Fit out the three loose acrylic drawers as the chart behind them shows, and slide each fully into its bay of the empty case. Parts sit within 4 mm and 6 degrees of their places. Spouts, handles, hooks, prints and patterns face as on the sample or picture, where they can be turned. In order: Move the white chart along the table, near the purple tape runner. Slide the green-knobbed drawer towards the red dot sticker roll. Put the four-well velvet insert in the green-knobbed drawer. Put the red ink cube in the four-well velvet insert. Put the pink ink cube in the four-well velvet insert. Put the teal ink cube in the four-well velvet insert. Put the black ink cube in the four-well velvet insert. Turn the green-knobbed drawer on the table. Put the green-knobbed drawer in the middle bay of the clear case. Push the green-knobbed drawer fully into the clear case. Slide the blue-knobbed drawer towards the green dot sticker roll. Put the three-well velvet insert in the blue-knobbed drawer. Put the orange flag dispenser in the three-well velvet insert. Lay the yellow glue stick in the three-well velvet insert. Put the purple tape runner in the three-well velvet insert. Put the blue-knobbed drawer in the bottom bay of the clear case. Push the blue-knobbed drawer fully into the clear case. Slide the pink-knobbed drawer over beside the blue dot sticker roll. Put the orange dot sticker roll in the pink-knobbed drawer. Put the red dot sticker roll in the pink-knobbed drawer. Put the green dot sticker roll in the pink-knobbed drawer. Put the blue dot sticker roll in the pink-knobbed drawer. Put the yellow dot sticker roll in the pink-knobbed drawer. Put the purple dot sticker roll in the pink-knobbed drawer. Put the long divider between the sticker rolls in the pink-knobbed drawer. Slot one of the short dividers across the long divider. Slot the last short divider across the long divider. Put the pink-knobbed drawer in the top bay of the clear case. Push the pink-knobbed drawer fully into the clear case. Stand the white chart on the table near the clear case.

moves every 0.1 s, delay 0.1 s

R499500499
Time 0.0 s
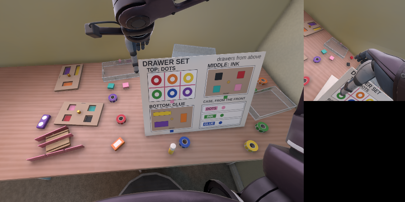C556 R489565333500600500491500600081t513490603i518589604m503590605r489590602l476588586e555499296 E495555

E490495
E467483
E441470
E427464
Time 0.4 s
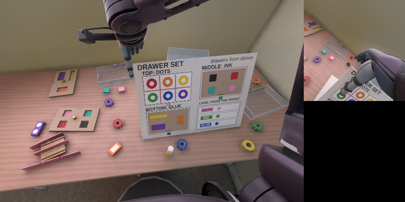C554 R482566331500600500484500599081t513490603i518589604m503590605r489590602l476588586e550500299 E491553

E436468
hold
hold
hold
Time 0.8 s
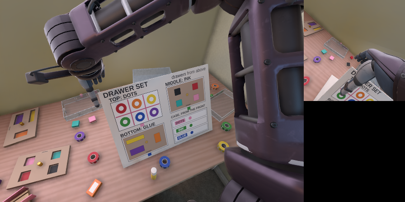C546 R458568322500600500460500592081t513490603i518589604m503590605r489590602l476588586e532502307 E477546

hold
hold
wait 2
R504491506499501499500t500510501i500490501m500489500r500489500l500492504
R511485515498503499500t500512501i500488501m500488500r500488500l500491504
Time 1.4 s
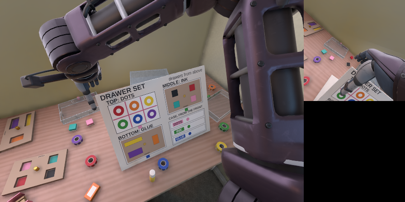C546 R457568321500600500459500591081t513490603i518589604m503589605r489590602l476588586e531502308 E476546

R520487528497505499500t500512501i500487501m500488500r500489500l500492504
R527497536496505498500t500511500i500489500m500488500r500489500l501493503
R525506535496505498500t500512500i500489500m500488500r500488500l501483502
R519510526496504498500t500512500i500490500m500488500r500488500l501490501
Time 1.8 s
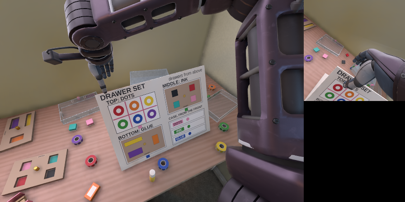C546 R466565333502600495464505593055t513505605i518572606m503573605r490574602l477577591e539505310 E476546

R510508513498503499500t500511500i500489500m500488500r500488500l500489500e506505503
Rt500510500i500489500m500489500r500489500l500492499
R499499499t500508500i500494500m500495500r500495500l500496500
Rt500503500i500496500m500496500r500496500l500496500
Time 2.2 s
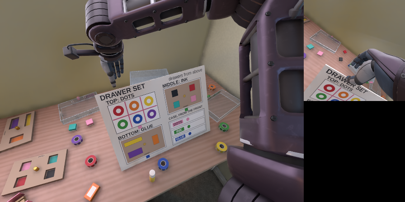C546 R469567338503600492468508594029t513518605i518559606m503559605r490560602l477561592e543507312 E476546

Rt500500499m500499500l500498500
R500499499t501509498i500493499m500496499
R500496499t500502500i500499500m500499500e500496500
R499491498e500491500
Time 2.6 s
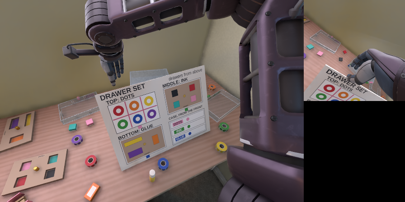C546 R469567338503600492468508594019t513523604i518554605m503556605r490557602l477559592e542507312 E476546

R499485498i500503500e500485500
R499481498e500481500
R499477499e501478500
R499473499e501476500
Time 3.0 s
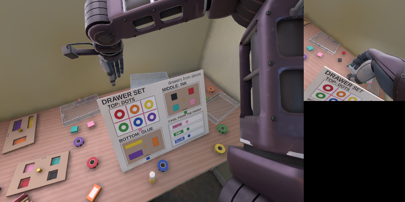C546 R469567338503600492468508594021t513522605i518556605m503556605r490557602l477559592e542508311 E476546

R499471499e501475499
R500473499e501476499
R500477499e501478500
R500478499e500478500
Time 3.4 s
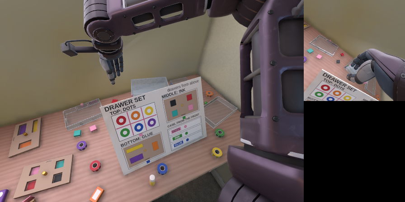C546 R469566338503600492468508594022t513522605i518557605m503556605r490557602l477559592e543508311 E476546

R499477499e500478500
R499478498e500478500
R499479498e500478501
R499478498e500477501
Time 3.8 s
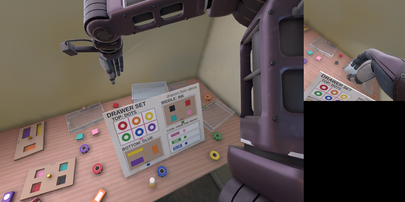C546 R469566338503600492468508594022t513522605i518557605m503556605r490557602l477559592e543508311 E476546

R499475499e500476500
R499474499e501476500
R500474499e501476500
R500476499e500476500
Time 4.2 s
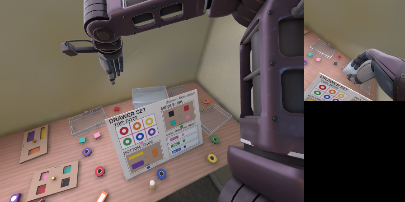C546 R469566338503600492468508594022t513522605i518557605m503556605r490557602l477559592e543508311 E476546

R499477499e500476500
R499477498e500477500
R499476498e500477500
R499477498e500477500
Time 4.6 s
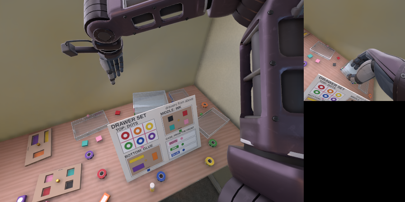C546 R469566338503600492468508594022t513522605i518557605m503556605r490557602l477559592e543508311 E476546

R499476499e500477500
R499477499e500478500
R499477499e501478500
R499479499e500478500
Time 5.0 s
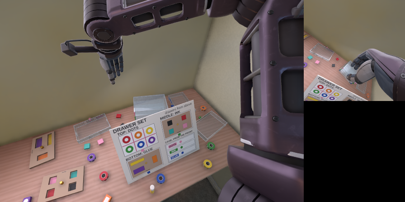C546 R469565338503600492468508594022t513522605i518557605m503556605r490557602l477559592e543508311 E476546

R499478498e500478500
R500478498e501478500
R500479498e501478501
R500483499e500479502
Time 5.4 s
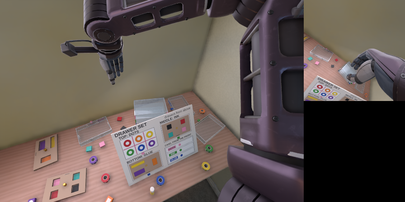C546 R469566338503600492468508594022t513522605i518557605m503556605r490557602l477559592e543508311 E476546

R499489499e499485502
R499494499
hold
hold
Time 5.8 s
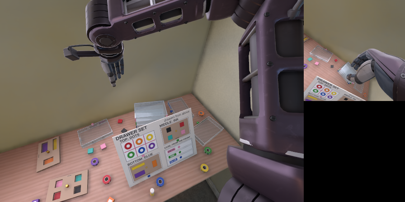C546 R470568338503600492468508594022t513522605i518557605m503556605r490557602l477559592e542508312 E476546

B499499501
R499499498 B493495507
B483488518
B472480529
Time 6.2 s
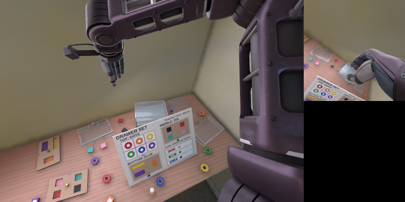C546 R470568338503600492468509594022t513522605i518557605m503556605r490557602l477559592e544507311 E476546

B464473538
B457467545
B452462552
B450460555
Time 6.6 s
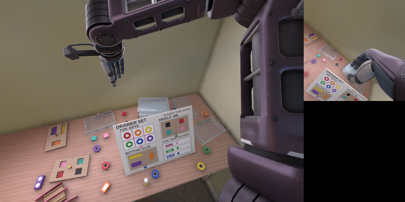C546 R470567337503600492468508594022t513522605i518557605m503556605r490557602l477559592e542507313 E476546

B449460555
B451462552
B455465549
B462471542
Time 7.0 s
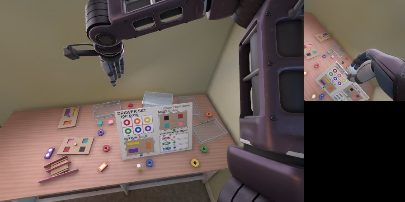C546 R469567338503600492468508594022t513522605i518557605m503556605r490557602l477559592e541507313 E476546

B469477534
B478484523
B489492512
hold
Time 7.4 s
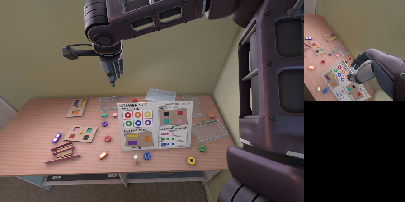C546 R469567338503600493468508594022t513522605i518557605m503556605r490557602l477559592e540507313 E476546

hold
hold
hold
hold
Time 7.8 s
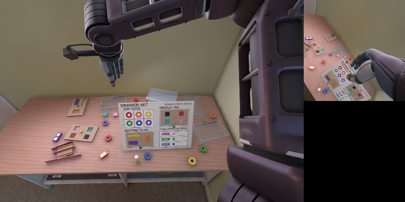C546 R469568338503600492468508594022t513522605i518557605m503556605r490557602l477559592e543507311 E476546

hold
hold
hold
hold
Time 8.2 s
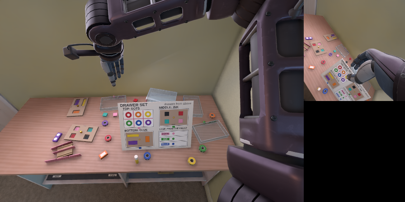C546 R469567338503600492468508594022t513522605i518557605m503556605r490557602l477559592e542507312 E476546

hold
R500502499
R501513500
R503527503499501500500
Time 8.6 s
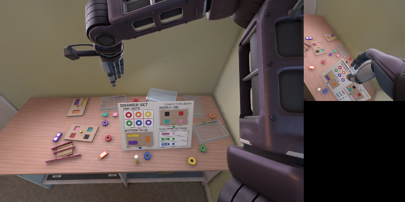C546 R470568338503600492468508594022t513522605i518557605m503556605r490557602l477559592e542508312 E476546

R508540511498502499500
R513547518497503499500
R517548524497504499500e509533518
R521546527497505499500e512537518
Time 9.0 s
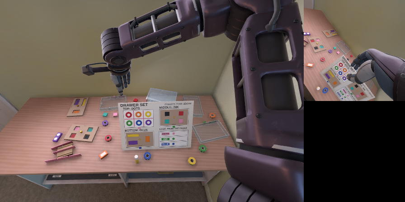C546 R473584343503599489470511595022t513522605i518557605m503556605r490557602l477559592e543514316 E476546

R523543530496505499500e515541517
R524540531496505499500e514537513
R525539533496506499500
R525537533496506499500
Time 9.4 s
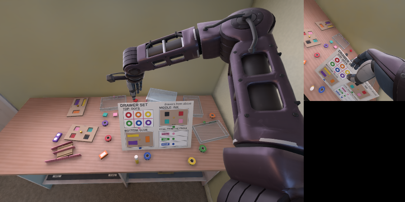C546 R482601355504598483477517596022t513522605i518557605m503556605r490557602l477559592e548529323 E476546

R525536534496506499500e507533507
R526535535495506499500e506535506
R528535536495506499500e502532505
R528535536495506499500e496528504
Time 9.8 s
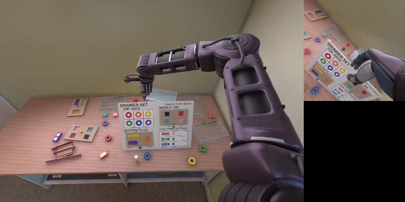C546 R493615369503597476485525596022t513522605i518557605m503556605r490557602l477559592e551542326 E476546

R527535535496506499500e491528504
R525535533496506499500e487530504
R520532527497505500500
R514526518498503500500
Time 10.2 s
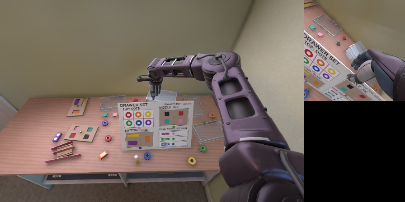C546 R503629383502595469493531595022t513522605i518557605m503556605r490557602l477559592e547553327 E476546

R507515509
hold
hold
R499499498
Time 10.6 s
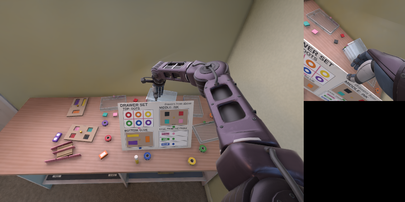C546 R506635387501595467495533594022t513522605i518557605m503556605r490557602l477559592e544560327 E476546

hold
R500504496
R500513491
R500520487
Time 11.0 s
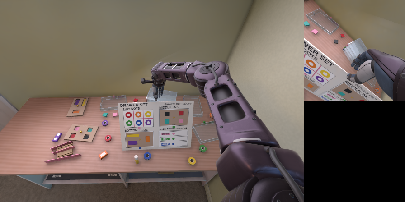C546 R506636386502595468495532594022t513522605i518557605m503556605r490557602l477559592e544560327 E476546

R500522486
R500517488t500506500i500495500m500495500r500494500l500495500
R499511492
R499504496i500495500m500494500r500494500l500495500
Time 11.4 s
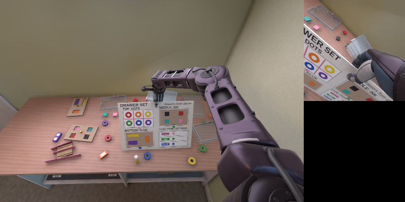C546 R506644382502595468495532595017t513524605i518555605m503554606r489555603l477557592e545563327 E476546

Rt500505500i500495500m500494500r500494500l500495500
Rt500505500i500495500m500494500r500494500l500495500
Rt500505500i500495500m500494500r500494500l500495500
Rt500505500i500494500m500494500r500494500l500495500
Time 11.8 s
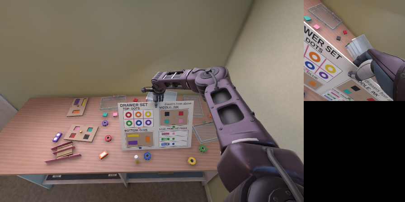C546 R506644381502595468495532595005t513531605i518549606m503547606r489547603l477550592e545564327 E476546

Rt500505500i500494500m500499500r500499499l500495500
Rt500504499i500498499m500498499r500498499l500493500
Rt501513494i499495497m500497497r500497499l500495500
Rt502521490i499491495m500494497r501497499l501498499
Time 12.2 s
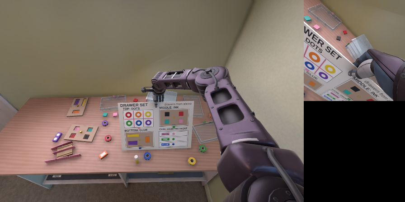C546 R506644381502595468495532594001t513532605i518545606m503545606r489545602l476545592e545564327 E476546

Rt503524488i499490494m501494497r501497499l502497499
Rt503524489r501496498
R499498498t503522490m501493497r500496498l502497499
R498497497
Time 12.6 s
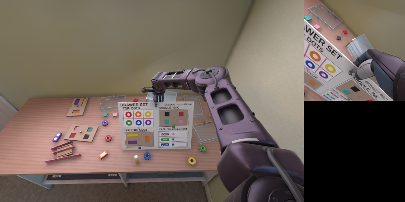C546 R506644381502595468494532594000t513534604i517544605m504544605r490544602l476545593e545564327 E476546

hold
Ri500490496m500494497
hold
hold
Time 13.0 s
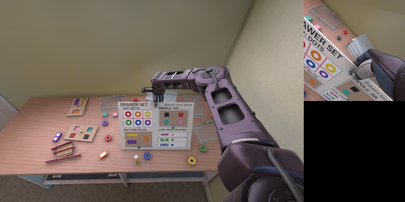C546 R506644381502595468494533594000t513534604i517544605m504544605r489544602l476545592e546564327 E476546

R501494490504501500500
R501489480508501500500
R501486472511501500500e530482495
R501486470511500500500
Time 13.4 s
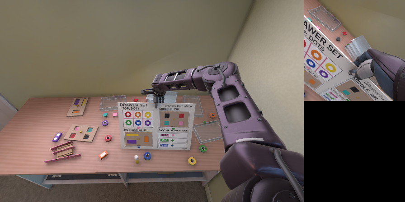C546 R506642376501597474495526596000t513534604i518545605m504544605r489544602l477545592e550560326 E476546

R501488470511500500500
R500488470511500501500
R499487471511501501500
R500483474510500501500
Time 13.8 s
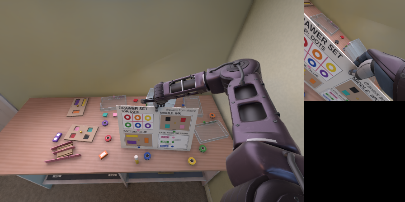C546 R507638366501599489495511599000t513534604i518545605m504544605r489544602l477544592e560557324 E476546

R499473483
R496462491502498500500e511479495
R483455492500492500500t501521490i499487494r501500500l499500500e502475498
R468455489500485500500e493475501
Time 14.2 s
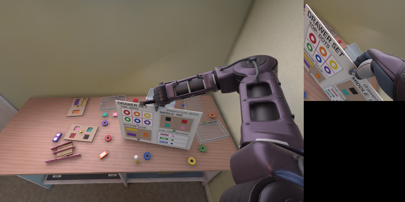C546 R506627361500600496493504600000t514535604i518546606m504543605r489541601l478543591e566553322 E476546

R453463484500481500500t500520491r500499500e480481506
R445473482500480500500e470486509
R442485481500479500500e464492510
R443492481500479500500e462496509
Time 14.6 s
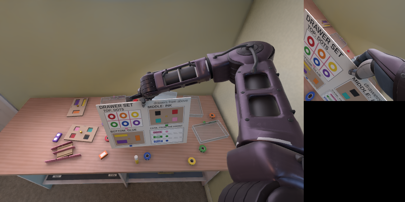C546 R488615355501600496469504595000t514535604i518546605m504543605r489542601l477543591e559545324 E476546

R448500482500478500500e465498507
R454505483500479500500e467503506
R466508487500482501500t500520491r501497499e475506504
R476508491500486501500e485505502
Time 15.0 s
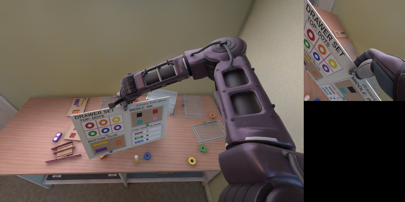C546 R469616349503600497443504582000t514535604i518546605m504544605r489542602l477543591e546544327 E476546

R489506495500492501500
R497501497500497500500
hold
hold
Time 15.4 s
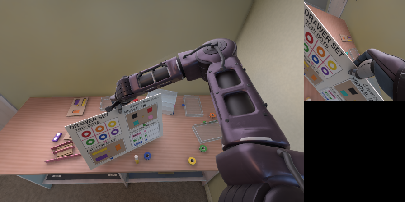C546 R465618347502600496435504576000t514534604i518546605m504544605r490541602l477543591e541545327 E476546

hold
Rt499520491m500495498 B501501500
B504505500
B508511500
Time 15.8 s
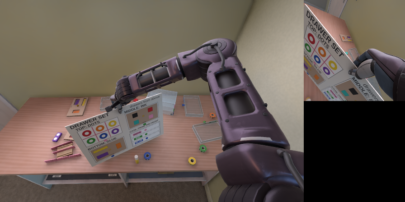C546 R465617348502600497435504576000t514534604i518546605m503543605r490541602l477543591e541545327 E476546

B512517500
B515523500
B519529500
B523534500
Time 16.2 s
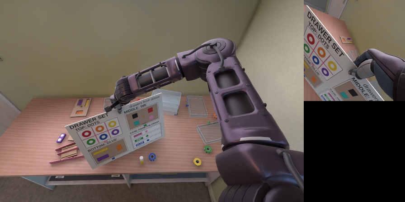C546 R464618347502600497435504576000t514534604i518546605m503543606r490541602l477543591e541545327 E476546

B527539500
B529543500
Rt498520491i499488495r500497498 B532547500
B534550501
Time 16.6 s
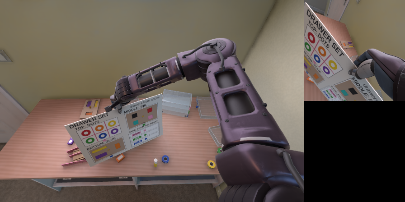C546 R464618347502600497435504576000t514534604i518546605m503543606r490541602l477543591e543545327 E476546

B537553501
B539556500
B540559500
B541561500
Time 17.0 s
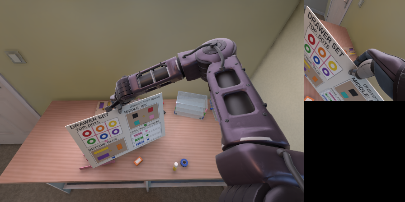C546 R464618347502600496435504576000t513534604i518546606m503543606r489541601l477543591e544545327 E476546

R498498498 B542561500
B542560500
B542562501
B541560501
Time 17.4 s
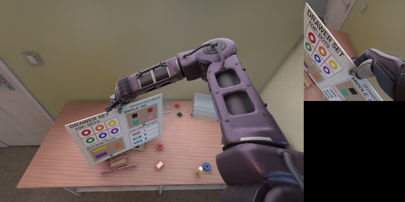C546 R465618348502600497435504576000t513534604i518546606m503543606r489541601l477543591e545545327 E476546

B541559500
B539556500
B537554500
B534551500
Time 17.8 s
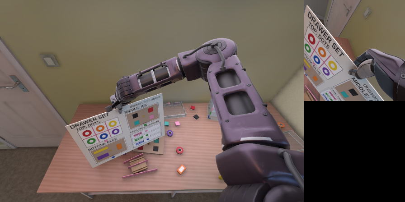C546 R465618347502600496435504576000t513534604i518546606m503543606r489541601l477543591e545545326 E476546

B532548500
B530544500
B527538500
B524534500
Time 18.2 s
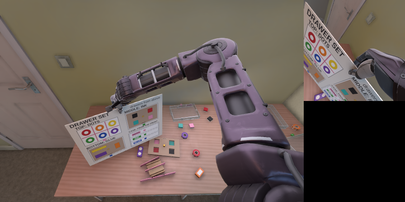C546 R465618347502600497435504576000t513534604i518546606m503543606r489541601l477543591e545545327 E476546

B520530500
B516524500
B512518500
Rt497520491r501496498 B508512500
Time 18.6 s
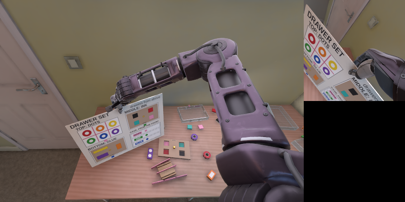C546 R465618347503600496435504576000t513534604i518546606m503543606r489541601l477543591e543545327 E476546

B504506500
hold
hold
R499494496500496500500
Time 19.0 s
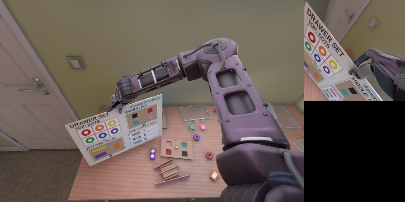C546 R465618347502600497435504576000t513534604i518546606m503543606r489541601l477543591e542545327 E476546

R494492492500491500500
R489495487500486500500
R487501483501483500500
R486507480500481500500
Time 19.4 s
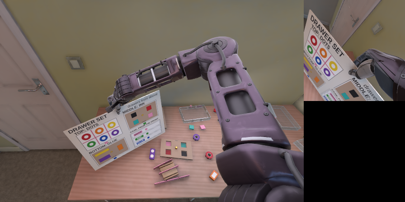C546 R462616345503600497426504567000t513534604i518546606m503543606r490540601l477543591e541544327 E476546

R486512478500481500500
R486515479500481501500
R486517480500481501500e487507501
R487518482500481500500e485504500
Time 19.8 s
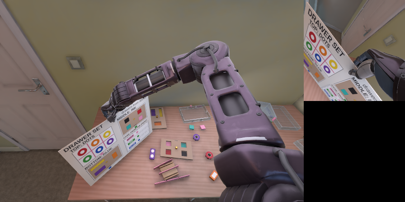C546 R457622337503600498411504546000t513534604i518546606m503543606r490540601l477543591e538547327 E476546

R490518484500482500500
R492514488500485500500
R495509491500488500500
R497504495e497505501
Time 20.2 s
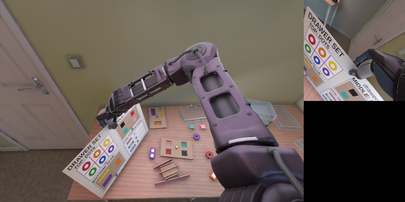C546 R454628332504600498403504525000t513534604i518546606m503543606r490540601l477543591e532548328 E476546

Re501506501
R500499498
hold
hold
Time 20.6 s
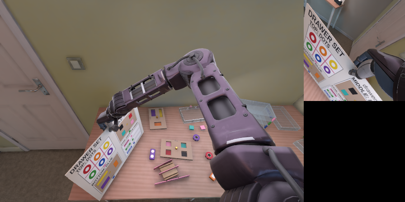C546 R453631332504600498402504521000t513534604i518546606m503543606r490540601l477543591e532552328 E476546

R499500498501498499500
R498504498500496498500
R498506498500495497500e493506500
R498507498500495496500e494508499
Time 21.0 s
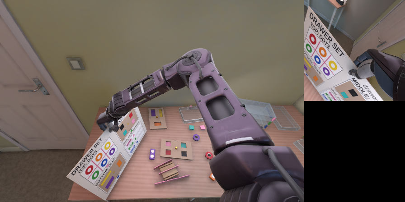C546 R453633332506600498402506518000t513534604i518546606m503543606r490540601l477543591e531552328 E476546

R499507498500496496500e495508500
R498507499500496496500
R492505501500497495500
R487508502499497493500
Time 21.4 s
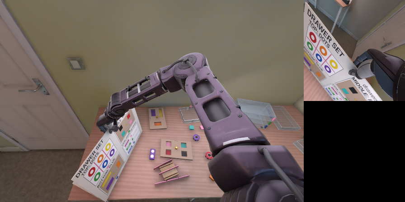C546 R452636332511599499401511512000t513534604i518546606m503543606r490540601l477543591e528555327 E476546

R480507505498499492500
R476509507497500490500
R474510508496500490500
R475511508496500490500
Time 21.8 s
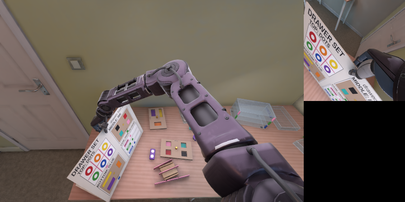C546 R445639335522597496403523510000t513534604i518546606m503543606r490540601l477543591e518559326 E476546

R475510508497500490500
R477510507498500490500
R481508505498500493500
R487505502498500495500
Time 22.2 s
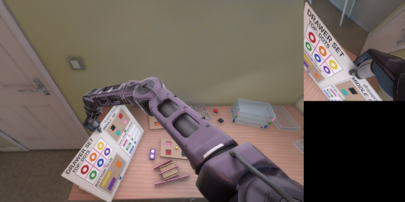C546 R436643338535593491407536508000t513534604i518546606m503543606r490540601l477543591e501568318 E476546

R494502500
hold
R500499500
hold
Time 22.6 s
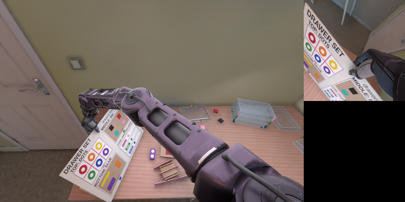C546 R434645338538592489408539507000t513534604i518546606m503543606r490540601l477543591e493572313 E476546

hold
hold
R501500499t498510496i499493498m500498499r501498499
Rt501500500i500499500m500499500r500499500
Rt500498500i500502500m500502500r500502500l500502500
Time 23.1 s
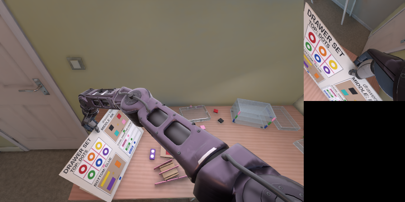C546 R434645339538592489408539508000t513534604i518546606m503544606r490541601l477543591e493573313 E476546

Rt500496500i500504500m500504500r499505500l499505500
Rt499490499i500511499m500513499r500511500l499512500
Rt499488499i500512499m500513499r500513501
Rt499492500i500507500m500509500r500511501l501509500
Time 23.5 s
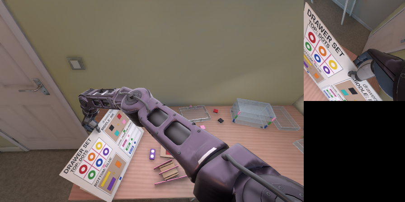C546 R434645339538592489408539508012t513528604i518553605m503551605r489548601l476550591e493573313 E476546

Ri500502500l501506500
Rr500503500l501504500
Ri500499500
R497494499
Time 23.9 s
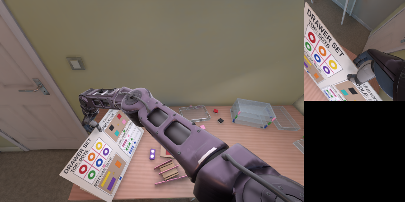C546 R434645339538592489408539508023t512522604i518557605m503557606r489556602l477558591e493573313 E476546

R492486501
R490477502e492495497
R491473502e495493500
R505475502500498500500e515491513
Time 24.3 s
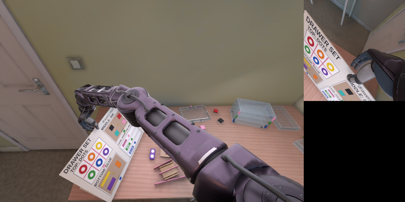C546 R431638340538592489408539508023t512522605i518557605m503557606r489557602l477558591e491571312 E476546

R525480503501497501500e542490527
R544486503501496502500t500502500i500499500m500499500r500497500l500498500e562490534
R555492502501496502500t501508498i500496499m500497499e568490530
R558497500500495501500t500502500i500499500m500499500e564492522
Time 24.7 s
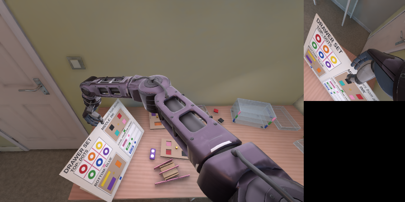C546 R442631341537593492407537504022t512522605i518557605m503557606r489556602l477557591e504567320 E476546

R558501499500496501500t501509498i499495499m500497499e563494515
R558503500500496501500t500499500i499500500m501500500e560495510
R558504501500496501500t501508498i500495499m501497499
R559506501500496501500t500498501i500501500m501500500
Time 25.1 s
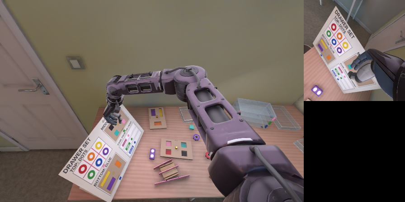C546 R464631342535594495406535499013t513528603i517553605m503554605r489554602l477556591e529563327 E476546

R559506500500496501500t500506498i500496499m500498499
R559506500500497501500t499495502i500502501m499500501
R558506500500496501500
R557506501500496501500e548499486
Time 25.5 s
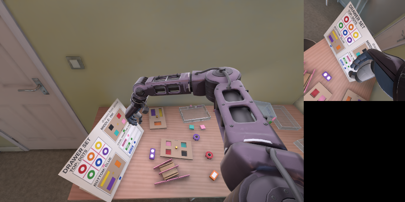C546 R487633343533594497406533495011t513529603i517552605m503553605r489554602l477556591e551564326 E476546

R557507501501496500500e546498483
R558507501501496501500e544498481
R558507500500496501500
R558506501500495501500
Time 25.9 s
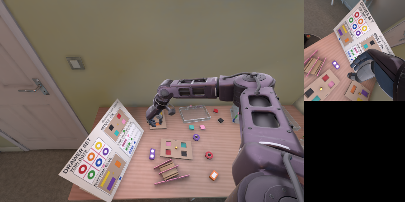C546 R510637344532595500406531490015t512526605i517554605m503554606r489554602l477556591e569564320 E476546

R558506501500495501500
R556505501501495502500
R546503500501495502500
R534502500501495501500
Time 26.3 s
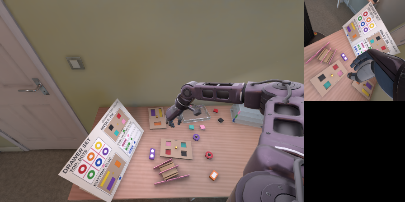C546 R532639345529596503406529484015t512526605i517554605m503554606r489554602l477556591e584564310 E476546

R518501500
hold
hold
hold
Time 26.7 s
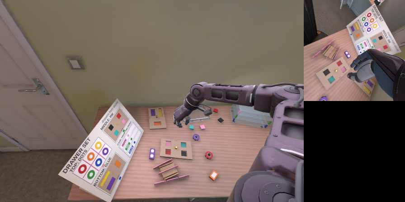C546 R539640345528596504406528480015t512526605i517554605m503554606r489554602l477556591e588563306 E476546

hold
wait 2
R498500500
hold
hold
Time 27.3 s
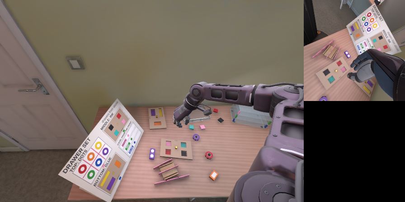C546 R538640345528596504406529480015t512526605i517554605m503554606r489554602l477556591e588563307 E476546

hold
hold
B499497500
B496492500
B493486500
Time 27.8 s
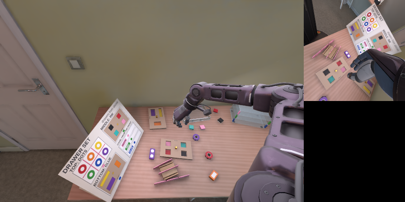C546 R539640345528596504406529480015t512526605i517554605m503554606r489554602l477556591e588563307 E476546

B490481500
B488475500
B485470500
B483466500
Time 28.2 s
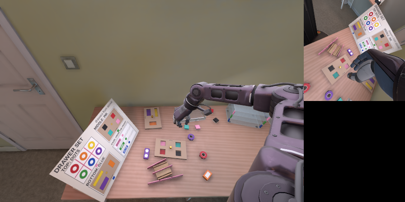C546 R539640345528596504406529480015t512526605i517554605m503554606r489554602l477556591e587563307 E476546

B480462500
B479458500
B477454501
B475451501
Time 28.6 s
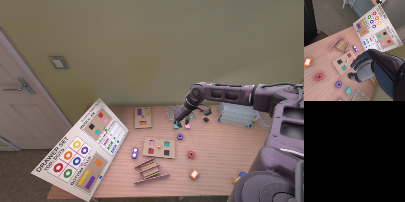C546 R539640345528596504406529480015t512526605i517554605m503554606r489554602l477556591e586563307 E476546

B473447500
B472444500
B472443500
B471442500
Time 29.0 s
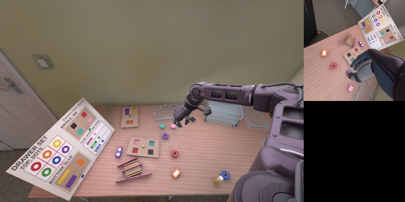C546 R539640345528596504406529480015t512526605i517554605m503554606r489554602l477556591e585563307 E476546

B470441500
B470440500
B470439500
B470439500
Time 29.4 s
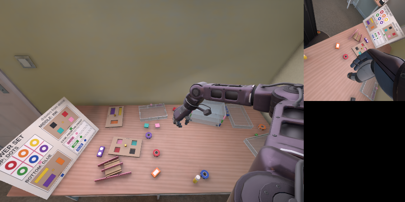C546 R539640345528596504406529480015t512526605i517554605m503554606r489554602l477556591e585563307 E476546

R500500499 B470441500
B470442500
B472445500
R497499499500500500500 B473446501
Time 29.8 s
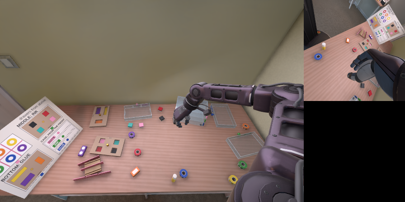C546 R538640345528596504406528480015t512526605i517554605m503554606r489554602l477556591e584563307 E476546

B475449501
B476451500
R500500499 B478456500
B480460500
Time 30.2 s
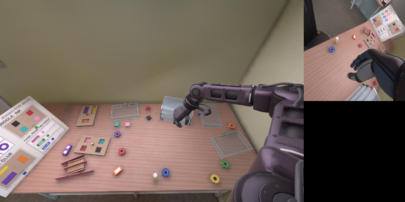C546 R538640345528596504406528480015t512526605i517554605m503554606r489554602l477556591e585563307 E476546

B481464500
B484469500
B487473500
B489478500
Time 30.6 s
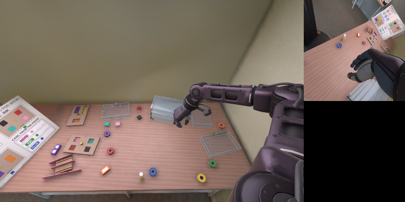C546 R538640345528596504406528480015t512526605i517554605m503554606r489554602l477556591e586563307 E476546

B491483500
B494488500
B497494500
hold
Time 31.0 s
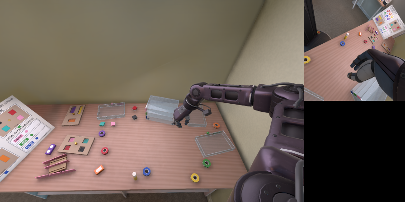C546 R538640345528596504406528480015t512526605i517554605m503554606r489554602l477556591e587563307 E476546

hold
hold
hold
hold
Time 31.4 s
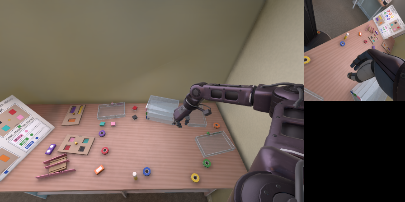C546 R539640345528596504406528480015t512526605i517554605m503554606r489554602l477556591e589563307 E476546

R500500499
R499502499
R498506499e500507500
R499513499e501514500
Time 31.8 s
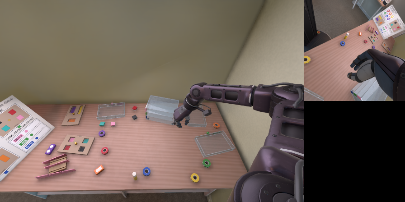C546 R538640345528596504406528481015t512526605i517554605m503554606r489554602l477556591e588563307 E476546

R499518499e501520499
R500523499e500523500
R499527499e499525500
R499526499e499523501
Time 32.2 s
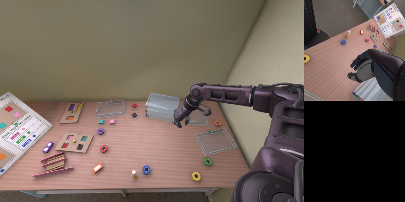C546 R538641345528596504406528480015t512526605i517554605m503554606r489554602l477556591e588562307 E476546

R499524499e500523500
R499522499e501523500
R499524499e501526499
R499524499e500525500
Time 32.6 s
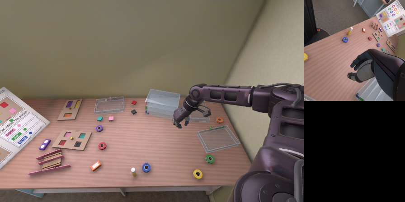C546 R538641345528596504406528480015t512526605i517554605m503554606r489554602l477556591e588563307 E476546

R500525499e500525500
R499524499e500524500
R499524499e500525500
R499523499e500525500
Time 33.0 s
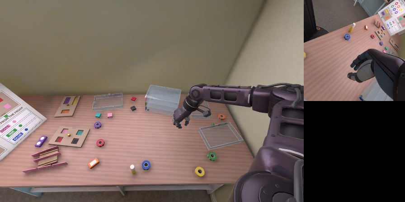C546 R538642345528596504406528480015t512526605i517554605m503554606r489554602l477556591e588563307 E476546

R499523499e500524500
R500523499e500523500
R499521499e500522500
R499520500e501522499
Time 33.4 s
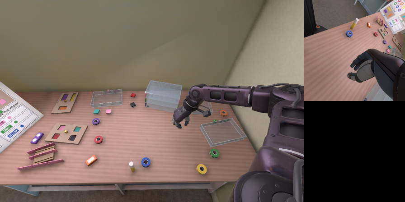C546 R538642345528596504406528480015t512526605i517554605m503554606r489554602l477556591e588563307 E476546

R499521500e501523499
R500523499e501524500
R500524499e500525500
R499523499e500524500
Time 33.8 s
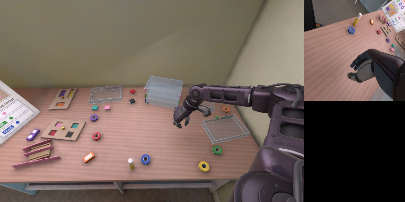C546 R539641345528596504406528480015t512526605i517554605m503554606r489554602l477556591e588563307 E476546

R499520499e501522499
R499516499e502520499
R499510499e502515498
Re501507499
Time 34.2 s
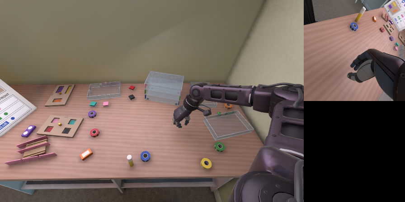C546 R538640345528596504406528480015t512526605i517554605m503554606r489554602l477556591e588563307 E476546

hold
hold
hold
hold
R511491500500499500500
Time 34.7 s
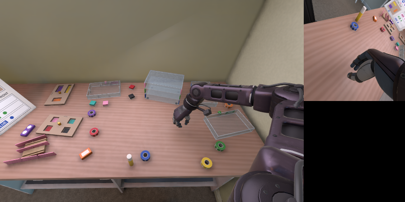C546 R538640345528596504406528480015t512526605i517554605m503554606r489554602l477556591e588564307 E476546

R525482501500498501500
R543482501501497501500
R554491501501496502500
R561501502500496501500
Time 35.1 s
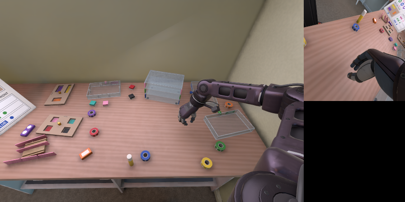C546 R547635346527596505406527478015t512526605i517554605m503554606r489554602l477556591e593562302 E476546

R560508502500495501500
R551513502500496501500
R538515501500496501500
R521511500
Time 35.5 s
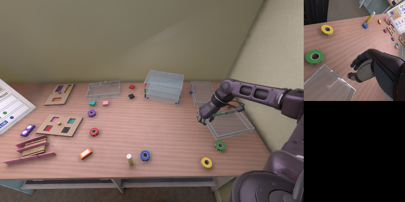C546 R569637347524597507407525473015t512526605i517554605m503554606r489554602l477556591e598561296 E476546

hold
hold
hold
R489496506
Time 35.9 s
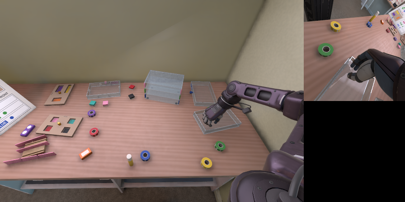C546 R575640347524597507407525471015t512526605i517554605m503554606r489554602l477556591e598562296 E476546

R479493512
R472497516
R474504514
R483505509
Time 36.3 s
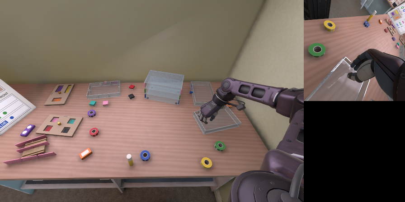C546 R569639351524597507408525471015t512526605i517554605m503554606r489554602l477556591e595563300 E476546

R493503503
hold
hold
hold
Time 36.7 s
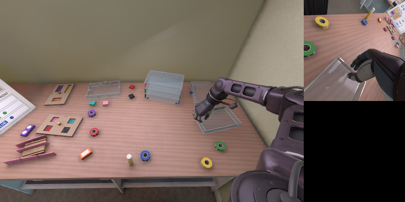C546 R565640353524597507408525471015t512526605i517554605m503554606r489554602l477556591e592564302 E476546

R496504502
R493509504e492501508
R493513503
R496513501t500506500i500494500m500494500r500495500l500496500
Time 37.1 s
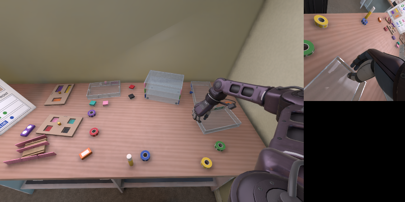C546 R564642354524597507408525471015t512526605i517554605m503554606r489554602l477556591e591565304 E476546

R499510499
R499506499t500507500i500494500m500494500r500495500l500495500
Rt500506500i500498500m500494500r500495500l500496500
Rt500506500m500494500r500495500l500496500
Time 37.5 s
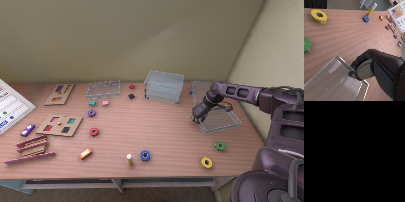C546 R563646354524597507408525471005t512531605i517549606m503548606r489549602l477552591e589566305 E476546

Rt501506498i500496499m501498499r500493500l500491500
Rt502515493i500491497m501496497
R500500499t503524488i499487495m501494496r500496500
Rt503525487i499487494m500493496r501496498
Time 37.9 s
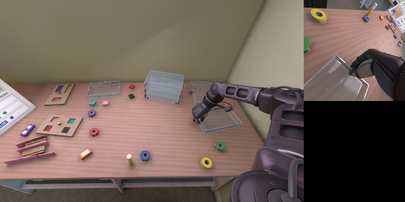C546 R563646354524597507408525471000t513534605i518546605m503546606r489543603l476544592e589566305 E476546

Rr501495498
hold
Ri499487494r501497498
R492499503500502500500r501497498
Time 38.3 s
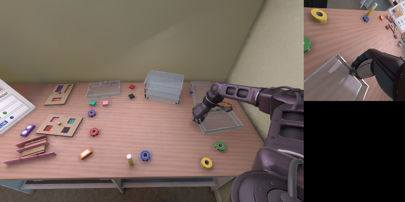C546 R563646354524597507408525471000t513535604i518546605m503545605r489542602l476542591e589566305 E476546

R478498509500506500500
R462498510501508500500
R450498505501507500500
R444498499500504500500
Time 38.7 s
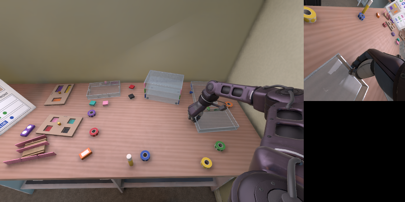C546 R556646357524597506406525477000t513535604i517546605m503545605r490542602l476542591e586567308 E476546

R443499495500502500500
R443499493e479500516
R442499492t501523488r500498499
R442499491
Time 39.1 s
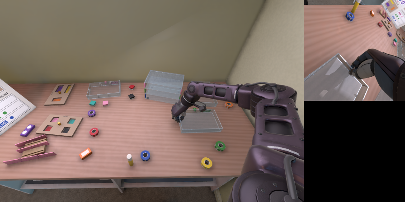C546 R534646356524597505405525480000t513535604i517546605m503545605r490542602l476542591e579567313 E476546

R443499491
R444499492
R443499492e466501515
R442499492e460501516
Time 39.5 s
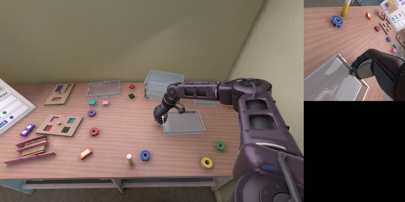C546 R512646353524597505405525481000t513535604i517546605m503545605r489542602l476542591e568568320 E476546

R443499491
R443499491
R443499491
R442499492
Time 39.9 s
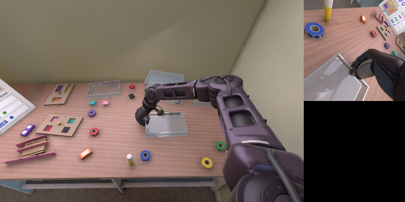C546 R490646350524597505405525480000t513535604i517546605m503545605r489542602l476542591e553569325 E476546

R443499492e451503504
R443499491e450502501
R443499491e449504497
R445499494501501500500e449506493
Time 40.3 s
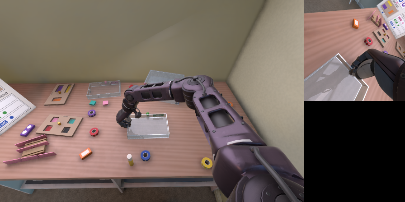C546 R468646347524597504405525480000t513535604i517546605m503545605r489542602l476542591e534571326 E476546

R449499498501504500500
R462499505501509500500
R479499513500515500500
R494499520500518500500
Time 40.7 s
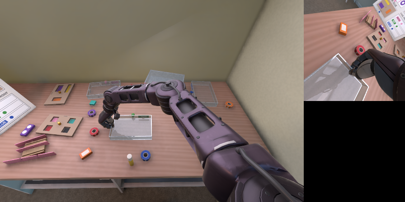C546 R449646346525597503404525485000t513535604i517546605m503545605r489542602l476542591e515573323 E476546

R502499523501519501500
R504499523501520500500
R505499523501520500500t500523489i500486494r501497499
R504499522501519500500
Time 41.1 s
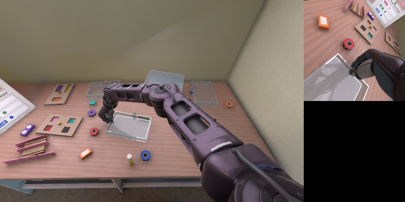C546 R448646355525597497404525510000t513535604i517546605m503545605r489542602l476542591e511574322 E476546

R505499523501519500500
R500499523500517500500i496488495m501495498
R493499519500512500500
R491500510500506499500e450508469
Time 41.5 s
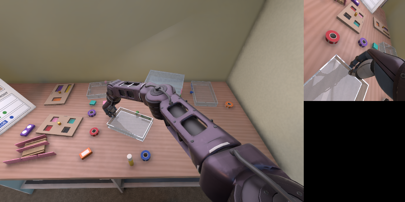C546 R449645364523597491409524534000t513534605i520544605m503544605r490542602l476542591e507575320 E476546

Re466504478
Ri500486494
hold
hold
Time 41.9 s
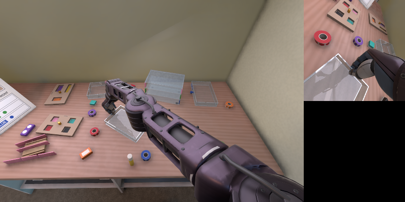C546 R447645367523597490411525539000t512535604i516546605m503545605r490542602l476542591e495578312 E476546

hold
R499499498t501521490i501487494m501496498
Rt500510496i501494498m500498499r500499499
Rt500499500i500501500m500501500r500501500
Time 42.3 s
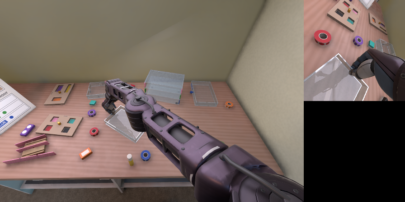C546 R447645367523597490411525539000t512535604i516546605m503545605r490542602l476542591e494578312 E476546

Rt500498500i499503500m500503500r500503500l500503500
Rt500496500i499505500m500505500r500505500l499505500
Rt500492500i500508500m500508500r500510500l500509500
Ri501506500m500506500l500508500
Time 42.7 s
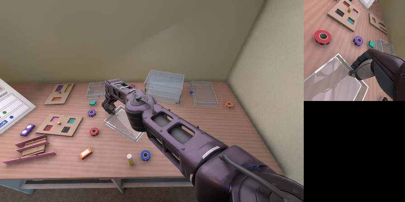C546 R447645367523597490411525539004t512532605i516549605m503547605r490544602l476544591e494578312 E476546

Rt500495500i501502500r500507500l500507500
Rt500499500i501500500l501505500
R499495500i501499500e508495505
R499489500e521490515
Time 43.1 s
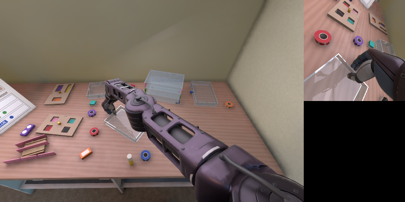C546 R447645367523597490411525539016t512525605i517553605m503553605r490553602l476553591e494578312 E476546

R501486499e525486518
R501485498e520487513
R501488498e512491507
Re505496502
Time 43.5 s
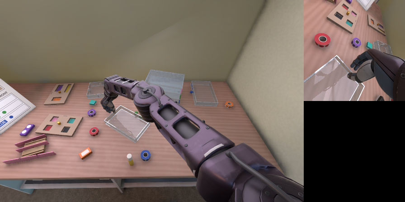C546 R447641367523597490411525539015t512526605i517553605m503553605r490554602l477555591e502573318 E476546

hold
hold
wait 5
Ri500501500
Rt500494501i501507502m500503501r500498500
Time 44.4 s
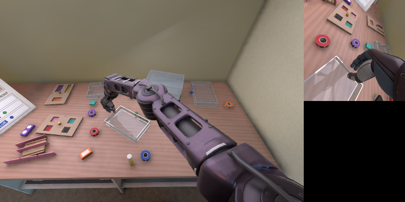C546 R447640367523597490411525539015t512526605i517553605m503553605r490554602l477555591e503573318 E476546

Rt500483502i501520503m500514503r501488491l502494498
Rt500471500i502529500m501526502r502478474l505482487
Rt500470498i502528497m502531500r502482462l506477470
Rt501478497m502524498r501492465l503485466
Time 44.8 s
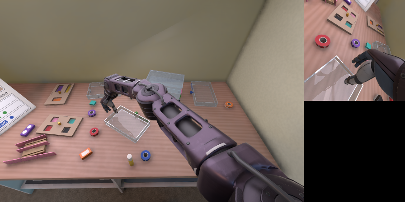C546 R447640367523597490411525539055t512506606i519576608m504571608r491536585l481542584e503573318 E476546

Rr500500479l500495473
Rt500496499r500501493l500500488
Rr500500498l500501494
R498496498501501501500t500512501i500491501m500492499r500501498
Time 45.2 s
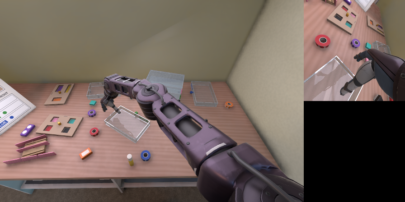C546 R447640367523597490411525539081t513490603i520588605m505589606r492533558l482532553e503573318 E476546

R493488495502504502500t500511501i500488500m500488499
R485483491502508504500t500514500i500489500
R473487484503512506500t500511500m500488500
R464496479504515507500t500513500i500492499m500488500
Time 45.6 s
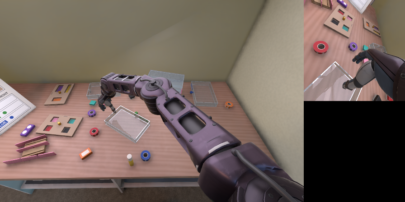C546 R443636365519598490414521546061t513503604i520576606m505578605r492534556l482533550e506569321 E476546

R460506476505516507500t500514500i500488500m500488500
R464512479505516507500t500513500i500488500m500488500
R475514485505514506500t500505500i500488500m500490500
R485511490504510505500t500503500i500498500m500497500
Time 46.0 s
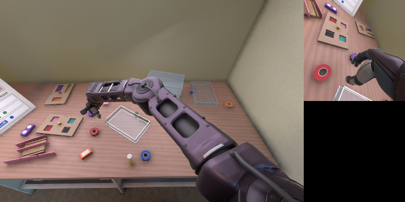C546 R429639357508599494424510564033t513518605i520564605m505563605r492534556l482533550e501568319 E476546

R493505495t500499500i500499500m500499500
R497501497500502501500t500504499i500497499m500498499
R500500499500501500500t499500500i500499500m500499500
Rt500506499i500497500m500497500
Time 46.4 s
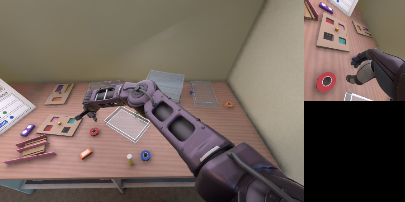C546 R426641355505600496428506569027t513520604i520560605m505560605r492534556l482533550e498569317 E476546

Rt500499500i500500501m500500501
Rt501506499i500497499m500498499
Rt500499501i500499500m500499500
B501502500
B504510500
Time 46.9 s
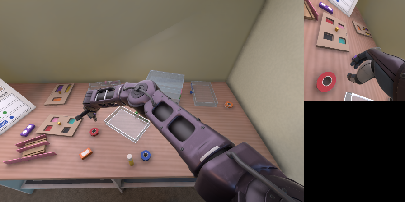C546 R426641355505600496428506569022t513523604i520558605m505558605r492534556l482533550e498569317 E476546

Rt500499500 B510524500
B516538499
B520548499
R496501500 B522552499
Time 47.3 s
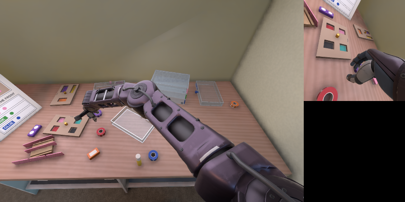C546 R425641355504600496428506569024t513521605i520558605m505558605r492534556l482533550e499569317 E476546

B522552499
B520546499
B516537500
B510523500
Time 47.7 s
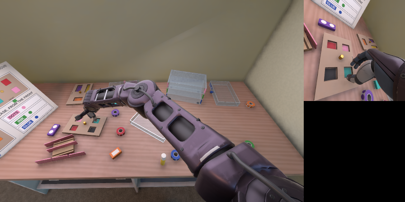C546 R426641356505600496428506569024t513521605i520558605m505558605r492534556l482533550e501569317 E476546

B504509500
hold
hold
hold
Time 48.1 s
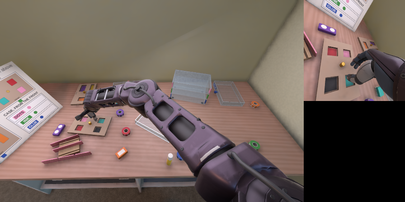C546 R426641356505600496428506569024t513521605i520558605m505558605r492534556l482533550e498569317 E476546

hold
hold
hold
hold
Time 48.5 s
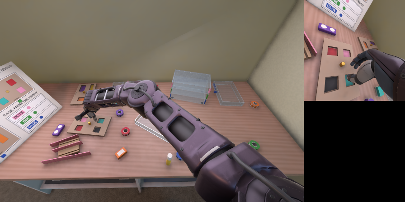C546 R426641356505600496428506569024t513521605i520558605m505558605r492534556l482533550e498569317 E476546

R493497495501503501500
R485495492503507503500e492502495
R481498489504509503500e489509492
R484503490503508503500e490512491
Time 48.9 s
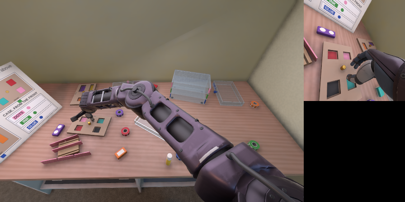C546 R422640354502600498432503573024t513521605i520558605m505558605r492534556l482533550e496569316 E476546

R491505494502505502500e493509493
hold
hold
hold
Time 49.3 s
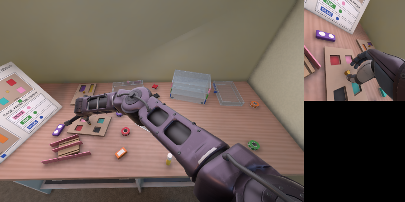C546 R419641352500600500437500577024t513521605i520558605m505558605r492534556l482533550e494572313 E476546

hold
hold
hold
R501500499
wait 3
R500505500
R500511499e499514495
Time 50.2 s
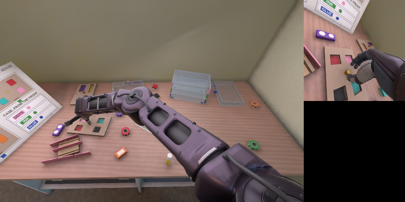C546 R419641352500600500436500577024t513521605i520558605m505558605r492534556l482533550e494572313 E476546

R500515499e498518493
R501514499t500505500i500495500m500495500e497516494
R500510499e498511494
R499505498t500505500i500495500m500495500e499508496
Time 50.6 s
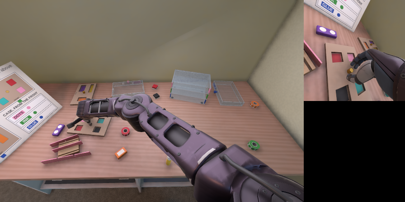C546 R420646352500600500436500577023t513522605i520557605m505557605r492534556l482533550e493577311 E476546

R500502499t500505500i500494500m500495500e500506498
Rt500504500i500495500m500495500e500504499
Rt500505500i500494500m500495500
R500501499t500505500i500499500m500495500
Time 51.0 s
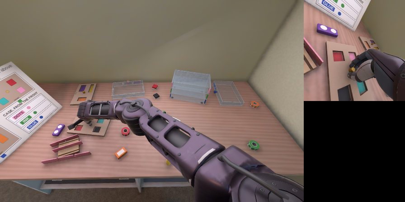C546 R419648353500600500436500577010t513528605i520550606m505550605r492534556l482533550e493580310 E476546

Rt500502499i500498499m500499499
R500501498t501507497i499496498m500498498r500500499l500500499
Rt501511496i499493498m500496497r500500497l500500498
Rt501512496m500494497l501500498
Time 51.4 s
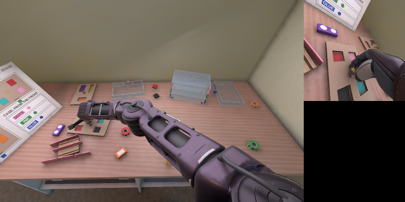C546 R419648352500600500436500577007t513529604i520549605m505549605r492534555l482533550e493580310 E476546

Rl501500498
R503494499500501500500i498494498r500500498l501501498e508501505
R509482499499503499500m499495498r500500498e519497513
R522473500499505499500e534490524
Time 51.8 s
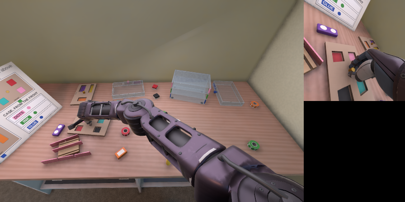C546 R420647352500600500437500578006t513529604i520548606m506548605r492534552l482534547e494580311 E476546

R538472501499507500500r500500498l500500498e547485530
R551478500499508500500
R558483500498508499500
R559487500498507499500r500500498l500500498
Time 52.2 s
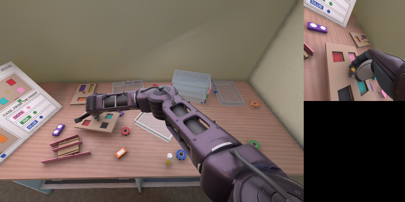C546 R435637353500600499445501583006t512530604i520548606m505548605r492534550l482534545e510576321 E476546

R559490500498507499500
R559492500498507499500e556491507
R559494499498507499500e555491503
R559496499498507499500m500496498r500501499l500501499e552490500
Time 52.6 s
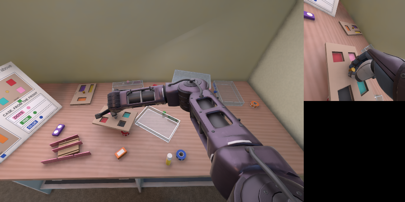C546 R458633353500600497453503588006t512530604i520548606m505548605r492534548l482534544e532573326 E476546

R559497499498507499500
R560498500498507499500
R560499500498508499500
R559501500498509499500r500501499
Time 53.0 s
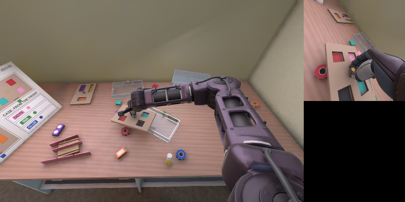C546 R481632354501600495461505592006t512530604i520548606m505548605r492535548l482535543e553570325 E476546

R559503500497510500500
R553505500497510500500e540492483
R544505500498509500500
R530504500499507499500
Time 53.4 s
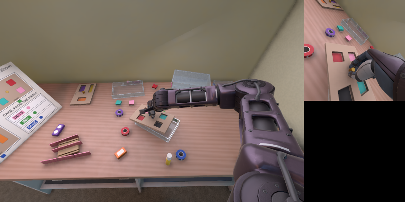C546 R503634354499600491474508596006t512530604i520548606m505548605r492535547l482535543e571568318 E476546

R514503499
hold
hold
hold
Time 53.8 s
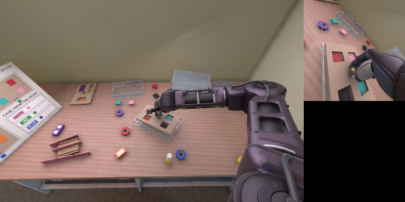C546 R509635354499600491478509597006t512530604i520548606m505548605r492535547l482535543e576567316 E476546

hold
R499499499
R498499499
hold
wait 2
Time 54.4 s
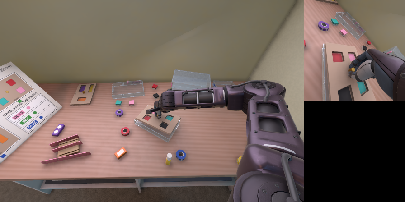C546 R508635354500600491478509597006t512530604i520548606m505548605r492535547l482535543e576568316 E476546

R498499499500501502500
R497499498500502503500
R498502498
R499504498
R499506499
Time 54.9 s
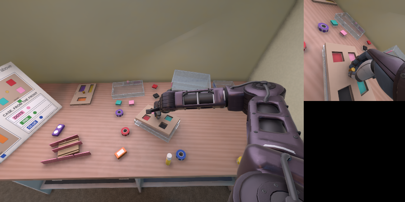C546 R508635354497599491480509598006t512530604i520548606m505548605r492535547l482535543e576568316 E476546

R499506500
R499505504
R498503507501500501500
R498504505
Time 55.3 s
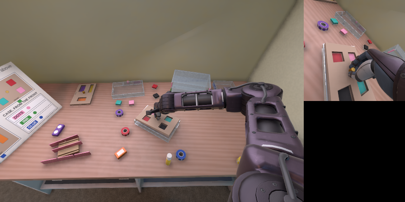C546 R507638355497599490480509598006t512530604i520548606m505548605r492535547l482535543e575569316 E476546

R498507501502500500500
R499510498503500500500
R500513497505500500500
R500514496506500500500
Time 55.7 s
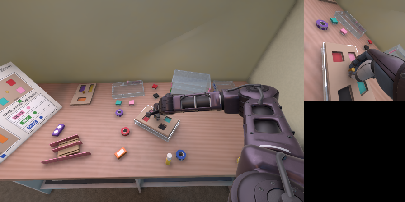C546 R507641356496600493480506598006t512530604i520548606m505548605r492535547l482535543e574571316 E476546

R500514495506500499500
R499511496504500500500
R499507497502500500500
R499504498
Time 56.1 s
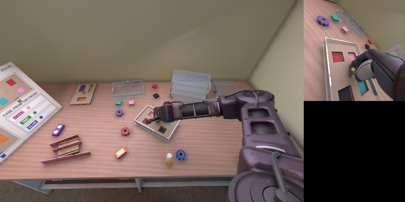C546 R507646355496600500480499598006t512530604i520548606m505548605r492535547l482535543e574575315 E476546

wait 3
Rt501506499i500496499m500498500
Rt500499500i500499500m500499500
Rt500498500i500502500m500502500
R500500499t500496500i500504500m500504500
Rt500496500i500505500m500505500
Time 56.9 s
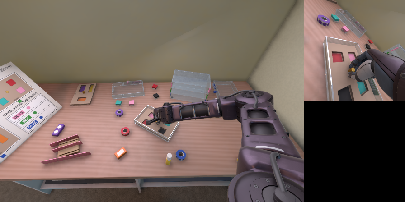C546 R507647355496600500480499598009t512528605i520549606m505549605r492535547l482535543e574575315 E476546

Rm500504500
Rt500497500
Rt500497500i499501500
hold
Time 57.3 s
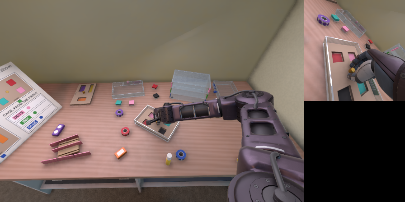C546 R507647355496600500480499598017t512524604i520554606m505554605r492535547l482535543e574575315 E476546

hold
R499493500
R499480501500501500500
R500469510500505501500t500501500i500502500r500500501l500500501
R502466526500512502500i501501500m500501500r500499503l500499503e498482506
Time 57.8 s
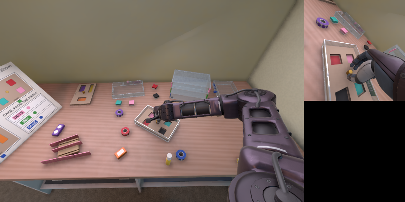C546 R507642355496600500481499598019t512523604i519554606m505554605r492535547l482535543e574574315 E476546

R503468541500517503500t501490500i501512499m500512500r500498506l501498504
R503473551500518504500t500488500i501512499m500513500l501499505
R503478553500518504500r500500503l500500503
R503478554500518504500i500505500r500500502l500500502
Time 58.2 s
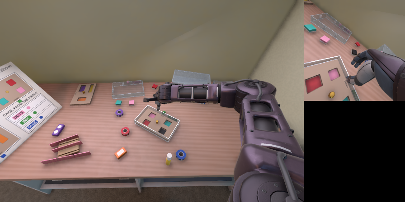C546 R508631372492600501502499600038t512514605i520565605m505564605r492534552l482533547e572569318 E476546

R503475552501519503500r500500502l500500501
R503472548501519503500m500501500l500500501
R502471539501518503500r500500502l500500501
R502473527501515503500
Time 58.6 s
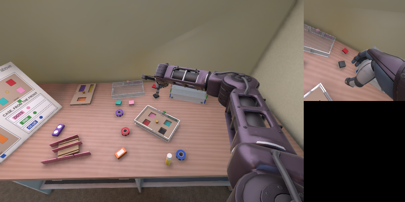C546 R509621392487599503527500596044t512511604i520568605m505567605r492534554l482533549e561567323 E476546

R501480515502510502500
R501489506
Re499495501
hold
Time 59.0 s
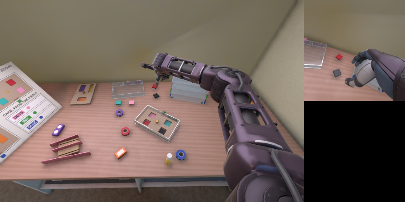C546 R510615398485599506538500593044t512511604i520568605m505567605r492534556l482533549e556564325 E476546

hold
hold
B500499501
B500493505
B500481514
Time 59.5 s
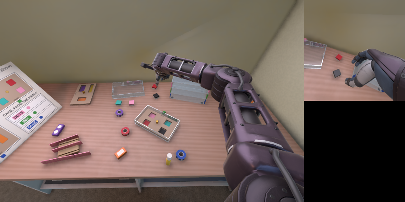C546 R510615398486599506538500593044t512511604i520568605m505567605r492534556l482533549e556563325 E476546

B501468524
B502457532
B503451536
B503449538
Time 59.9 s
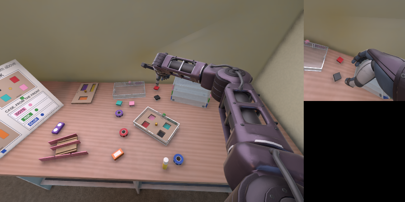C546 R510615398486599507538499593044t512511604i520568605m505567605r492534556l482533549e557563326 E476546

B503452536
B502458532
B501468524
B501480515
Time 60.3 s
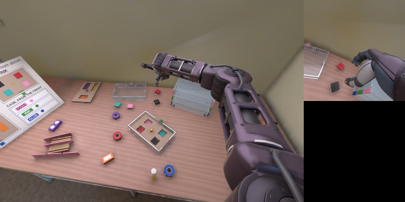C546 R510615398485599506538500593044t512511604i520568605m505567605r492534556l482533549e555563324 E476546

B500492506
hold
hold
hold
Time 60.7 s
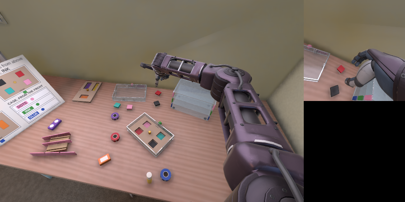C546 R509615397486599506538500593044t512511604i520568605m505567605r492534556l482533549e555563325 E476546

hold
hold
hold
hold
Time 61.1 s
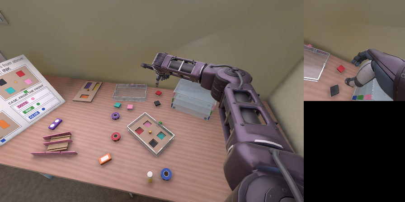C546 R510615398486599506538500593044t512511604i520568605m505567605r492534556l482533549e556563325 E476546

R499500499
R500504499e500506500
R500512499e501513500
R500520498e501521500
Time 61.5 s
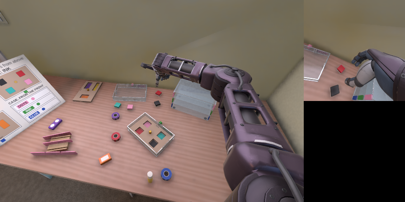C546 R510615398486599506538500593044t512511604i520568605m505567605r492534556l482533549e556564325 E476546

R499526499e500525500
R499530499e500528500
R499528499e500527500
R500525498e501526500
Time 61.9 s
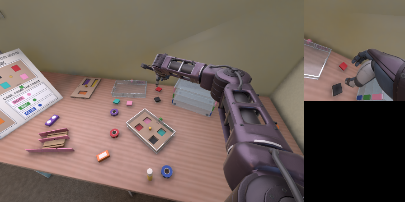C546 R510616398486599506538500593044t512511604i520568605m505567605r492534556l482533549e556564325 E476546

R500523498e501525500
R500523499e501525500
R500523499e500525500
R499519499e500522500
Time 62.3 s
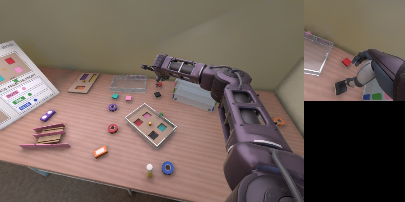C546 R510616398486599506538500593044t512511604i520568605m505567605r492534556l482533549e556564325 E476546

R499513498e501517500
hold
R500500499
hold
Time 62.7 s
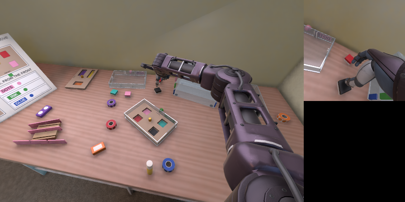C546 R510615398486599506538500593044t512511604i520568605m505567605r492534556l482533549e556563325 E476546

hold
hold
R500494506500503501500
R501491514500506501500
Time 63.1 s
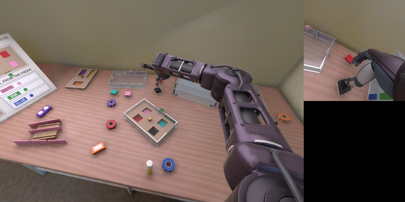C546 R510615398486599506538500592044t512511604i520568605m505567605r492534556l482533549e556563325 E476546

R501496526501510502500
R502505533501513502500
R502511529502512502500
R502511519502509501500
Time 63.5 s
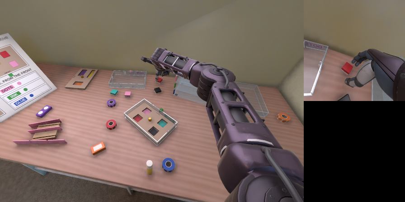C546 R511615409484598509551501586044t512511604i520568605m505568605r492534556l482533549e546564327 E476546

R501507508501505501500
R500502502501503500500
hold
hold
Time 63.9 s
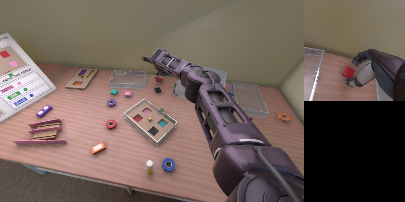C546 R511617412483598511556500583044t512511604i520568605m505568605r492534556l482533549e537566327 E476546

R500499499
R500502499
R500507499
R500511499
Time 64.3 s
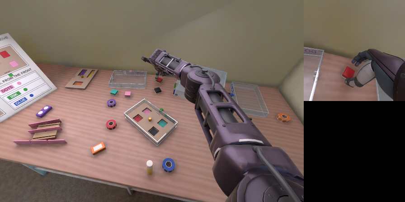C546 R511618412484598511556500583044t512511604i520568605m505568605r492534556l482533549e537566327 E476546

R500512499
R500510499t501505500i500495500m500495500
R499506499
R499502499t500505500i500495500
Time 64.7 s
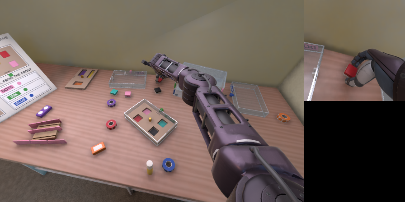C546 R511622413484598511556500583040t512513604i520566605m505565605r492534556l482533549e535568327 E476546

Rt500504500i500495500m500495500
Rt500504500i500495500m500495500
Rt500504500i500495500
Rt500504500i500495500m500495500
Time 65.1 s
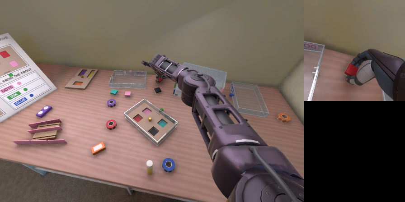C546 R511623413484598511556500583030t513517604i520560605m505560605r492534556l482533549e535569327 E476546

Rt500501500i500499500m500499500
Rt501506499i499498499m500498499r500500499
Rt501511497i499496498m500497498r500500497l500500498
Rt501513497i499495499m500495498l501500498
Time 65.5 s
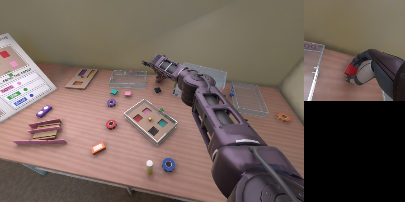C546 R511623413484598511556500583028t513518605i520559605m505558605r492534555l482533549e535569327 E476546

R499498498i499494499m500494498
R498489496500496500500r500500498l501501498
R497480492500492500500r500500498l500500498
R494476482500486500500r500500498
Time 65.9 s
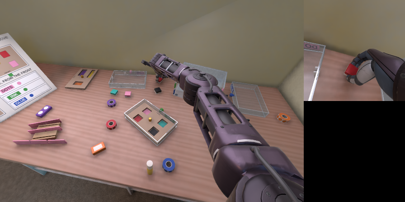C546 R511621412484598511554500584027t513519604i520559605m505558605r492534552l483534547e536568327 E476546

R490478472500482500500r500500498l500500498e544488497
R487482465500480500500e544487494
R485486460499479500500r500500498l500501498e538491493
R483490456499479500500e536495490
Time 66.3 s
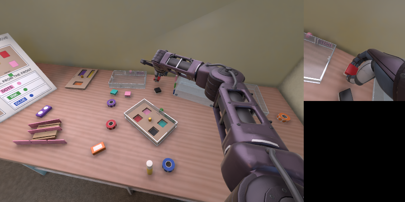C546 R507613402482598507533499594027t513519604i519558605m505558605r492534550l482534545e552563326 E476546

R482490455499479501500e531496490
R482493454500479501500t500511498r499501499l500501499e526496491
R482494454499479500500
R482497454499479500500
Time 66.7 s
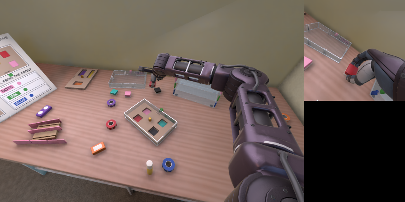C546 R501610384480598502505499600027t513519604i519558605m505558605r492534548l482535543e564562323 E476546

R482497455499479500500
R482499456499479500500i500494499r500501499
R483500457500478500500
R484501460500479501500
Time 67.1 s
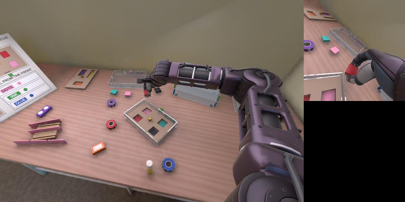C546 R494609367481598496478500597027t512519604i520558605m505558605r491535548l482535543e570561320 E476546

R485502463499479500500
R485502465499479500500
R486503468499479500500
R488505471500480500500
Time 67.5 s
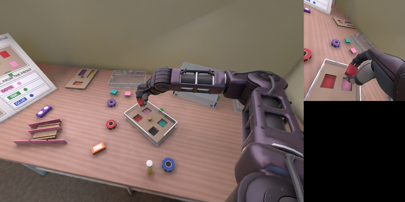C546 R489610353483598491451500587027t512519604i520558605m505558605r492535547l482535543e573562318 E476546

R490505474500480500500
R492505480500483500500e500499500
R494504485500486501500e500497500
R496502492500492500500
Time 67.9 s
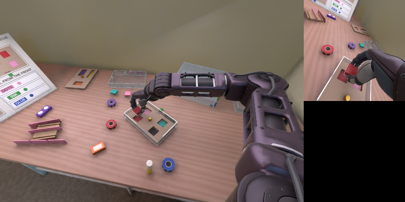C546 R485612344486598487431500572027t512519604i520558605m505558605r492535547l482535543e573562318 E476546

hold
hold
hold
R500507499499501501500
R500514499498501501500
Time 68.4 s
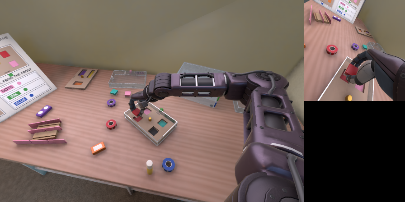C546 R485612342486598486428500569027t512519604i520558605m505558605r492535547l482535543e573561318 E476546

R501518499498501500500t502512498m500495499r500501499
R500516499
R499512499
R499508499
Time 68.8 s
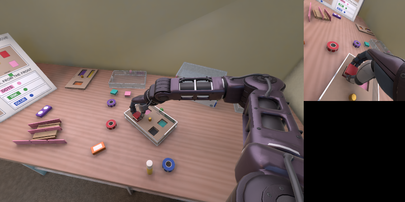C546 R485618342486598484428501570027t513519605i520558605m505558605r492536547l482535543e573564318 E476546

R499504499
hold
R500501499
hold
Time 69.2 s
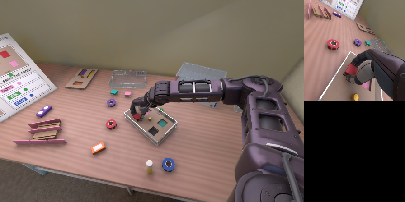C546 R485620343486598485428500570027t513519605i520558605m505558605r492536547l482535543e573565318 E476546

hold
Rt500506499i500497500m500497500
Rt500501500i500499500m500499500
Rt500498500i500502500m500502500
Rt500496500i500504500m500505500
Ri500504500
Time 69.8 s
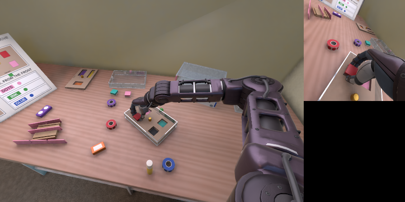C546 R485620343486598485428500570030t513517605i520559606m505559605r492536547l482535543e573565318 E476546

hold
hold
Rm500504501
R498494501500502500500
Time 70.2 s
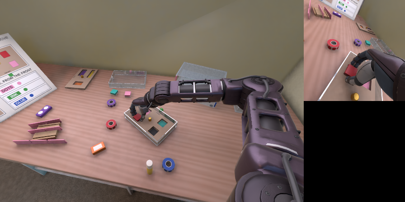C546 R485620343486598484428501570035t513515605i520563606m505561604r492536547l482535543e573565318 E476546

R498481502501504499500
R494472509502508498500i500501500r500500501l500500501
R490473520503514497500t500501500m500499500r500499503l500498502
R486482531503519496500t500496500i500505500m500503500r500498506l501497503
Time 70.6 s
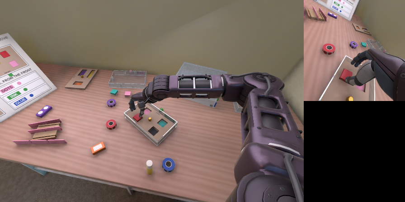C546 R484613345486598487434501575037t513514605i520563606m505564605r492536547l482535543e572563319 E476546

R483490538503520496500r500499504l500499503
R482496541503520496500t500497500l500500502e462496515
R481501542503520495500r500500502l500500502
R482505540503521495500
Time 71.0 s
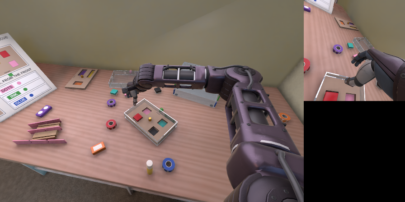C546 R478609360489599493456501590043t513511605i520567606m506567605r492535552l482533547e561561324 E476546

R483508538503521495500
R484510535503520495500r500500502l500500501
R486512531502520494500l500500501
R488512525502519495500l500500501
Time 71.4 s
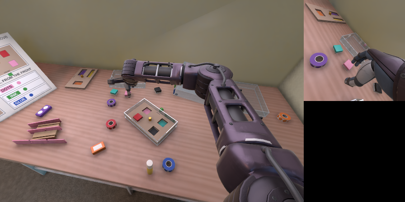C546 R471612375495600498482501598044t513511605i520568606m506567605r492534554l482533548e544562327 E476546

R491511517501516496500r500500501l501500501
R495508510501511497500l501500501
hold
Rl500500501
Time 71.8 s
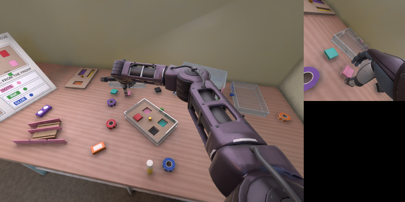C546 R469616382500600499502501600044t513511605i520568606m506567605r492534555l482533549e530564327 E476546

hold
hold
R499509499
R499517499t500505500i500494500m500495500e496506499
R500516499
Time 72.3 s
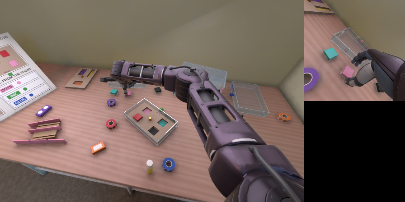C546 R469617382500600500502500600044t513511605i520568606m506567605r492534555l482533550e529565327 E476546

R500508500t500505500m500495500
Rt500505500i499493500m500495500
Rt500505500i500493500m500495500
Rt500505500i500493500m500495500
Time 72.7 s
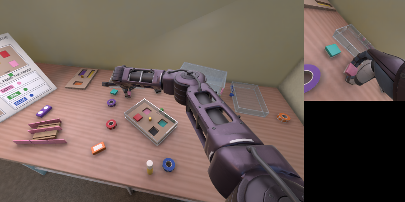C546 R469622382500600500502500600032t513516605i520561606m505561605r492534555l482533550e528567327 E476546

Rt500500499i500498500m500495500
Rt500504499i499496499m500499499
Rt501509498i499494498m500498499r500500499l500500499
Rt501515497i499493498m500497498r500500497l501500498
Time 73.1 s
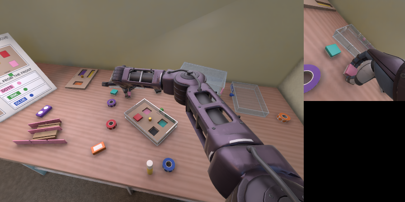C546 R469622382500600500502500600028t513516605i520557606m506557606r492534555l482533550e528567327 E476546

Rt501515497i499493498m500495498
Rl501500498
R501493497500499500500r500500498l500500498
R503481495500495500500t502514497m499495499r500500498
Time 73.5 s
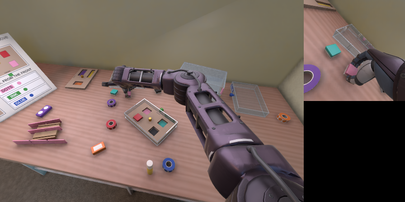C546 R469622382500600500502500600026t512518604i520557606m506558605r492534553l483533548e528567327 E476546

R508472489500490500500
R515471481500484500500r500500498l500501498
R522476474500481500500
R526482469500480500500
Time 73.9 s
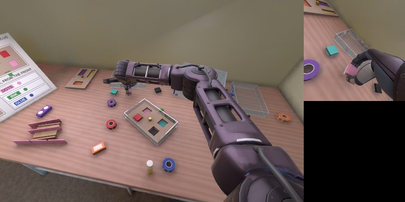C546 R472614378500600500490500599026t512518604i520557606m505558605r492534551l482533546e537563328 E476546

R526489468500480500500i499492498m500495498r500500498l500501498e548490493
R526493467500479500500
R525497468499479500500
R524500470499479500500
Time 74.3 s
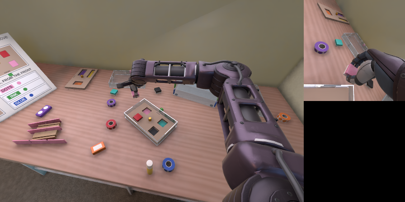C546 R482609367500600501463499593026t512518604i520557606m505558605r492534549l482534544e556559325 E476546

R522503473499480500500t502513497r500501499l500501499
R520506475499480500500
R516507480500481500500
R511507486500484500500
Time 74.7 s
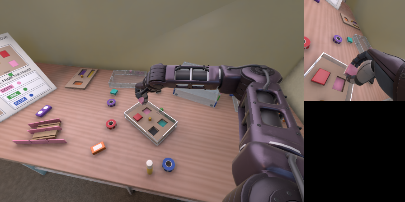C546 R491610356500600500439500580026t513518604i520557606m505558605r492535547l482535543e570559320 E476546

R506505491500489500500t501513497r499501499
hold
hold
hold
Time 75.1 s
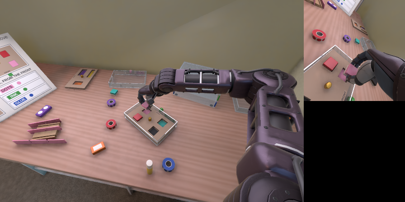C546 R494612352499600500427499569026t513518604i520557606m505557605r491536547l482535542e575559317 E476546

R500507499499501499500
R500514499499502498500
R500517500
R499515500
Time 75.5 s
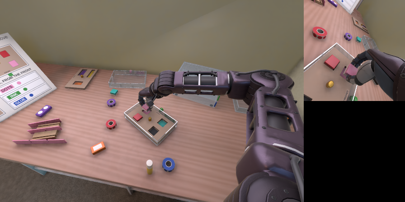C546 R494615352501600499428501570026t513518604i520557606m505558605r491536547l482536542e575560317 E476546

R499513499
R499510499
hold
R500502499
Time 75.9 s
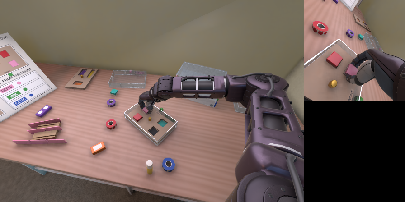C546 R494620353501600499428501570026t513518604i520557606m505557605r491536547l482536542e574563318 E476546

hold
hold
Rt500507499i500496499m500498499
Rt500499500i500499500m500499500
Rt500498500i500502500m500502500
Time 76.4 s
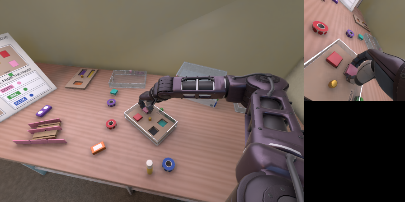C546 R494620353501600500428501570027t512518604i520557605m505558605r491536547l482536542e574563318 E476546

Rt500496500i500504500m500504500
hold
Ri500504500
Rt501500500i500504501
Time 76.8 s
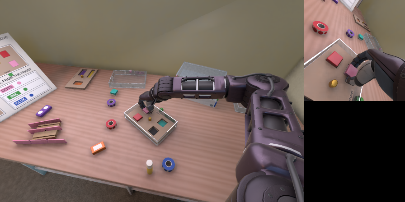C546 R494620353501600500428501570033t512514605i520558605m505561605r491536547l482536542e574563318 E476546

Rt500501500i500504501
R498493500500499499500i500505501
R495480502500498499500t500501500e499488502
R484471510502495499500i500504500m500501500r500500501l500500501e488484508
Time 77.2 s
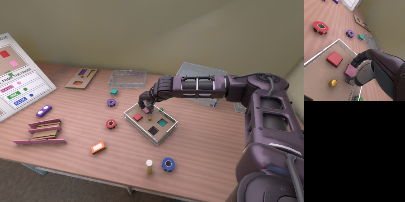C546 R494619353501600499428501569035t512514605i520562606m505562605r491536547l482536542e574563318 E476546

R470473521503492497500i500501500r500499503l500499503
R457481530504489497500t500496500i500504499m500506500r500498506l501498505
R450490535505488497500r500500504l500499503
R449498536505489497500r500500502l501499504
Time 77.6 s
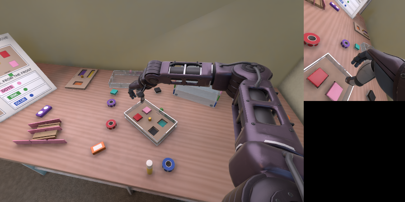C546 R482610362504600503420501560039t512513605i520565605m505565605r491534551l482534546e564558323 E476546

R450503536505489497500i500501500r500500502l501499503
R450508535506489498500
R450512535506488498500l500500501
R455515531506488498500r500500502l500500501
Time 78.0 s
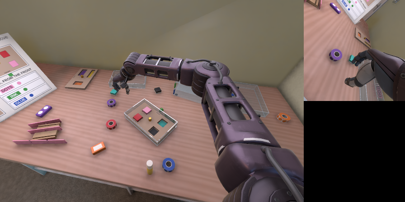C546 R462612376507599510412501548044t512511605i520567605m505568605r491534553l482533549e541560328 E476546

R464515525506488498500
R476512516506491499500
R489507507504495500500
hold
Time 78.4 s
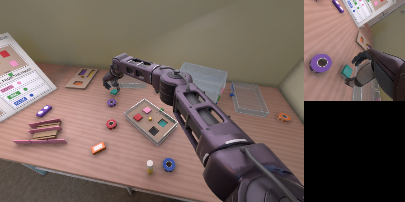C546 R450617385507598518406500535044t512511605i520567605m505568605r491534555l482533550e518565325 E476546

hold
hold
hold
hold
R500505499
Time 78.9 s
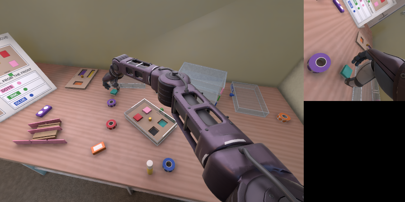C546 R450617385507598519406500534044t512511605i520567605m505568605r491534555l482533550e516566325 E476546

R500510499
R500513498
R500511498t500505500i500495500m500495500
R500508498
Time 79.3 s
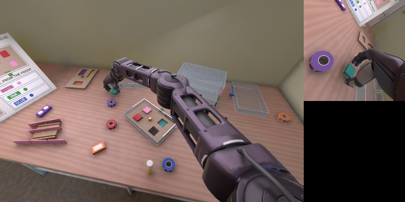C546 R450621385507598519406500534044t512511605i520567605m505568605r491534555l482533550e516568324 E476546

R500504499t500505500i500495500
R500501499t500505500i500495500m500496500
R500500499t500504500i500495500m500496500
Rt500504500i500495500m500496500
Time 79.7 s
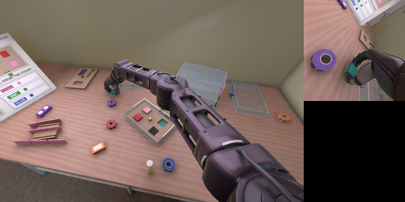C546 R450623385507598519406500534032t513517605i520561605m505562605r491534555l482533550e515569324 E476546

Rt500504500i500495500m500496500
Rt500499500i500501500m500496500
Rt500503499i500499500m500499500
Rt501509498i499497499m500498499r500500499l500500499
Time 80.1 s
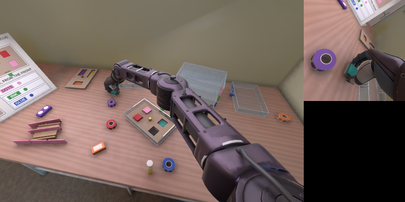C546 R450623385507598519406500534029t512517605i520558605m505558605r491534555l482533550e515569324 E476546

Rt501514497i499494499m500497499r500500498l501500498
Rm500495498
R500492497i499493498r500500498l501500498
R503479494500502500500m500494498r500500498l501500498e515484507
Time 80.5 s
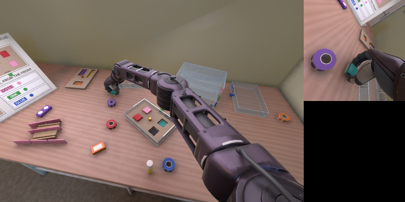C546 R450623385507598519406500534027t512519604i520558605m506559605r491534553l483533548e516569324 E476546

R508469485500505500500r500500498
R517467471500508500500r500500498l500500498
R523472458500509500500
R527479452500510500500t501512498i500494499r500500498l500500498
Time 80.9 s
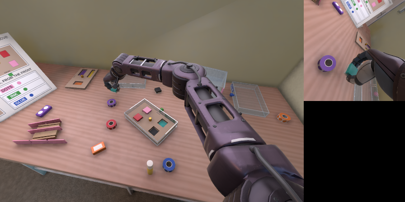C546 R455612378508598519409500541026t512519604i520558605m506558605r492534551l483533546e527561327 E476546

R529486450499511500500
R529493449499512500500
R526499454499511500500r500501498l500501499
R521504462500511500500e520499497
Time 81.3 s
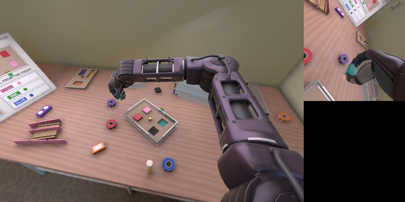C546 R466607359510598517416499554027t512519605i520558605m506558605r492534549l482533545e545555328 E476546

R513506475499508499500
R506504487499505499500
Rr500501499l500501499
hold
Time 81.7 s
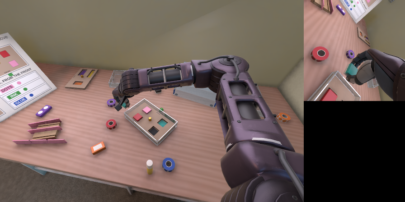C546 R471609351512598516421500562027t512519605i520558605m506558605r492535548l482534544e551555327 E476546

hold
B498497500
B492487500
B483473500
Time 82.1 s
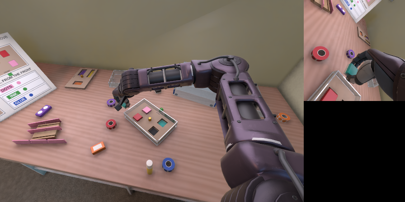C546 R471609351512598515421500562027t512519605i520558605m506558605r492536547l482535543e551555327 E476546

B476461500
B472454500
B471453500
B474458500
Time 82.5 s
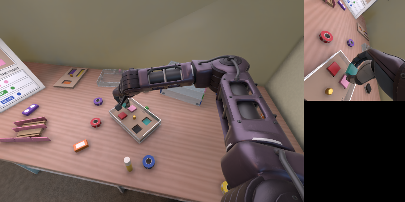C546 R471609351512598515421500562027t512519605i520558605m506558605r492536547l482535543e548555327 E476546

B480468500
B489482500
hold
hold
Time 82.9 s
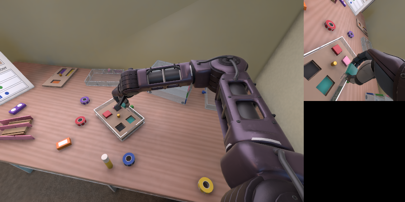C546 R470609351512598515421500562027t512519605i520558605m506558605r492536547l482535543e548555327 E476546

hold
hold
hold
Rt502513497
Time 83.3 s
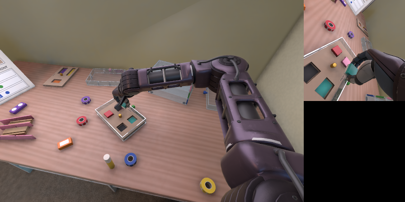C546 R471609351512598515421500562027t512519605i520558605m506558605r492536547l482535543e551555327 E476546

hold
hold
R503496494500502500500
R508493487500503500500
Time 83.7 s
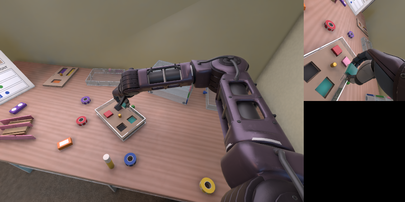C546 R471609351512598515421500562026t513519605i520558605m506558605r492536547l482535543e551555327 E476546

R514498478500505500500
R516506473500506500500
R514512476501506500500
R510512483501504500500
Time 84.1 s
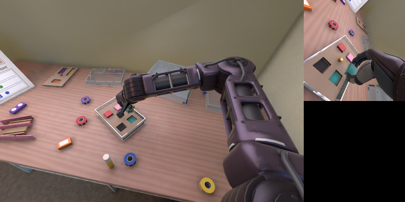C546 R476609343513598515426500567026t513519605i520558605m506558605r492536547l482535543e555556326 E476546

R505508491500503499500
hold
hold
hold
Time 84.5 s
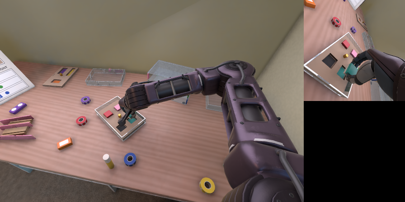C546 R478612340514598514428500570026t513519605i520558605m506558605r492536547l482535543e556558326 E476546

R499507499
R499514499
R499517499
R499515499
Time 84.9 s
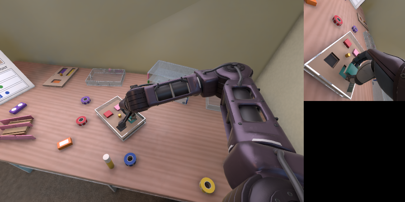C546 R478616340514598514428500570026t513519605i520558605m506558605r492536547l482535543e555560326 E476546

R499512499
R499508499e500503500
R500504499e501500500
R500502499500499500500e501498500
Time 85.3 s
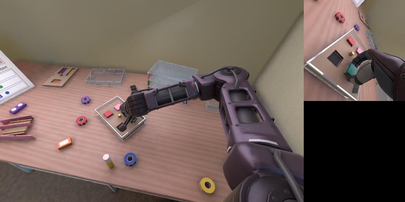C546 R478620340514598514428500570026t513519605i520558605m506558605r492536547l482535543e555562326 E476546

hold
hold
hold
Rt500506499i500497500m499497500
Rt500501500i500500501m500499500
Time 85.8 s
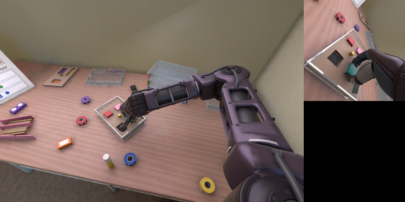C546 R478620340513598515428499569026t513519605i520558605m506558605r492536547l482535543e555562326 E476546

Rt500498500i500502500m500502500
Rt500497500i500505500m501504500
hold
Rm500502500
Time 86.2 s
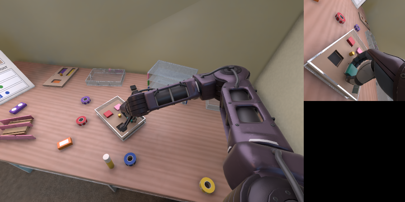C546 R478620340513598515428499569031t513516605i520558605m506561605r492536547l482535543e555562326 E476546

hold
Ri501505501
R499494502499501500500
R499481505499503500500i501506501
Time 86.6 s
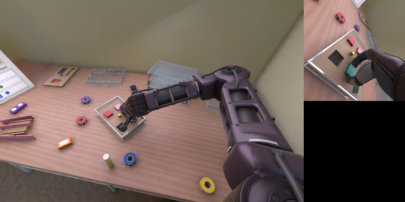C546 R478620340513598515428500569033t513515605i520560605m506562605r492536547l482535543e555562326 E476546

R499472517499506501500i500503500r500500501l500500501
R498473535498509503500i500500499m500501500r500498503l500499503
R497481551497511504500t500496500i499503500m500505500r500498505
R497490560496512504500r500499503l501498504e489494503
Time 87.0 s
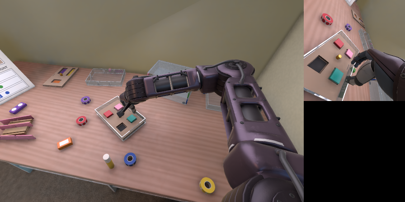C546 R477611349512599511434500575036t513515605i520564605m506563605r492535549l482534545e555558326 E476546

R497498561497511504500i500503500r500500502l500500503e483498504
R496503560498511504500r500500502
R497508561498512505500l500500501
R497512560498513505500r500500502l500500501
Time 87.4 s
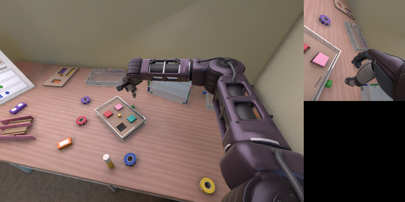C546 R476610373508600504447501585043t513512605i520567605m506567605r492534552l482534548e549557327 E476546

R498515553498513505500r500500503l501499502
R498515542499512505500r500500502l500500501
R498512527500509504500l501499501
R499506512501505502500
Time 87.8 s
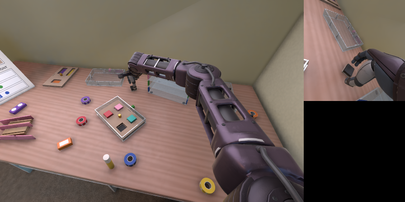C546 R475616392501600499462501592043t513511605i520567605m506567605r492534555l482533550e537562328 E476546

hold
hold
hold
R499510499500501500500
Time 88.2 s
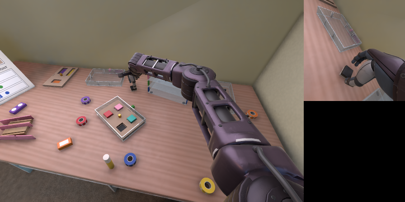C546 R475617394500600500464500593043t513511605i520567605m506567605r492534555l482532550e534564328 E476546

R499518498t500505500i500495500m499495500
R499517498
R499507499t500505500i500495500m500495500
Rt500505500i500495500m500495500
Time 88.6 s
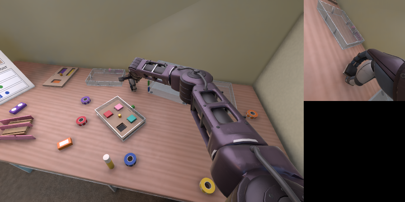C546 R475622394500600500465500594035t513515605i520563605m505563605r492534555l482532550e533566327 E476546

Rt500505500i500495500m500495500
R500500499t500505500i500495500m500495500
Rt500500499i500495500m500499500
Rt500504499i499498500m500499500
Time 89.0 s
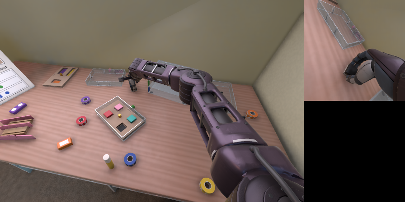C546 R475622394500600500465500594028t513518605i520559606m505559606r492534555l482532550e532567327 E476546

Rt501509498i499497499m500497499r500500499l500501499
Rt501515497i499496499m500495498r500500497l500500498
hold
Ri499494498m500494498l501500498
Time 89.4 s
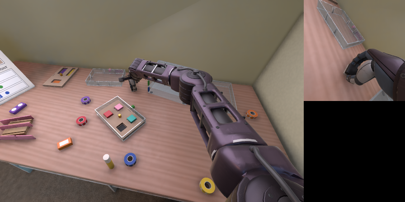C546 R475622394500600500465500594027t513519604i520559605m505559605r492534553l482533549e532567327 E476546

R499493496500499500500r500500498l501500498
R499481490500497500500r500500498e512486502
R497471478500495500500r500500498l500500498
R496471463500492500500
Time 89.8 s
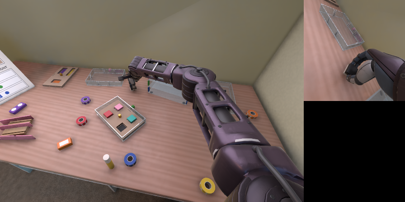C546 R475618392500600500463500593027t513519604i520558605m506559605r492534551l483533547e534565327 E476546

R495476450500491500500i500494499r500500498l500500498
R494483444500490500500
R493488442500490500500
R493492441499490500500r499501499l500501499e520492497
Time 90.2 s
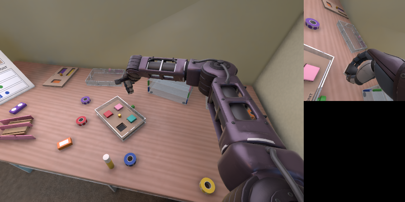C546 R473610374500600501452499588027t513519604i520558605m506559605r492533549l483533545e546559327 E476546

R493494440499491500500
R493497440499490500500
R493501441499489500500
R493504441499488500500r500501499l500501499
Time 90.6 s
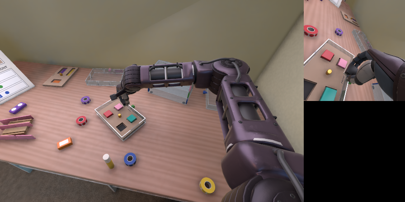C546 R470608351500600500441499581026t513519604i520558605m506559605r491534548l482534544e552557327 E476546

R494507447500489500500
R495509456500489500500
R497508470499492500500
R498505485499495499500
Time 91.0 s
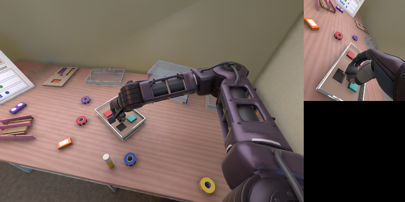C546 R469611332499600501430499571026t513519604i520558605m506559605r492535547l482535543e553559326 E476546

R499501495
hold
hold
R500506500e501499500
R500514500
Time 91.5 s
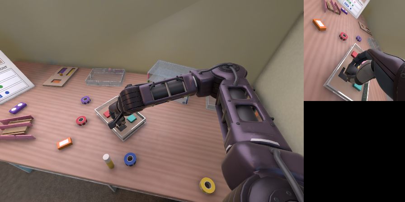C546 R469612330500600500428500569026t513519604i520558605m506559605r492535547l482535543e552560326 E476546

R499517500
R499516499
R499513499
R500510499
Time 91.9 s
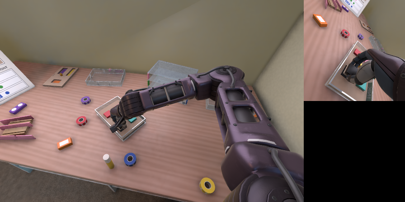C546 R469618330500600500428500569026t513519604i520558605m506559605r492535547l482535543e552563326 E476546

R500506499
hold
hold
Rt501506499i500497499m500497499
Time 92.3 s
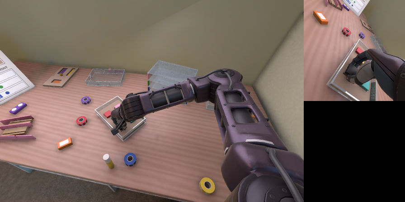C546 R468620330500600500428500569026t513519604i520558605m506559605r492535547l482535543e552565326 E476546

Rt500499500i500499500m500499500
Rt500498500i500502500m500502500
Rt500497500i500504500m500504500
hold
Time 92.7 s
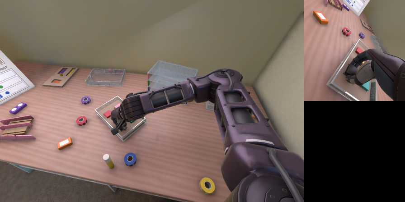C546 R469620330500600500428500569029t513518604i520559605m506559605r492535547l482535543e552565326 E476546

Rt500498500
hold
Rt500497500
R500497499
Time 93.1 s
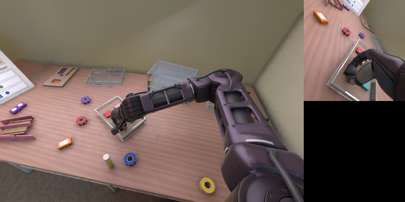C546 R469620330500600500428500569033t513517604i521562605m506562605r492535547l482535543e552565326 E476546

R500490499
R499484499t500499500m500501500r500500501l500500501
R499482499t500501500r500499503l500500502
R499486499l500499502
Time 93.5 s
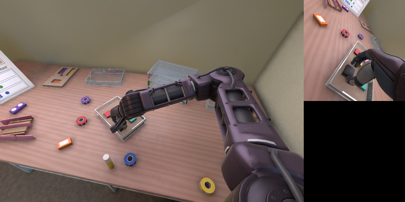C546 R469616330500600500428500569036t513515604i521563605m506563605r492535548l482535543e552563326 E476546

Ri499500500r500499506l501498505
R500498499l500499503
Rl500500503
Rr500500502l500500501
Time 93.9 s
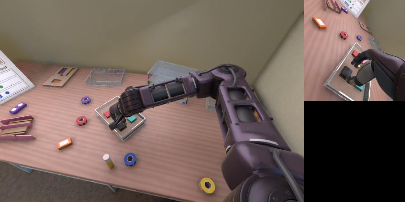C546 R469614330500600500428500569035t513516604i520563605m506563605r492534554l482533548e552561326 E476546

Ri500501500l500500501
Rt500497501i500504501m500501501r500500502
Rt500489502i500513502m499508502r500499512l501498505
Rt500481500i499519500m499517501r498509533l501500522
Rt500478499i498519499m498523500r497539545l498519539
Rt500483497i498514497m498519498r496554535l493548535
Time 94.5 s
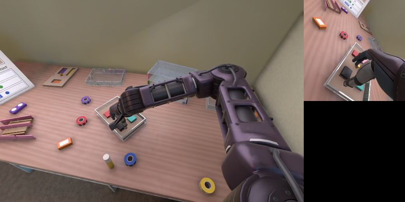C546 R469614330500600500428500569061t513503606i519578606m505574607r491535577l483530562e552561326 E476546

Ri499508498r499543516l493551517
Rr501525501l495538498
Rm500501500r501511498l500515495
hold
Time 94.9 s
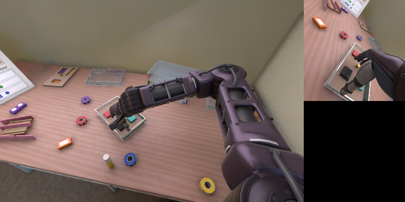C546 R469614330500600500428500569081t512489603i518586605m503589605r489586603l476583588e552561326 E476546

Rl501502499
R498498501500499500500t500512501i500494500m500492500r500493500l500497502
R493493509500498500500t500517501i500489500m500488500r500488500l500490504
R488489517500496500500t500516501m500488500r500488500l500490504
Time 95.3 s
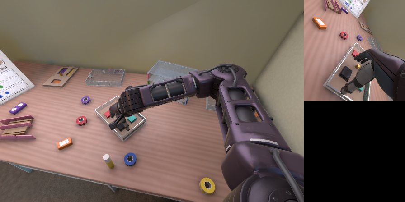C546 R468614331500600500427500568077t513495604i518583606m503586605r489586602l476584588e552561326 E476546

R485493522501495500500t500514500i500490499m500488500r500488500l501492503
R486500521501495500500t500513500i500488500m500488500r500488500l500487501
R492503513t500512500i500487500m500488500r500488500l500486501
Rt500511500i500487500m500488500r500488500l500488500
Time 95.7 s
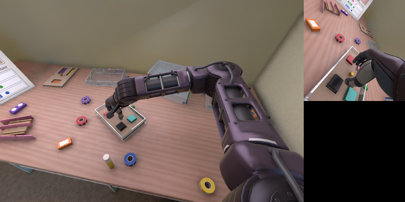C546 R463612339500600500423500564044t512513604i518568605m503570605r489570602l477569592e549559327 E476546

Rt500509500i500488500m500488500r500488500l500489500
Rt500503500i500498500m500494500r500493500l500497500
Rt500503499i500498499m500499499r500493500l500496500
R499498499t500503500i500497500m500495500l500498500e500495500
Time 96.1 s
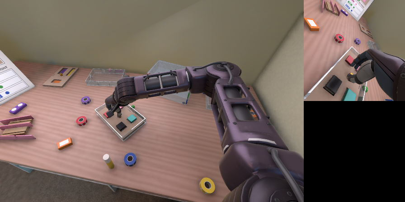C546 R463612339500600500423500564024t513522604i518558605m503558605r489558602l477558592e548560327 E476546

R499492499m500495500e500490500
R499484499m500496500e500482500
R499478499t500502500m500500499r500499500e500477500
R499471499t501507498i500497499m500499499e500471500
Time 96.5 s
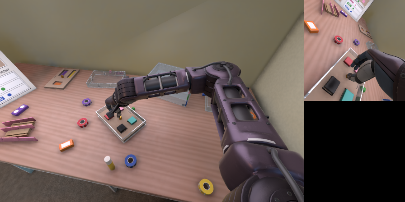C546 R463613339500600500423500564017t513524604i518554605m503554605r489555602l476556592e548561327 E476546

R500467499t500501500i500499500m500499500e501469500
R500466499t500505499i500497499m500498500e501469500
R500469499t500507498i500496499m500497500e501472500
R499473499t500497501i500501501m500500501e500475500
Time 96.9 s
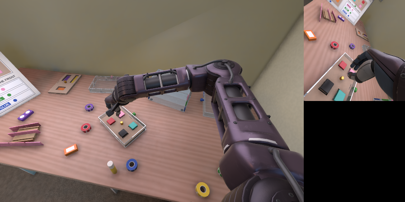C546 R463611340500600500423500564011t513528604i518552605m503553605r489554602l476556592e548560327 E476546

R499476499i500503501e500476500
R499477499i500503501e500476500
R500482498e500479499
R500489498t500499500e499486500
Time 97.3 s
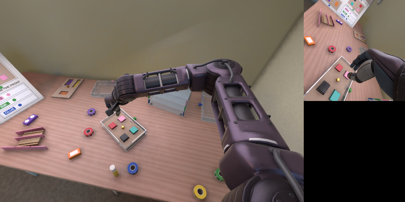C546 R463611340500600500423500564015t513525605i518553605m503553606r489554602l476556592e548559327 E476546

Re500495500
Re500500500
hold
hold
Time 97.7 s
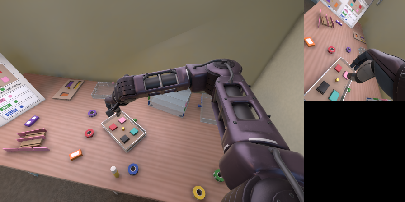C546 R463611339500600500423500564016t513525604i518553605m503553606r489554602l476556592e548558327 E476546

hold
B500502499
B499510491
B497525478
B495541465
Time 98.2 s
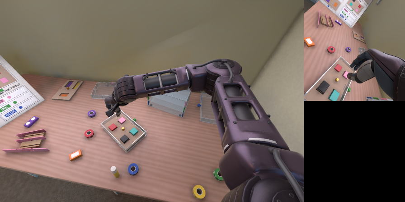C546 R462611339500600500423500564016t513525604i518553605m503553606r489554602l476556592e547558327 E476546

B494551457
B494554454
B495552455
B496543462
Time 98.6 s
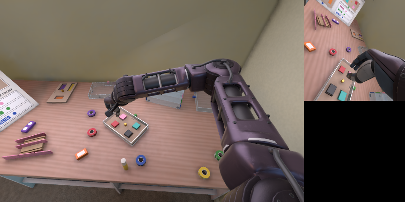C546 R463611339500600501423500564016t513525604i518553605m503553606r489554602l476556592e549558330 E476546

B497529475
B498512490
hold
hold
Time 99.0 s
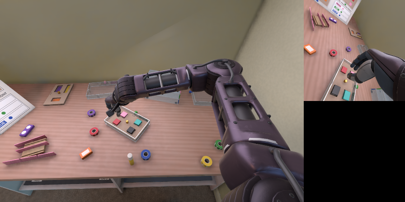C546 R464611340501600501423500564016t513525604i518553605m503553606r489554602l476556592e550558328 E476546

hold
hold
R497499498
hold
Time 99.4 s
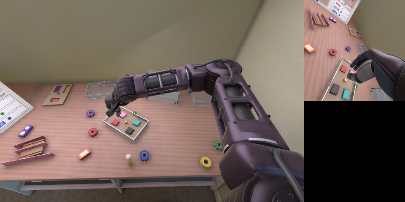C546 R463611339500600500423500564016t513525604i518553605m503553606r489554602l476556592e548558327 E476546

hold
hold
R497511503500499500500
R493523508500497500500
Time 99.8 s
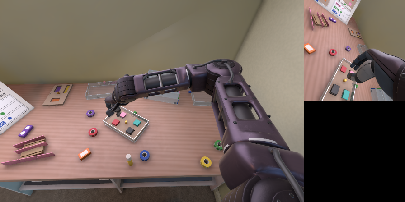C546 R463611340500600500423500564016t513525604i518553605m503553606r489554602l476556592e548558327 E476546

R486531519500495500500
R481532529500494500500
R477530536500494500500
R476528538501493500500
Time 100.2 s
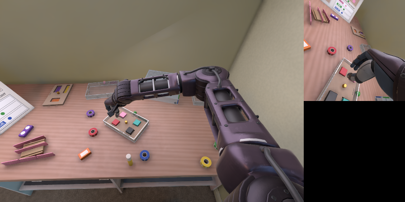C546 R457623348500600500419501559016t513525604i518553605m503553606r489554602l476556592e543564327 E476546

R476529539501493500500
R477529536501493501500
R482528529501493501500
R487523520501494501500
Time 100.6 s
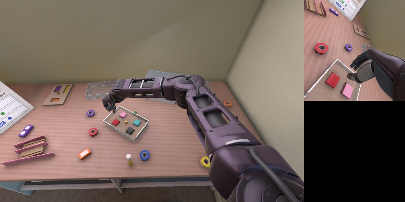C546 R449635363500600499414501551016t513525604i518553605m503553606r489554602l476556592e529570326 E476546

R493514510
hold
hold
hold
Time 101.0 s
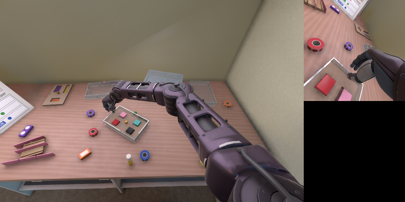C546 R446640367500600500412500547016t513525604i518553605m503553606r489554602l476556592e522576324 E476546

R499505499
R499510499
R499514499
R500512499t500505500i500494500m500494500r500495500l500494500e494505498
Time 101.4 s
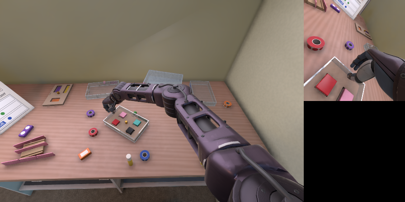C546 R446642367500600500412500547016t513525604i518553605m503553606r489554602l476556592e521577323 E476546

R500509499
Rt500505500i500494500m500494500r500495500l501494500
R500502498t500505500i500494500m500494500r500494500l501494500
Rt500505500i500494500m500494500r500494500l500494500
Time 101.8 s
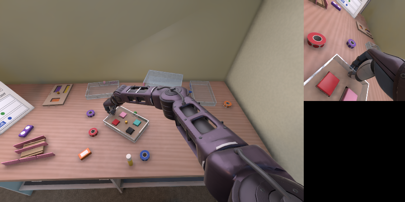C546 R446645367500600500412500547005t513530605i518548606m503547606r489549602l477550592e519578323 E476546

Rt500505500i500499499m500495499r500494500l500495500
Rt500503500i500499499m500498499r500495500l500496500
Rt501510496i499493497m500497498r500494500l500494500
Rt502519492i499487496m501494497r501496498
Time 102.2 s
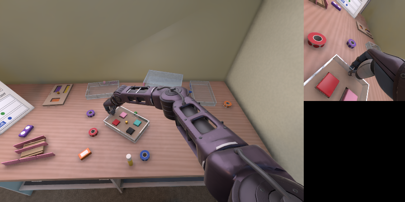C546 R446646367500600500412499547000t513532605i518546606m503544606r489543603l477544592e520579323 E476546

Rt503525487i499484494m501492496r502494497
Ri499486494r502494497
Ri499485493m500492496r501496498
R501499502500503500500
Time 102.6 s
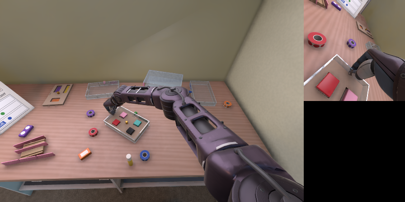C546 R446646367500600500412500547000t513533604i514543605m504543605r489542603l476540592e520579323 E476546

R505499506500508500500t503525488r501496498
R509498511500513500500i499486494m500494497
R512498515500517500500
R514498517500519500500
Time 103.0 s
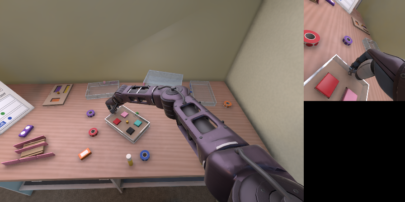C546 R449646370500600500418500557000t513533604i516543606m503543605r490542603l476539592e520578323 E476546

R516498516500519499500
R517498514500519499500i502484493
R518499512501519500500
R519499511501520500500
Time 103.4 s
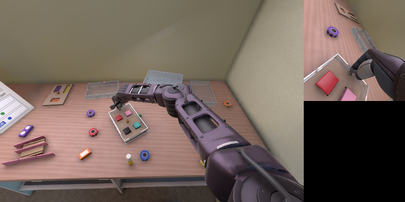C546 R455645376500600500435500576000t513533604i516544606m502543605r490541602l476539592e522577324 E476546

R519499510500520500500t502525488i499486494r500497499e506495502
R520498509500520500500
R520498507500519500500
R521499506500519500500
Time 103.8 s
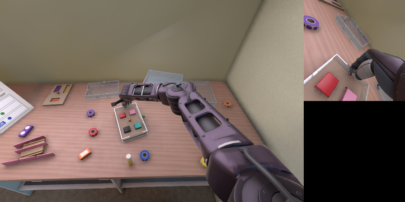C546 R463645381500600500457500590000t513533604i517544606m502543605r489541603l476539592e524575324 E476546

R522499505500520500500
R522499503500520499500
R523499501500520499500
R523499500500519500500
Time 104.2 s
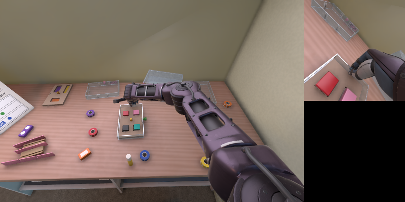C546 R471645383500600500482500598000t513533604i516544606m502543605r489541603l476539592e528575325 E476546

R523499498500519500500
R522499497500519500500
R521499495500519500500e507497501
R522499494500519500500t501525488i500485494r501496498
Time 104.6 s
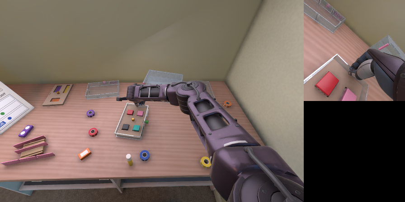C546 R480645383500600500508500600000t513533604i516544606m502543605r489541603l476539592e532575325 E476546

R522498493500520499500
R521499491500520499500
R520499490500520500500
R522499490500519500500e509497501
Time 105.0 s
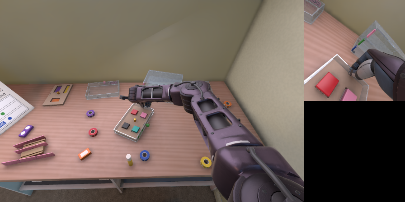C546 R489646380500600500534500594000t512533604i516543606m502543605r489541603l476539592e535575325 E476546

R527499490500519500500e509490503
R532498491500519499500e511485503
R537498491500519499500e513483503
R537499491499518500500e515484502
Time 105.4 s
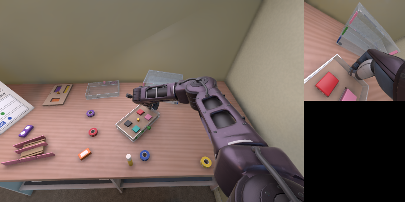C546 R500646377500600501557500582000t512533604i516543606m502542605r489541602l476539592e539572326 E476546

R533499491499516500500e514484501
R523499493500511500500e509490501
R511499496
R503499498
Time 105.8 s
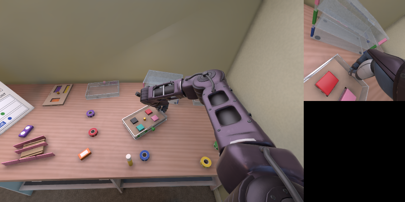C546 R512646374500600500571500570000t513533604i515543606m502542605r489541602l476539592e544566327 E476546

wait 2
Rt500513495i501492497m501497499r500499499
Rt500499500i500501500m500499500r500500501
Rt500498500i499502501m500502500r500502500l500502500
Rt500497500i499505501m499505500r500505500l500504500
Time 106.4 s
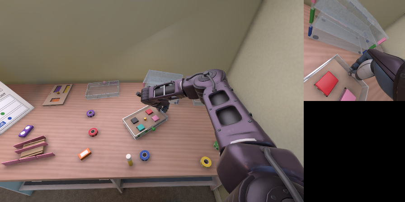C546 R512646374500600500571500570000t513531605i516543606m503542606r489541603l476539592e545566327 E476546

Rt500492499i499513500m500512499r500511500l500512500
Ri501510499m500510500r500509500l500513500
Rt500497500i502506499m501506500r500508500l500509500
Rl500506500
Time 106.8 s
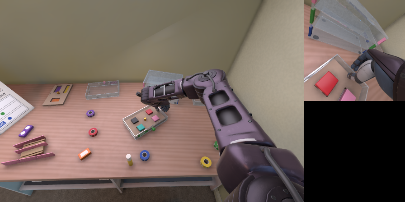C546 R512646374500600500571500570017t513524604i515553605m502553605r489550602l476551592e545566327 E476546

R499493498500499500500
R499483497501496499500i501499500e503484502
R498477495502491498500e505475502
R497478491503486497500
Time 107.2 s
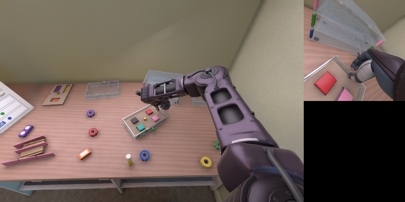C546 R512642374501600501569499572016t513525605i517553605m503553605r489553602l476555592e545564327 E476546

R495482487504483497500t500490500i500510500m500510500r500510500l500510500
R495487484504482497500
R494491483505481497500r500509500l501509499
R495493482505481497500
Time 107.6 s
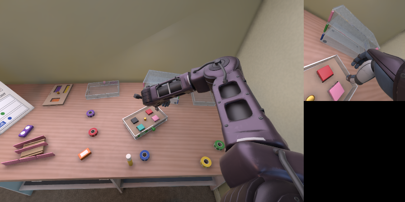C546 R510635369504600507551492586031t513517605i518561605m503561605r489561602l476563592e550556327 E476546

R494495481505481497500
R494497480505481498500l500501500
R494499480505481499500e510498498
R494499481505480499500e509497497
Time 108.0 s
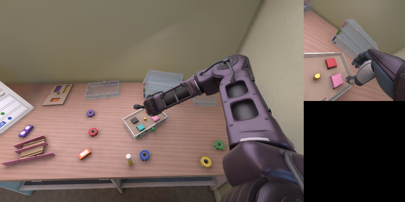C546 R508634363504599515526484595035t513515605i518563605m503563605r489564602l477566591e554555326 E476546

R494500481505481499500
R494502481506481499500
R495503481506481500500
R495504482505481501500e522514492
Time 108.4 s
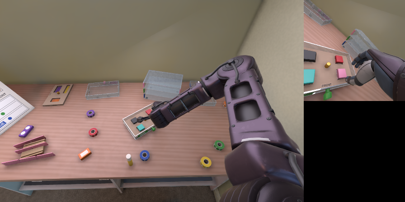C546 R506635356501597523500477597035t513515605i518563605m503563605r489564602l477566592e558555325 E476546

R496504483505481501500e526520489
R496505484506481501500e527520488
R496505485506481501500e524516488
R496505486505481502500e525515486
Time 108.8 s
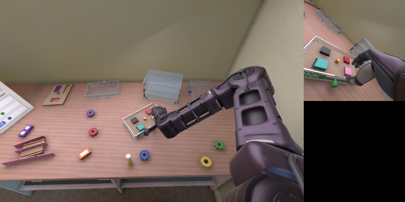C546 R504636350493595530476469592035t513515605i518563605m503563605r489564602l477566592e567561321 E476546

R497506487505481502500e524514485
R498506488505481503500e523513484
R498506490505482503500e521511485
R499506492504485502500e519510486
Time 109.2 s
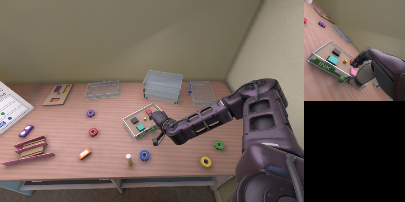C546 R503639345482593533455463581035t513515605i518563605m503563605r489564602l477566592e575567316 E476546

R499504495502490502500e514508489
R499502498501495501500
hold
hold
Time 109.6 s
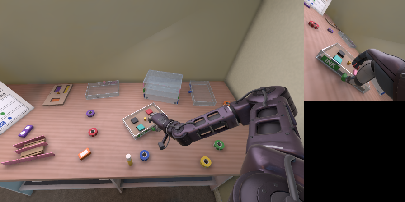C546 R502640344476591533446459574035t513515605i518563605m503563605r489564602l477566592e580569312 E476546

hold
R500506499
R499514499
R499518499
R499517499t500506500i500495500m500495500r500494500l500495500
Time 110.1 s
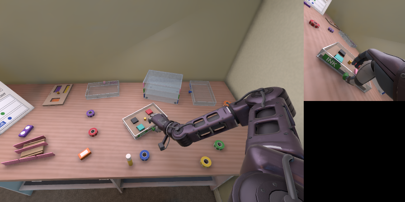C546 R502642344476591533446459574035t513515605i518563605m503563605r489564602l477566592e580571312 E476546

R499511499
R499506499i500495500m500495500r500494500l500495500
Rt500505500i500495500m500495500r500494500l500495500
Rt500504500i500495500m500495500r500499499l500495500
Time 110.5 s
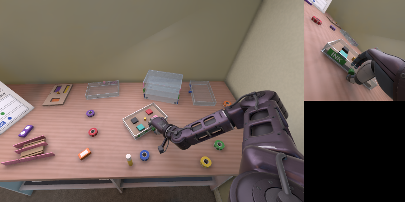C546 R502647344476591533446459574026t513520605i517559605m503559605r489559603l477561592e578574313 E476546

Rt500505500i500495500m500495500l500495500
R500500499t500504499i500498499m500499499r501498499l500494500
Rt501513496i500494498m501497498
Rt502521492i500489496m501494497
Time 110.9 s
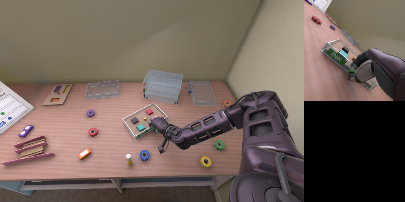C546 R502647344476591533446459574021t513522605i518556606m503556606r489558602l477555592e578574313 E476546

Rt502524491i500487496m501493498r500497499
Ri499487496r500496499
Rm500493498
R499496499l501497499
R499490499501500501500m500493497
R499485500502501502500
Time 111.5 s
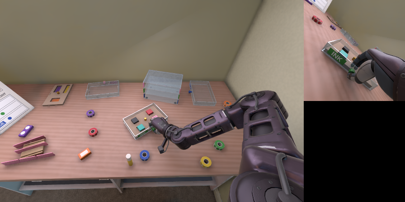C546 R502647344476592533446460574018t513524604i517555605m504555605r489557602l477554592e578574313 E476546

R499482500i500486495l500499500e505491499
R499485499
R500491498
hold
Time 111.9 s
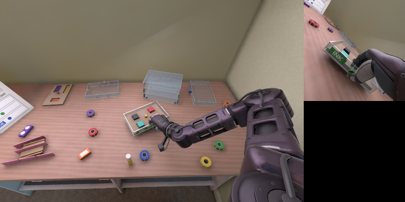C546 R502641344475591534447458574018t514525604i517556605m503555605r489556602l477552591e580571312 E476546

hold
R499499499501499500500
hold
hold
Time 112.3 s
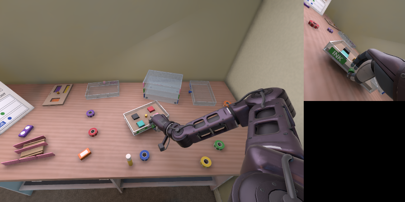C546 R502641343475591534447458573018t514525604i518556605m503555605r489556602l477552591e580571312 E476546

R499493499502500500500t499522491
R499487499502500499500
R499482500
R499483500
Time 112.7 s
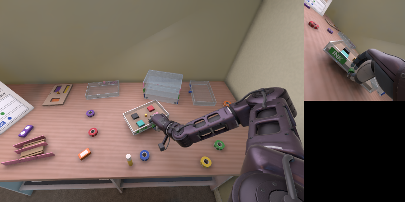C546 R502639343475590535446457573018t514525604i518555605m503555605r489556602l477552591e581570312 E476546

R499488499
hold
hold
hold
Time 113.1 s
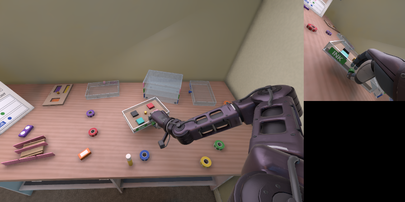C546 R502635344476591535446458572018t514525604i518555605m503555605r489556602l477552591e582568311 E476546

R500499499
B498508500
B494522501
Rt498522492m500493497r500498500l502499500 B490538501
B488549502
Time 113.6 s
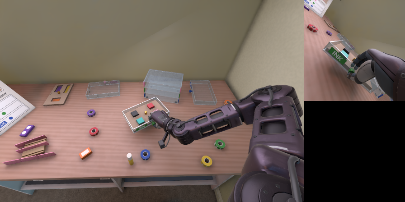C546 R501635343476591535446458573018t514525604i518556605m503555605r489556602l477552591e580568310 E476546

B486555502
B486554502
Rr500496499l500499500 B488548501
B491536501
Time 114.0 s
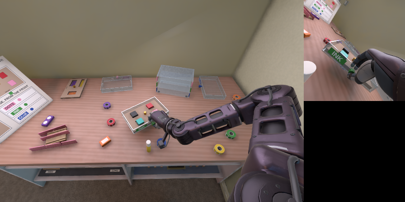C546 R502634344476591535446458572018t513524604i518555605m503555605r489556602l478553592e583568312 E476546

B495521501
hold
hold
hold
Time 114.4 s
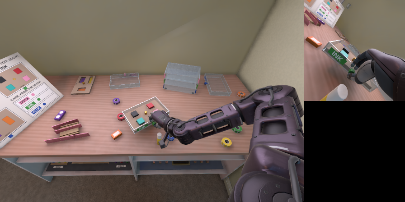C546 R503634344476590535446457572018t513524604i518555605m503555605r489556602l478553592e584568312 E476546

hold
hold
R503490503501503500500
R512483512500507500500
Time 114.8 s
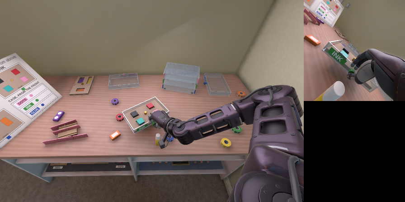C546 R502635344476591535446458572018t513524604i518555605m503555605r489556602l478553592e582568311 E476546

R522482523500513500500l499498499
R528488530501517500500
R533494535501520500500
R534498537500521500500e502495499
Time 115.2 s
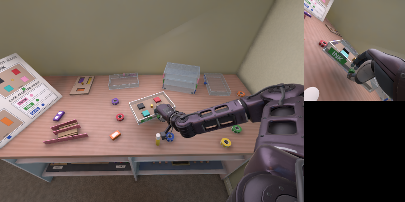C546 R510629352482591538457458580018t513524604i518555605m503555605r489555602l477552591e586565309 E476546

R535501537500521500500e498496502
R534503537501521500500
R534505536501520499500
R532506534501519499500
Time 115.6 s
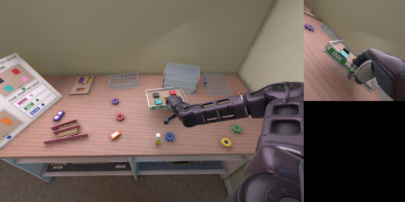C546 R524630366493591541481458589018t513524604i518555605m503555605r489555602l477552591e586563309 E476546

R525507527500516500500
R517507520501512500500
R509504510
hold
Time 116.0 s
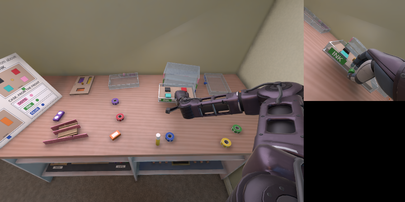C546 R535633378502591541501459591018t513524604i518555605m503555605r489555602l477552591e583565311 E476546

hold
hold
hold
R500499503500502500500
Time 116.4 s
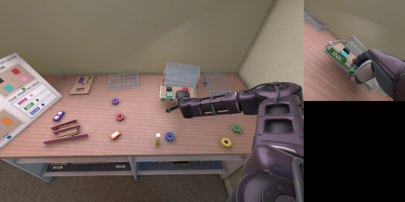C546 R536634379503591541502458591018t513524604i518555605m503555605r489555602l477552591e583565311 E476546

R500499507499503500500
R501499510499503500500
R502498510500502500500
R503498510e495497504
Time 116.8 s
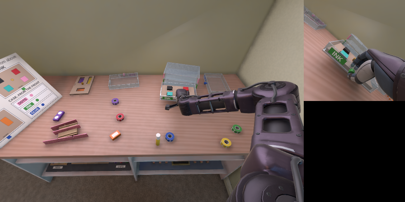C546 R536634382504592540505460592018t513524604i518555605m503555605r489555602l477552591e581565312 E476546

R503498509
hold
hold
R499498499
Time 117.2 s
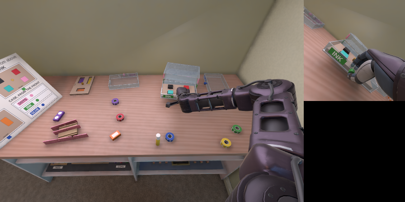C546 R537634385504592540506460592018t513524604i518555605m503555605r489555602l477552591e580565313 E476546

hold
hold
R502499500501504500500
R504499501501508500500
R503499504501507499500
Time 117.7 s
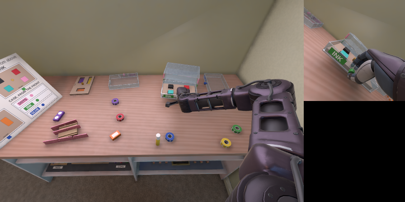C546 R538634386505592540509460591018t513524604i518555605m503555605r489555602l477552591e579565314 E476546

R501498507501504499500
R501498509501503500500
R500498509
hold
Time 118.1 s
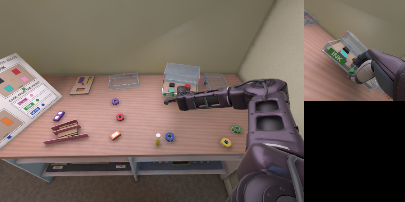C546 R538634389508591540514460590018t512524604i518554605m503555605r489555602l477553591e577566315 E476546

R500498502501501499500
hold
hold
hold
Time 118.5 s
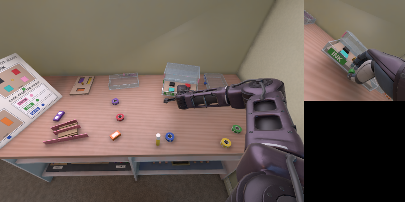C546 R539634390509591540514459590018t512524604i518554605m503555605r489555602l476553591e576566316 E476546

hold
R499499505500500500500
R500499512499500500500
R501500519
R502500523
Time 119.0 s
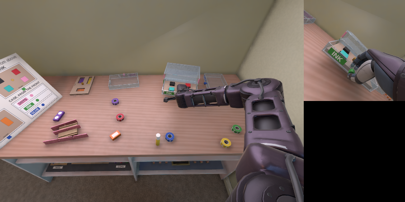C546 R539634393508592539515460591018t513524604i518554605m503555605r489555602l476553591e574566317 E476546

R503500525
R504499525
R505499524
R505498522502500500500e484502507
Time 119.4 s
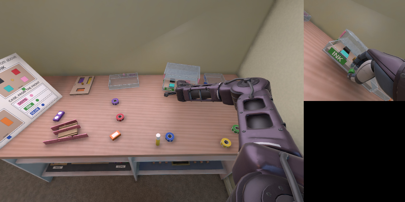C546 R540635402508592538515461591018t513524604i517554605m503554605r489555602l476552591e569568319 E476546

R503498514e488502506
hold
hold
hold
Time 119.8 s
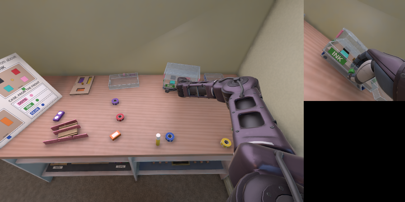C546 R541635409508592539515460590018t513524604i517554605m503554605r489555602l476552591e565568321 E476546

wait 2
Rt500517494i500491497m500496498r501498500l501499500
Rt500506498i500497499m500499499r500499500
Rt500499500i500501500m500501500r500501500l500501500
R499499498500500500500t500497500i500503500m500503500r500503500l500503500
Rt499495500i500505500m500505500r500506500
Rt499494500i500506500m500506500r500506500l500510500
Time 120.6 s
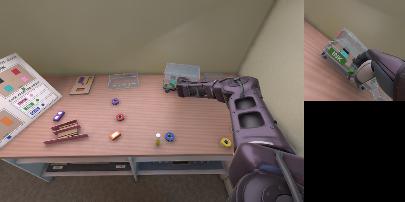C546 R541635409508592539515460590022t513521604i518557605m503556605r489556602l477553591e565568321 E476546

R500499499t499496500i500504500l500509500
Rt500498500
R500498498l500503500
R499493494501501500500
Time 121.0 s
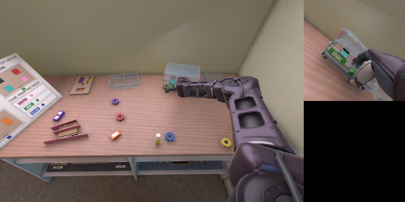C546 R541635409508592539515460590033t512517604i518562605m503562605r489562603l477562591e565568321 E476546

R498488487502502500500
R496490476504504500500
R495497468506506500500
R496510474
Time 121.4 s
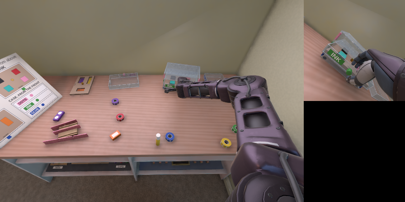C546 R541632404509591541517458589033t513516604i518562605m503562605r489562603l477563591e569566320 E476546

R499520488503503500500
R501518504
R504509514
R505501518
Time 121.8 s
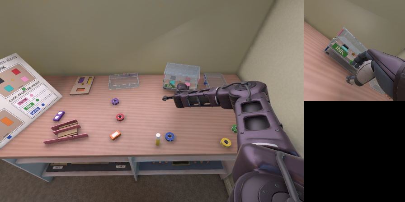C546 R540638399511589545522453586033t513516604i518562605m503562605r489562603l477563591e569571319 E476546

R505499518e489499504
R504499515
R503499511
R501499505
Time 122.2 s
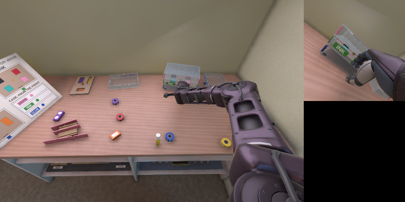C546 R542638406511589545522454586033t513516604i518561605m503562605r489562603l477563591e565571321 E476546

hold
R500499500
hold
R500499499i500502501
hold
R499499497t500505500i500497500m500496500r500494500l500494500
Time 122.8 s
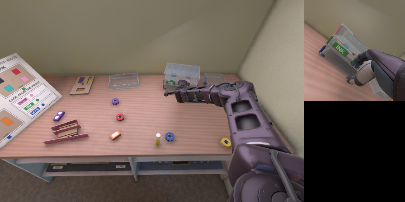C546 R543638408511589545521454586032t513516604i518561605m503562605r489562603l477563591e564572321 E476546

R496496488i500495500
R493492479499498500500i500494499m500496500r500494500l500494500
R492484482495494501500t500504500i500495500m500496500r501496500l500497500
R492476491490489502500m500496500l500498500
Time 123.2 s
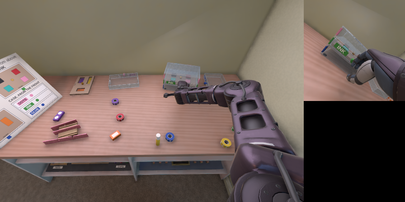C546 R541636403511589544520454587023t513521604i518556605m503558605r489556603l477557591e567570320 E476546

R492462498487485502500t500503500m500496500
R492452500487484501500i500499500m501500500e516461495
R493451500489486501500t501510497i500494498m501498499
R495458500491489501500t500503499i500498499m500499500
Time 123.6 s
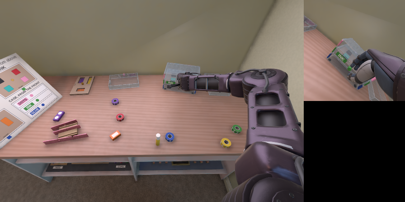C546 R538622402502595531504469595017t513524604i518554605m503555605r490554603l477556592e574560318 E476546

R497475499494494500500t501511497i500494498m500496499
Rt501515495i500492498m500495499
R499498499t499494502i500504502m500501501
R499499499500500500500t499491503i500506502
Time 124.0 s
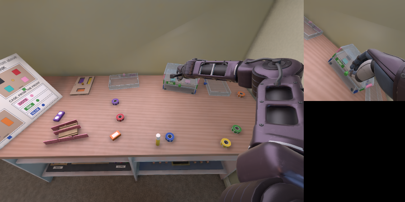C546 R537614402499597524497476597000t514537601i518546603m504550604r490554603l477556592e575552317 E476546

R499499499m500503501
Rt500495501
B502497496
B507489483
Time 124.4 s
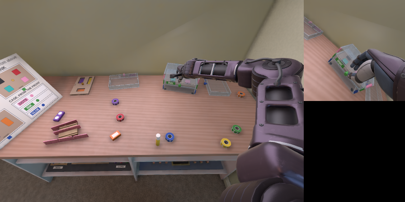C546 R537614402499597524497476597015t513526604i518553605m504553605r490554603l477556592e575552317 E476546

B514478465
B520467450
B524460440
B525458436
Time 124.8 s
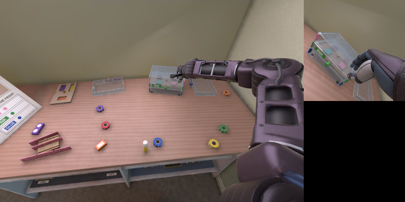C546 R538614402500597524497476597016t513525604i518553605m504553605r490554603l477556592e573552317 E476546

B524460438
B521465446
B516474459
B508486477
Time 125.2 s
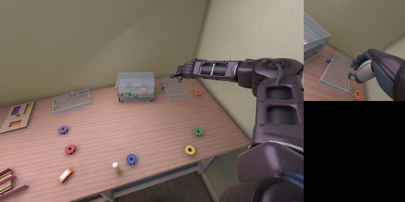C546 R537614401499597524497476597016t513525604i518553605m504553605r490554603l477556592e572552316 E476546

hold
hold
hold
hold
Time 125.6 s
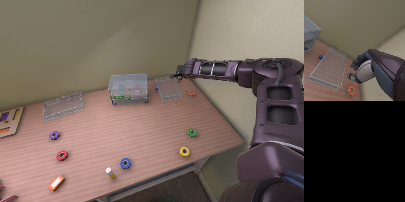C546 R537613401499597524496476597016t513525604i518553605m504553605r490554603l477556592e576552317 E476546

hold
hold
hold
hold
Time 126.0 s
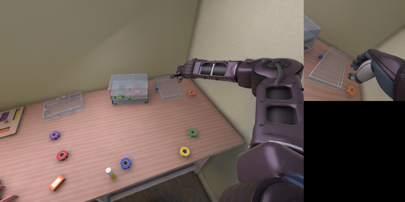C546 R537614402499597524497476597016t513525604i518553605m504553605r490554603l477556592e575552317 E476546

R499512499498498500500
R498526500496495500500
R495538500492491499500
R491543500490488498500e479520511
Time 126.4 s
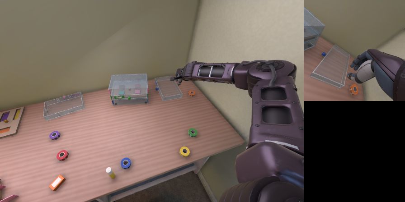C546 R537620402498598520492480598016t513525604i518553605m504553605r490554603l477556592e574554318 E476546

R490540501489487498500e476523511
R490536501489486498500e475526509
R493527501491488498500e477524508
R494520500493490498500
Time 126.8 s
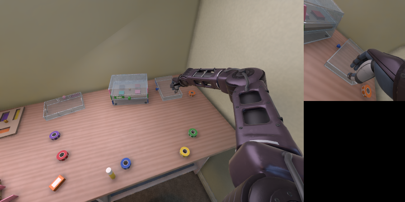C546 R533636402499600505475495597016t513525604i518553605m504553605r490554603l477556592e565562322 E476546

R497510499
hold
hold
R499498498500500500500
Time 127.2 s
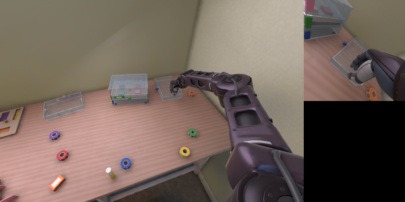C546 R533640402500600500469500595016t513525604i518553605m504553605r490554603l477556592e560567323 E476546

hold
hold
R500504498
R500510498
R499514498
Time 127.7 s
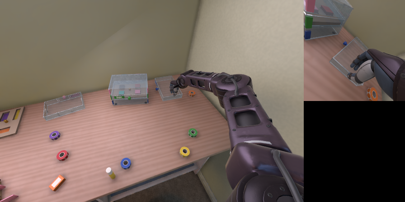C546 R533641402500600500469500595016t513525604i518553605m504553605r490554603l477556592e560568323 E476546

R499513498t500504500i500495500m500495500r500494500l500495500
R499508499
R500504499t500504500i500495500r500494500l500495500
Rt500504500i500494500m500495500r500494499l500495500
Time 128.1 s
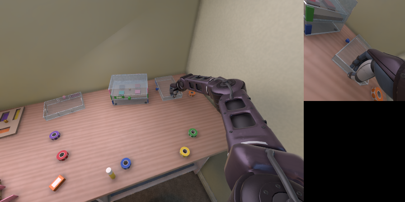C546 R532646402500600500469500595009t513528604i518549605m504549605r490549603l477552592e558572323 E476546

Rt500504500i500495500m500495500r500494499l500495500
Rt500504500i500494500m500495500l500495500
Rt500504500m500495500l500496500
Rt500504498i500496498m500499499r500495500l500494500
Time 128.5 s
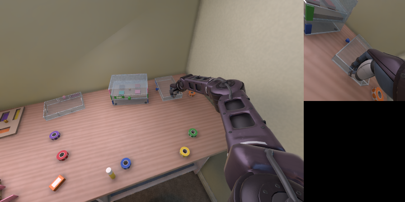C546 R532646402500600500469500595001t513531605i518545606m504544605r490543602l477546592e558572323 E476546

Rt501514494i499492496m500498498
Rt503522489i499488494m500496497r500497500
Rt503524488i499488494r500497498
Rt503523489i498487494r501496498
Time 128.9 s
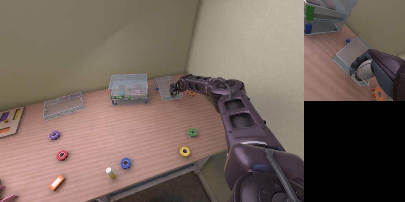C546 R532646402500600500469500595000t513533604i519543605m503543604r489541603l476541592e558572323 E476546

Rm501496498
R499499498t500523489r501496498
R499498497i493487494
hold
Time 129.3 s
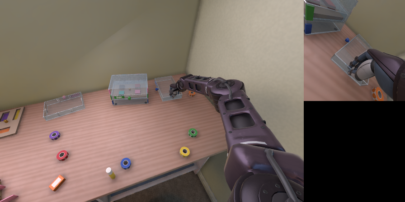C546 R532646402500600500469500595000t515532604i523542605m504542604r490541602l477541592e558572323 E476546

hold
hold
R494498487500504500500
R489499474500508500500e516478499
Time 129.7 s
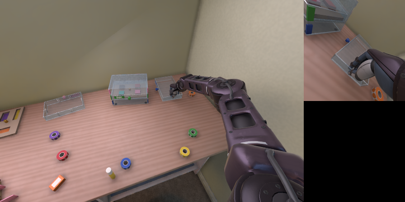C546 R532646401500600500469500595000t514533604i521543605m504543604r489541602l477541592e558572323 E476546

R484499463499510500500e524482493
R481498459500512501500i495486493m500497499r501495497e525495491
R483497456501511500500e525499489
R489498452501508500500e525499488
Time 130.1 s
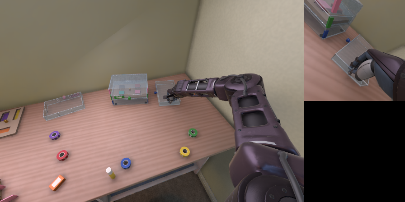C546 R526646388500600500483500598000t514533604i520543605m504543604r489541602l477541592e566566321 E476546

R496498449e528498485
R503499447500500501500e531498482
R513499454500494501500
R524500462499489500500
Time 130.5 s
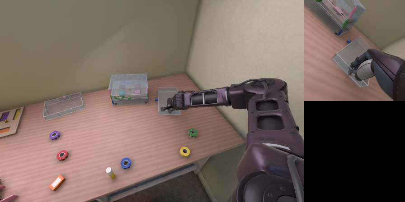C546 R526645369500600501487499599000t514533604i520543605m504542605r490540601l477541592e577565316 E476546

R528500467499486500500
R526500468499487500500
R523500476499487500500
R523500490499485499500
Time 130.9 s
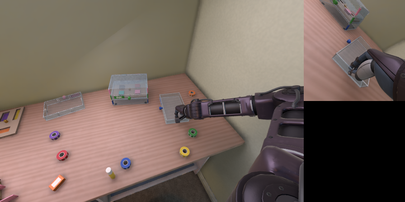C546 R536645356500600500470500595000t514533604i520543605m504542605r490540601l477541592e589563305 E476546

R521499502500485500500i497484492
R519499506500487500500
R512499504500491500500
Ri500486494
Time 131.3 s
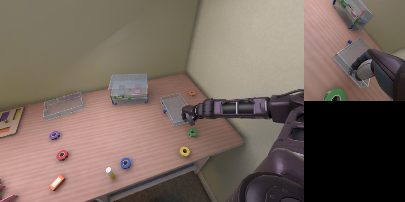C546 R544645356500600500453500588000t513533604i516544605m504543605r490540601l477541592e595561300 E476546

hold
R499500499
hold
Rt501516494i502489496m500498499r501497499
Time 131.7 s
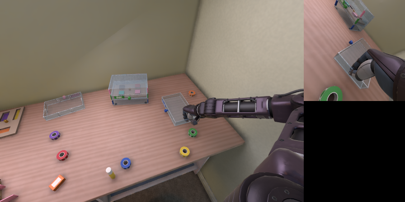C546 R545645356500600500451500587000t513533603i514544605m504543605r490540601l477541592e595561299 E476546

Rt500505499i501497499m500499500r500499500
Rt500499500i500501500m500501500r500502500l500501500
Rt500497500i498503500m500503500r500504500l500504500
Rt500495499i498506499m500507499r499507501l499506500
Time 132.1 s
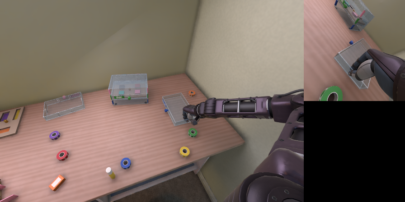C546 R545645356500600500451500587000t513532604i515545606m504544605r490540601l477541592e595561299 E476546

Rt500492500i500510500m500509500r500509500l500513500
Rt500494500i501507499r500509500l500510500
Rt500498501i503504500r500507500
R500497500l500503500
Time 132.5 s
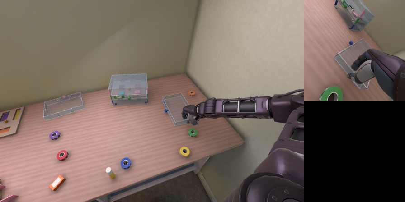C546 R545645356500600500451500587016t513525604i515553605m504553605r490550601l476553592e595561299 E476546

R500489500m499500500l500502500
R499483499i501499500r500501500
R499487498
R499494499
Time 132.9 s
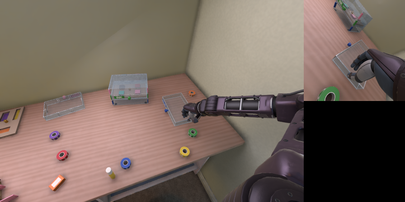C546 R545641356500600500451500587015t513526605i517553605m503553605r489553602l477555592e597560298 E476546

hold
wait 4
R499500500
hold
hold
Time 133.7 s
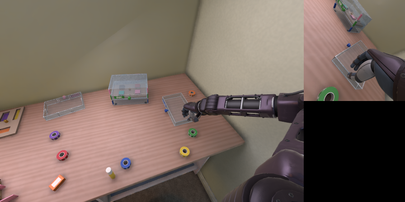C546 R545641357500600500451500587014t513526605i517553605m503553605r489553602l477555592e597559298 E476546

R499500500
Rt500498500i501503501m500501500
Rt500490502i501512503m500507502r501495498l501499500
Rt500477502i502525502m501519503r501485486l504488494
Rt500469499i502528499m502530501r502479467l506477480
Rt500473496i502525496m502529498r502486463l505479467
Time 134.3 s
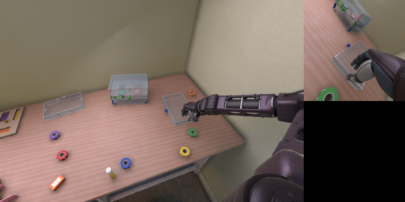C546 R545641357500600500451500587033t513517607i518565608m503560607r490547598l478552591e597559298 E476546

Rt500483496m502520497r501496470l502489466
Rt500492498l499499478
Rr500501493l500501490
Rm500501500l500501497
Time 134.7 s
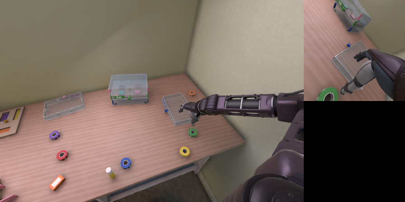C546 R545641357500600500451500587081t513490603i520589604m505589605r492534559l482532553e597559298 E476546

Rr500500498
Rt500501500i500499500m500498500
R496495501500501500500t500512501i500484501m500488500
R491488505500502500500m500488500
R480486512500504500500t500515501i500486501m500488500
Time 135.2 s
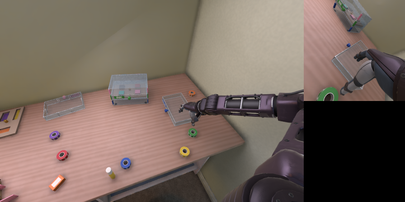C546 R545640357500600500451500587081t513492604i520586605m505587605r492534556l482533550e597559298 E476546

R470490520500506500500t500513500i500487500m500488500
R468497522500506500500t500513500i500487500m500488500
R473503518500506500500t500513500i500488500m500488500
R483505510t500511500i500495500m500488500
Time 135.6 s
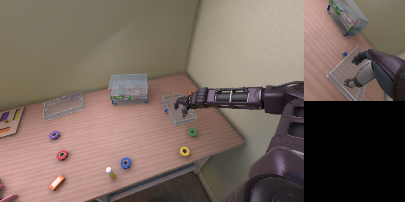C546 R535636363500600500457500590046t513509605i520566605m505570605r492534556l482533550e591559305 E476546

R492502504501502500500t500505500i500496500m500495500
R498500500t500503500m500495500
Rm500499500
Rt501510498i499494499m500494499r500500498l500500498
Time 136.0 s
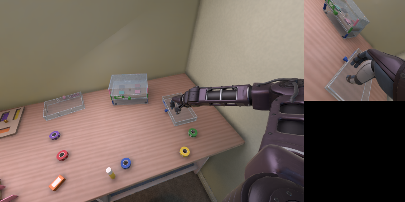C546 R531638366500600500460500592029t513519605i520559605m505561605r492534556l482533550e587560309 E476546

Rt500505499i499497499m500497499r500500499l500500499 B500501500
Rt500501500i500499500m500499500r500500501 B502505502
Rt499496501i500503501r500500501l500500501 B504511504
B507519507
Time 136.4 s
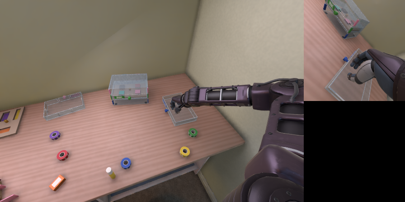C546 R531638366500600500460500592019t513524604i519555605m505557604r492534555l482533549e586560309 E476546

B511527510
B514535512
B516541514
B518547517
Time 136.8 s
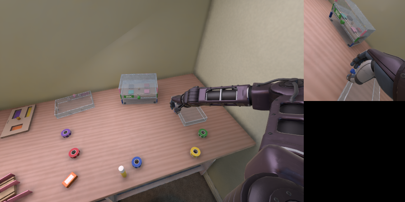C546 R530638366500600500460500592024t512521605i520558606m505558605r492534556l482533550e586560309 E476546

B520552519
B521557520
B522561521
B524565523
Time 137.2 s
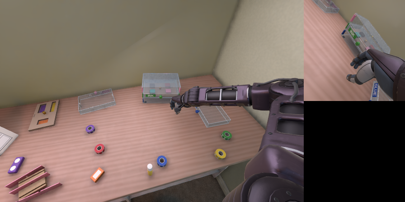C546 R531638366500600500460500592024t512521605i520558606m505558605r492534556l482533550e587560308 E476546

B525566524
B525568524
B525568524
B525567524
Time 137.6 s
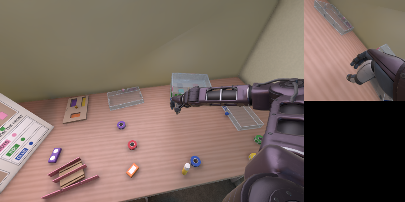C546 R531638366500600500460500592025t512521605i520558606m505558605r492534556l482533550e587560308 E476546

B525566524
B524564523
B522559521
B521554519
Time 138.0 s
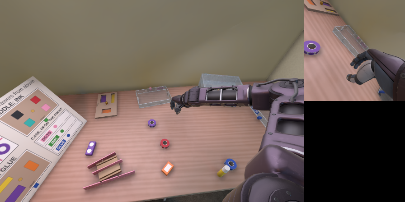C546 R531638366500600500460500592025t512521605i520558606m505558605r492534556l482533550e587560308 E476546

B519550518
B517545516
B515539514
B512530511
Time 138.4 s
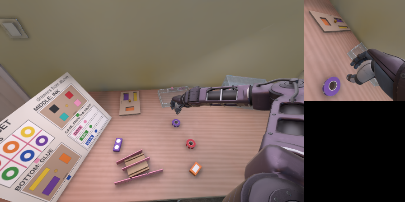C546 R531638366500600500460500592025t512521605i520558606m505558605r492534556l482533550e587560308 E476546

B509523508
B506516506
B503509503
hold
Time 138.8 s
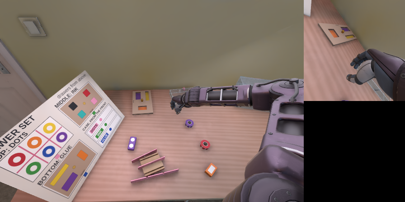C546 R532638366500600500460500592025t512521605i520558606m505558605r492534556l482533550e587560308 E476546

hold
hold
hold
hold
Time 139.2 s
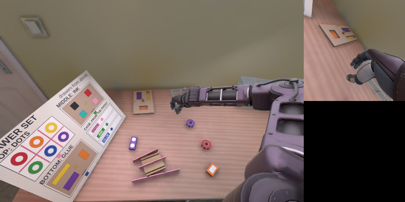C546 R531638366500600500460500592025t512521605i520558606m505558605r492534556l482533550e586560308 E476546

R490493505500503500500
R480488512500505500500
R467488521500507500500
R458493526500508500500
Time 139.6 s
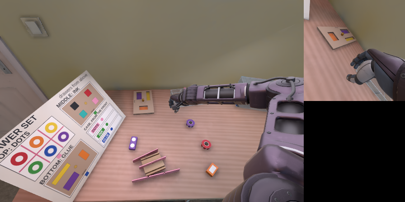C546 R528636368500600500463500593025t512521605i520558606m505558605r492534556l482533550e584560311 E476546

R453498529500508500500
R453501529500507500500e450505526
R453504529501507500500e445506524
R454507529501508499500
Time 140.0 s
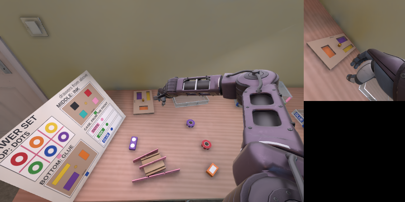C546 R511635379500600499473501596025t512521605i520558606m505558605r492534556l482533550e568562321 E476546

R454510529501509499500
R456512527501509500500
R463513523501509500500
R473513516501508500500
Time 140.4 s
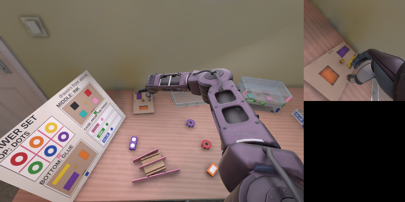C546 R494638391500600499484501599025t512521605i520558606m505558605r492534556l482533550e544566327 E476546

R486508508
R495503503
hold
hold
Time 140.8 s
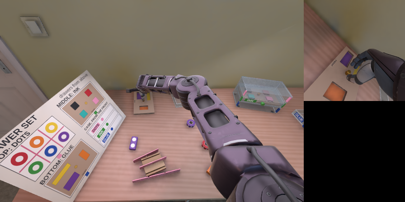C546 R487642395500600500491500600025t512521605i520558606m505558605r492534556l482533550e532571326 E476546

hold
hold
hold
R501499498
hold
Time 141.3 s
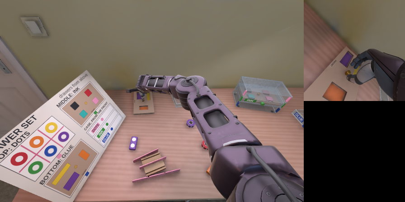C546 R487642395500600500491500600025t512521605i520558606m505558605r492534556l482533550e532571326 E476546

hold
hold
R499505499
R499511499
R500515498
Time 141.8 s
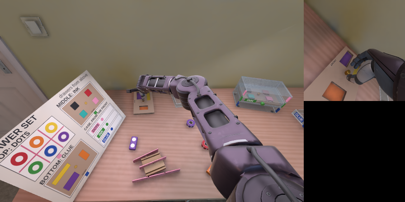C546 R487642395500600500491500600025t512521605i520558606m505558605r492534556l482533550e532572326 E476546

R500514498t500506500i500494500m500495500
R500509499
R499505499t500506500i500494500
Rt500505500i500493500m500495500
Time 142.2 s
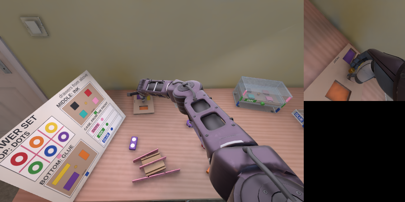C546 R487648395500600500491500600017t512524605i520554606m505554605r492534556l482533550e530576325 E476546

Rt500505500i500494500m500495500
Rt500505500i500493499m500495500
Rt500500499i500492499m500495500
Rt501505498i500497499m500498499
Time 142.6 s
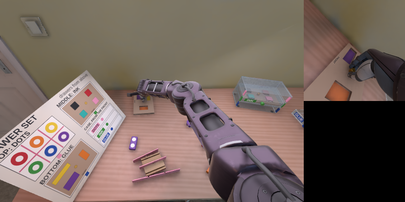C546 R487648396500600500491500600008t512528605i520548606m505550606r492534556l482533550e529576325 E476546

Rt501510497i499496498m500497498r500500498l501500499
R500501498t502516495i499496498m499497497l501500498
Rr500500497
Rt501513496i498494498m499495498l501500498
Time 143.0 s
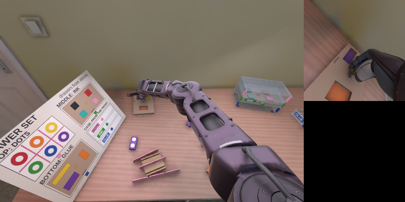C546 R487648395500600500491500600006t513529604i520547606m505549605r492534554l482533549e529576325 E476546

R500493499r500500498l501500498
R500479499r500500498
R500466500t501510497i499494498r500500498l500500498e513476506
R499462499t501508497i499495498m501496498r500500498l500500498e511474506
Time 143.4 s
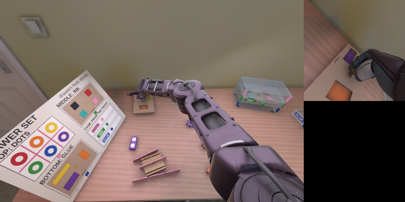C546 R487645395500600500491500600005t512530604i520547606m504549605r492534552l483533547e531574325 E476546

R500470498r500500498
R499484498r500500498l500501498
Rr500501498
hold
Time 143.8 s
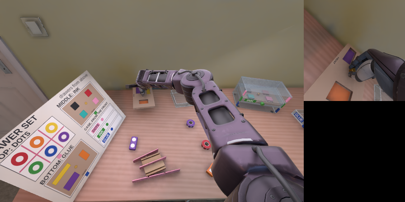C546 R487634395500600500491500600006t512529604i520547605m506549605r492534550l482533545e535566327 E476546

hold
hold
B497497500
Rr499501499l500501499 B493493500
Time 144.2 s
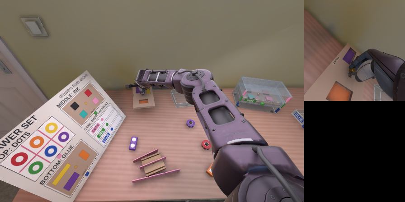C546 R487634395500600500491500600006t512529604i520547605m506549605r492534548l482534544e535566327 E476546

B488487500
B483481500
B478476501
B474472501
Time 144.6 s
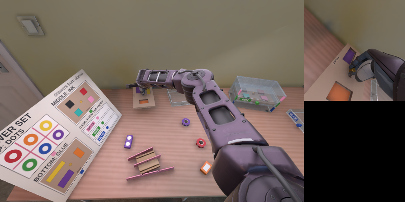C546 R487634395500600500491500600006t512529604i520547605m506549605r491535547l482535543e534566328 E476546

B470467501
B466463501
B462459501
B459456500
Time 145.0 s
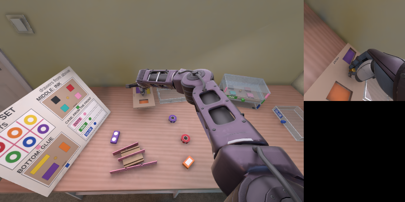C546 R487635395500600500491500600006t512529604i520547605m506549605r491535547l482535543e533566328 E476546

B457453501
B454450501
B452448501
B450446501
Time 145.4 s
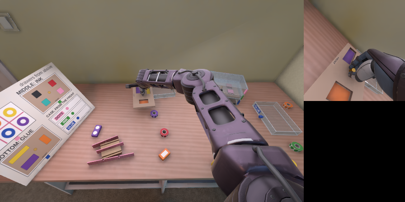C546 R487635395500600500491500600006t512529604i520547605m506549605r491535547l482535543e532566328 E476546

Rt502509498r500501500 B450445501
B450446501
B450446501
B451447501
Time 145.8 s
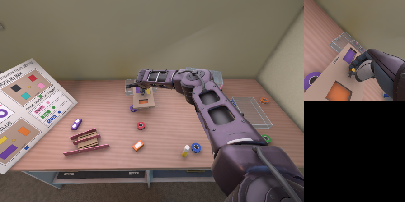C546 R487635395500600500491500600006t513529605i520547606m506549605r491536547l482535543e531566328 E476546

B453448501
B454450501
B455452501
B458455501
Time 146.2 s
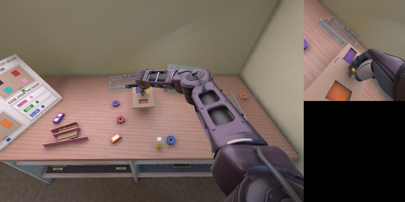C546 R487635395500600500491500600006t513529605i520547606m506549605r491536547l482535543e531567328 E476546

B462459501
B465462501
B469466501
B473471501
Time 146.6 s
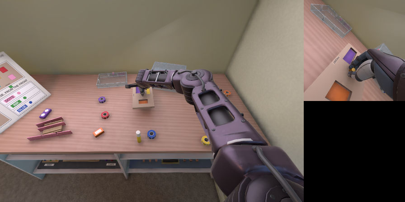C546 R486634395500600500491500600006t513529605i520547606m506549605r491536547l482535543e532567328 E476546

B477476500
B482480500
B487486500
B492491500
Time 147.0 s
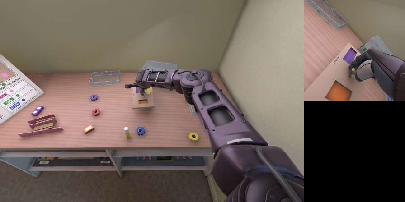C546 R486634395500600500491500600006t513529605i520547606m506549605r491536547l482535543e533567328 E476546

hold
hold
hold
R510494491
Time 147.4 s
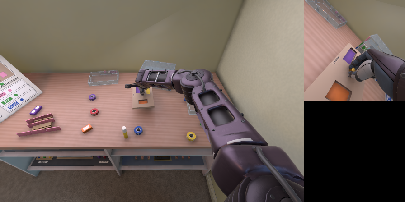C546 R487634395500600500491500600006t513529605i520547606m506549605r491536547l482535543e535566327 E476546

R522488483500501501500
R535487474499502502500t502510497
R543490471t502511496m499495498
R549494471498501501500t502512496i499494498
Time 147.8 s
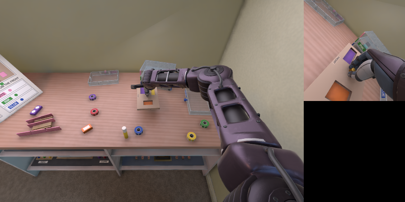C546 R496631389499600500492500600006t513529605i520547606m506549605r491536547l482535543e546563327 E476546

R551495474499501501500t501513496r500500499e554490484
R553497479499502501500t501512496m500494498
R555498483499502501500
R557500490498501501500
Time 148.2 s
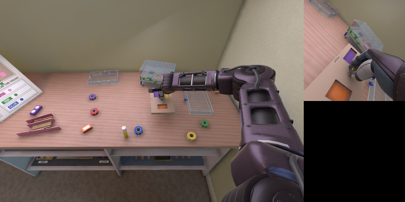C546 R516629380497600499494501600005t513530604i521547606m505549605r491536547l482535543e567559321 E476546

R557501497498501501500t501510497m500495498
R557502504499501501500
R556502510499502501500e523497482
R554504516499502501500t501511496e513497489
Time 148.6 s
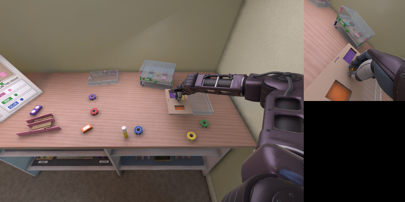C546 R538630380495600497496503600006t513530605i521547606m505549605r491536547l482535543e582559312 E476546

R552505521499502501500t501512496m500494497
R550507526499502501500
R547508528499502502500
R538507526
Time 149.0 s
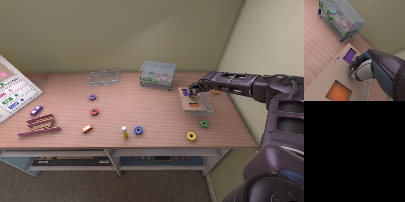C546 R559633389493600495498505600005t513530604i521547606m506549605r491536547l482535543e585560310 E476546

R528507521500501501500
R515504512
R506501504
hold
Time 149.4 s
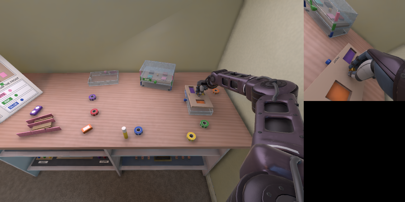C546 R568636396491599495499505600005t513530604i521547606m506549605r491536547l482535543e580565313 E476546

hold
R499499498
R499499498501501499500
R500499496501503499500
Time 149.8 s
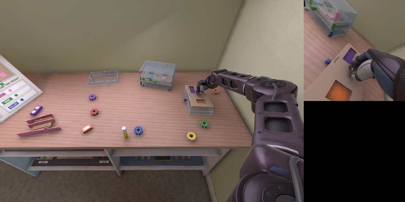C546 R569636396492600495500505600005t513530604i521547606m506549605r491536547l482535543e580565313 E476546

R501500495501504499500
R500502496
R499504498
R499506499
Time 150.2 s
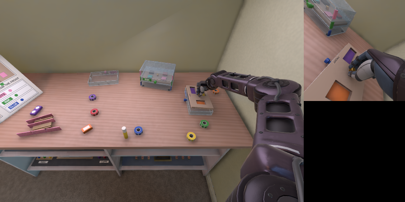C546 R569637395493600496504504600005t513530604i521547606m506549605r491536547l482535543e581564313 E476546

R501505501
R504503503
R504503503
R502505501501500499500
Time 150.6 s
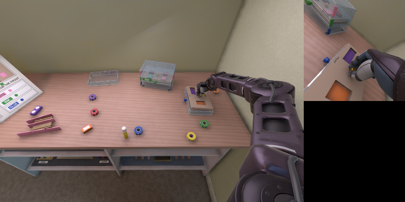C546 R570639396492600496504504600005t513530604i521547606m506549605r491536547l482535543e579566314 E476546

R500509499502500497500
R498511498502500496500
R497513497502500496500
R496514496503500495500e495501504
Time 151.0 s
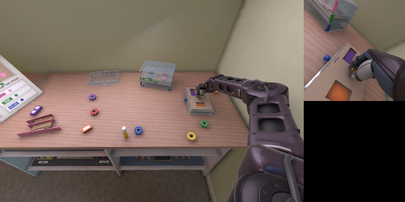C546 R570643397496600498504502600005t513530604i521547606m506549605r491536547l482535543e578568314 E476546

R496512496503500496500
R496509497502500497500
R498505497
R499502498
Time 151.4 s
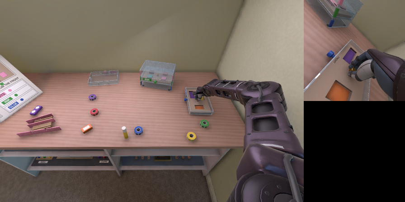C546 R570647396501600501504499600005t513530604i521547606m506549605r491536547l482535543e576568315 E476546

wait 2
Rt501509497i498495498m500495498
Rt500503499i499498499m500498499
Rt500499500i500501500m500501500
Rt500497500i500503500m500503500
Rt500495500i500505500m500505500
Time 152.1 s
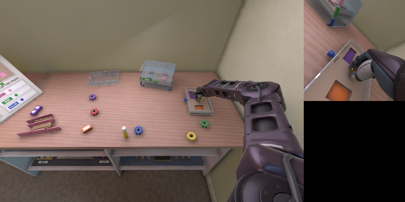C546 R570648396501600501504499600007t513529604i520548606m506550605r491536547l482535543e576568316 E476546

Rt500493500i500509500m500506500r500500503l500500502
Rt500493500i500508499m500504500r500499503l500499503
Rt500494500i499507499m500501500r500498506l501498505
R499498498t500495500i499502500r500499504l500499503
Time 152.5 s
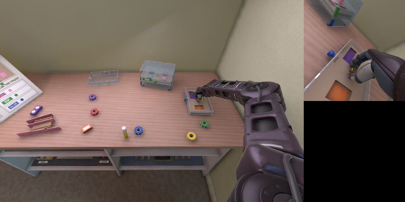C546 R570648396501600501504499600018t513525604i520555605m506556605r491536549l482535544e576568316 E476546

R496487498500499500500i500499500r500500503
R491476496500497500500t500499500i500497500r500500502l500500501
R475473491500494500500t500502500l500500501
R457479485500492500500t500494500i500507500m500508500r500500502
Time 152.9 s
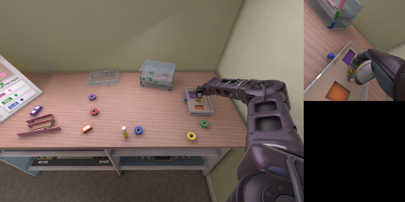C546 R568644395501600501502499600023t513520604i520556605m506555605r492534553l482533547e578565314 E476546

R444486482500491500500t500491500i500511500m500511500l500500501
R442491481500492500500r500500501e497491503
R442494481500492500500l501500501
R442496480500492501500
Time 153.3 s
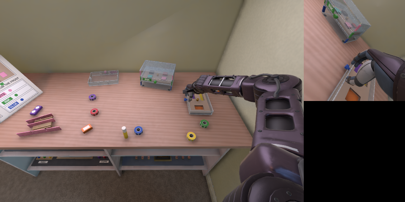C546 R550637390501600501491499600038t513514604i520565605m506565605r492534555l482533549e580561314 E476546

R441497480500493501500
R442499480499493500500l500500501
R441499481499493500500e476500514
R442500481499493500500
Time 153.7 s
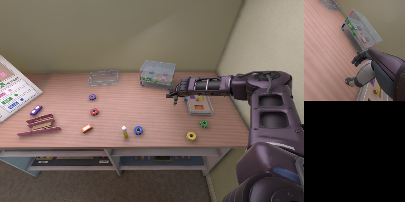C546 R527636382501600502481499598042t513512604i520566605m506566605r492534555l482533549e575561317 E476546

R442500481500493500500
R442501481500494500500
R442501481500494501500e465504513
R442501481500494501500
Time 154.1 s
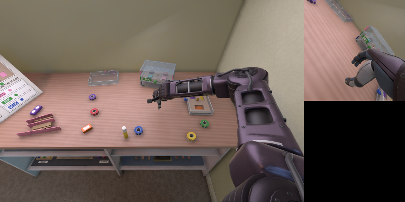C546 R505636375501600501473499596042t513512604i520566605m506566605r492534555l482533550e564562322 E476546

R442501481500493500500
R442503480500493500500
R442503480500493500500e458507506
R443503481500493500500e456505504
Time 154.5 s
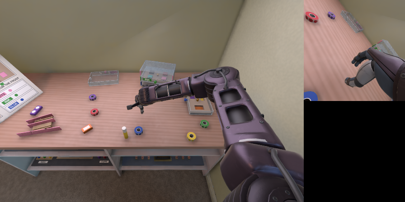C546 R482638368501600501464499593042t513512604i520566605m506566605r492534555l482533550e549564326 E476546

R442503481500492500500e453505502
R442504480500492501500e453507499
R442504480500492501500
R442504481500492500500
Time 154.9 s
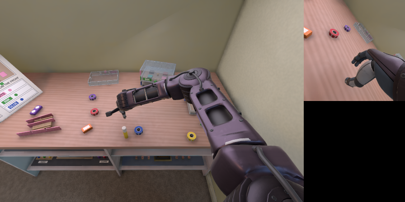C546 R460639360500600501455500589042t513512604i520566605m506566605r492534555l482533550e531566327 E476546

R442505481500492500500
R442506480500491500500e450510484
R443507480500490500500e450510480
R445508481500489501500e450511477
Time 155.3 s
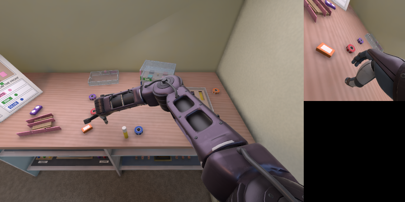C546 R438641353501600500445500584042t513512604i520566605m506566605r492534555l482533550e512570323 E476546

R451507484500490501500e457515475
R462506487501491501500e467518477
R478503492e482514484
R493502497501498500500
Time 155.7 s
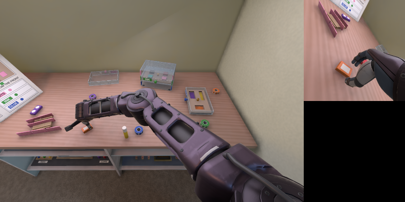C546 R419644347500600500434500575042t513512604i520566605m506566605r492534555l482533550e496575314 E476546

R500500500
hold
hold
R500509499
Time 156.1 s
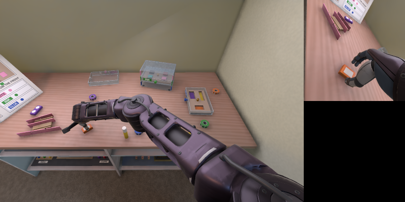C546 R417645347500600500433500574042t513512604i520566605m506566605r492534555l482533550e493577312 E476546

R500517499t500505500i500496500m499495500e497516491
R500517499e498518490
R500508500t500505500i500496500m500495500
R501502500t500504500i500496500m500495500
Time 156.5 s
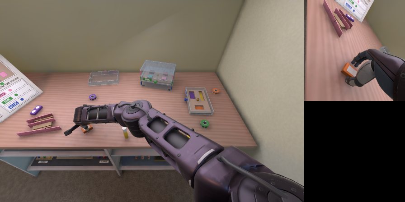C546 R417650346500600500433500574036t513515604i520564605m505563605r492534555l482533550e493582309 E476546

Rt500503500i500496500m500495500
R500500499t500503500i500496500m500495500e501505499
Rt500503500i500496500m500495500e501506498
R500500499t500499500i500496500m501500500
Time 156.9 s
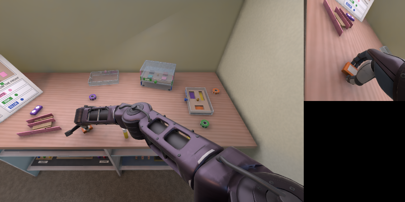C546 R417650347500600500433500574028t513518604i520559605m505558605r492534555l482533550e493583309 E476546

Ri500496500
Rt500502500i500501500m500498499
Rt500508499i499500500m499495499r500500499l500500499
Rt501513498i499498499m499493498r500500497l500500498
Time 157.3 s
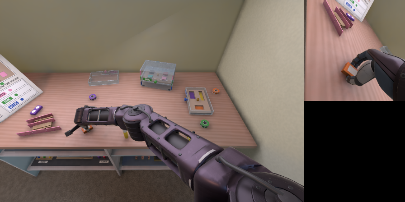C546 R417650347500600500433500574028t513517604i520557605m506557605r492534555l482533550e493584308 E476546

Rt501513497i500495499l501500498
Ri500494499m500493498l501500498
Rr500500498l501501498
R501500499r500500498
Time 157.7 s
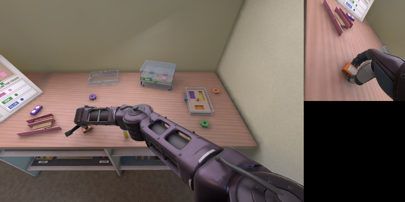C546 R417650347500600500433500574025t513520604i520557605m505556605r492534553l482533548e493584308 E476546

Rr500500498l500500498
hold
Rr500500498l500500498
hold
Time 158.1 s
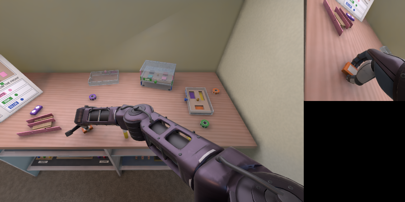C546 R417650347500600500433500574025t513519604i520557605m506556605r492534550l482534545e493584309 E476546

R505495500
R514484502500502500500t500512498r500501498l500501498e522498516
R529477506500504500500e539496525
R544478510500506500500
R555484512500508500500
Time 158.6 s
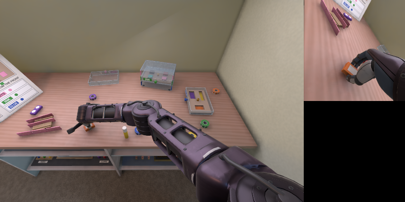C546 R422646348500600500435500576025t513519604i520557605m506556606r492535548l482535543e501583314 E476546

R559488513500509500500
R561490513500509500500r499501499e557493516
R561492513499508500500
R561493514499508500500
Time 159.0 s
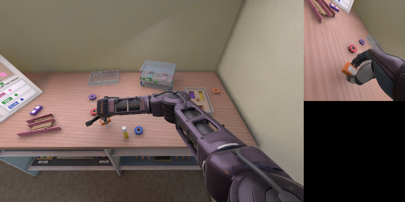C546 R444641353500600501444499583025t513519605i520557605m506556606r492535547l482535543e523582322 E476546

R561494513500509499500
R561494513500509499500e551491500
R560495513500509499500e550490497
R560496513500509500500e548490494
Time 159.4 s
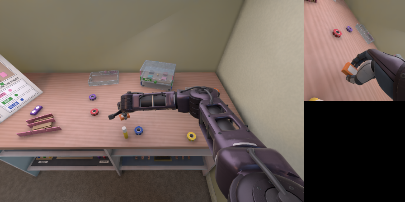C546 R468638359500600501454499589025t513519605i520557605m506556606r491536547l482535543e544579324 E476546

R560496513500509500500
R561496513500509500500
R561497513500509499500
R560498513500509499500
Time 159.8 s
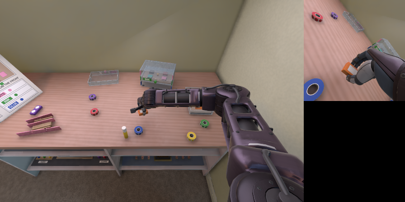C546 R491636364500600501465499594025t513519605i520557605m506556606r491536547l482535543e562575321 E476546

R560498513500508500500
R560498514500508500500e534486483
R560498513500509499500
R559499513500509499500
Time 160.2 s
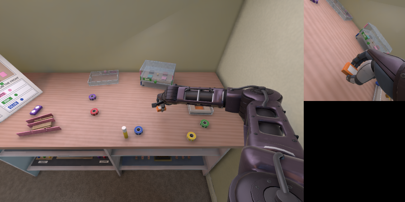C546 R515636370500600500476500597025t513519605i520557605m506556606r491536547l482535543e577571314 E476546

R561500513500509499500
R561500513500509500500
R561500513500509500500
R560502513500509500500
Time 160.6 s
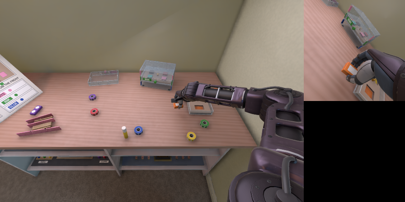C546 R539636376500600500488500599025t513519605i520557605m506556606r491536547l482535543e587568307 E476546

R559503513501509499500
R554506512501508499500
R544509510500506500500
R530508506500504500500
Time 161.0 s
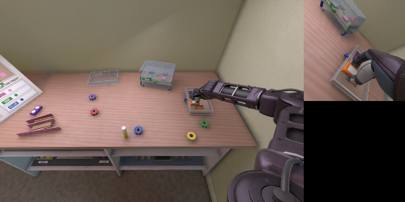C546 R562638381501600500499500600025t513519605i520557605m506556606r491536547l482535543e591566303 E476546

R513504503
hold
hold
R499499499
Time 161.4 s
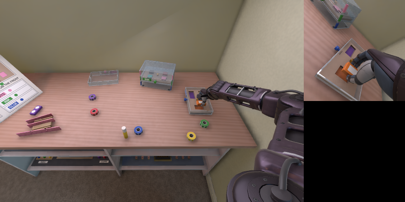C546 R570640383500600500503500600025t513519605i520557605m506556606r491536547l482535543e591567303 E476546

hold
hold
R498506498
R497513498500499500500
R497517498
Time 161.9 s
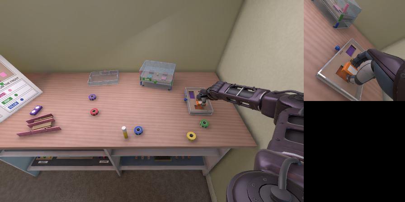C546 R569642383500600500503500600025t513519605i520557605m506556606r491536547l482535543e591567303 E476546

R498515499e494504505
R499512499
R499507499
R499504499
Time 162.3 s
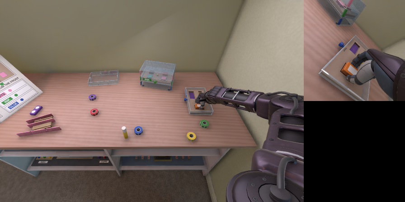C546 R569647383500600500502500600025t513519605i520557605m506556606r491536547l482535543e589569304 E476546

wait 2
Rt501509498i499496499m500494498
Rt500503500i500499500m500498500
Rt500499500i500501500m500501500
Rt500497500i500503500m500504500
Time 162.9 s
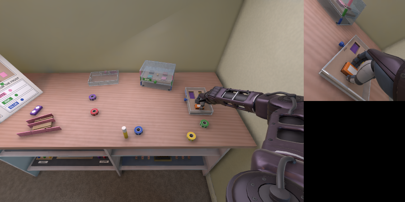C546 R569648383500600500502500600025t513519605i520557605m506556606r491536547l482535543e589570305 E476546

Rt500496500i500504500m500505500
hold
Ri500503500
Rt500496500
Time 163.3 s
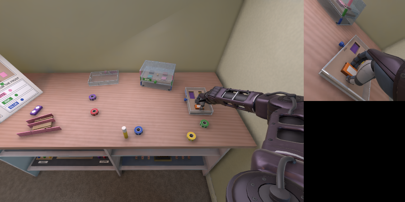C546 R569648383500600500502500600032t513516604i520561605m506560605r491536547l482535543e589570305 E476546

R498499498500499500500
R495488497500498501500t500497500i500501500
R489476495500498502500m500501500
R474472488500496504500t500501500m500502500r500499502l500500501
R458478479500494506500t500502500m500500499r501498509l501498507
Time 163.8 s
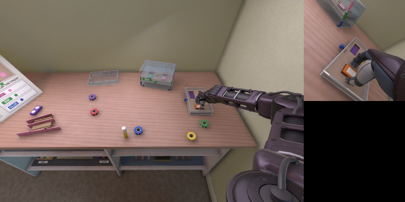C546 R567644382499600500500500600036t512513604i520562605m506561606r491536547l482535543e591568303 E476546

R448487475500493507500t501507499i500497499m500497499r501498508
R446494474499494507500t500501500i501500500m500499500r500499506
R445499474499494507500t500505500i500498500m500498500
R445503474499494506500t500499501i500501501m500502501l500500501
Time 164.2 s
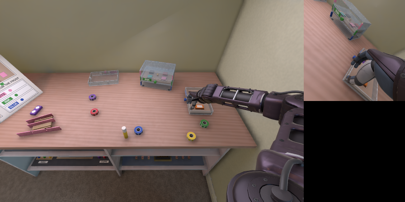C546 R549638374491600500492499600030t513518604i520561605m506560605r492533555l482533549e593566301 E476546

R445505475499494506500m500501500e490508509
R445507474499494507500i500501500e487510511
R446510475499493508500e486512511
R448513475498493508500
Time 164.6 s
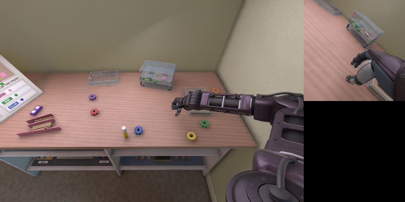C546 R528639364483598498484499599032t513517605i520562606m506561605r491533555l482533550e590569304 E476546

R456513479498493508500
R466512484498493507500
R480508490
hold
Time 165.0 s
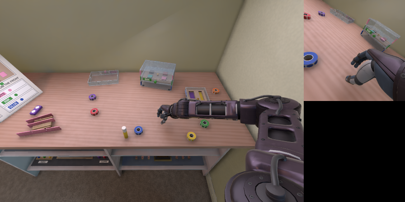C546 R511644355473596493475500597032t513517605i520562605m506561605r491533555l482533550e584575308 E476546

hold
hold
B500496500
B500485499
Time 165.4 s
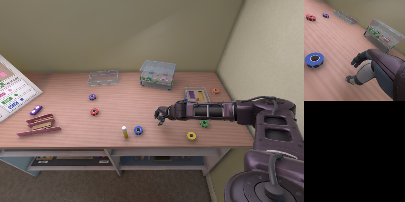C546 R509645354472596492474500596032t513517605i520562605m506561605r491533555l482533550e583576308 E476546

B500472497
R503501501 B500462496
R503501501500500501500 B501458496
B501463496
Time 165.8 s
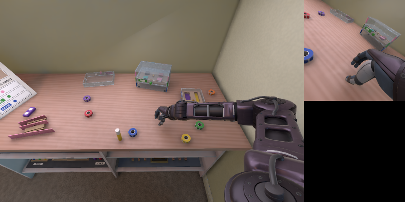C546 R509645355472596492474500596032t513517605i520562605m506561605r491533555l482533550e584576308 E476546

B500473497
hold
hold
hold
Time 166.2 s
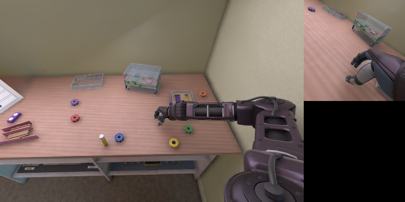C546 R508645354471595492474500596032t513517605i520562605m506561605r491533555l482533550e581576307 E476546

hold
hold
hold
hold
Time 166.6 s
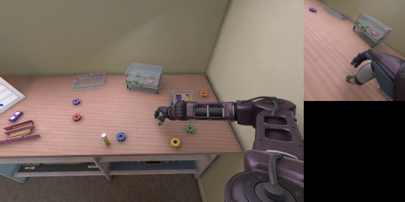C546 R509645355472596492474500596032t513517605i520562605m506561605r491533555l482533550e583576308 E476546

hold
R492488496500498501500
R483477492499497503500
R470471486498495505500
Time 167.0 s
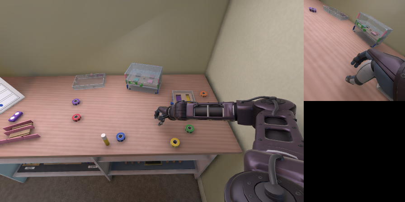C546 R508644354471595492473500596032t513517605i520562605m506561605r491533555l482533550e583575308 E476546

R459474481498495506500
R450478477498494506500
R448482476498494506500
R447485476498494506500e472509515
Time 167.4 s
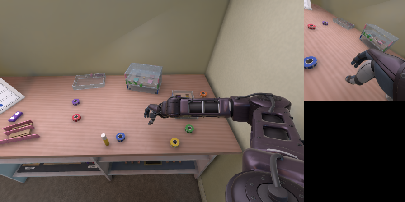C546 R494634348465593488467500594032t513517605i520562605m506561605r491533555l482533550e579575311 E476546

R447488476498495506500e469508516
R446490475498494506500
R447493475497494506500
R447495475497493506500
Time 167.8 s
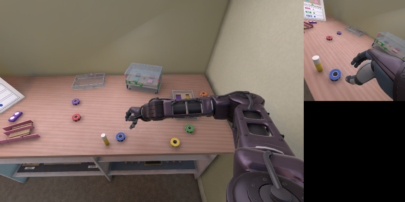C546 R473628338459590482459500591032t513517605i520562605m506561605r491533555l482533550e567579317 E476546

R448498476496493507500
R455501479496493507500
R465504484497494506500e475509502
R480503490498496504500
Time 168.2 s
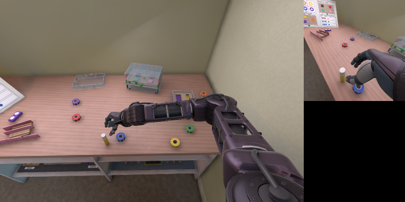C546 R453627329454585474451501587032t513517605i520562605m506561605r491533555l482533550e553585320 E476546

hold
hold
hold
hold
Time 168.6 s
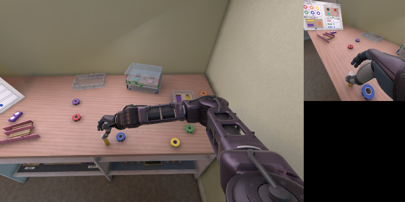C546 R448628326452582470448500585032t513517605i520562605m506561605r491533555l482533550e549586320 E476546

hold
R499500499
R498500499
hold
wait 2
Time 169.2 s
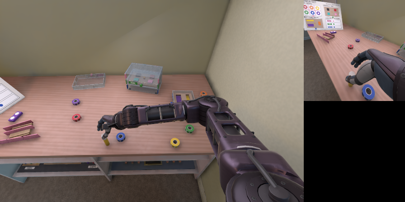C546 R448628326452582470448500585032t513517605i520562605m506561605r491533555l482533550e549586320 E476546

R500508499
R500517499
R500523499
R499523499
R499522499
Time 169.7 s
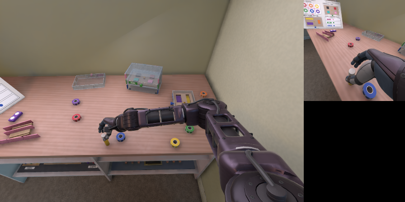C546 R448633326452582470448500585032t513517605i520562605m506561605r491533555l482533550e549589319 E476546

R499520499t500507499i500495500m500495500
R500514499
R500507499t500506500i500495500m500495500
Rt500504500i500495500m500495500
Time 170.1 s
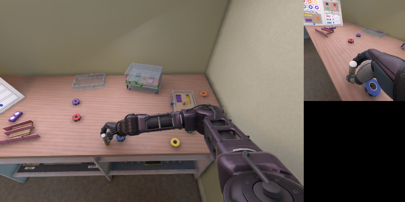C546 R448641326452582470448500585025t513521604i520558605m506558605r491533555l482533550e548593317 E476546

Rt500503500i500495500m500495500
Rt500504500i500495500m500495500
R499500499t500504500i500495500m500495500
Rt500499500i500495500m499500500
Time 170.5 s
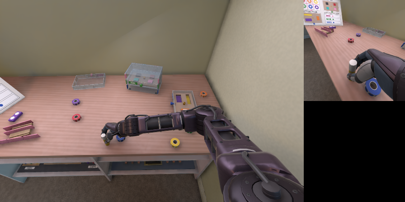C546 R448642327452582470448500585016t513524605i520553605m506553605r491533555l482533550e548594317 E476546

Rt500503499i500499499m500498499
Rt500508498i499498499m500497498r500501499l500500499
Ri499499499r500500498l500500498
Rt500506498r500500497
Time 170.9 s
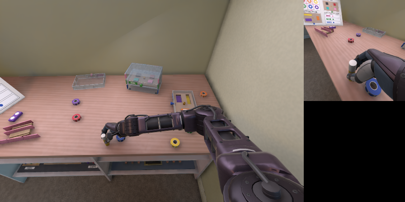C546 R448642327452582470448500585015t513524605i520551605m506552605r491534555l482533550e548594317 E476546

R502493501501499499500l500500498
R506480504501498498500t500505499
R516472511502495494500r500501498l500501498e512467514
R529473520503491489500e517454517
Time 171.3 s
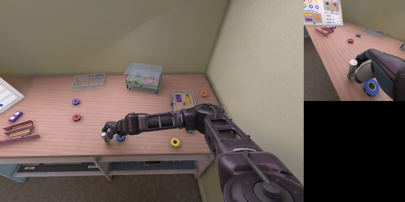C546 R449639327453583470447500585014t513525604i520552605m506552605r492534552l482533547e549591318 E476546

R539480527505489486500t500506498e520451514
R543485530506487485500t500507498i500497499
R543490529506487485500m499496499r500501499l501500499
R542493528506486485500
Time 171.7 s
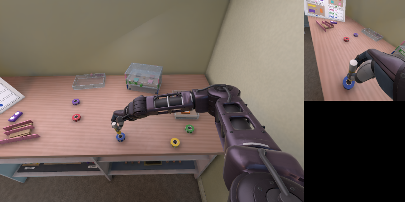C546 R463631337471591471437505577014t513525604i520552605m506552605r492534551l482534546e556574323 E476546

R541495528507486485500
R541496528508486485500
R541497527509486486500
R541498527509486487500
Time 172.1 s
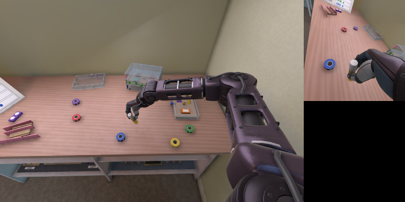C546 R480629348495597476425512565014t513525604i520551605m505552605r492535550l482534545e561565323 E476546

R541499526509485487500
R541500526510485487500e510490497
R541500525510486488500
R541500526511486489500
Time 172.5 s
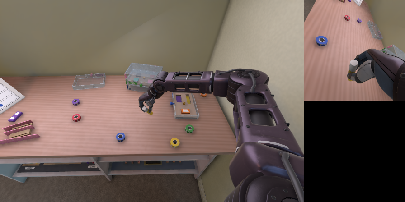C546 R497629359515598489416518552014t513525604i520551605m505552605r492535550l482534545e566562322 E476546

R541501525511485489500
R540502525511485489500
R540503524512485490500
R539503524512485491500
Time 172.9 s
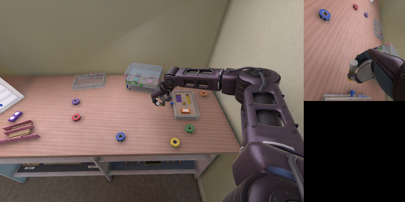C546 R514629371529595508411524538014t513525604i520551605m505552605r492535550l482534545e570560320 E476546

R540504524512484491500
R540504524512484491500e510501494
R541505524512485492500e510501494
R540505524513485493500
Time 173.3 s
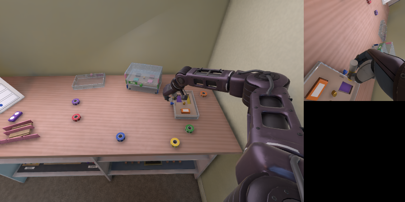C546 R529631381536589529407530523014t513525604i520551605m505552605r492535550l482534545e575562317 E476546

R540507523513484493500
R540508523513484494500
R537510521512485495500
R531512518510488496500
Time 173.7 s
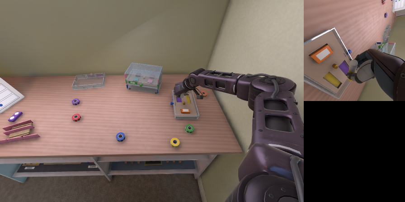C546 R545633392535579551407535509014t513525604i520551605m505552605r492535550l482534545e578564315 E476546

R520510512507491497500
hold
hold
hold
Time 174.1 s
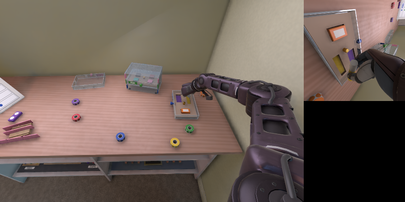C546 R554637398530572562408538501014t513525604i520551605m505552605r492535550l482534545e578569314 E476546

hold
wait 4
R500499498
hold
hold
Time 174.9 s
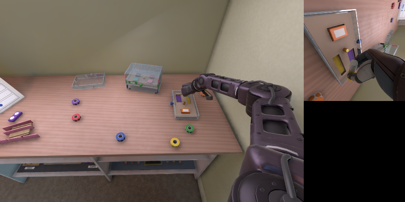C546 R554637398531572562408538501014t513525604i520551605m505552605r492535550l482534545e578568314 E476546

hold
R500509500
R501519500
R500522500
R499516499
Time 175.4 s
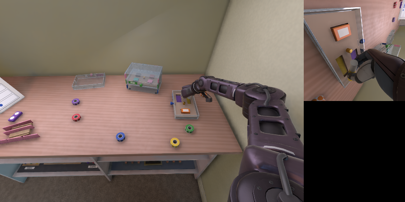C546 R555642398531572562408538501014t513525604i520551605m505552605r492535550l482534545e577571314 E476546

R500508500
R500502500
hold
hold
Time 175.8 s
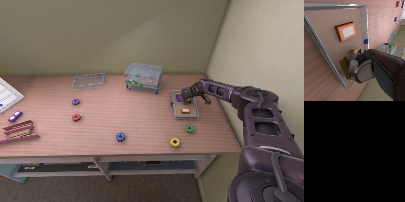C546 R555645398531572562408538501014t513525604i520551605m505552605r492535550l482534545e575574315 E476546

Rt500503499i500499500m500498499
Rt500501500i500500501m500499500
Rt500498500i500502500m500502500
Rt500496500i500504500m500504500
Rm500504500
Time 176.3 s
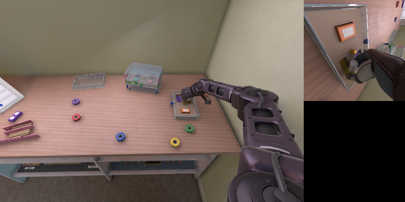C546 R555645398531572562408538501016t513523605i520551605m505553606r492535550l482534545e575574315 E476546

Rt500498500
Ri500504500
Rt500501500
R498492499i501504500
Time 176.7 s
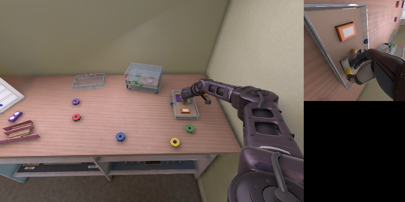C546 R555645398531572562408538501022t513521604i520554605m505556606r492535550l482534545e575574315 E476546

R497479498499501500500
R486471494498501501500m500501500r500500501l500500501e508477500
R469472486496502502500i500500501r500499503l500500502
R454481480495503503500t500489500i499510501m500511500r500499504
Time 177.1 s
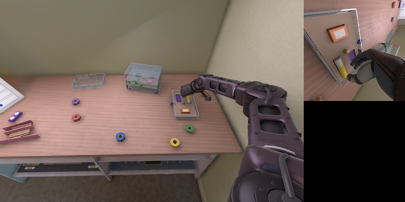C546 R551638397531573561407538501023t513522604i521557605m505557606r492535550l482534546e577570314 E476546

R447493477495503504500r500499504l500500502
R446504476495503504500
R446512476494503504500t500496500l500500501
R453517479494503504500r500500501l500500501
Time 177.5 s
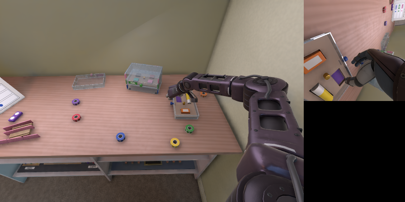C546 R532636388529578555406534502043t513512604i520566606m505567606r492534555l482534548e575565316 E476546

R462519483494503504500
R476516488496502503500
R488508494l500500501
hold
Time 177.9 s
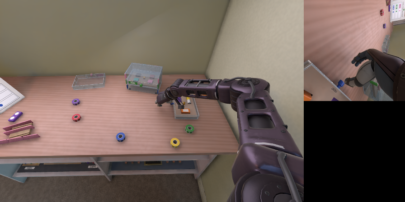C546 R519643383528583548405530504044t513511605i520567606m505568606r492534555l482534549e569568319 E476546

Rl500499501
hold
hold
B503504500
B509510500
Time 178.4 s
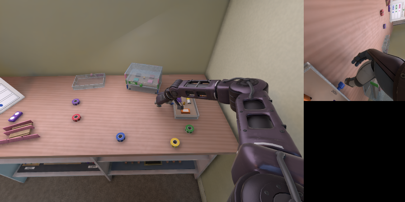C546 R519643383527583548405530503044t513511605i520567606m505568606r492534555l482533550e568568320 E476546

B516518500
B523525500
B528532500
B533537500
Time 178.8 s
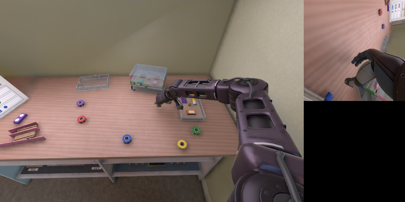C546 R518643383527583548404529503044t513511605i520567606m505568606r492534555l482533550e570568319 E476546

B538543500
B542547500
B543549500
B545551501
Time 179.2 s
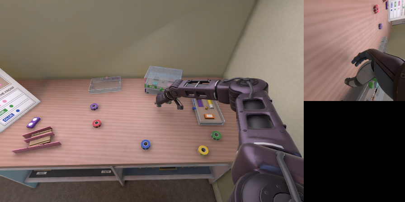C546 R518643382528583548405530503044t513511605i520567606m505568606r492534555l482533550e572568319 E476546

B547553501
B547552500
B546551500
B544550500
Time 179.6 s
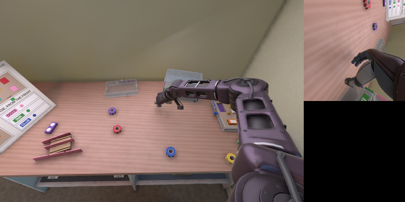C546 R519643383528583548405530503044t513511605i520567606m505568606r492534555l482533550e572568318 E476546

B541547500
B537541500
B532536500
B527530500
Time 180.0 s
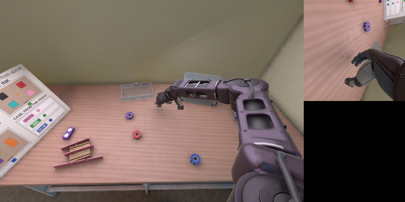C546 R519643382528583548405530504044t513511605i520567606m505568606r492534555l482533550e572568319 E476546

R501499498 B522525500
B516518500
B509510500
hold
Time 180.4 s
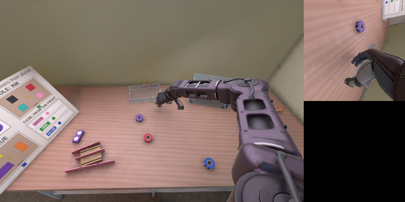C546 R519643382528583548405530503044t513511605i520567606m505568606r492534555l482533550e570568319 E476546

hold
hold
hold
hold
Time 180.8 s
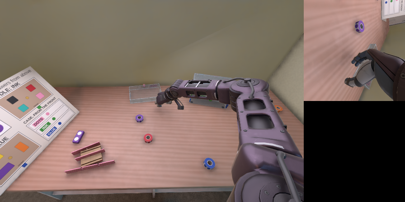C546 R519643383527583548404529503044t513511605i520567606m505568606r492534555l482533550e568568320 E476546

R488490495498501501500
R478482489496502503500
R462481483494503504500
R452486478493503504500
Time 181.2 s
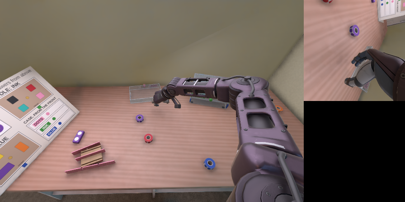C546 R513639380526586545404527504044t513511605i520567606m505568606r492534555l482533550e568567320 E476546

R445491476493503505500
R444494476494503504500e472499510
R444497475494502504500e468501510
R445497475494502504500e466503509
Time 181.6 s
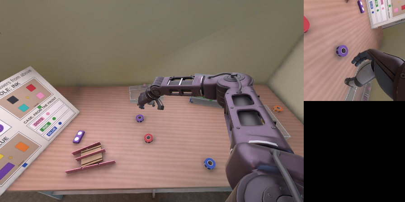C546 R492636371523590536403522506044t513511605i520567606m505568606r492534555l482533550e559567323 E476546

R444499475494502505500e465505507
R445500475495502504500
R444501475495502504500
R444502475495502504500
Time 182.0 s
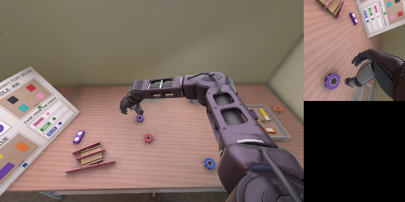C546 R471637361519594528402518507044t513511605i520567606m505568606r492534555l482533550e546568326 E476546

R445503475494502504500
R445504475494502504500e458508496
R445504475494502505500e456508494
R445505475495501505500e455509491
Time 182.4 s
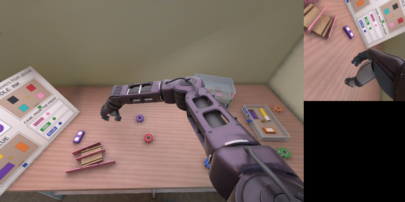C546 R449638352515597520401513508044t513511605i520567606m505568606r492534555l482533550e529572326 E476546

R445506475494501505500
R445507476494502505500
R445508476492502506500
R446509476492502507500
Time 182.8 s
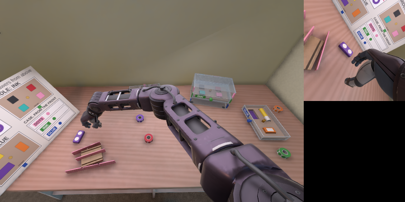C546 R428641342509599511401508510044t513511605i520567606m505568606r492534555l482533550e511576321 E476546

R455509480493502507500
R466508484494502506500
R481505491
R492502496
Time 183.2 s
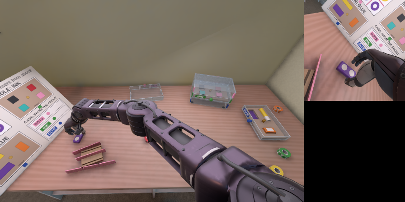C546 R411644335501600500401501512044t513511605i520567606m505568606r492534555l482533550e495582311 E476546

hold
R500500500500500500500
hold
hold
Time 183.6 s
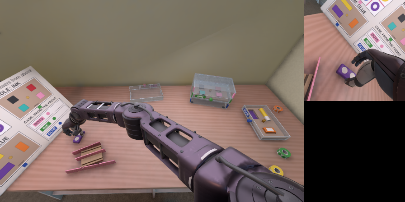C546 R410644334500600500401500512044t513511605i520567606m505568606r492534555l482533550e492582309 E476546

hold
hold
R501499499
R502499499
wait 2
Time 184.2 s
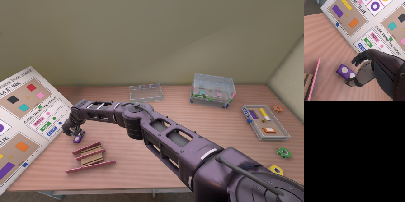C546 R411644334500600500401500512044t513511605i520567606m505568606r492534555l482533550e493582309 E476546

hold
R500509499
R501518500500499500500t500505500i500495500m500494500
R501517499
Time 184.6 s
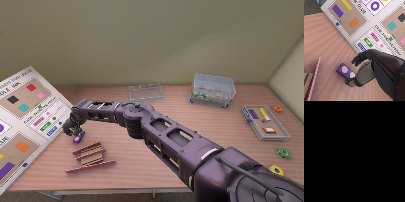C546 R411645335500600500401500512044t513511605i520567606m505568606r492534555l482533550e492583308 E476546

R500508499t500505500i500494500
R500502499t500505500i500494500m500494500
R500500499t500504500i500493500m500494500
Rt500504500i500493500m500494500
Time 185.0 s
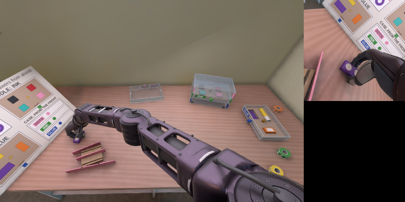C546 R411650335500600500401500511032t513516605i520561606m505561606r492534555l482533550e490585305 E476546

Rt500501499i500498499m500499499
Rt500506499i500497499m500498499
Rt501511497i500496498m500496498r500500498l501500498
Rt501514497i499494498m500494498
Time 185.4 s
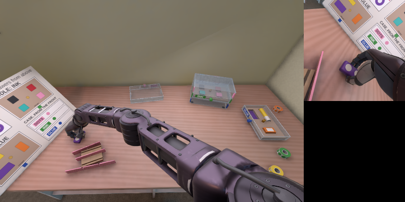C546 R411650335500600500401500511028t513517604i520557606m505558605r492534555l482533550e490585305 E476546

Rr500500497
Ri499493499l501500498
R502493500500502500500r500500498
R506482501500505500500r500500498l500500498
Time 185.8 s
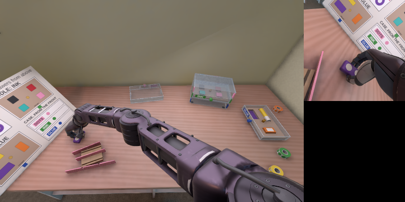C546 R411650335500600500401500511027t513518604i520557605m505558605r492534553l483533548e490585305 E476546

R517475503500509500500e533480532
R533476504500514500500i499493498r500500498l500500498e547477537
R546482506500517500500
R553488507500519501500r500500498l500501498
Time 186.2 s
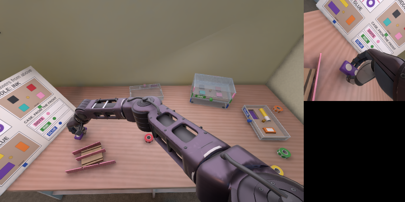C546 R417643336501600500402501522027t513518604i520557606m505558605r492534551l482533546e502579316 E476546

R555494507499519500500
R555499507499518500500
R554503507499518500500r500501499l500501499
R552505507500519500500e546505503
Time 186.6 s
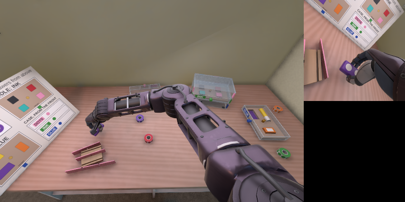C546 R438640339500600500411500545026t512518604i520557605m505557605r492534549l482534544e523577324 E476546

R548507507500519499500
R542509506500519499500
R534510504500517499500r499501499
R523509502500514500500
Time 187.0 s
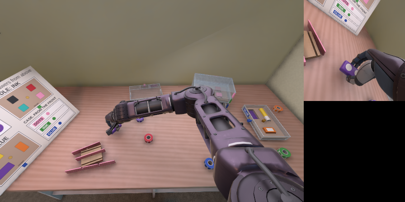C546 R457642342500600500425500567026t512518604i520557605m505557605r492534548l482535543e540580324 E476546

R514506501500510500500
R506503500
hold
hold
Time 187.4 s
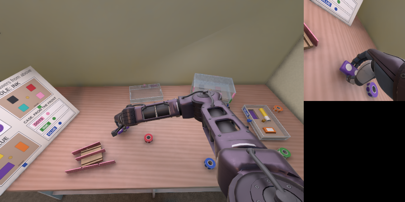C546 R464645343500600500436500577026t512518604i520557605m505557605r491535548l482535543e545582323 E476546

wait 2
Rt502512498r500501499
hold
R498500499
hold
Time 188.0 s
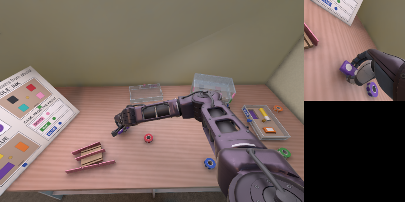C546 R464645343500600500436500577027t513518604i520557605m505557605r491536547l482535543e544582323 E476546

hold
R500499499
hold
B498496500
B493485499
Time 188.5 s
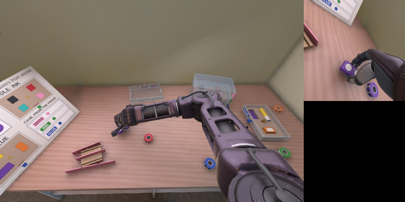C546 R464645343500600500436500577027t513518604i520557605m505557605r491536547l482535543e544582323 E476546

B486471499
B482462498
B482462498
B487473498
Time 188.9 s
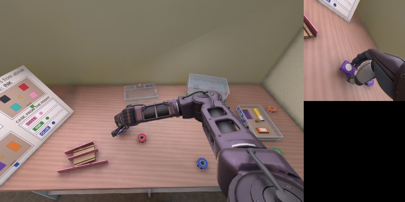C546 R464645343500600500436500577027t513518604i520557605m505557605r491536547l482535543e546582323 E476546

B494488500
hold
hold
hold
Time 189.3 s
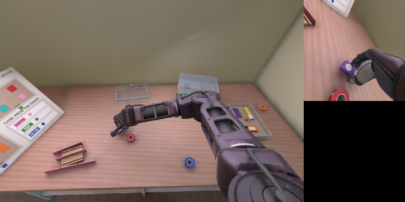C546 R462645343500600500435500576027t513518604i520557605m505557605r491536547l482535543e543583323 E476546

hold
hold
hold
hold
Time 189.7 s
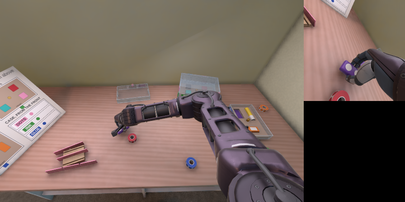C546 R464645344500600500436500577027t513518604i520557605m505557605r491536547l482535543e544582323 E476546

R511492501500505500500
R524485503500510500500
R538483505500515500500
R545486506500518500500
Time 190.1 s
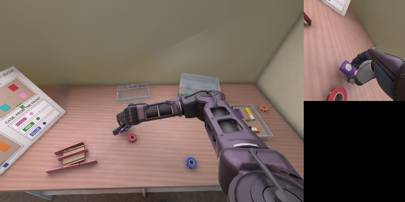C546 R468643344500600500440500580027t513518604i520557605m505557605r491536547l482535543e548581322 E476546

R549490507500521500500e535492493
R550492508500521499500
R550493508500521499500
R550494507500521499500
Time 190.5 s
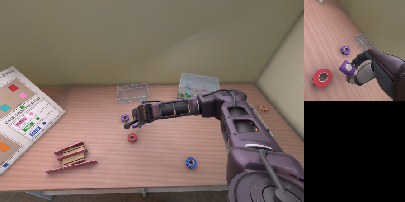C546 R486638347499600500463500593027t513518604i520557605m505557605r491536547l482535543e561578320 E476546

R550495507500521500500
R550496507500520500500
R550496508500520499500e529489486
R550497507500521499500e525488487
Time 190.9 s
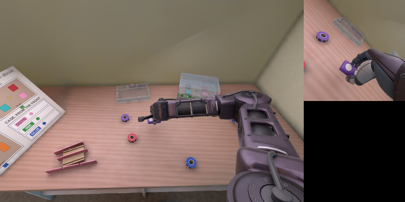C546 R506636351499600500490500600027t513518604i520557605m505557605r491536547l482535543e574576315 E476546

R549497507500521499500
R549498507500521500500
R550498508500521500500
R550498508500521499500
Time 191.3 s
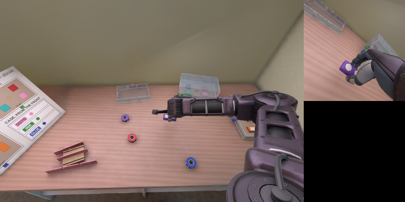C546 R525635354499600500518500598027t513518604i520557605m505557605r491536547l482535543e583572309 E476546

R550497508500521499500
R549498507500520499500
R550499507500520500500
R550499507500521500500
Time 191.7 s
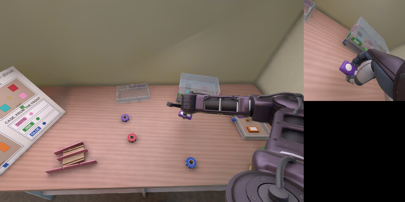C546 R545635357500600499545501589027t513518604i520557605m505557605r491536547l482535543e590569304 E476546

R549499507500521500500t500513497
R549499508500521499500
R549500508500520499500
R550500508500520499500
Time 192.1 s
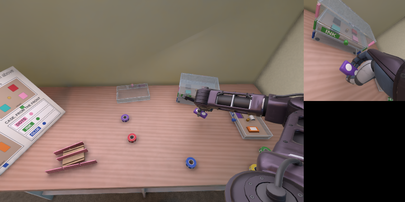C546 R565635361499600499568501573026t513518604i520557605m505557605r491536547l482535543e595566299 E476546

R549500507501520500500
R549500507501521500500
R550500507500521499500
R549501508500520499500e497499504
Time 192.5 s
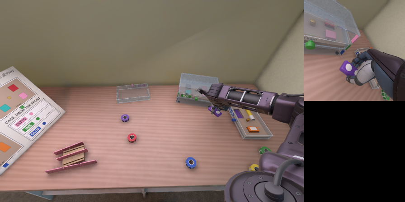C546 R584635364499600500586501551026t512518604i520557605m505557605r491536547l482535543e597565297 E476546

R549502508500520499500
R549502508501521500500
R549503507500521500500
R547505507500520499500
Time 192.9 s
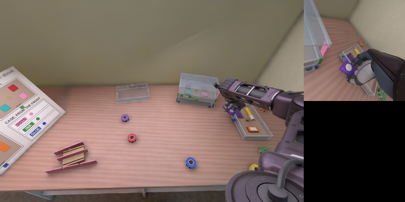C546 R604636367499600500597501526026t512518604i520557605m505557605r491536547l482535543e595565299 E476546

R541507506500517499500
R531509504500513499500
R518506502500508499500
Rt502513497
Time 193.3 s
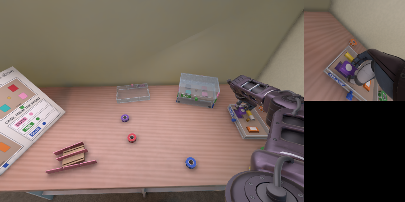C546 R620639370499600499600501502026t512518604i520557605m505557605r491536547l482535543e588571305 E476546

hold
hold
hold
hold
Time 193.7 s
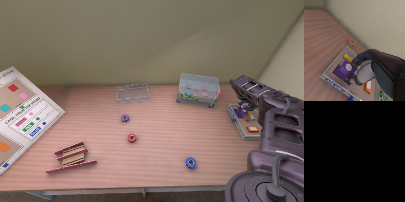C546 R622640370500600499600500499026t513518604i520557605m505557605r491536547l482535543e586572307 E476546

R498499499
hold
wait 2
R498506499501500500500
R497513500502500500500
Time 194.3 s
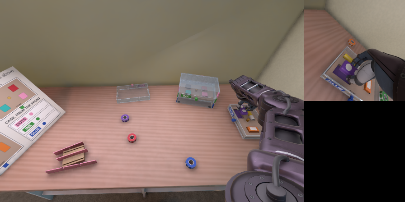C546 R622640370500600499600500499026t513518604i520557605m505557605r491536547l482535543e586572307 E476546

R497517500
R499515499
R499510498
R499506498
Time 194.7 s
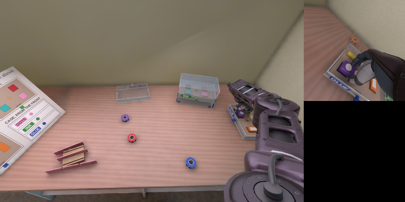C546 R622646371500600501600500499026t513518604i520557605m505557605r491536547l482535543e583576308 E476546

R499503499
hold
hold
hold
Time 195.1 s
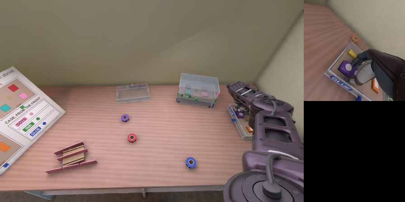C546 R622647371500600501600500499026t513518604i520557605m505557605r491536547l482535543e582577309 E476546

Rt501506499i500497499m500498499
Rt500501500i500501500m500500501
Rt500498500i500502500m500502500
Rt500496500i500504500m500504500
hold
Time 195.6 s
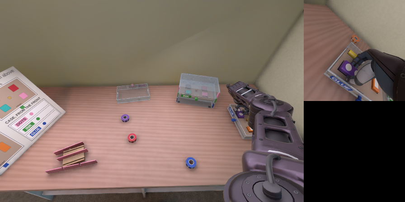C546 R622647371500600501600500499029t513517604i520558605m505558605r491536547l482535543e582577309 E476546

hold
Ri500502500m500502500
Rt500498500i500502500m500502500
R499496499t500497500
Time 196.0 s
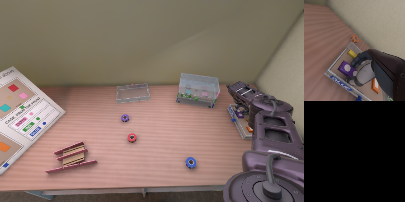C546 R622647371500600501600500499033t513515604i520560605m505561605r491536547l482535543e582577309 E476546

R499489499i500502501m500502501
R499483499m500500501
R498481498t500502500i500501500m500501500r500499504l500500502
R499486498r500499503l500499503
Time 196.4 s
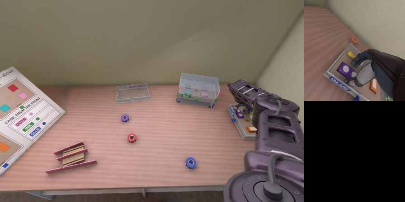C546 R622644371500600501600500499038t513513604i520563606m505563605r491536547l482535543e584575307 E476546

R499492499r500498506l500498505
Rr500500503
Rt500501500r500500503l500500503
Rr500500502l501500501
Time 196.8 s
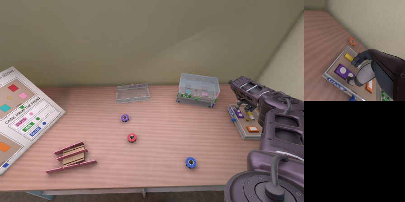C546 R622641371500600501600500499036t513515604i520563605m505563605r491534552l482533547e586573307 E476546

Rr500499502l501500501
Rt500498501i500504501m500501501r500499502
Rt499490502i499513502m500508502r500497511l501498505
Rt500481501i498518501m499517502r499510535l501500522
Rt500478498i498521498m498523500r497535546l498519539
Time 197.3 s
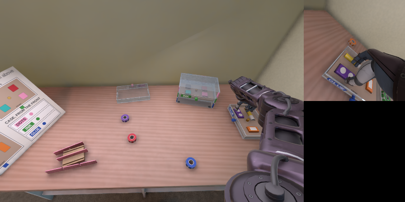C546 R622641371500600501600500499047t512510606i520571607m505567607r492532560l483532552e586573307 E476546

Rt500483497m498519498r498555536l492548535
Ri499508498m499511498r499548515l493551518
Rt500496499r500523501l496536500
Rr500511498l500516494
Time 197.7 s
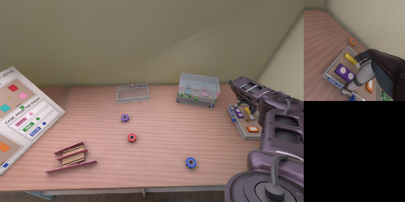C546 R622641371500600501600500499081t512490603i518588605m503589605r489584603l476577591e586573307 E476546

R500497498t500505501i500495501m500494500r500497499l501493502
R505490495500500498500t500512501i500488501m500488500r500490499l501491503
R511482490500500495500t500513501i500489500m500488500l500492503
R522481482500500490500t500513500m500488500r500488500l500492501
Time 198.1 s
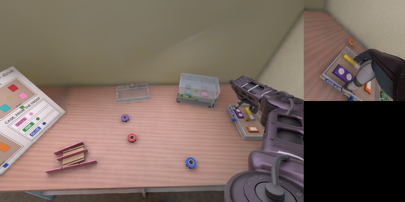C546 R623639370501600501600499499070t513497605i517579607m503581605r489580602l477575591e587572306 E476546

R529485476500500486500t500512500i500493499m500488500r500487500
R528494477499500487500t500512500i500489500m500488500r500488500l500494500
R521502482499500490500t500503500i500497500m500500499r500496500l500499500
R511504490500500494500t500507500i500496500m500499500r500498500l500498500
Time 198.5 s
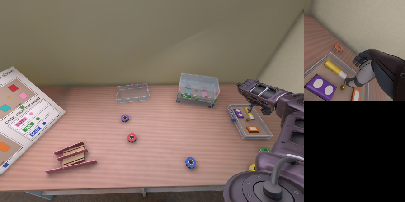C546 R634635362517599500599483499044t513511605i517569605m503567605r489566602l477568592e594568300 E476546

Rt500503500i500496500m500496500r500499500l500497500
Ri500496500m500496500r500498500
Ri500496500m500496500
Rt500504500m500499500
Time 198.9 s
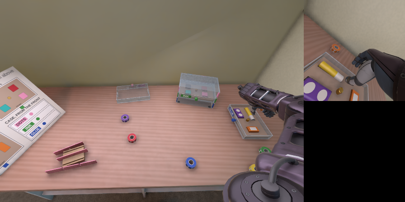C546 R636636360521598501598479499038t513515605i517565605m503565605r489564602l477566592e595568298 E476546

Rt500499500i500499500m500500501 B502503500
Rt500500499i500499500m500499500 B509512500
Rt500499500 B518524500
B526535501
B532543501
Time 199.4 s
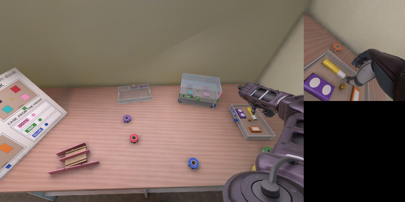C546 R635636360520598501598480499036t513515604i517563605m503564605r489564602l477565592e593568299 E476546

B534546501
B534546501
B531541501
B525534500
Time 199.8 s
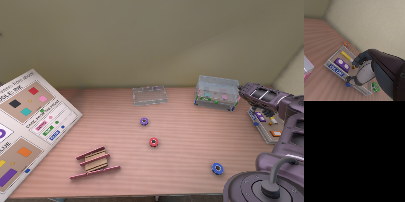C546 R636635360521598501598479499036t513515605i517563605m503564605r489564602l477565592e596568298 E476546

B517523500
B507510500
hold
hold
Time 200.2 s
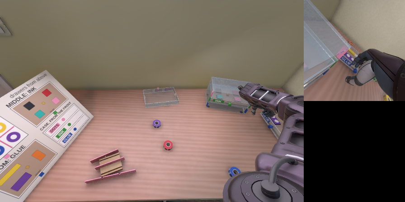C546 R637635360521598501598479499036t513515605i517563605m503564605r489564602l477565592e597568298 E476546

hold
hold
hold
hold
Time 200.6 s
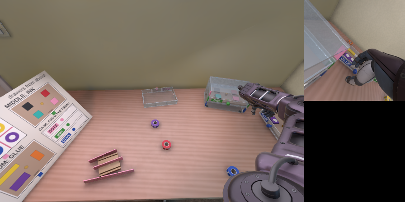C546 R636636360521598501598479499036t513515605i517563605m503564605r489564602l477565592e595568298 E476546

hold
hold
hold
R506494494500500497500
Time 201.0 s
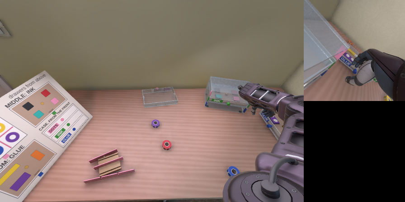C546 R636636360521598501598479499036t513515605i517563605m503564605r489564602l477565592e595568298 E476546

R515490487500500493500
R527497479500500488500
R532508476499500486500
R529516478499501488500
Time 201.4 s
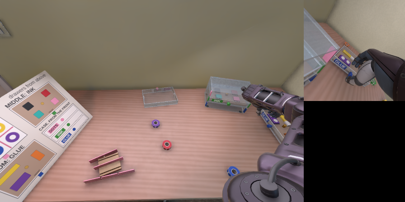C546 R642634356529596501596471499036t513515605i517563605m503564605r489564602l477565592e597566296 E476546

R519517485499501492500
R509511492500500495500
hold
R499500499
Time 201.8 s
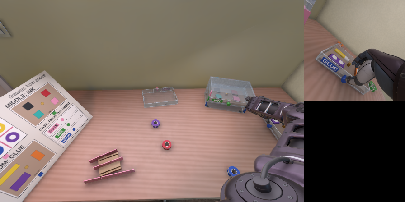C546 R651640350540591499591460499035t513515605i517563605m503564605r489564602l477565592e596570295 E476546

hold
hold
R499506499
R499513499
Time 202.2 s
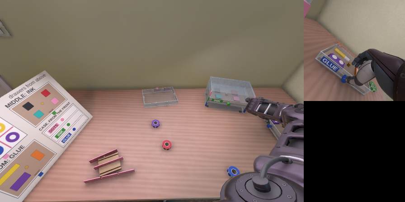C546 R651640350541591500591459499035t513515605i517563605m503564605r489564602l477565592e596571296 E476546

R499518499
R499517499t500505500i500495500m500495500r500495500l500495500
R499511499
R499505499t500505500i500495500m500495500r500495500l500495500
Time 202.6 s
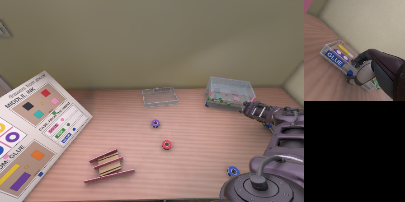C546 R651647350541591500591459499031t513517605i517561605m503561605r489562602l477563592e594575297 E476546

Rt500505500i500494500m500495500r500495500l500495500
Rt500505500i500495500m500495500r500495500l500495500
Rt500499500i500494500m500495500r500495500l500495500
Ri500499500m500495500r500501500l500495500
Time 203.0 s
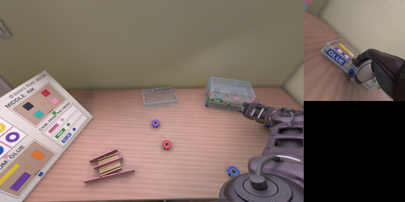C546 R651648350541591500591459499022t513521605i517555606m503556605r489557602l476557592e593577298 E476546

Rt500507498i500497499m500499499r500499500l501495500
Rt501518495i500493498m500498499r500498499
Rt502526491i500488496m500496498
Rt503526491i500487496m500494498r500496499
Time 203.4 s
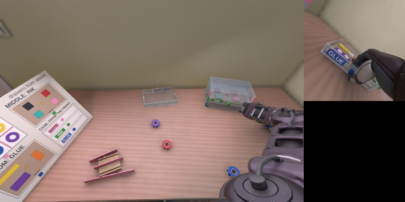C546 R651648350541591500591459499020t513522604i518554606m503555605r489556602l477553592e593577298 E476546

Ri499486495m500493497
R499496499l500498499
R499490499500500499500t502524491r501496499
R499485499500500498500
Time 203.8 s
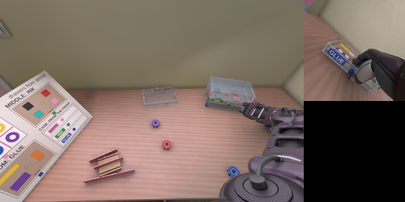C546 R651647350541591499591459500018t514524604i517554606m503554605r489555602l477552591e593576298 E476546

R498483499
R499485499
hold
R499496499
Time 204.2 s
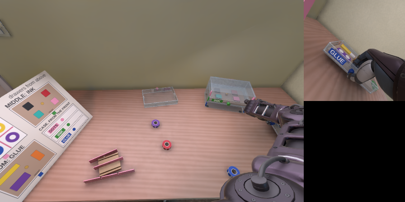C546 R651642350542591499591458500018t514524604i517555606m503554605r490555602l477551591e595572296 E476546

R498499499500500499500t500523492i500485495
hold
hold
R498486499
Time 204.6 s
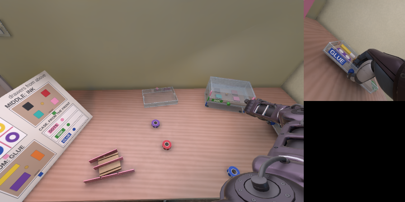C546 R651642349542591499591458500018t514524604i517555606m503554605r490555602l477551591e596572296 E476546

R497473499500499500500
R492457496500494500500
R485449494499489500500
R478450491499484500500t499523491l500500501
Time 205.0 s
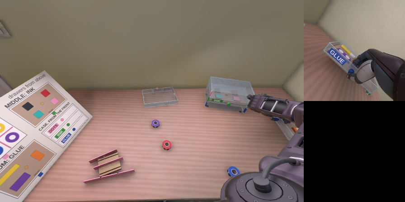C546 R649631349542591501591458504018t514524604i517555606m503554605r490555602l477551591e600565292 E476546

R473456490500481500500
R470465489500479500500e514468464
R469472490500478500500l500498500e510473467
R467478490500478500500e507477470
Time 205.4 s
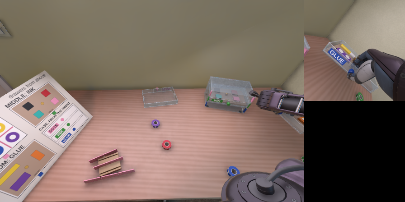C546 R639615346540591511587458527018t513524604i517555606m503554605r490555602l477551592e607549278 E476546

R466481491500478500500e505480472
R465484492500478500500e503482475
R464486493500478500500
R463488493500479500500
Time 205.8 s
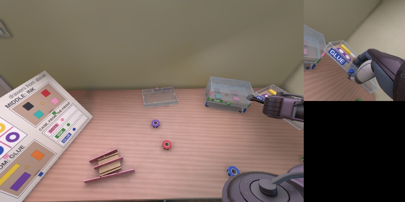C546 R626608343535591523575458551018t513524604i517555606m503554605r490555602l477551592e610541267 E476546

R461490494499478500500
R459492495499478500500t498523492r500497499
R457493496500478500500
R453495497500479500500
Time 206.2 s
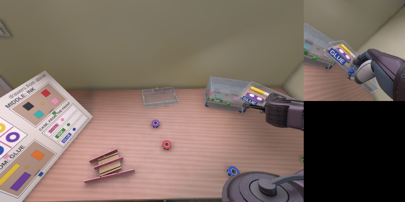C546 R611604341527591531557459571018t513524604i517555606m503554605r490555602l477551592e610536260 E476546

R450497499500479500500
R446499502500478500500
R442502505500479501500
R440504507500481500500
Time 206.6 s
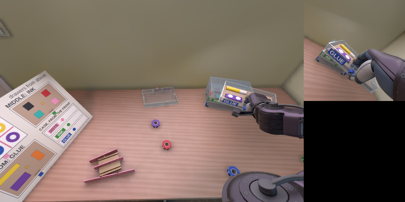C546 R592603341517591537535459585018t513523604i517554606m503554605r489555602l477551592e610535259 E476546

R438507510500482500500
R439509514500485500500
R440512516500487501500
R442514519500490500500
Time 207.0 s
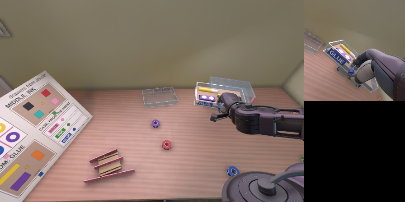C546 R568607345508592539515460590018t513523604i517554606m503554605r489555602l477551592e609542269 E476546

R442515521501492500500
R444517523501494500500
R445520524501495500500
R447523526501496500500
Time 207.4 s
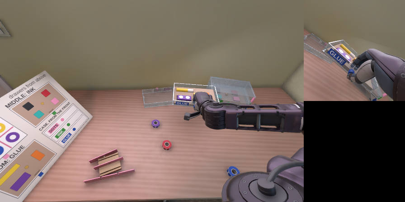C546 R546613353504592540506460592018t513523604i517554606m503554605r489555602l477551592e604557287 E476546

R450526527
R455529527
R461532524500499500500m501494498l501498499
R473530517e473523517
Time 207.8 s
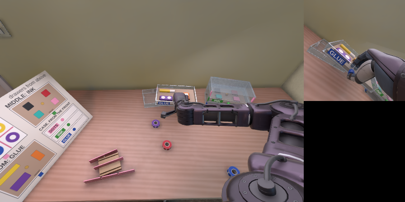C546 R527624364503592540503460592018t513523604i517554606m503554605r489555602l477551592e590574302 E476546

R485525509e483515509
R494515503e493507503
hold
hold
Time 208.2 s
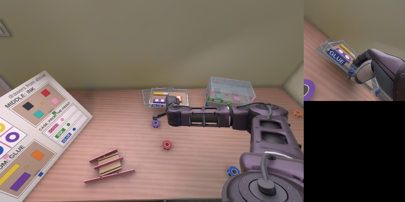C546 R521633368502592539502461592018t513523605i517554606m504554605r489554602l477551592e581581307 E476546

hold
R500498499501500500500
B497498500
B490494500
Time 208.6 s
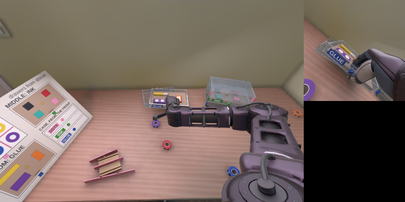C546 R521633368502592540502460592018t513523605i517554606m504554605r489554602l477551592e581581307 E476546

B479488501
B467482501
B457477501
B450473501
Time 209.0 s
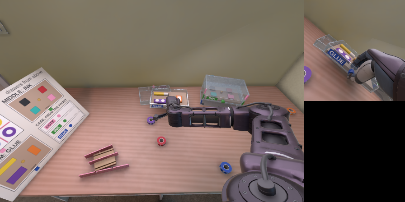C546 R522633367502592539502460592018t513523605i517554606m504554605r489554602l477551592e581581308 E476546

B447471501
R498499500501500500500 B444469501
B444469502
R499499499 B445470502
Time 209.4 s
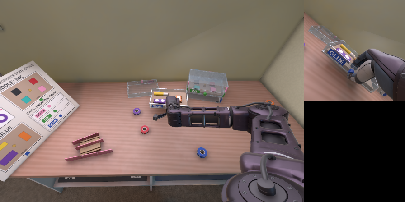C546 R522633368502592540502460592018t513523605i517554606m504554605r489554602l477551592e579581309 E476546

B451473501
B458477501
B467482501
B478488500
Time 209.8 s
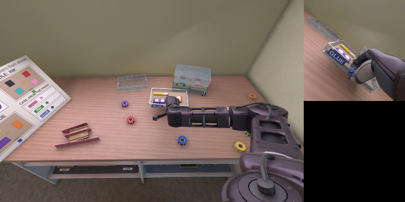C546 R521633368502592540503460591018t513523605i517554606m504554605r489554602l477551592e579581309 E476546

B489493500
hold
hold
hold
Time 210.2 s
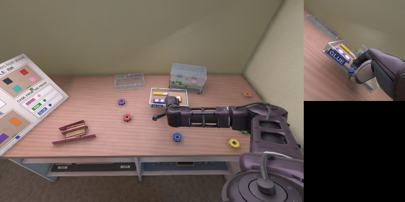C546 R521633368502592540502460592018t513523605i517554606m504554605r489554602l477551592e581581307 E476546

hold
hold
R509498502
R519500507
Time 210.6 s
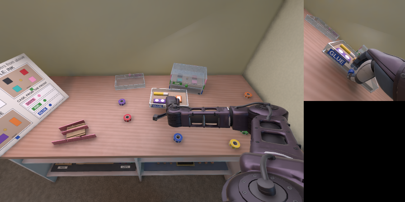C546 R521633368502592540502460592018t513523605i517554606m504554605r489554602l477551592e581581307 E476546

R533505512m500495498r500498500l501498499
R542512515
R546517516
R542520515
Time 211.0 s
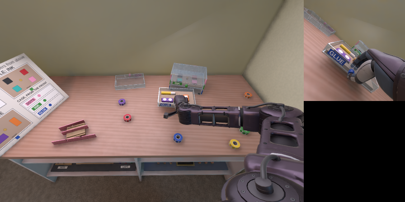C546 R535637373502592540502460592018t513523605i517554606m503554605r489555602l477551591e587578304 E476546

R532519511
R521516507
R510509503
hold
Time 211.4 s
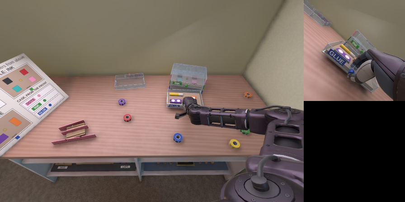C546 R546644377502592540502460592018t513523605i517554606m503554605r489554602l477551591e590578301 E476546

R500499499501501500500
hold
hold
R499498504500501501500
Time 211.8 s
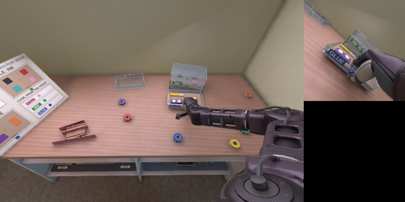C546 R547645378502592540503460591018t513523605i517554606m503554605r489554602l477551591e590578301 E476546

R499498508499502503500
R500497511
R501498511
R502498511
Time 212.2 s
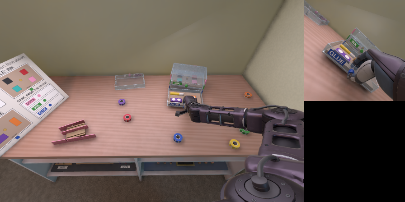C546 R547644381500592539506461592018t513523605i517554606m503554605r489554602l477551591e589579302 E476546

R502498510500500500500
R501498506
hold
hold
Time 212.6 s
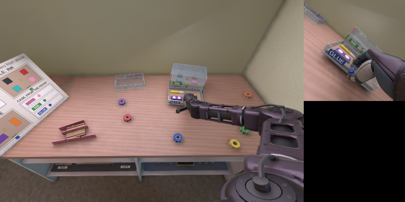C546 R548644384500592538506462592018t513523605i517554606m503554605r489554602l477551591e587579303 E476546

hold
R503499500501504500500e499498502
R506499501501507500500
R505499505501507500500
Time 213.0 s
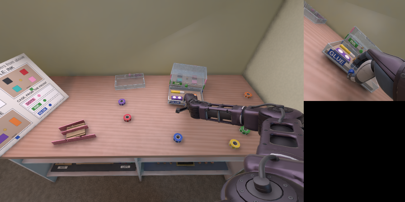C546 R549644385501592538509462592018t513523605i517554606m503554605r489554602l477551591e587579303 E476546

R502499507501505500500
R500499509i500487495r500497499l500498499
R500498509501502500500
R500498506
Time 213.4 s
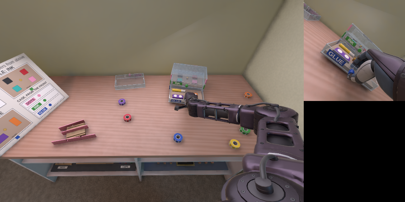C546 R550644388503592539514461591018t512523605i517553605m503554605r489555602l477552591e585580305 E476546

hold
hold
hold
R498498504500501500500
R498499510499502500500
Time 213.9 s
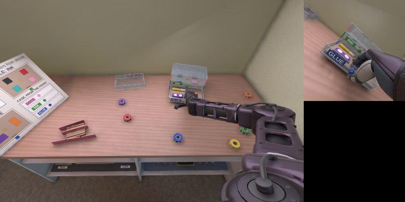C546 R550644389503592539515461591018t512523605i518553605m503554605r489555602l477553591e584580305 E476546

R499499516499502500500t501524491l500498500
R500500517
R501499519
R502499520
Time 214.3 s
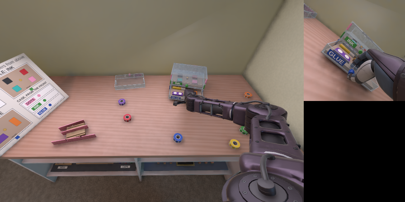C546 R550645394504593537516463591018t512523605i518554605m503554605r489555602l477552591e580581308 E476546

R503500520
R503500518502501499500
R502499511
hold
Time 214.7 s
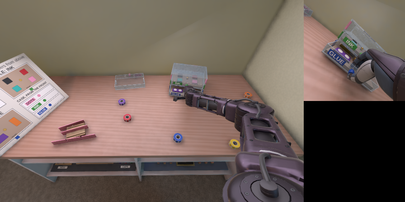C546 R551645403504593538517462591018t512523604i518554605m503554605r489555602l477552591e574583311 E476546

hold
hold
hold
R500499499500499500500t500518495i500489497m500496499
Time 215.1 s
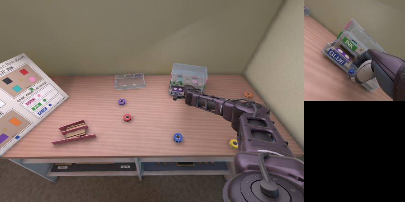C546 R551645404505592538517462591018t512523604i518554605m503554605r489555602l477552591e573584312 E476546

Rt500506499i500496499m500499500r500499500l500499500
Rt500499500i500501500m500501500r500501500l500501500
Rt500497500i500503500m500503500r500504500l500504500
Rt500496500i500505500m500505500r500506500l500506500
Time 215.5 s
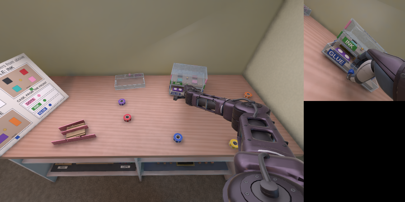C546 R551645404504592538516462591021t513521605i518555606m503555606r489555602l477552591e574584312 E476546

Rt500494500i500508500m500507500r500507500l500510500
Rt500496500i500505500m500505500l500509500
Rt500498500
Rr501500500
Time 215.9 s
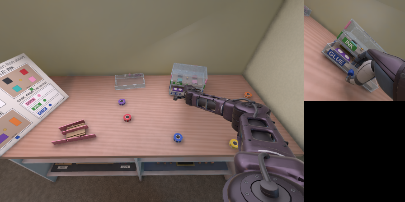C546 R551645404504592538516462591033t513516605i518562606m503561605r489562602l477562591e574584312 E476546

Rt500501500
R499498498
R499493494500501500500
R499488487500502499500
R499490475501504498500
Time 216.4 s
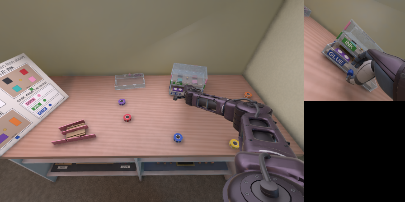C546 R551644403505592538517462591032t513517605i518562606m503562605r490562602l477564591e574583311 E476546

R498497467501505498500e518494489
R499510474501504499500e508501493
R500520489
R501518504500501499500
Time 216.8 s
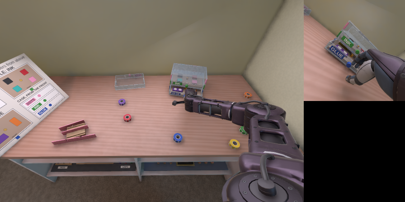C546 R551645393509592539521460589032t513517605i518562606m503562605r490562602l477564591e580582308 E476546

R503509514
R505501519
R506499520
R505499520
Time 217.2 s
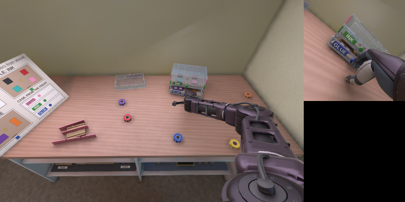C546 R553649398510592539521460589032t513517605i518561606m503562605r490562602l477564591e576585310 E476546

R505499519
R503499515
R502498511
R501498506
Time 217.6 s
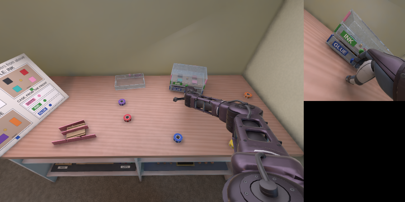C546 R555649405510592539521460589032t513517605i518561606m503562605r490562602l477564591e570586312 E476546

hold
Ri500502500
Ri500503500
hold
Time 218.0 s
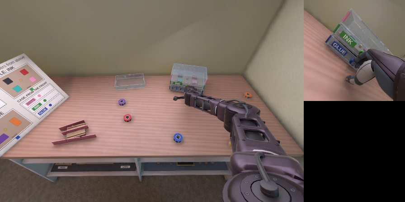C546 R555649407509592539521460589031t513517605i518559605m503562605r490562602l477564591e569586313 E476546

Ri500504500
R500499498
R497497490i499505500
R492493481t500506500i500498501m500495500r500495500l500494500
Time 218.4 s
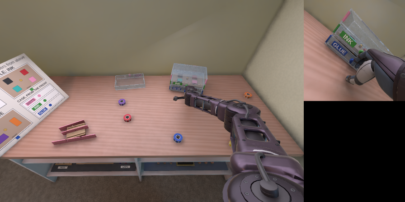C546 R555649406510592539521460589032t513517605i518561605m503562605r490562602l477564591e569586313 E476546

R483483480498498501500i500496500
R473473485496495501500t500506500m500494500r500494500l500494500
R460475489495494501500t500504500i500494500m500495500r500496500l500496500e502485506
R449485490494493501500t500505498i500497499m500499499e490491511
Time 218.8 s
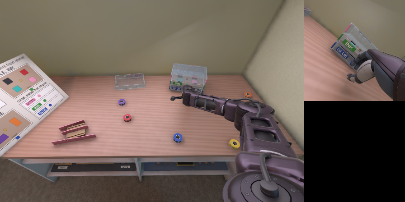C546 R547642400507593536518463591022t513523605i518558605m503556606r490556602l477558591e575583311 E476546

R443495491494493501500t500502500i500497500m500498500
R442501491494493501500t500506498i500497499m500498499
R443507490494493501500t501513496i500494499m500495499
R445510490493492501500t500502500i500499500m500499500
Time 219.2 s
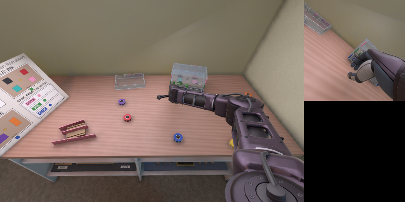C546 R526640396503596529510471595013t513528604i518554605m503553605r490555602l477556591e569581315 E476546

R454513492493492500500t500495502m500501501
R465513494494493500500i500502501
R480510496
R491504497
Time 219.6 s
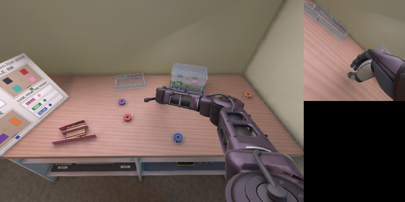C546 R509645393501598521501479598014t513527605i518554605m503553605r490555602l477556591e559584318 E476546

Rt500499500
hold
hold
B503499500
B513495500
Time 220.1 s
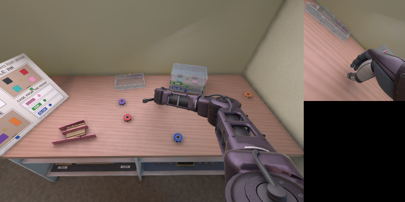C546 R508646393500598521501479598016t513525605i518553605m503553606r490555602l477556591e557585319 E476546

B527490499
R499502503499500500500 B540485499
B550481498
B555479498
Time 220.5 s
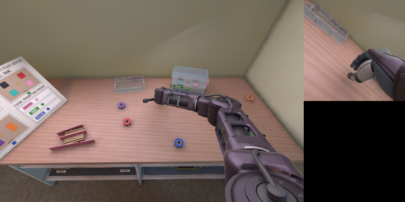C546 R508645394500598521501479598016t513525605i518553605m503553606r490555602l477556591e557585320 E476546

B554479498
B548482499
B537486499
B525491499
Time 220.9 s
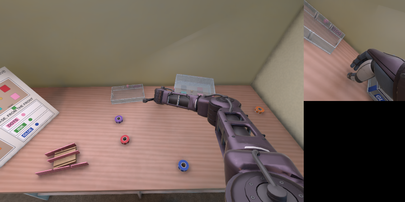C546 R508646392500598520501480598016t513525605i518553605m503553606r490555602l477556591e557585318 E476546

hold
hold
hold
hold
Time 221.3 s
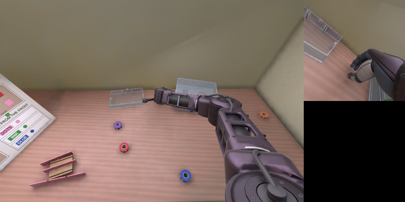C546 R508646392500598520501480598016t513525605i518553605m503553606r490555602l477556591e558585318 E476546

hold
hold
hold
hold
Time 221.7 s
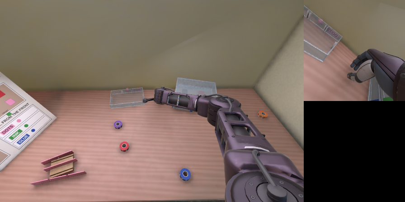C546 R508646393500598520501480598016t513525605i518553605m503553606r490555602l477556591e557585319 E476546

R492487497499498500500
R482476496497496500500
R465473494495495500500
R452478492494494500500
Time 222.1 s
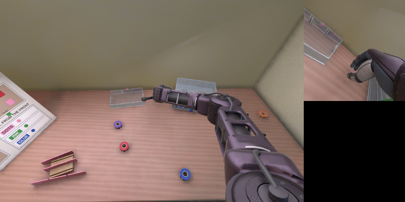C546 R505642392500598519498481598016t513525605i518553605m503553606r490555602l477556591e557583320 E476546

R443486491494493499500
R441493490494493499500e457496508
R441501490494492499500e453497505
R442505490493492500500
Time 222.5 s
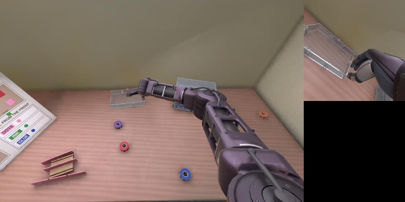C546 R485636389499599510489490599016t513525605i518553605m503553606r490555602l477556591e544581323 E476546

R451509491493492499500
R462509493494493499500
R479507495
hold
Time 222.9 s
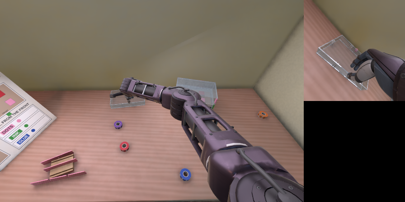C546 R466639386500600501479499598016t513525605i518553605m503553606r490555602l477556591e525581323 E476546

hold
hold
hold
hold
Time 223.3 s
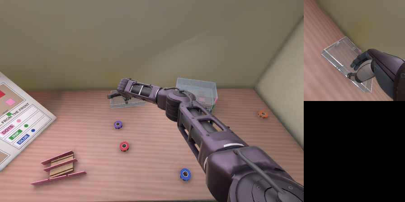C546 R464640385500600500478500597016t513525605i518553605m503553606r490555602l477556591e523581322 E476546

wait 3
R500505499
R500511499
R500514499
R499512499t500506500i500495500m500494500r500494500l500495500
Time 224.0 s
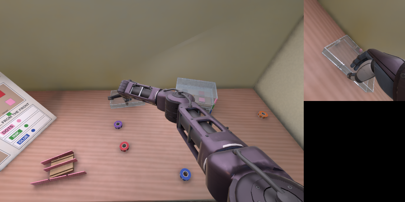C546 R464643385500600500478500598016t513525605i518553605m503553606r490555602l477556591e523582322 E476546

R499508499
R500505499t500506500i500495500m500494500r500494500
Rt500506500i500495500m500494500r500494500l500495500
Rt500506500i500495500m500494500r500494500
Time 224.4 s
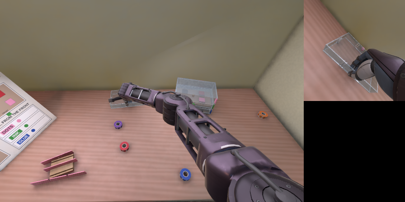C546 R464646385500600500478500597005t513531605i518548605m503547606r490548603l477551591e521584321 E476546

R499499498t500505500i500494500r500494499l500495500
Rt500506498i500497499m500498499r500494499l500493500
Rt501516493i499493497m501496497
R500500499t503525488i499489494m501494496r500497499
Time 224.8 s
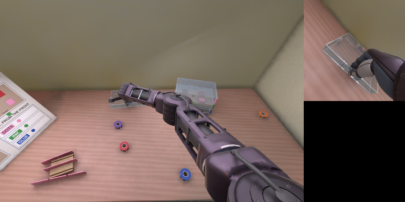C546 R464646385500600500478500597000t513533606i518545606m503544606r489543603l477544592e521584321 E476546

Rt503527486i499489494m501494496r501497498
Rt503528486i499487493m500492496r501496498l500498500
Rt503527487i499485493r501497498
R504498494500497500500t502525488r500498499
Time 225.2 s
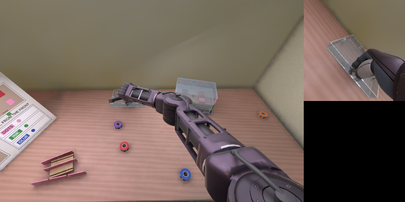C546 R464646385500600500478500597000t513536604i515546606m503544605r490541602l477541592e521584321 E476546

R512498485500492500500i502483493
R524498476500487500500i500482492r500501500
R533498468500483500500e562497503
R539499464500481500500t501525488m502493497r500499499
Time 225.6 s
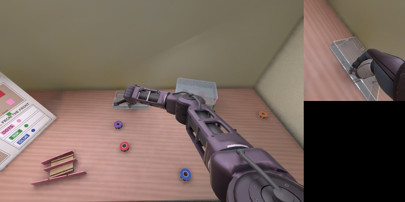C546 R470646379500600501466499594000t514536604i516547606m502543605r490541601l477540592e532585322 E476546

R543499463499481500500
R546499464499482500500
R547499466499483500500
R544499463499487500500
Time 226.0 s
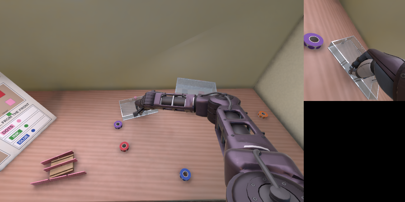C546 R487646366500600501444499583000t514536605i517546606m503543606r489541601l477540592e556583320 E476546

R539500457499492500500
R534499452
R531499450e539491477
R524500454500503500500e529493481
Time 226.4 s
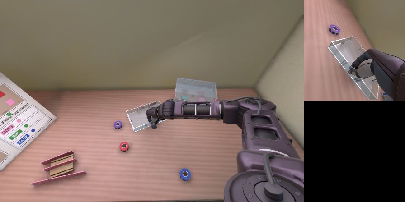C546 R502645350500600500437499577000t514536605i517546606m503543606r489541601l477540592e576580312 E476546

R511500464500509500500
R499500476499514500500
R492499487499514500500
R492500494500511499500t500525488
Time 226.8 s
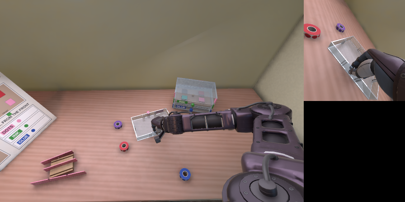C546 R506645337499600500447499585000t514536605i517546606m503543606r489541601l477540592e583580307 E476546

R495500498
hold
hold
Rt499519491i500487494m501494497
Rt500507497i500495498m500498499r500499500
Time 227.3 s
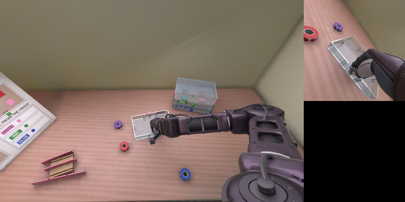C546 R505645336500600500453500588000t513535605i517546606m503543606r489541601l477540592e580582308 E476546

Rt500499500i499501500m500501500r500501500l500501500
Rt500497500i499503500m500503500r500504500l500503500
Rt500496500i500505500m500505500r500505500l499505500
Rt499491499i500509499m500510499r500510501l499514501
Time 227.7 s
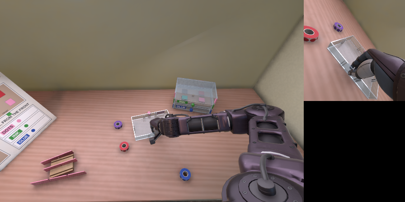C546 R505645336500600500453500588002t514532605i517548606m503545606r489543601l477542592e580582308 E476546

Ri500505499m500508499r500509501l500511500
Rt499495500m500505500
Ri500499500l501504499
hold
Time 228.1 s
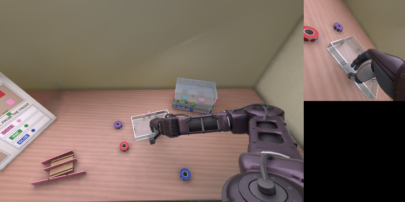C546 R504645336500600500453500588016t513525605i517554605m503554605r489553602l477554592e580582308 E476546

R499498499r500501500l500502500
R498488500499497500500
R495477502499493500500
R490476507498487499500
R485482511498483498500
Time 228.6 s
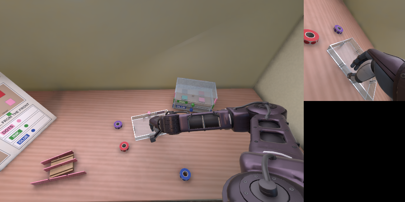C546 R504641337500600500449500586016t513525605i517553605m503554606r489554602l477555592e581580308 E476546

R481490514497480498500
R479495515497480498500
R479499515497479497500
R479501514498479497500
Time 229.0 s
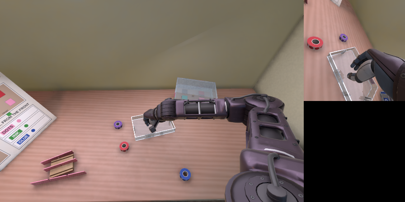C546 R498637342503600496430505571016t513525605i517553605m503554606r489554602l477555592e577576313 E476546

R481502513498479497500
R484501511498480497500
R488501508499482498500
R492500504500486498500
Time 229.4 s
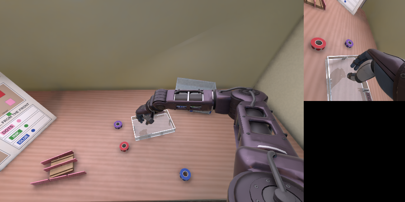C546 R491637347509599495413510549016t513525605i517553605m503554606r489554602l477555592e569575318 E476546

R496500502500492499500
R498499500
hold
hold
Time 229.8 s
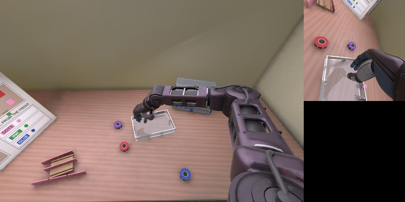C546 R489637349511599495408512537016t513525605i517553605m503554606r489554602l477555592e566575319 E476546

B499497500
B495489500
B489476500
B484464500
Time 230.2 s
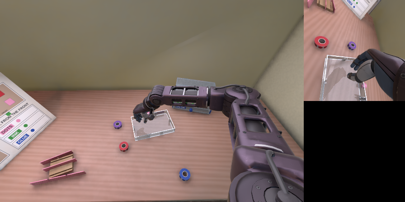C546 R489637349511599495408512537016t513525605i517553605m503554606r489554602l477555592e567575319 E476546

B481454500
B479449500
B477446500
B477447499
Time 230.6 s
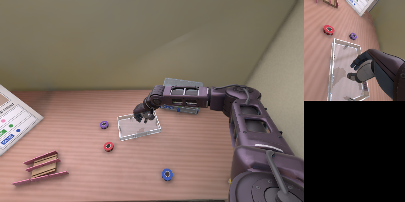C546 R489637349511599495408512537016t513525605i517553605m503554606r489554602l477555592e566575319 E476546

B479451499
B481458500
B486468500
B491479500
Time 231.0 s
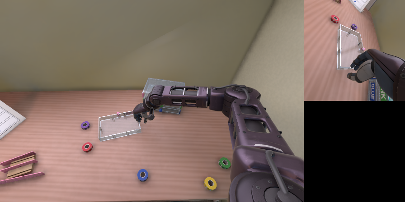C546 R488637348511599495408512537016t513525605i517553605m503554606r489554602l477555592e564575319 E476546

B496491500
hold
hold
hold
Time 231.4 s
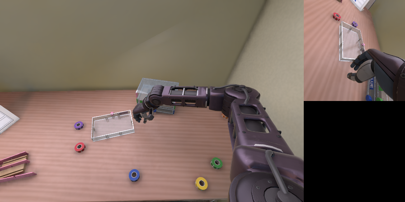C546 R488637348511599495408512537016t513525605i517553605m503554606r489554602l477555592e565575319 E476546

hold
hold
hold
hold
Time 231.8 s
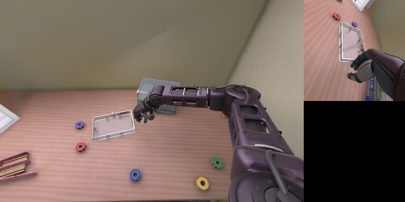C546 R489637349511599495408512537016t513525605i517553605m503554606r489554602l477555592e565575319 E476546

R496496501500495499500
R494493504500490498500
R489493509499485497500
R484495512499482497500
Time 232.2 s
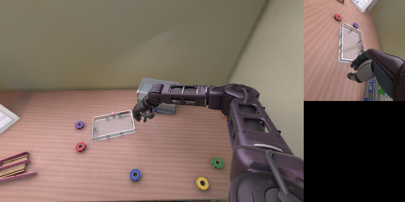C546 R488636349512599496406513532016t513525605i517553605m503554606r489554602l477555592e564574320 E476546

R481497514499480496500
R480500514500480496500
R480503514500480496500
R482505513501480497500
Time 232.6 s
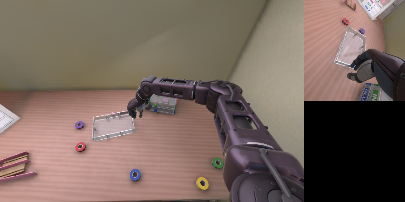C546 R482635355518598498402518507016t513525605i517553605m503554606r489554602l477555592e553574324 E476546

R484507512501480497500
R486508510501480496500
R489509506501483497500
R492507504501486498500
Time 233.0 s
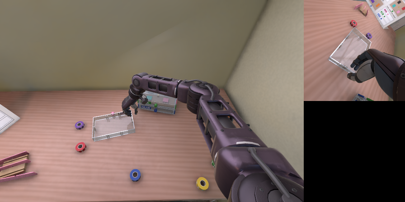C546 R475638360522597504404522481016t513525605i517553605m503554606r489554602l477555592e538576325 E476546

R497504501501492499500
R499501500
hold
hold
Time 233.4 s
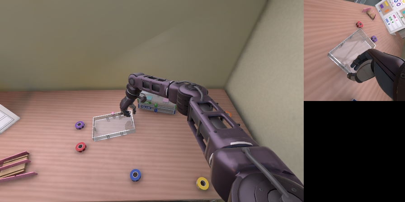C546 R474640361523597507408524469016t513525605i517553605m503554606r489554602l477555592e532577325 E476546

hold
R499505499
R499510499
R500513499
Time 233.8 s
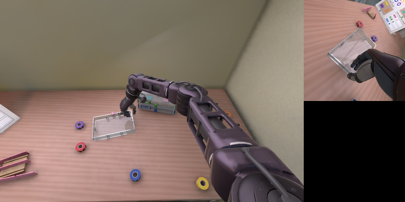C546 R474641362523597508408524469016t513525605i517553605m503554606r489554602l477555592e531578325 E476546

R500512499t500506500i500495500m501494500r500495500l500495500
R500509499
R500505499t500506500i500495500m500494500r500495500
Rt500506500i500495500m500494500r500495500l500495500
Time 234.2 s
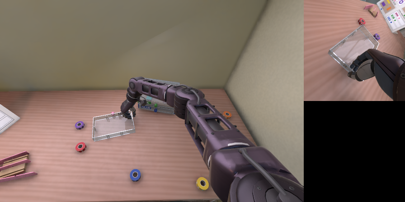C546 R474646362523597507408524469007t513530605i517549605m504549606r489550602l477551592e530580324 E476546

Rt500506500i500495500m500494500r500495500l500495500
R499500498t500506500i500495500r500495500l500495500
Rt500506498i500497499m500498499r500494500l500494500
Rt502516493i500493497m500496497l500495500
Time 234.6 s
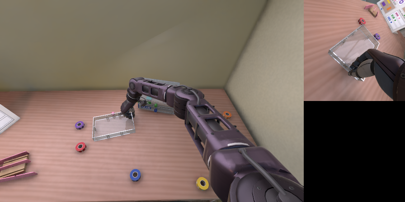C546 R474646362523597508408524469000t512532606i517545606m503545606r489544602l477546592e530580324 E476546

R500500499t503525487i499489494m500494496
Rt503527486i499488494r501495498
Rm501493496l500499500
Ri500487494l500499500
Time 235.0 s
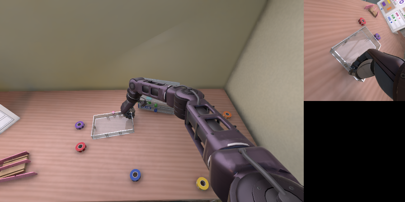C546 R474646362523597508408524469000t513535604i516546605m503544605r489541603l477542592e530580324 E476546

R506499495500501499500t503525488i500486494
R517498487501504499500t502525488e532496502
R528498478501509500500e550494502
R532498471500514500500
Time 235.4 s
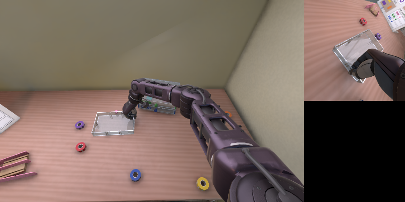C546 R478646359524597508407525472000t513535604i514546605m504544605r490540602l477541592e535580324 E476546

R530499467500517500500
R526499465500519500500i503485493
R519500466499519500500
R510499470499519500500
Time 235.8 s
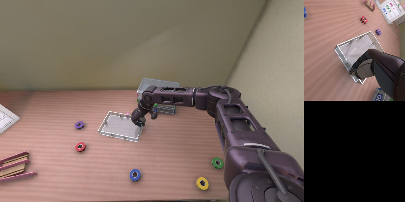C546 R489646346525597502403525494000t513535604i514546605m504544605r490539602l477541592e555578322 E476546

R503499474499519500500
R499499476500519500500
R497500477500519500500
R496500477500519500500
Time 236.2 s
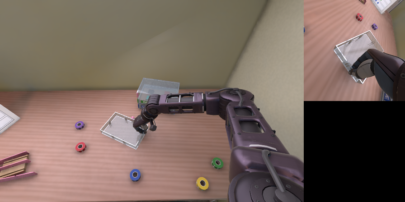C546 R491646336524597496405524518000t513535604i514545605m504544605r490539602l477541592e563578319 E476546

R494499477500520500500t501525487i502485493m500494497r500499500
R493499478500520499500e498505499
R490499479499519500500
R489500479499519500500t498526487i495490496m500496498
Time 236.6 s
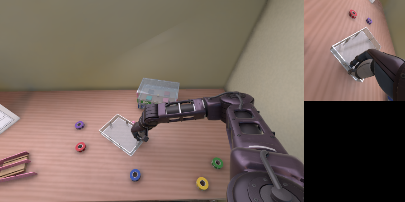C546 R488646328522597490413525543000t515533605i523544605m504543604r489540603l477541592e564580318 E476546

R488500479500519500500i494493498r501496498
R488500480500519500500
R487499482500519500500i497487494e485510501
R485499483500519500500e480506504
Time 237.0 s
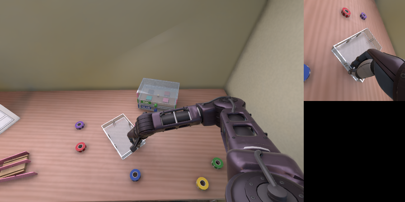C546 R484646320518597484426524563000t514535604i519547606m503544605r489540602l477541592e561584318 E476546

R483500482500519500500e476503506
R483500481500519500500e473502507
R481500477499519500500e466495510
R478499470499519500500e451478516
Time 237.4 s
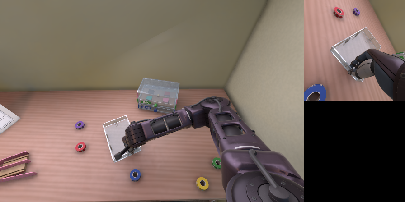C546 R478646313514597480445524580000t515535605i520546605m503543605r489540602l477541592e552586320 E476546

R476499466499518500500e436463517
R475499466500519499500t498525487r501496498e427460511
R473500467500519500500e425464501
R471499468500520500500e427470492
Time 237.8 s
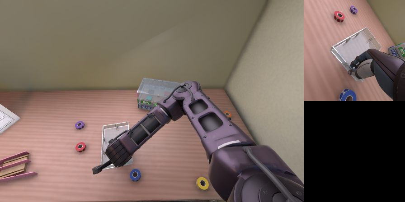C546 R469646300509597477466525591000t515535605i520546605m503543605r489540602l477541592e530575325 E476546

R471499474500520500500e437478486
R473499482500519500500t497525487i496486493m501496498e451486484
R474499487500519500500e461491484
R473499486499519500500e464494482
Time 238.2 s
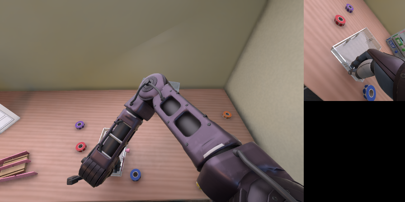C546 R458646292503597476491524597000t513535605i516546605m504544605r489540602l477541592e505566321 E476546

R473499482499517500500e465496480
R474499477500514500500t500524488i503485494m500495498e466496478
R481499480500509500500e474496482
R490500488e486496490
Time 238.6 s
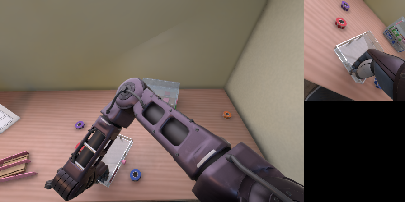C546 R448646285498597476512525596000t512535604i515546605m504544605r489539602l477541592e491564313 E476546

Re496499497
hold
hold
R500499499
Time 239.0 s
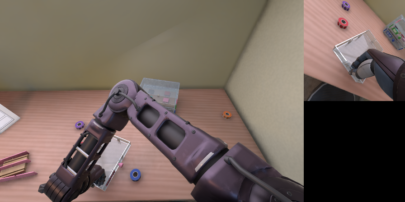C546 R447646283497597475514525596000t513535604i517546605m504544605r489539602l477541592e487564310 E476546

hold
Rt499513495i500492497m500498499r500499499
Rt500499500i500499500m500499500r500499500
Rt500498500i500502500m500502500r500502500l500502500
Rt500496500i500504500m500505500r500505500l499504500
Rt499493500i500509500m500510500r500515501l500511500
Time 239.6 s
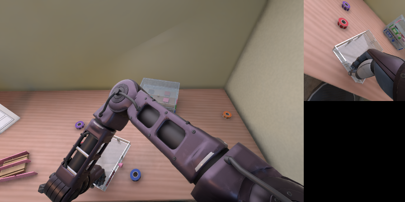C546 R447645283497597475513525596001t513532605i517547606m504544605r489539602l477541592e487563311 E476546

Rt500492499m500508500r500513501l499510500
Rt500495499i501503499r500509500
Rt500498500i501500500l500506500
R500497500
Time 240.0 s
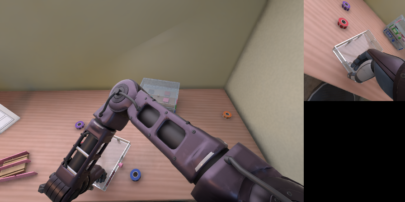C546 R447645283497597475513525596016t513525604i517555605m504553605r489553603l476551592e487563311 E476546

R500492500t500501500i500499500
R500488499t500501500e500489501
R500486499e498485500
R500489499
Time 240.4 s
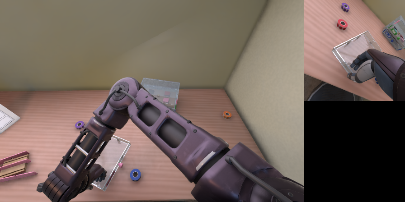C546 R447643283497597475513525596015t513525604i517553605m504553605r489554602l477555592e487562311 E476546

hold
hold
hold
hold
hold
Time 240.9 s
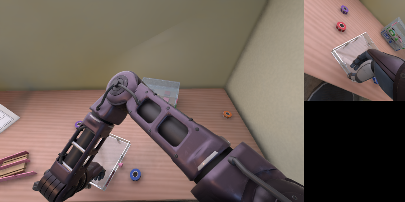C546 R447639283497597475513525596015t513526605i517553605m504553605r489554602l477555592e487558311 E476546

hold
R500500500
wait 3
Rt500499500i500502501
Rt500491501i501511502m500506501r501496498l500499500
Rt500479502i502524502m500518503r502485487l503490495
Rt500469499i502530499m501529501r502479470l506478481
Rt500472497i502524497m502530499r501484462l505479468
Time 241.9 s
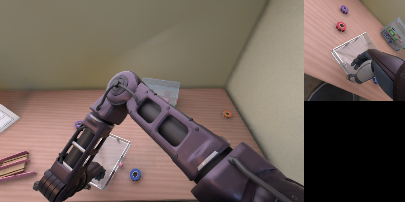C546 R447640283497597475513525596031t512518606i518564607m504559606r490548599l477553591e487558311 E476546

Ri501515497r500496469l502488465
Rr500501483
Rr500501493l500500491
Rr500501497
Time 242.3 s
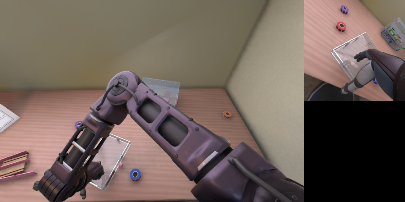C546 R447640283497597475513525596081t512491603i520589604m505589606r491534559l482532554e487558311 E476546

R503498501t500511502i500489501m500492500r501500498l501501498
R513491506501501500500i500485501m500488500
R526485513501502500500i500487500m500488500
R540485521502503500500t500505500i500496500m500495500e528475519
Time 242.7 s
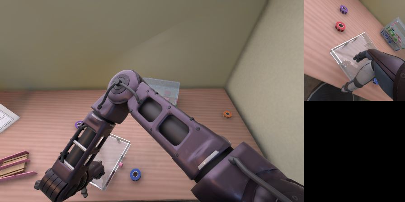C546 R449638284497597476514525596071t512497604i520580606m505583605r492534556l482533551e489557312 E476546

R549489526t500503500i500498500m500495500e531466518
R554492528501502500500t500503500e538471518
R554495528501502499500t500501500m500499500e543481518
R554496528501502499500t500509500i500495500m500496499r500500499l500500499e550487518
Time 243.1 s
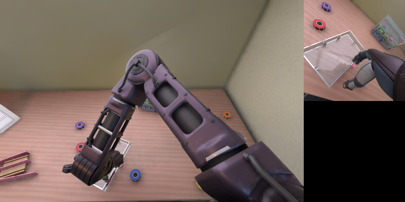C546 R466635294496597478516523596059t513503605i520574605m505575605r492534555l483533550e501547320 E476546

R553497528501502499500t500501500i500499500m500499500r499500500l500499500e552489515
R554499528501502499500t500509500i500495500m500494499r500500499l500500499e559494513
R554499528502502499500t500498499i500502500m500501500r500500501l500500501e563496509
R554500528502502499500t500498500e566497504
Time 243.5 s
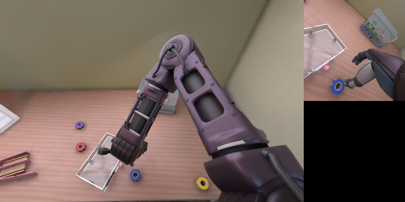C546 R487634305495598479519522596052t512507605i520571605m505572605r492534555l482533550e522543326 E476546

R554500528e575501498
R554501528501502499500t500498500e584508491
R554501527501502499500e589518480
R554502528502502499500e589522470
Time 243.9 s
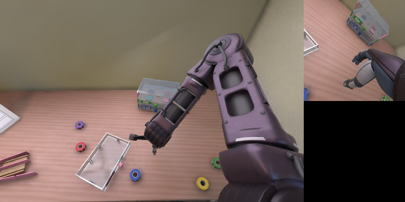C546 R508634317495598480521520596055t512505605i520573605m505573605r492534556l482533550e551543326 E476546

R554502528502502500500e583523460
R554502528502502500500e575522453
R555503528502502499500e563522451
R554503528502502499500
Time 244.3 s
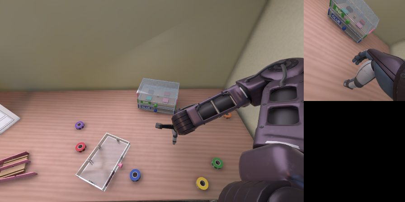C546 R528635328495598482524519595055t512505604i520573605m505573605r492534556l482533550e583552312 E476546

R554503528501502499500
R554504529501502499500
R554504529502502499500
R554504528502502499500
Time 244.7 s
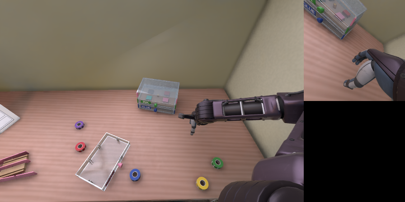C546 R550636339495598483526517595055t512505604i520573605m505573605r492534556l482533550e599556295 E476546

R554505528502502499500
R553506528502502499500
R552506528502502499500
R552506528502503499500
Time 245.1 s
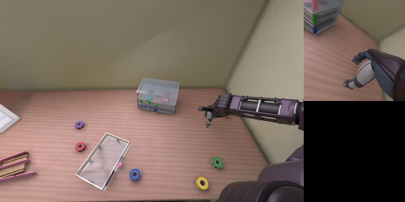C546 R571638351495599485529515594055t512505604i520573605m505573605r492534556l482533550e603559288 E476546

R554507529502503499500
R552509528502503499500
R550509527502503499500
R542509523502503498500
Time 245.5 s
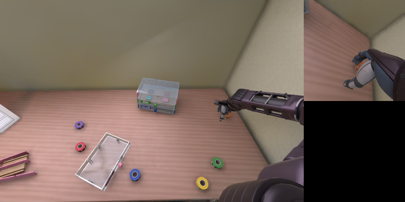C546 R592641362495599487533513594055t512505604i520573605m505573605r492534556l482533550e602558290 E476546

R531507517
R516504509501501499500
hold
hold
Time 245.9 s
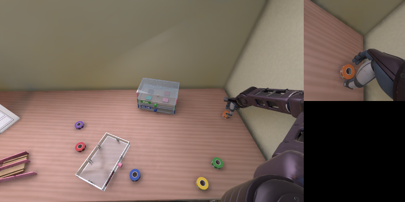C546 R605644369496599489535512593055t512505604i520573605m505573605r492534556l482533550e597559297 E476546

hold
hold
hold
R498499499e501505496
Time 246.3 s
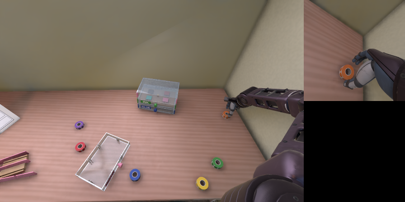C546 R605644370496599489535511593055t512505604i520573605m505573605r492534556l482533550e597559297 E476546

hold
hold
hold
R498504499
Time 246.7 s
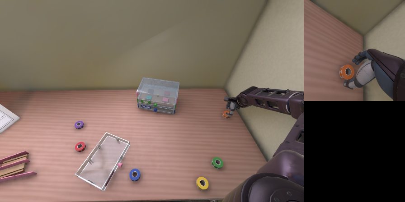C546 R605644369496599489535511593055t512505604i520573605m505573605r492534556l482533550e598560296 E476546

R498510499
R498513499
R498513500t500505500i500495500m500495500
R498508500
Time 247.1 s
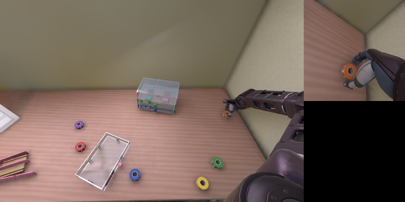C546 R605648369496599489535511593055t512505604i520573605m505573605r492534556l482533550e597561297 E476546

R499505499t500505500i500495500m500495500
Rt500505500i500495500m500495500
Rt500504500i500495500m500495500
Rt500504500i500495500m500495500
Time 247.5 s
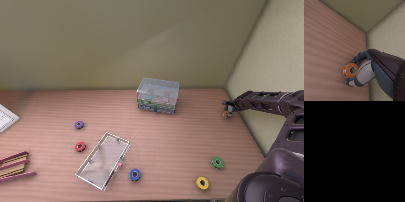C546 R605650370496599489536511593043t513512605i520567605m505567605r492534556l482533550e595562299 E476546

Rt500504500i500495500m500495500
Rt500504500i500495500m500495500
Rt500499500i500495500m500501500
Rt500504500i500499500m500499500r500500499l500500499
Rt501510498i499498499m500497499r500500498l500500498
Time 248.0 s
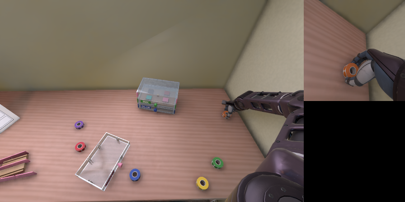C546 R605650370496599489535511593037t512513605i520561606m505563605r492534556l482533550e595562299 E476546

Rt501513498i499497499m500495499r500500497
R496494499t501507499i499497499m500497499l501500498
R492486499t500507499i500496499m500496499r500500498l501500498
R481482499i500495499r500500498
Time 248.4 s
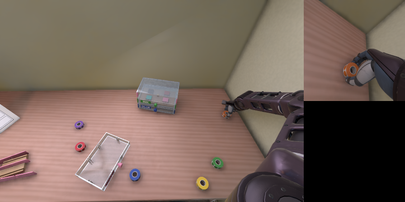C546 R605649370496599489535511593035t513515604i520563605m505563605r492534553l482533548e596562299 E476546

R467485498500499500500r500500498l500500498
R460492499t501508499r500500498l500500498
R465499499500498500500r500500498
R476503500t501510499m500495499r500500498l500500498
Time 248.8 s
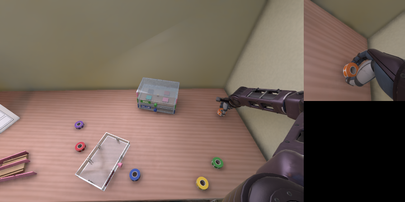C546 R594644369496599489535511593035t512515604i520562605m505563605r492534551l482533546e597560297 E476546

R488503499r500500498
Rt501511498i499493499m500494498l500501498
Rr499501499
hold
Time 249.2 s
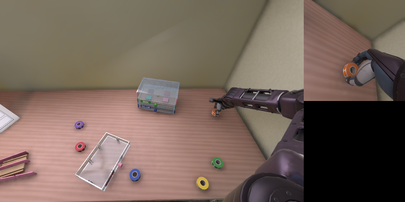C546 R588645369496599489534511594035t513515604i520562605m505563605r492533549l482533544e597560298 E476546

R499498499e499498501
R499495499t501512498m500495499r500501499l500501499e499495501
R499489499e499489501
R499482499e499483501
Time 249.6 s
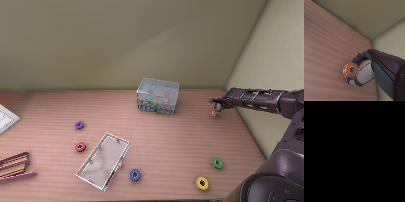C546 R588645369496599489533511594035t513514604i520562605m505562605r491534548l482534543e596560298 E476546

R499475499e500476500
R499469499e501473498
R499468499e502473498
R499471499e501475499
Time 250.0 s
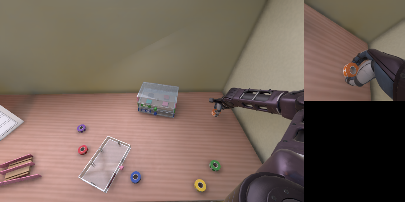C546 R588645369496599489533511594035t513515604i520562605m505562605r492535547l482535543e597560298 E476546

R500476499e500477500
R500478500e499478501
R499477500e499478501
R499476499e500477500
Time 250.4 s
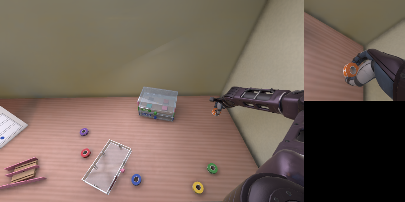C546 R589644369496599489533511594035t513515604i520562605m505562605r492535547l482535543e597560297 E476546

R499476499e500477500
R499478499e500478500
R499482499e499481502
R499489499e497484503
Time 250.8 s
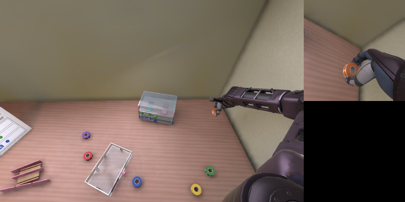C546 R588643369496599489533511594035t513515604i520562605m505562605r492535547l482535543e597560297 E476546

hold
hold
hold
hold
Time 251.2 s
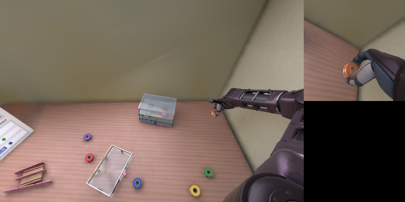C546 R589646369496599489533511594035t513515604i520562605m505562605r492535547l482535543e596560298 E476546

hold
hold
B500504499
B500511497
B500519494
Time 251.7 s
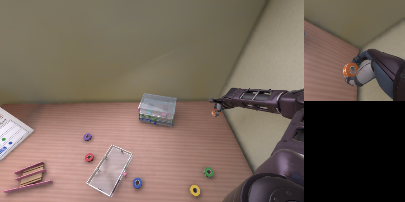C546 R588645369496599489533511594035t513515604i520562605m505562605r492535547l482535543e596560298 E476546

R496497498 B500526492
B500534490
B500541489
B500547487
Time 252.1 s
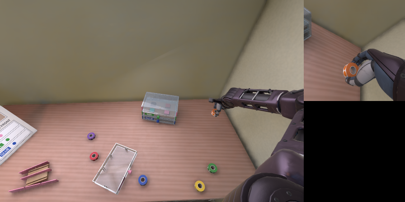C546 R588645369496599489533511594035t513515604i520562605m505562605r492535547l482535543e596560298 E476546

B500553485
B500558483
B500563482
B500567480
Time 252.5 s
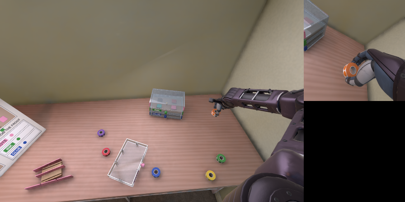C546 R588645369496599489533511594035t513515604i520562605m505562605r492535547l482535543e596560298 E476546

B500569480
B501571479
B501572479
B501573479
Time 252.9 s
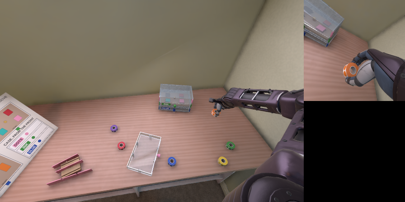C546 R588645369496599489533511594035t513515604i520562605m505562605r492535547l482535543e596560298 E476546

B500573479
B500572479
B500570480
B501566481
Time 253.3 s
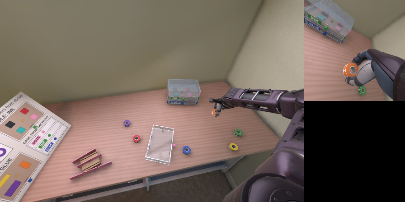C546 R588645369496599489533511594035t513515604i520562605m505562605r492535547l482535543e596560298 E476546

B501563482
B500559483
B500553485
B500548486
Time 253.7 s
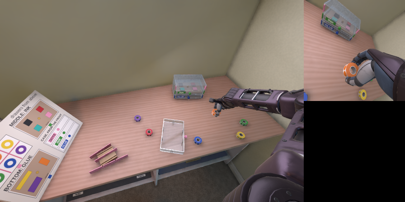C546 R589645369496599489533511594035t513515604i520562605m505562605r492535547l482535543e597560298 E476546

B500542487
B500535490
B500527493
B500520494
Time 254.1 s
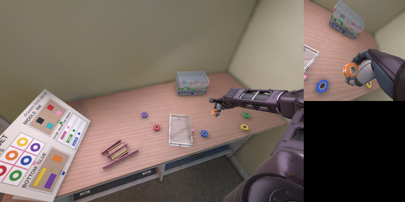C546 R589645370496599489533511594035t513515604i520562605m505562605r492535547l482535543e597560299 E476546

B500512496
hold
hold
R498501500
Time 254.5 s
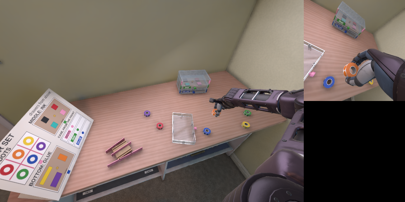C546 R589645370496599489533511594035t513515604i520562605m505562605r492535547l482535543e597560299 E476546

R491509499
R481518499500499500500
R468524499
R457525500500498500500
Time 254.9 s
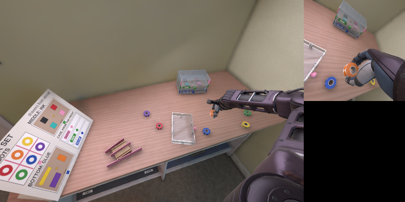C546 R586649369496599489533511594035t513515604i520562605m505562605r492535547l482535543e594561300 E476546

R450522500
R448519499500498500500
R448518499
R448518499500498500500
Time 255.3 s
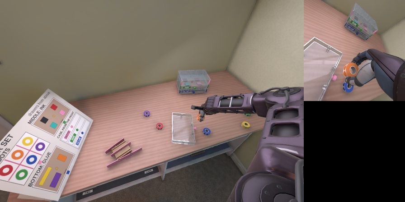C546 R568658369496599489531512594035t513515604i520562605m505562605r492535547l482535543e587566308 E476546

R448520499500498500500
R450522499500498500500
R459522499
R471518499501499500500
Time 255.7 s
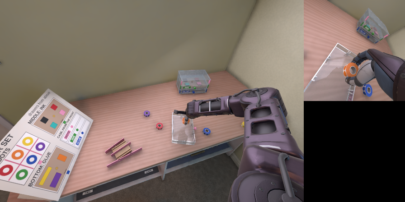C546 R548666369497599489529512595035t513515604i520562605m505562605r492535547l482535543e576573314 E476546

R485510499
R494504499500499500500
R499500499
hold
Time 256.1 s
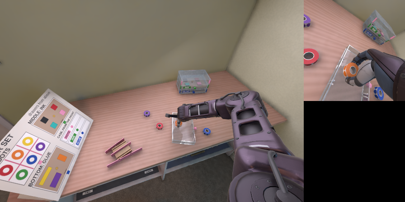C546 R541671369497599489528511595035t513515604i520562605m505562605r492535547l482535543e570577316 E476546

hold
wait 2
R501498499
hold
hold
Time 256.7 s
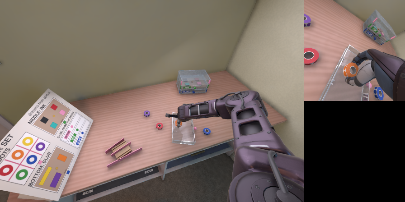C546 R541671369497599489527512595035t513515604i520562605m505562605r492535547l482535543e570577316 E476546

hold
R497500497
R496502495501499500500
R497508495
R499514497
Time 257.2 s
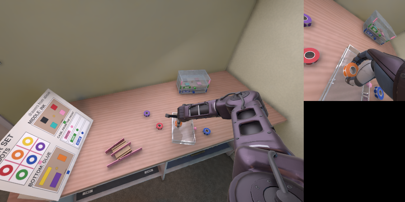C546 R540671369497599489527511596035t513515604i520562605m505562605r492535547l482535543e570578316 E476546

R499519499
R499520499
R499516499
R500510499
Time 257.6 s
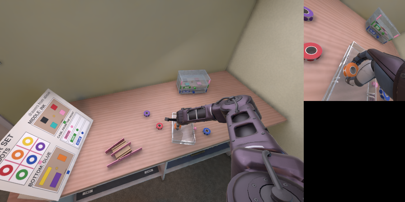C546 R540678368497599489527511596035t513515604i520562605m505562605r492535547l482535543e567582316 E476546

hold
hold
Rr500501499
hold
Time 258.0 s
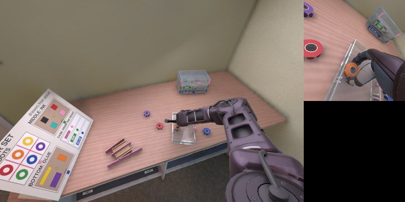C546 R540680368497599490527511596035t513514604i520561605m505562605r492536547l482535542e565584316 E476546

hold
Rt501506500i499497500m500497500
Rt499500500i500499500m500499500r500499500
Rt500498500i500502500m500502500
Rt500496500i500505500m500504500
Rt500495500i500508500m500507500r500500501l500499501
Ri500509500m500507500r500499505l500499503
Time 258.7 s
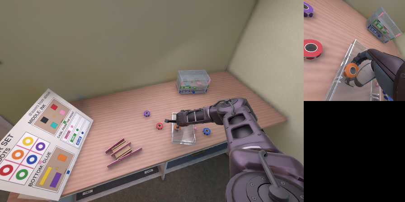C546 R540680368497599490527511596040t512511604i520563605m505564605r492535547l482535542e565584316 E476546

Rt500499500i500508500m500507500r500499504l501498504
Ri500507500l500499505
R499494499r500501504l500499503
R499481499e508485503
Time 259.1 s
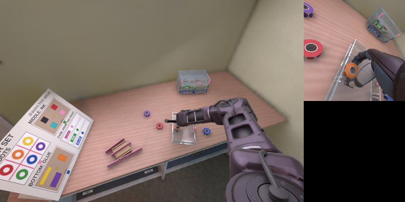C546 R540680368497599490526511596049t512509604i520570605m505571605r492534551l482533547e566584316 E476546

R489471501500503500500i500499500m500499500r500500503l500500501
R472468502500506500500i500497500m500498500l501500501
R455478503500509500500t500496500i500501500m500502500r500499501
R444494505500510500500i500502500l500500501
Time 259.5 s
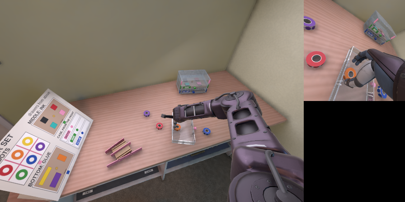C546 R533670369496599490531511594049t512509604i520571605m505571605r492534554l482533549e566578318 E476546

R447509505499510500500l500500501e452515510
R457518503499509500500l500500501e452519506
R472516502500507500500
R487509500
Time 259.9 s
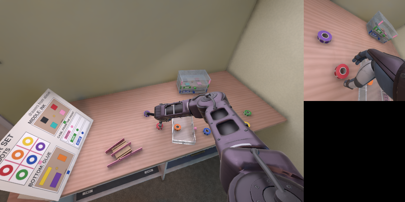C546 R515674370495599489543512589055t512505604i520573605m505574605r492534555l482533550e551583321 E476546

hold
hold
hold
R500505499
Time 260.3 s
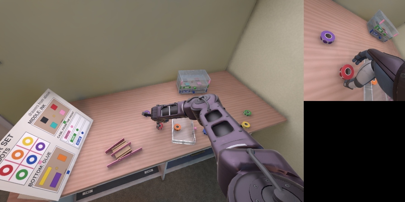C546 R513675371495599490545511589056t512505604i520573605m505574605r492534555l482533550e546585321 E476546

R500510499
R499513499
R499512500t500505500i500494500m500495500
R500508500
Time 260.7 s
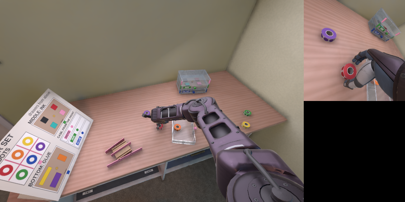C546 R513679371495599490545511589056t512505604i520573605m505574605r492534555l482533550e544588320 E476546

R500505499i500494500m500495500
Rt500504500i500495500m500495500
Rt500504500i500495500m500495500
Rt500504500i500495500m500495500
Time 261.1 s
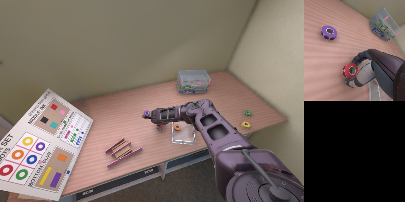C546 R513681371495599490545511589043t512511605i520566605m505567605r492534555l482533550e542590319 E476546

Rt500504500i500495500m500496500
Rt500504500i500495500m500496500
Rt500499500i500501500m500496500
Ri500501500m500496500
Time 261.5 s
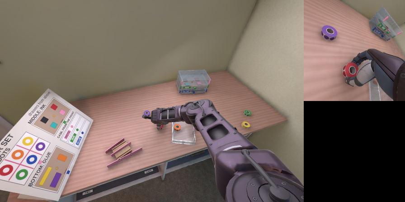C546 R513681371495599490545511589036t512513605i520562605m505562605r492534555l482533550e543590319 E476546

Rt501502500i500499500m500501500
Rt501509499i499496500m500499500
R497492497t501510499r500500498l500500498
R493479494500501500500t500507499m500498499
R484470486499502500500t500507499i500495499m500496499r500500497
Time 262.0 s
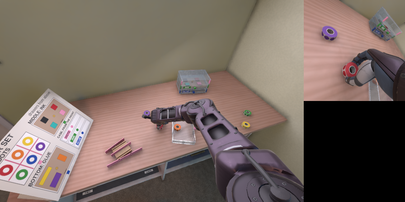C546 R513679371495599490545511589035t513515604i520563606m505562605r492534554l482533549e543589320 E476546

R471470476498502501500t500508499i500494499l501500498e502481508
R460474467498502501500t500509499i500493499m500495499r500500498e492485507
R455480463498503501500t500510499r500500498l501501498
R454486461498503501500t501512498m500495498r500500498l500500498
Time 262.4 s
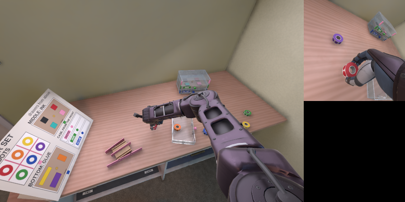C546 R501669361493599488547513587034t512514604i520562606m505561605r492533552l483533547e544583322 E476546

R454491461498503501500r500500498e469495503
R453495461498503501500r500500498l500500498e460491503
R453498461498503501500i499493498e455490501
R457502464497503501500e458495497
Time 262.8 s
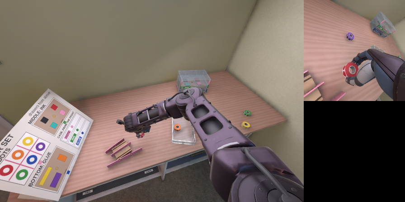C546 R483666346491599486551516585034t512515604i521562606m505561605r492533549l482533545e533581324 E476546

R465504470498503501500r499501499l500501499e466501494
R477504480498503501500e478505494
R489503490
hold
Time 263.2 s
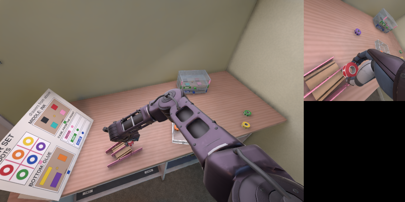C546 R472667336490598484554519582034t512515604i521562605m505561605r491534548l482534543e520581322 E476546

Rm500496499r500501499l500501499
hold
hold
B500496500
B499488500
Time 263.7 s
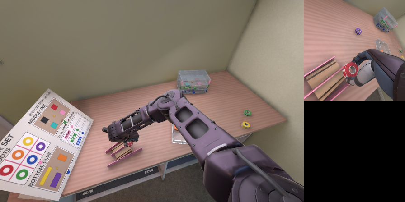C546 R471667336489598484554520582034t512515604i521562605m506561605r492535547l482535543e519581322 E476546

R501500499 B498478499
B497468499
B496460499
B495452500
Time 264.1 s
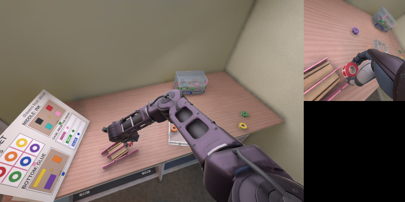C546 R472668336490598484554519582034t512515604i521562605m506561605r492535547l482535543e520581322 E476546

B495447500
B495442499
B494440499
B494437499
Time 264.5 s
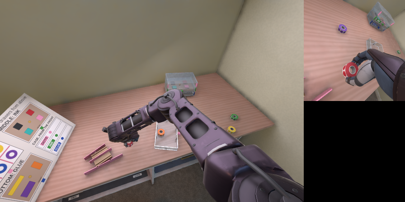C546 R471668336489598484554519582034t512515604i521562605m506561605r492535547l482535543e519581322 E476546

Rt503512498r500501500 B494437499
B495438499
B495441499
B495445499
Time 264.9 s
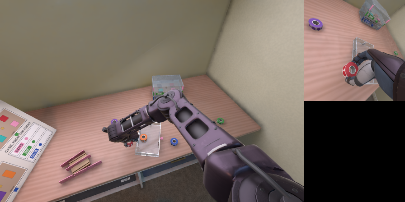C546 R471668336489598484554520582034t513515604i521562605m506561605r492536547l482535543e518581322 E476546

B495451499
B496458500
R498499498t500511498 B497465500
B497473500
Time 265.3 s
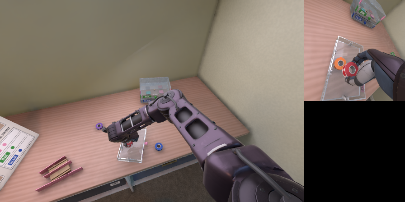C546 R471668336489598484554520582034t513515604i521562605m506561605r492536547l482535543e517581321 E476546

B498482500
B499492500
hold
hold
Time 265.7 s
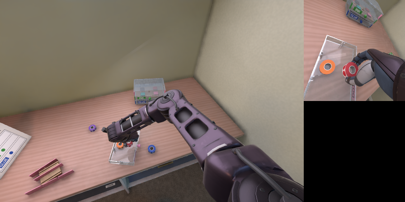C546 R470668336489598484554520582034t513515604i521562605m506561605r492536547l482535543e517581321 E476546

hold
hold
hold
hold
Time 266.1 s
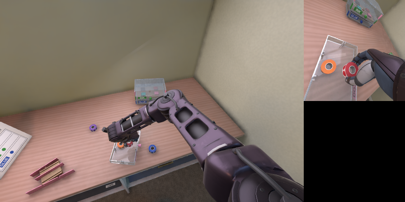C546 R471668336489598484554520582034t513515604i521562605m506561605r492536547l482535543e519581322 E476546

hold
R492496493e492495500
R483494486499501500500e483492498
R473498478499502501500e473498493
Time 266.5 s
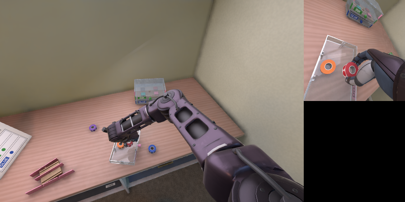C546 R471667335489598484554520582034t513515604i521562605m506561605r492536547l482535543e518581321 E476546

R468506474499502501500e470508487
R471511475499502501500e474513485
R478511481
R489507489
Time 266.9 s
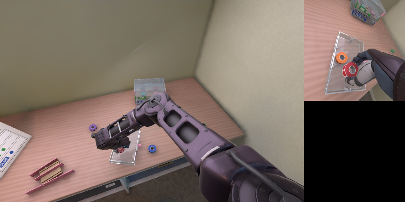C546 R460669327488598482556521580034t513515604i521562605m506561605r492536547l482535543e508582318 E476546

R496503495
hold
hold
hold
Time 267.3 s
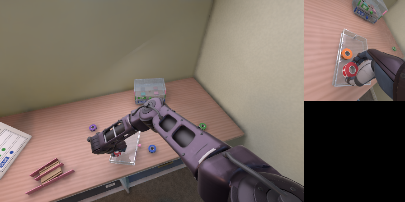C546 R457671324487598482556522580034t513515604i521562605m506561605r492536547l482535543e505584315 E476546

R500506498
R500514497499500499500
R500520497
R500520498
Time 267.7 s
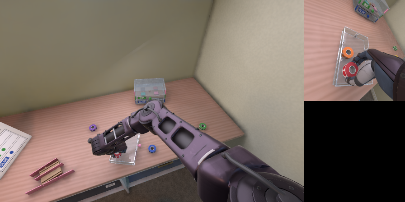C546 R457674324488597481556522580034t513515604i521562605m506561605r492536547l482535543e504586314 E476546

R500516499
R500510499
R500504499
R500501499
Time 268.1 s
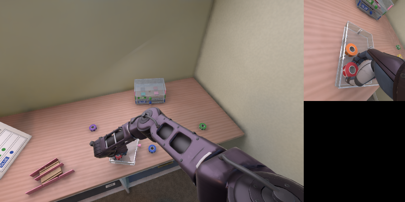C546 R457680324488597481556522580034t513515604i521562605m506561605r492536547l482535543e503591311 E476546

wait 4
R500501499
hold
hold
Rt500509499i499495500m500497500
Rt500503500i500498500m500499500
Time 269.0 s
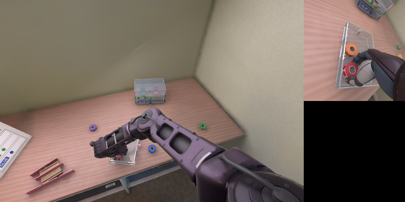C546 R457680324488598481556522580034t512514604i521561605m506561605r492536547l482535543e503591311 E476546

Rt500499500i500501500m500501500
Rt500497500i500504500m500503500
Rt501495500i500506500m500506500
Rt501495500i500508500m500507500r500500501l500499503
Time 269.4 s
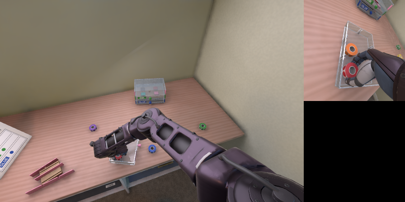C546 R457680324488598481556522580038t512512605i520562605m506562605r492536547l482535543e503591311 E476546

R500501499t501497500i500510500m500506500r500498505
Rt500499500i499510501m500505501r500499504l501498505
Ri499509501m500505501l500500503
Ri500509501r500498503l500500503
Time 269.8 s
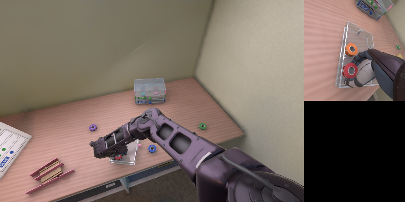C546 R457680324488598482556522580045t513510605i520566605m505568605r492535551l482533546e503591311 E476546

R501500499i500509500m500504500r500498503l500500501
R501490500r500499503l500500501
R504478501i500507500m500501500l500500501e507482513
R518471507500499500500i500499500m500498500e520474522
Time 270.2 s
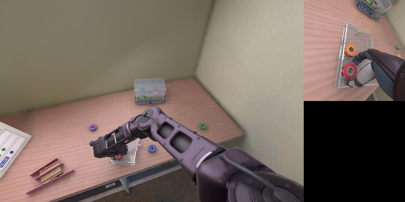C546 R457677324488598481556522580051t513509605i520575605m505572605r492533554l482534548e503590312 E476546

R534472512501498499500t500496500i500499500m500502500r500501501l501499502e533473526
R548479517501498499500i500498500m500502500l501499501e543477525
R553486519501498499500e547480521
R555493520501498499500e548485515
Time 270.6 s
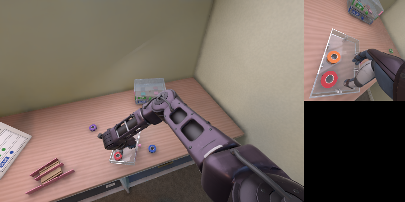C546 R471668329489598482555521581055t513506605i519574605m505573605r492534555l482533550e514581321 E476546

R555496519501498499500e547487511
R555497520501498499500e548488507
R555499519e546488504
R555500520501499499500e549495499
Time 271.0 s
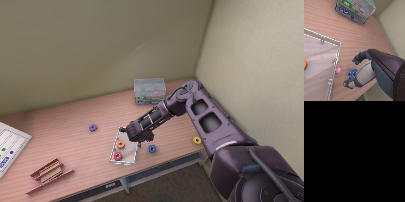C546 R493667337490598483553519583055t513505605i519574605m506573605r492534555l482533550e533575325 E476546

R555501519501499499500e551498495
R555501519502498499500e553503490
R555502520e550502487
R555503520502498499500e547503484
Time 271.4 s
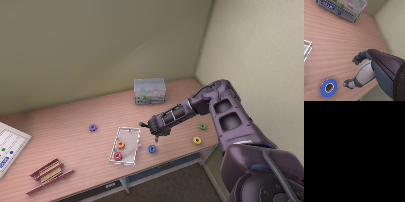C546 R514667345491598485551518584055t513505605i519574605m506573605r492534555l482533550e552574324 E476546

R555503520
R554504520501498499500
R555504520
R555505519502498499500
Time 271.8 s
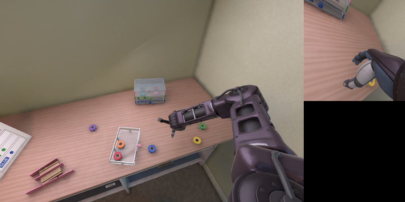C546 R536669354493599486549516586055t513505605i519574605m506573605r492534555l482533550e569574318 E476546

R555505519
R554506520502498499500
R554507520502498499500
R554508520502498499500
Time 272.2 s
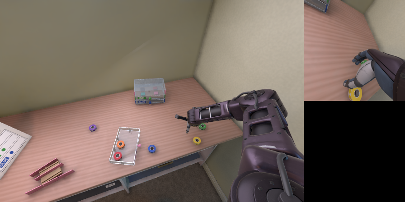C546 R557671362494599487547514587055t513505605i519574605m505573605r492534555l482533550e577573313 E476546

R553508519502498499500
R546508517502498499500
R535507513502498499500
R519504507
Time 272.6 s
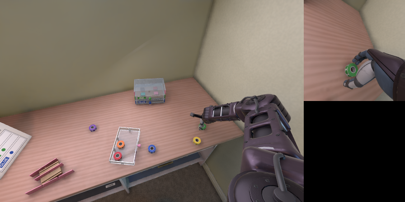C546 R577675369495599489545512589055t513505605i519574605m505573605r492534555l482533550e579576311 E476546

hold
hold
R499499499
hold
R499502499
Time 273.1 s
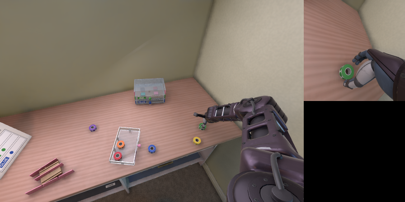C546 R580676371495599490544511589055t513505605i519574605m505573605r492534555l482533550e578578311 E476546

R499508499
R499512499
R498513499
R498510499t500504500i500495500m500495500
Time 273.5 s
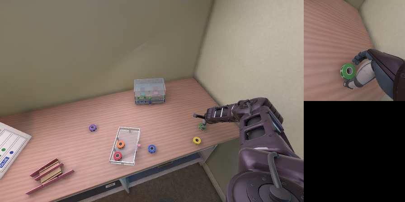C546 R580678371495599490544511589055t513505605i519574605m505573605r492534555l482533550e576580311 E476546

R499506499
R500503499t500505500m500495500
Rt500504500i500495500m500495500
Rt500504500i500495500m500495500
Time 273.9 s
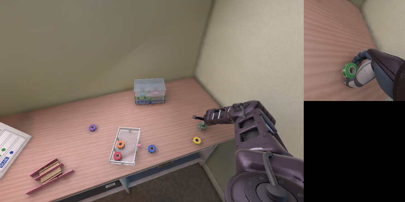C546 R580681371495599490544511589047t513509605i520569605m505569605r492534555l482533550e574583311 E476546

Rt500504500m500495500
Rt500504500i500495500m500495500
Rt500504500i500495500m500495500
Rt500501500i500495500m500495500
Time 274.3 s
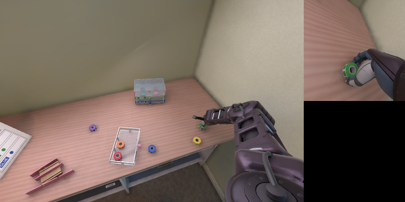C546 R580682371495599490544511589039t513513605i520565605m505563605r492534555l482533550e574583311 E476546

Rt500499500i500495500m500501500
Ri500495500m500501500
R497498497t500503500i500499500m500498500
R490490494500497500500t500508499i500498499m500495499r500500499
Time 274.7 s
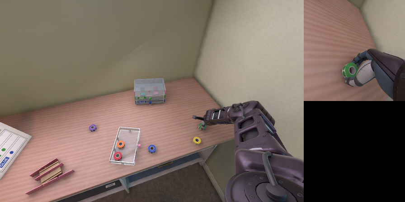C546 R580682371495599490544511589038t513512605i520561606m505562606r492534555l482533550e574583312 E476546

R481480491499495500500t501513498i500496499m500493498r500500497l500500498
R466476485499491501500t501514498i499494499m500494498
R453478479499487501500
R445484476499485501500i499493499m500493498r500500498l501500498
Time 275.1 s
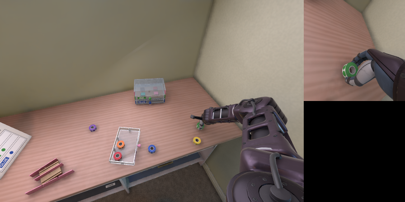C546 R573676368496599489539512592034t513514604i520562605m506560605r492534553l482533548e579577310 E476546

R443488475498484500500r500500498
R442491475498484501500r500500498l501500498
R441493475498484501500
R442494475498484501500t501513498r500500498l500500498e487500510
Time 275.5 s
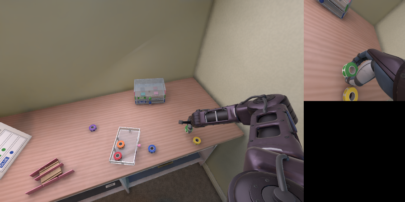C546 R552671358498599487518513597034t513514605i520561605m506560605r492534551l483533547e582574310 E476546

R443495475498484500500t501511498i499494499m499495499r500500498
R443495475498484500500t500510499i499495499r500500498l500500498
R442496475498484500500t500509499r500501498l500501499
R442497475498484500500l500501499e473506514
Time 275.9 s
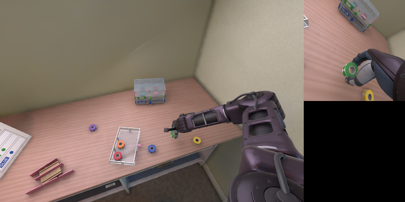C546 R530668349501599484497516599034t513514605i520561605m505560605r492533549l482533545e576575314 E476546

R441497475498484500500e468506515
R441498474498484500500e465507514
R441499474498484500500r499501500l500501499e462509512
R442500475498484500500e460508511
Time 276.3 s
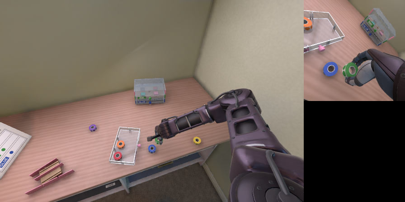C546 R507667339505598483476518595034t513514605i520561605m505560605r492534548l482534544e564578319 E476546

R442501475499484500500e456509509
R443502474499484499500e454508507
R444503475499485499500e452508504
R452506479499487500500
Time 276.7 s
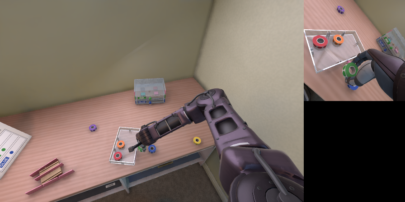C546 R485668329509598482456520588034t513514605i520561605m505560605r491535548l482535543e547581323 E476546

R463509484499490500500
R480507490499494500500
hold
hold
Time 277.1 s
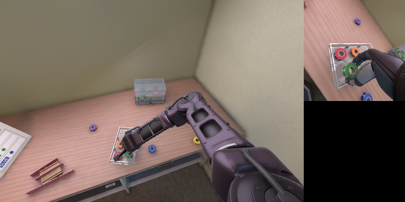C546 R471671323513598482444522580034t513514605i520561605m505560605r491535548l482535543e534585322 E476546

hold
hold
R500506500499500500500
R500514500
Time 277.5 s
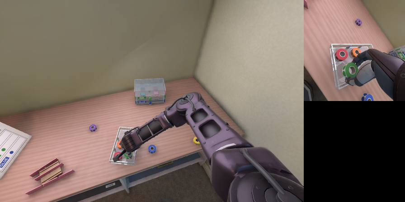C546 R471671323513598482444522580034t513514605i520561605m505560605r491535548l482535543e534585322 E476546

R501520500499500500500
R500520500
R500516499
R500510499
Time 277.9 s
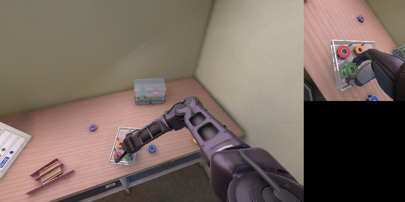C546 R471677323513597481444523579034t513514605i520561605m505560605r491535548l482535543e533589320 E476546

hold
R499501499
Rt500512498m501496499r500501499
hold
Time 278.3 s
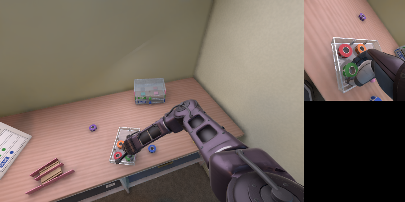C546 R471680323512597481444523579034t513513605i520561605m505559605r491535548l482535543e532591320 E476546

R500501499t500514497i500495499m501495498
Rt500507499i500497499m500497499
Rt501500500i499500500m499500500r500499501
Rt501498500i500502500m499502500
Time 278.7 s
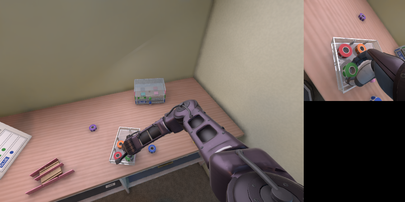C546 R471680323512597481444523580034t512513604i520560605m506559605r491536547l482535543e532591320 E476546

Rt500496500i500505500m499504500
Rt500494500i500509500m500511500r500500502l500500501
Ri500511501m500512500r500500503l501498502
Rt500499500i500511501m501512500r500499503l500498504
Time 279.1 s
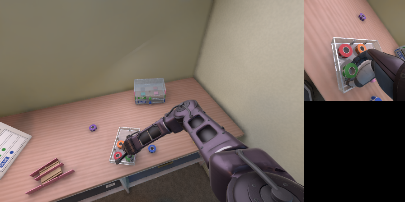C546 R471680323512597481444523579041t513509605i519562605m504562605r492535548l482535543e532591320 E476546

Rt500502500i501510500m501509500r500498503l500499503
R500496500i501509500r500498503l500500502
R500485500t500502500i501508500l500500501e502488506
R508475503501503501500t500502500i500502500r500501503l501500503e513482509
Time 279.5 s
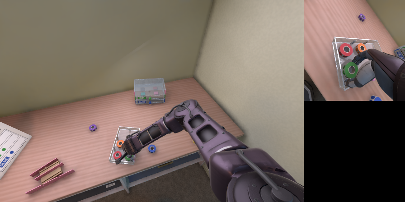C546 R471679323512597481444522580051t513508605i520571605m505573605r492533552l482533547e532590320 E476546

R522470507504507502500t500506500i500494500m500496500r500501502
R537475510507510504500t500505500m500496500r500501501l500500501
R546486513509512504500t500501500i500497500m500498500l500500501
R550498514510513504500t500494500i500503500m500501500r500500501e547501491
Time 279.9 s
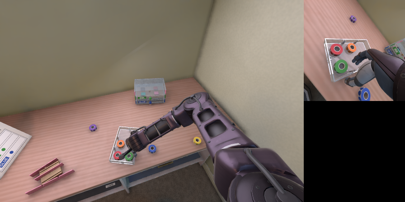C546 R478669326508599485449517585046t513513605i520570605m505572605r492534555l482533549e543584322 E476546

R550508514510513504500t500492500m500502501e542505487
R542514512509511503500
R530519508506508502500
R517516504504505501500
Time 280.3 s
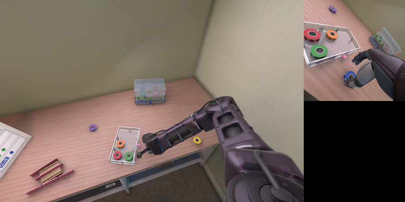C546 R497671332501600497464503593054t513506605i520573605m505573605r492534556l482533550e559586318 E476546

R507509501
hold
hold
hold
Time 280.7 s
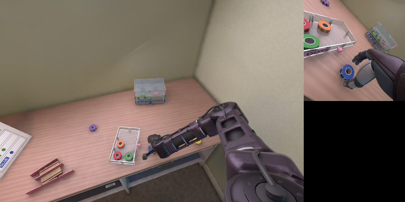C546 R501676333500600500468500595055t513505605i520573605m505573606r492534556l482533550e561589316 E476546

R499509499
R499517499t500505500i500495500m500495500
R500516499
R500508500t500505500i500495500m500495500
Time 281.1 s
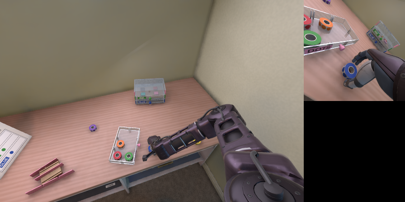C546 R501680333500600500468500595051t513507605i520571605m505571606r492534556l482533550e560591315 E476546

R499503500t500504500i500495500m500494500
Rt500504500i500495500m500494500
Rt500504500i500495500m500494500
Rt500504500i500495500m500494500
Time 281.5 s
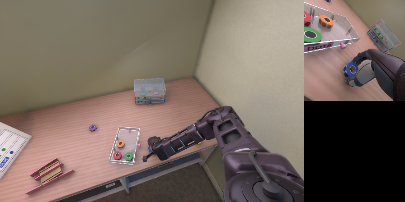C546 R501681333500600500468500595039t513512605i520565605m505564606r492534556l482533550e559592314 E476546

Rt500499500i500498500m500494500
Rt500503500m500498499
Rt500508499i499498500m500498499r500500498l500500499
Rt500512498i499497499m500498498l500500498
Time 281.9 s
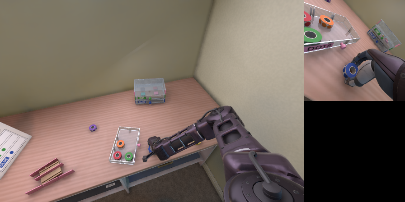C546 R501681333500600500468500595038t513511605i520563605m505561606r492534556l482533550e559592314 E476546

Rt500508499r500500497
R497492499t500508499i500496499m500496499l501500498
R493480500500501500500r500500498l501501498e500488507
R481470503r500500498
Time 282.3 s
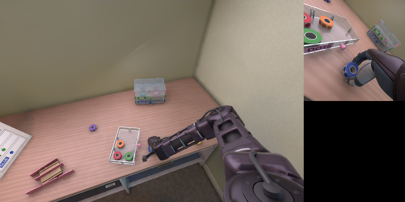C546 R501680333500600500468500595036t513514604i520563605m505562605r492534553l482533547e559592314 E476546

R466470506500502500500r500500498l500500498
R452476508500503500500
R444486509500503500500r500500498l500500498e454500510
R448497508500503499500
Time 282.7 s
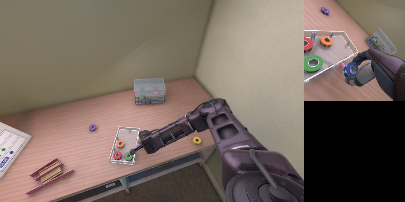C546 R487669336500600500471500596036t513514604i520563605m506562605r492534551l482533545e552588319 E476546

R457505507
R473508504500502500500t501509499i499495500m500495499r500501498l500501499
R488505502t501510498m500495498
R497501500t501509499l500501499
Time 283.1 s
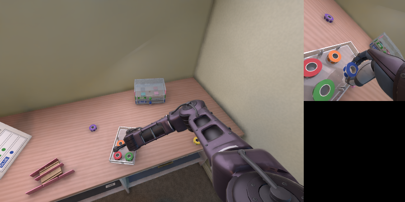C546 R473671339501600500474500597036t513514604i520563605m506562606r492534549l482534544e537591319 E476546

Rt500507499i500496499m500496499r500501499
hold
R499501499
R500507499500500501500r499501500
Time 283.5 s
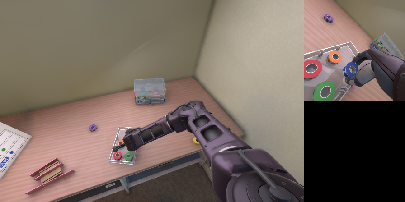C546 R472671339500600500474500597036t513514604i520563605m506561605r492535548l482535543e536591319 E476546

R501514499499500501500
R501519499
R500520499
R499516499
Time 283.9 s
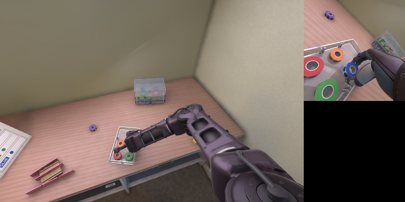C546 R472677339499600499474501597036t513514604i520563605m506561605r491536548l482535543e535594318 E476546

R499510499e495504498
hold
hold
hold
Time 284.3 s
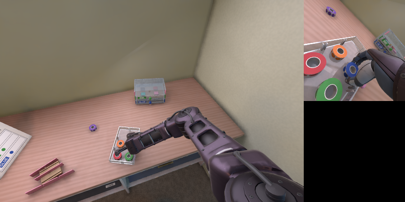C546 R472680339499600499474501597036t513514604i520562605m506561605r491536548l482535543e534596317 E476546

Rt500506499i499497499m500498499
Rt500502500i500499500m500499500
Rt500499500i500501500m500501500
Rt500497500i500503500m500503500
Rt500495500i500505500m500505500
Rt500495500i500505500m500508500r500500502l500499501
Rt500498500m500505500r500500503l500498505
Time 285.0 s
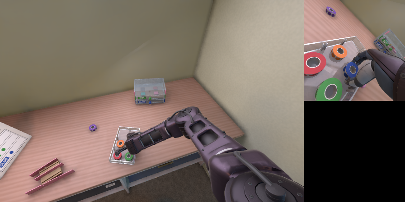C546 R472680339499600499474501597042t513511604i520565605m506564605r491536548l482535543e534596317 E476546

Rr501498505l500499504
R500498499t500501500r500499503
R501488499500501500500r500500503l500500501
R505477500501503500500r500500502l500500501
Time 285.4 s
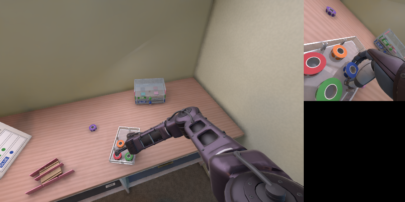C546 R472680339499600499474501597048t513508604i520569605m506569605r492534552l482534547e534596317 E476546

R520472501501507500500l500500501
R537475502502510500500t500496500i500505500m500504500r500500501l501500501e535484506
R551482502502512500500r500500501l501500501e542486502
R556489503502512500500t500497500e544488498
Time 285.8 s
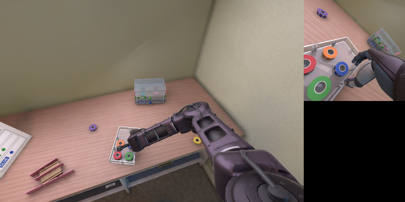C546 R480671339499600500482500598049t513508604i520570605m506570605r492535554l481534548e542591319 E476546

R557495502502511500500l500500501e544491494
R556497503502510500500r500499501e542491492
R556499503501510500500e541490490
R556500503501510499500e539490488
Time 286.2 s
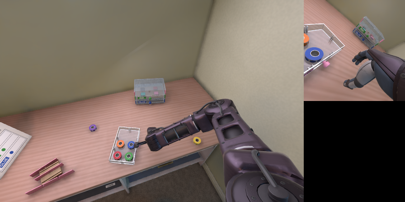C546 R502668341499600503497497600055t513505604i520573605m506573605r492534555l482533549e559587317 E476546

R557502503502510499500e537490486
R557503502502510499500
R556504502502510499500
R555504503502511499500
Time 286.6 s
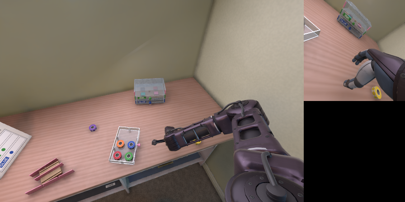C546 R524669343500600505511495599055t513505604i520573605m506573605r492534556l482533549e573583312 E476546

R556506503502511499500
R556507503502512499500e521491486
R556508504502513499500
R553509504502514499500
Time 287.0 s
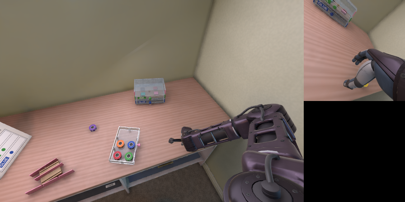C546 R546671344502600508525492596055t513505604i520573605m506573605r492534556l482533549e584580306 E476546

R545510502502514499500
R533508501502512499500
R518505501501507499500
hold
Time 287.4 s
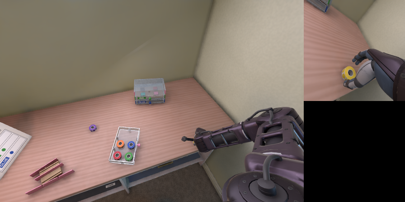C546 R564675345504599510542490590055t513505604i520573605m506573605r492534556l482533549e588580302 E476546

hold
hold
R499499499
R499502499
R499508499
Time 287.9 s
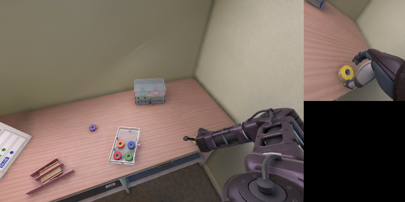C546 R566676346505599510544489589055t513505604i520573605m506573605r492534556l482533549e588580302 E476546

R499512499
R499513500
R498511500t500506500i500494500m500495500l501499501
R499507500
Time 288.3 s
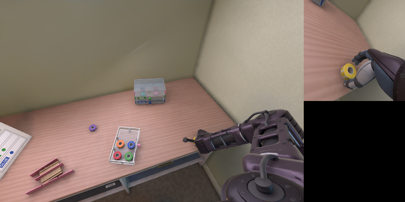C546 R566680346505599510544489589055t513505604i520573605m506573605r492534556l482533549e586583302 E476546

Ri500494500m500495500
Rt500505500i500495500m500495500
R500501500t500505500i500495500m500495500
Ri500495500m500495500
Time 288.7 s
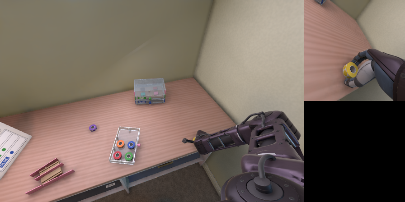C546 R566682346505599510544489589045t513510604i520567605m506567605r492534556l482532550e585584303 E476546

Rt500505500i500495500m500495500
Rt500505500i500495500m500495500
Rt500505500i500496500m500495500
Rt500501500i499500500m500494500
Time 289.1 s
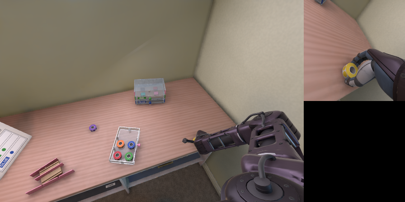C546 R566682346504599509544490589036t513511605i521560605m506560606r492534556l482532550e585584303 E476546

Rt500504500i499499500m500499499l500500499
R498499500t500510499i499497499m500498498r500500498l500500498
R491489500501498499500t501515498i499494499m499496498e501494503
R480478501502495499500r500500497l501500498e502489504
R463474503502490499500i499493499m500493499l501500498e498490507
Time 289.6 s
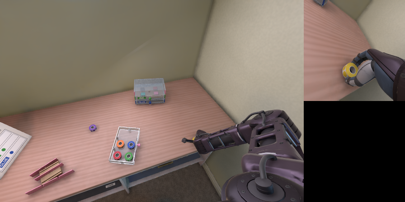C546 R564679346505599510542489590034t513513604i520561605m505560605r492533554l482533549e585583303 E476546

R449478504503486499500r500500498e491498509
R440484505503483499500r500500498l500500498e484503513
R439488505503483499500t500510499i500494499m500495499r500500498l500500498
R438490505504482499500t500509499i500495499m500496498r500500498
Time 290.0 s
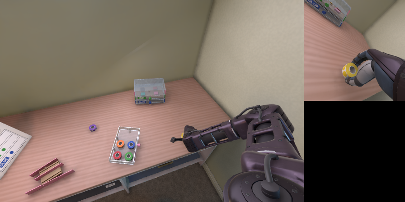C546 R544671348504599515525485596034t513513605i520560605m505559606r492533552l483533546e582581307 E476546

R438491505504482500500r500500498l500500498
R437493505504482500500r500501498l500501498e471508515
R438494505503482500500m500496499e468506516
R438495505503482500500e467506514
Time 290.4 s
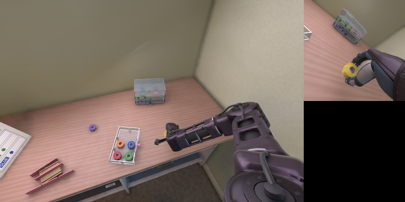C546 R520668350500598520501480598034t512513605i520560605m506559605r492534549l482533544e572585312 E476546

R438496505504482501500e467507512
R438497505504482501500r500501499l500501500e465507511
R439498504504483501500e464506509
R438498505503482501500e462505508
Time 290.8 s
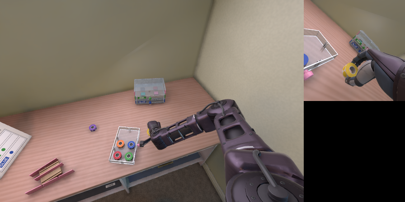C546 R496667352495597524477475594034t512513605i520560605m506560605r492535548l482534544e559587317 E476546

R438499505503482502500t501511498i499494499m500495499r499501499l500501499e461505506
R438501505503482502500t501512498e461507503
R441503504503483502500t501513498i499493499m500494499e460508500
R450507504503486502500r500501499e464509497
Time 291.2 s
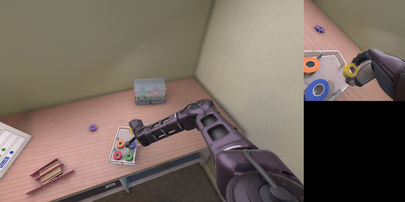C546 R472667355487596526456471585034t512513604i520560605m506560605r491536547l482535543e543590319 E476546

R462509503503489501500
R478508501501493501500m499494498
R492503499
Rt501511498i499494498m500495498
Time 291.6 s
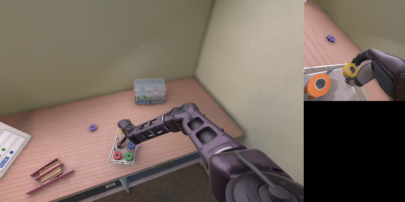C546 R459670356482595526446468578034t512513604i520560606m505559606r491536547l482535543e532593318 E476546

Rt501509499i499495499m500496499
hold
R499503500m500497499
R500509501499500501500
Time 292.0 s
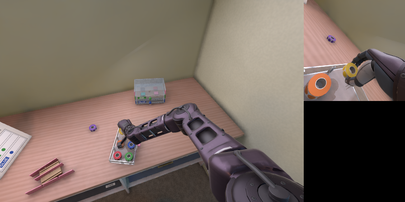C546 R459670356481595526446468578034t513513604i520560605m505559606r491536547l482535543e532593318 E476546

R500515501
R500519500
R500518498
R500513498
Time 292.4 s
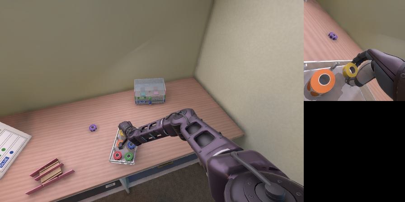C546 R459676356480595525446469578034t513513604i520560605m505559605r491536547l482535543e530597315 E476546

R500507499
hold
hold
hold
Rt501507499i499496499
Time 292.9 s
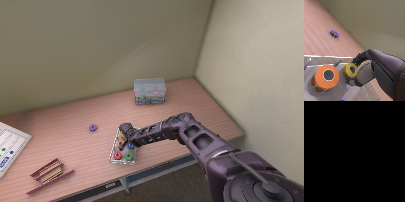C546 R459679356480595525446469578034t513513604i520560605m505559605r491536547l482535543e529600314 E476546

Rt500502500i500499500m500499500
Rt500499500i500501500m500501500
Rt500496500i500503500m500503500
Rt500494500i500505500m500505500
Rt500492500i500509500m500511500r500499504l500499503
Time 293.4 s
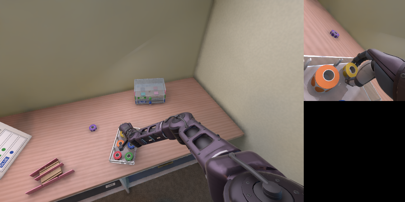C546 R459679356480595525446469578036t513512604i520562606m505561606r491536547l482535543e529600314 E476546

Rt500492500i500506500m500512500r500499503
Rt500492500m500511499r500498506l501498505
Rm500508499r500500503l500499502
Rt500493500r500501503l501498503
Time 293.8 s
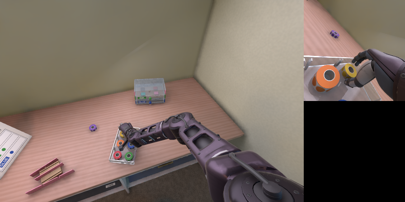C546 R459679356480595525446469578048t512509604i520570606m506569605r492535550l482534546e529600314 E476546

R500500500r500500502
R499491501m499504501r500500502l501499502e502490506
R499481502498500499500t500502500i500499500m499500501r500498502l500501502
R500474504494499496500t501511500i500497500m500495501r500499500l500501500
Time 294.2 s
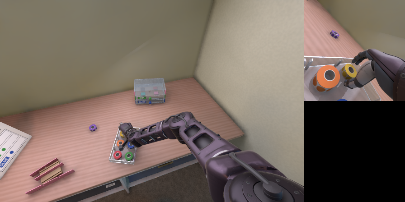C546 R459678356481595524446469578054t512505605i520570606m506573604r492535554l482532549e529599315 E476546

R503475506489498492500t501514500i500496500m500493500r500500499
R505477511487497489500t500507500i500499500m500497500r500500499
R507480516486496489500t500497500i500503500m500502500r500500501
R509482518488496490500t499490500i500506500m500505500l500500501e484462512
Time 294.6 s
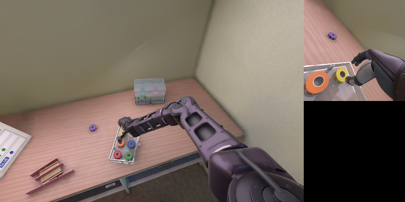C546 R460669359489599513442483580039t513516605i520567606m505568605r492534554l482533549e529586321 E476546

R510483519489497492500i500506500e482464508
R511485519490497492500e477468504
R512483521493497494500e478473503
R511482523496497496500e492485501
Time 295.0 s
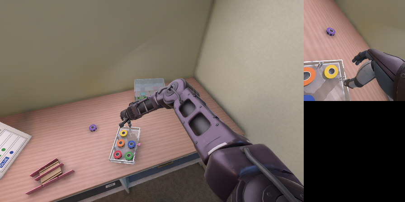C546 R465663366501600497437503577054t512506605i520573606m505573605r492534555l482533550e521572325 E476546

R512481523497497496500e509500502
R514479523497496497500e521509502
R518472525498494498500
R517467524500493499500
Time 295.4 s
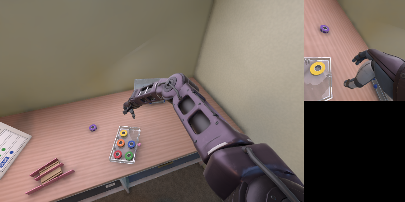C546 R470655375506600492434510574055t512506605i520573606m505573605r492534555l482533550e523570326 E476546

R512466518500494499500
R507475510500496499500
R503486504
hold
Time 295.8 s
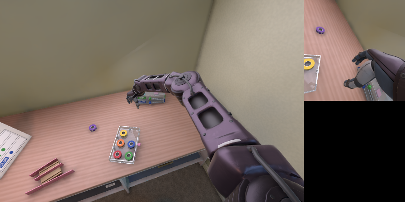C546 R475643383508599492429511569055t512506605i520573606m505573605r492534555l482533550e529568327 E476546

hold
hold
B501501504
B504506516
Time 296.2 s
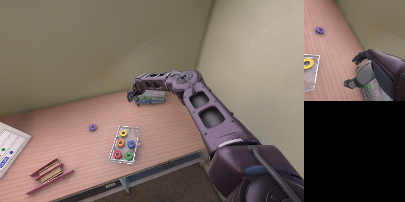C546 R475643384508599492428511569055t512506605i520573606m505573605r492534555l482533550e529567327 E476546

B508513533
B511519550
B513523560
B514525565
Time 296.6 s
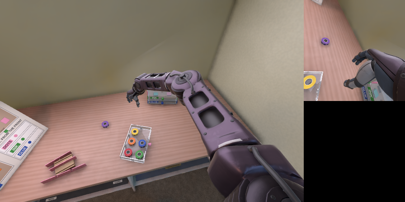C546 R474643383508599492428511569055t512506605i520573606m505573605r492534555l482533550e532567326 E476546

B514523561
B512519553
B509514539
B504507519
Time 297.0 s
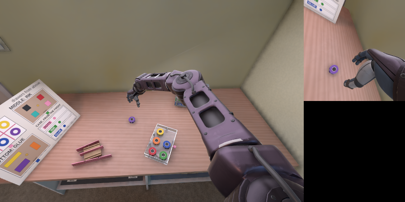C546 R476643383508599492428511569055t512506605i520573606m505573605r492534555l482533550e533567326 E476546

hold
hold
hold
hold
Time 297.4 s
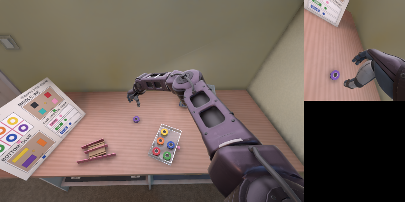C546 R475642384508599492428511569055t512506605i520573606m505573605r492534555l482533550e529567327 E476546

hold
hold
hold
hold
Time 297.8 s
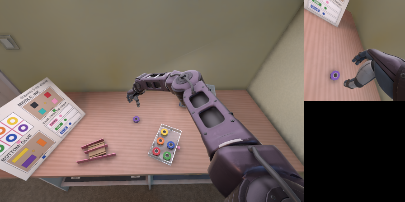C546 R475643383508599492428511569055t512506605i520573606m505573605r492534555l482533550e529567327 E476546

R500500498
R499504498e500506500
R499511498e500513500
R499519499e499520500
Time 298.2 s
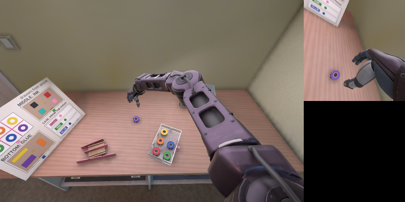C546 R475643383508599492428511569055t512506605i520573606m505573605r492534555l482533550e529567327 E476546

R499525499e498525499
R499526499e498526499
R500523499e499524500
R500521499e500523500
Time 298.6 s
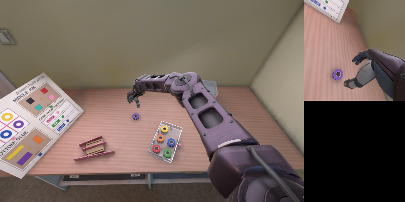C546 R475645383508599492428511569055t512506605i520573606m505573605r492534555l482533550e528568326 E476546

R500520499e501522500
R500522498e500523500
R499521498e500521500
R499521499e500522500
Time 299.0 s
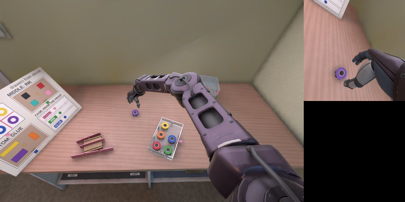C546 R475645383508599492428511569055t512506605i520573606m505573605r492534555l482533550e528568326 E476546

R499522499e500524500
R500522499e501524500
R500518499e502520501
R500511499e502513501
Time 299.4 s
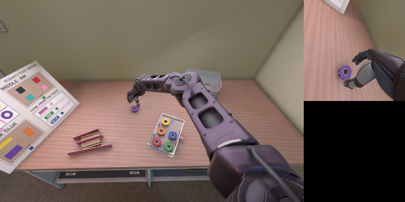C546 R475644383508599492428511569055t512506605i520573606m505573605r492534555l482533550e528568326 E476546

hold
hold
hold
R499500498
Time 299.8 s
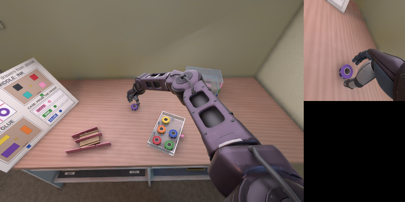C546 R475643384508599492428511569055t512506605i520573606m505573605r492534555l482533550e529567327 E476546

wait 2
R499506498
R498513498
R498518498
R499518498t500505500i500496500m500495500
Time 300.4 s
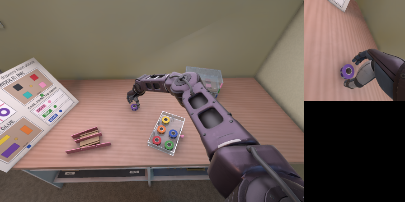C546 R475645383508599492428511569055t512506605i520573606m505573605r492534555l482533550e528569326 E476546

R500513499
R500507499m500495500
R500502499t500504500i500496500m500495500
Rt500504500i500496500m500495500
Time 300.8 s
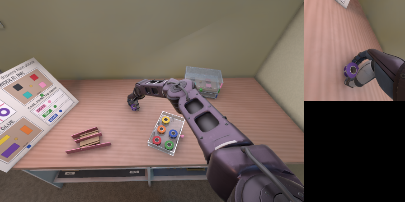C546 R475651383508599492428511569047t512510605i520570606m505569605r492534555l482533550e526574325 E476546

Rt500504500i500496500m500495500
Rt500504500i500495500m500495500
Rt500499500i500495500m501500500
Ri500495500m500501500
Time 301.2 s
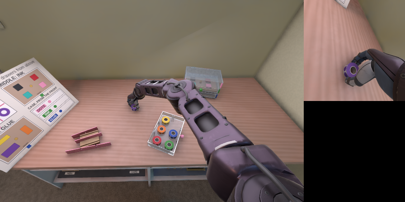C546 R475651384508599492428511569040t512513605i520567606m505564605r492534555l482533550e526575325 E476546

Ri500494500
Ri500494500
Ri500494500
R501495498500498500500t501504499i500498499m500498499
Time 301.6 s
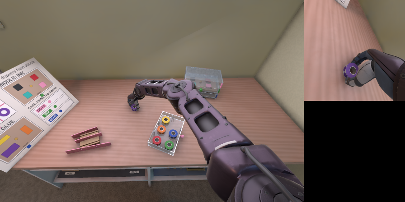C546 R475651383508599492428511569039t512511605i520562606m505565605r492534555l482533550e526575325 E476546

R504485496500495499500t501510499i499497499m500496499r500500499l500500499
R511476493499490499500t501515498i499496499m500494499r500500497l501500498
R521474487499486499500i499494498
R532477481499482499500i499491498m500495499l501500498
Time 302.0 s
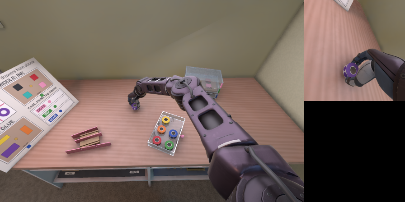C546 R477646382509599493424512564036t513514604i520562606m505562605r492534554l482533549e530571326 E476546

R539482477499481498500r500500498l500500498e549481500
R543486475499480498500m500495499r500500498
R545489474498480498500r500500498l500500498
R547492473498480498500
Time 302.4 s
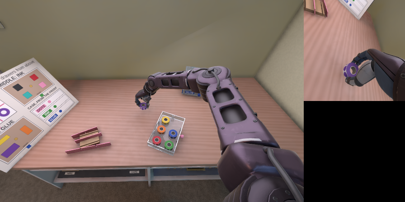C546 R491639375513599494411514544035t512514604i520562605m505562605r492534551l482533546e548563327 E476546

R546494473499480498500t501512498r500500498l500501498
R544497474499481498500
R543499475499481498500
R541501476499480498500r500501498l500501499e530497485
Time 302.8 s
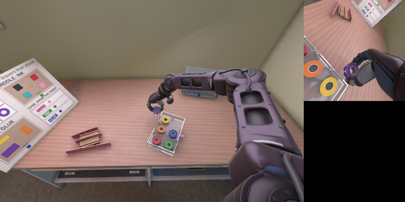C546 R509637365517599497403517519035t512514604i520561605m505562605r492534549l482534544e566562321 E476546

R538502478499480498500e525497486
R533503480499481498500
R530505482500481498500
R525505485500482498500t500508499i499494499m500497499r499501499l500500499
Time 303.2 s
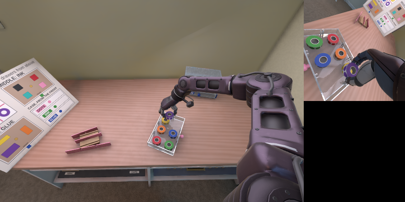C546 R524638357519598501402519493035t512514604i520561605m505562605r492535548l482535543e577562316 E476546

R518504489500485498500
R511503492500489498500
R504502496r500501500
hold
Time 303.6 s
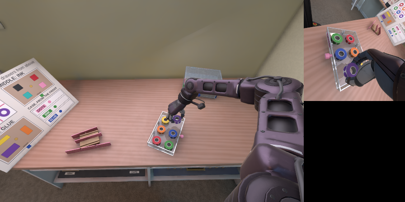C546 R532640353520598506406521473035t512514604i520562605m505562605r491535547l481535543e581562313 E476546

hold
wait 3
R499498500
hold
hold
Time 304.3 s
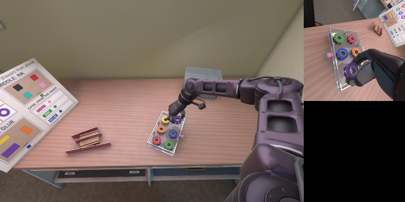C546 R532640353521598506407522472035t512514604i520562605m505562605r491536547l481535543e581563313 E476546

hold
R500507500
R501515501
R501521501
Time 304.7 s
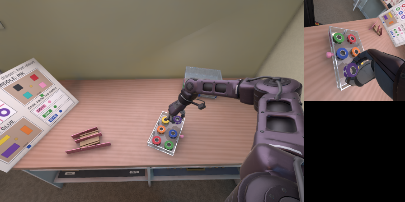C546 R532641353521598506407522472035t512514604i520562605m505562605r491536547l481535543e580563313 E476546

R500521500
R499516499
R499510499
R500504499
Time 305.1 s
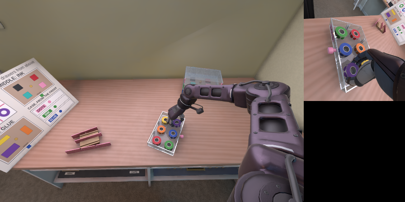C546 R532649354521598506407522472035t512514604i520562605m505562605r491536547l481535543e578567314 E476546

hold
hold
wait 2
Rt500504500i500497500m500498500
Rt500501500i500499500m500499500
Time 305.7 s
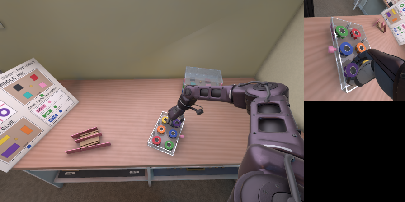C546 R533650354521598506407522472035t512514604i520561605m505562605r491536547l481535543e578567314 E476546

Rt500498500i500502500m500502500
R499500499t500496500i500505500m500505500
Rt500495500i500508500m500507500r500500501l500500501
Rt501496500i500509500m500506500r500500503l501499504
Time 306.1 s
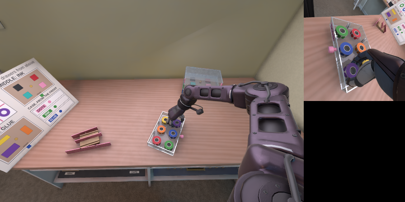C546 R533650354521598506407522472041t512510605i520563605m505565605r491536547l481535543e578567315 E476546

Rt501499500i500509500r500499503l500499503
Ri500508500m500503500r500498505l501499505
R499494499t500501500i500507500r500499503
R499483499500502500500t500501500m500501500r500500503l501499503
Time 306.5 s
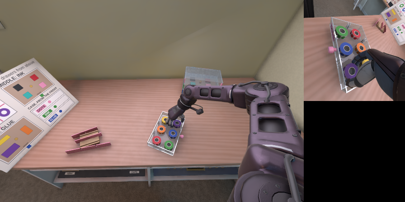C546 R533649354521598506407521472048t513508605i520569605m505570605r492535551l482533547e578567315 E476546

R493475497500506500500i500501500r500500502l500499502
R483474494500513500500i500497500m500499500l500500501e506485498
R471480491500518500500t500512500i500487500m500489500r500499502l500500501e501486501
R462485488500520501500i500487500m500488500e495489505
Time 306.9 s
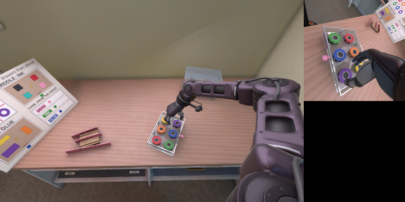C546 R529641352521598504404522482049t513509605i520572605m505570605r492534554l482533549e580564313 E476546

R455489486500520501500t500511500i500488500m500488500
R452492484500521501500t500510500i500489500m500490500
R449494483500521501500t500503499i500498500m500499500
R447495482500521501500t500503500i500497500m500497500
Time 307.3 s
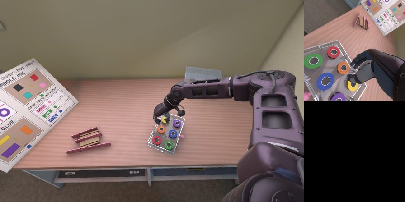C546 R512637347521598498403521509020t513523605i520556605m505555605r492534555l482533550e577560316 E476546

R446497482500521501500i500499500m500499500e467497517
R445498482500521501500t500505499i500496499m500496499r500500499l500500499e463498517
R445499482500521502500t500501500i500499500m500499500r500500501l501500500
R446501482500521501500t500506498i500497499m500497499r500500499l500500499
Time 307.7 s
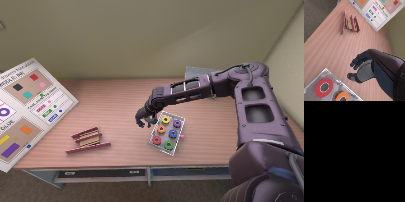C546 R491636340519598493409520535015t513526604i520554605m505553605r492534555l482533550e564558323 E476546

R447502482500522501500t500501500i500501500m500501500r500500501l500500501
R448502482501522501500t500505499i500498500m500498500r500500499l500500499
R450503483501522501500t501507498i499497499m500497499r500500497l501500498
R452503484501521501500t501509497i499495499m500496499r500500497e451513502
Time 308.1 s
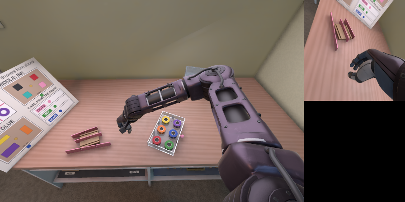C546 R470636333515598489422519560011t513529603i520553605m505552605r492534555l482533549e547563327 E476546

R454504484501521501500t500497501i500501501m500501501r500500501l500500501e451511499
R456504485501521501500t500499501i500501501m500500501r500500501l500500501
R460506486501520501500t499492503i501502501m500503501r500500502
R463506486501521501500r500500501l500500501e455511490
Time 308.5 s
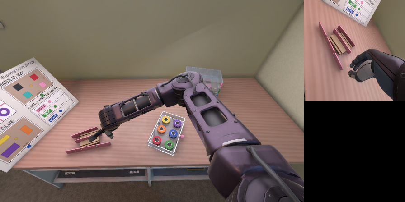C546 R453638327511598486442518579007t513531603i519552605m505551605r492534554l482533549e528568327 E476546

R466506487501521500500e454503488
R469506488501521500500e456498487
R474505491501518500500e462495487
R480505493501516500500e469494488
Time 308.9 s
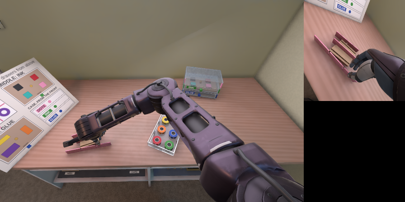C546 R440641323506599484466517592013t513527605i520552605m505552605r492534555l482533550e510570322 E476546

R488503495501511501500e478496491
R495502497e490497496
hold
hold
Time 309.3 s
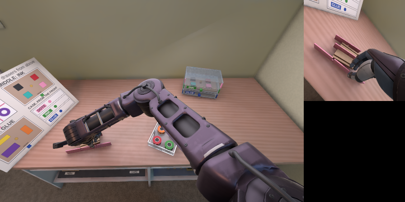C546 R436642322503599484478516596013t513527605i520552605m505553605r492534555l482533550e501569319 E476546

R500499499
R499500499
R500505499
R500511499
R501514499
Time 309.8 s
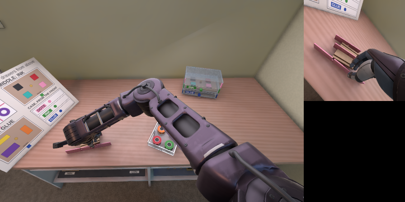C546 R435643322503599484478516596013t513527605i520552605m505553605r492534555l482533550e501569319 E476546

R500513499t500506500i500495500m500496500
R500508499
R500505499t500506500i500495500m500496500
Rt500506500i500495500m500495500
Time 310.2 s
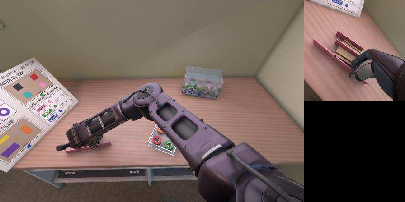C546 R436648322503599484478516596006t513530605i520549605m505550605r492534555l482533550e501572318 E476546

Rt500505500i500495500
R500500499t500501499i500500499m500495500
Rt500505498i499498499m500500499
Rt501510496i499496498m500498498r500500499l500500499
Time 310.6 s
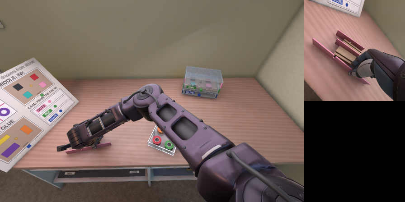C546 R436648322503599484478516596000t512533606i521546606m505546606r492534555l482533550e501573318 E476546

Rt501513496i499494499m500497498r500500497l501500498
Ri499494498
Rt501510497l501501498
Rr500500498l501500498
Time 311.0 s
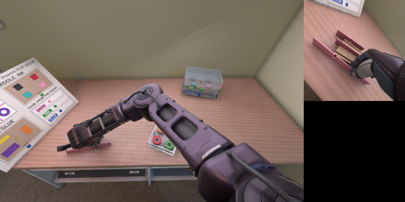C546 R436648322503599484478516596000t513535605i521546606m506546605r492534553l482533548e501573318 E476546

Ri498494498r500500498
Rr500500498l500500498
hold
Rm499496498r500500498l500500498
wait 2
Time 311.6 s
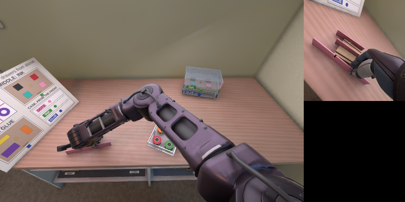C546 R436648322503599484478516596000t513535605i520546606m505546605r492533550l482533545e501573318 E476546

R502488499r500501499l500501499
R505476501500498499500
R518471509500495499500
R533475517500491499500e536477519
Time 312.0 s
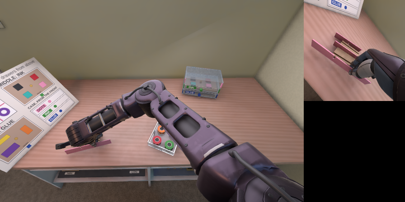C546 R437643322504599484476516596000t512535605i520546606m505546605r492534548l482534544e502570319 E476546

R545486523500489500500r499501499l500501499e549480520
R548497524500488500500e550486516
R541506519500489499500
R530510514500490499500
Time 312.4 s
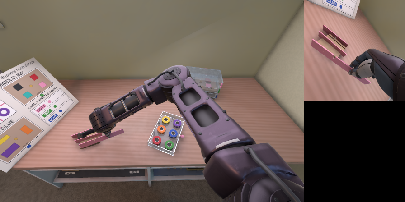C546 R453638331506599485463516591000t512535605i520546606m505546605r491535548l482535543e518563326 E476546

R516508507500494499500r500501499
hold
hold
hold
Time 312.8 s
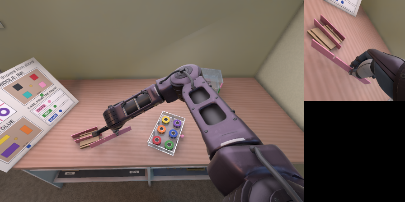C546 R460641334508599486456516588000t512535605i520546606m505546605r491536547l482535543e527563327 E476546

hold
B499501500
B493507500
B483517499
B472528499
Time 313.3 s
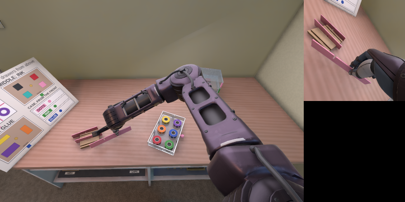C546 R459641333508599486456517588000t512535605i520546606m505546605r491536547l482535543e526563326 E476546

B466534499
B467534499
B473528499
R502501503500500500500 B485516500
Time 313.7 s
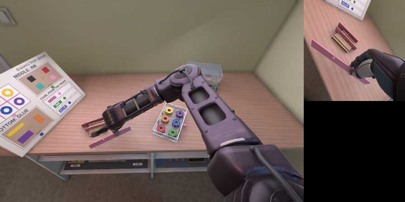C546 R459640334508599486456516588000t512535605i520546606m505546605r491536547l482535543e527563328 E476546

hold
hold
R501502504
hold
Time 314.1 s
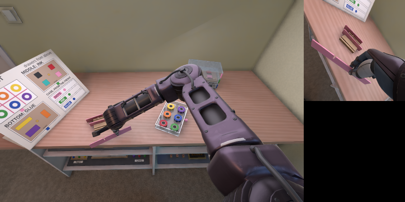C546 R460641334509599486456516588000t512535605i520546606m505546605r491536547l482535543e527563327 E476546

hold
hold
hold
hold
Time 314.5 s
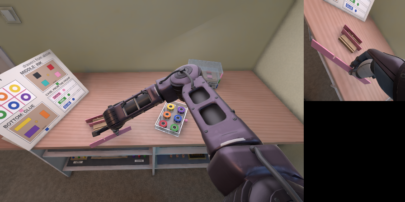C546 R460641334508599486456516588000t512535605i520546606m505546605r491536547l482535543e527563328 E476546

R509490504500497500500
R520480509500494500500
R534477517501490500500
R545482522501488499500e548479500
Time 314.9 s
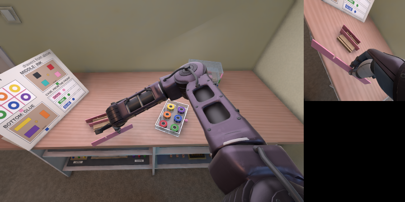C546 R463638336509599486453516587000t512535605i520546606m505546605r491536547l482535543e532560328 E476546

R551487525500486499500
R553490526500485499500
R552493526500485499500
R553496526501485499500
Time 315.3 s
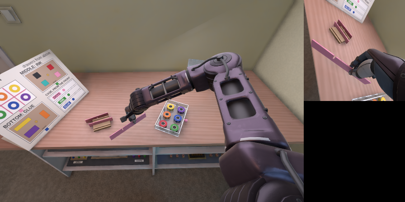C546 R482632345512599489438516577000t512535605i520546606m505546605r491536547l482535543e551553327 E476546

R553497526501485499500e542498485
R553498526501485499500e541504483
R553500527501485499500e536509483
R553502527501485499500
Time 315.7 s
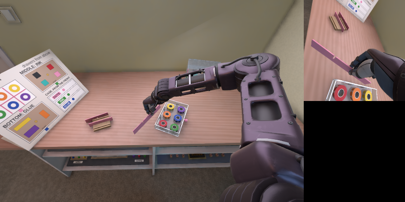C546 R502630356514599492424516564000t512535605i520546606m505546605r491536547l482535543e568552321 E476546

R553505526501484499500
R551506525501485499500
R542510520501487499500
R531512515501490499500
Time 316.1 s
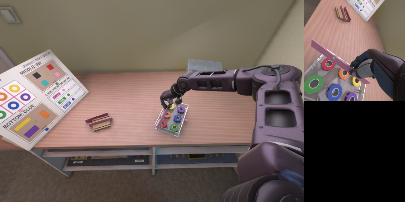C546 R523632367516599496414516548000t512535605i520546606m505546605r491536547l482535543e578556316 E476546

R517509508
hold
hold
hold
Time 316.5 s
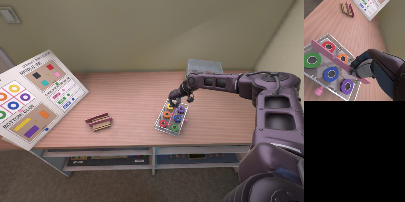C546 R532636372517599498410516540000t512535605i520546606m505546605r491536547l482535543e578560315 E476546

Rt500509497
hold
R498499499
hold
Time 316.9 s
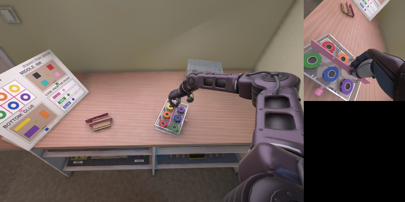C546 R532636372517599498410516540000t512535605i520545606m505546605r491536547l482535543e578560315 E476546

hold
hold
R500499498501500505500
R501499498502501510500
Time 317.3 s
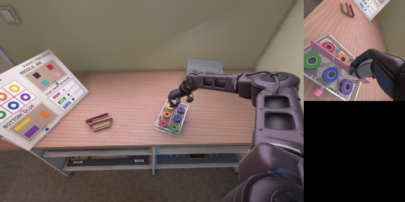C546 R531636372517599498410516540000t512534605i520545606m505546605r491536547l482535543e578560315 E476546

R502499498503503513500
R502499498503503512500
R500501498502502508500
R500504499
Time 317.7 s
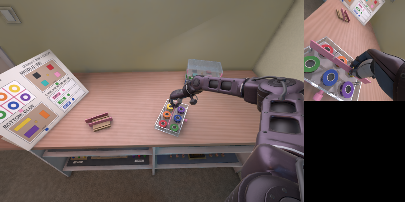C546 R531636371503600501410502543000t512534605i520545606m505546605r491536547l482535543e582563312 E476546

R499506499
R499506499
R498504497
R498503495
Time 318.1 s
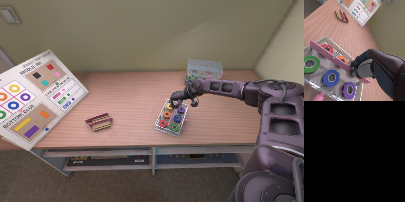C546 R531638371500600502410499543000t512534605i520545606m505546605r491536547l482535543e583564311 E476546

R498504496
R499506498498500501500
R499509500497500502500
R500511500497500502500
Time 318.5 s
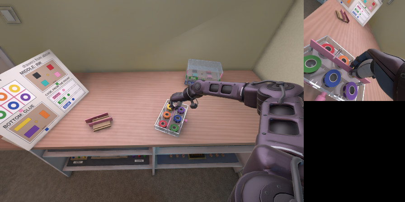C546 R531640370499600501410499543000t512534605i520545606m505546605r491536547l482535543e583565311 E476546

R500513500498500501500
R500513500498500500500
R500511500499500500500
R500507500
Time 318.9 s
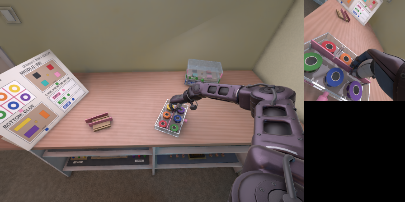C546 R531645371497600497410499543000t512534605i520545606m505546605r491536547l482535543e580569312 E476546

hold
R499501499
Rt502509497i499494497
hold
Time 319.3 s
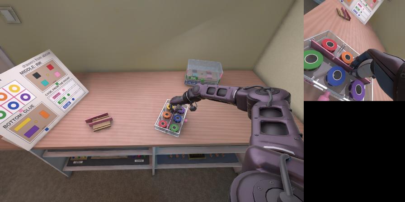C546 R531647371497600497410499543000t512534605i520545606m505546605r491536547l482535543e579571313 E476546

hold
Rt501505499i499497499m500498499
Rt499500500i499500500m500500501
Rt500498500i500502500m500502500
Rt500496500i500504500m500504500
Rt500492499i500507500m500508499r500500501l500500501
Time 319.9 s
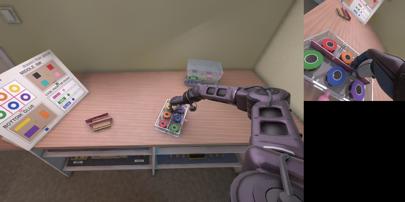C546 R531647371497600497410499543001t512533605i520546605m505547606r491536547l482535543e579571313 E476546

Rm500506500r500497503l501498502
Rt500496499i500503500m500502500r500498505l500498504
Rr500499503l500499503
R497492499500501500500t501500500r500500502l500500502e501492501
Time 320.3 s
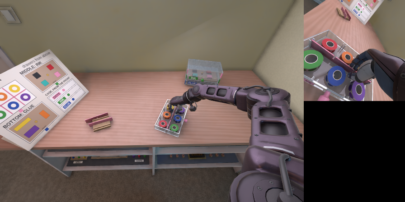C546 R531647371497600497410499543014t512526604i520553605m505554605r492534550l482533545e579571313 E476546

R493480499500503500500r500501503l500501503
R481473498500505500500
R463475496500508499500r500501503
R447481496501510499500t500499500i500501500m501501500r500500502
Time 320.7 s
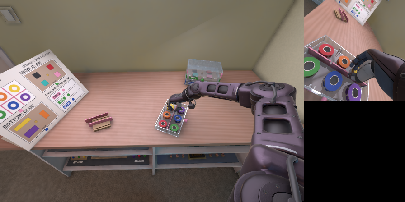C546 R528641371497600497411499546014t513526604i520552605m505552605r492534553l482534548e580566313 E476546

R439487496501511500500
R438492496500510500500l501499500e465485520
R439495495500510500500e462494519
R439498495500510500500l500499501e459499517
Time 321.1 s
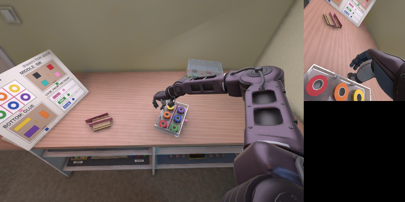C546 R507636370498600498418499558015t513525604i520553605m506553605r492534555l482534549e570558320 E476546

R439499495501510500500l500500501
R439500496501509500500l500500501
R438501495501509500500
R439502496500510500500
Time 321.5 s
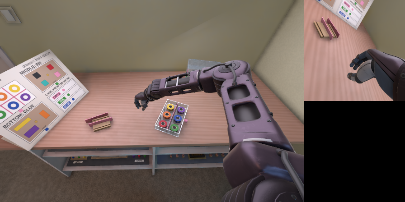C546 R483635368498600499426500567016t513525604i520553605m506553605r492534555l482533550e553559326 E476546

R440503495500510500500
R440504495501510500500e442510500
R439505495501511500500e439511495
R440506496501511499500e436514489
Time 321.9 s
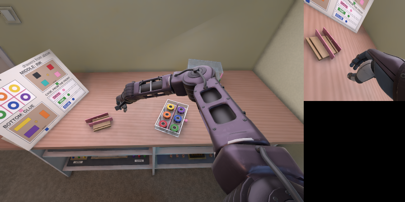C546 R460637366499600499435500576016t513525604i520553605m506553605r492534555l482533550e533564327 E476546

R441508496501512499500e434518482
R445509496501513499500e433519475
R454509496501513500500
R470507497501509500500
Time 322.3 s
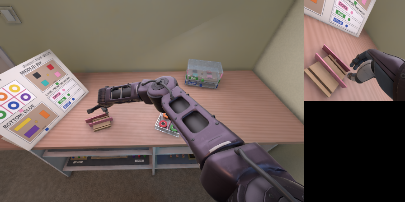C546 R437640365500600499448500586016t513525604i520553605m506553605r492534555l482533550e507570321 E476546

R486504498
hold
hold
R500499499
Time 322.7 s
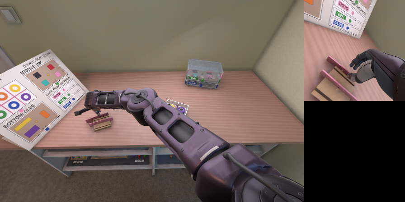C546 R429642365500600500455500590016t513525604i520553605m506553605r492534555l482533550e497574315 E476546

R499501499
R500508499500501500500
R501516499t500504500i500495500m500495500e495518491
R501515499e496518491
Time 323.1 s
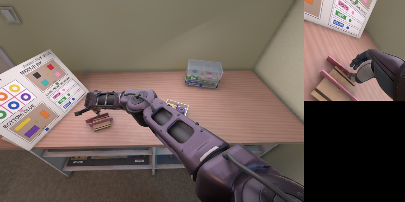C546 R429643365500600500456500590016t513525604i520553605m506553605r492534555l482533550e496575314 E476546

R501510499t500504500i500494500e497512494
Rt500504500i500494500m500495500e498505497
Rt500504500i500494500m500495500
Rt500504500i499494500m500495500
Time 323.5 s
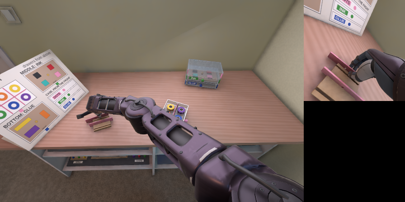C546 R430648365500600500456500590006t513530604i520547606m506548605r492534555l482533550e495580311 E476546

Rt500504500m499496500
Rt500503499i499497499m499499499
Rt501508497i499496498m499498498r500500498l501500498
Rt501509497i499495498m500497498
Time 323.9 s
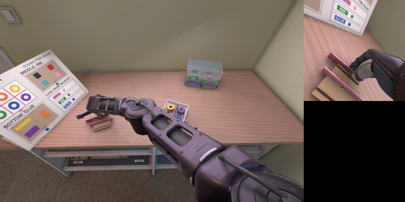C546 R429648365500600500456500590000t513531605i520544606m505544606r492534555l482533550e495581311 E476546

Rt501510497i499494498m500496498r500500498
Rr500500498l501500498
Ri498494498r500500498
Rr500500498l500500498
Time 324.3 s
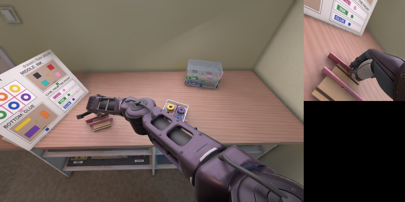C546 R430648365500600500456500590000t513532604i521544606m505544605r492534553l483533548e495581311 E476546

hold
R501499499r500500498l500500498
hold
hold
Rr500500498l500501498
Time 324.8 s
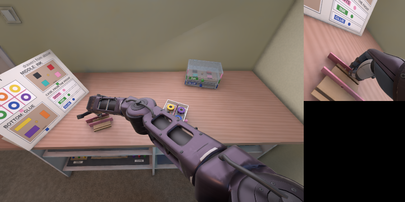C546 R430648365500600500456500590000t513532604i520544606m505544605r492534550l482533545e496581312 E476546

hold
R500493499e504501503
R501481499e512495510
R512473500500503499500t500509497r500501499l500501499
R530471501501507499500
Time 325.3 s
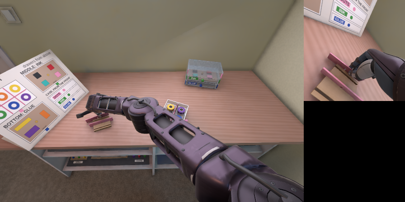C546 R430645365500600500456500590000t513532604i520544606m505544605r492534548l482534543e498580313 E476546

R546477502501510499500
R554483502500512499500
R557487502500513499500r499501499
R557490501500514498500e548489512
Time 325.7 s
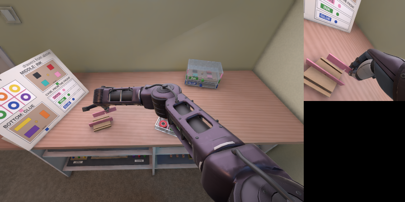C546 R445636366501600501467499594000t512532604i520543606m505544605r492535547l482535543e515575323 E476546

R557493501500514498500
R557494502499514498500
R559496502499514498500
R558496502500513498500e542489500
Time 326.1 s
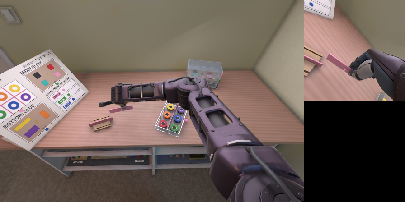C546 R467632367503600501485499599000t512532604i520543606m505544605r491536547l482535543e534571326 E476546

R558497502500513498500e538480500
R557497502500514498500e537476498
R557498501499514498500e534481496
R557499502499514498500e537488492
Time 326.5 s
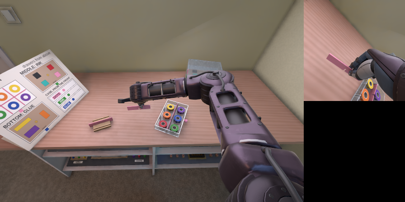C546 R490631368505600500503499600000t512532604i520543606m505544605r491536547l482535543e549565326 E476546

R558500502499513498500e536494490
R558501502500513498500e535498488
R557502502500513498500e535497486
R557504502500514498500e533497485
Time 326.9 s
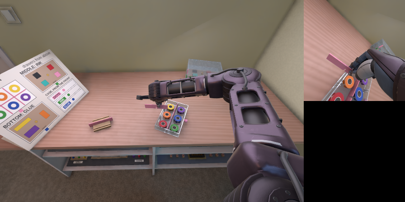C546 R512631369506600498521500598000t512532604i520543606m505544605r491536547l482535543e564562323 E476546

R551506501500512499500
R541509501500510499500
R527509501500506499500
R512505500500503499500
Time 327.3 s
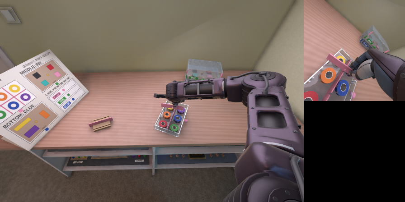C546 R533634370507600497537500593000t512532604i520543606m505544605r491536547l482535543e574562317 E476546

hold
hold
hold
hold
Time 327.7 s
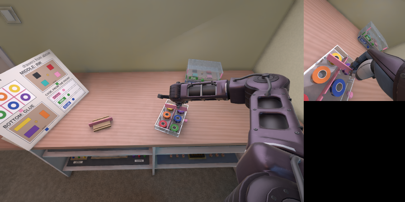C546 R536635371508600497539500592000t512532604i520543606m505544605r491536547l482535543e575562317 E476546

R498502499501502500500
R496505499503504501500
R497506499503504501500
R498506499
R497504500
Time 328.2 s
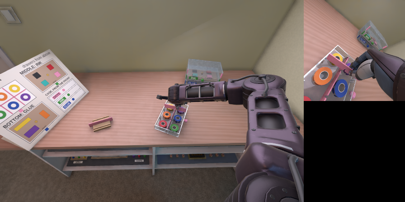C546 R535637371507600499543498590000t512532604i520543606m505544605r491536547l482535543e574564317 E476546

R496503500
R497504500501500501500
R499506499501500503500t501509497m500497499r500501500
R501509498502500505500
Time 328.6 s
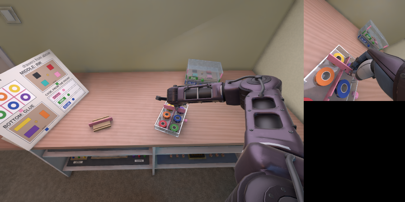C546 R534639371506600500543497590000t512532604i520543606m505544605r491536547l482535543e573565318 E476546

R502510498502500505500
R502513498502500504500
R501513498502500503500
R501510498
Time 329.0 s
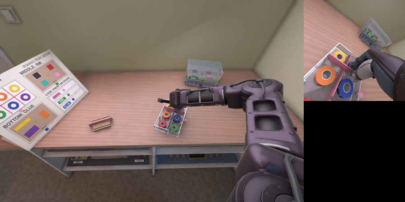C546 R535643371500600502543498590000t512532604i520543606m506545605r491536547l482535543e575567316 E476546

R500505499
hold
hold
R499500499
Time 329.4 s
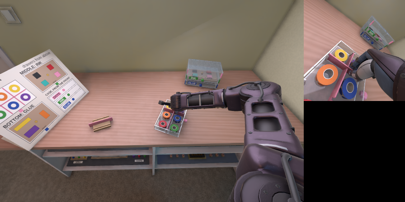C546 R535646371499600503543498590000t512532604i520543606m506545605r491536547l482535543e575568316 E476546

hold
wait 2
Rt501507498i499496499
Rt500502499i500499499m500499499
Rt500499500i500501500m500501500
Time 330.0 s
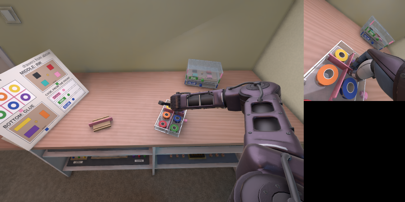C546 R535646371499600503543498590000t512532604i520544606m506545605r491536547l482535543e575568316 E476546

Rt500497500i500504500m500503500
Rt500496499i501507500m500506500
Rt500494499i501513500m500507500r500498502l500499503
Rt501496500i500510499r500499502
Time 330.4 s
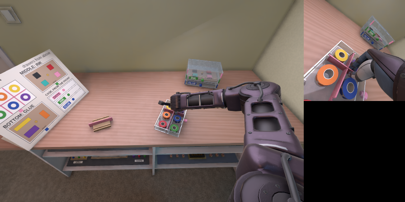C546 R535646371499600503543498590006t512529604i520546606m506548605r491536547l482535543e575568316 E476546

Rt501499500i499505499r500498506l501498505
R499497499r500499504l500499502
R494487498500499500500t500501500i500498500
R486476497500497500500r500500502l500500501e500489502
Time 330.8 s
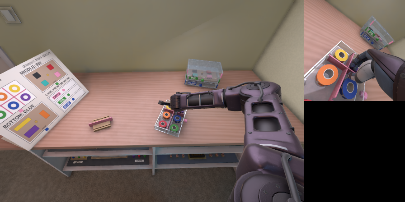C546 R535646371499600503543498590014t513526604i520553605m506552605r491534552l482533547e575568316 E476546

R468474494500493500500e493488506
R451478492499489500500t500499500i500501500m500501500r500500502e481491512
R440486490499486500500r500500502l501500501e472497515
R437490490499486500500l501500501e466499516
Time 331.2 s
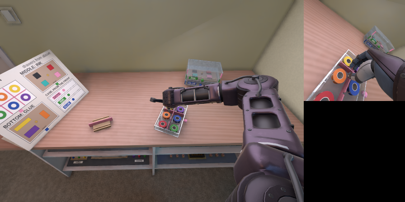C546 R521637369498600502533498594014t513526604i520552605m506553605r491534554l482533548e572565319 E476546

R438494489500486499500l500500501e462502515
R437495489500486500500l500500502e461503513
R437497489500486500500e460503511
R438498489499486500500e458503509
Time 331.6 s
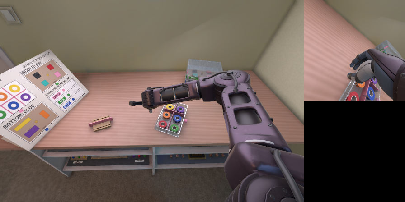C546 R497635364499600502515499599015t513525604i520553605m506553605r491534555l482533550e557565324 E476546

R437499489500486500500e455503507
R438500489500486500500e455504504
R438501489500486500500e454505501
R438502489500486500500e453506498
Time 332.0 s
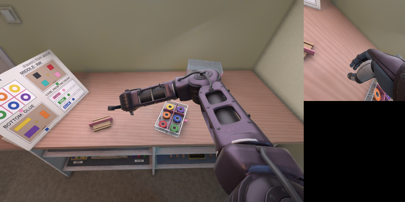C546 R473635360499600501496499600015t513526604i520553605m506553605r491534555l482533550e540566327 E476546

R438502489500486500500e452506495
R438504488500486500500e450506492
R438506489500486500500e448507488
R441508489500487500500
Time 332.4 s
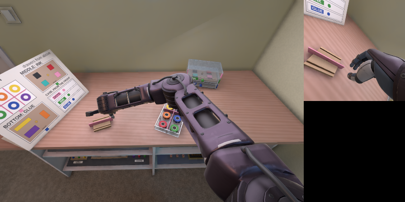C546 R449636356500600500477500597015t513526604i520553605m506553605r491534555l482533550e521568325 E476546

R450510491500489500500
R462512492500492500500
R479509496501495500500
R492503498
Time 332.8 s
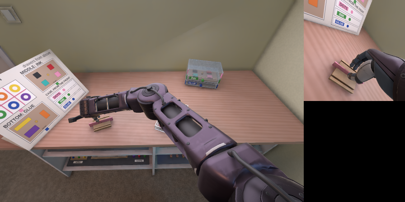C546 R431640353501600499464501593015t513526604i520553605m506553605r491534555l482533550e504573319 E476546

hold
hold
hold
R501509499
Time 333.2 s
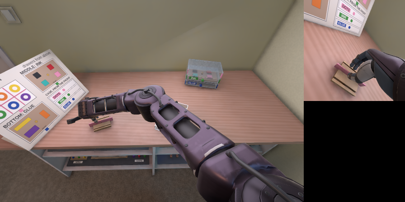C546 R430641353500600500463500593015t513526604i520553605m506553605r491534555l482533550e501574318 E476546

R501517499500499500500t500504500i500495500m500495500
R501517499
R500508499i500495500m500495500
R500502499t500503500i500494500m500495500
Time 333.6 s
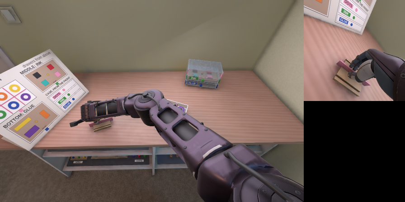C546 R430646353500600500462500593008t513529604i520549605m506549605r491534555l482533550e501577316 E476546

Rt500503500i500495500m500495500
Rt500503501i500494500m500494500
Rt500504501
Rt500502499i499498499m499498499
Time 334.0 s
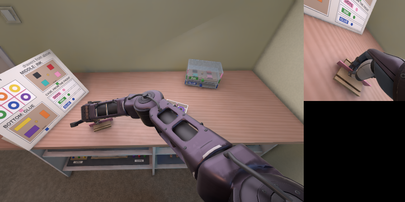C546 R430646353500600500462500593001t513531605i520544606m506544606r491534555l482533550e501577316 E476546

Rt501507497i499496498m499497498r500500499l500500498
Rt501509496i499496498m499496497r500500497l501500498
Ri499498499
Rt501512496i499497499m500495498l501500498
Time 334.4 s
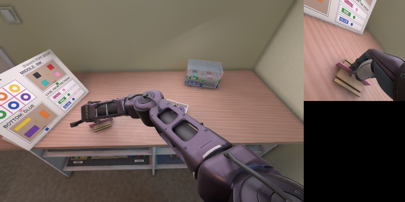C546 R430646353500600500462500593000t512531604i520541605m505543605r492534554l482533549e501577316 E476546

R502493499r500500498l501500498
R505480499500501500500t501511497r500500498
R518471500500505501500r500500498l500500498e522479516
R537471502500509501500e537477521
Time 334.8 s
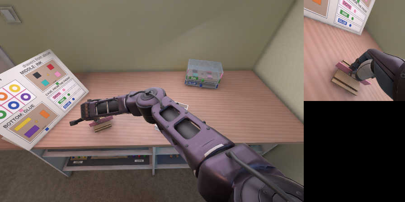C546 R432642353500600500463500593000t512531605i520542605m506543605r492534551l483533547e503576318 E476546

R553478503499513501500r500500498l500500498e549481521
R561484503499515502500e552485518
R562488503499515502500
R563491502500515501500r500501498l500501499
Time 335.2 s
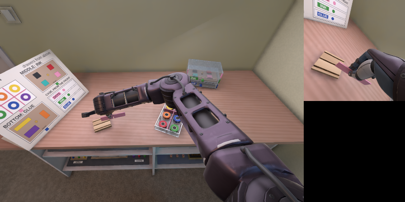C546 R451634355497600500479500598000t512531605i520542605m506543606r492534549l482533545e519568325 E476546

R563493502500515501500e549488505
R562495502499515501500e547483502
R563496503499516501500e543477500
R563498503500516501500e544485496
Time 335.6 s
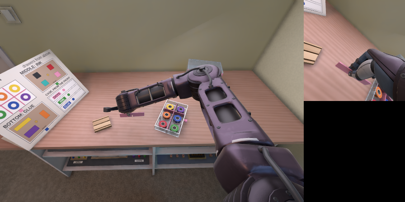C546 R475631356495600500499500600000t512531605i520542605m506543606r492535548l482534544e539563328 E476546

R563499502500516501500t502511497r500501499l500501499e547492492
R563500502500515501500e550496488
R562502502500515501500e548500485
R562504502500515501500e545500483
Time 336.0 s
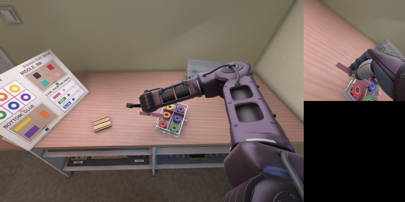C546 R500631358493600502520500598000t512531605i520542605m506543606r492535547l482535543e557559325 E476546

R555507502500514501500e539501483
R545511501500511501500e530504485
R529509501501507500500e518504490
R513505500
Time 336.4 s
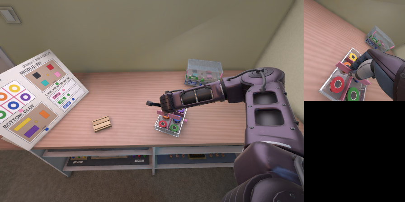C546 R520634359491600503536500593000t512531605i520542605m506543606r492535547l482535543e572559319 E476546

R503501500500501500500
hold
hold
hold
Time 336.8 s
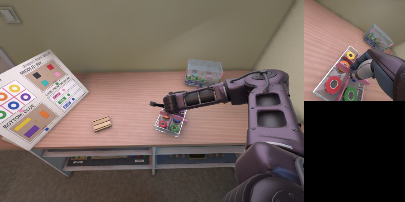C546 R522635359491600503538500593000t512531605i520542605m506543606r492535547l482535543e574560318 E476546

hold
R498500499
Rt502511496i500498499m499494497r499501500
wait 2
R499499499501505498500
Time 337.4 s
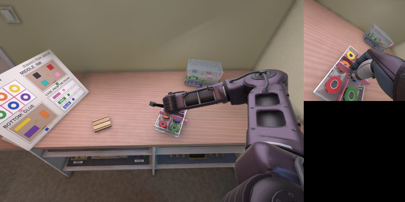C546 R522635359491600503538500593000t513531605i520542605m506543606r491536547l482535543e574560318 E476546

R498500498502509497500
R498502498502508498500
R499504499501504499500
R501506499
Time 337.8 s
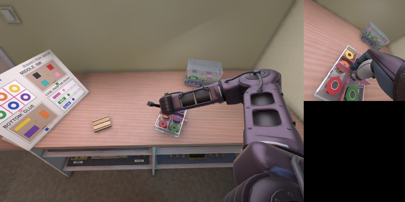C546 R521636359494600506545498589000t513531605i520542605m506543606r491536547l482535543e571561319 E476546

R501506499
R501505498
R502503497
R502504498499500498500
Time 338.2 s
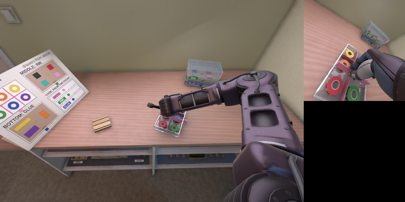C546 R522638359494600506546497589000t513531605i520542605m506543606r491536547l482535543e571562319 E476546

R500506499498500497500
R498509500498500495500
R497511500498500495500
R497513500499500496500
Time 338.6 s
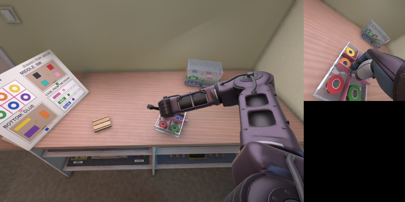C546 R522641359498600504546498589000t513531605i520542605m506543606r491536547l482535543e569563320 E476546

R497513500499500497500
R498510499
R499506499
hold
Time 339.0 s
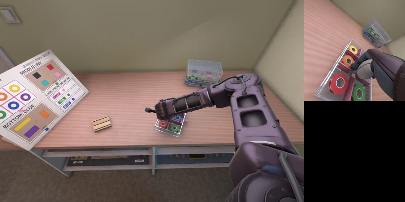C546 R522646359503600502546497589000t513531605i520542605m506543606r491536547l482535543e565566321 E476546

hold
hold
Rt502509497i500499500m499496498
Rt501503499m500499499
Rt500499500i500501500m500501500
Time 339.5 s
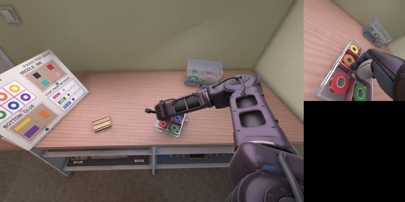C546 R522646359503600502546497589000t513531605i520542606m506543606r491536547l482535543e565566321 E476546

Rt500497500i500503501m500503500
Rt500495500i499505501m500505500
Rt500493499i500512500m500509499r500498502l500499503
Rt500496500m500507500r501498503
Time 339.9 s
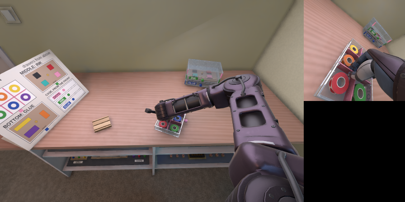C546 R522646359503600502546497589006t513527605i520544606m506547606r491536547l482535543e565566321 E476546

Rt500500499i500508499m499504500r500498505l501498505
Rt500502500i500503499l500500503
Rr500500502
R499498499i500499500r500500502l500500501
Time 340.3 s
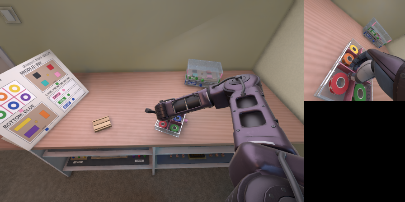C546 R522646359502600502546497589015t513526604i520553605m505552605r491534552l482533548e565566321 E476546

R499491499l500500501e500492501
R499485499r500500502
R500486499r500500502l501500501
hold
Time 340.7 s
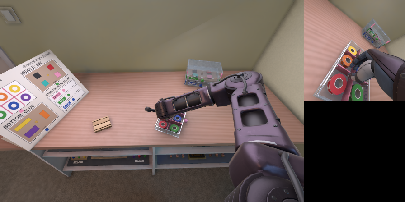C546 R522643359503600502546497589014t513526604i520552605m505552605r491534554l481534549e565564322 E476546

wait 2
Rl500499501
Rt512504500i501511501m500504501r500500501
Rt532518493i503534498m501524505r500500513l500498504
Rt541533481i503552489m500549499r497522540l497506524
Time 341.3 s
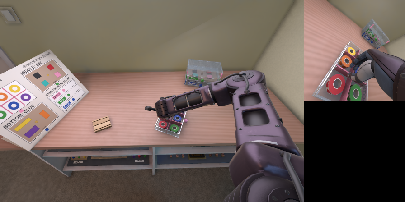C546 R522642359502600502546497589014t514527605i520554606m505553606r492534555l482533550e566564321 E476546

Rt531545468i501553479m499560488r493564540l489535537
Rt506547462i500535479m498550479r494583517l483562524
Rt493533474i500518485r497566492l485564499
Rt493515486i500505495m499512490l495538488
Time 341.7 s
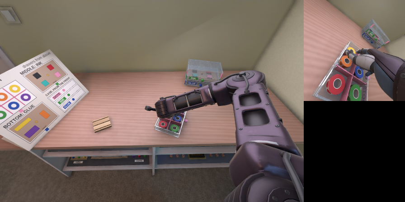C546 R522642359503600502546497589031t558570576i522612590m505614599r486587601l470560588e566564321 E476546

Rt496503499i500498502m499499500r500509493l500508495
Rt496494508i501490509m500459517r501483510l501494504
Rt490487514i501480515m500418500r504436510l506463511
Rt482483514i502483512m501418466r506415478l514438490
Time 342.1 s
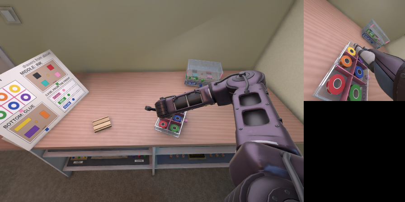C546 R522642359503600502546497589018t549584566i523614588m504616596r486615589l466595579e566564321 E476546

Rt483486510i501488507m501448451r505436454l514443467
Rt487492503i501493504r502474452l513470461
Rt495497500i500494503
Rt498498500m500500494
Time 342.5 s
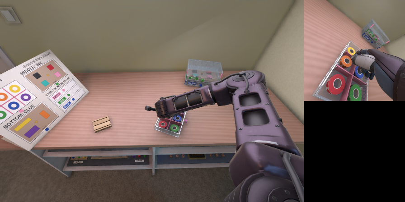C546 R522642359503600502546497589000t530568580i524597600m504533560r492531558l482531556e566564321 E476546

R499499501499500500500m500501496l500500497
R501495510497500502500
R503492521494500504500t500499500
R505497527493500505500l500500498
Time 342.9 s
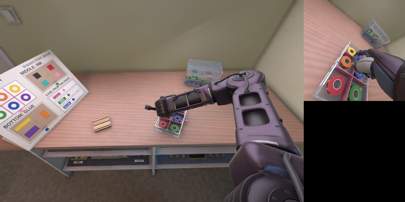C546 R522642360502600500546499589000t528566580i524592602m504534554r491531549l482531548e566563322 E476546

R505503525493500505500
R503505516495500503500
hold
hold
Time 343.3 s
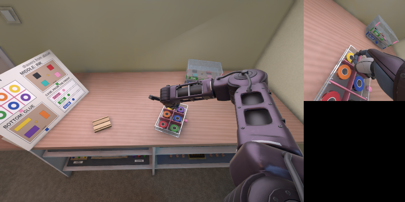C546 R523642369496600491546510588000t528565579i524592602m504534554r491531549l481531546e566563321 E476546

hold
hold
hold
R499507499
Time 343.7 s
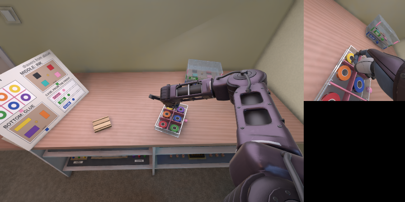C546 R523642369496599491546510588000t528565579i524592602m504534554r491531549l481531546e566563322 E476546

R499513499
R499516499
R500512499
R501507500
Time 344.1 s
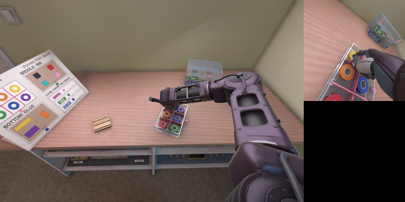C546 R523647369496599491546510588000t528565579i524592602m504534554r491531549l481531546e565565322 E476546

R502501502
R502499504
R502499503
R501500502
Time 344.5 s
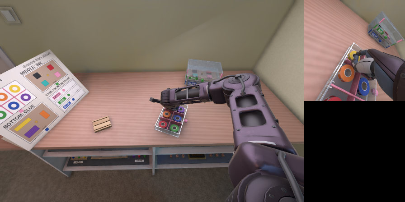C546 R524648371496599491546510588000t528565579i524592602m504534554r491531549l481531546e564566322 E476546

hold
hold
hold
R498499496
R497499494
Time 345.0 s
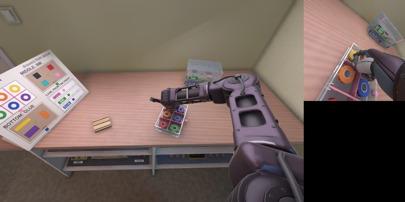C546 R524648371496599491546510588000t528565579i524592602m504534554r491531549l481531546e564566322 E476546

R497499492
R498499492
hold
R499499497
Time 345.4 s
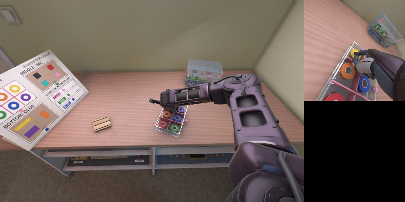C546 R524648369496600491546510588000t528565579i524592602m504534554r491531549l481531546e565566322 E476546

hold
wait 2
R500497502e499496501
R500494504
R500488504
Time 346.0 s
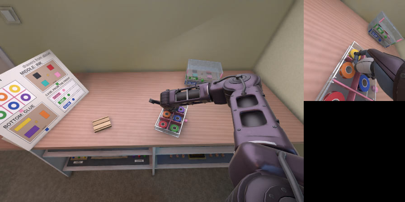C546 R524648369496599491546510588000t528565579i524592602m504534554r491531549l481531546e565566322 E476546

R500482500500499500500
R499479491500495500500
R497480482500490500500
R495490472500485500500
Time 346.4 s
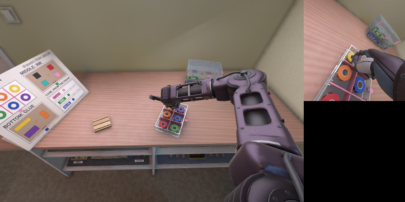C546 R524642369496599491543510590000t528565579i524592602m504534554r491531549l481531546e567562321 E476546

R494499467500482500500
R495507471500484500500
R496508480500487500500e507501496
R497506490
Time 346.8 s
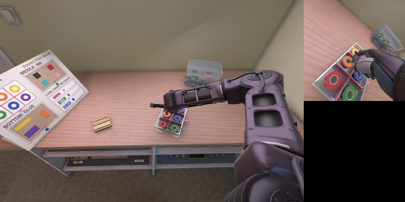C546 R522640358498600491524510597000t528565579i524592602m504534554r491531549l481531546e573561318 E476546

hold
hold
hold
R500507499
R500513499
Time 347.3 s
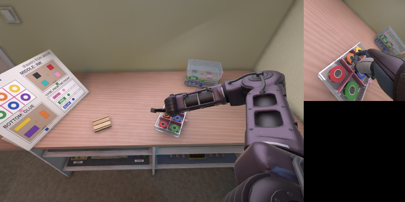C546 R521642356499600490518510598000t528565579i524592602m504534554r491531549l481531546e574561318 E476546

R500515499
R499512499
R499507496
R499502494
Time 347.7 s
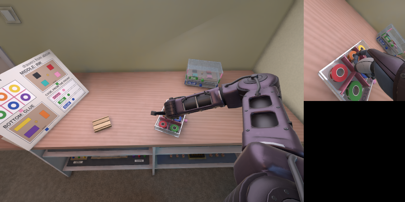C546 R522647356499599490518510598000t528565579i524592602m504534554r491531549l481531546e572564318 E476546

R499500492
R499499492
hold
hold
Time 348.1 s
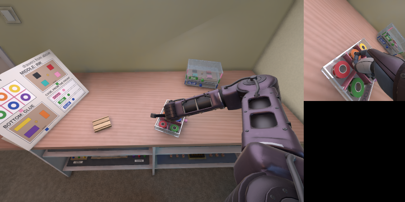C546 R521648353499600490518510598000t528565579i524592602m504534554r491531549l481531546e573565318 E476546

hold
R500500499
R501500498
hold
hold
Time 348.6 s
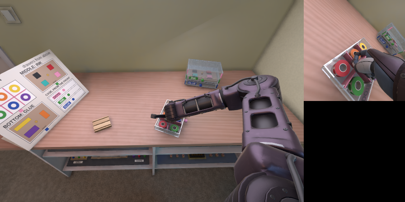C546 R522648353498600490518510598000t528565579i524592602m504534554r491531549l481531546e573565318 E476546

hold
R499498502
R499496504
R498492504
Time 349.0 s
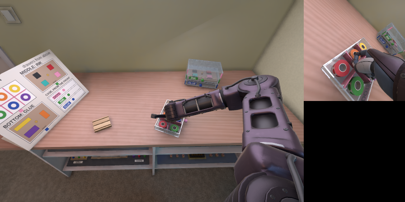C546 R522648353499600490518510598000t528565579i524592602m504534554r491531549l481531546e573565318 E476546

R498488502
R499485500
R500485499e506490498
R500489499e503493499
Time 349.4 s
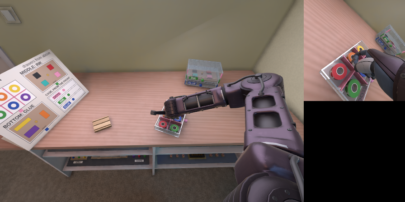C546 R521643354498600490518510598000t528565579i524592602m504534554r491531549l481531546e574563318 E476546

Re501495500
hold
hold
hold
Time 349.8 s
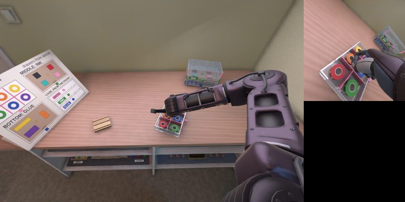C546 R521641354498600490518510598000t528565579i524592602m504534554r491531549l481531546e574561318 E476546

Rt500499502
Rt499487513i498499501m500498509r500498503l500500501
Rt495463525i496497502m500508534r500499524l501497512
Rt491443524i494497502m499534548r499518547l500505534
Rt489437513i495496502m499555541r498548549l497533544
Rt489460503i497499501m499548520r498555531l493559528
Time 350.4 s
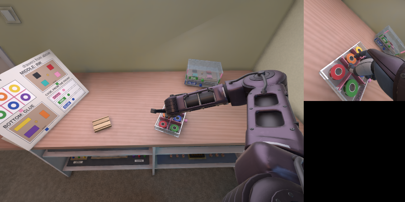C546 R521641354498600490518510598016t524536602i521591604m504539586r491529573l482527559e574561318 E476546

Rt492476496r499539509l497549509
Rt496489497m500511499l497528495
Rr500511498l500510496
hold
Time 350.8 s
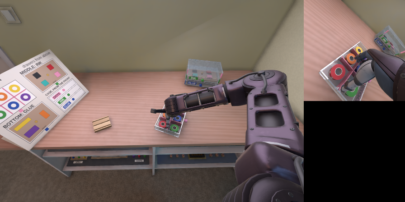C546 R521641354498600490518510598081t513493604i518588605m503587606r489582604l477582588e574561318 E476546

Rt500503501i500498501m500498500r500502499l499502499
R496494498501497500500t500511501i500488501m500488500r500489499l500492504
R491486495503494500500
R483482490505489500500t500513500i500489500m500488500r500489500
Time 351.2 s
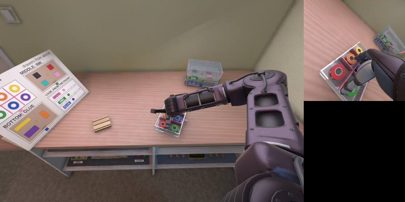C546 R521641354499600490517510598079t513493604i518584606m503586605r490585602l476586587e574560318 E476546

R474486485506486500500t499510500i500491499m500488500r500488500l500492503
R470494483506485500500t499512500i500490500m500488500r500487500l500491502
R469501483506484500500t500507500i500490500m500489500r500490500l500492501
R476505486506486500500t500505500i500495500m500495500l500495500
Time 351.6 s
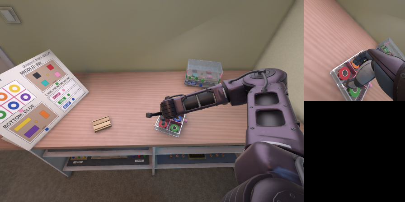C546 R513635350500600498500502600050t512508605i518570605m503570605r490569602l477574592e573560319 E476546

R484505491505489500500t500504500i500497500m500497500l500496500e493505503
R492504494503493500500l500496500e496501502
Rt500501500i500498500
Rt501505499i500496499m500498499l500498500
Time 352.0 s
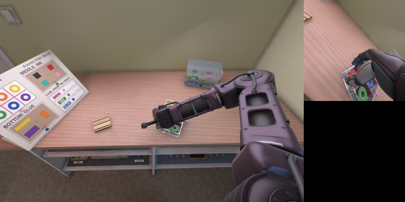C546 R506638346500600504484496599038t512514605i517564606m503564605r490564602l477568592e570562320 E476546

Rt500501500i500500499m500499500
Ri500501500m499500500
Rm500501500 B500499500
B500495500
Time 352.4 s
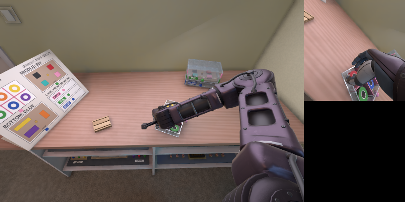C546 R506637346500600504484496599035t513515605i517563605m503563605r490564602l477566592e570562320 E476546

B500487500
B499478500
B499470500
R501500500500500501500 B499463500
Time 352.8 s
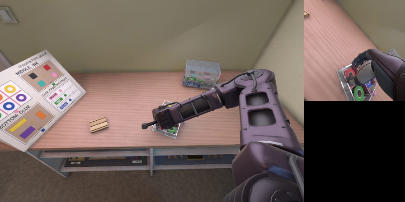C546 R506637346500600504484496599036t513515605i517563605m503564605r490564602l477566592e569562320 E476546

B499457500
B498450500
B498446500
B498442500
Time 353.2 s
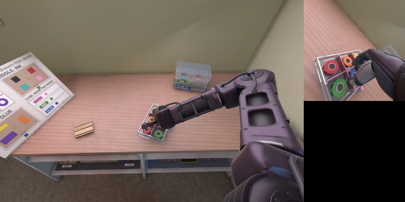C546 R506637346499600504484496599036t513515605i517563605m503564605r490564602l477566592e568562319 E476546

B498440500
B498438500
B498439500
B498440500
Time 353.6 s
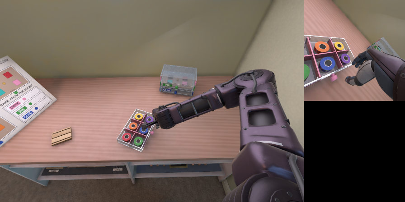C546 R506638346499600504484496599036t513515605i517563605m503564605r490564602l477566592e567562319 E476546

B498442500
B498444500
B498447500
B498454500
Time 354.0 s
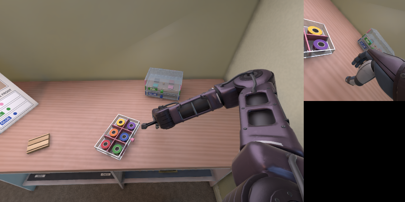C546 R505637346499600504484496599036t513515605i517563605m503564605r490564602l477566592e567562319 E476546

B498460500
B499467501
B499474501
B500482500
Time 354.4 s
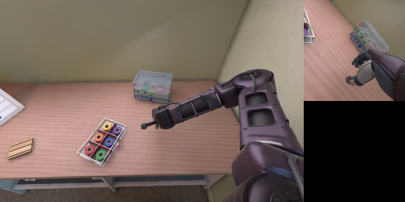C546 R505637346499600504484496599036t513515605i517563605m503564605r490564602l477566592e568562319 E476546

R499500499 B500490499
hold
hold
hold
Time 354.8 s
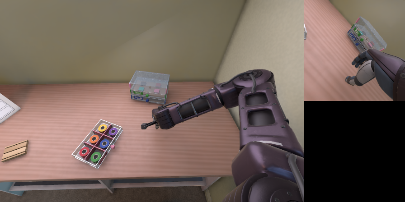C546 R505638346499600504484496599036t513515605i517563605m503564605r490564602l477566592e569562320 E476546

hold
hold
R496495497502495500500
R489491493504491501500
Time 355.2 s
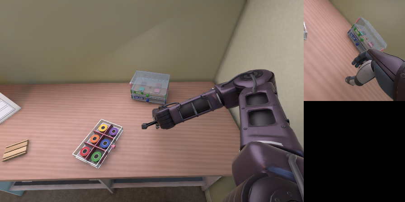C546 R506638346499600504483496598036t513515605i517563605m503564605r490564602l477566592e570562320 E476546

R480489488506486502500
R473491485507484502500
R467494482507482502500
R464497480507481503500e483505507
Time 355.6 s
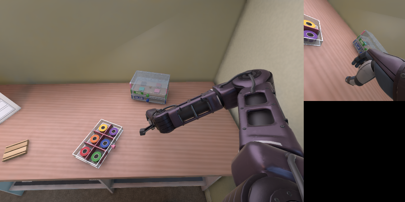C546 R498634342495599512465487593036t513515605i517563605m503564605r490564602l477566592e569562320 E476546

R462499479507481504500e480507507
R462500478507482504500e478509507
R462502478507482504500e478511506
R463503479506481505500e481510505
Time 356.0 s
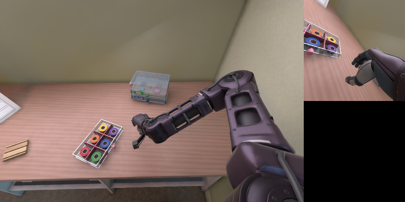C546 R483634334487597519444477580036t513515605i517563605m503564605r490564602l477566592e561565323 E476546

R465504481506482506500e482512503
R467506481505482506500
R469507482505482506500
R470507484505481506500
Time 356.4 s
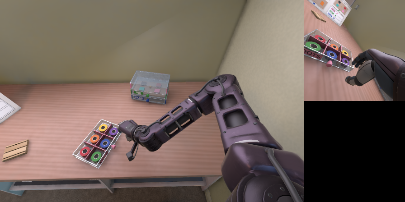C546 R469635327475594522429467562036t513515605i517563605m503564605r490564602l477566592e554569325 E476546

R474508486505482507500
R477509488504482507500e494512498
R484509490503485506500
R489507493502488504500
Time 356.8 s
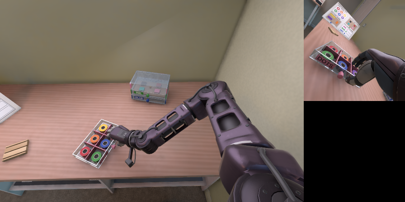C546 R459639322461590519419457541036t513515605i517563605m503564605r490564602l477566592e550575324 E476546

R494504496501493503500
hold
hold
hold
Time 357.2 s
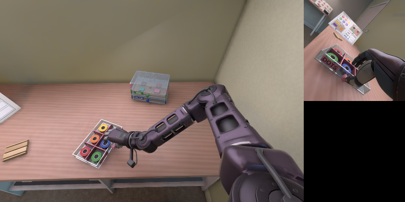C546 R457640320457589517418454533036t513515605i517563605m503564605r490564602l477566592e550578324 E476546

R499507499
R499514499
R500517499
R500516499t500506500i500495500m500496500r500495500l500495500
R500511499
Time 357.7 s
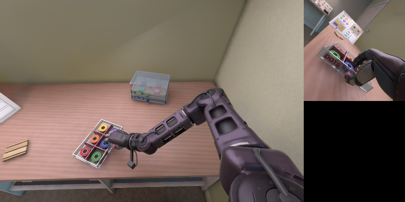C546 R457645320457589517418454533036t513515605i517563605m503564605r490564602l477566592e550581322 E476546

R499506499i500495500m500496500r500495500
Rt500505500i500495500m500496500r500495500l500495500
R500501499t500504500i500495500m500496500r500495500l500495500
Rt500505500i500494500m500496500r500499500l500495500
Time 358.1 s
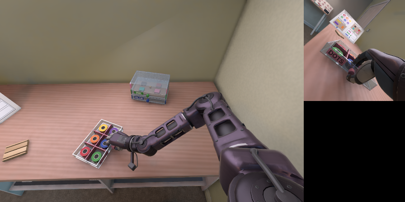C546 R457648320457589517418454533025t513521605i517558605m504559605r490559602l477560592e549584322 E476546

Rt500500499i500500499m500496501r500501500l500494500
Rt500505499i500496499m500499500r500498499
Rt501515495i500491497m500497498r500497499
Rt502524492i500486496m500495497r500496499
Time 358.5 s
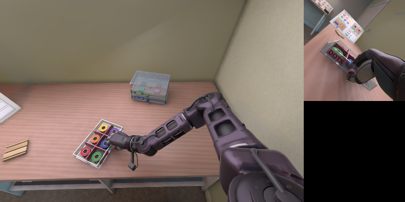C546 R457648320457589517418454533021t513522604i518556605m503556605r489558602l476554592e550584322 E476546

Rt503526491i499486496l501497499
Rm500494498
R499498499500500501500r500496499
R499495499501500504500t502523491i500486495e504501499
R500489499502500505500i500485495l501498500
R500482499502500504500
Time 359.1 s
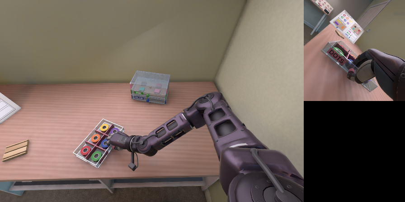C546 R457647320456588518418453533019t513524604i517556606m503556605r489557602l477553591e550584321 E476546

R499482499
R499488499501500502500
hold
hold
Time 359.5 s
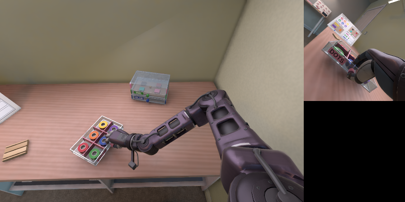C546 R457642320453586519420449532019t514524604i518556606m503556605r489557602l477552592e552581322 E476546

hold
hold
Rt500523491r501496499l499499500
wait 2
R499498498501500499500
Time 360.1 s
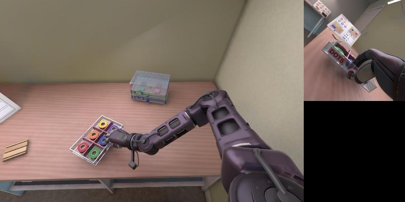C546 R457642320452586519420449532019t514524604i518556606m503556605r490557602l476552592e552582322 E476546

R499498498501500497500
R499497499501500496500
R499497499501500496500
R499497499500500497500
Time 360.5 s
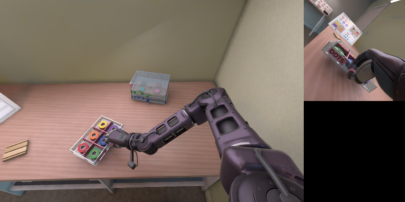C546 R457641320456588520418452532019t514524604i518556606m503556605r490557602l476552592e551580323 E476546

hold
hold
hold
B499503500
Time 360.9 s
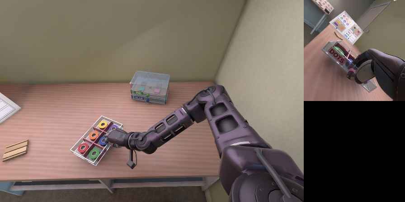C546 R457641320458589519417454532019t514524604i518556606m503556605r490557602l476552592e549578323 E476546

B498512500
R499499498 B495525501
Rt499523491m501493497 B492538501
B489548501
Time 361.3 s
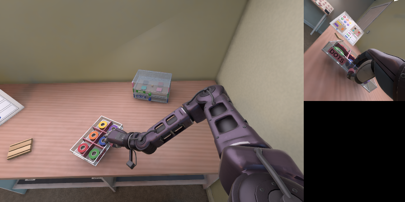C546 R456641319458589519417454532019t513524604i518556606m503556605r490557602l476552592e549578323 E476546

B488556501
B487561502
B487563502
B487561502
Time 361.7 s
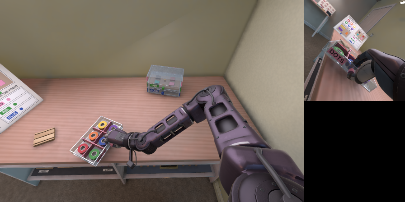C546 R457641320458589519417454532019t513524604i518555606m504556605r490557602l476552592e552578325 E476546

B488557501
B489551501
Rl501500500 B491542501
B493531501
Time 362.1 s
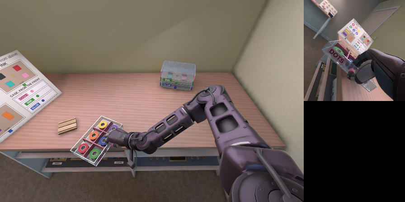C546 R457641320458589519417454532019t513524604i518555606m504556605r490557602l476552592e552578325 E476546

B496518501
hold
hold
hold
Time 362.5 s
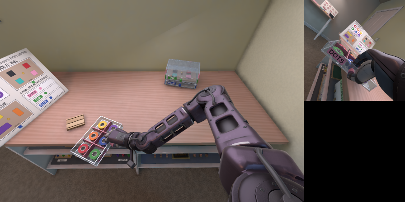C546 R457641320458589519417454532019t513524604i518555606m504556605r490557602l477553592e550578324 E476546

hold
hold
R504491503500502500500
R513483510500506500500
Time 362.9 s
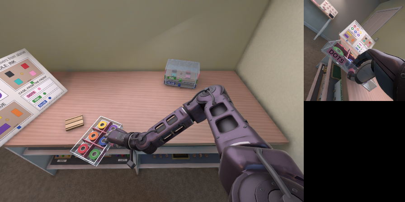C546 R457641320458589519417454532019t513524604i518555606m504556605r490557602l477553592e549578323 E476546

R525477520501511501500
R533478527501515501500l501498499e531483496
R539480533500517500500e533481494
R541483535500518500500e532482492
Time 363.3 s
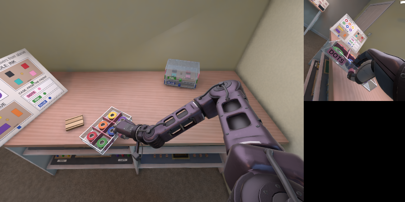C546 R467633329462589526423454544019t513524604i518555606m504556605r490557602l477552592e558573323 E476546

R542485536500519500500t500523492l501500500
R543487537501520500500
R543488536501519500500l499501501
R543488537501519500500e525488488
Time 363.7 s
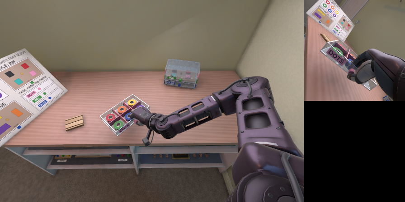C546 R484628344470589534437455563019t512524604i518555606m504556605r490557602l478551591e570567319 E476546

R543489537500519500500
R542491537500520500500
R543492537500520500500
R543491537501520500500e512492492
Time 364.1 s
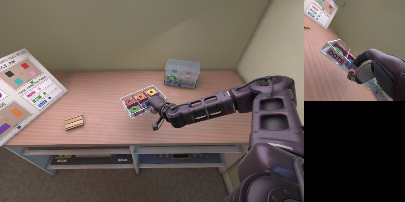C546 R501624359480589540455455577019t512524604i518555605m504556605r490557602l477551592e579563315 E476546

R543492537501519500500
R542493537501519500500
R543495537501519500500
R543496537500520499500t502524491l499501500
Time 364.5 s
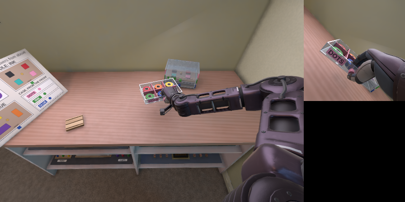C546 R519622374490589544477455586019t512524604i518555605m504556605r490557602l477551592e583561312 E476546

R542497536500519499500e498497502
R538499534501518500500e494498505
R529503526501514500500
R521505518501510500500
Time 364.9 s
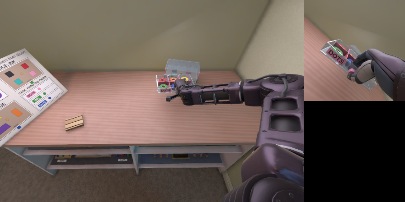C546 R535622389502590544499456590019t512524604i518555605m504556605r490557602l477552592e582560312 E476546

R510504508
hold
hold
R499498498501500499500
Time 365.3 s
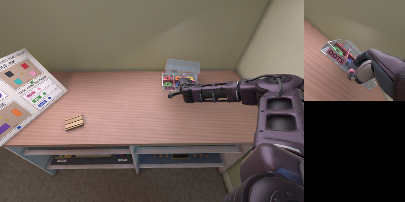C546 R539624392504590544504456590019t512524604i518555605m504556605r490557602l477552592e581561313 E476546

Rt503523491
hold
R500498500501502500500
R501498502501504500500
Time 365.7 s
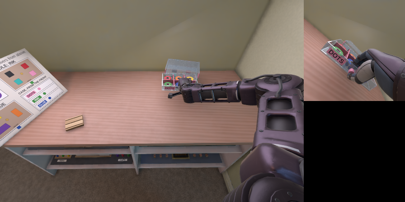C546 R539624392505590544504456590019t513524604i518555606m504556605r490557602l476552592e581561313 E476546

R502498505500505500500
R502498508500504500500
R503498510500503500500
R503498511
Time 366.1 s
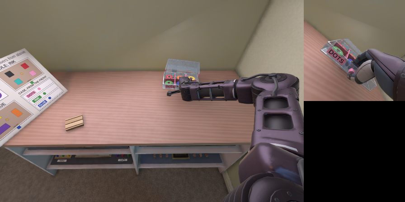C546 R540624395507590543509456589019t513524604i518555606m504556605r490557602l476552592e579561314 E476546

R503498509
hold
R500498500
hold
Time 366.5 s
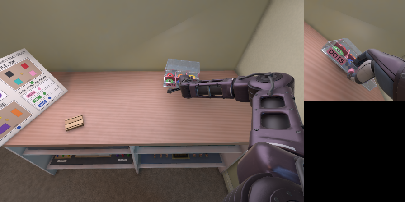C546 R541624398508590543510456589019t513524604i518555606m504556605r490557602l476552592e577561316 E476546

hold
hold
hold
R500498499
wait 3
R502498499501504500500
R505499500501507499500
R504499502501506499500
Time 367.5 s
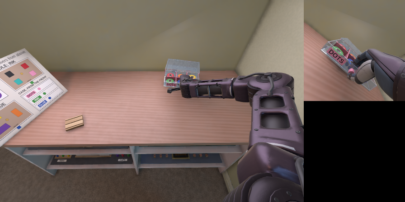C546 R542624399509590543513456589019t513524604i518555605m504556605r490557602l476552592e577561316 E476546

R501498504t502523492l501499500
R500498506501502500500
R500498506501502500500
R500498506
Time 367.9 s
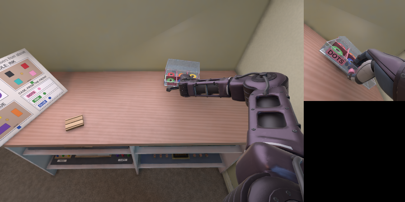C546 R543624401511590543516456588019t512523604i518554605m504556605r490558602l477551592e575562317 E476546

R499498505
R500498502501501500500t504523492i499487496
hold
hold
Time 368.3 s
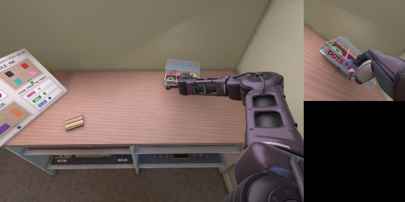C546 R543624403511590543517456588019t512523604i518554605m504556605r490558602l477551592e573562318 E476546

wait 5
R499499504500502499500
R498499510500503500500t505524492m499493497
R497499515500503500500e483501509
R499499516500503500500e482500509
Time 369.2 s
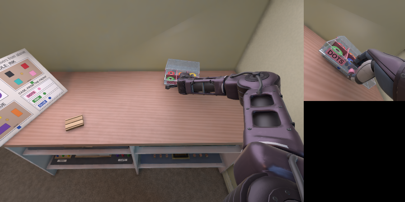C546 R543624405512590542519456588019t512523604i518554605m504556605r490558602l477551592e571562319 E476546

R501498518
R503498520
R504499521
R504500521
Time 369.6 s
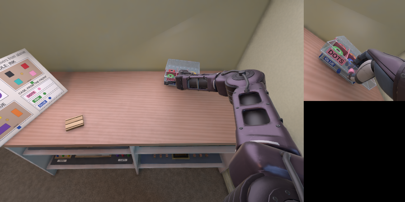C546 R543624412513590541521457588019t513523604i517554606m503556605r490557602l477551592e564563322 E476546

R504499520502501499500
R504499517
R502498511
hold
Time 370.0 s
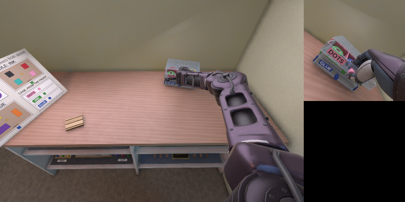C546 R545625421514590542521456588019t513523605i517554606m503555605r490557602l477551592e556567324 E476546

R500498499501500500500
hold
hold
Rt502512497i500493498m500497499r500498499
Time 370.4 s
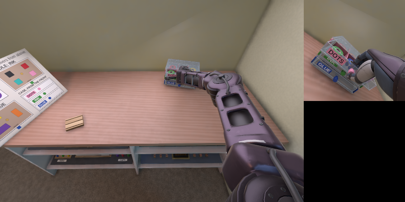C546 R545625422513590542521456587019t513523605i517554606m503555605r490557602l477551592e555568324 E476546

Rt501500500i500499500m500499500r500499500
Rt500498500i500502500m500502500r500502500l500502500
Rt500496500i500504500m500504500r500505500l500505500
Rt500494500i500508500m500508500r500507500l501510500
R499499499500500500500i500507499m500506500r500505500l500509500
Rt500497500i500504500m500502500r500501500l500508500
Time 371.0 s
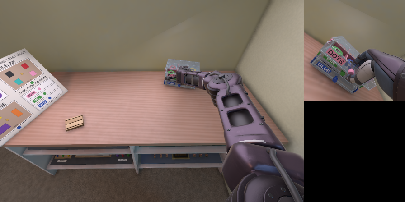C546 R545625422514590542521456587028t513519605i518558606m503560605r490561602l477556592e555568325 E476546

Rt500500499l499504500
R499496495t500501500i500499500
R499491490501500501500
R498489481502499501500
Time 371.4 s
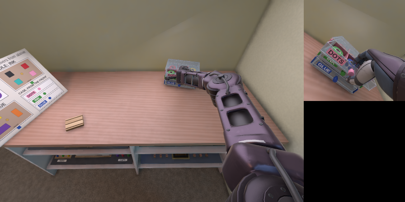C546 R545625422514590542521456587033t513517604i518562606m503562605r490563602l477563592e555567324 E476546

R497494470502498501500
R497504470502498501500
R498516481e511504494
R499519495e496507500
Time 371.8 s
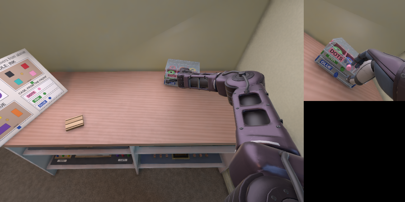C546 R544623413512589545520454586032t513517605i518562605m503562605r490563602l477563592e566564321 E476546

R500513504
R501504508
R502500508
R502499509
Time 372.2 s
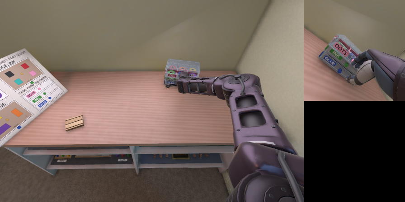C546 R544628413511589545520454586032t513517605i518561605m503562605r490563602l477563592e564566322 E476546

R502499509
R502499509
R501499509i500501500
R502499509
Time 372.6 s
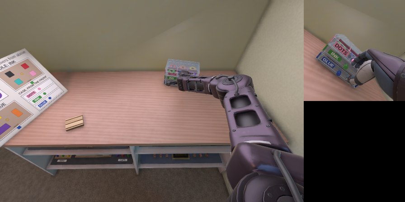C546 R545628417511589545520454587032t513517605i518561605m503562605r490563602l477563592e560568323 E476546

R502499509
R502499506
hold
hold
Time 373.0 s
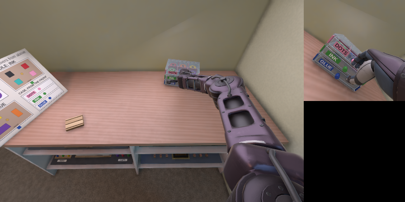C546 R546628421511589545520454587032t513517605i518561605m503562605r490563602l477563592e556570324 E476546

hold
R498497493i500502500
R497495487t500505499i500497500m501495500r500495500l500495500
R497494483
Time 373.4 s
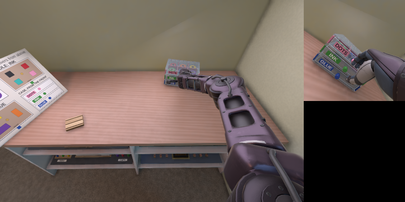C546 R546628420511589545520454586032t513517605i518562605m503562605r490563602l477563592e557569323 E476546

R497496484t500504500m500496500r500495500l500496500
R497497489t500503500i500499500m499500500
Rt501510498i500496499m500498499
Rt500503499i500498500m500499500
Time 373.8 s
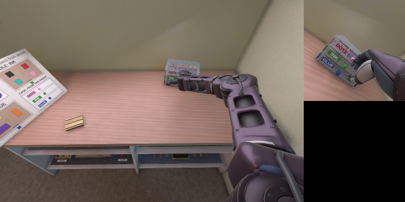C546 R545627415511589545520454586023t513522604i518558605m503558605r490557602l477559592e563567322 E476546

Rt501511497i500494499m501496499
Rt499495502i500501501m500500501
R500498499t499495502
R500494499e499494501
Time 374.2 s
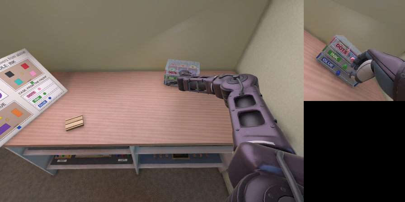C546 R545627415511589545520454586015t513527604i518555605m504555605r490557602l477559592e563567322 E476546

R500489499m500501500e499488500
R499483498e499483500
R499478498e500479500
R499473498e502476500
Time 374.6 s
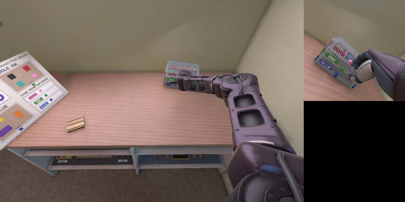C546 R545627415511589545520454586021t512523605i518556606m503557605r490557602l477559592e563567322 E476546

R500473499e503477499
R500475499e502479499
R499476499e500477499
R499475499e499476500
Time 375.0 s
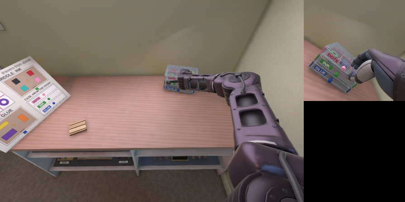C546 R545625415511589545520454587021t512523605i518557606m503557605r490557602l477559592e564566322 E476546

R499473499e500475500
R499475498e500476500
R499475498e500476500
R499476499e500477499
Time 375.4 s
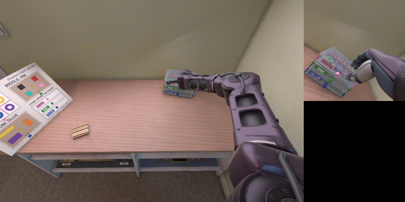C546 R545625415511589545520454586021t512523605i518557606m503557605r490557602l477559592e564566322 E476546

R499475499e500477500
R500475499e500476500
R500476498e500477500
R500475498e501476500
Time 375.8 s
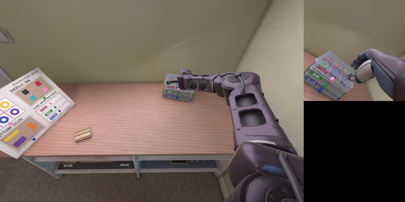C546 R545625415511589545520454587021t512523605i518557606m503557605r490557602l477559592e564566322 E476546

R499478498e500479500
R499477499e500479500
R499479499e500481499
R500477499e500479500
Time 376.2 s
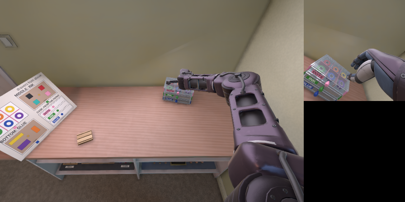C546 R545625415511589545520454587021t512523605i518557606m503557605r490557602l477559592e564566322 E476546

R500478498e500478500
R499477498e500478500
R499479498e500480500
R499481499e499482500
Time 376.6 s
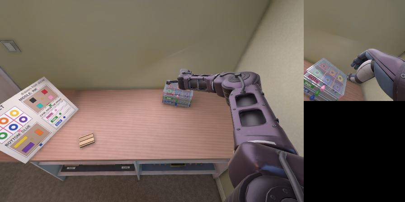C546 R545625415511589545520454586021t512523605i518557606m503557605r490557602l477559592e564566322 E476546

R500486499e498485500
R499492499e498490500
Re499497499
hold
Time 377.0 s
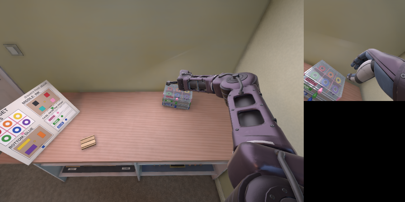C546 R545626415511589545520454587021t512523605i518557606m503557605r490557602l477559592e563566322 E476546

hold
hold
hold
hold
R500498498 B503503500
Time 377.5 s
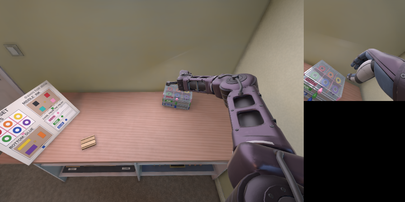C546 R545627415511589545520454587021t512523605i518557606m503557605r490557602l477559592e563567322 E476546

B508508500
B514515500
R495499500500500500500 B519521500
B524527500
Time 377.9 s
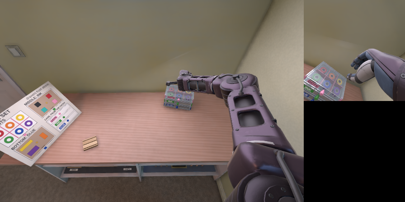C546 R544627415511589545520454586021t512523605i518557606m503557605r490557602l477559592e563566322 E476546

B529532500
B533536499
B537540499
B541544500
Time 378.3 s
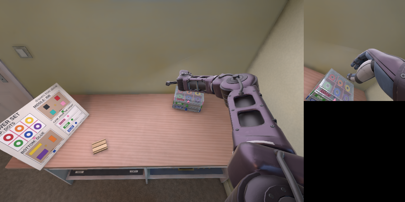C546 R544627415511589545520454586021t512523605i518557606m503557605r490557602l477559592e565566321 E476546

B544548500
B546550500
B548553500
B549553500
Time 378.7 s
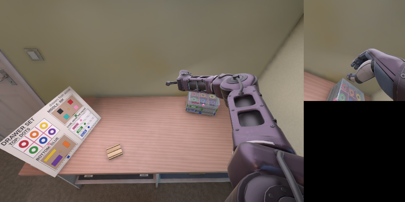C546 R544627415511589545520454586021t512523605i518557606m503557605r490557602l477559592e566566321 E476546

B549554499
B549554499
B548553500
B547551500
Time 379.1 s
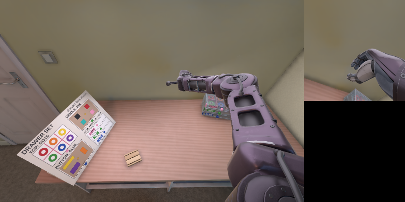C546 R545627415511589545520454587021t512523605i518557606m503557605r490557602l477559592e567566321 E476546

R501499498 B546550500
B543547499
B540544500
B536540500
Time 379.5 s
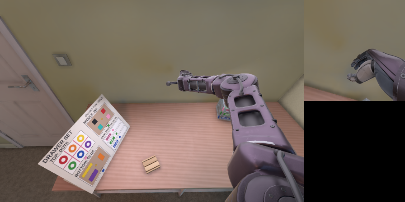C546 R545627415511589545520454587021t512523605i518557606m503557605r490557602l477559592e566566321 E476546

B532535500
B528530499
B523525500
B518520500
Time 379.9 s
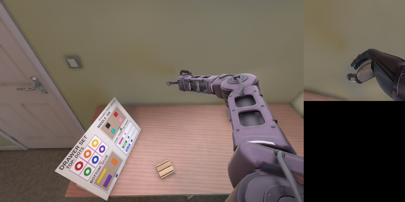C546 R545627415511589545520454586021t512523605i518557606m503557605r490557602l477559592e566566321 E476546

B513514500
B508508500
hold
hold
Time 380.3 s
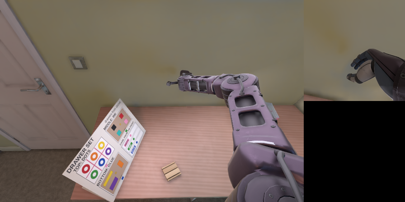C546 R545627415511589545520454586021t512523605i518557606m503557605r490557602l477559592e565566321 E476546

hold
hold
hold
hold
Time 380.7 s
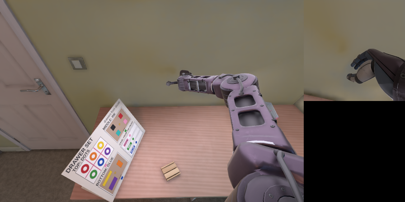C546 R544627415511589545520454586021t512523605i518557606m503557605r490557602l477559592e563567322 E476546

hold
hold
R489501491498496500500
R475502483495491501500
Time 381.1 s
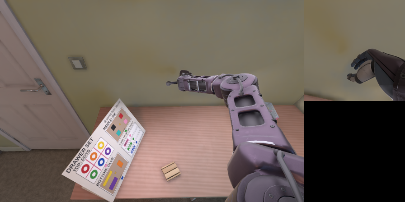C546 R544627415511589545520454587021t512523605i518557606m503557605r490557602l477559592e563567322 E476546

R462502475493486501500
R456501471491484501500e507489498
R454500469490483501500e503486500
R453500468490483500500e500487501
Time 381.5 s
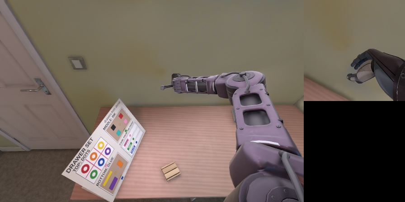C546 R530628405502593537504463593021t512523605i518557606m503557605r490557602l477559592e566564321 E476546

R452500468490482500500e497488502
R451500468490482499500e492489504
R452500469490482499500e487488506
R452500469490483498500e483488507
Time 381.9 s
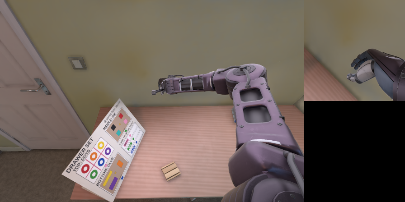C546 R511629393496597524481476595021t512523605i518557606m503557605r490557602l477559592e564559322 E476546

R453500469491483497500e481489507
R451499469491482497500e479493507
R451499469491482496500e476494507
R452500469491482496500
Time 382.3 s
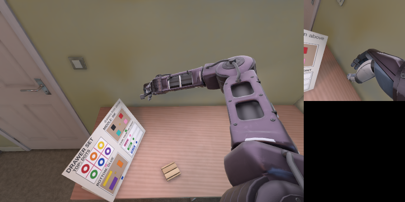C546 R493629381496599510458489590021t512523605i518557606m503557605r490557602l477559592e557555325 E476546

R451501468491483495500e470498506
R451501468492483495500
R450501468492482494500
R451500469493482494500
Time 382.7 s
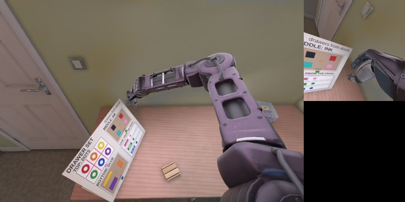C546 R474630368502600498438502578021t512523605i518557606m503557605r490557602l477559592e545555327 E476546

R451501468493483493500
R452502468493483493500
R452503468494483493500
R451503468495482493500e450508492
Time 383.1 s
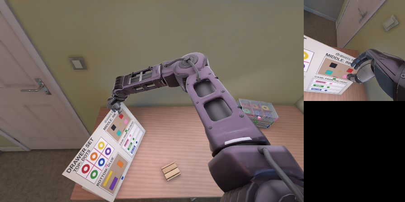C546 R456631356513599490422516560021t512523605i518557606m503557605r490557602l477559592e529555328 E476546

R450504467495482492500e446509487
R451505468496483492500
R459508472497486493500
R470510478498489494500
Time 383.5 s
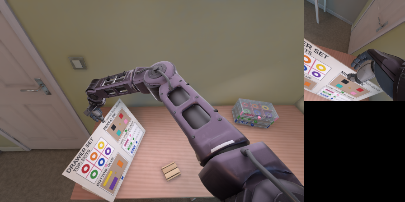C546 R437632344526596488412528539021t512523605i518557606m503557605r490557602l477559592e509558323 E476546

R484507487
hold
R500500499500500500500
hold
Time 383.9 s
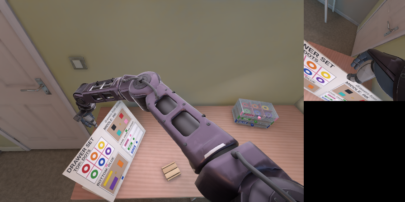C546 R432635340531595489411532532021t512523605i518557606m503557605r490557602l477559592e499563318 E476546

hold
hold
hold
hold
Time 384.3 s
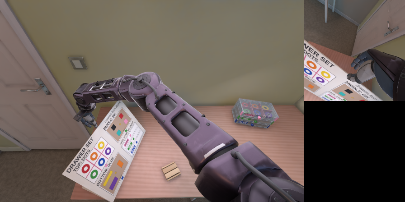C546 R432635340531595489411533532021t512523605i518557606m503557605r490557602l477559592e499563318 E476546

R499500500
hold
hold
hold
R505508496
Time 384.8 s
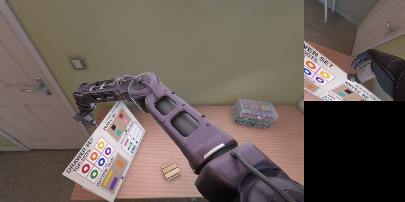C546 R431635340531595489411533532021t512523605i518557606m503557605r490557602l477559592e498564318 E476546

R510517495
R513523494
R512522495t500507500i500494500m500495500r500495500l500495500
R508515496
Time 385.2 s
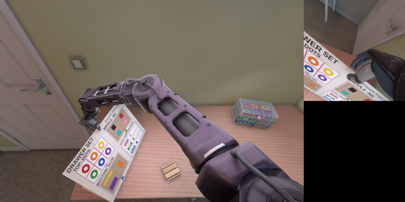C546 R435641339531595489411533532021t512523605i518556606m503557605r490557602l477559592e501566319 E476546

R504507497t500507500i500494500m500495500r500494500l500495500
R501502498t500506500i500494500m500495500r500494500l500495500
Rt500506500i500494500m500495500r500494500l500495500
Rt500506500i500494500m500495500r500494500l500495500
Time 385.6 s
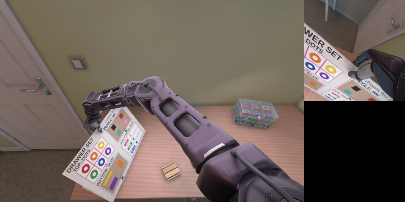C546 R437645338530595489411532533006t513531605i518549606m503550605r490549603l477552592e503568319 E476546

Rt500505500i500494500m500495500r500494500l500494500
Rt500502499m500495500r500497500l500495500
R500500499t501508497i500495498m500499499r500498499l500493500
Rt502518493i499492497m500498498r500497498l501499499
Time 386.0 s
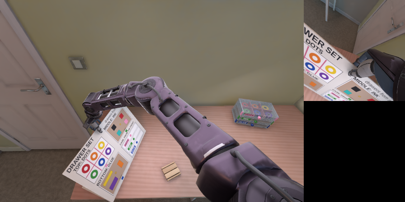C546 R437645339531595489411533532001t512531606i518544606m503545606r490545603l477546592e503568319 E476546

Rt503527488i499490495m500498497r500497499l501498499
Rt503529487i499489495m500496498r500497499l501498499
Ri499489495l501499500
R501499498501500501500t503527488r501496498
R508495496502500504500l501498499
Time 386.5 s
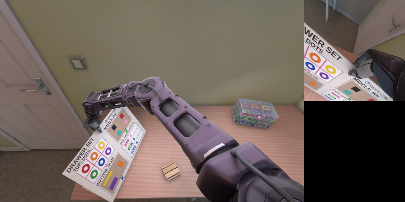C546 R437645338531594489411533532000t512533605i518544606m503544604r489544603l477546592e503568319 E476546

R517491493503500508500
R524488490504500510500e543483517
R527487489504500511500
R527488489504500510500
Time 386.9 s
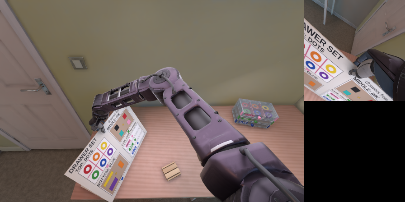C546 R443642336521597493408522533000t512534605i518544606m503545605r489545603l476546592e512563324 E476546

R526489489503500510500
R524489489503501510500i499487494m501495497l502498499
R523486489503501509500
R515475492502501506500
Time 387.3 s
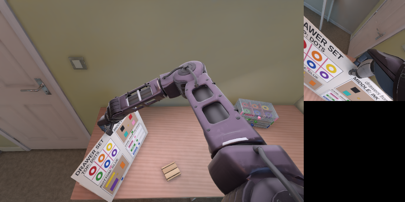C546 R453638333508600497406508534000t513534605i518545606m503545605r489544602l477546592e529560327 E476546

R508463497501502503500i498486494l501500500
R512458506501508501500
R523461514500515500500t501524489i498484493r500498499l499501500e528476498
R536473520500519499500e534482496
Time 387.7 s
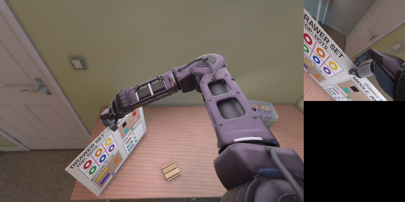C546 R459625333503600499409503541000t514535605i519546606m504545604r490543602l478545592e539555328 E476546

R542485523500521499500e536489494
R542496523500521500500e533500494
R537503521500521500500e527505494
R527507516500518500500e517507496
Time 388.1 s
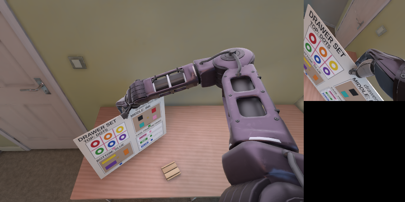C546 R474620343502600497423504564000t513536605i514546606m504545604r490542601l477545591e552551326 E476546

R517509509500514499500t501522490
R508503504501508500500
hold
hold
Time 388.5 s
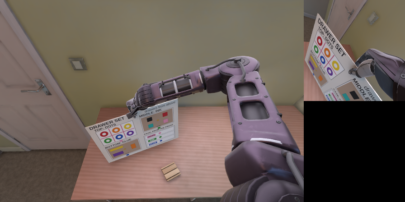C546 R480625347502600497435504576000t513536605i513547606m504544604r490541601l477545591e558555325 E476546

Rt499522490i503482492
hold
hold
Ri501483493r500498499
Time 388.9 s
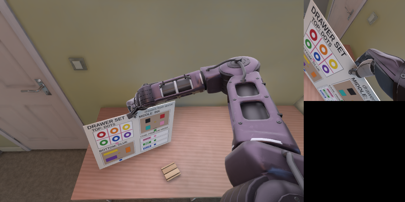C546 R480625347502600497435503576000t513535605i516546606m504545604r490542601l477545591e558555325 E476546

B498497500
B495492500
B490486500
R502498498500500500500 B486480500
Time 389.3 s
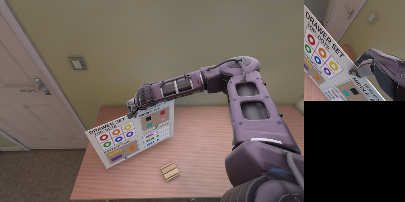C546 R481625347502600497435504576000t513535605i515546606m504545604r489542601l477545591e559555324 E476546

Rt498522490 B483474500
B479469500
B476464500
B473460500
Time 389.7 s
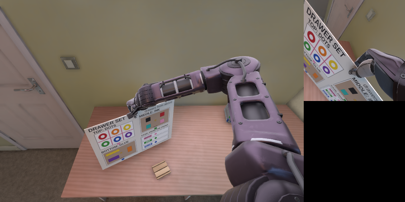C546 R481625347502600497435504576000t513535605i515546606m504545604r489542602l477545591e556555325 E476546

B470456500
R500497498 B467451500
B465448500
B463445500
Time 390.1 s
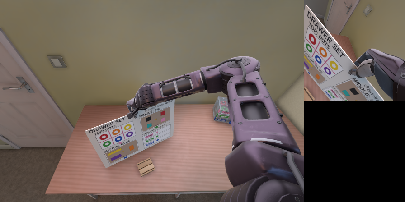C546 R481625347502600497435504576000t513535605i515546606m504545604r489542601l477545591e555555325 E476546

B461443500
B460441500
B459440500
B459439500
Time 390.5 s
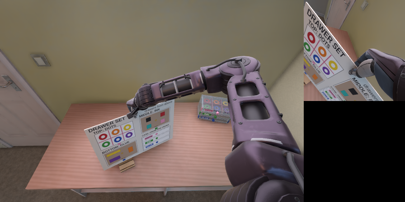C546 R481625347502600497435504576000t513535605i515546606m504545604r489542601l477545591e554555325 E476546

Rt497522490m500496498r501497499 B458438500
B458438500
B459439501
B461441500
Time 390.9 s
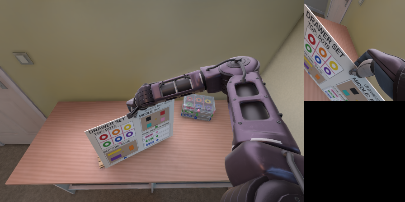C546 R480625347502600497435504576000t512535605i515546606m504545604r489542602l477545591e554555325 E476546

B462443500
B462445500
B465449500
B467452500
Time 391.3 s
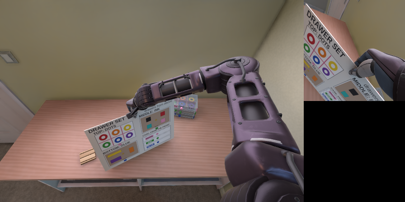C546 R480625347502600497435504576000t512535605i515546606m504545604r489542602l477545591e554555325 E476546

B471457500
B473460500
B477465500
B480470500
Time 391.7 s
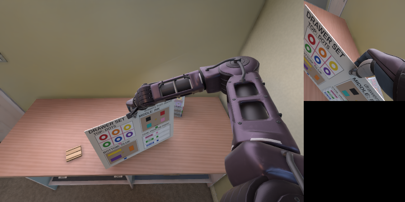C546 R480625347502600497435504576000t512535605i515546606m504545604r490542602l477545591e555555325 E476546

B484476500
Rt497522490r501496498 B487481500
B491487500
B495493500
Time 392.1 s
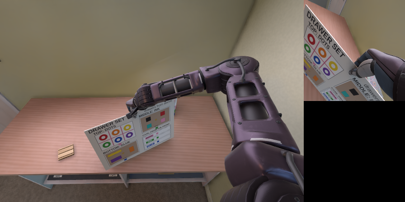C546 R480625347502600497435504576000t512535605i515546606m504545604r490542602l477545591e556555325 E476546

hold
hold
hold
hold
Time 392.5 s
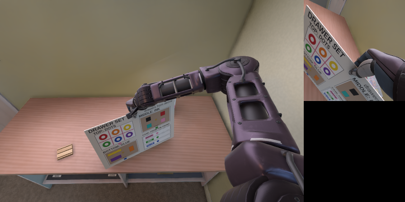C546 R480625347502600497435504576000t512535605i515546606m504545604r490541601l477545591e558555325 E476546

hold
R506488500500504500500
R511481504500508500500
R521484511500513500500
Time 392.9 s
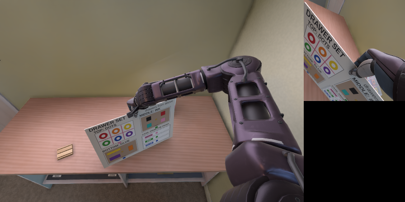C546 R482623347502600497437504578000t512535605i515546606m504545604r490542602l477545591e558555324 E476546

R532495516500517500500
R539506519500519500500
R540514520501519500500e519507492
R536520518501519499500
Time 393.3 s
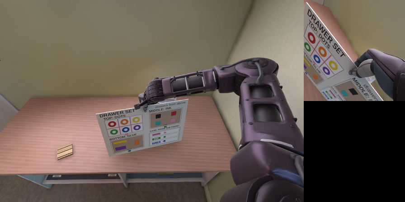C546 R494622354501600496456504590000t512535605i515546606m504545604r490542601l477545591e566554322 E476546

R531521516501518499500
R522518511500515500500
R514514506500512500500
R506507502500507500500
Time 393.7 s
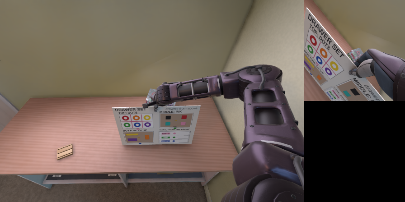C546 R505630360500600496477504597000t512535605i515546606m504544604r490541601l477545591e570558320 E476546

R502501499
Rm500497499
hold
hold
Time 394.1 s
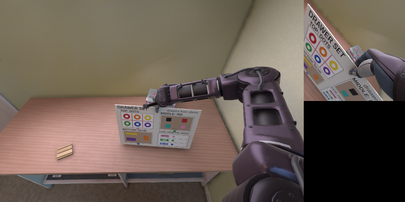C546 R506632361500600496482504598000t512535605i515546606m504545604r490541601l477545591e570559320 E476546

hold
hold
R499497498
hold
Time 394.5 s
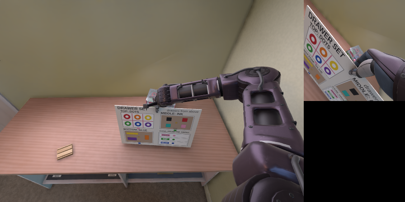C546 R506632361500600496482504598000t512535605i515546606m503545605r490541601l477545591e570559320 E476546

hold
hold
R498502498500498500500
R498505499499497501500
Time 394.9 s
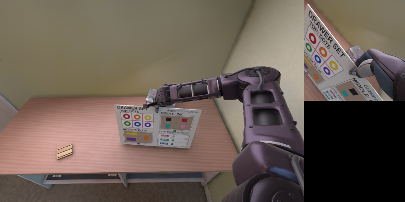C546 R506632361500600496481504598000t512535605i515546606m503545605r490541601l477545591e570559320 E476546

R499508499498496501500
R499507499497495501500
R499507498497495500500
R499507500497496500500
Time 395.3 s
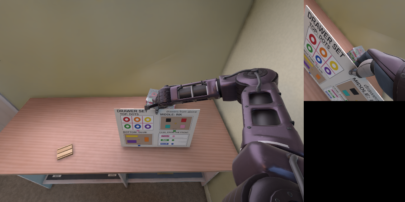C546 R506636361499600492476507597000t512535605i515546606m503545605r490541601l477545591e570561320 E476546

R499507507495497500500
R499506515493498500500
R498505521491499500500e482497508
R498507524490500500500e478500509
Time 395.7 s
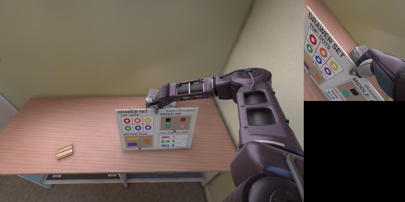C546 R506639365500599485472515595000t512535605i515546606m503545605r490541601l477545591e567561321 E476546

R498509525490500500500e475504509
R499509524491500499500e474509508
R499509523491500499500e471512507
R499508521491500500500
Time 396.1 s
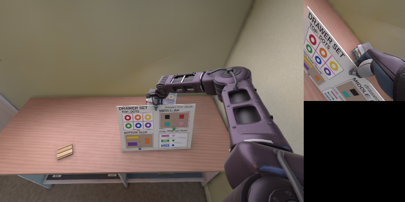C546 R505643374500596471472528592000t512535605i515546606m503544605r490541601l477545591e558563324 E476546

R499507516493500500500
R499505511495500500500
hold
hold
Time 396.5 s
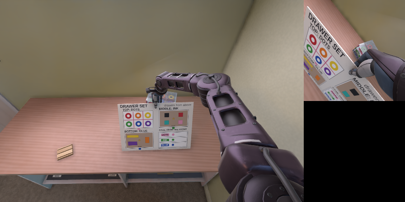C546 R505646381500592462472537589000t512535605i515546606m503544605r490541601l477545591e547569326 E476546

hold
R500499498
hold
Rt499511496i501491497m500498499r500498499
Rt501500500i500499500m500499500r500499500
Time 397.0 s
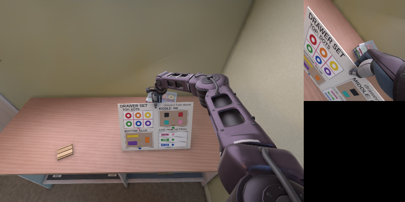C546 R505646381500592462472537589000t512535605i515546606m503544605r490541601l477545591e546569326 E476546

Rt500498500i500502500m500502500r500502500l500502500
Rt499496500i499504500m500505500r500505500l500505500
Rt499489499i499510499m500511500r500511500l500509500
Rt499487499i501515499m500512500r500513501l499508500
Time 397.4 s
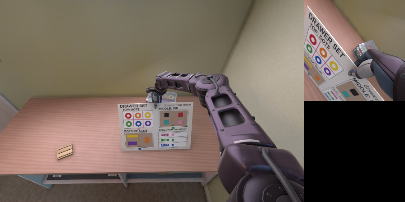C546 R505646381500593462472537589004t513532605i515549606m503548605r490544601l477548591e546569326 E476546

Rt500491499i502508499m500507501l500508500
Ri502502500r500506501l500506500
Rt501500500i502497500
hold
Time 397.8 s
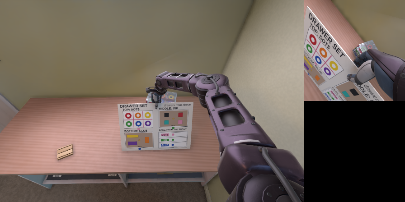C546 R505646381500593462472536589023t512521604i517558606m503557605r490556602l477558591e546569326 E476546

R499495501
R499487505
R499480509
R499476510
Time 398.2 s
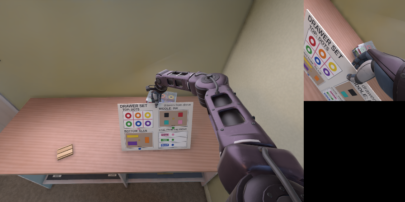C546 R505643383500593462472536589022t513522605i518557606m503556606r490557602l477559591e546569326 E476546

R499472502
R499468486
R499466471t500489500i500511500m500512500r500511500l500511501
R500467461t500477500i500523500m500519501r500522500l499519499e537468494
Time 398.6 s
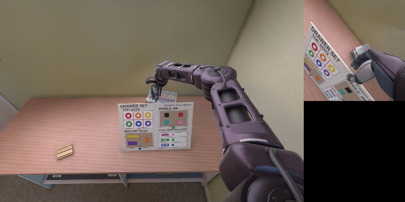C546 R505632381500593462472536589022t513522605i518557606m503557606r490557603l477559591e549563326 E476546

R500469463t500469499i500528500m500527501r500526501l499523496
R499473470m500524499r500520500l500517495
R499481482i500512498r500512499
R499490491r500508499l500505497
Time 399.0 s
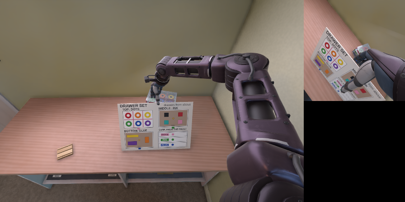C546 R505621370500593463472536589081t513492604i518585605m503585606r490584603l476584588e560552324 E476546

Rr500505499l500503498
hold
hold
hold
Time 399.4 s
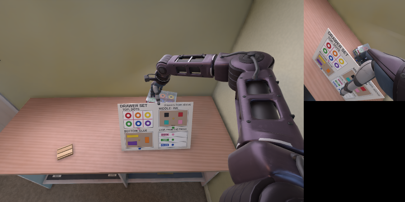C546 R505620368500593462472536589081t513490603i518589604m503590605r490590602l477585587e562551323 E476546

hold
hold
hold
hold
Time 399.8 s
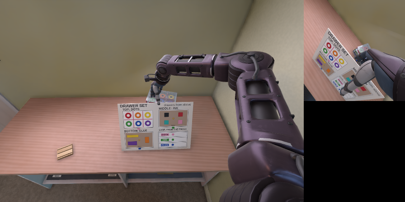C546 R505620368500593462472536589081t513490603i518589604m503590605r490590602l477585587e562551323 E476546

hold
hold
hold
hold
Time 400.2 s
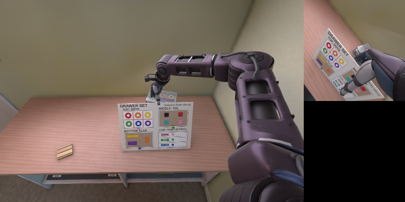C546 R505620368500593462472537589081t513490603i518589604m503590605r490590602l477585587e562551323 E476546

done
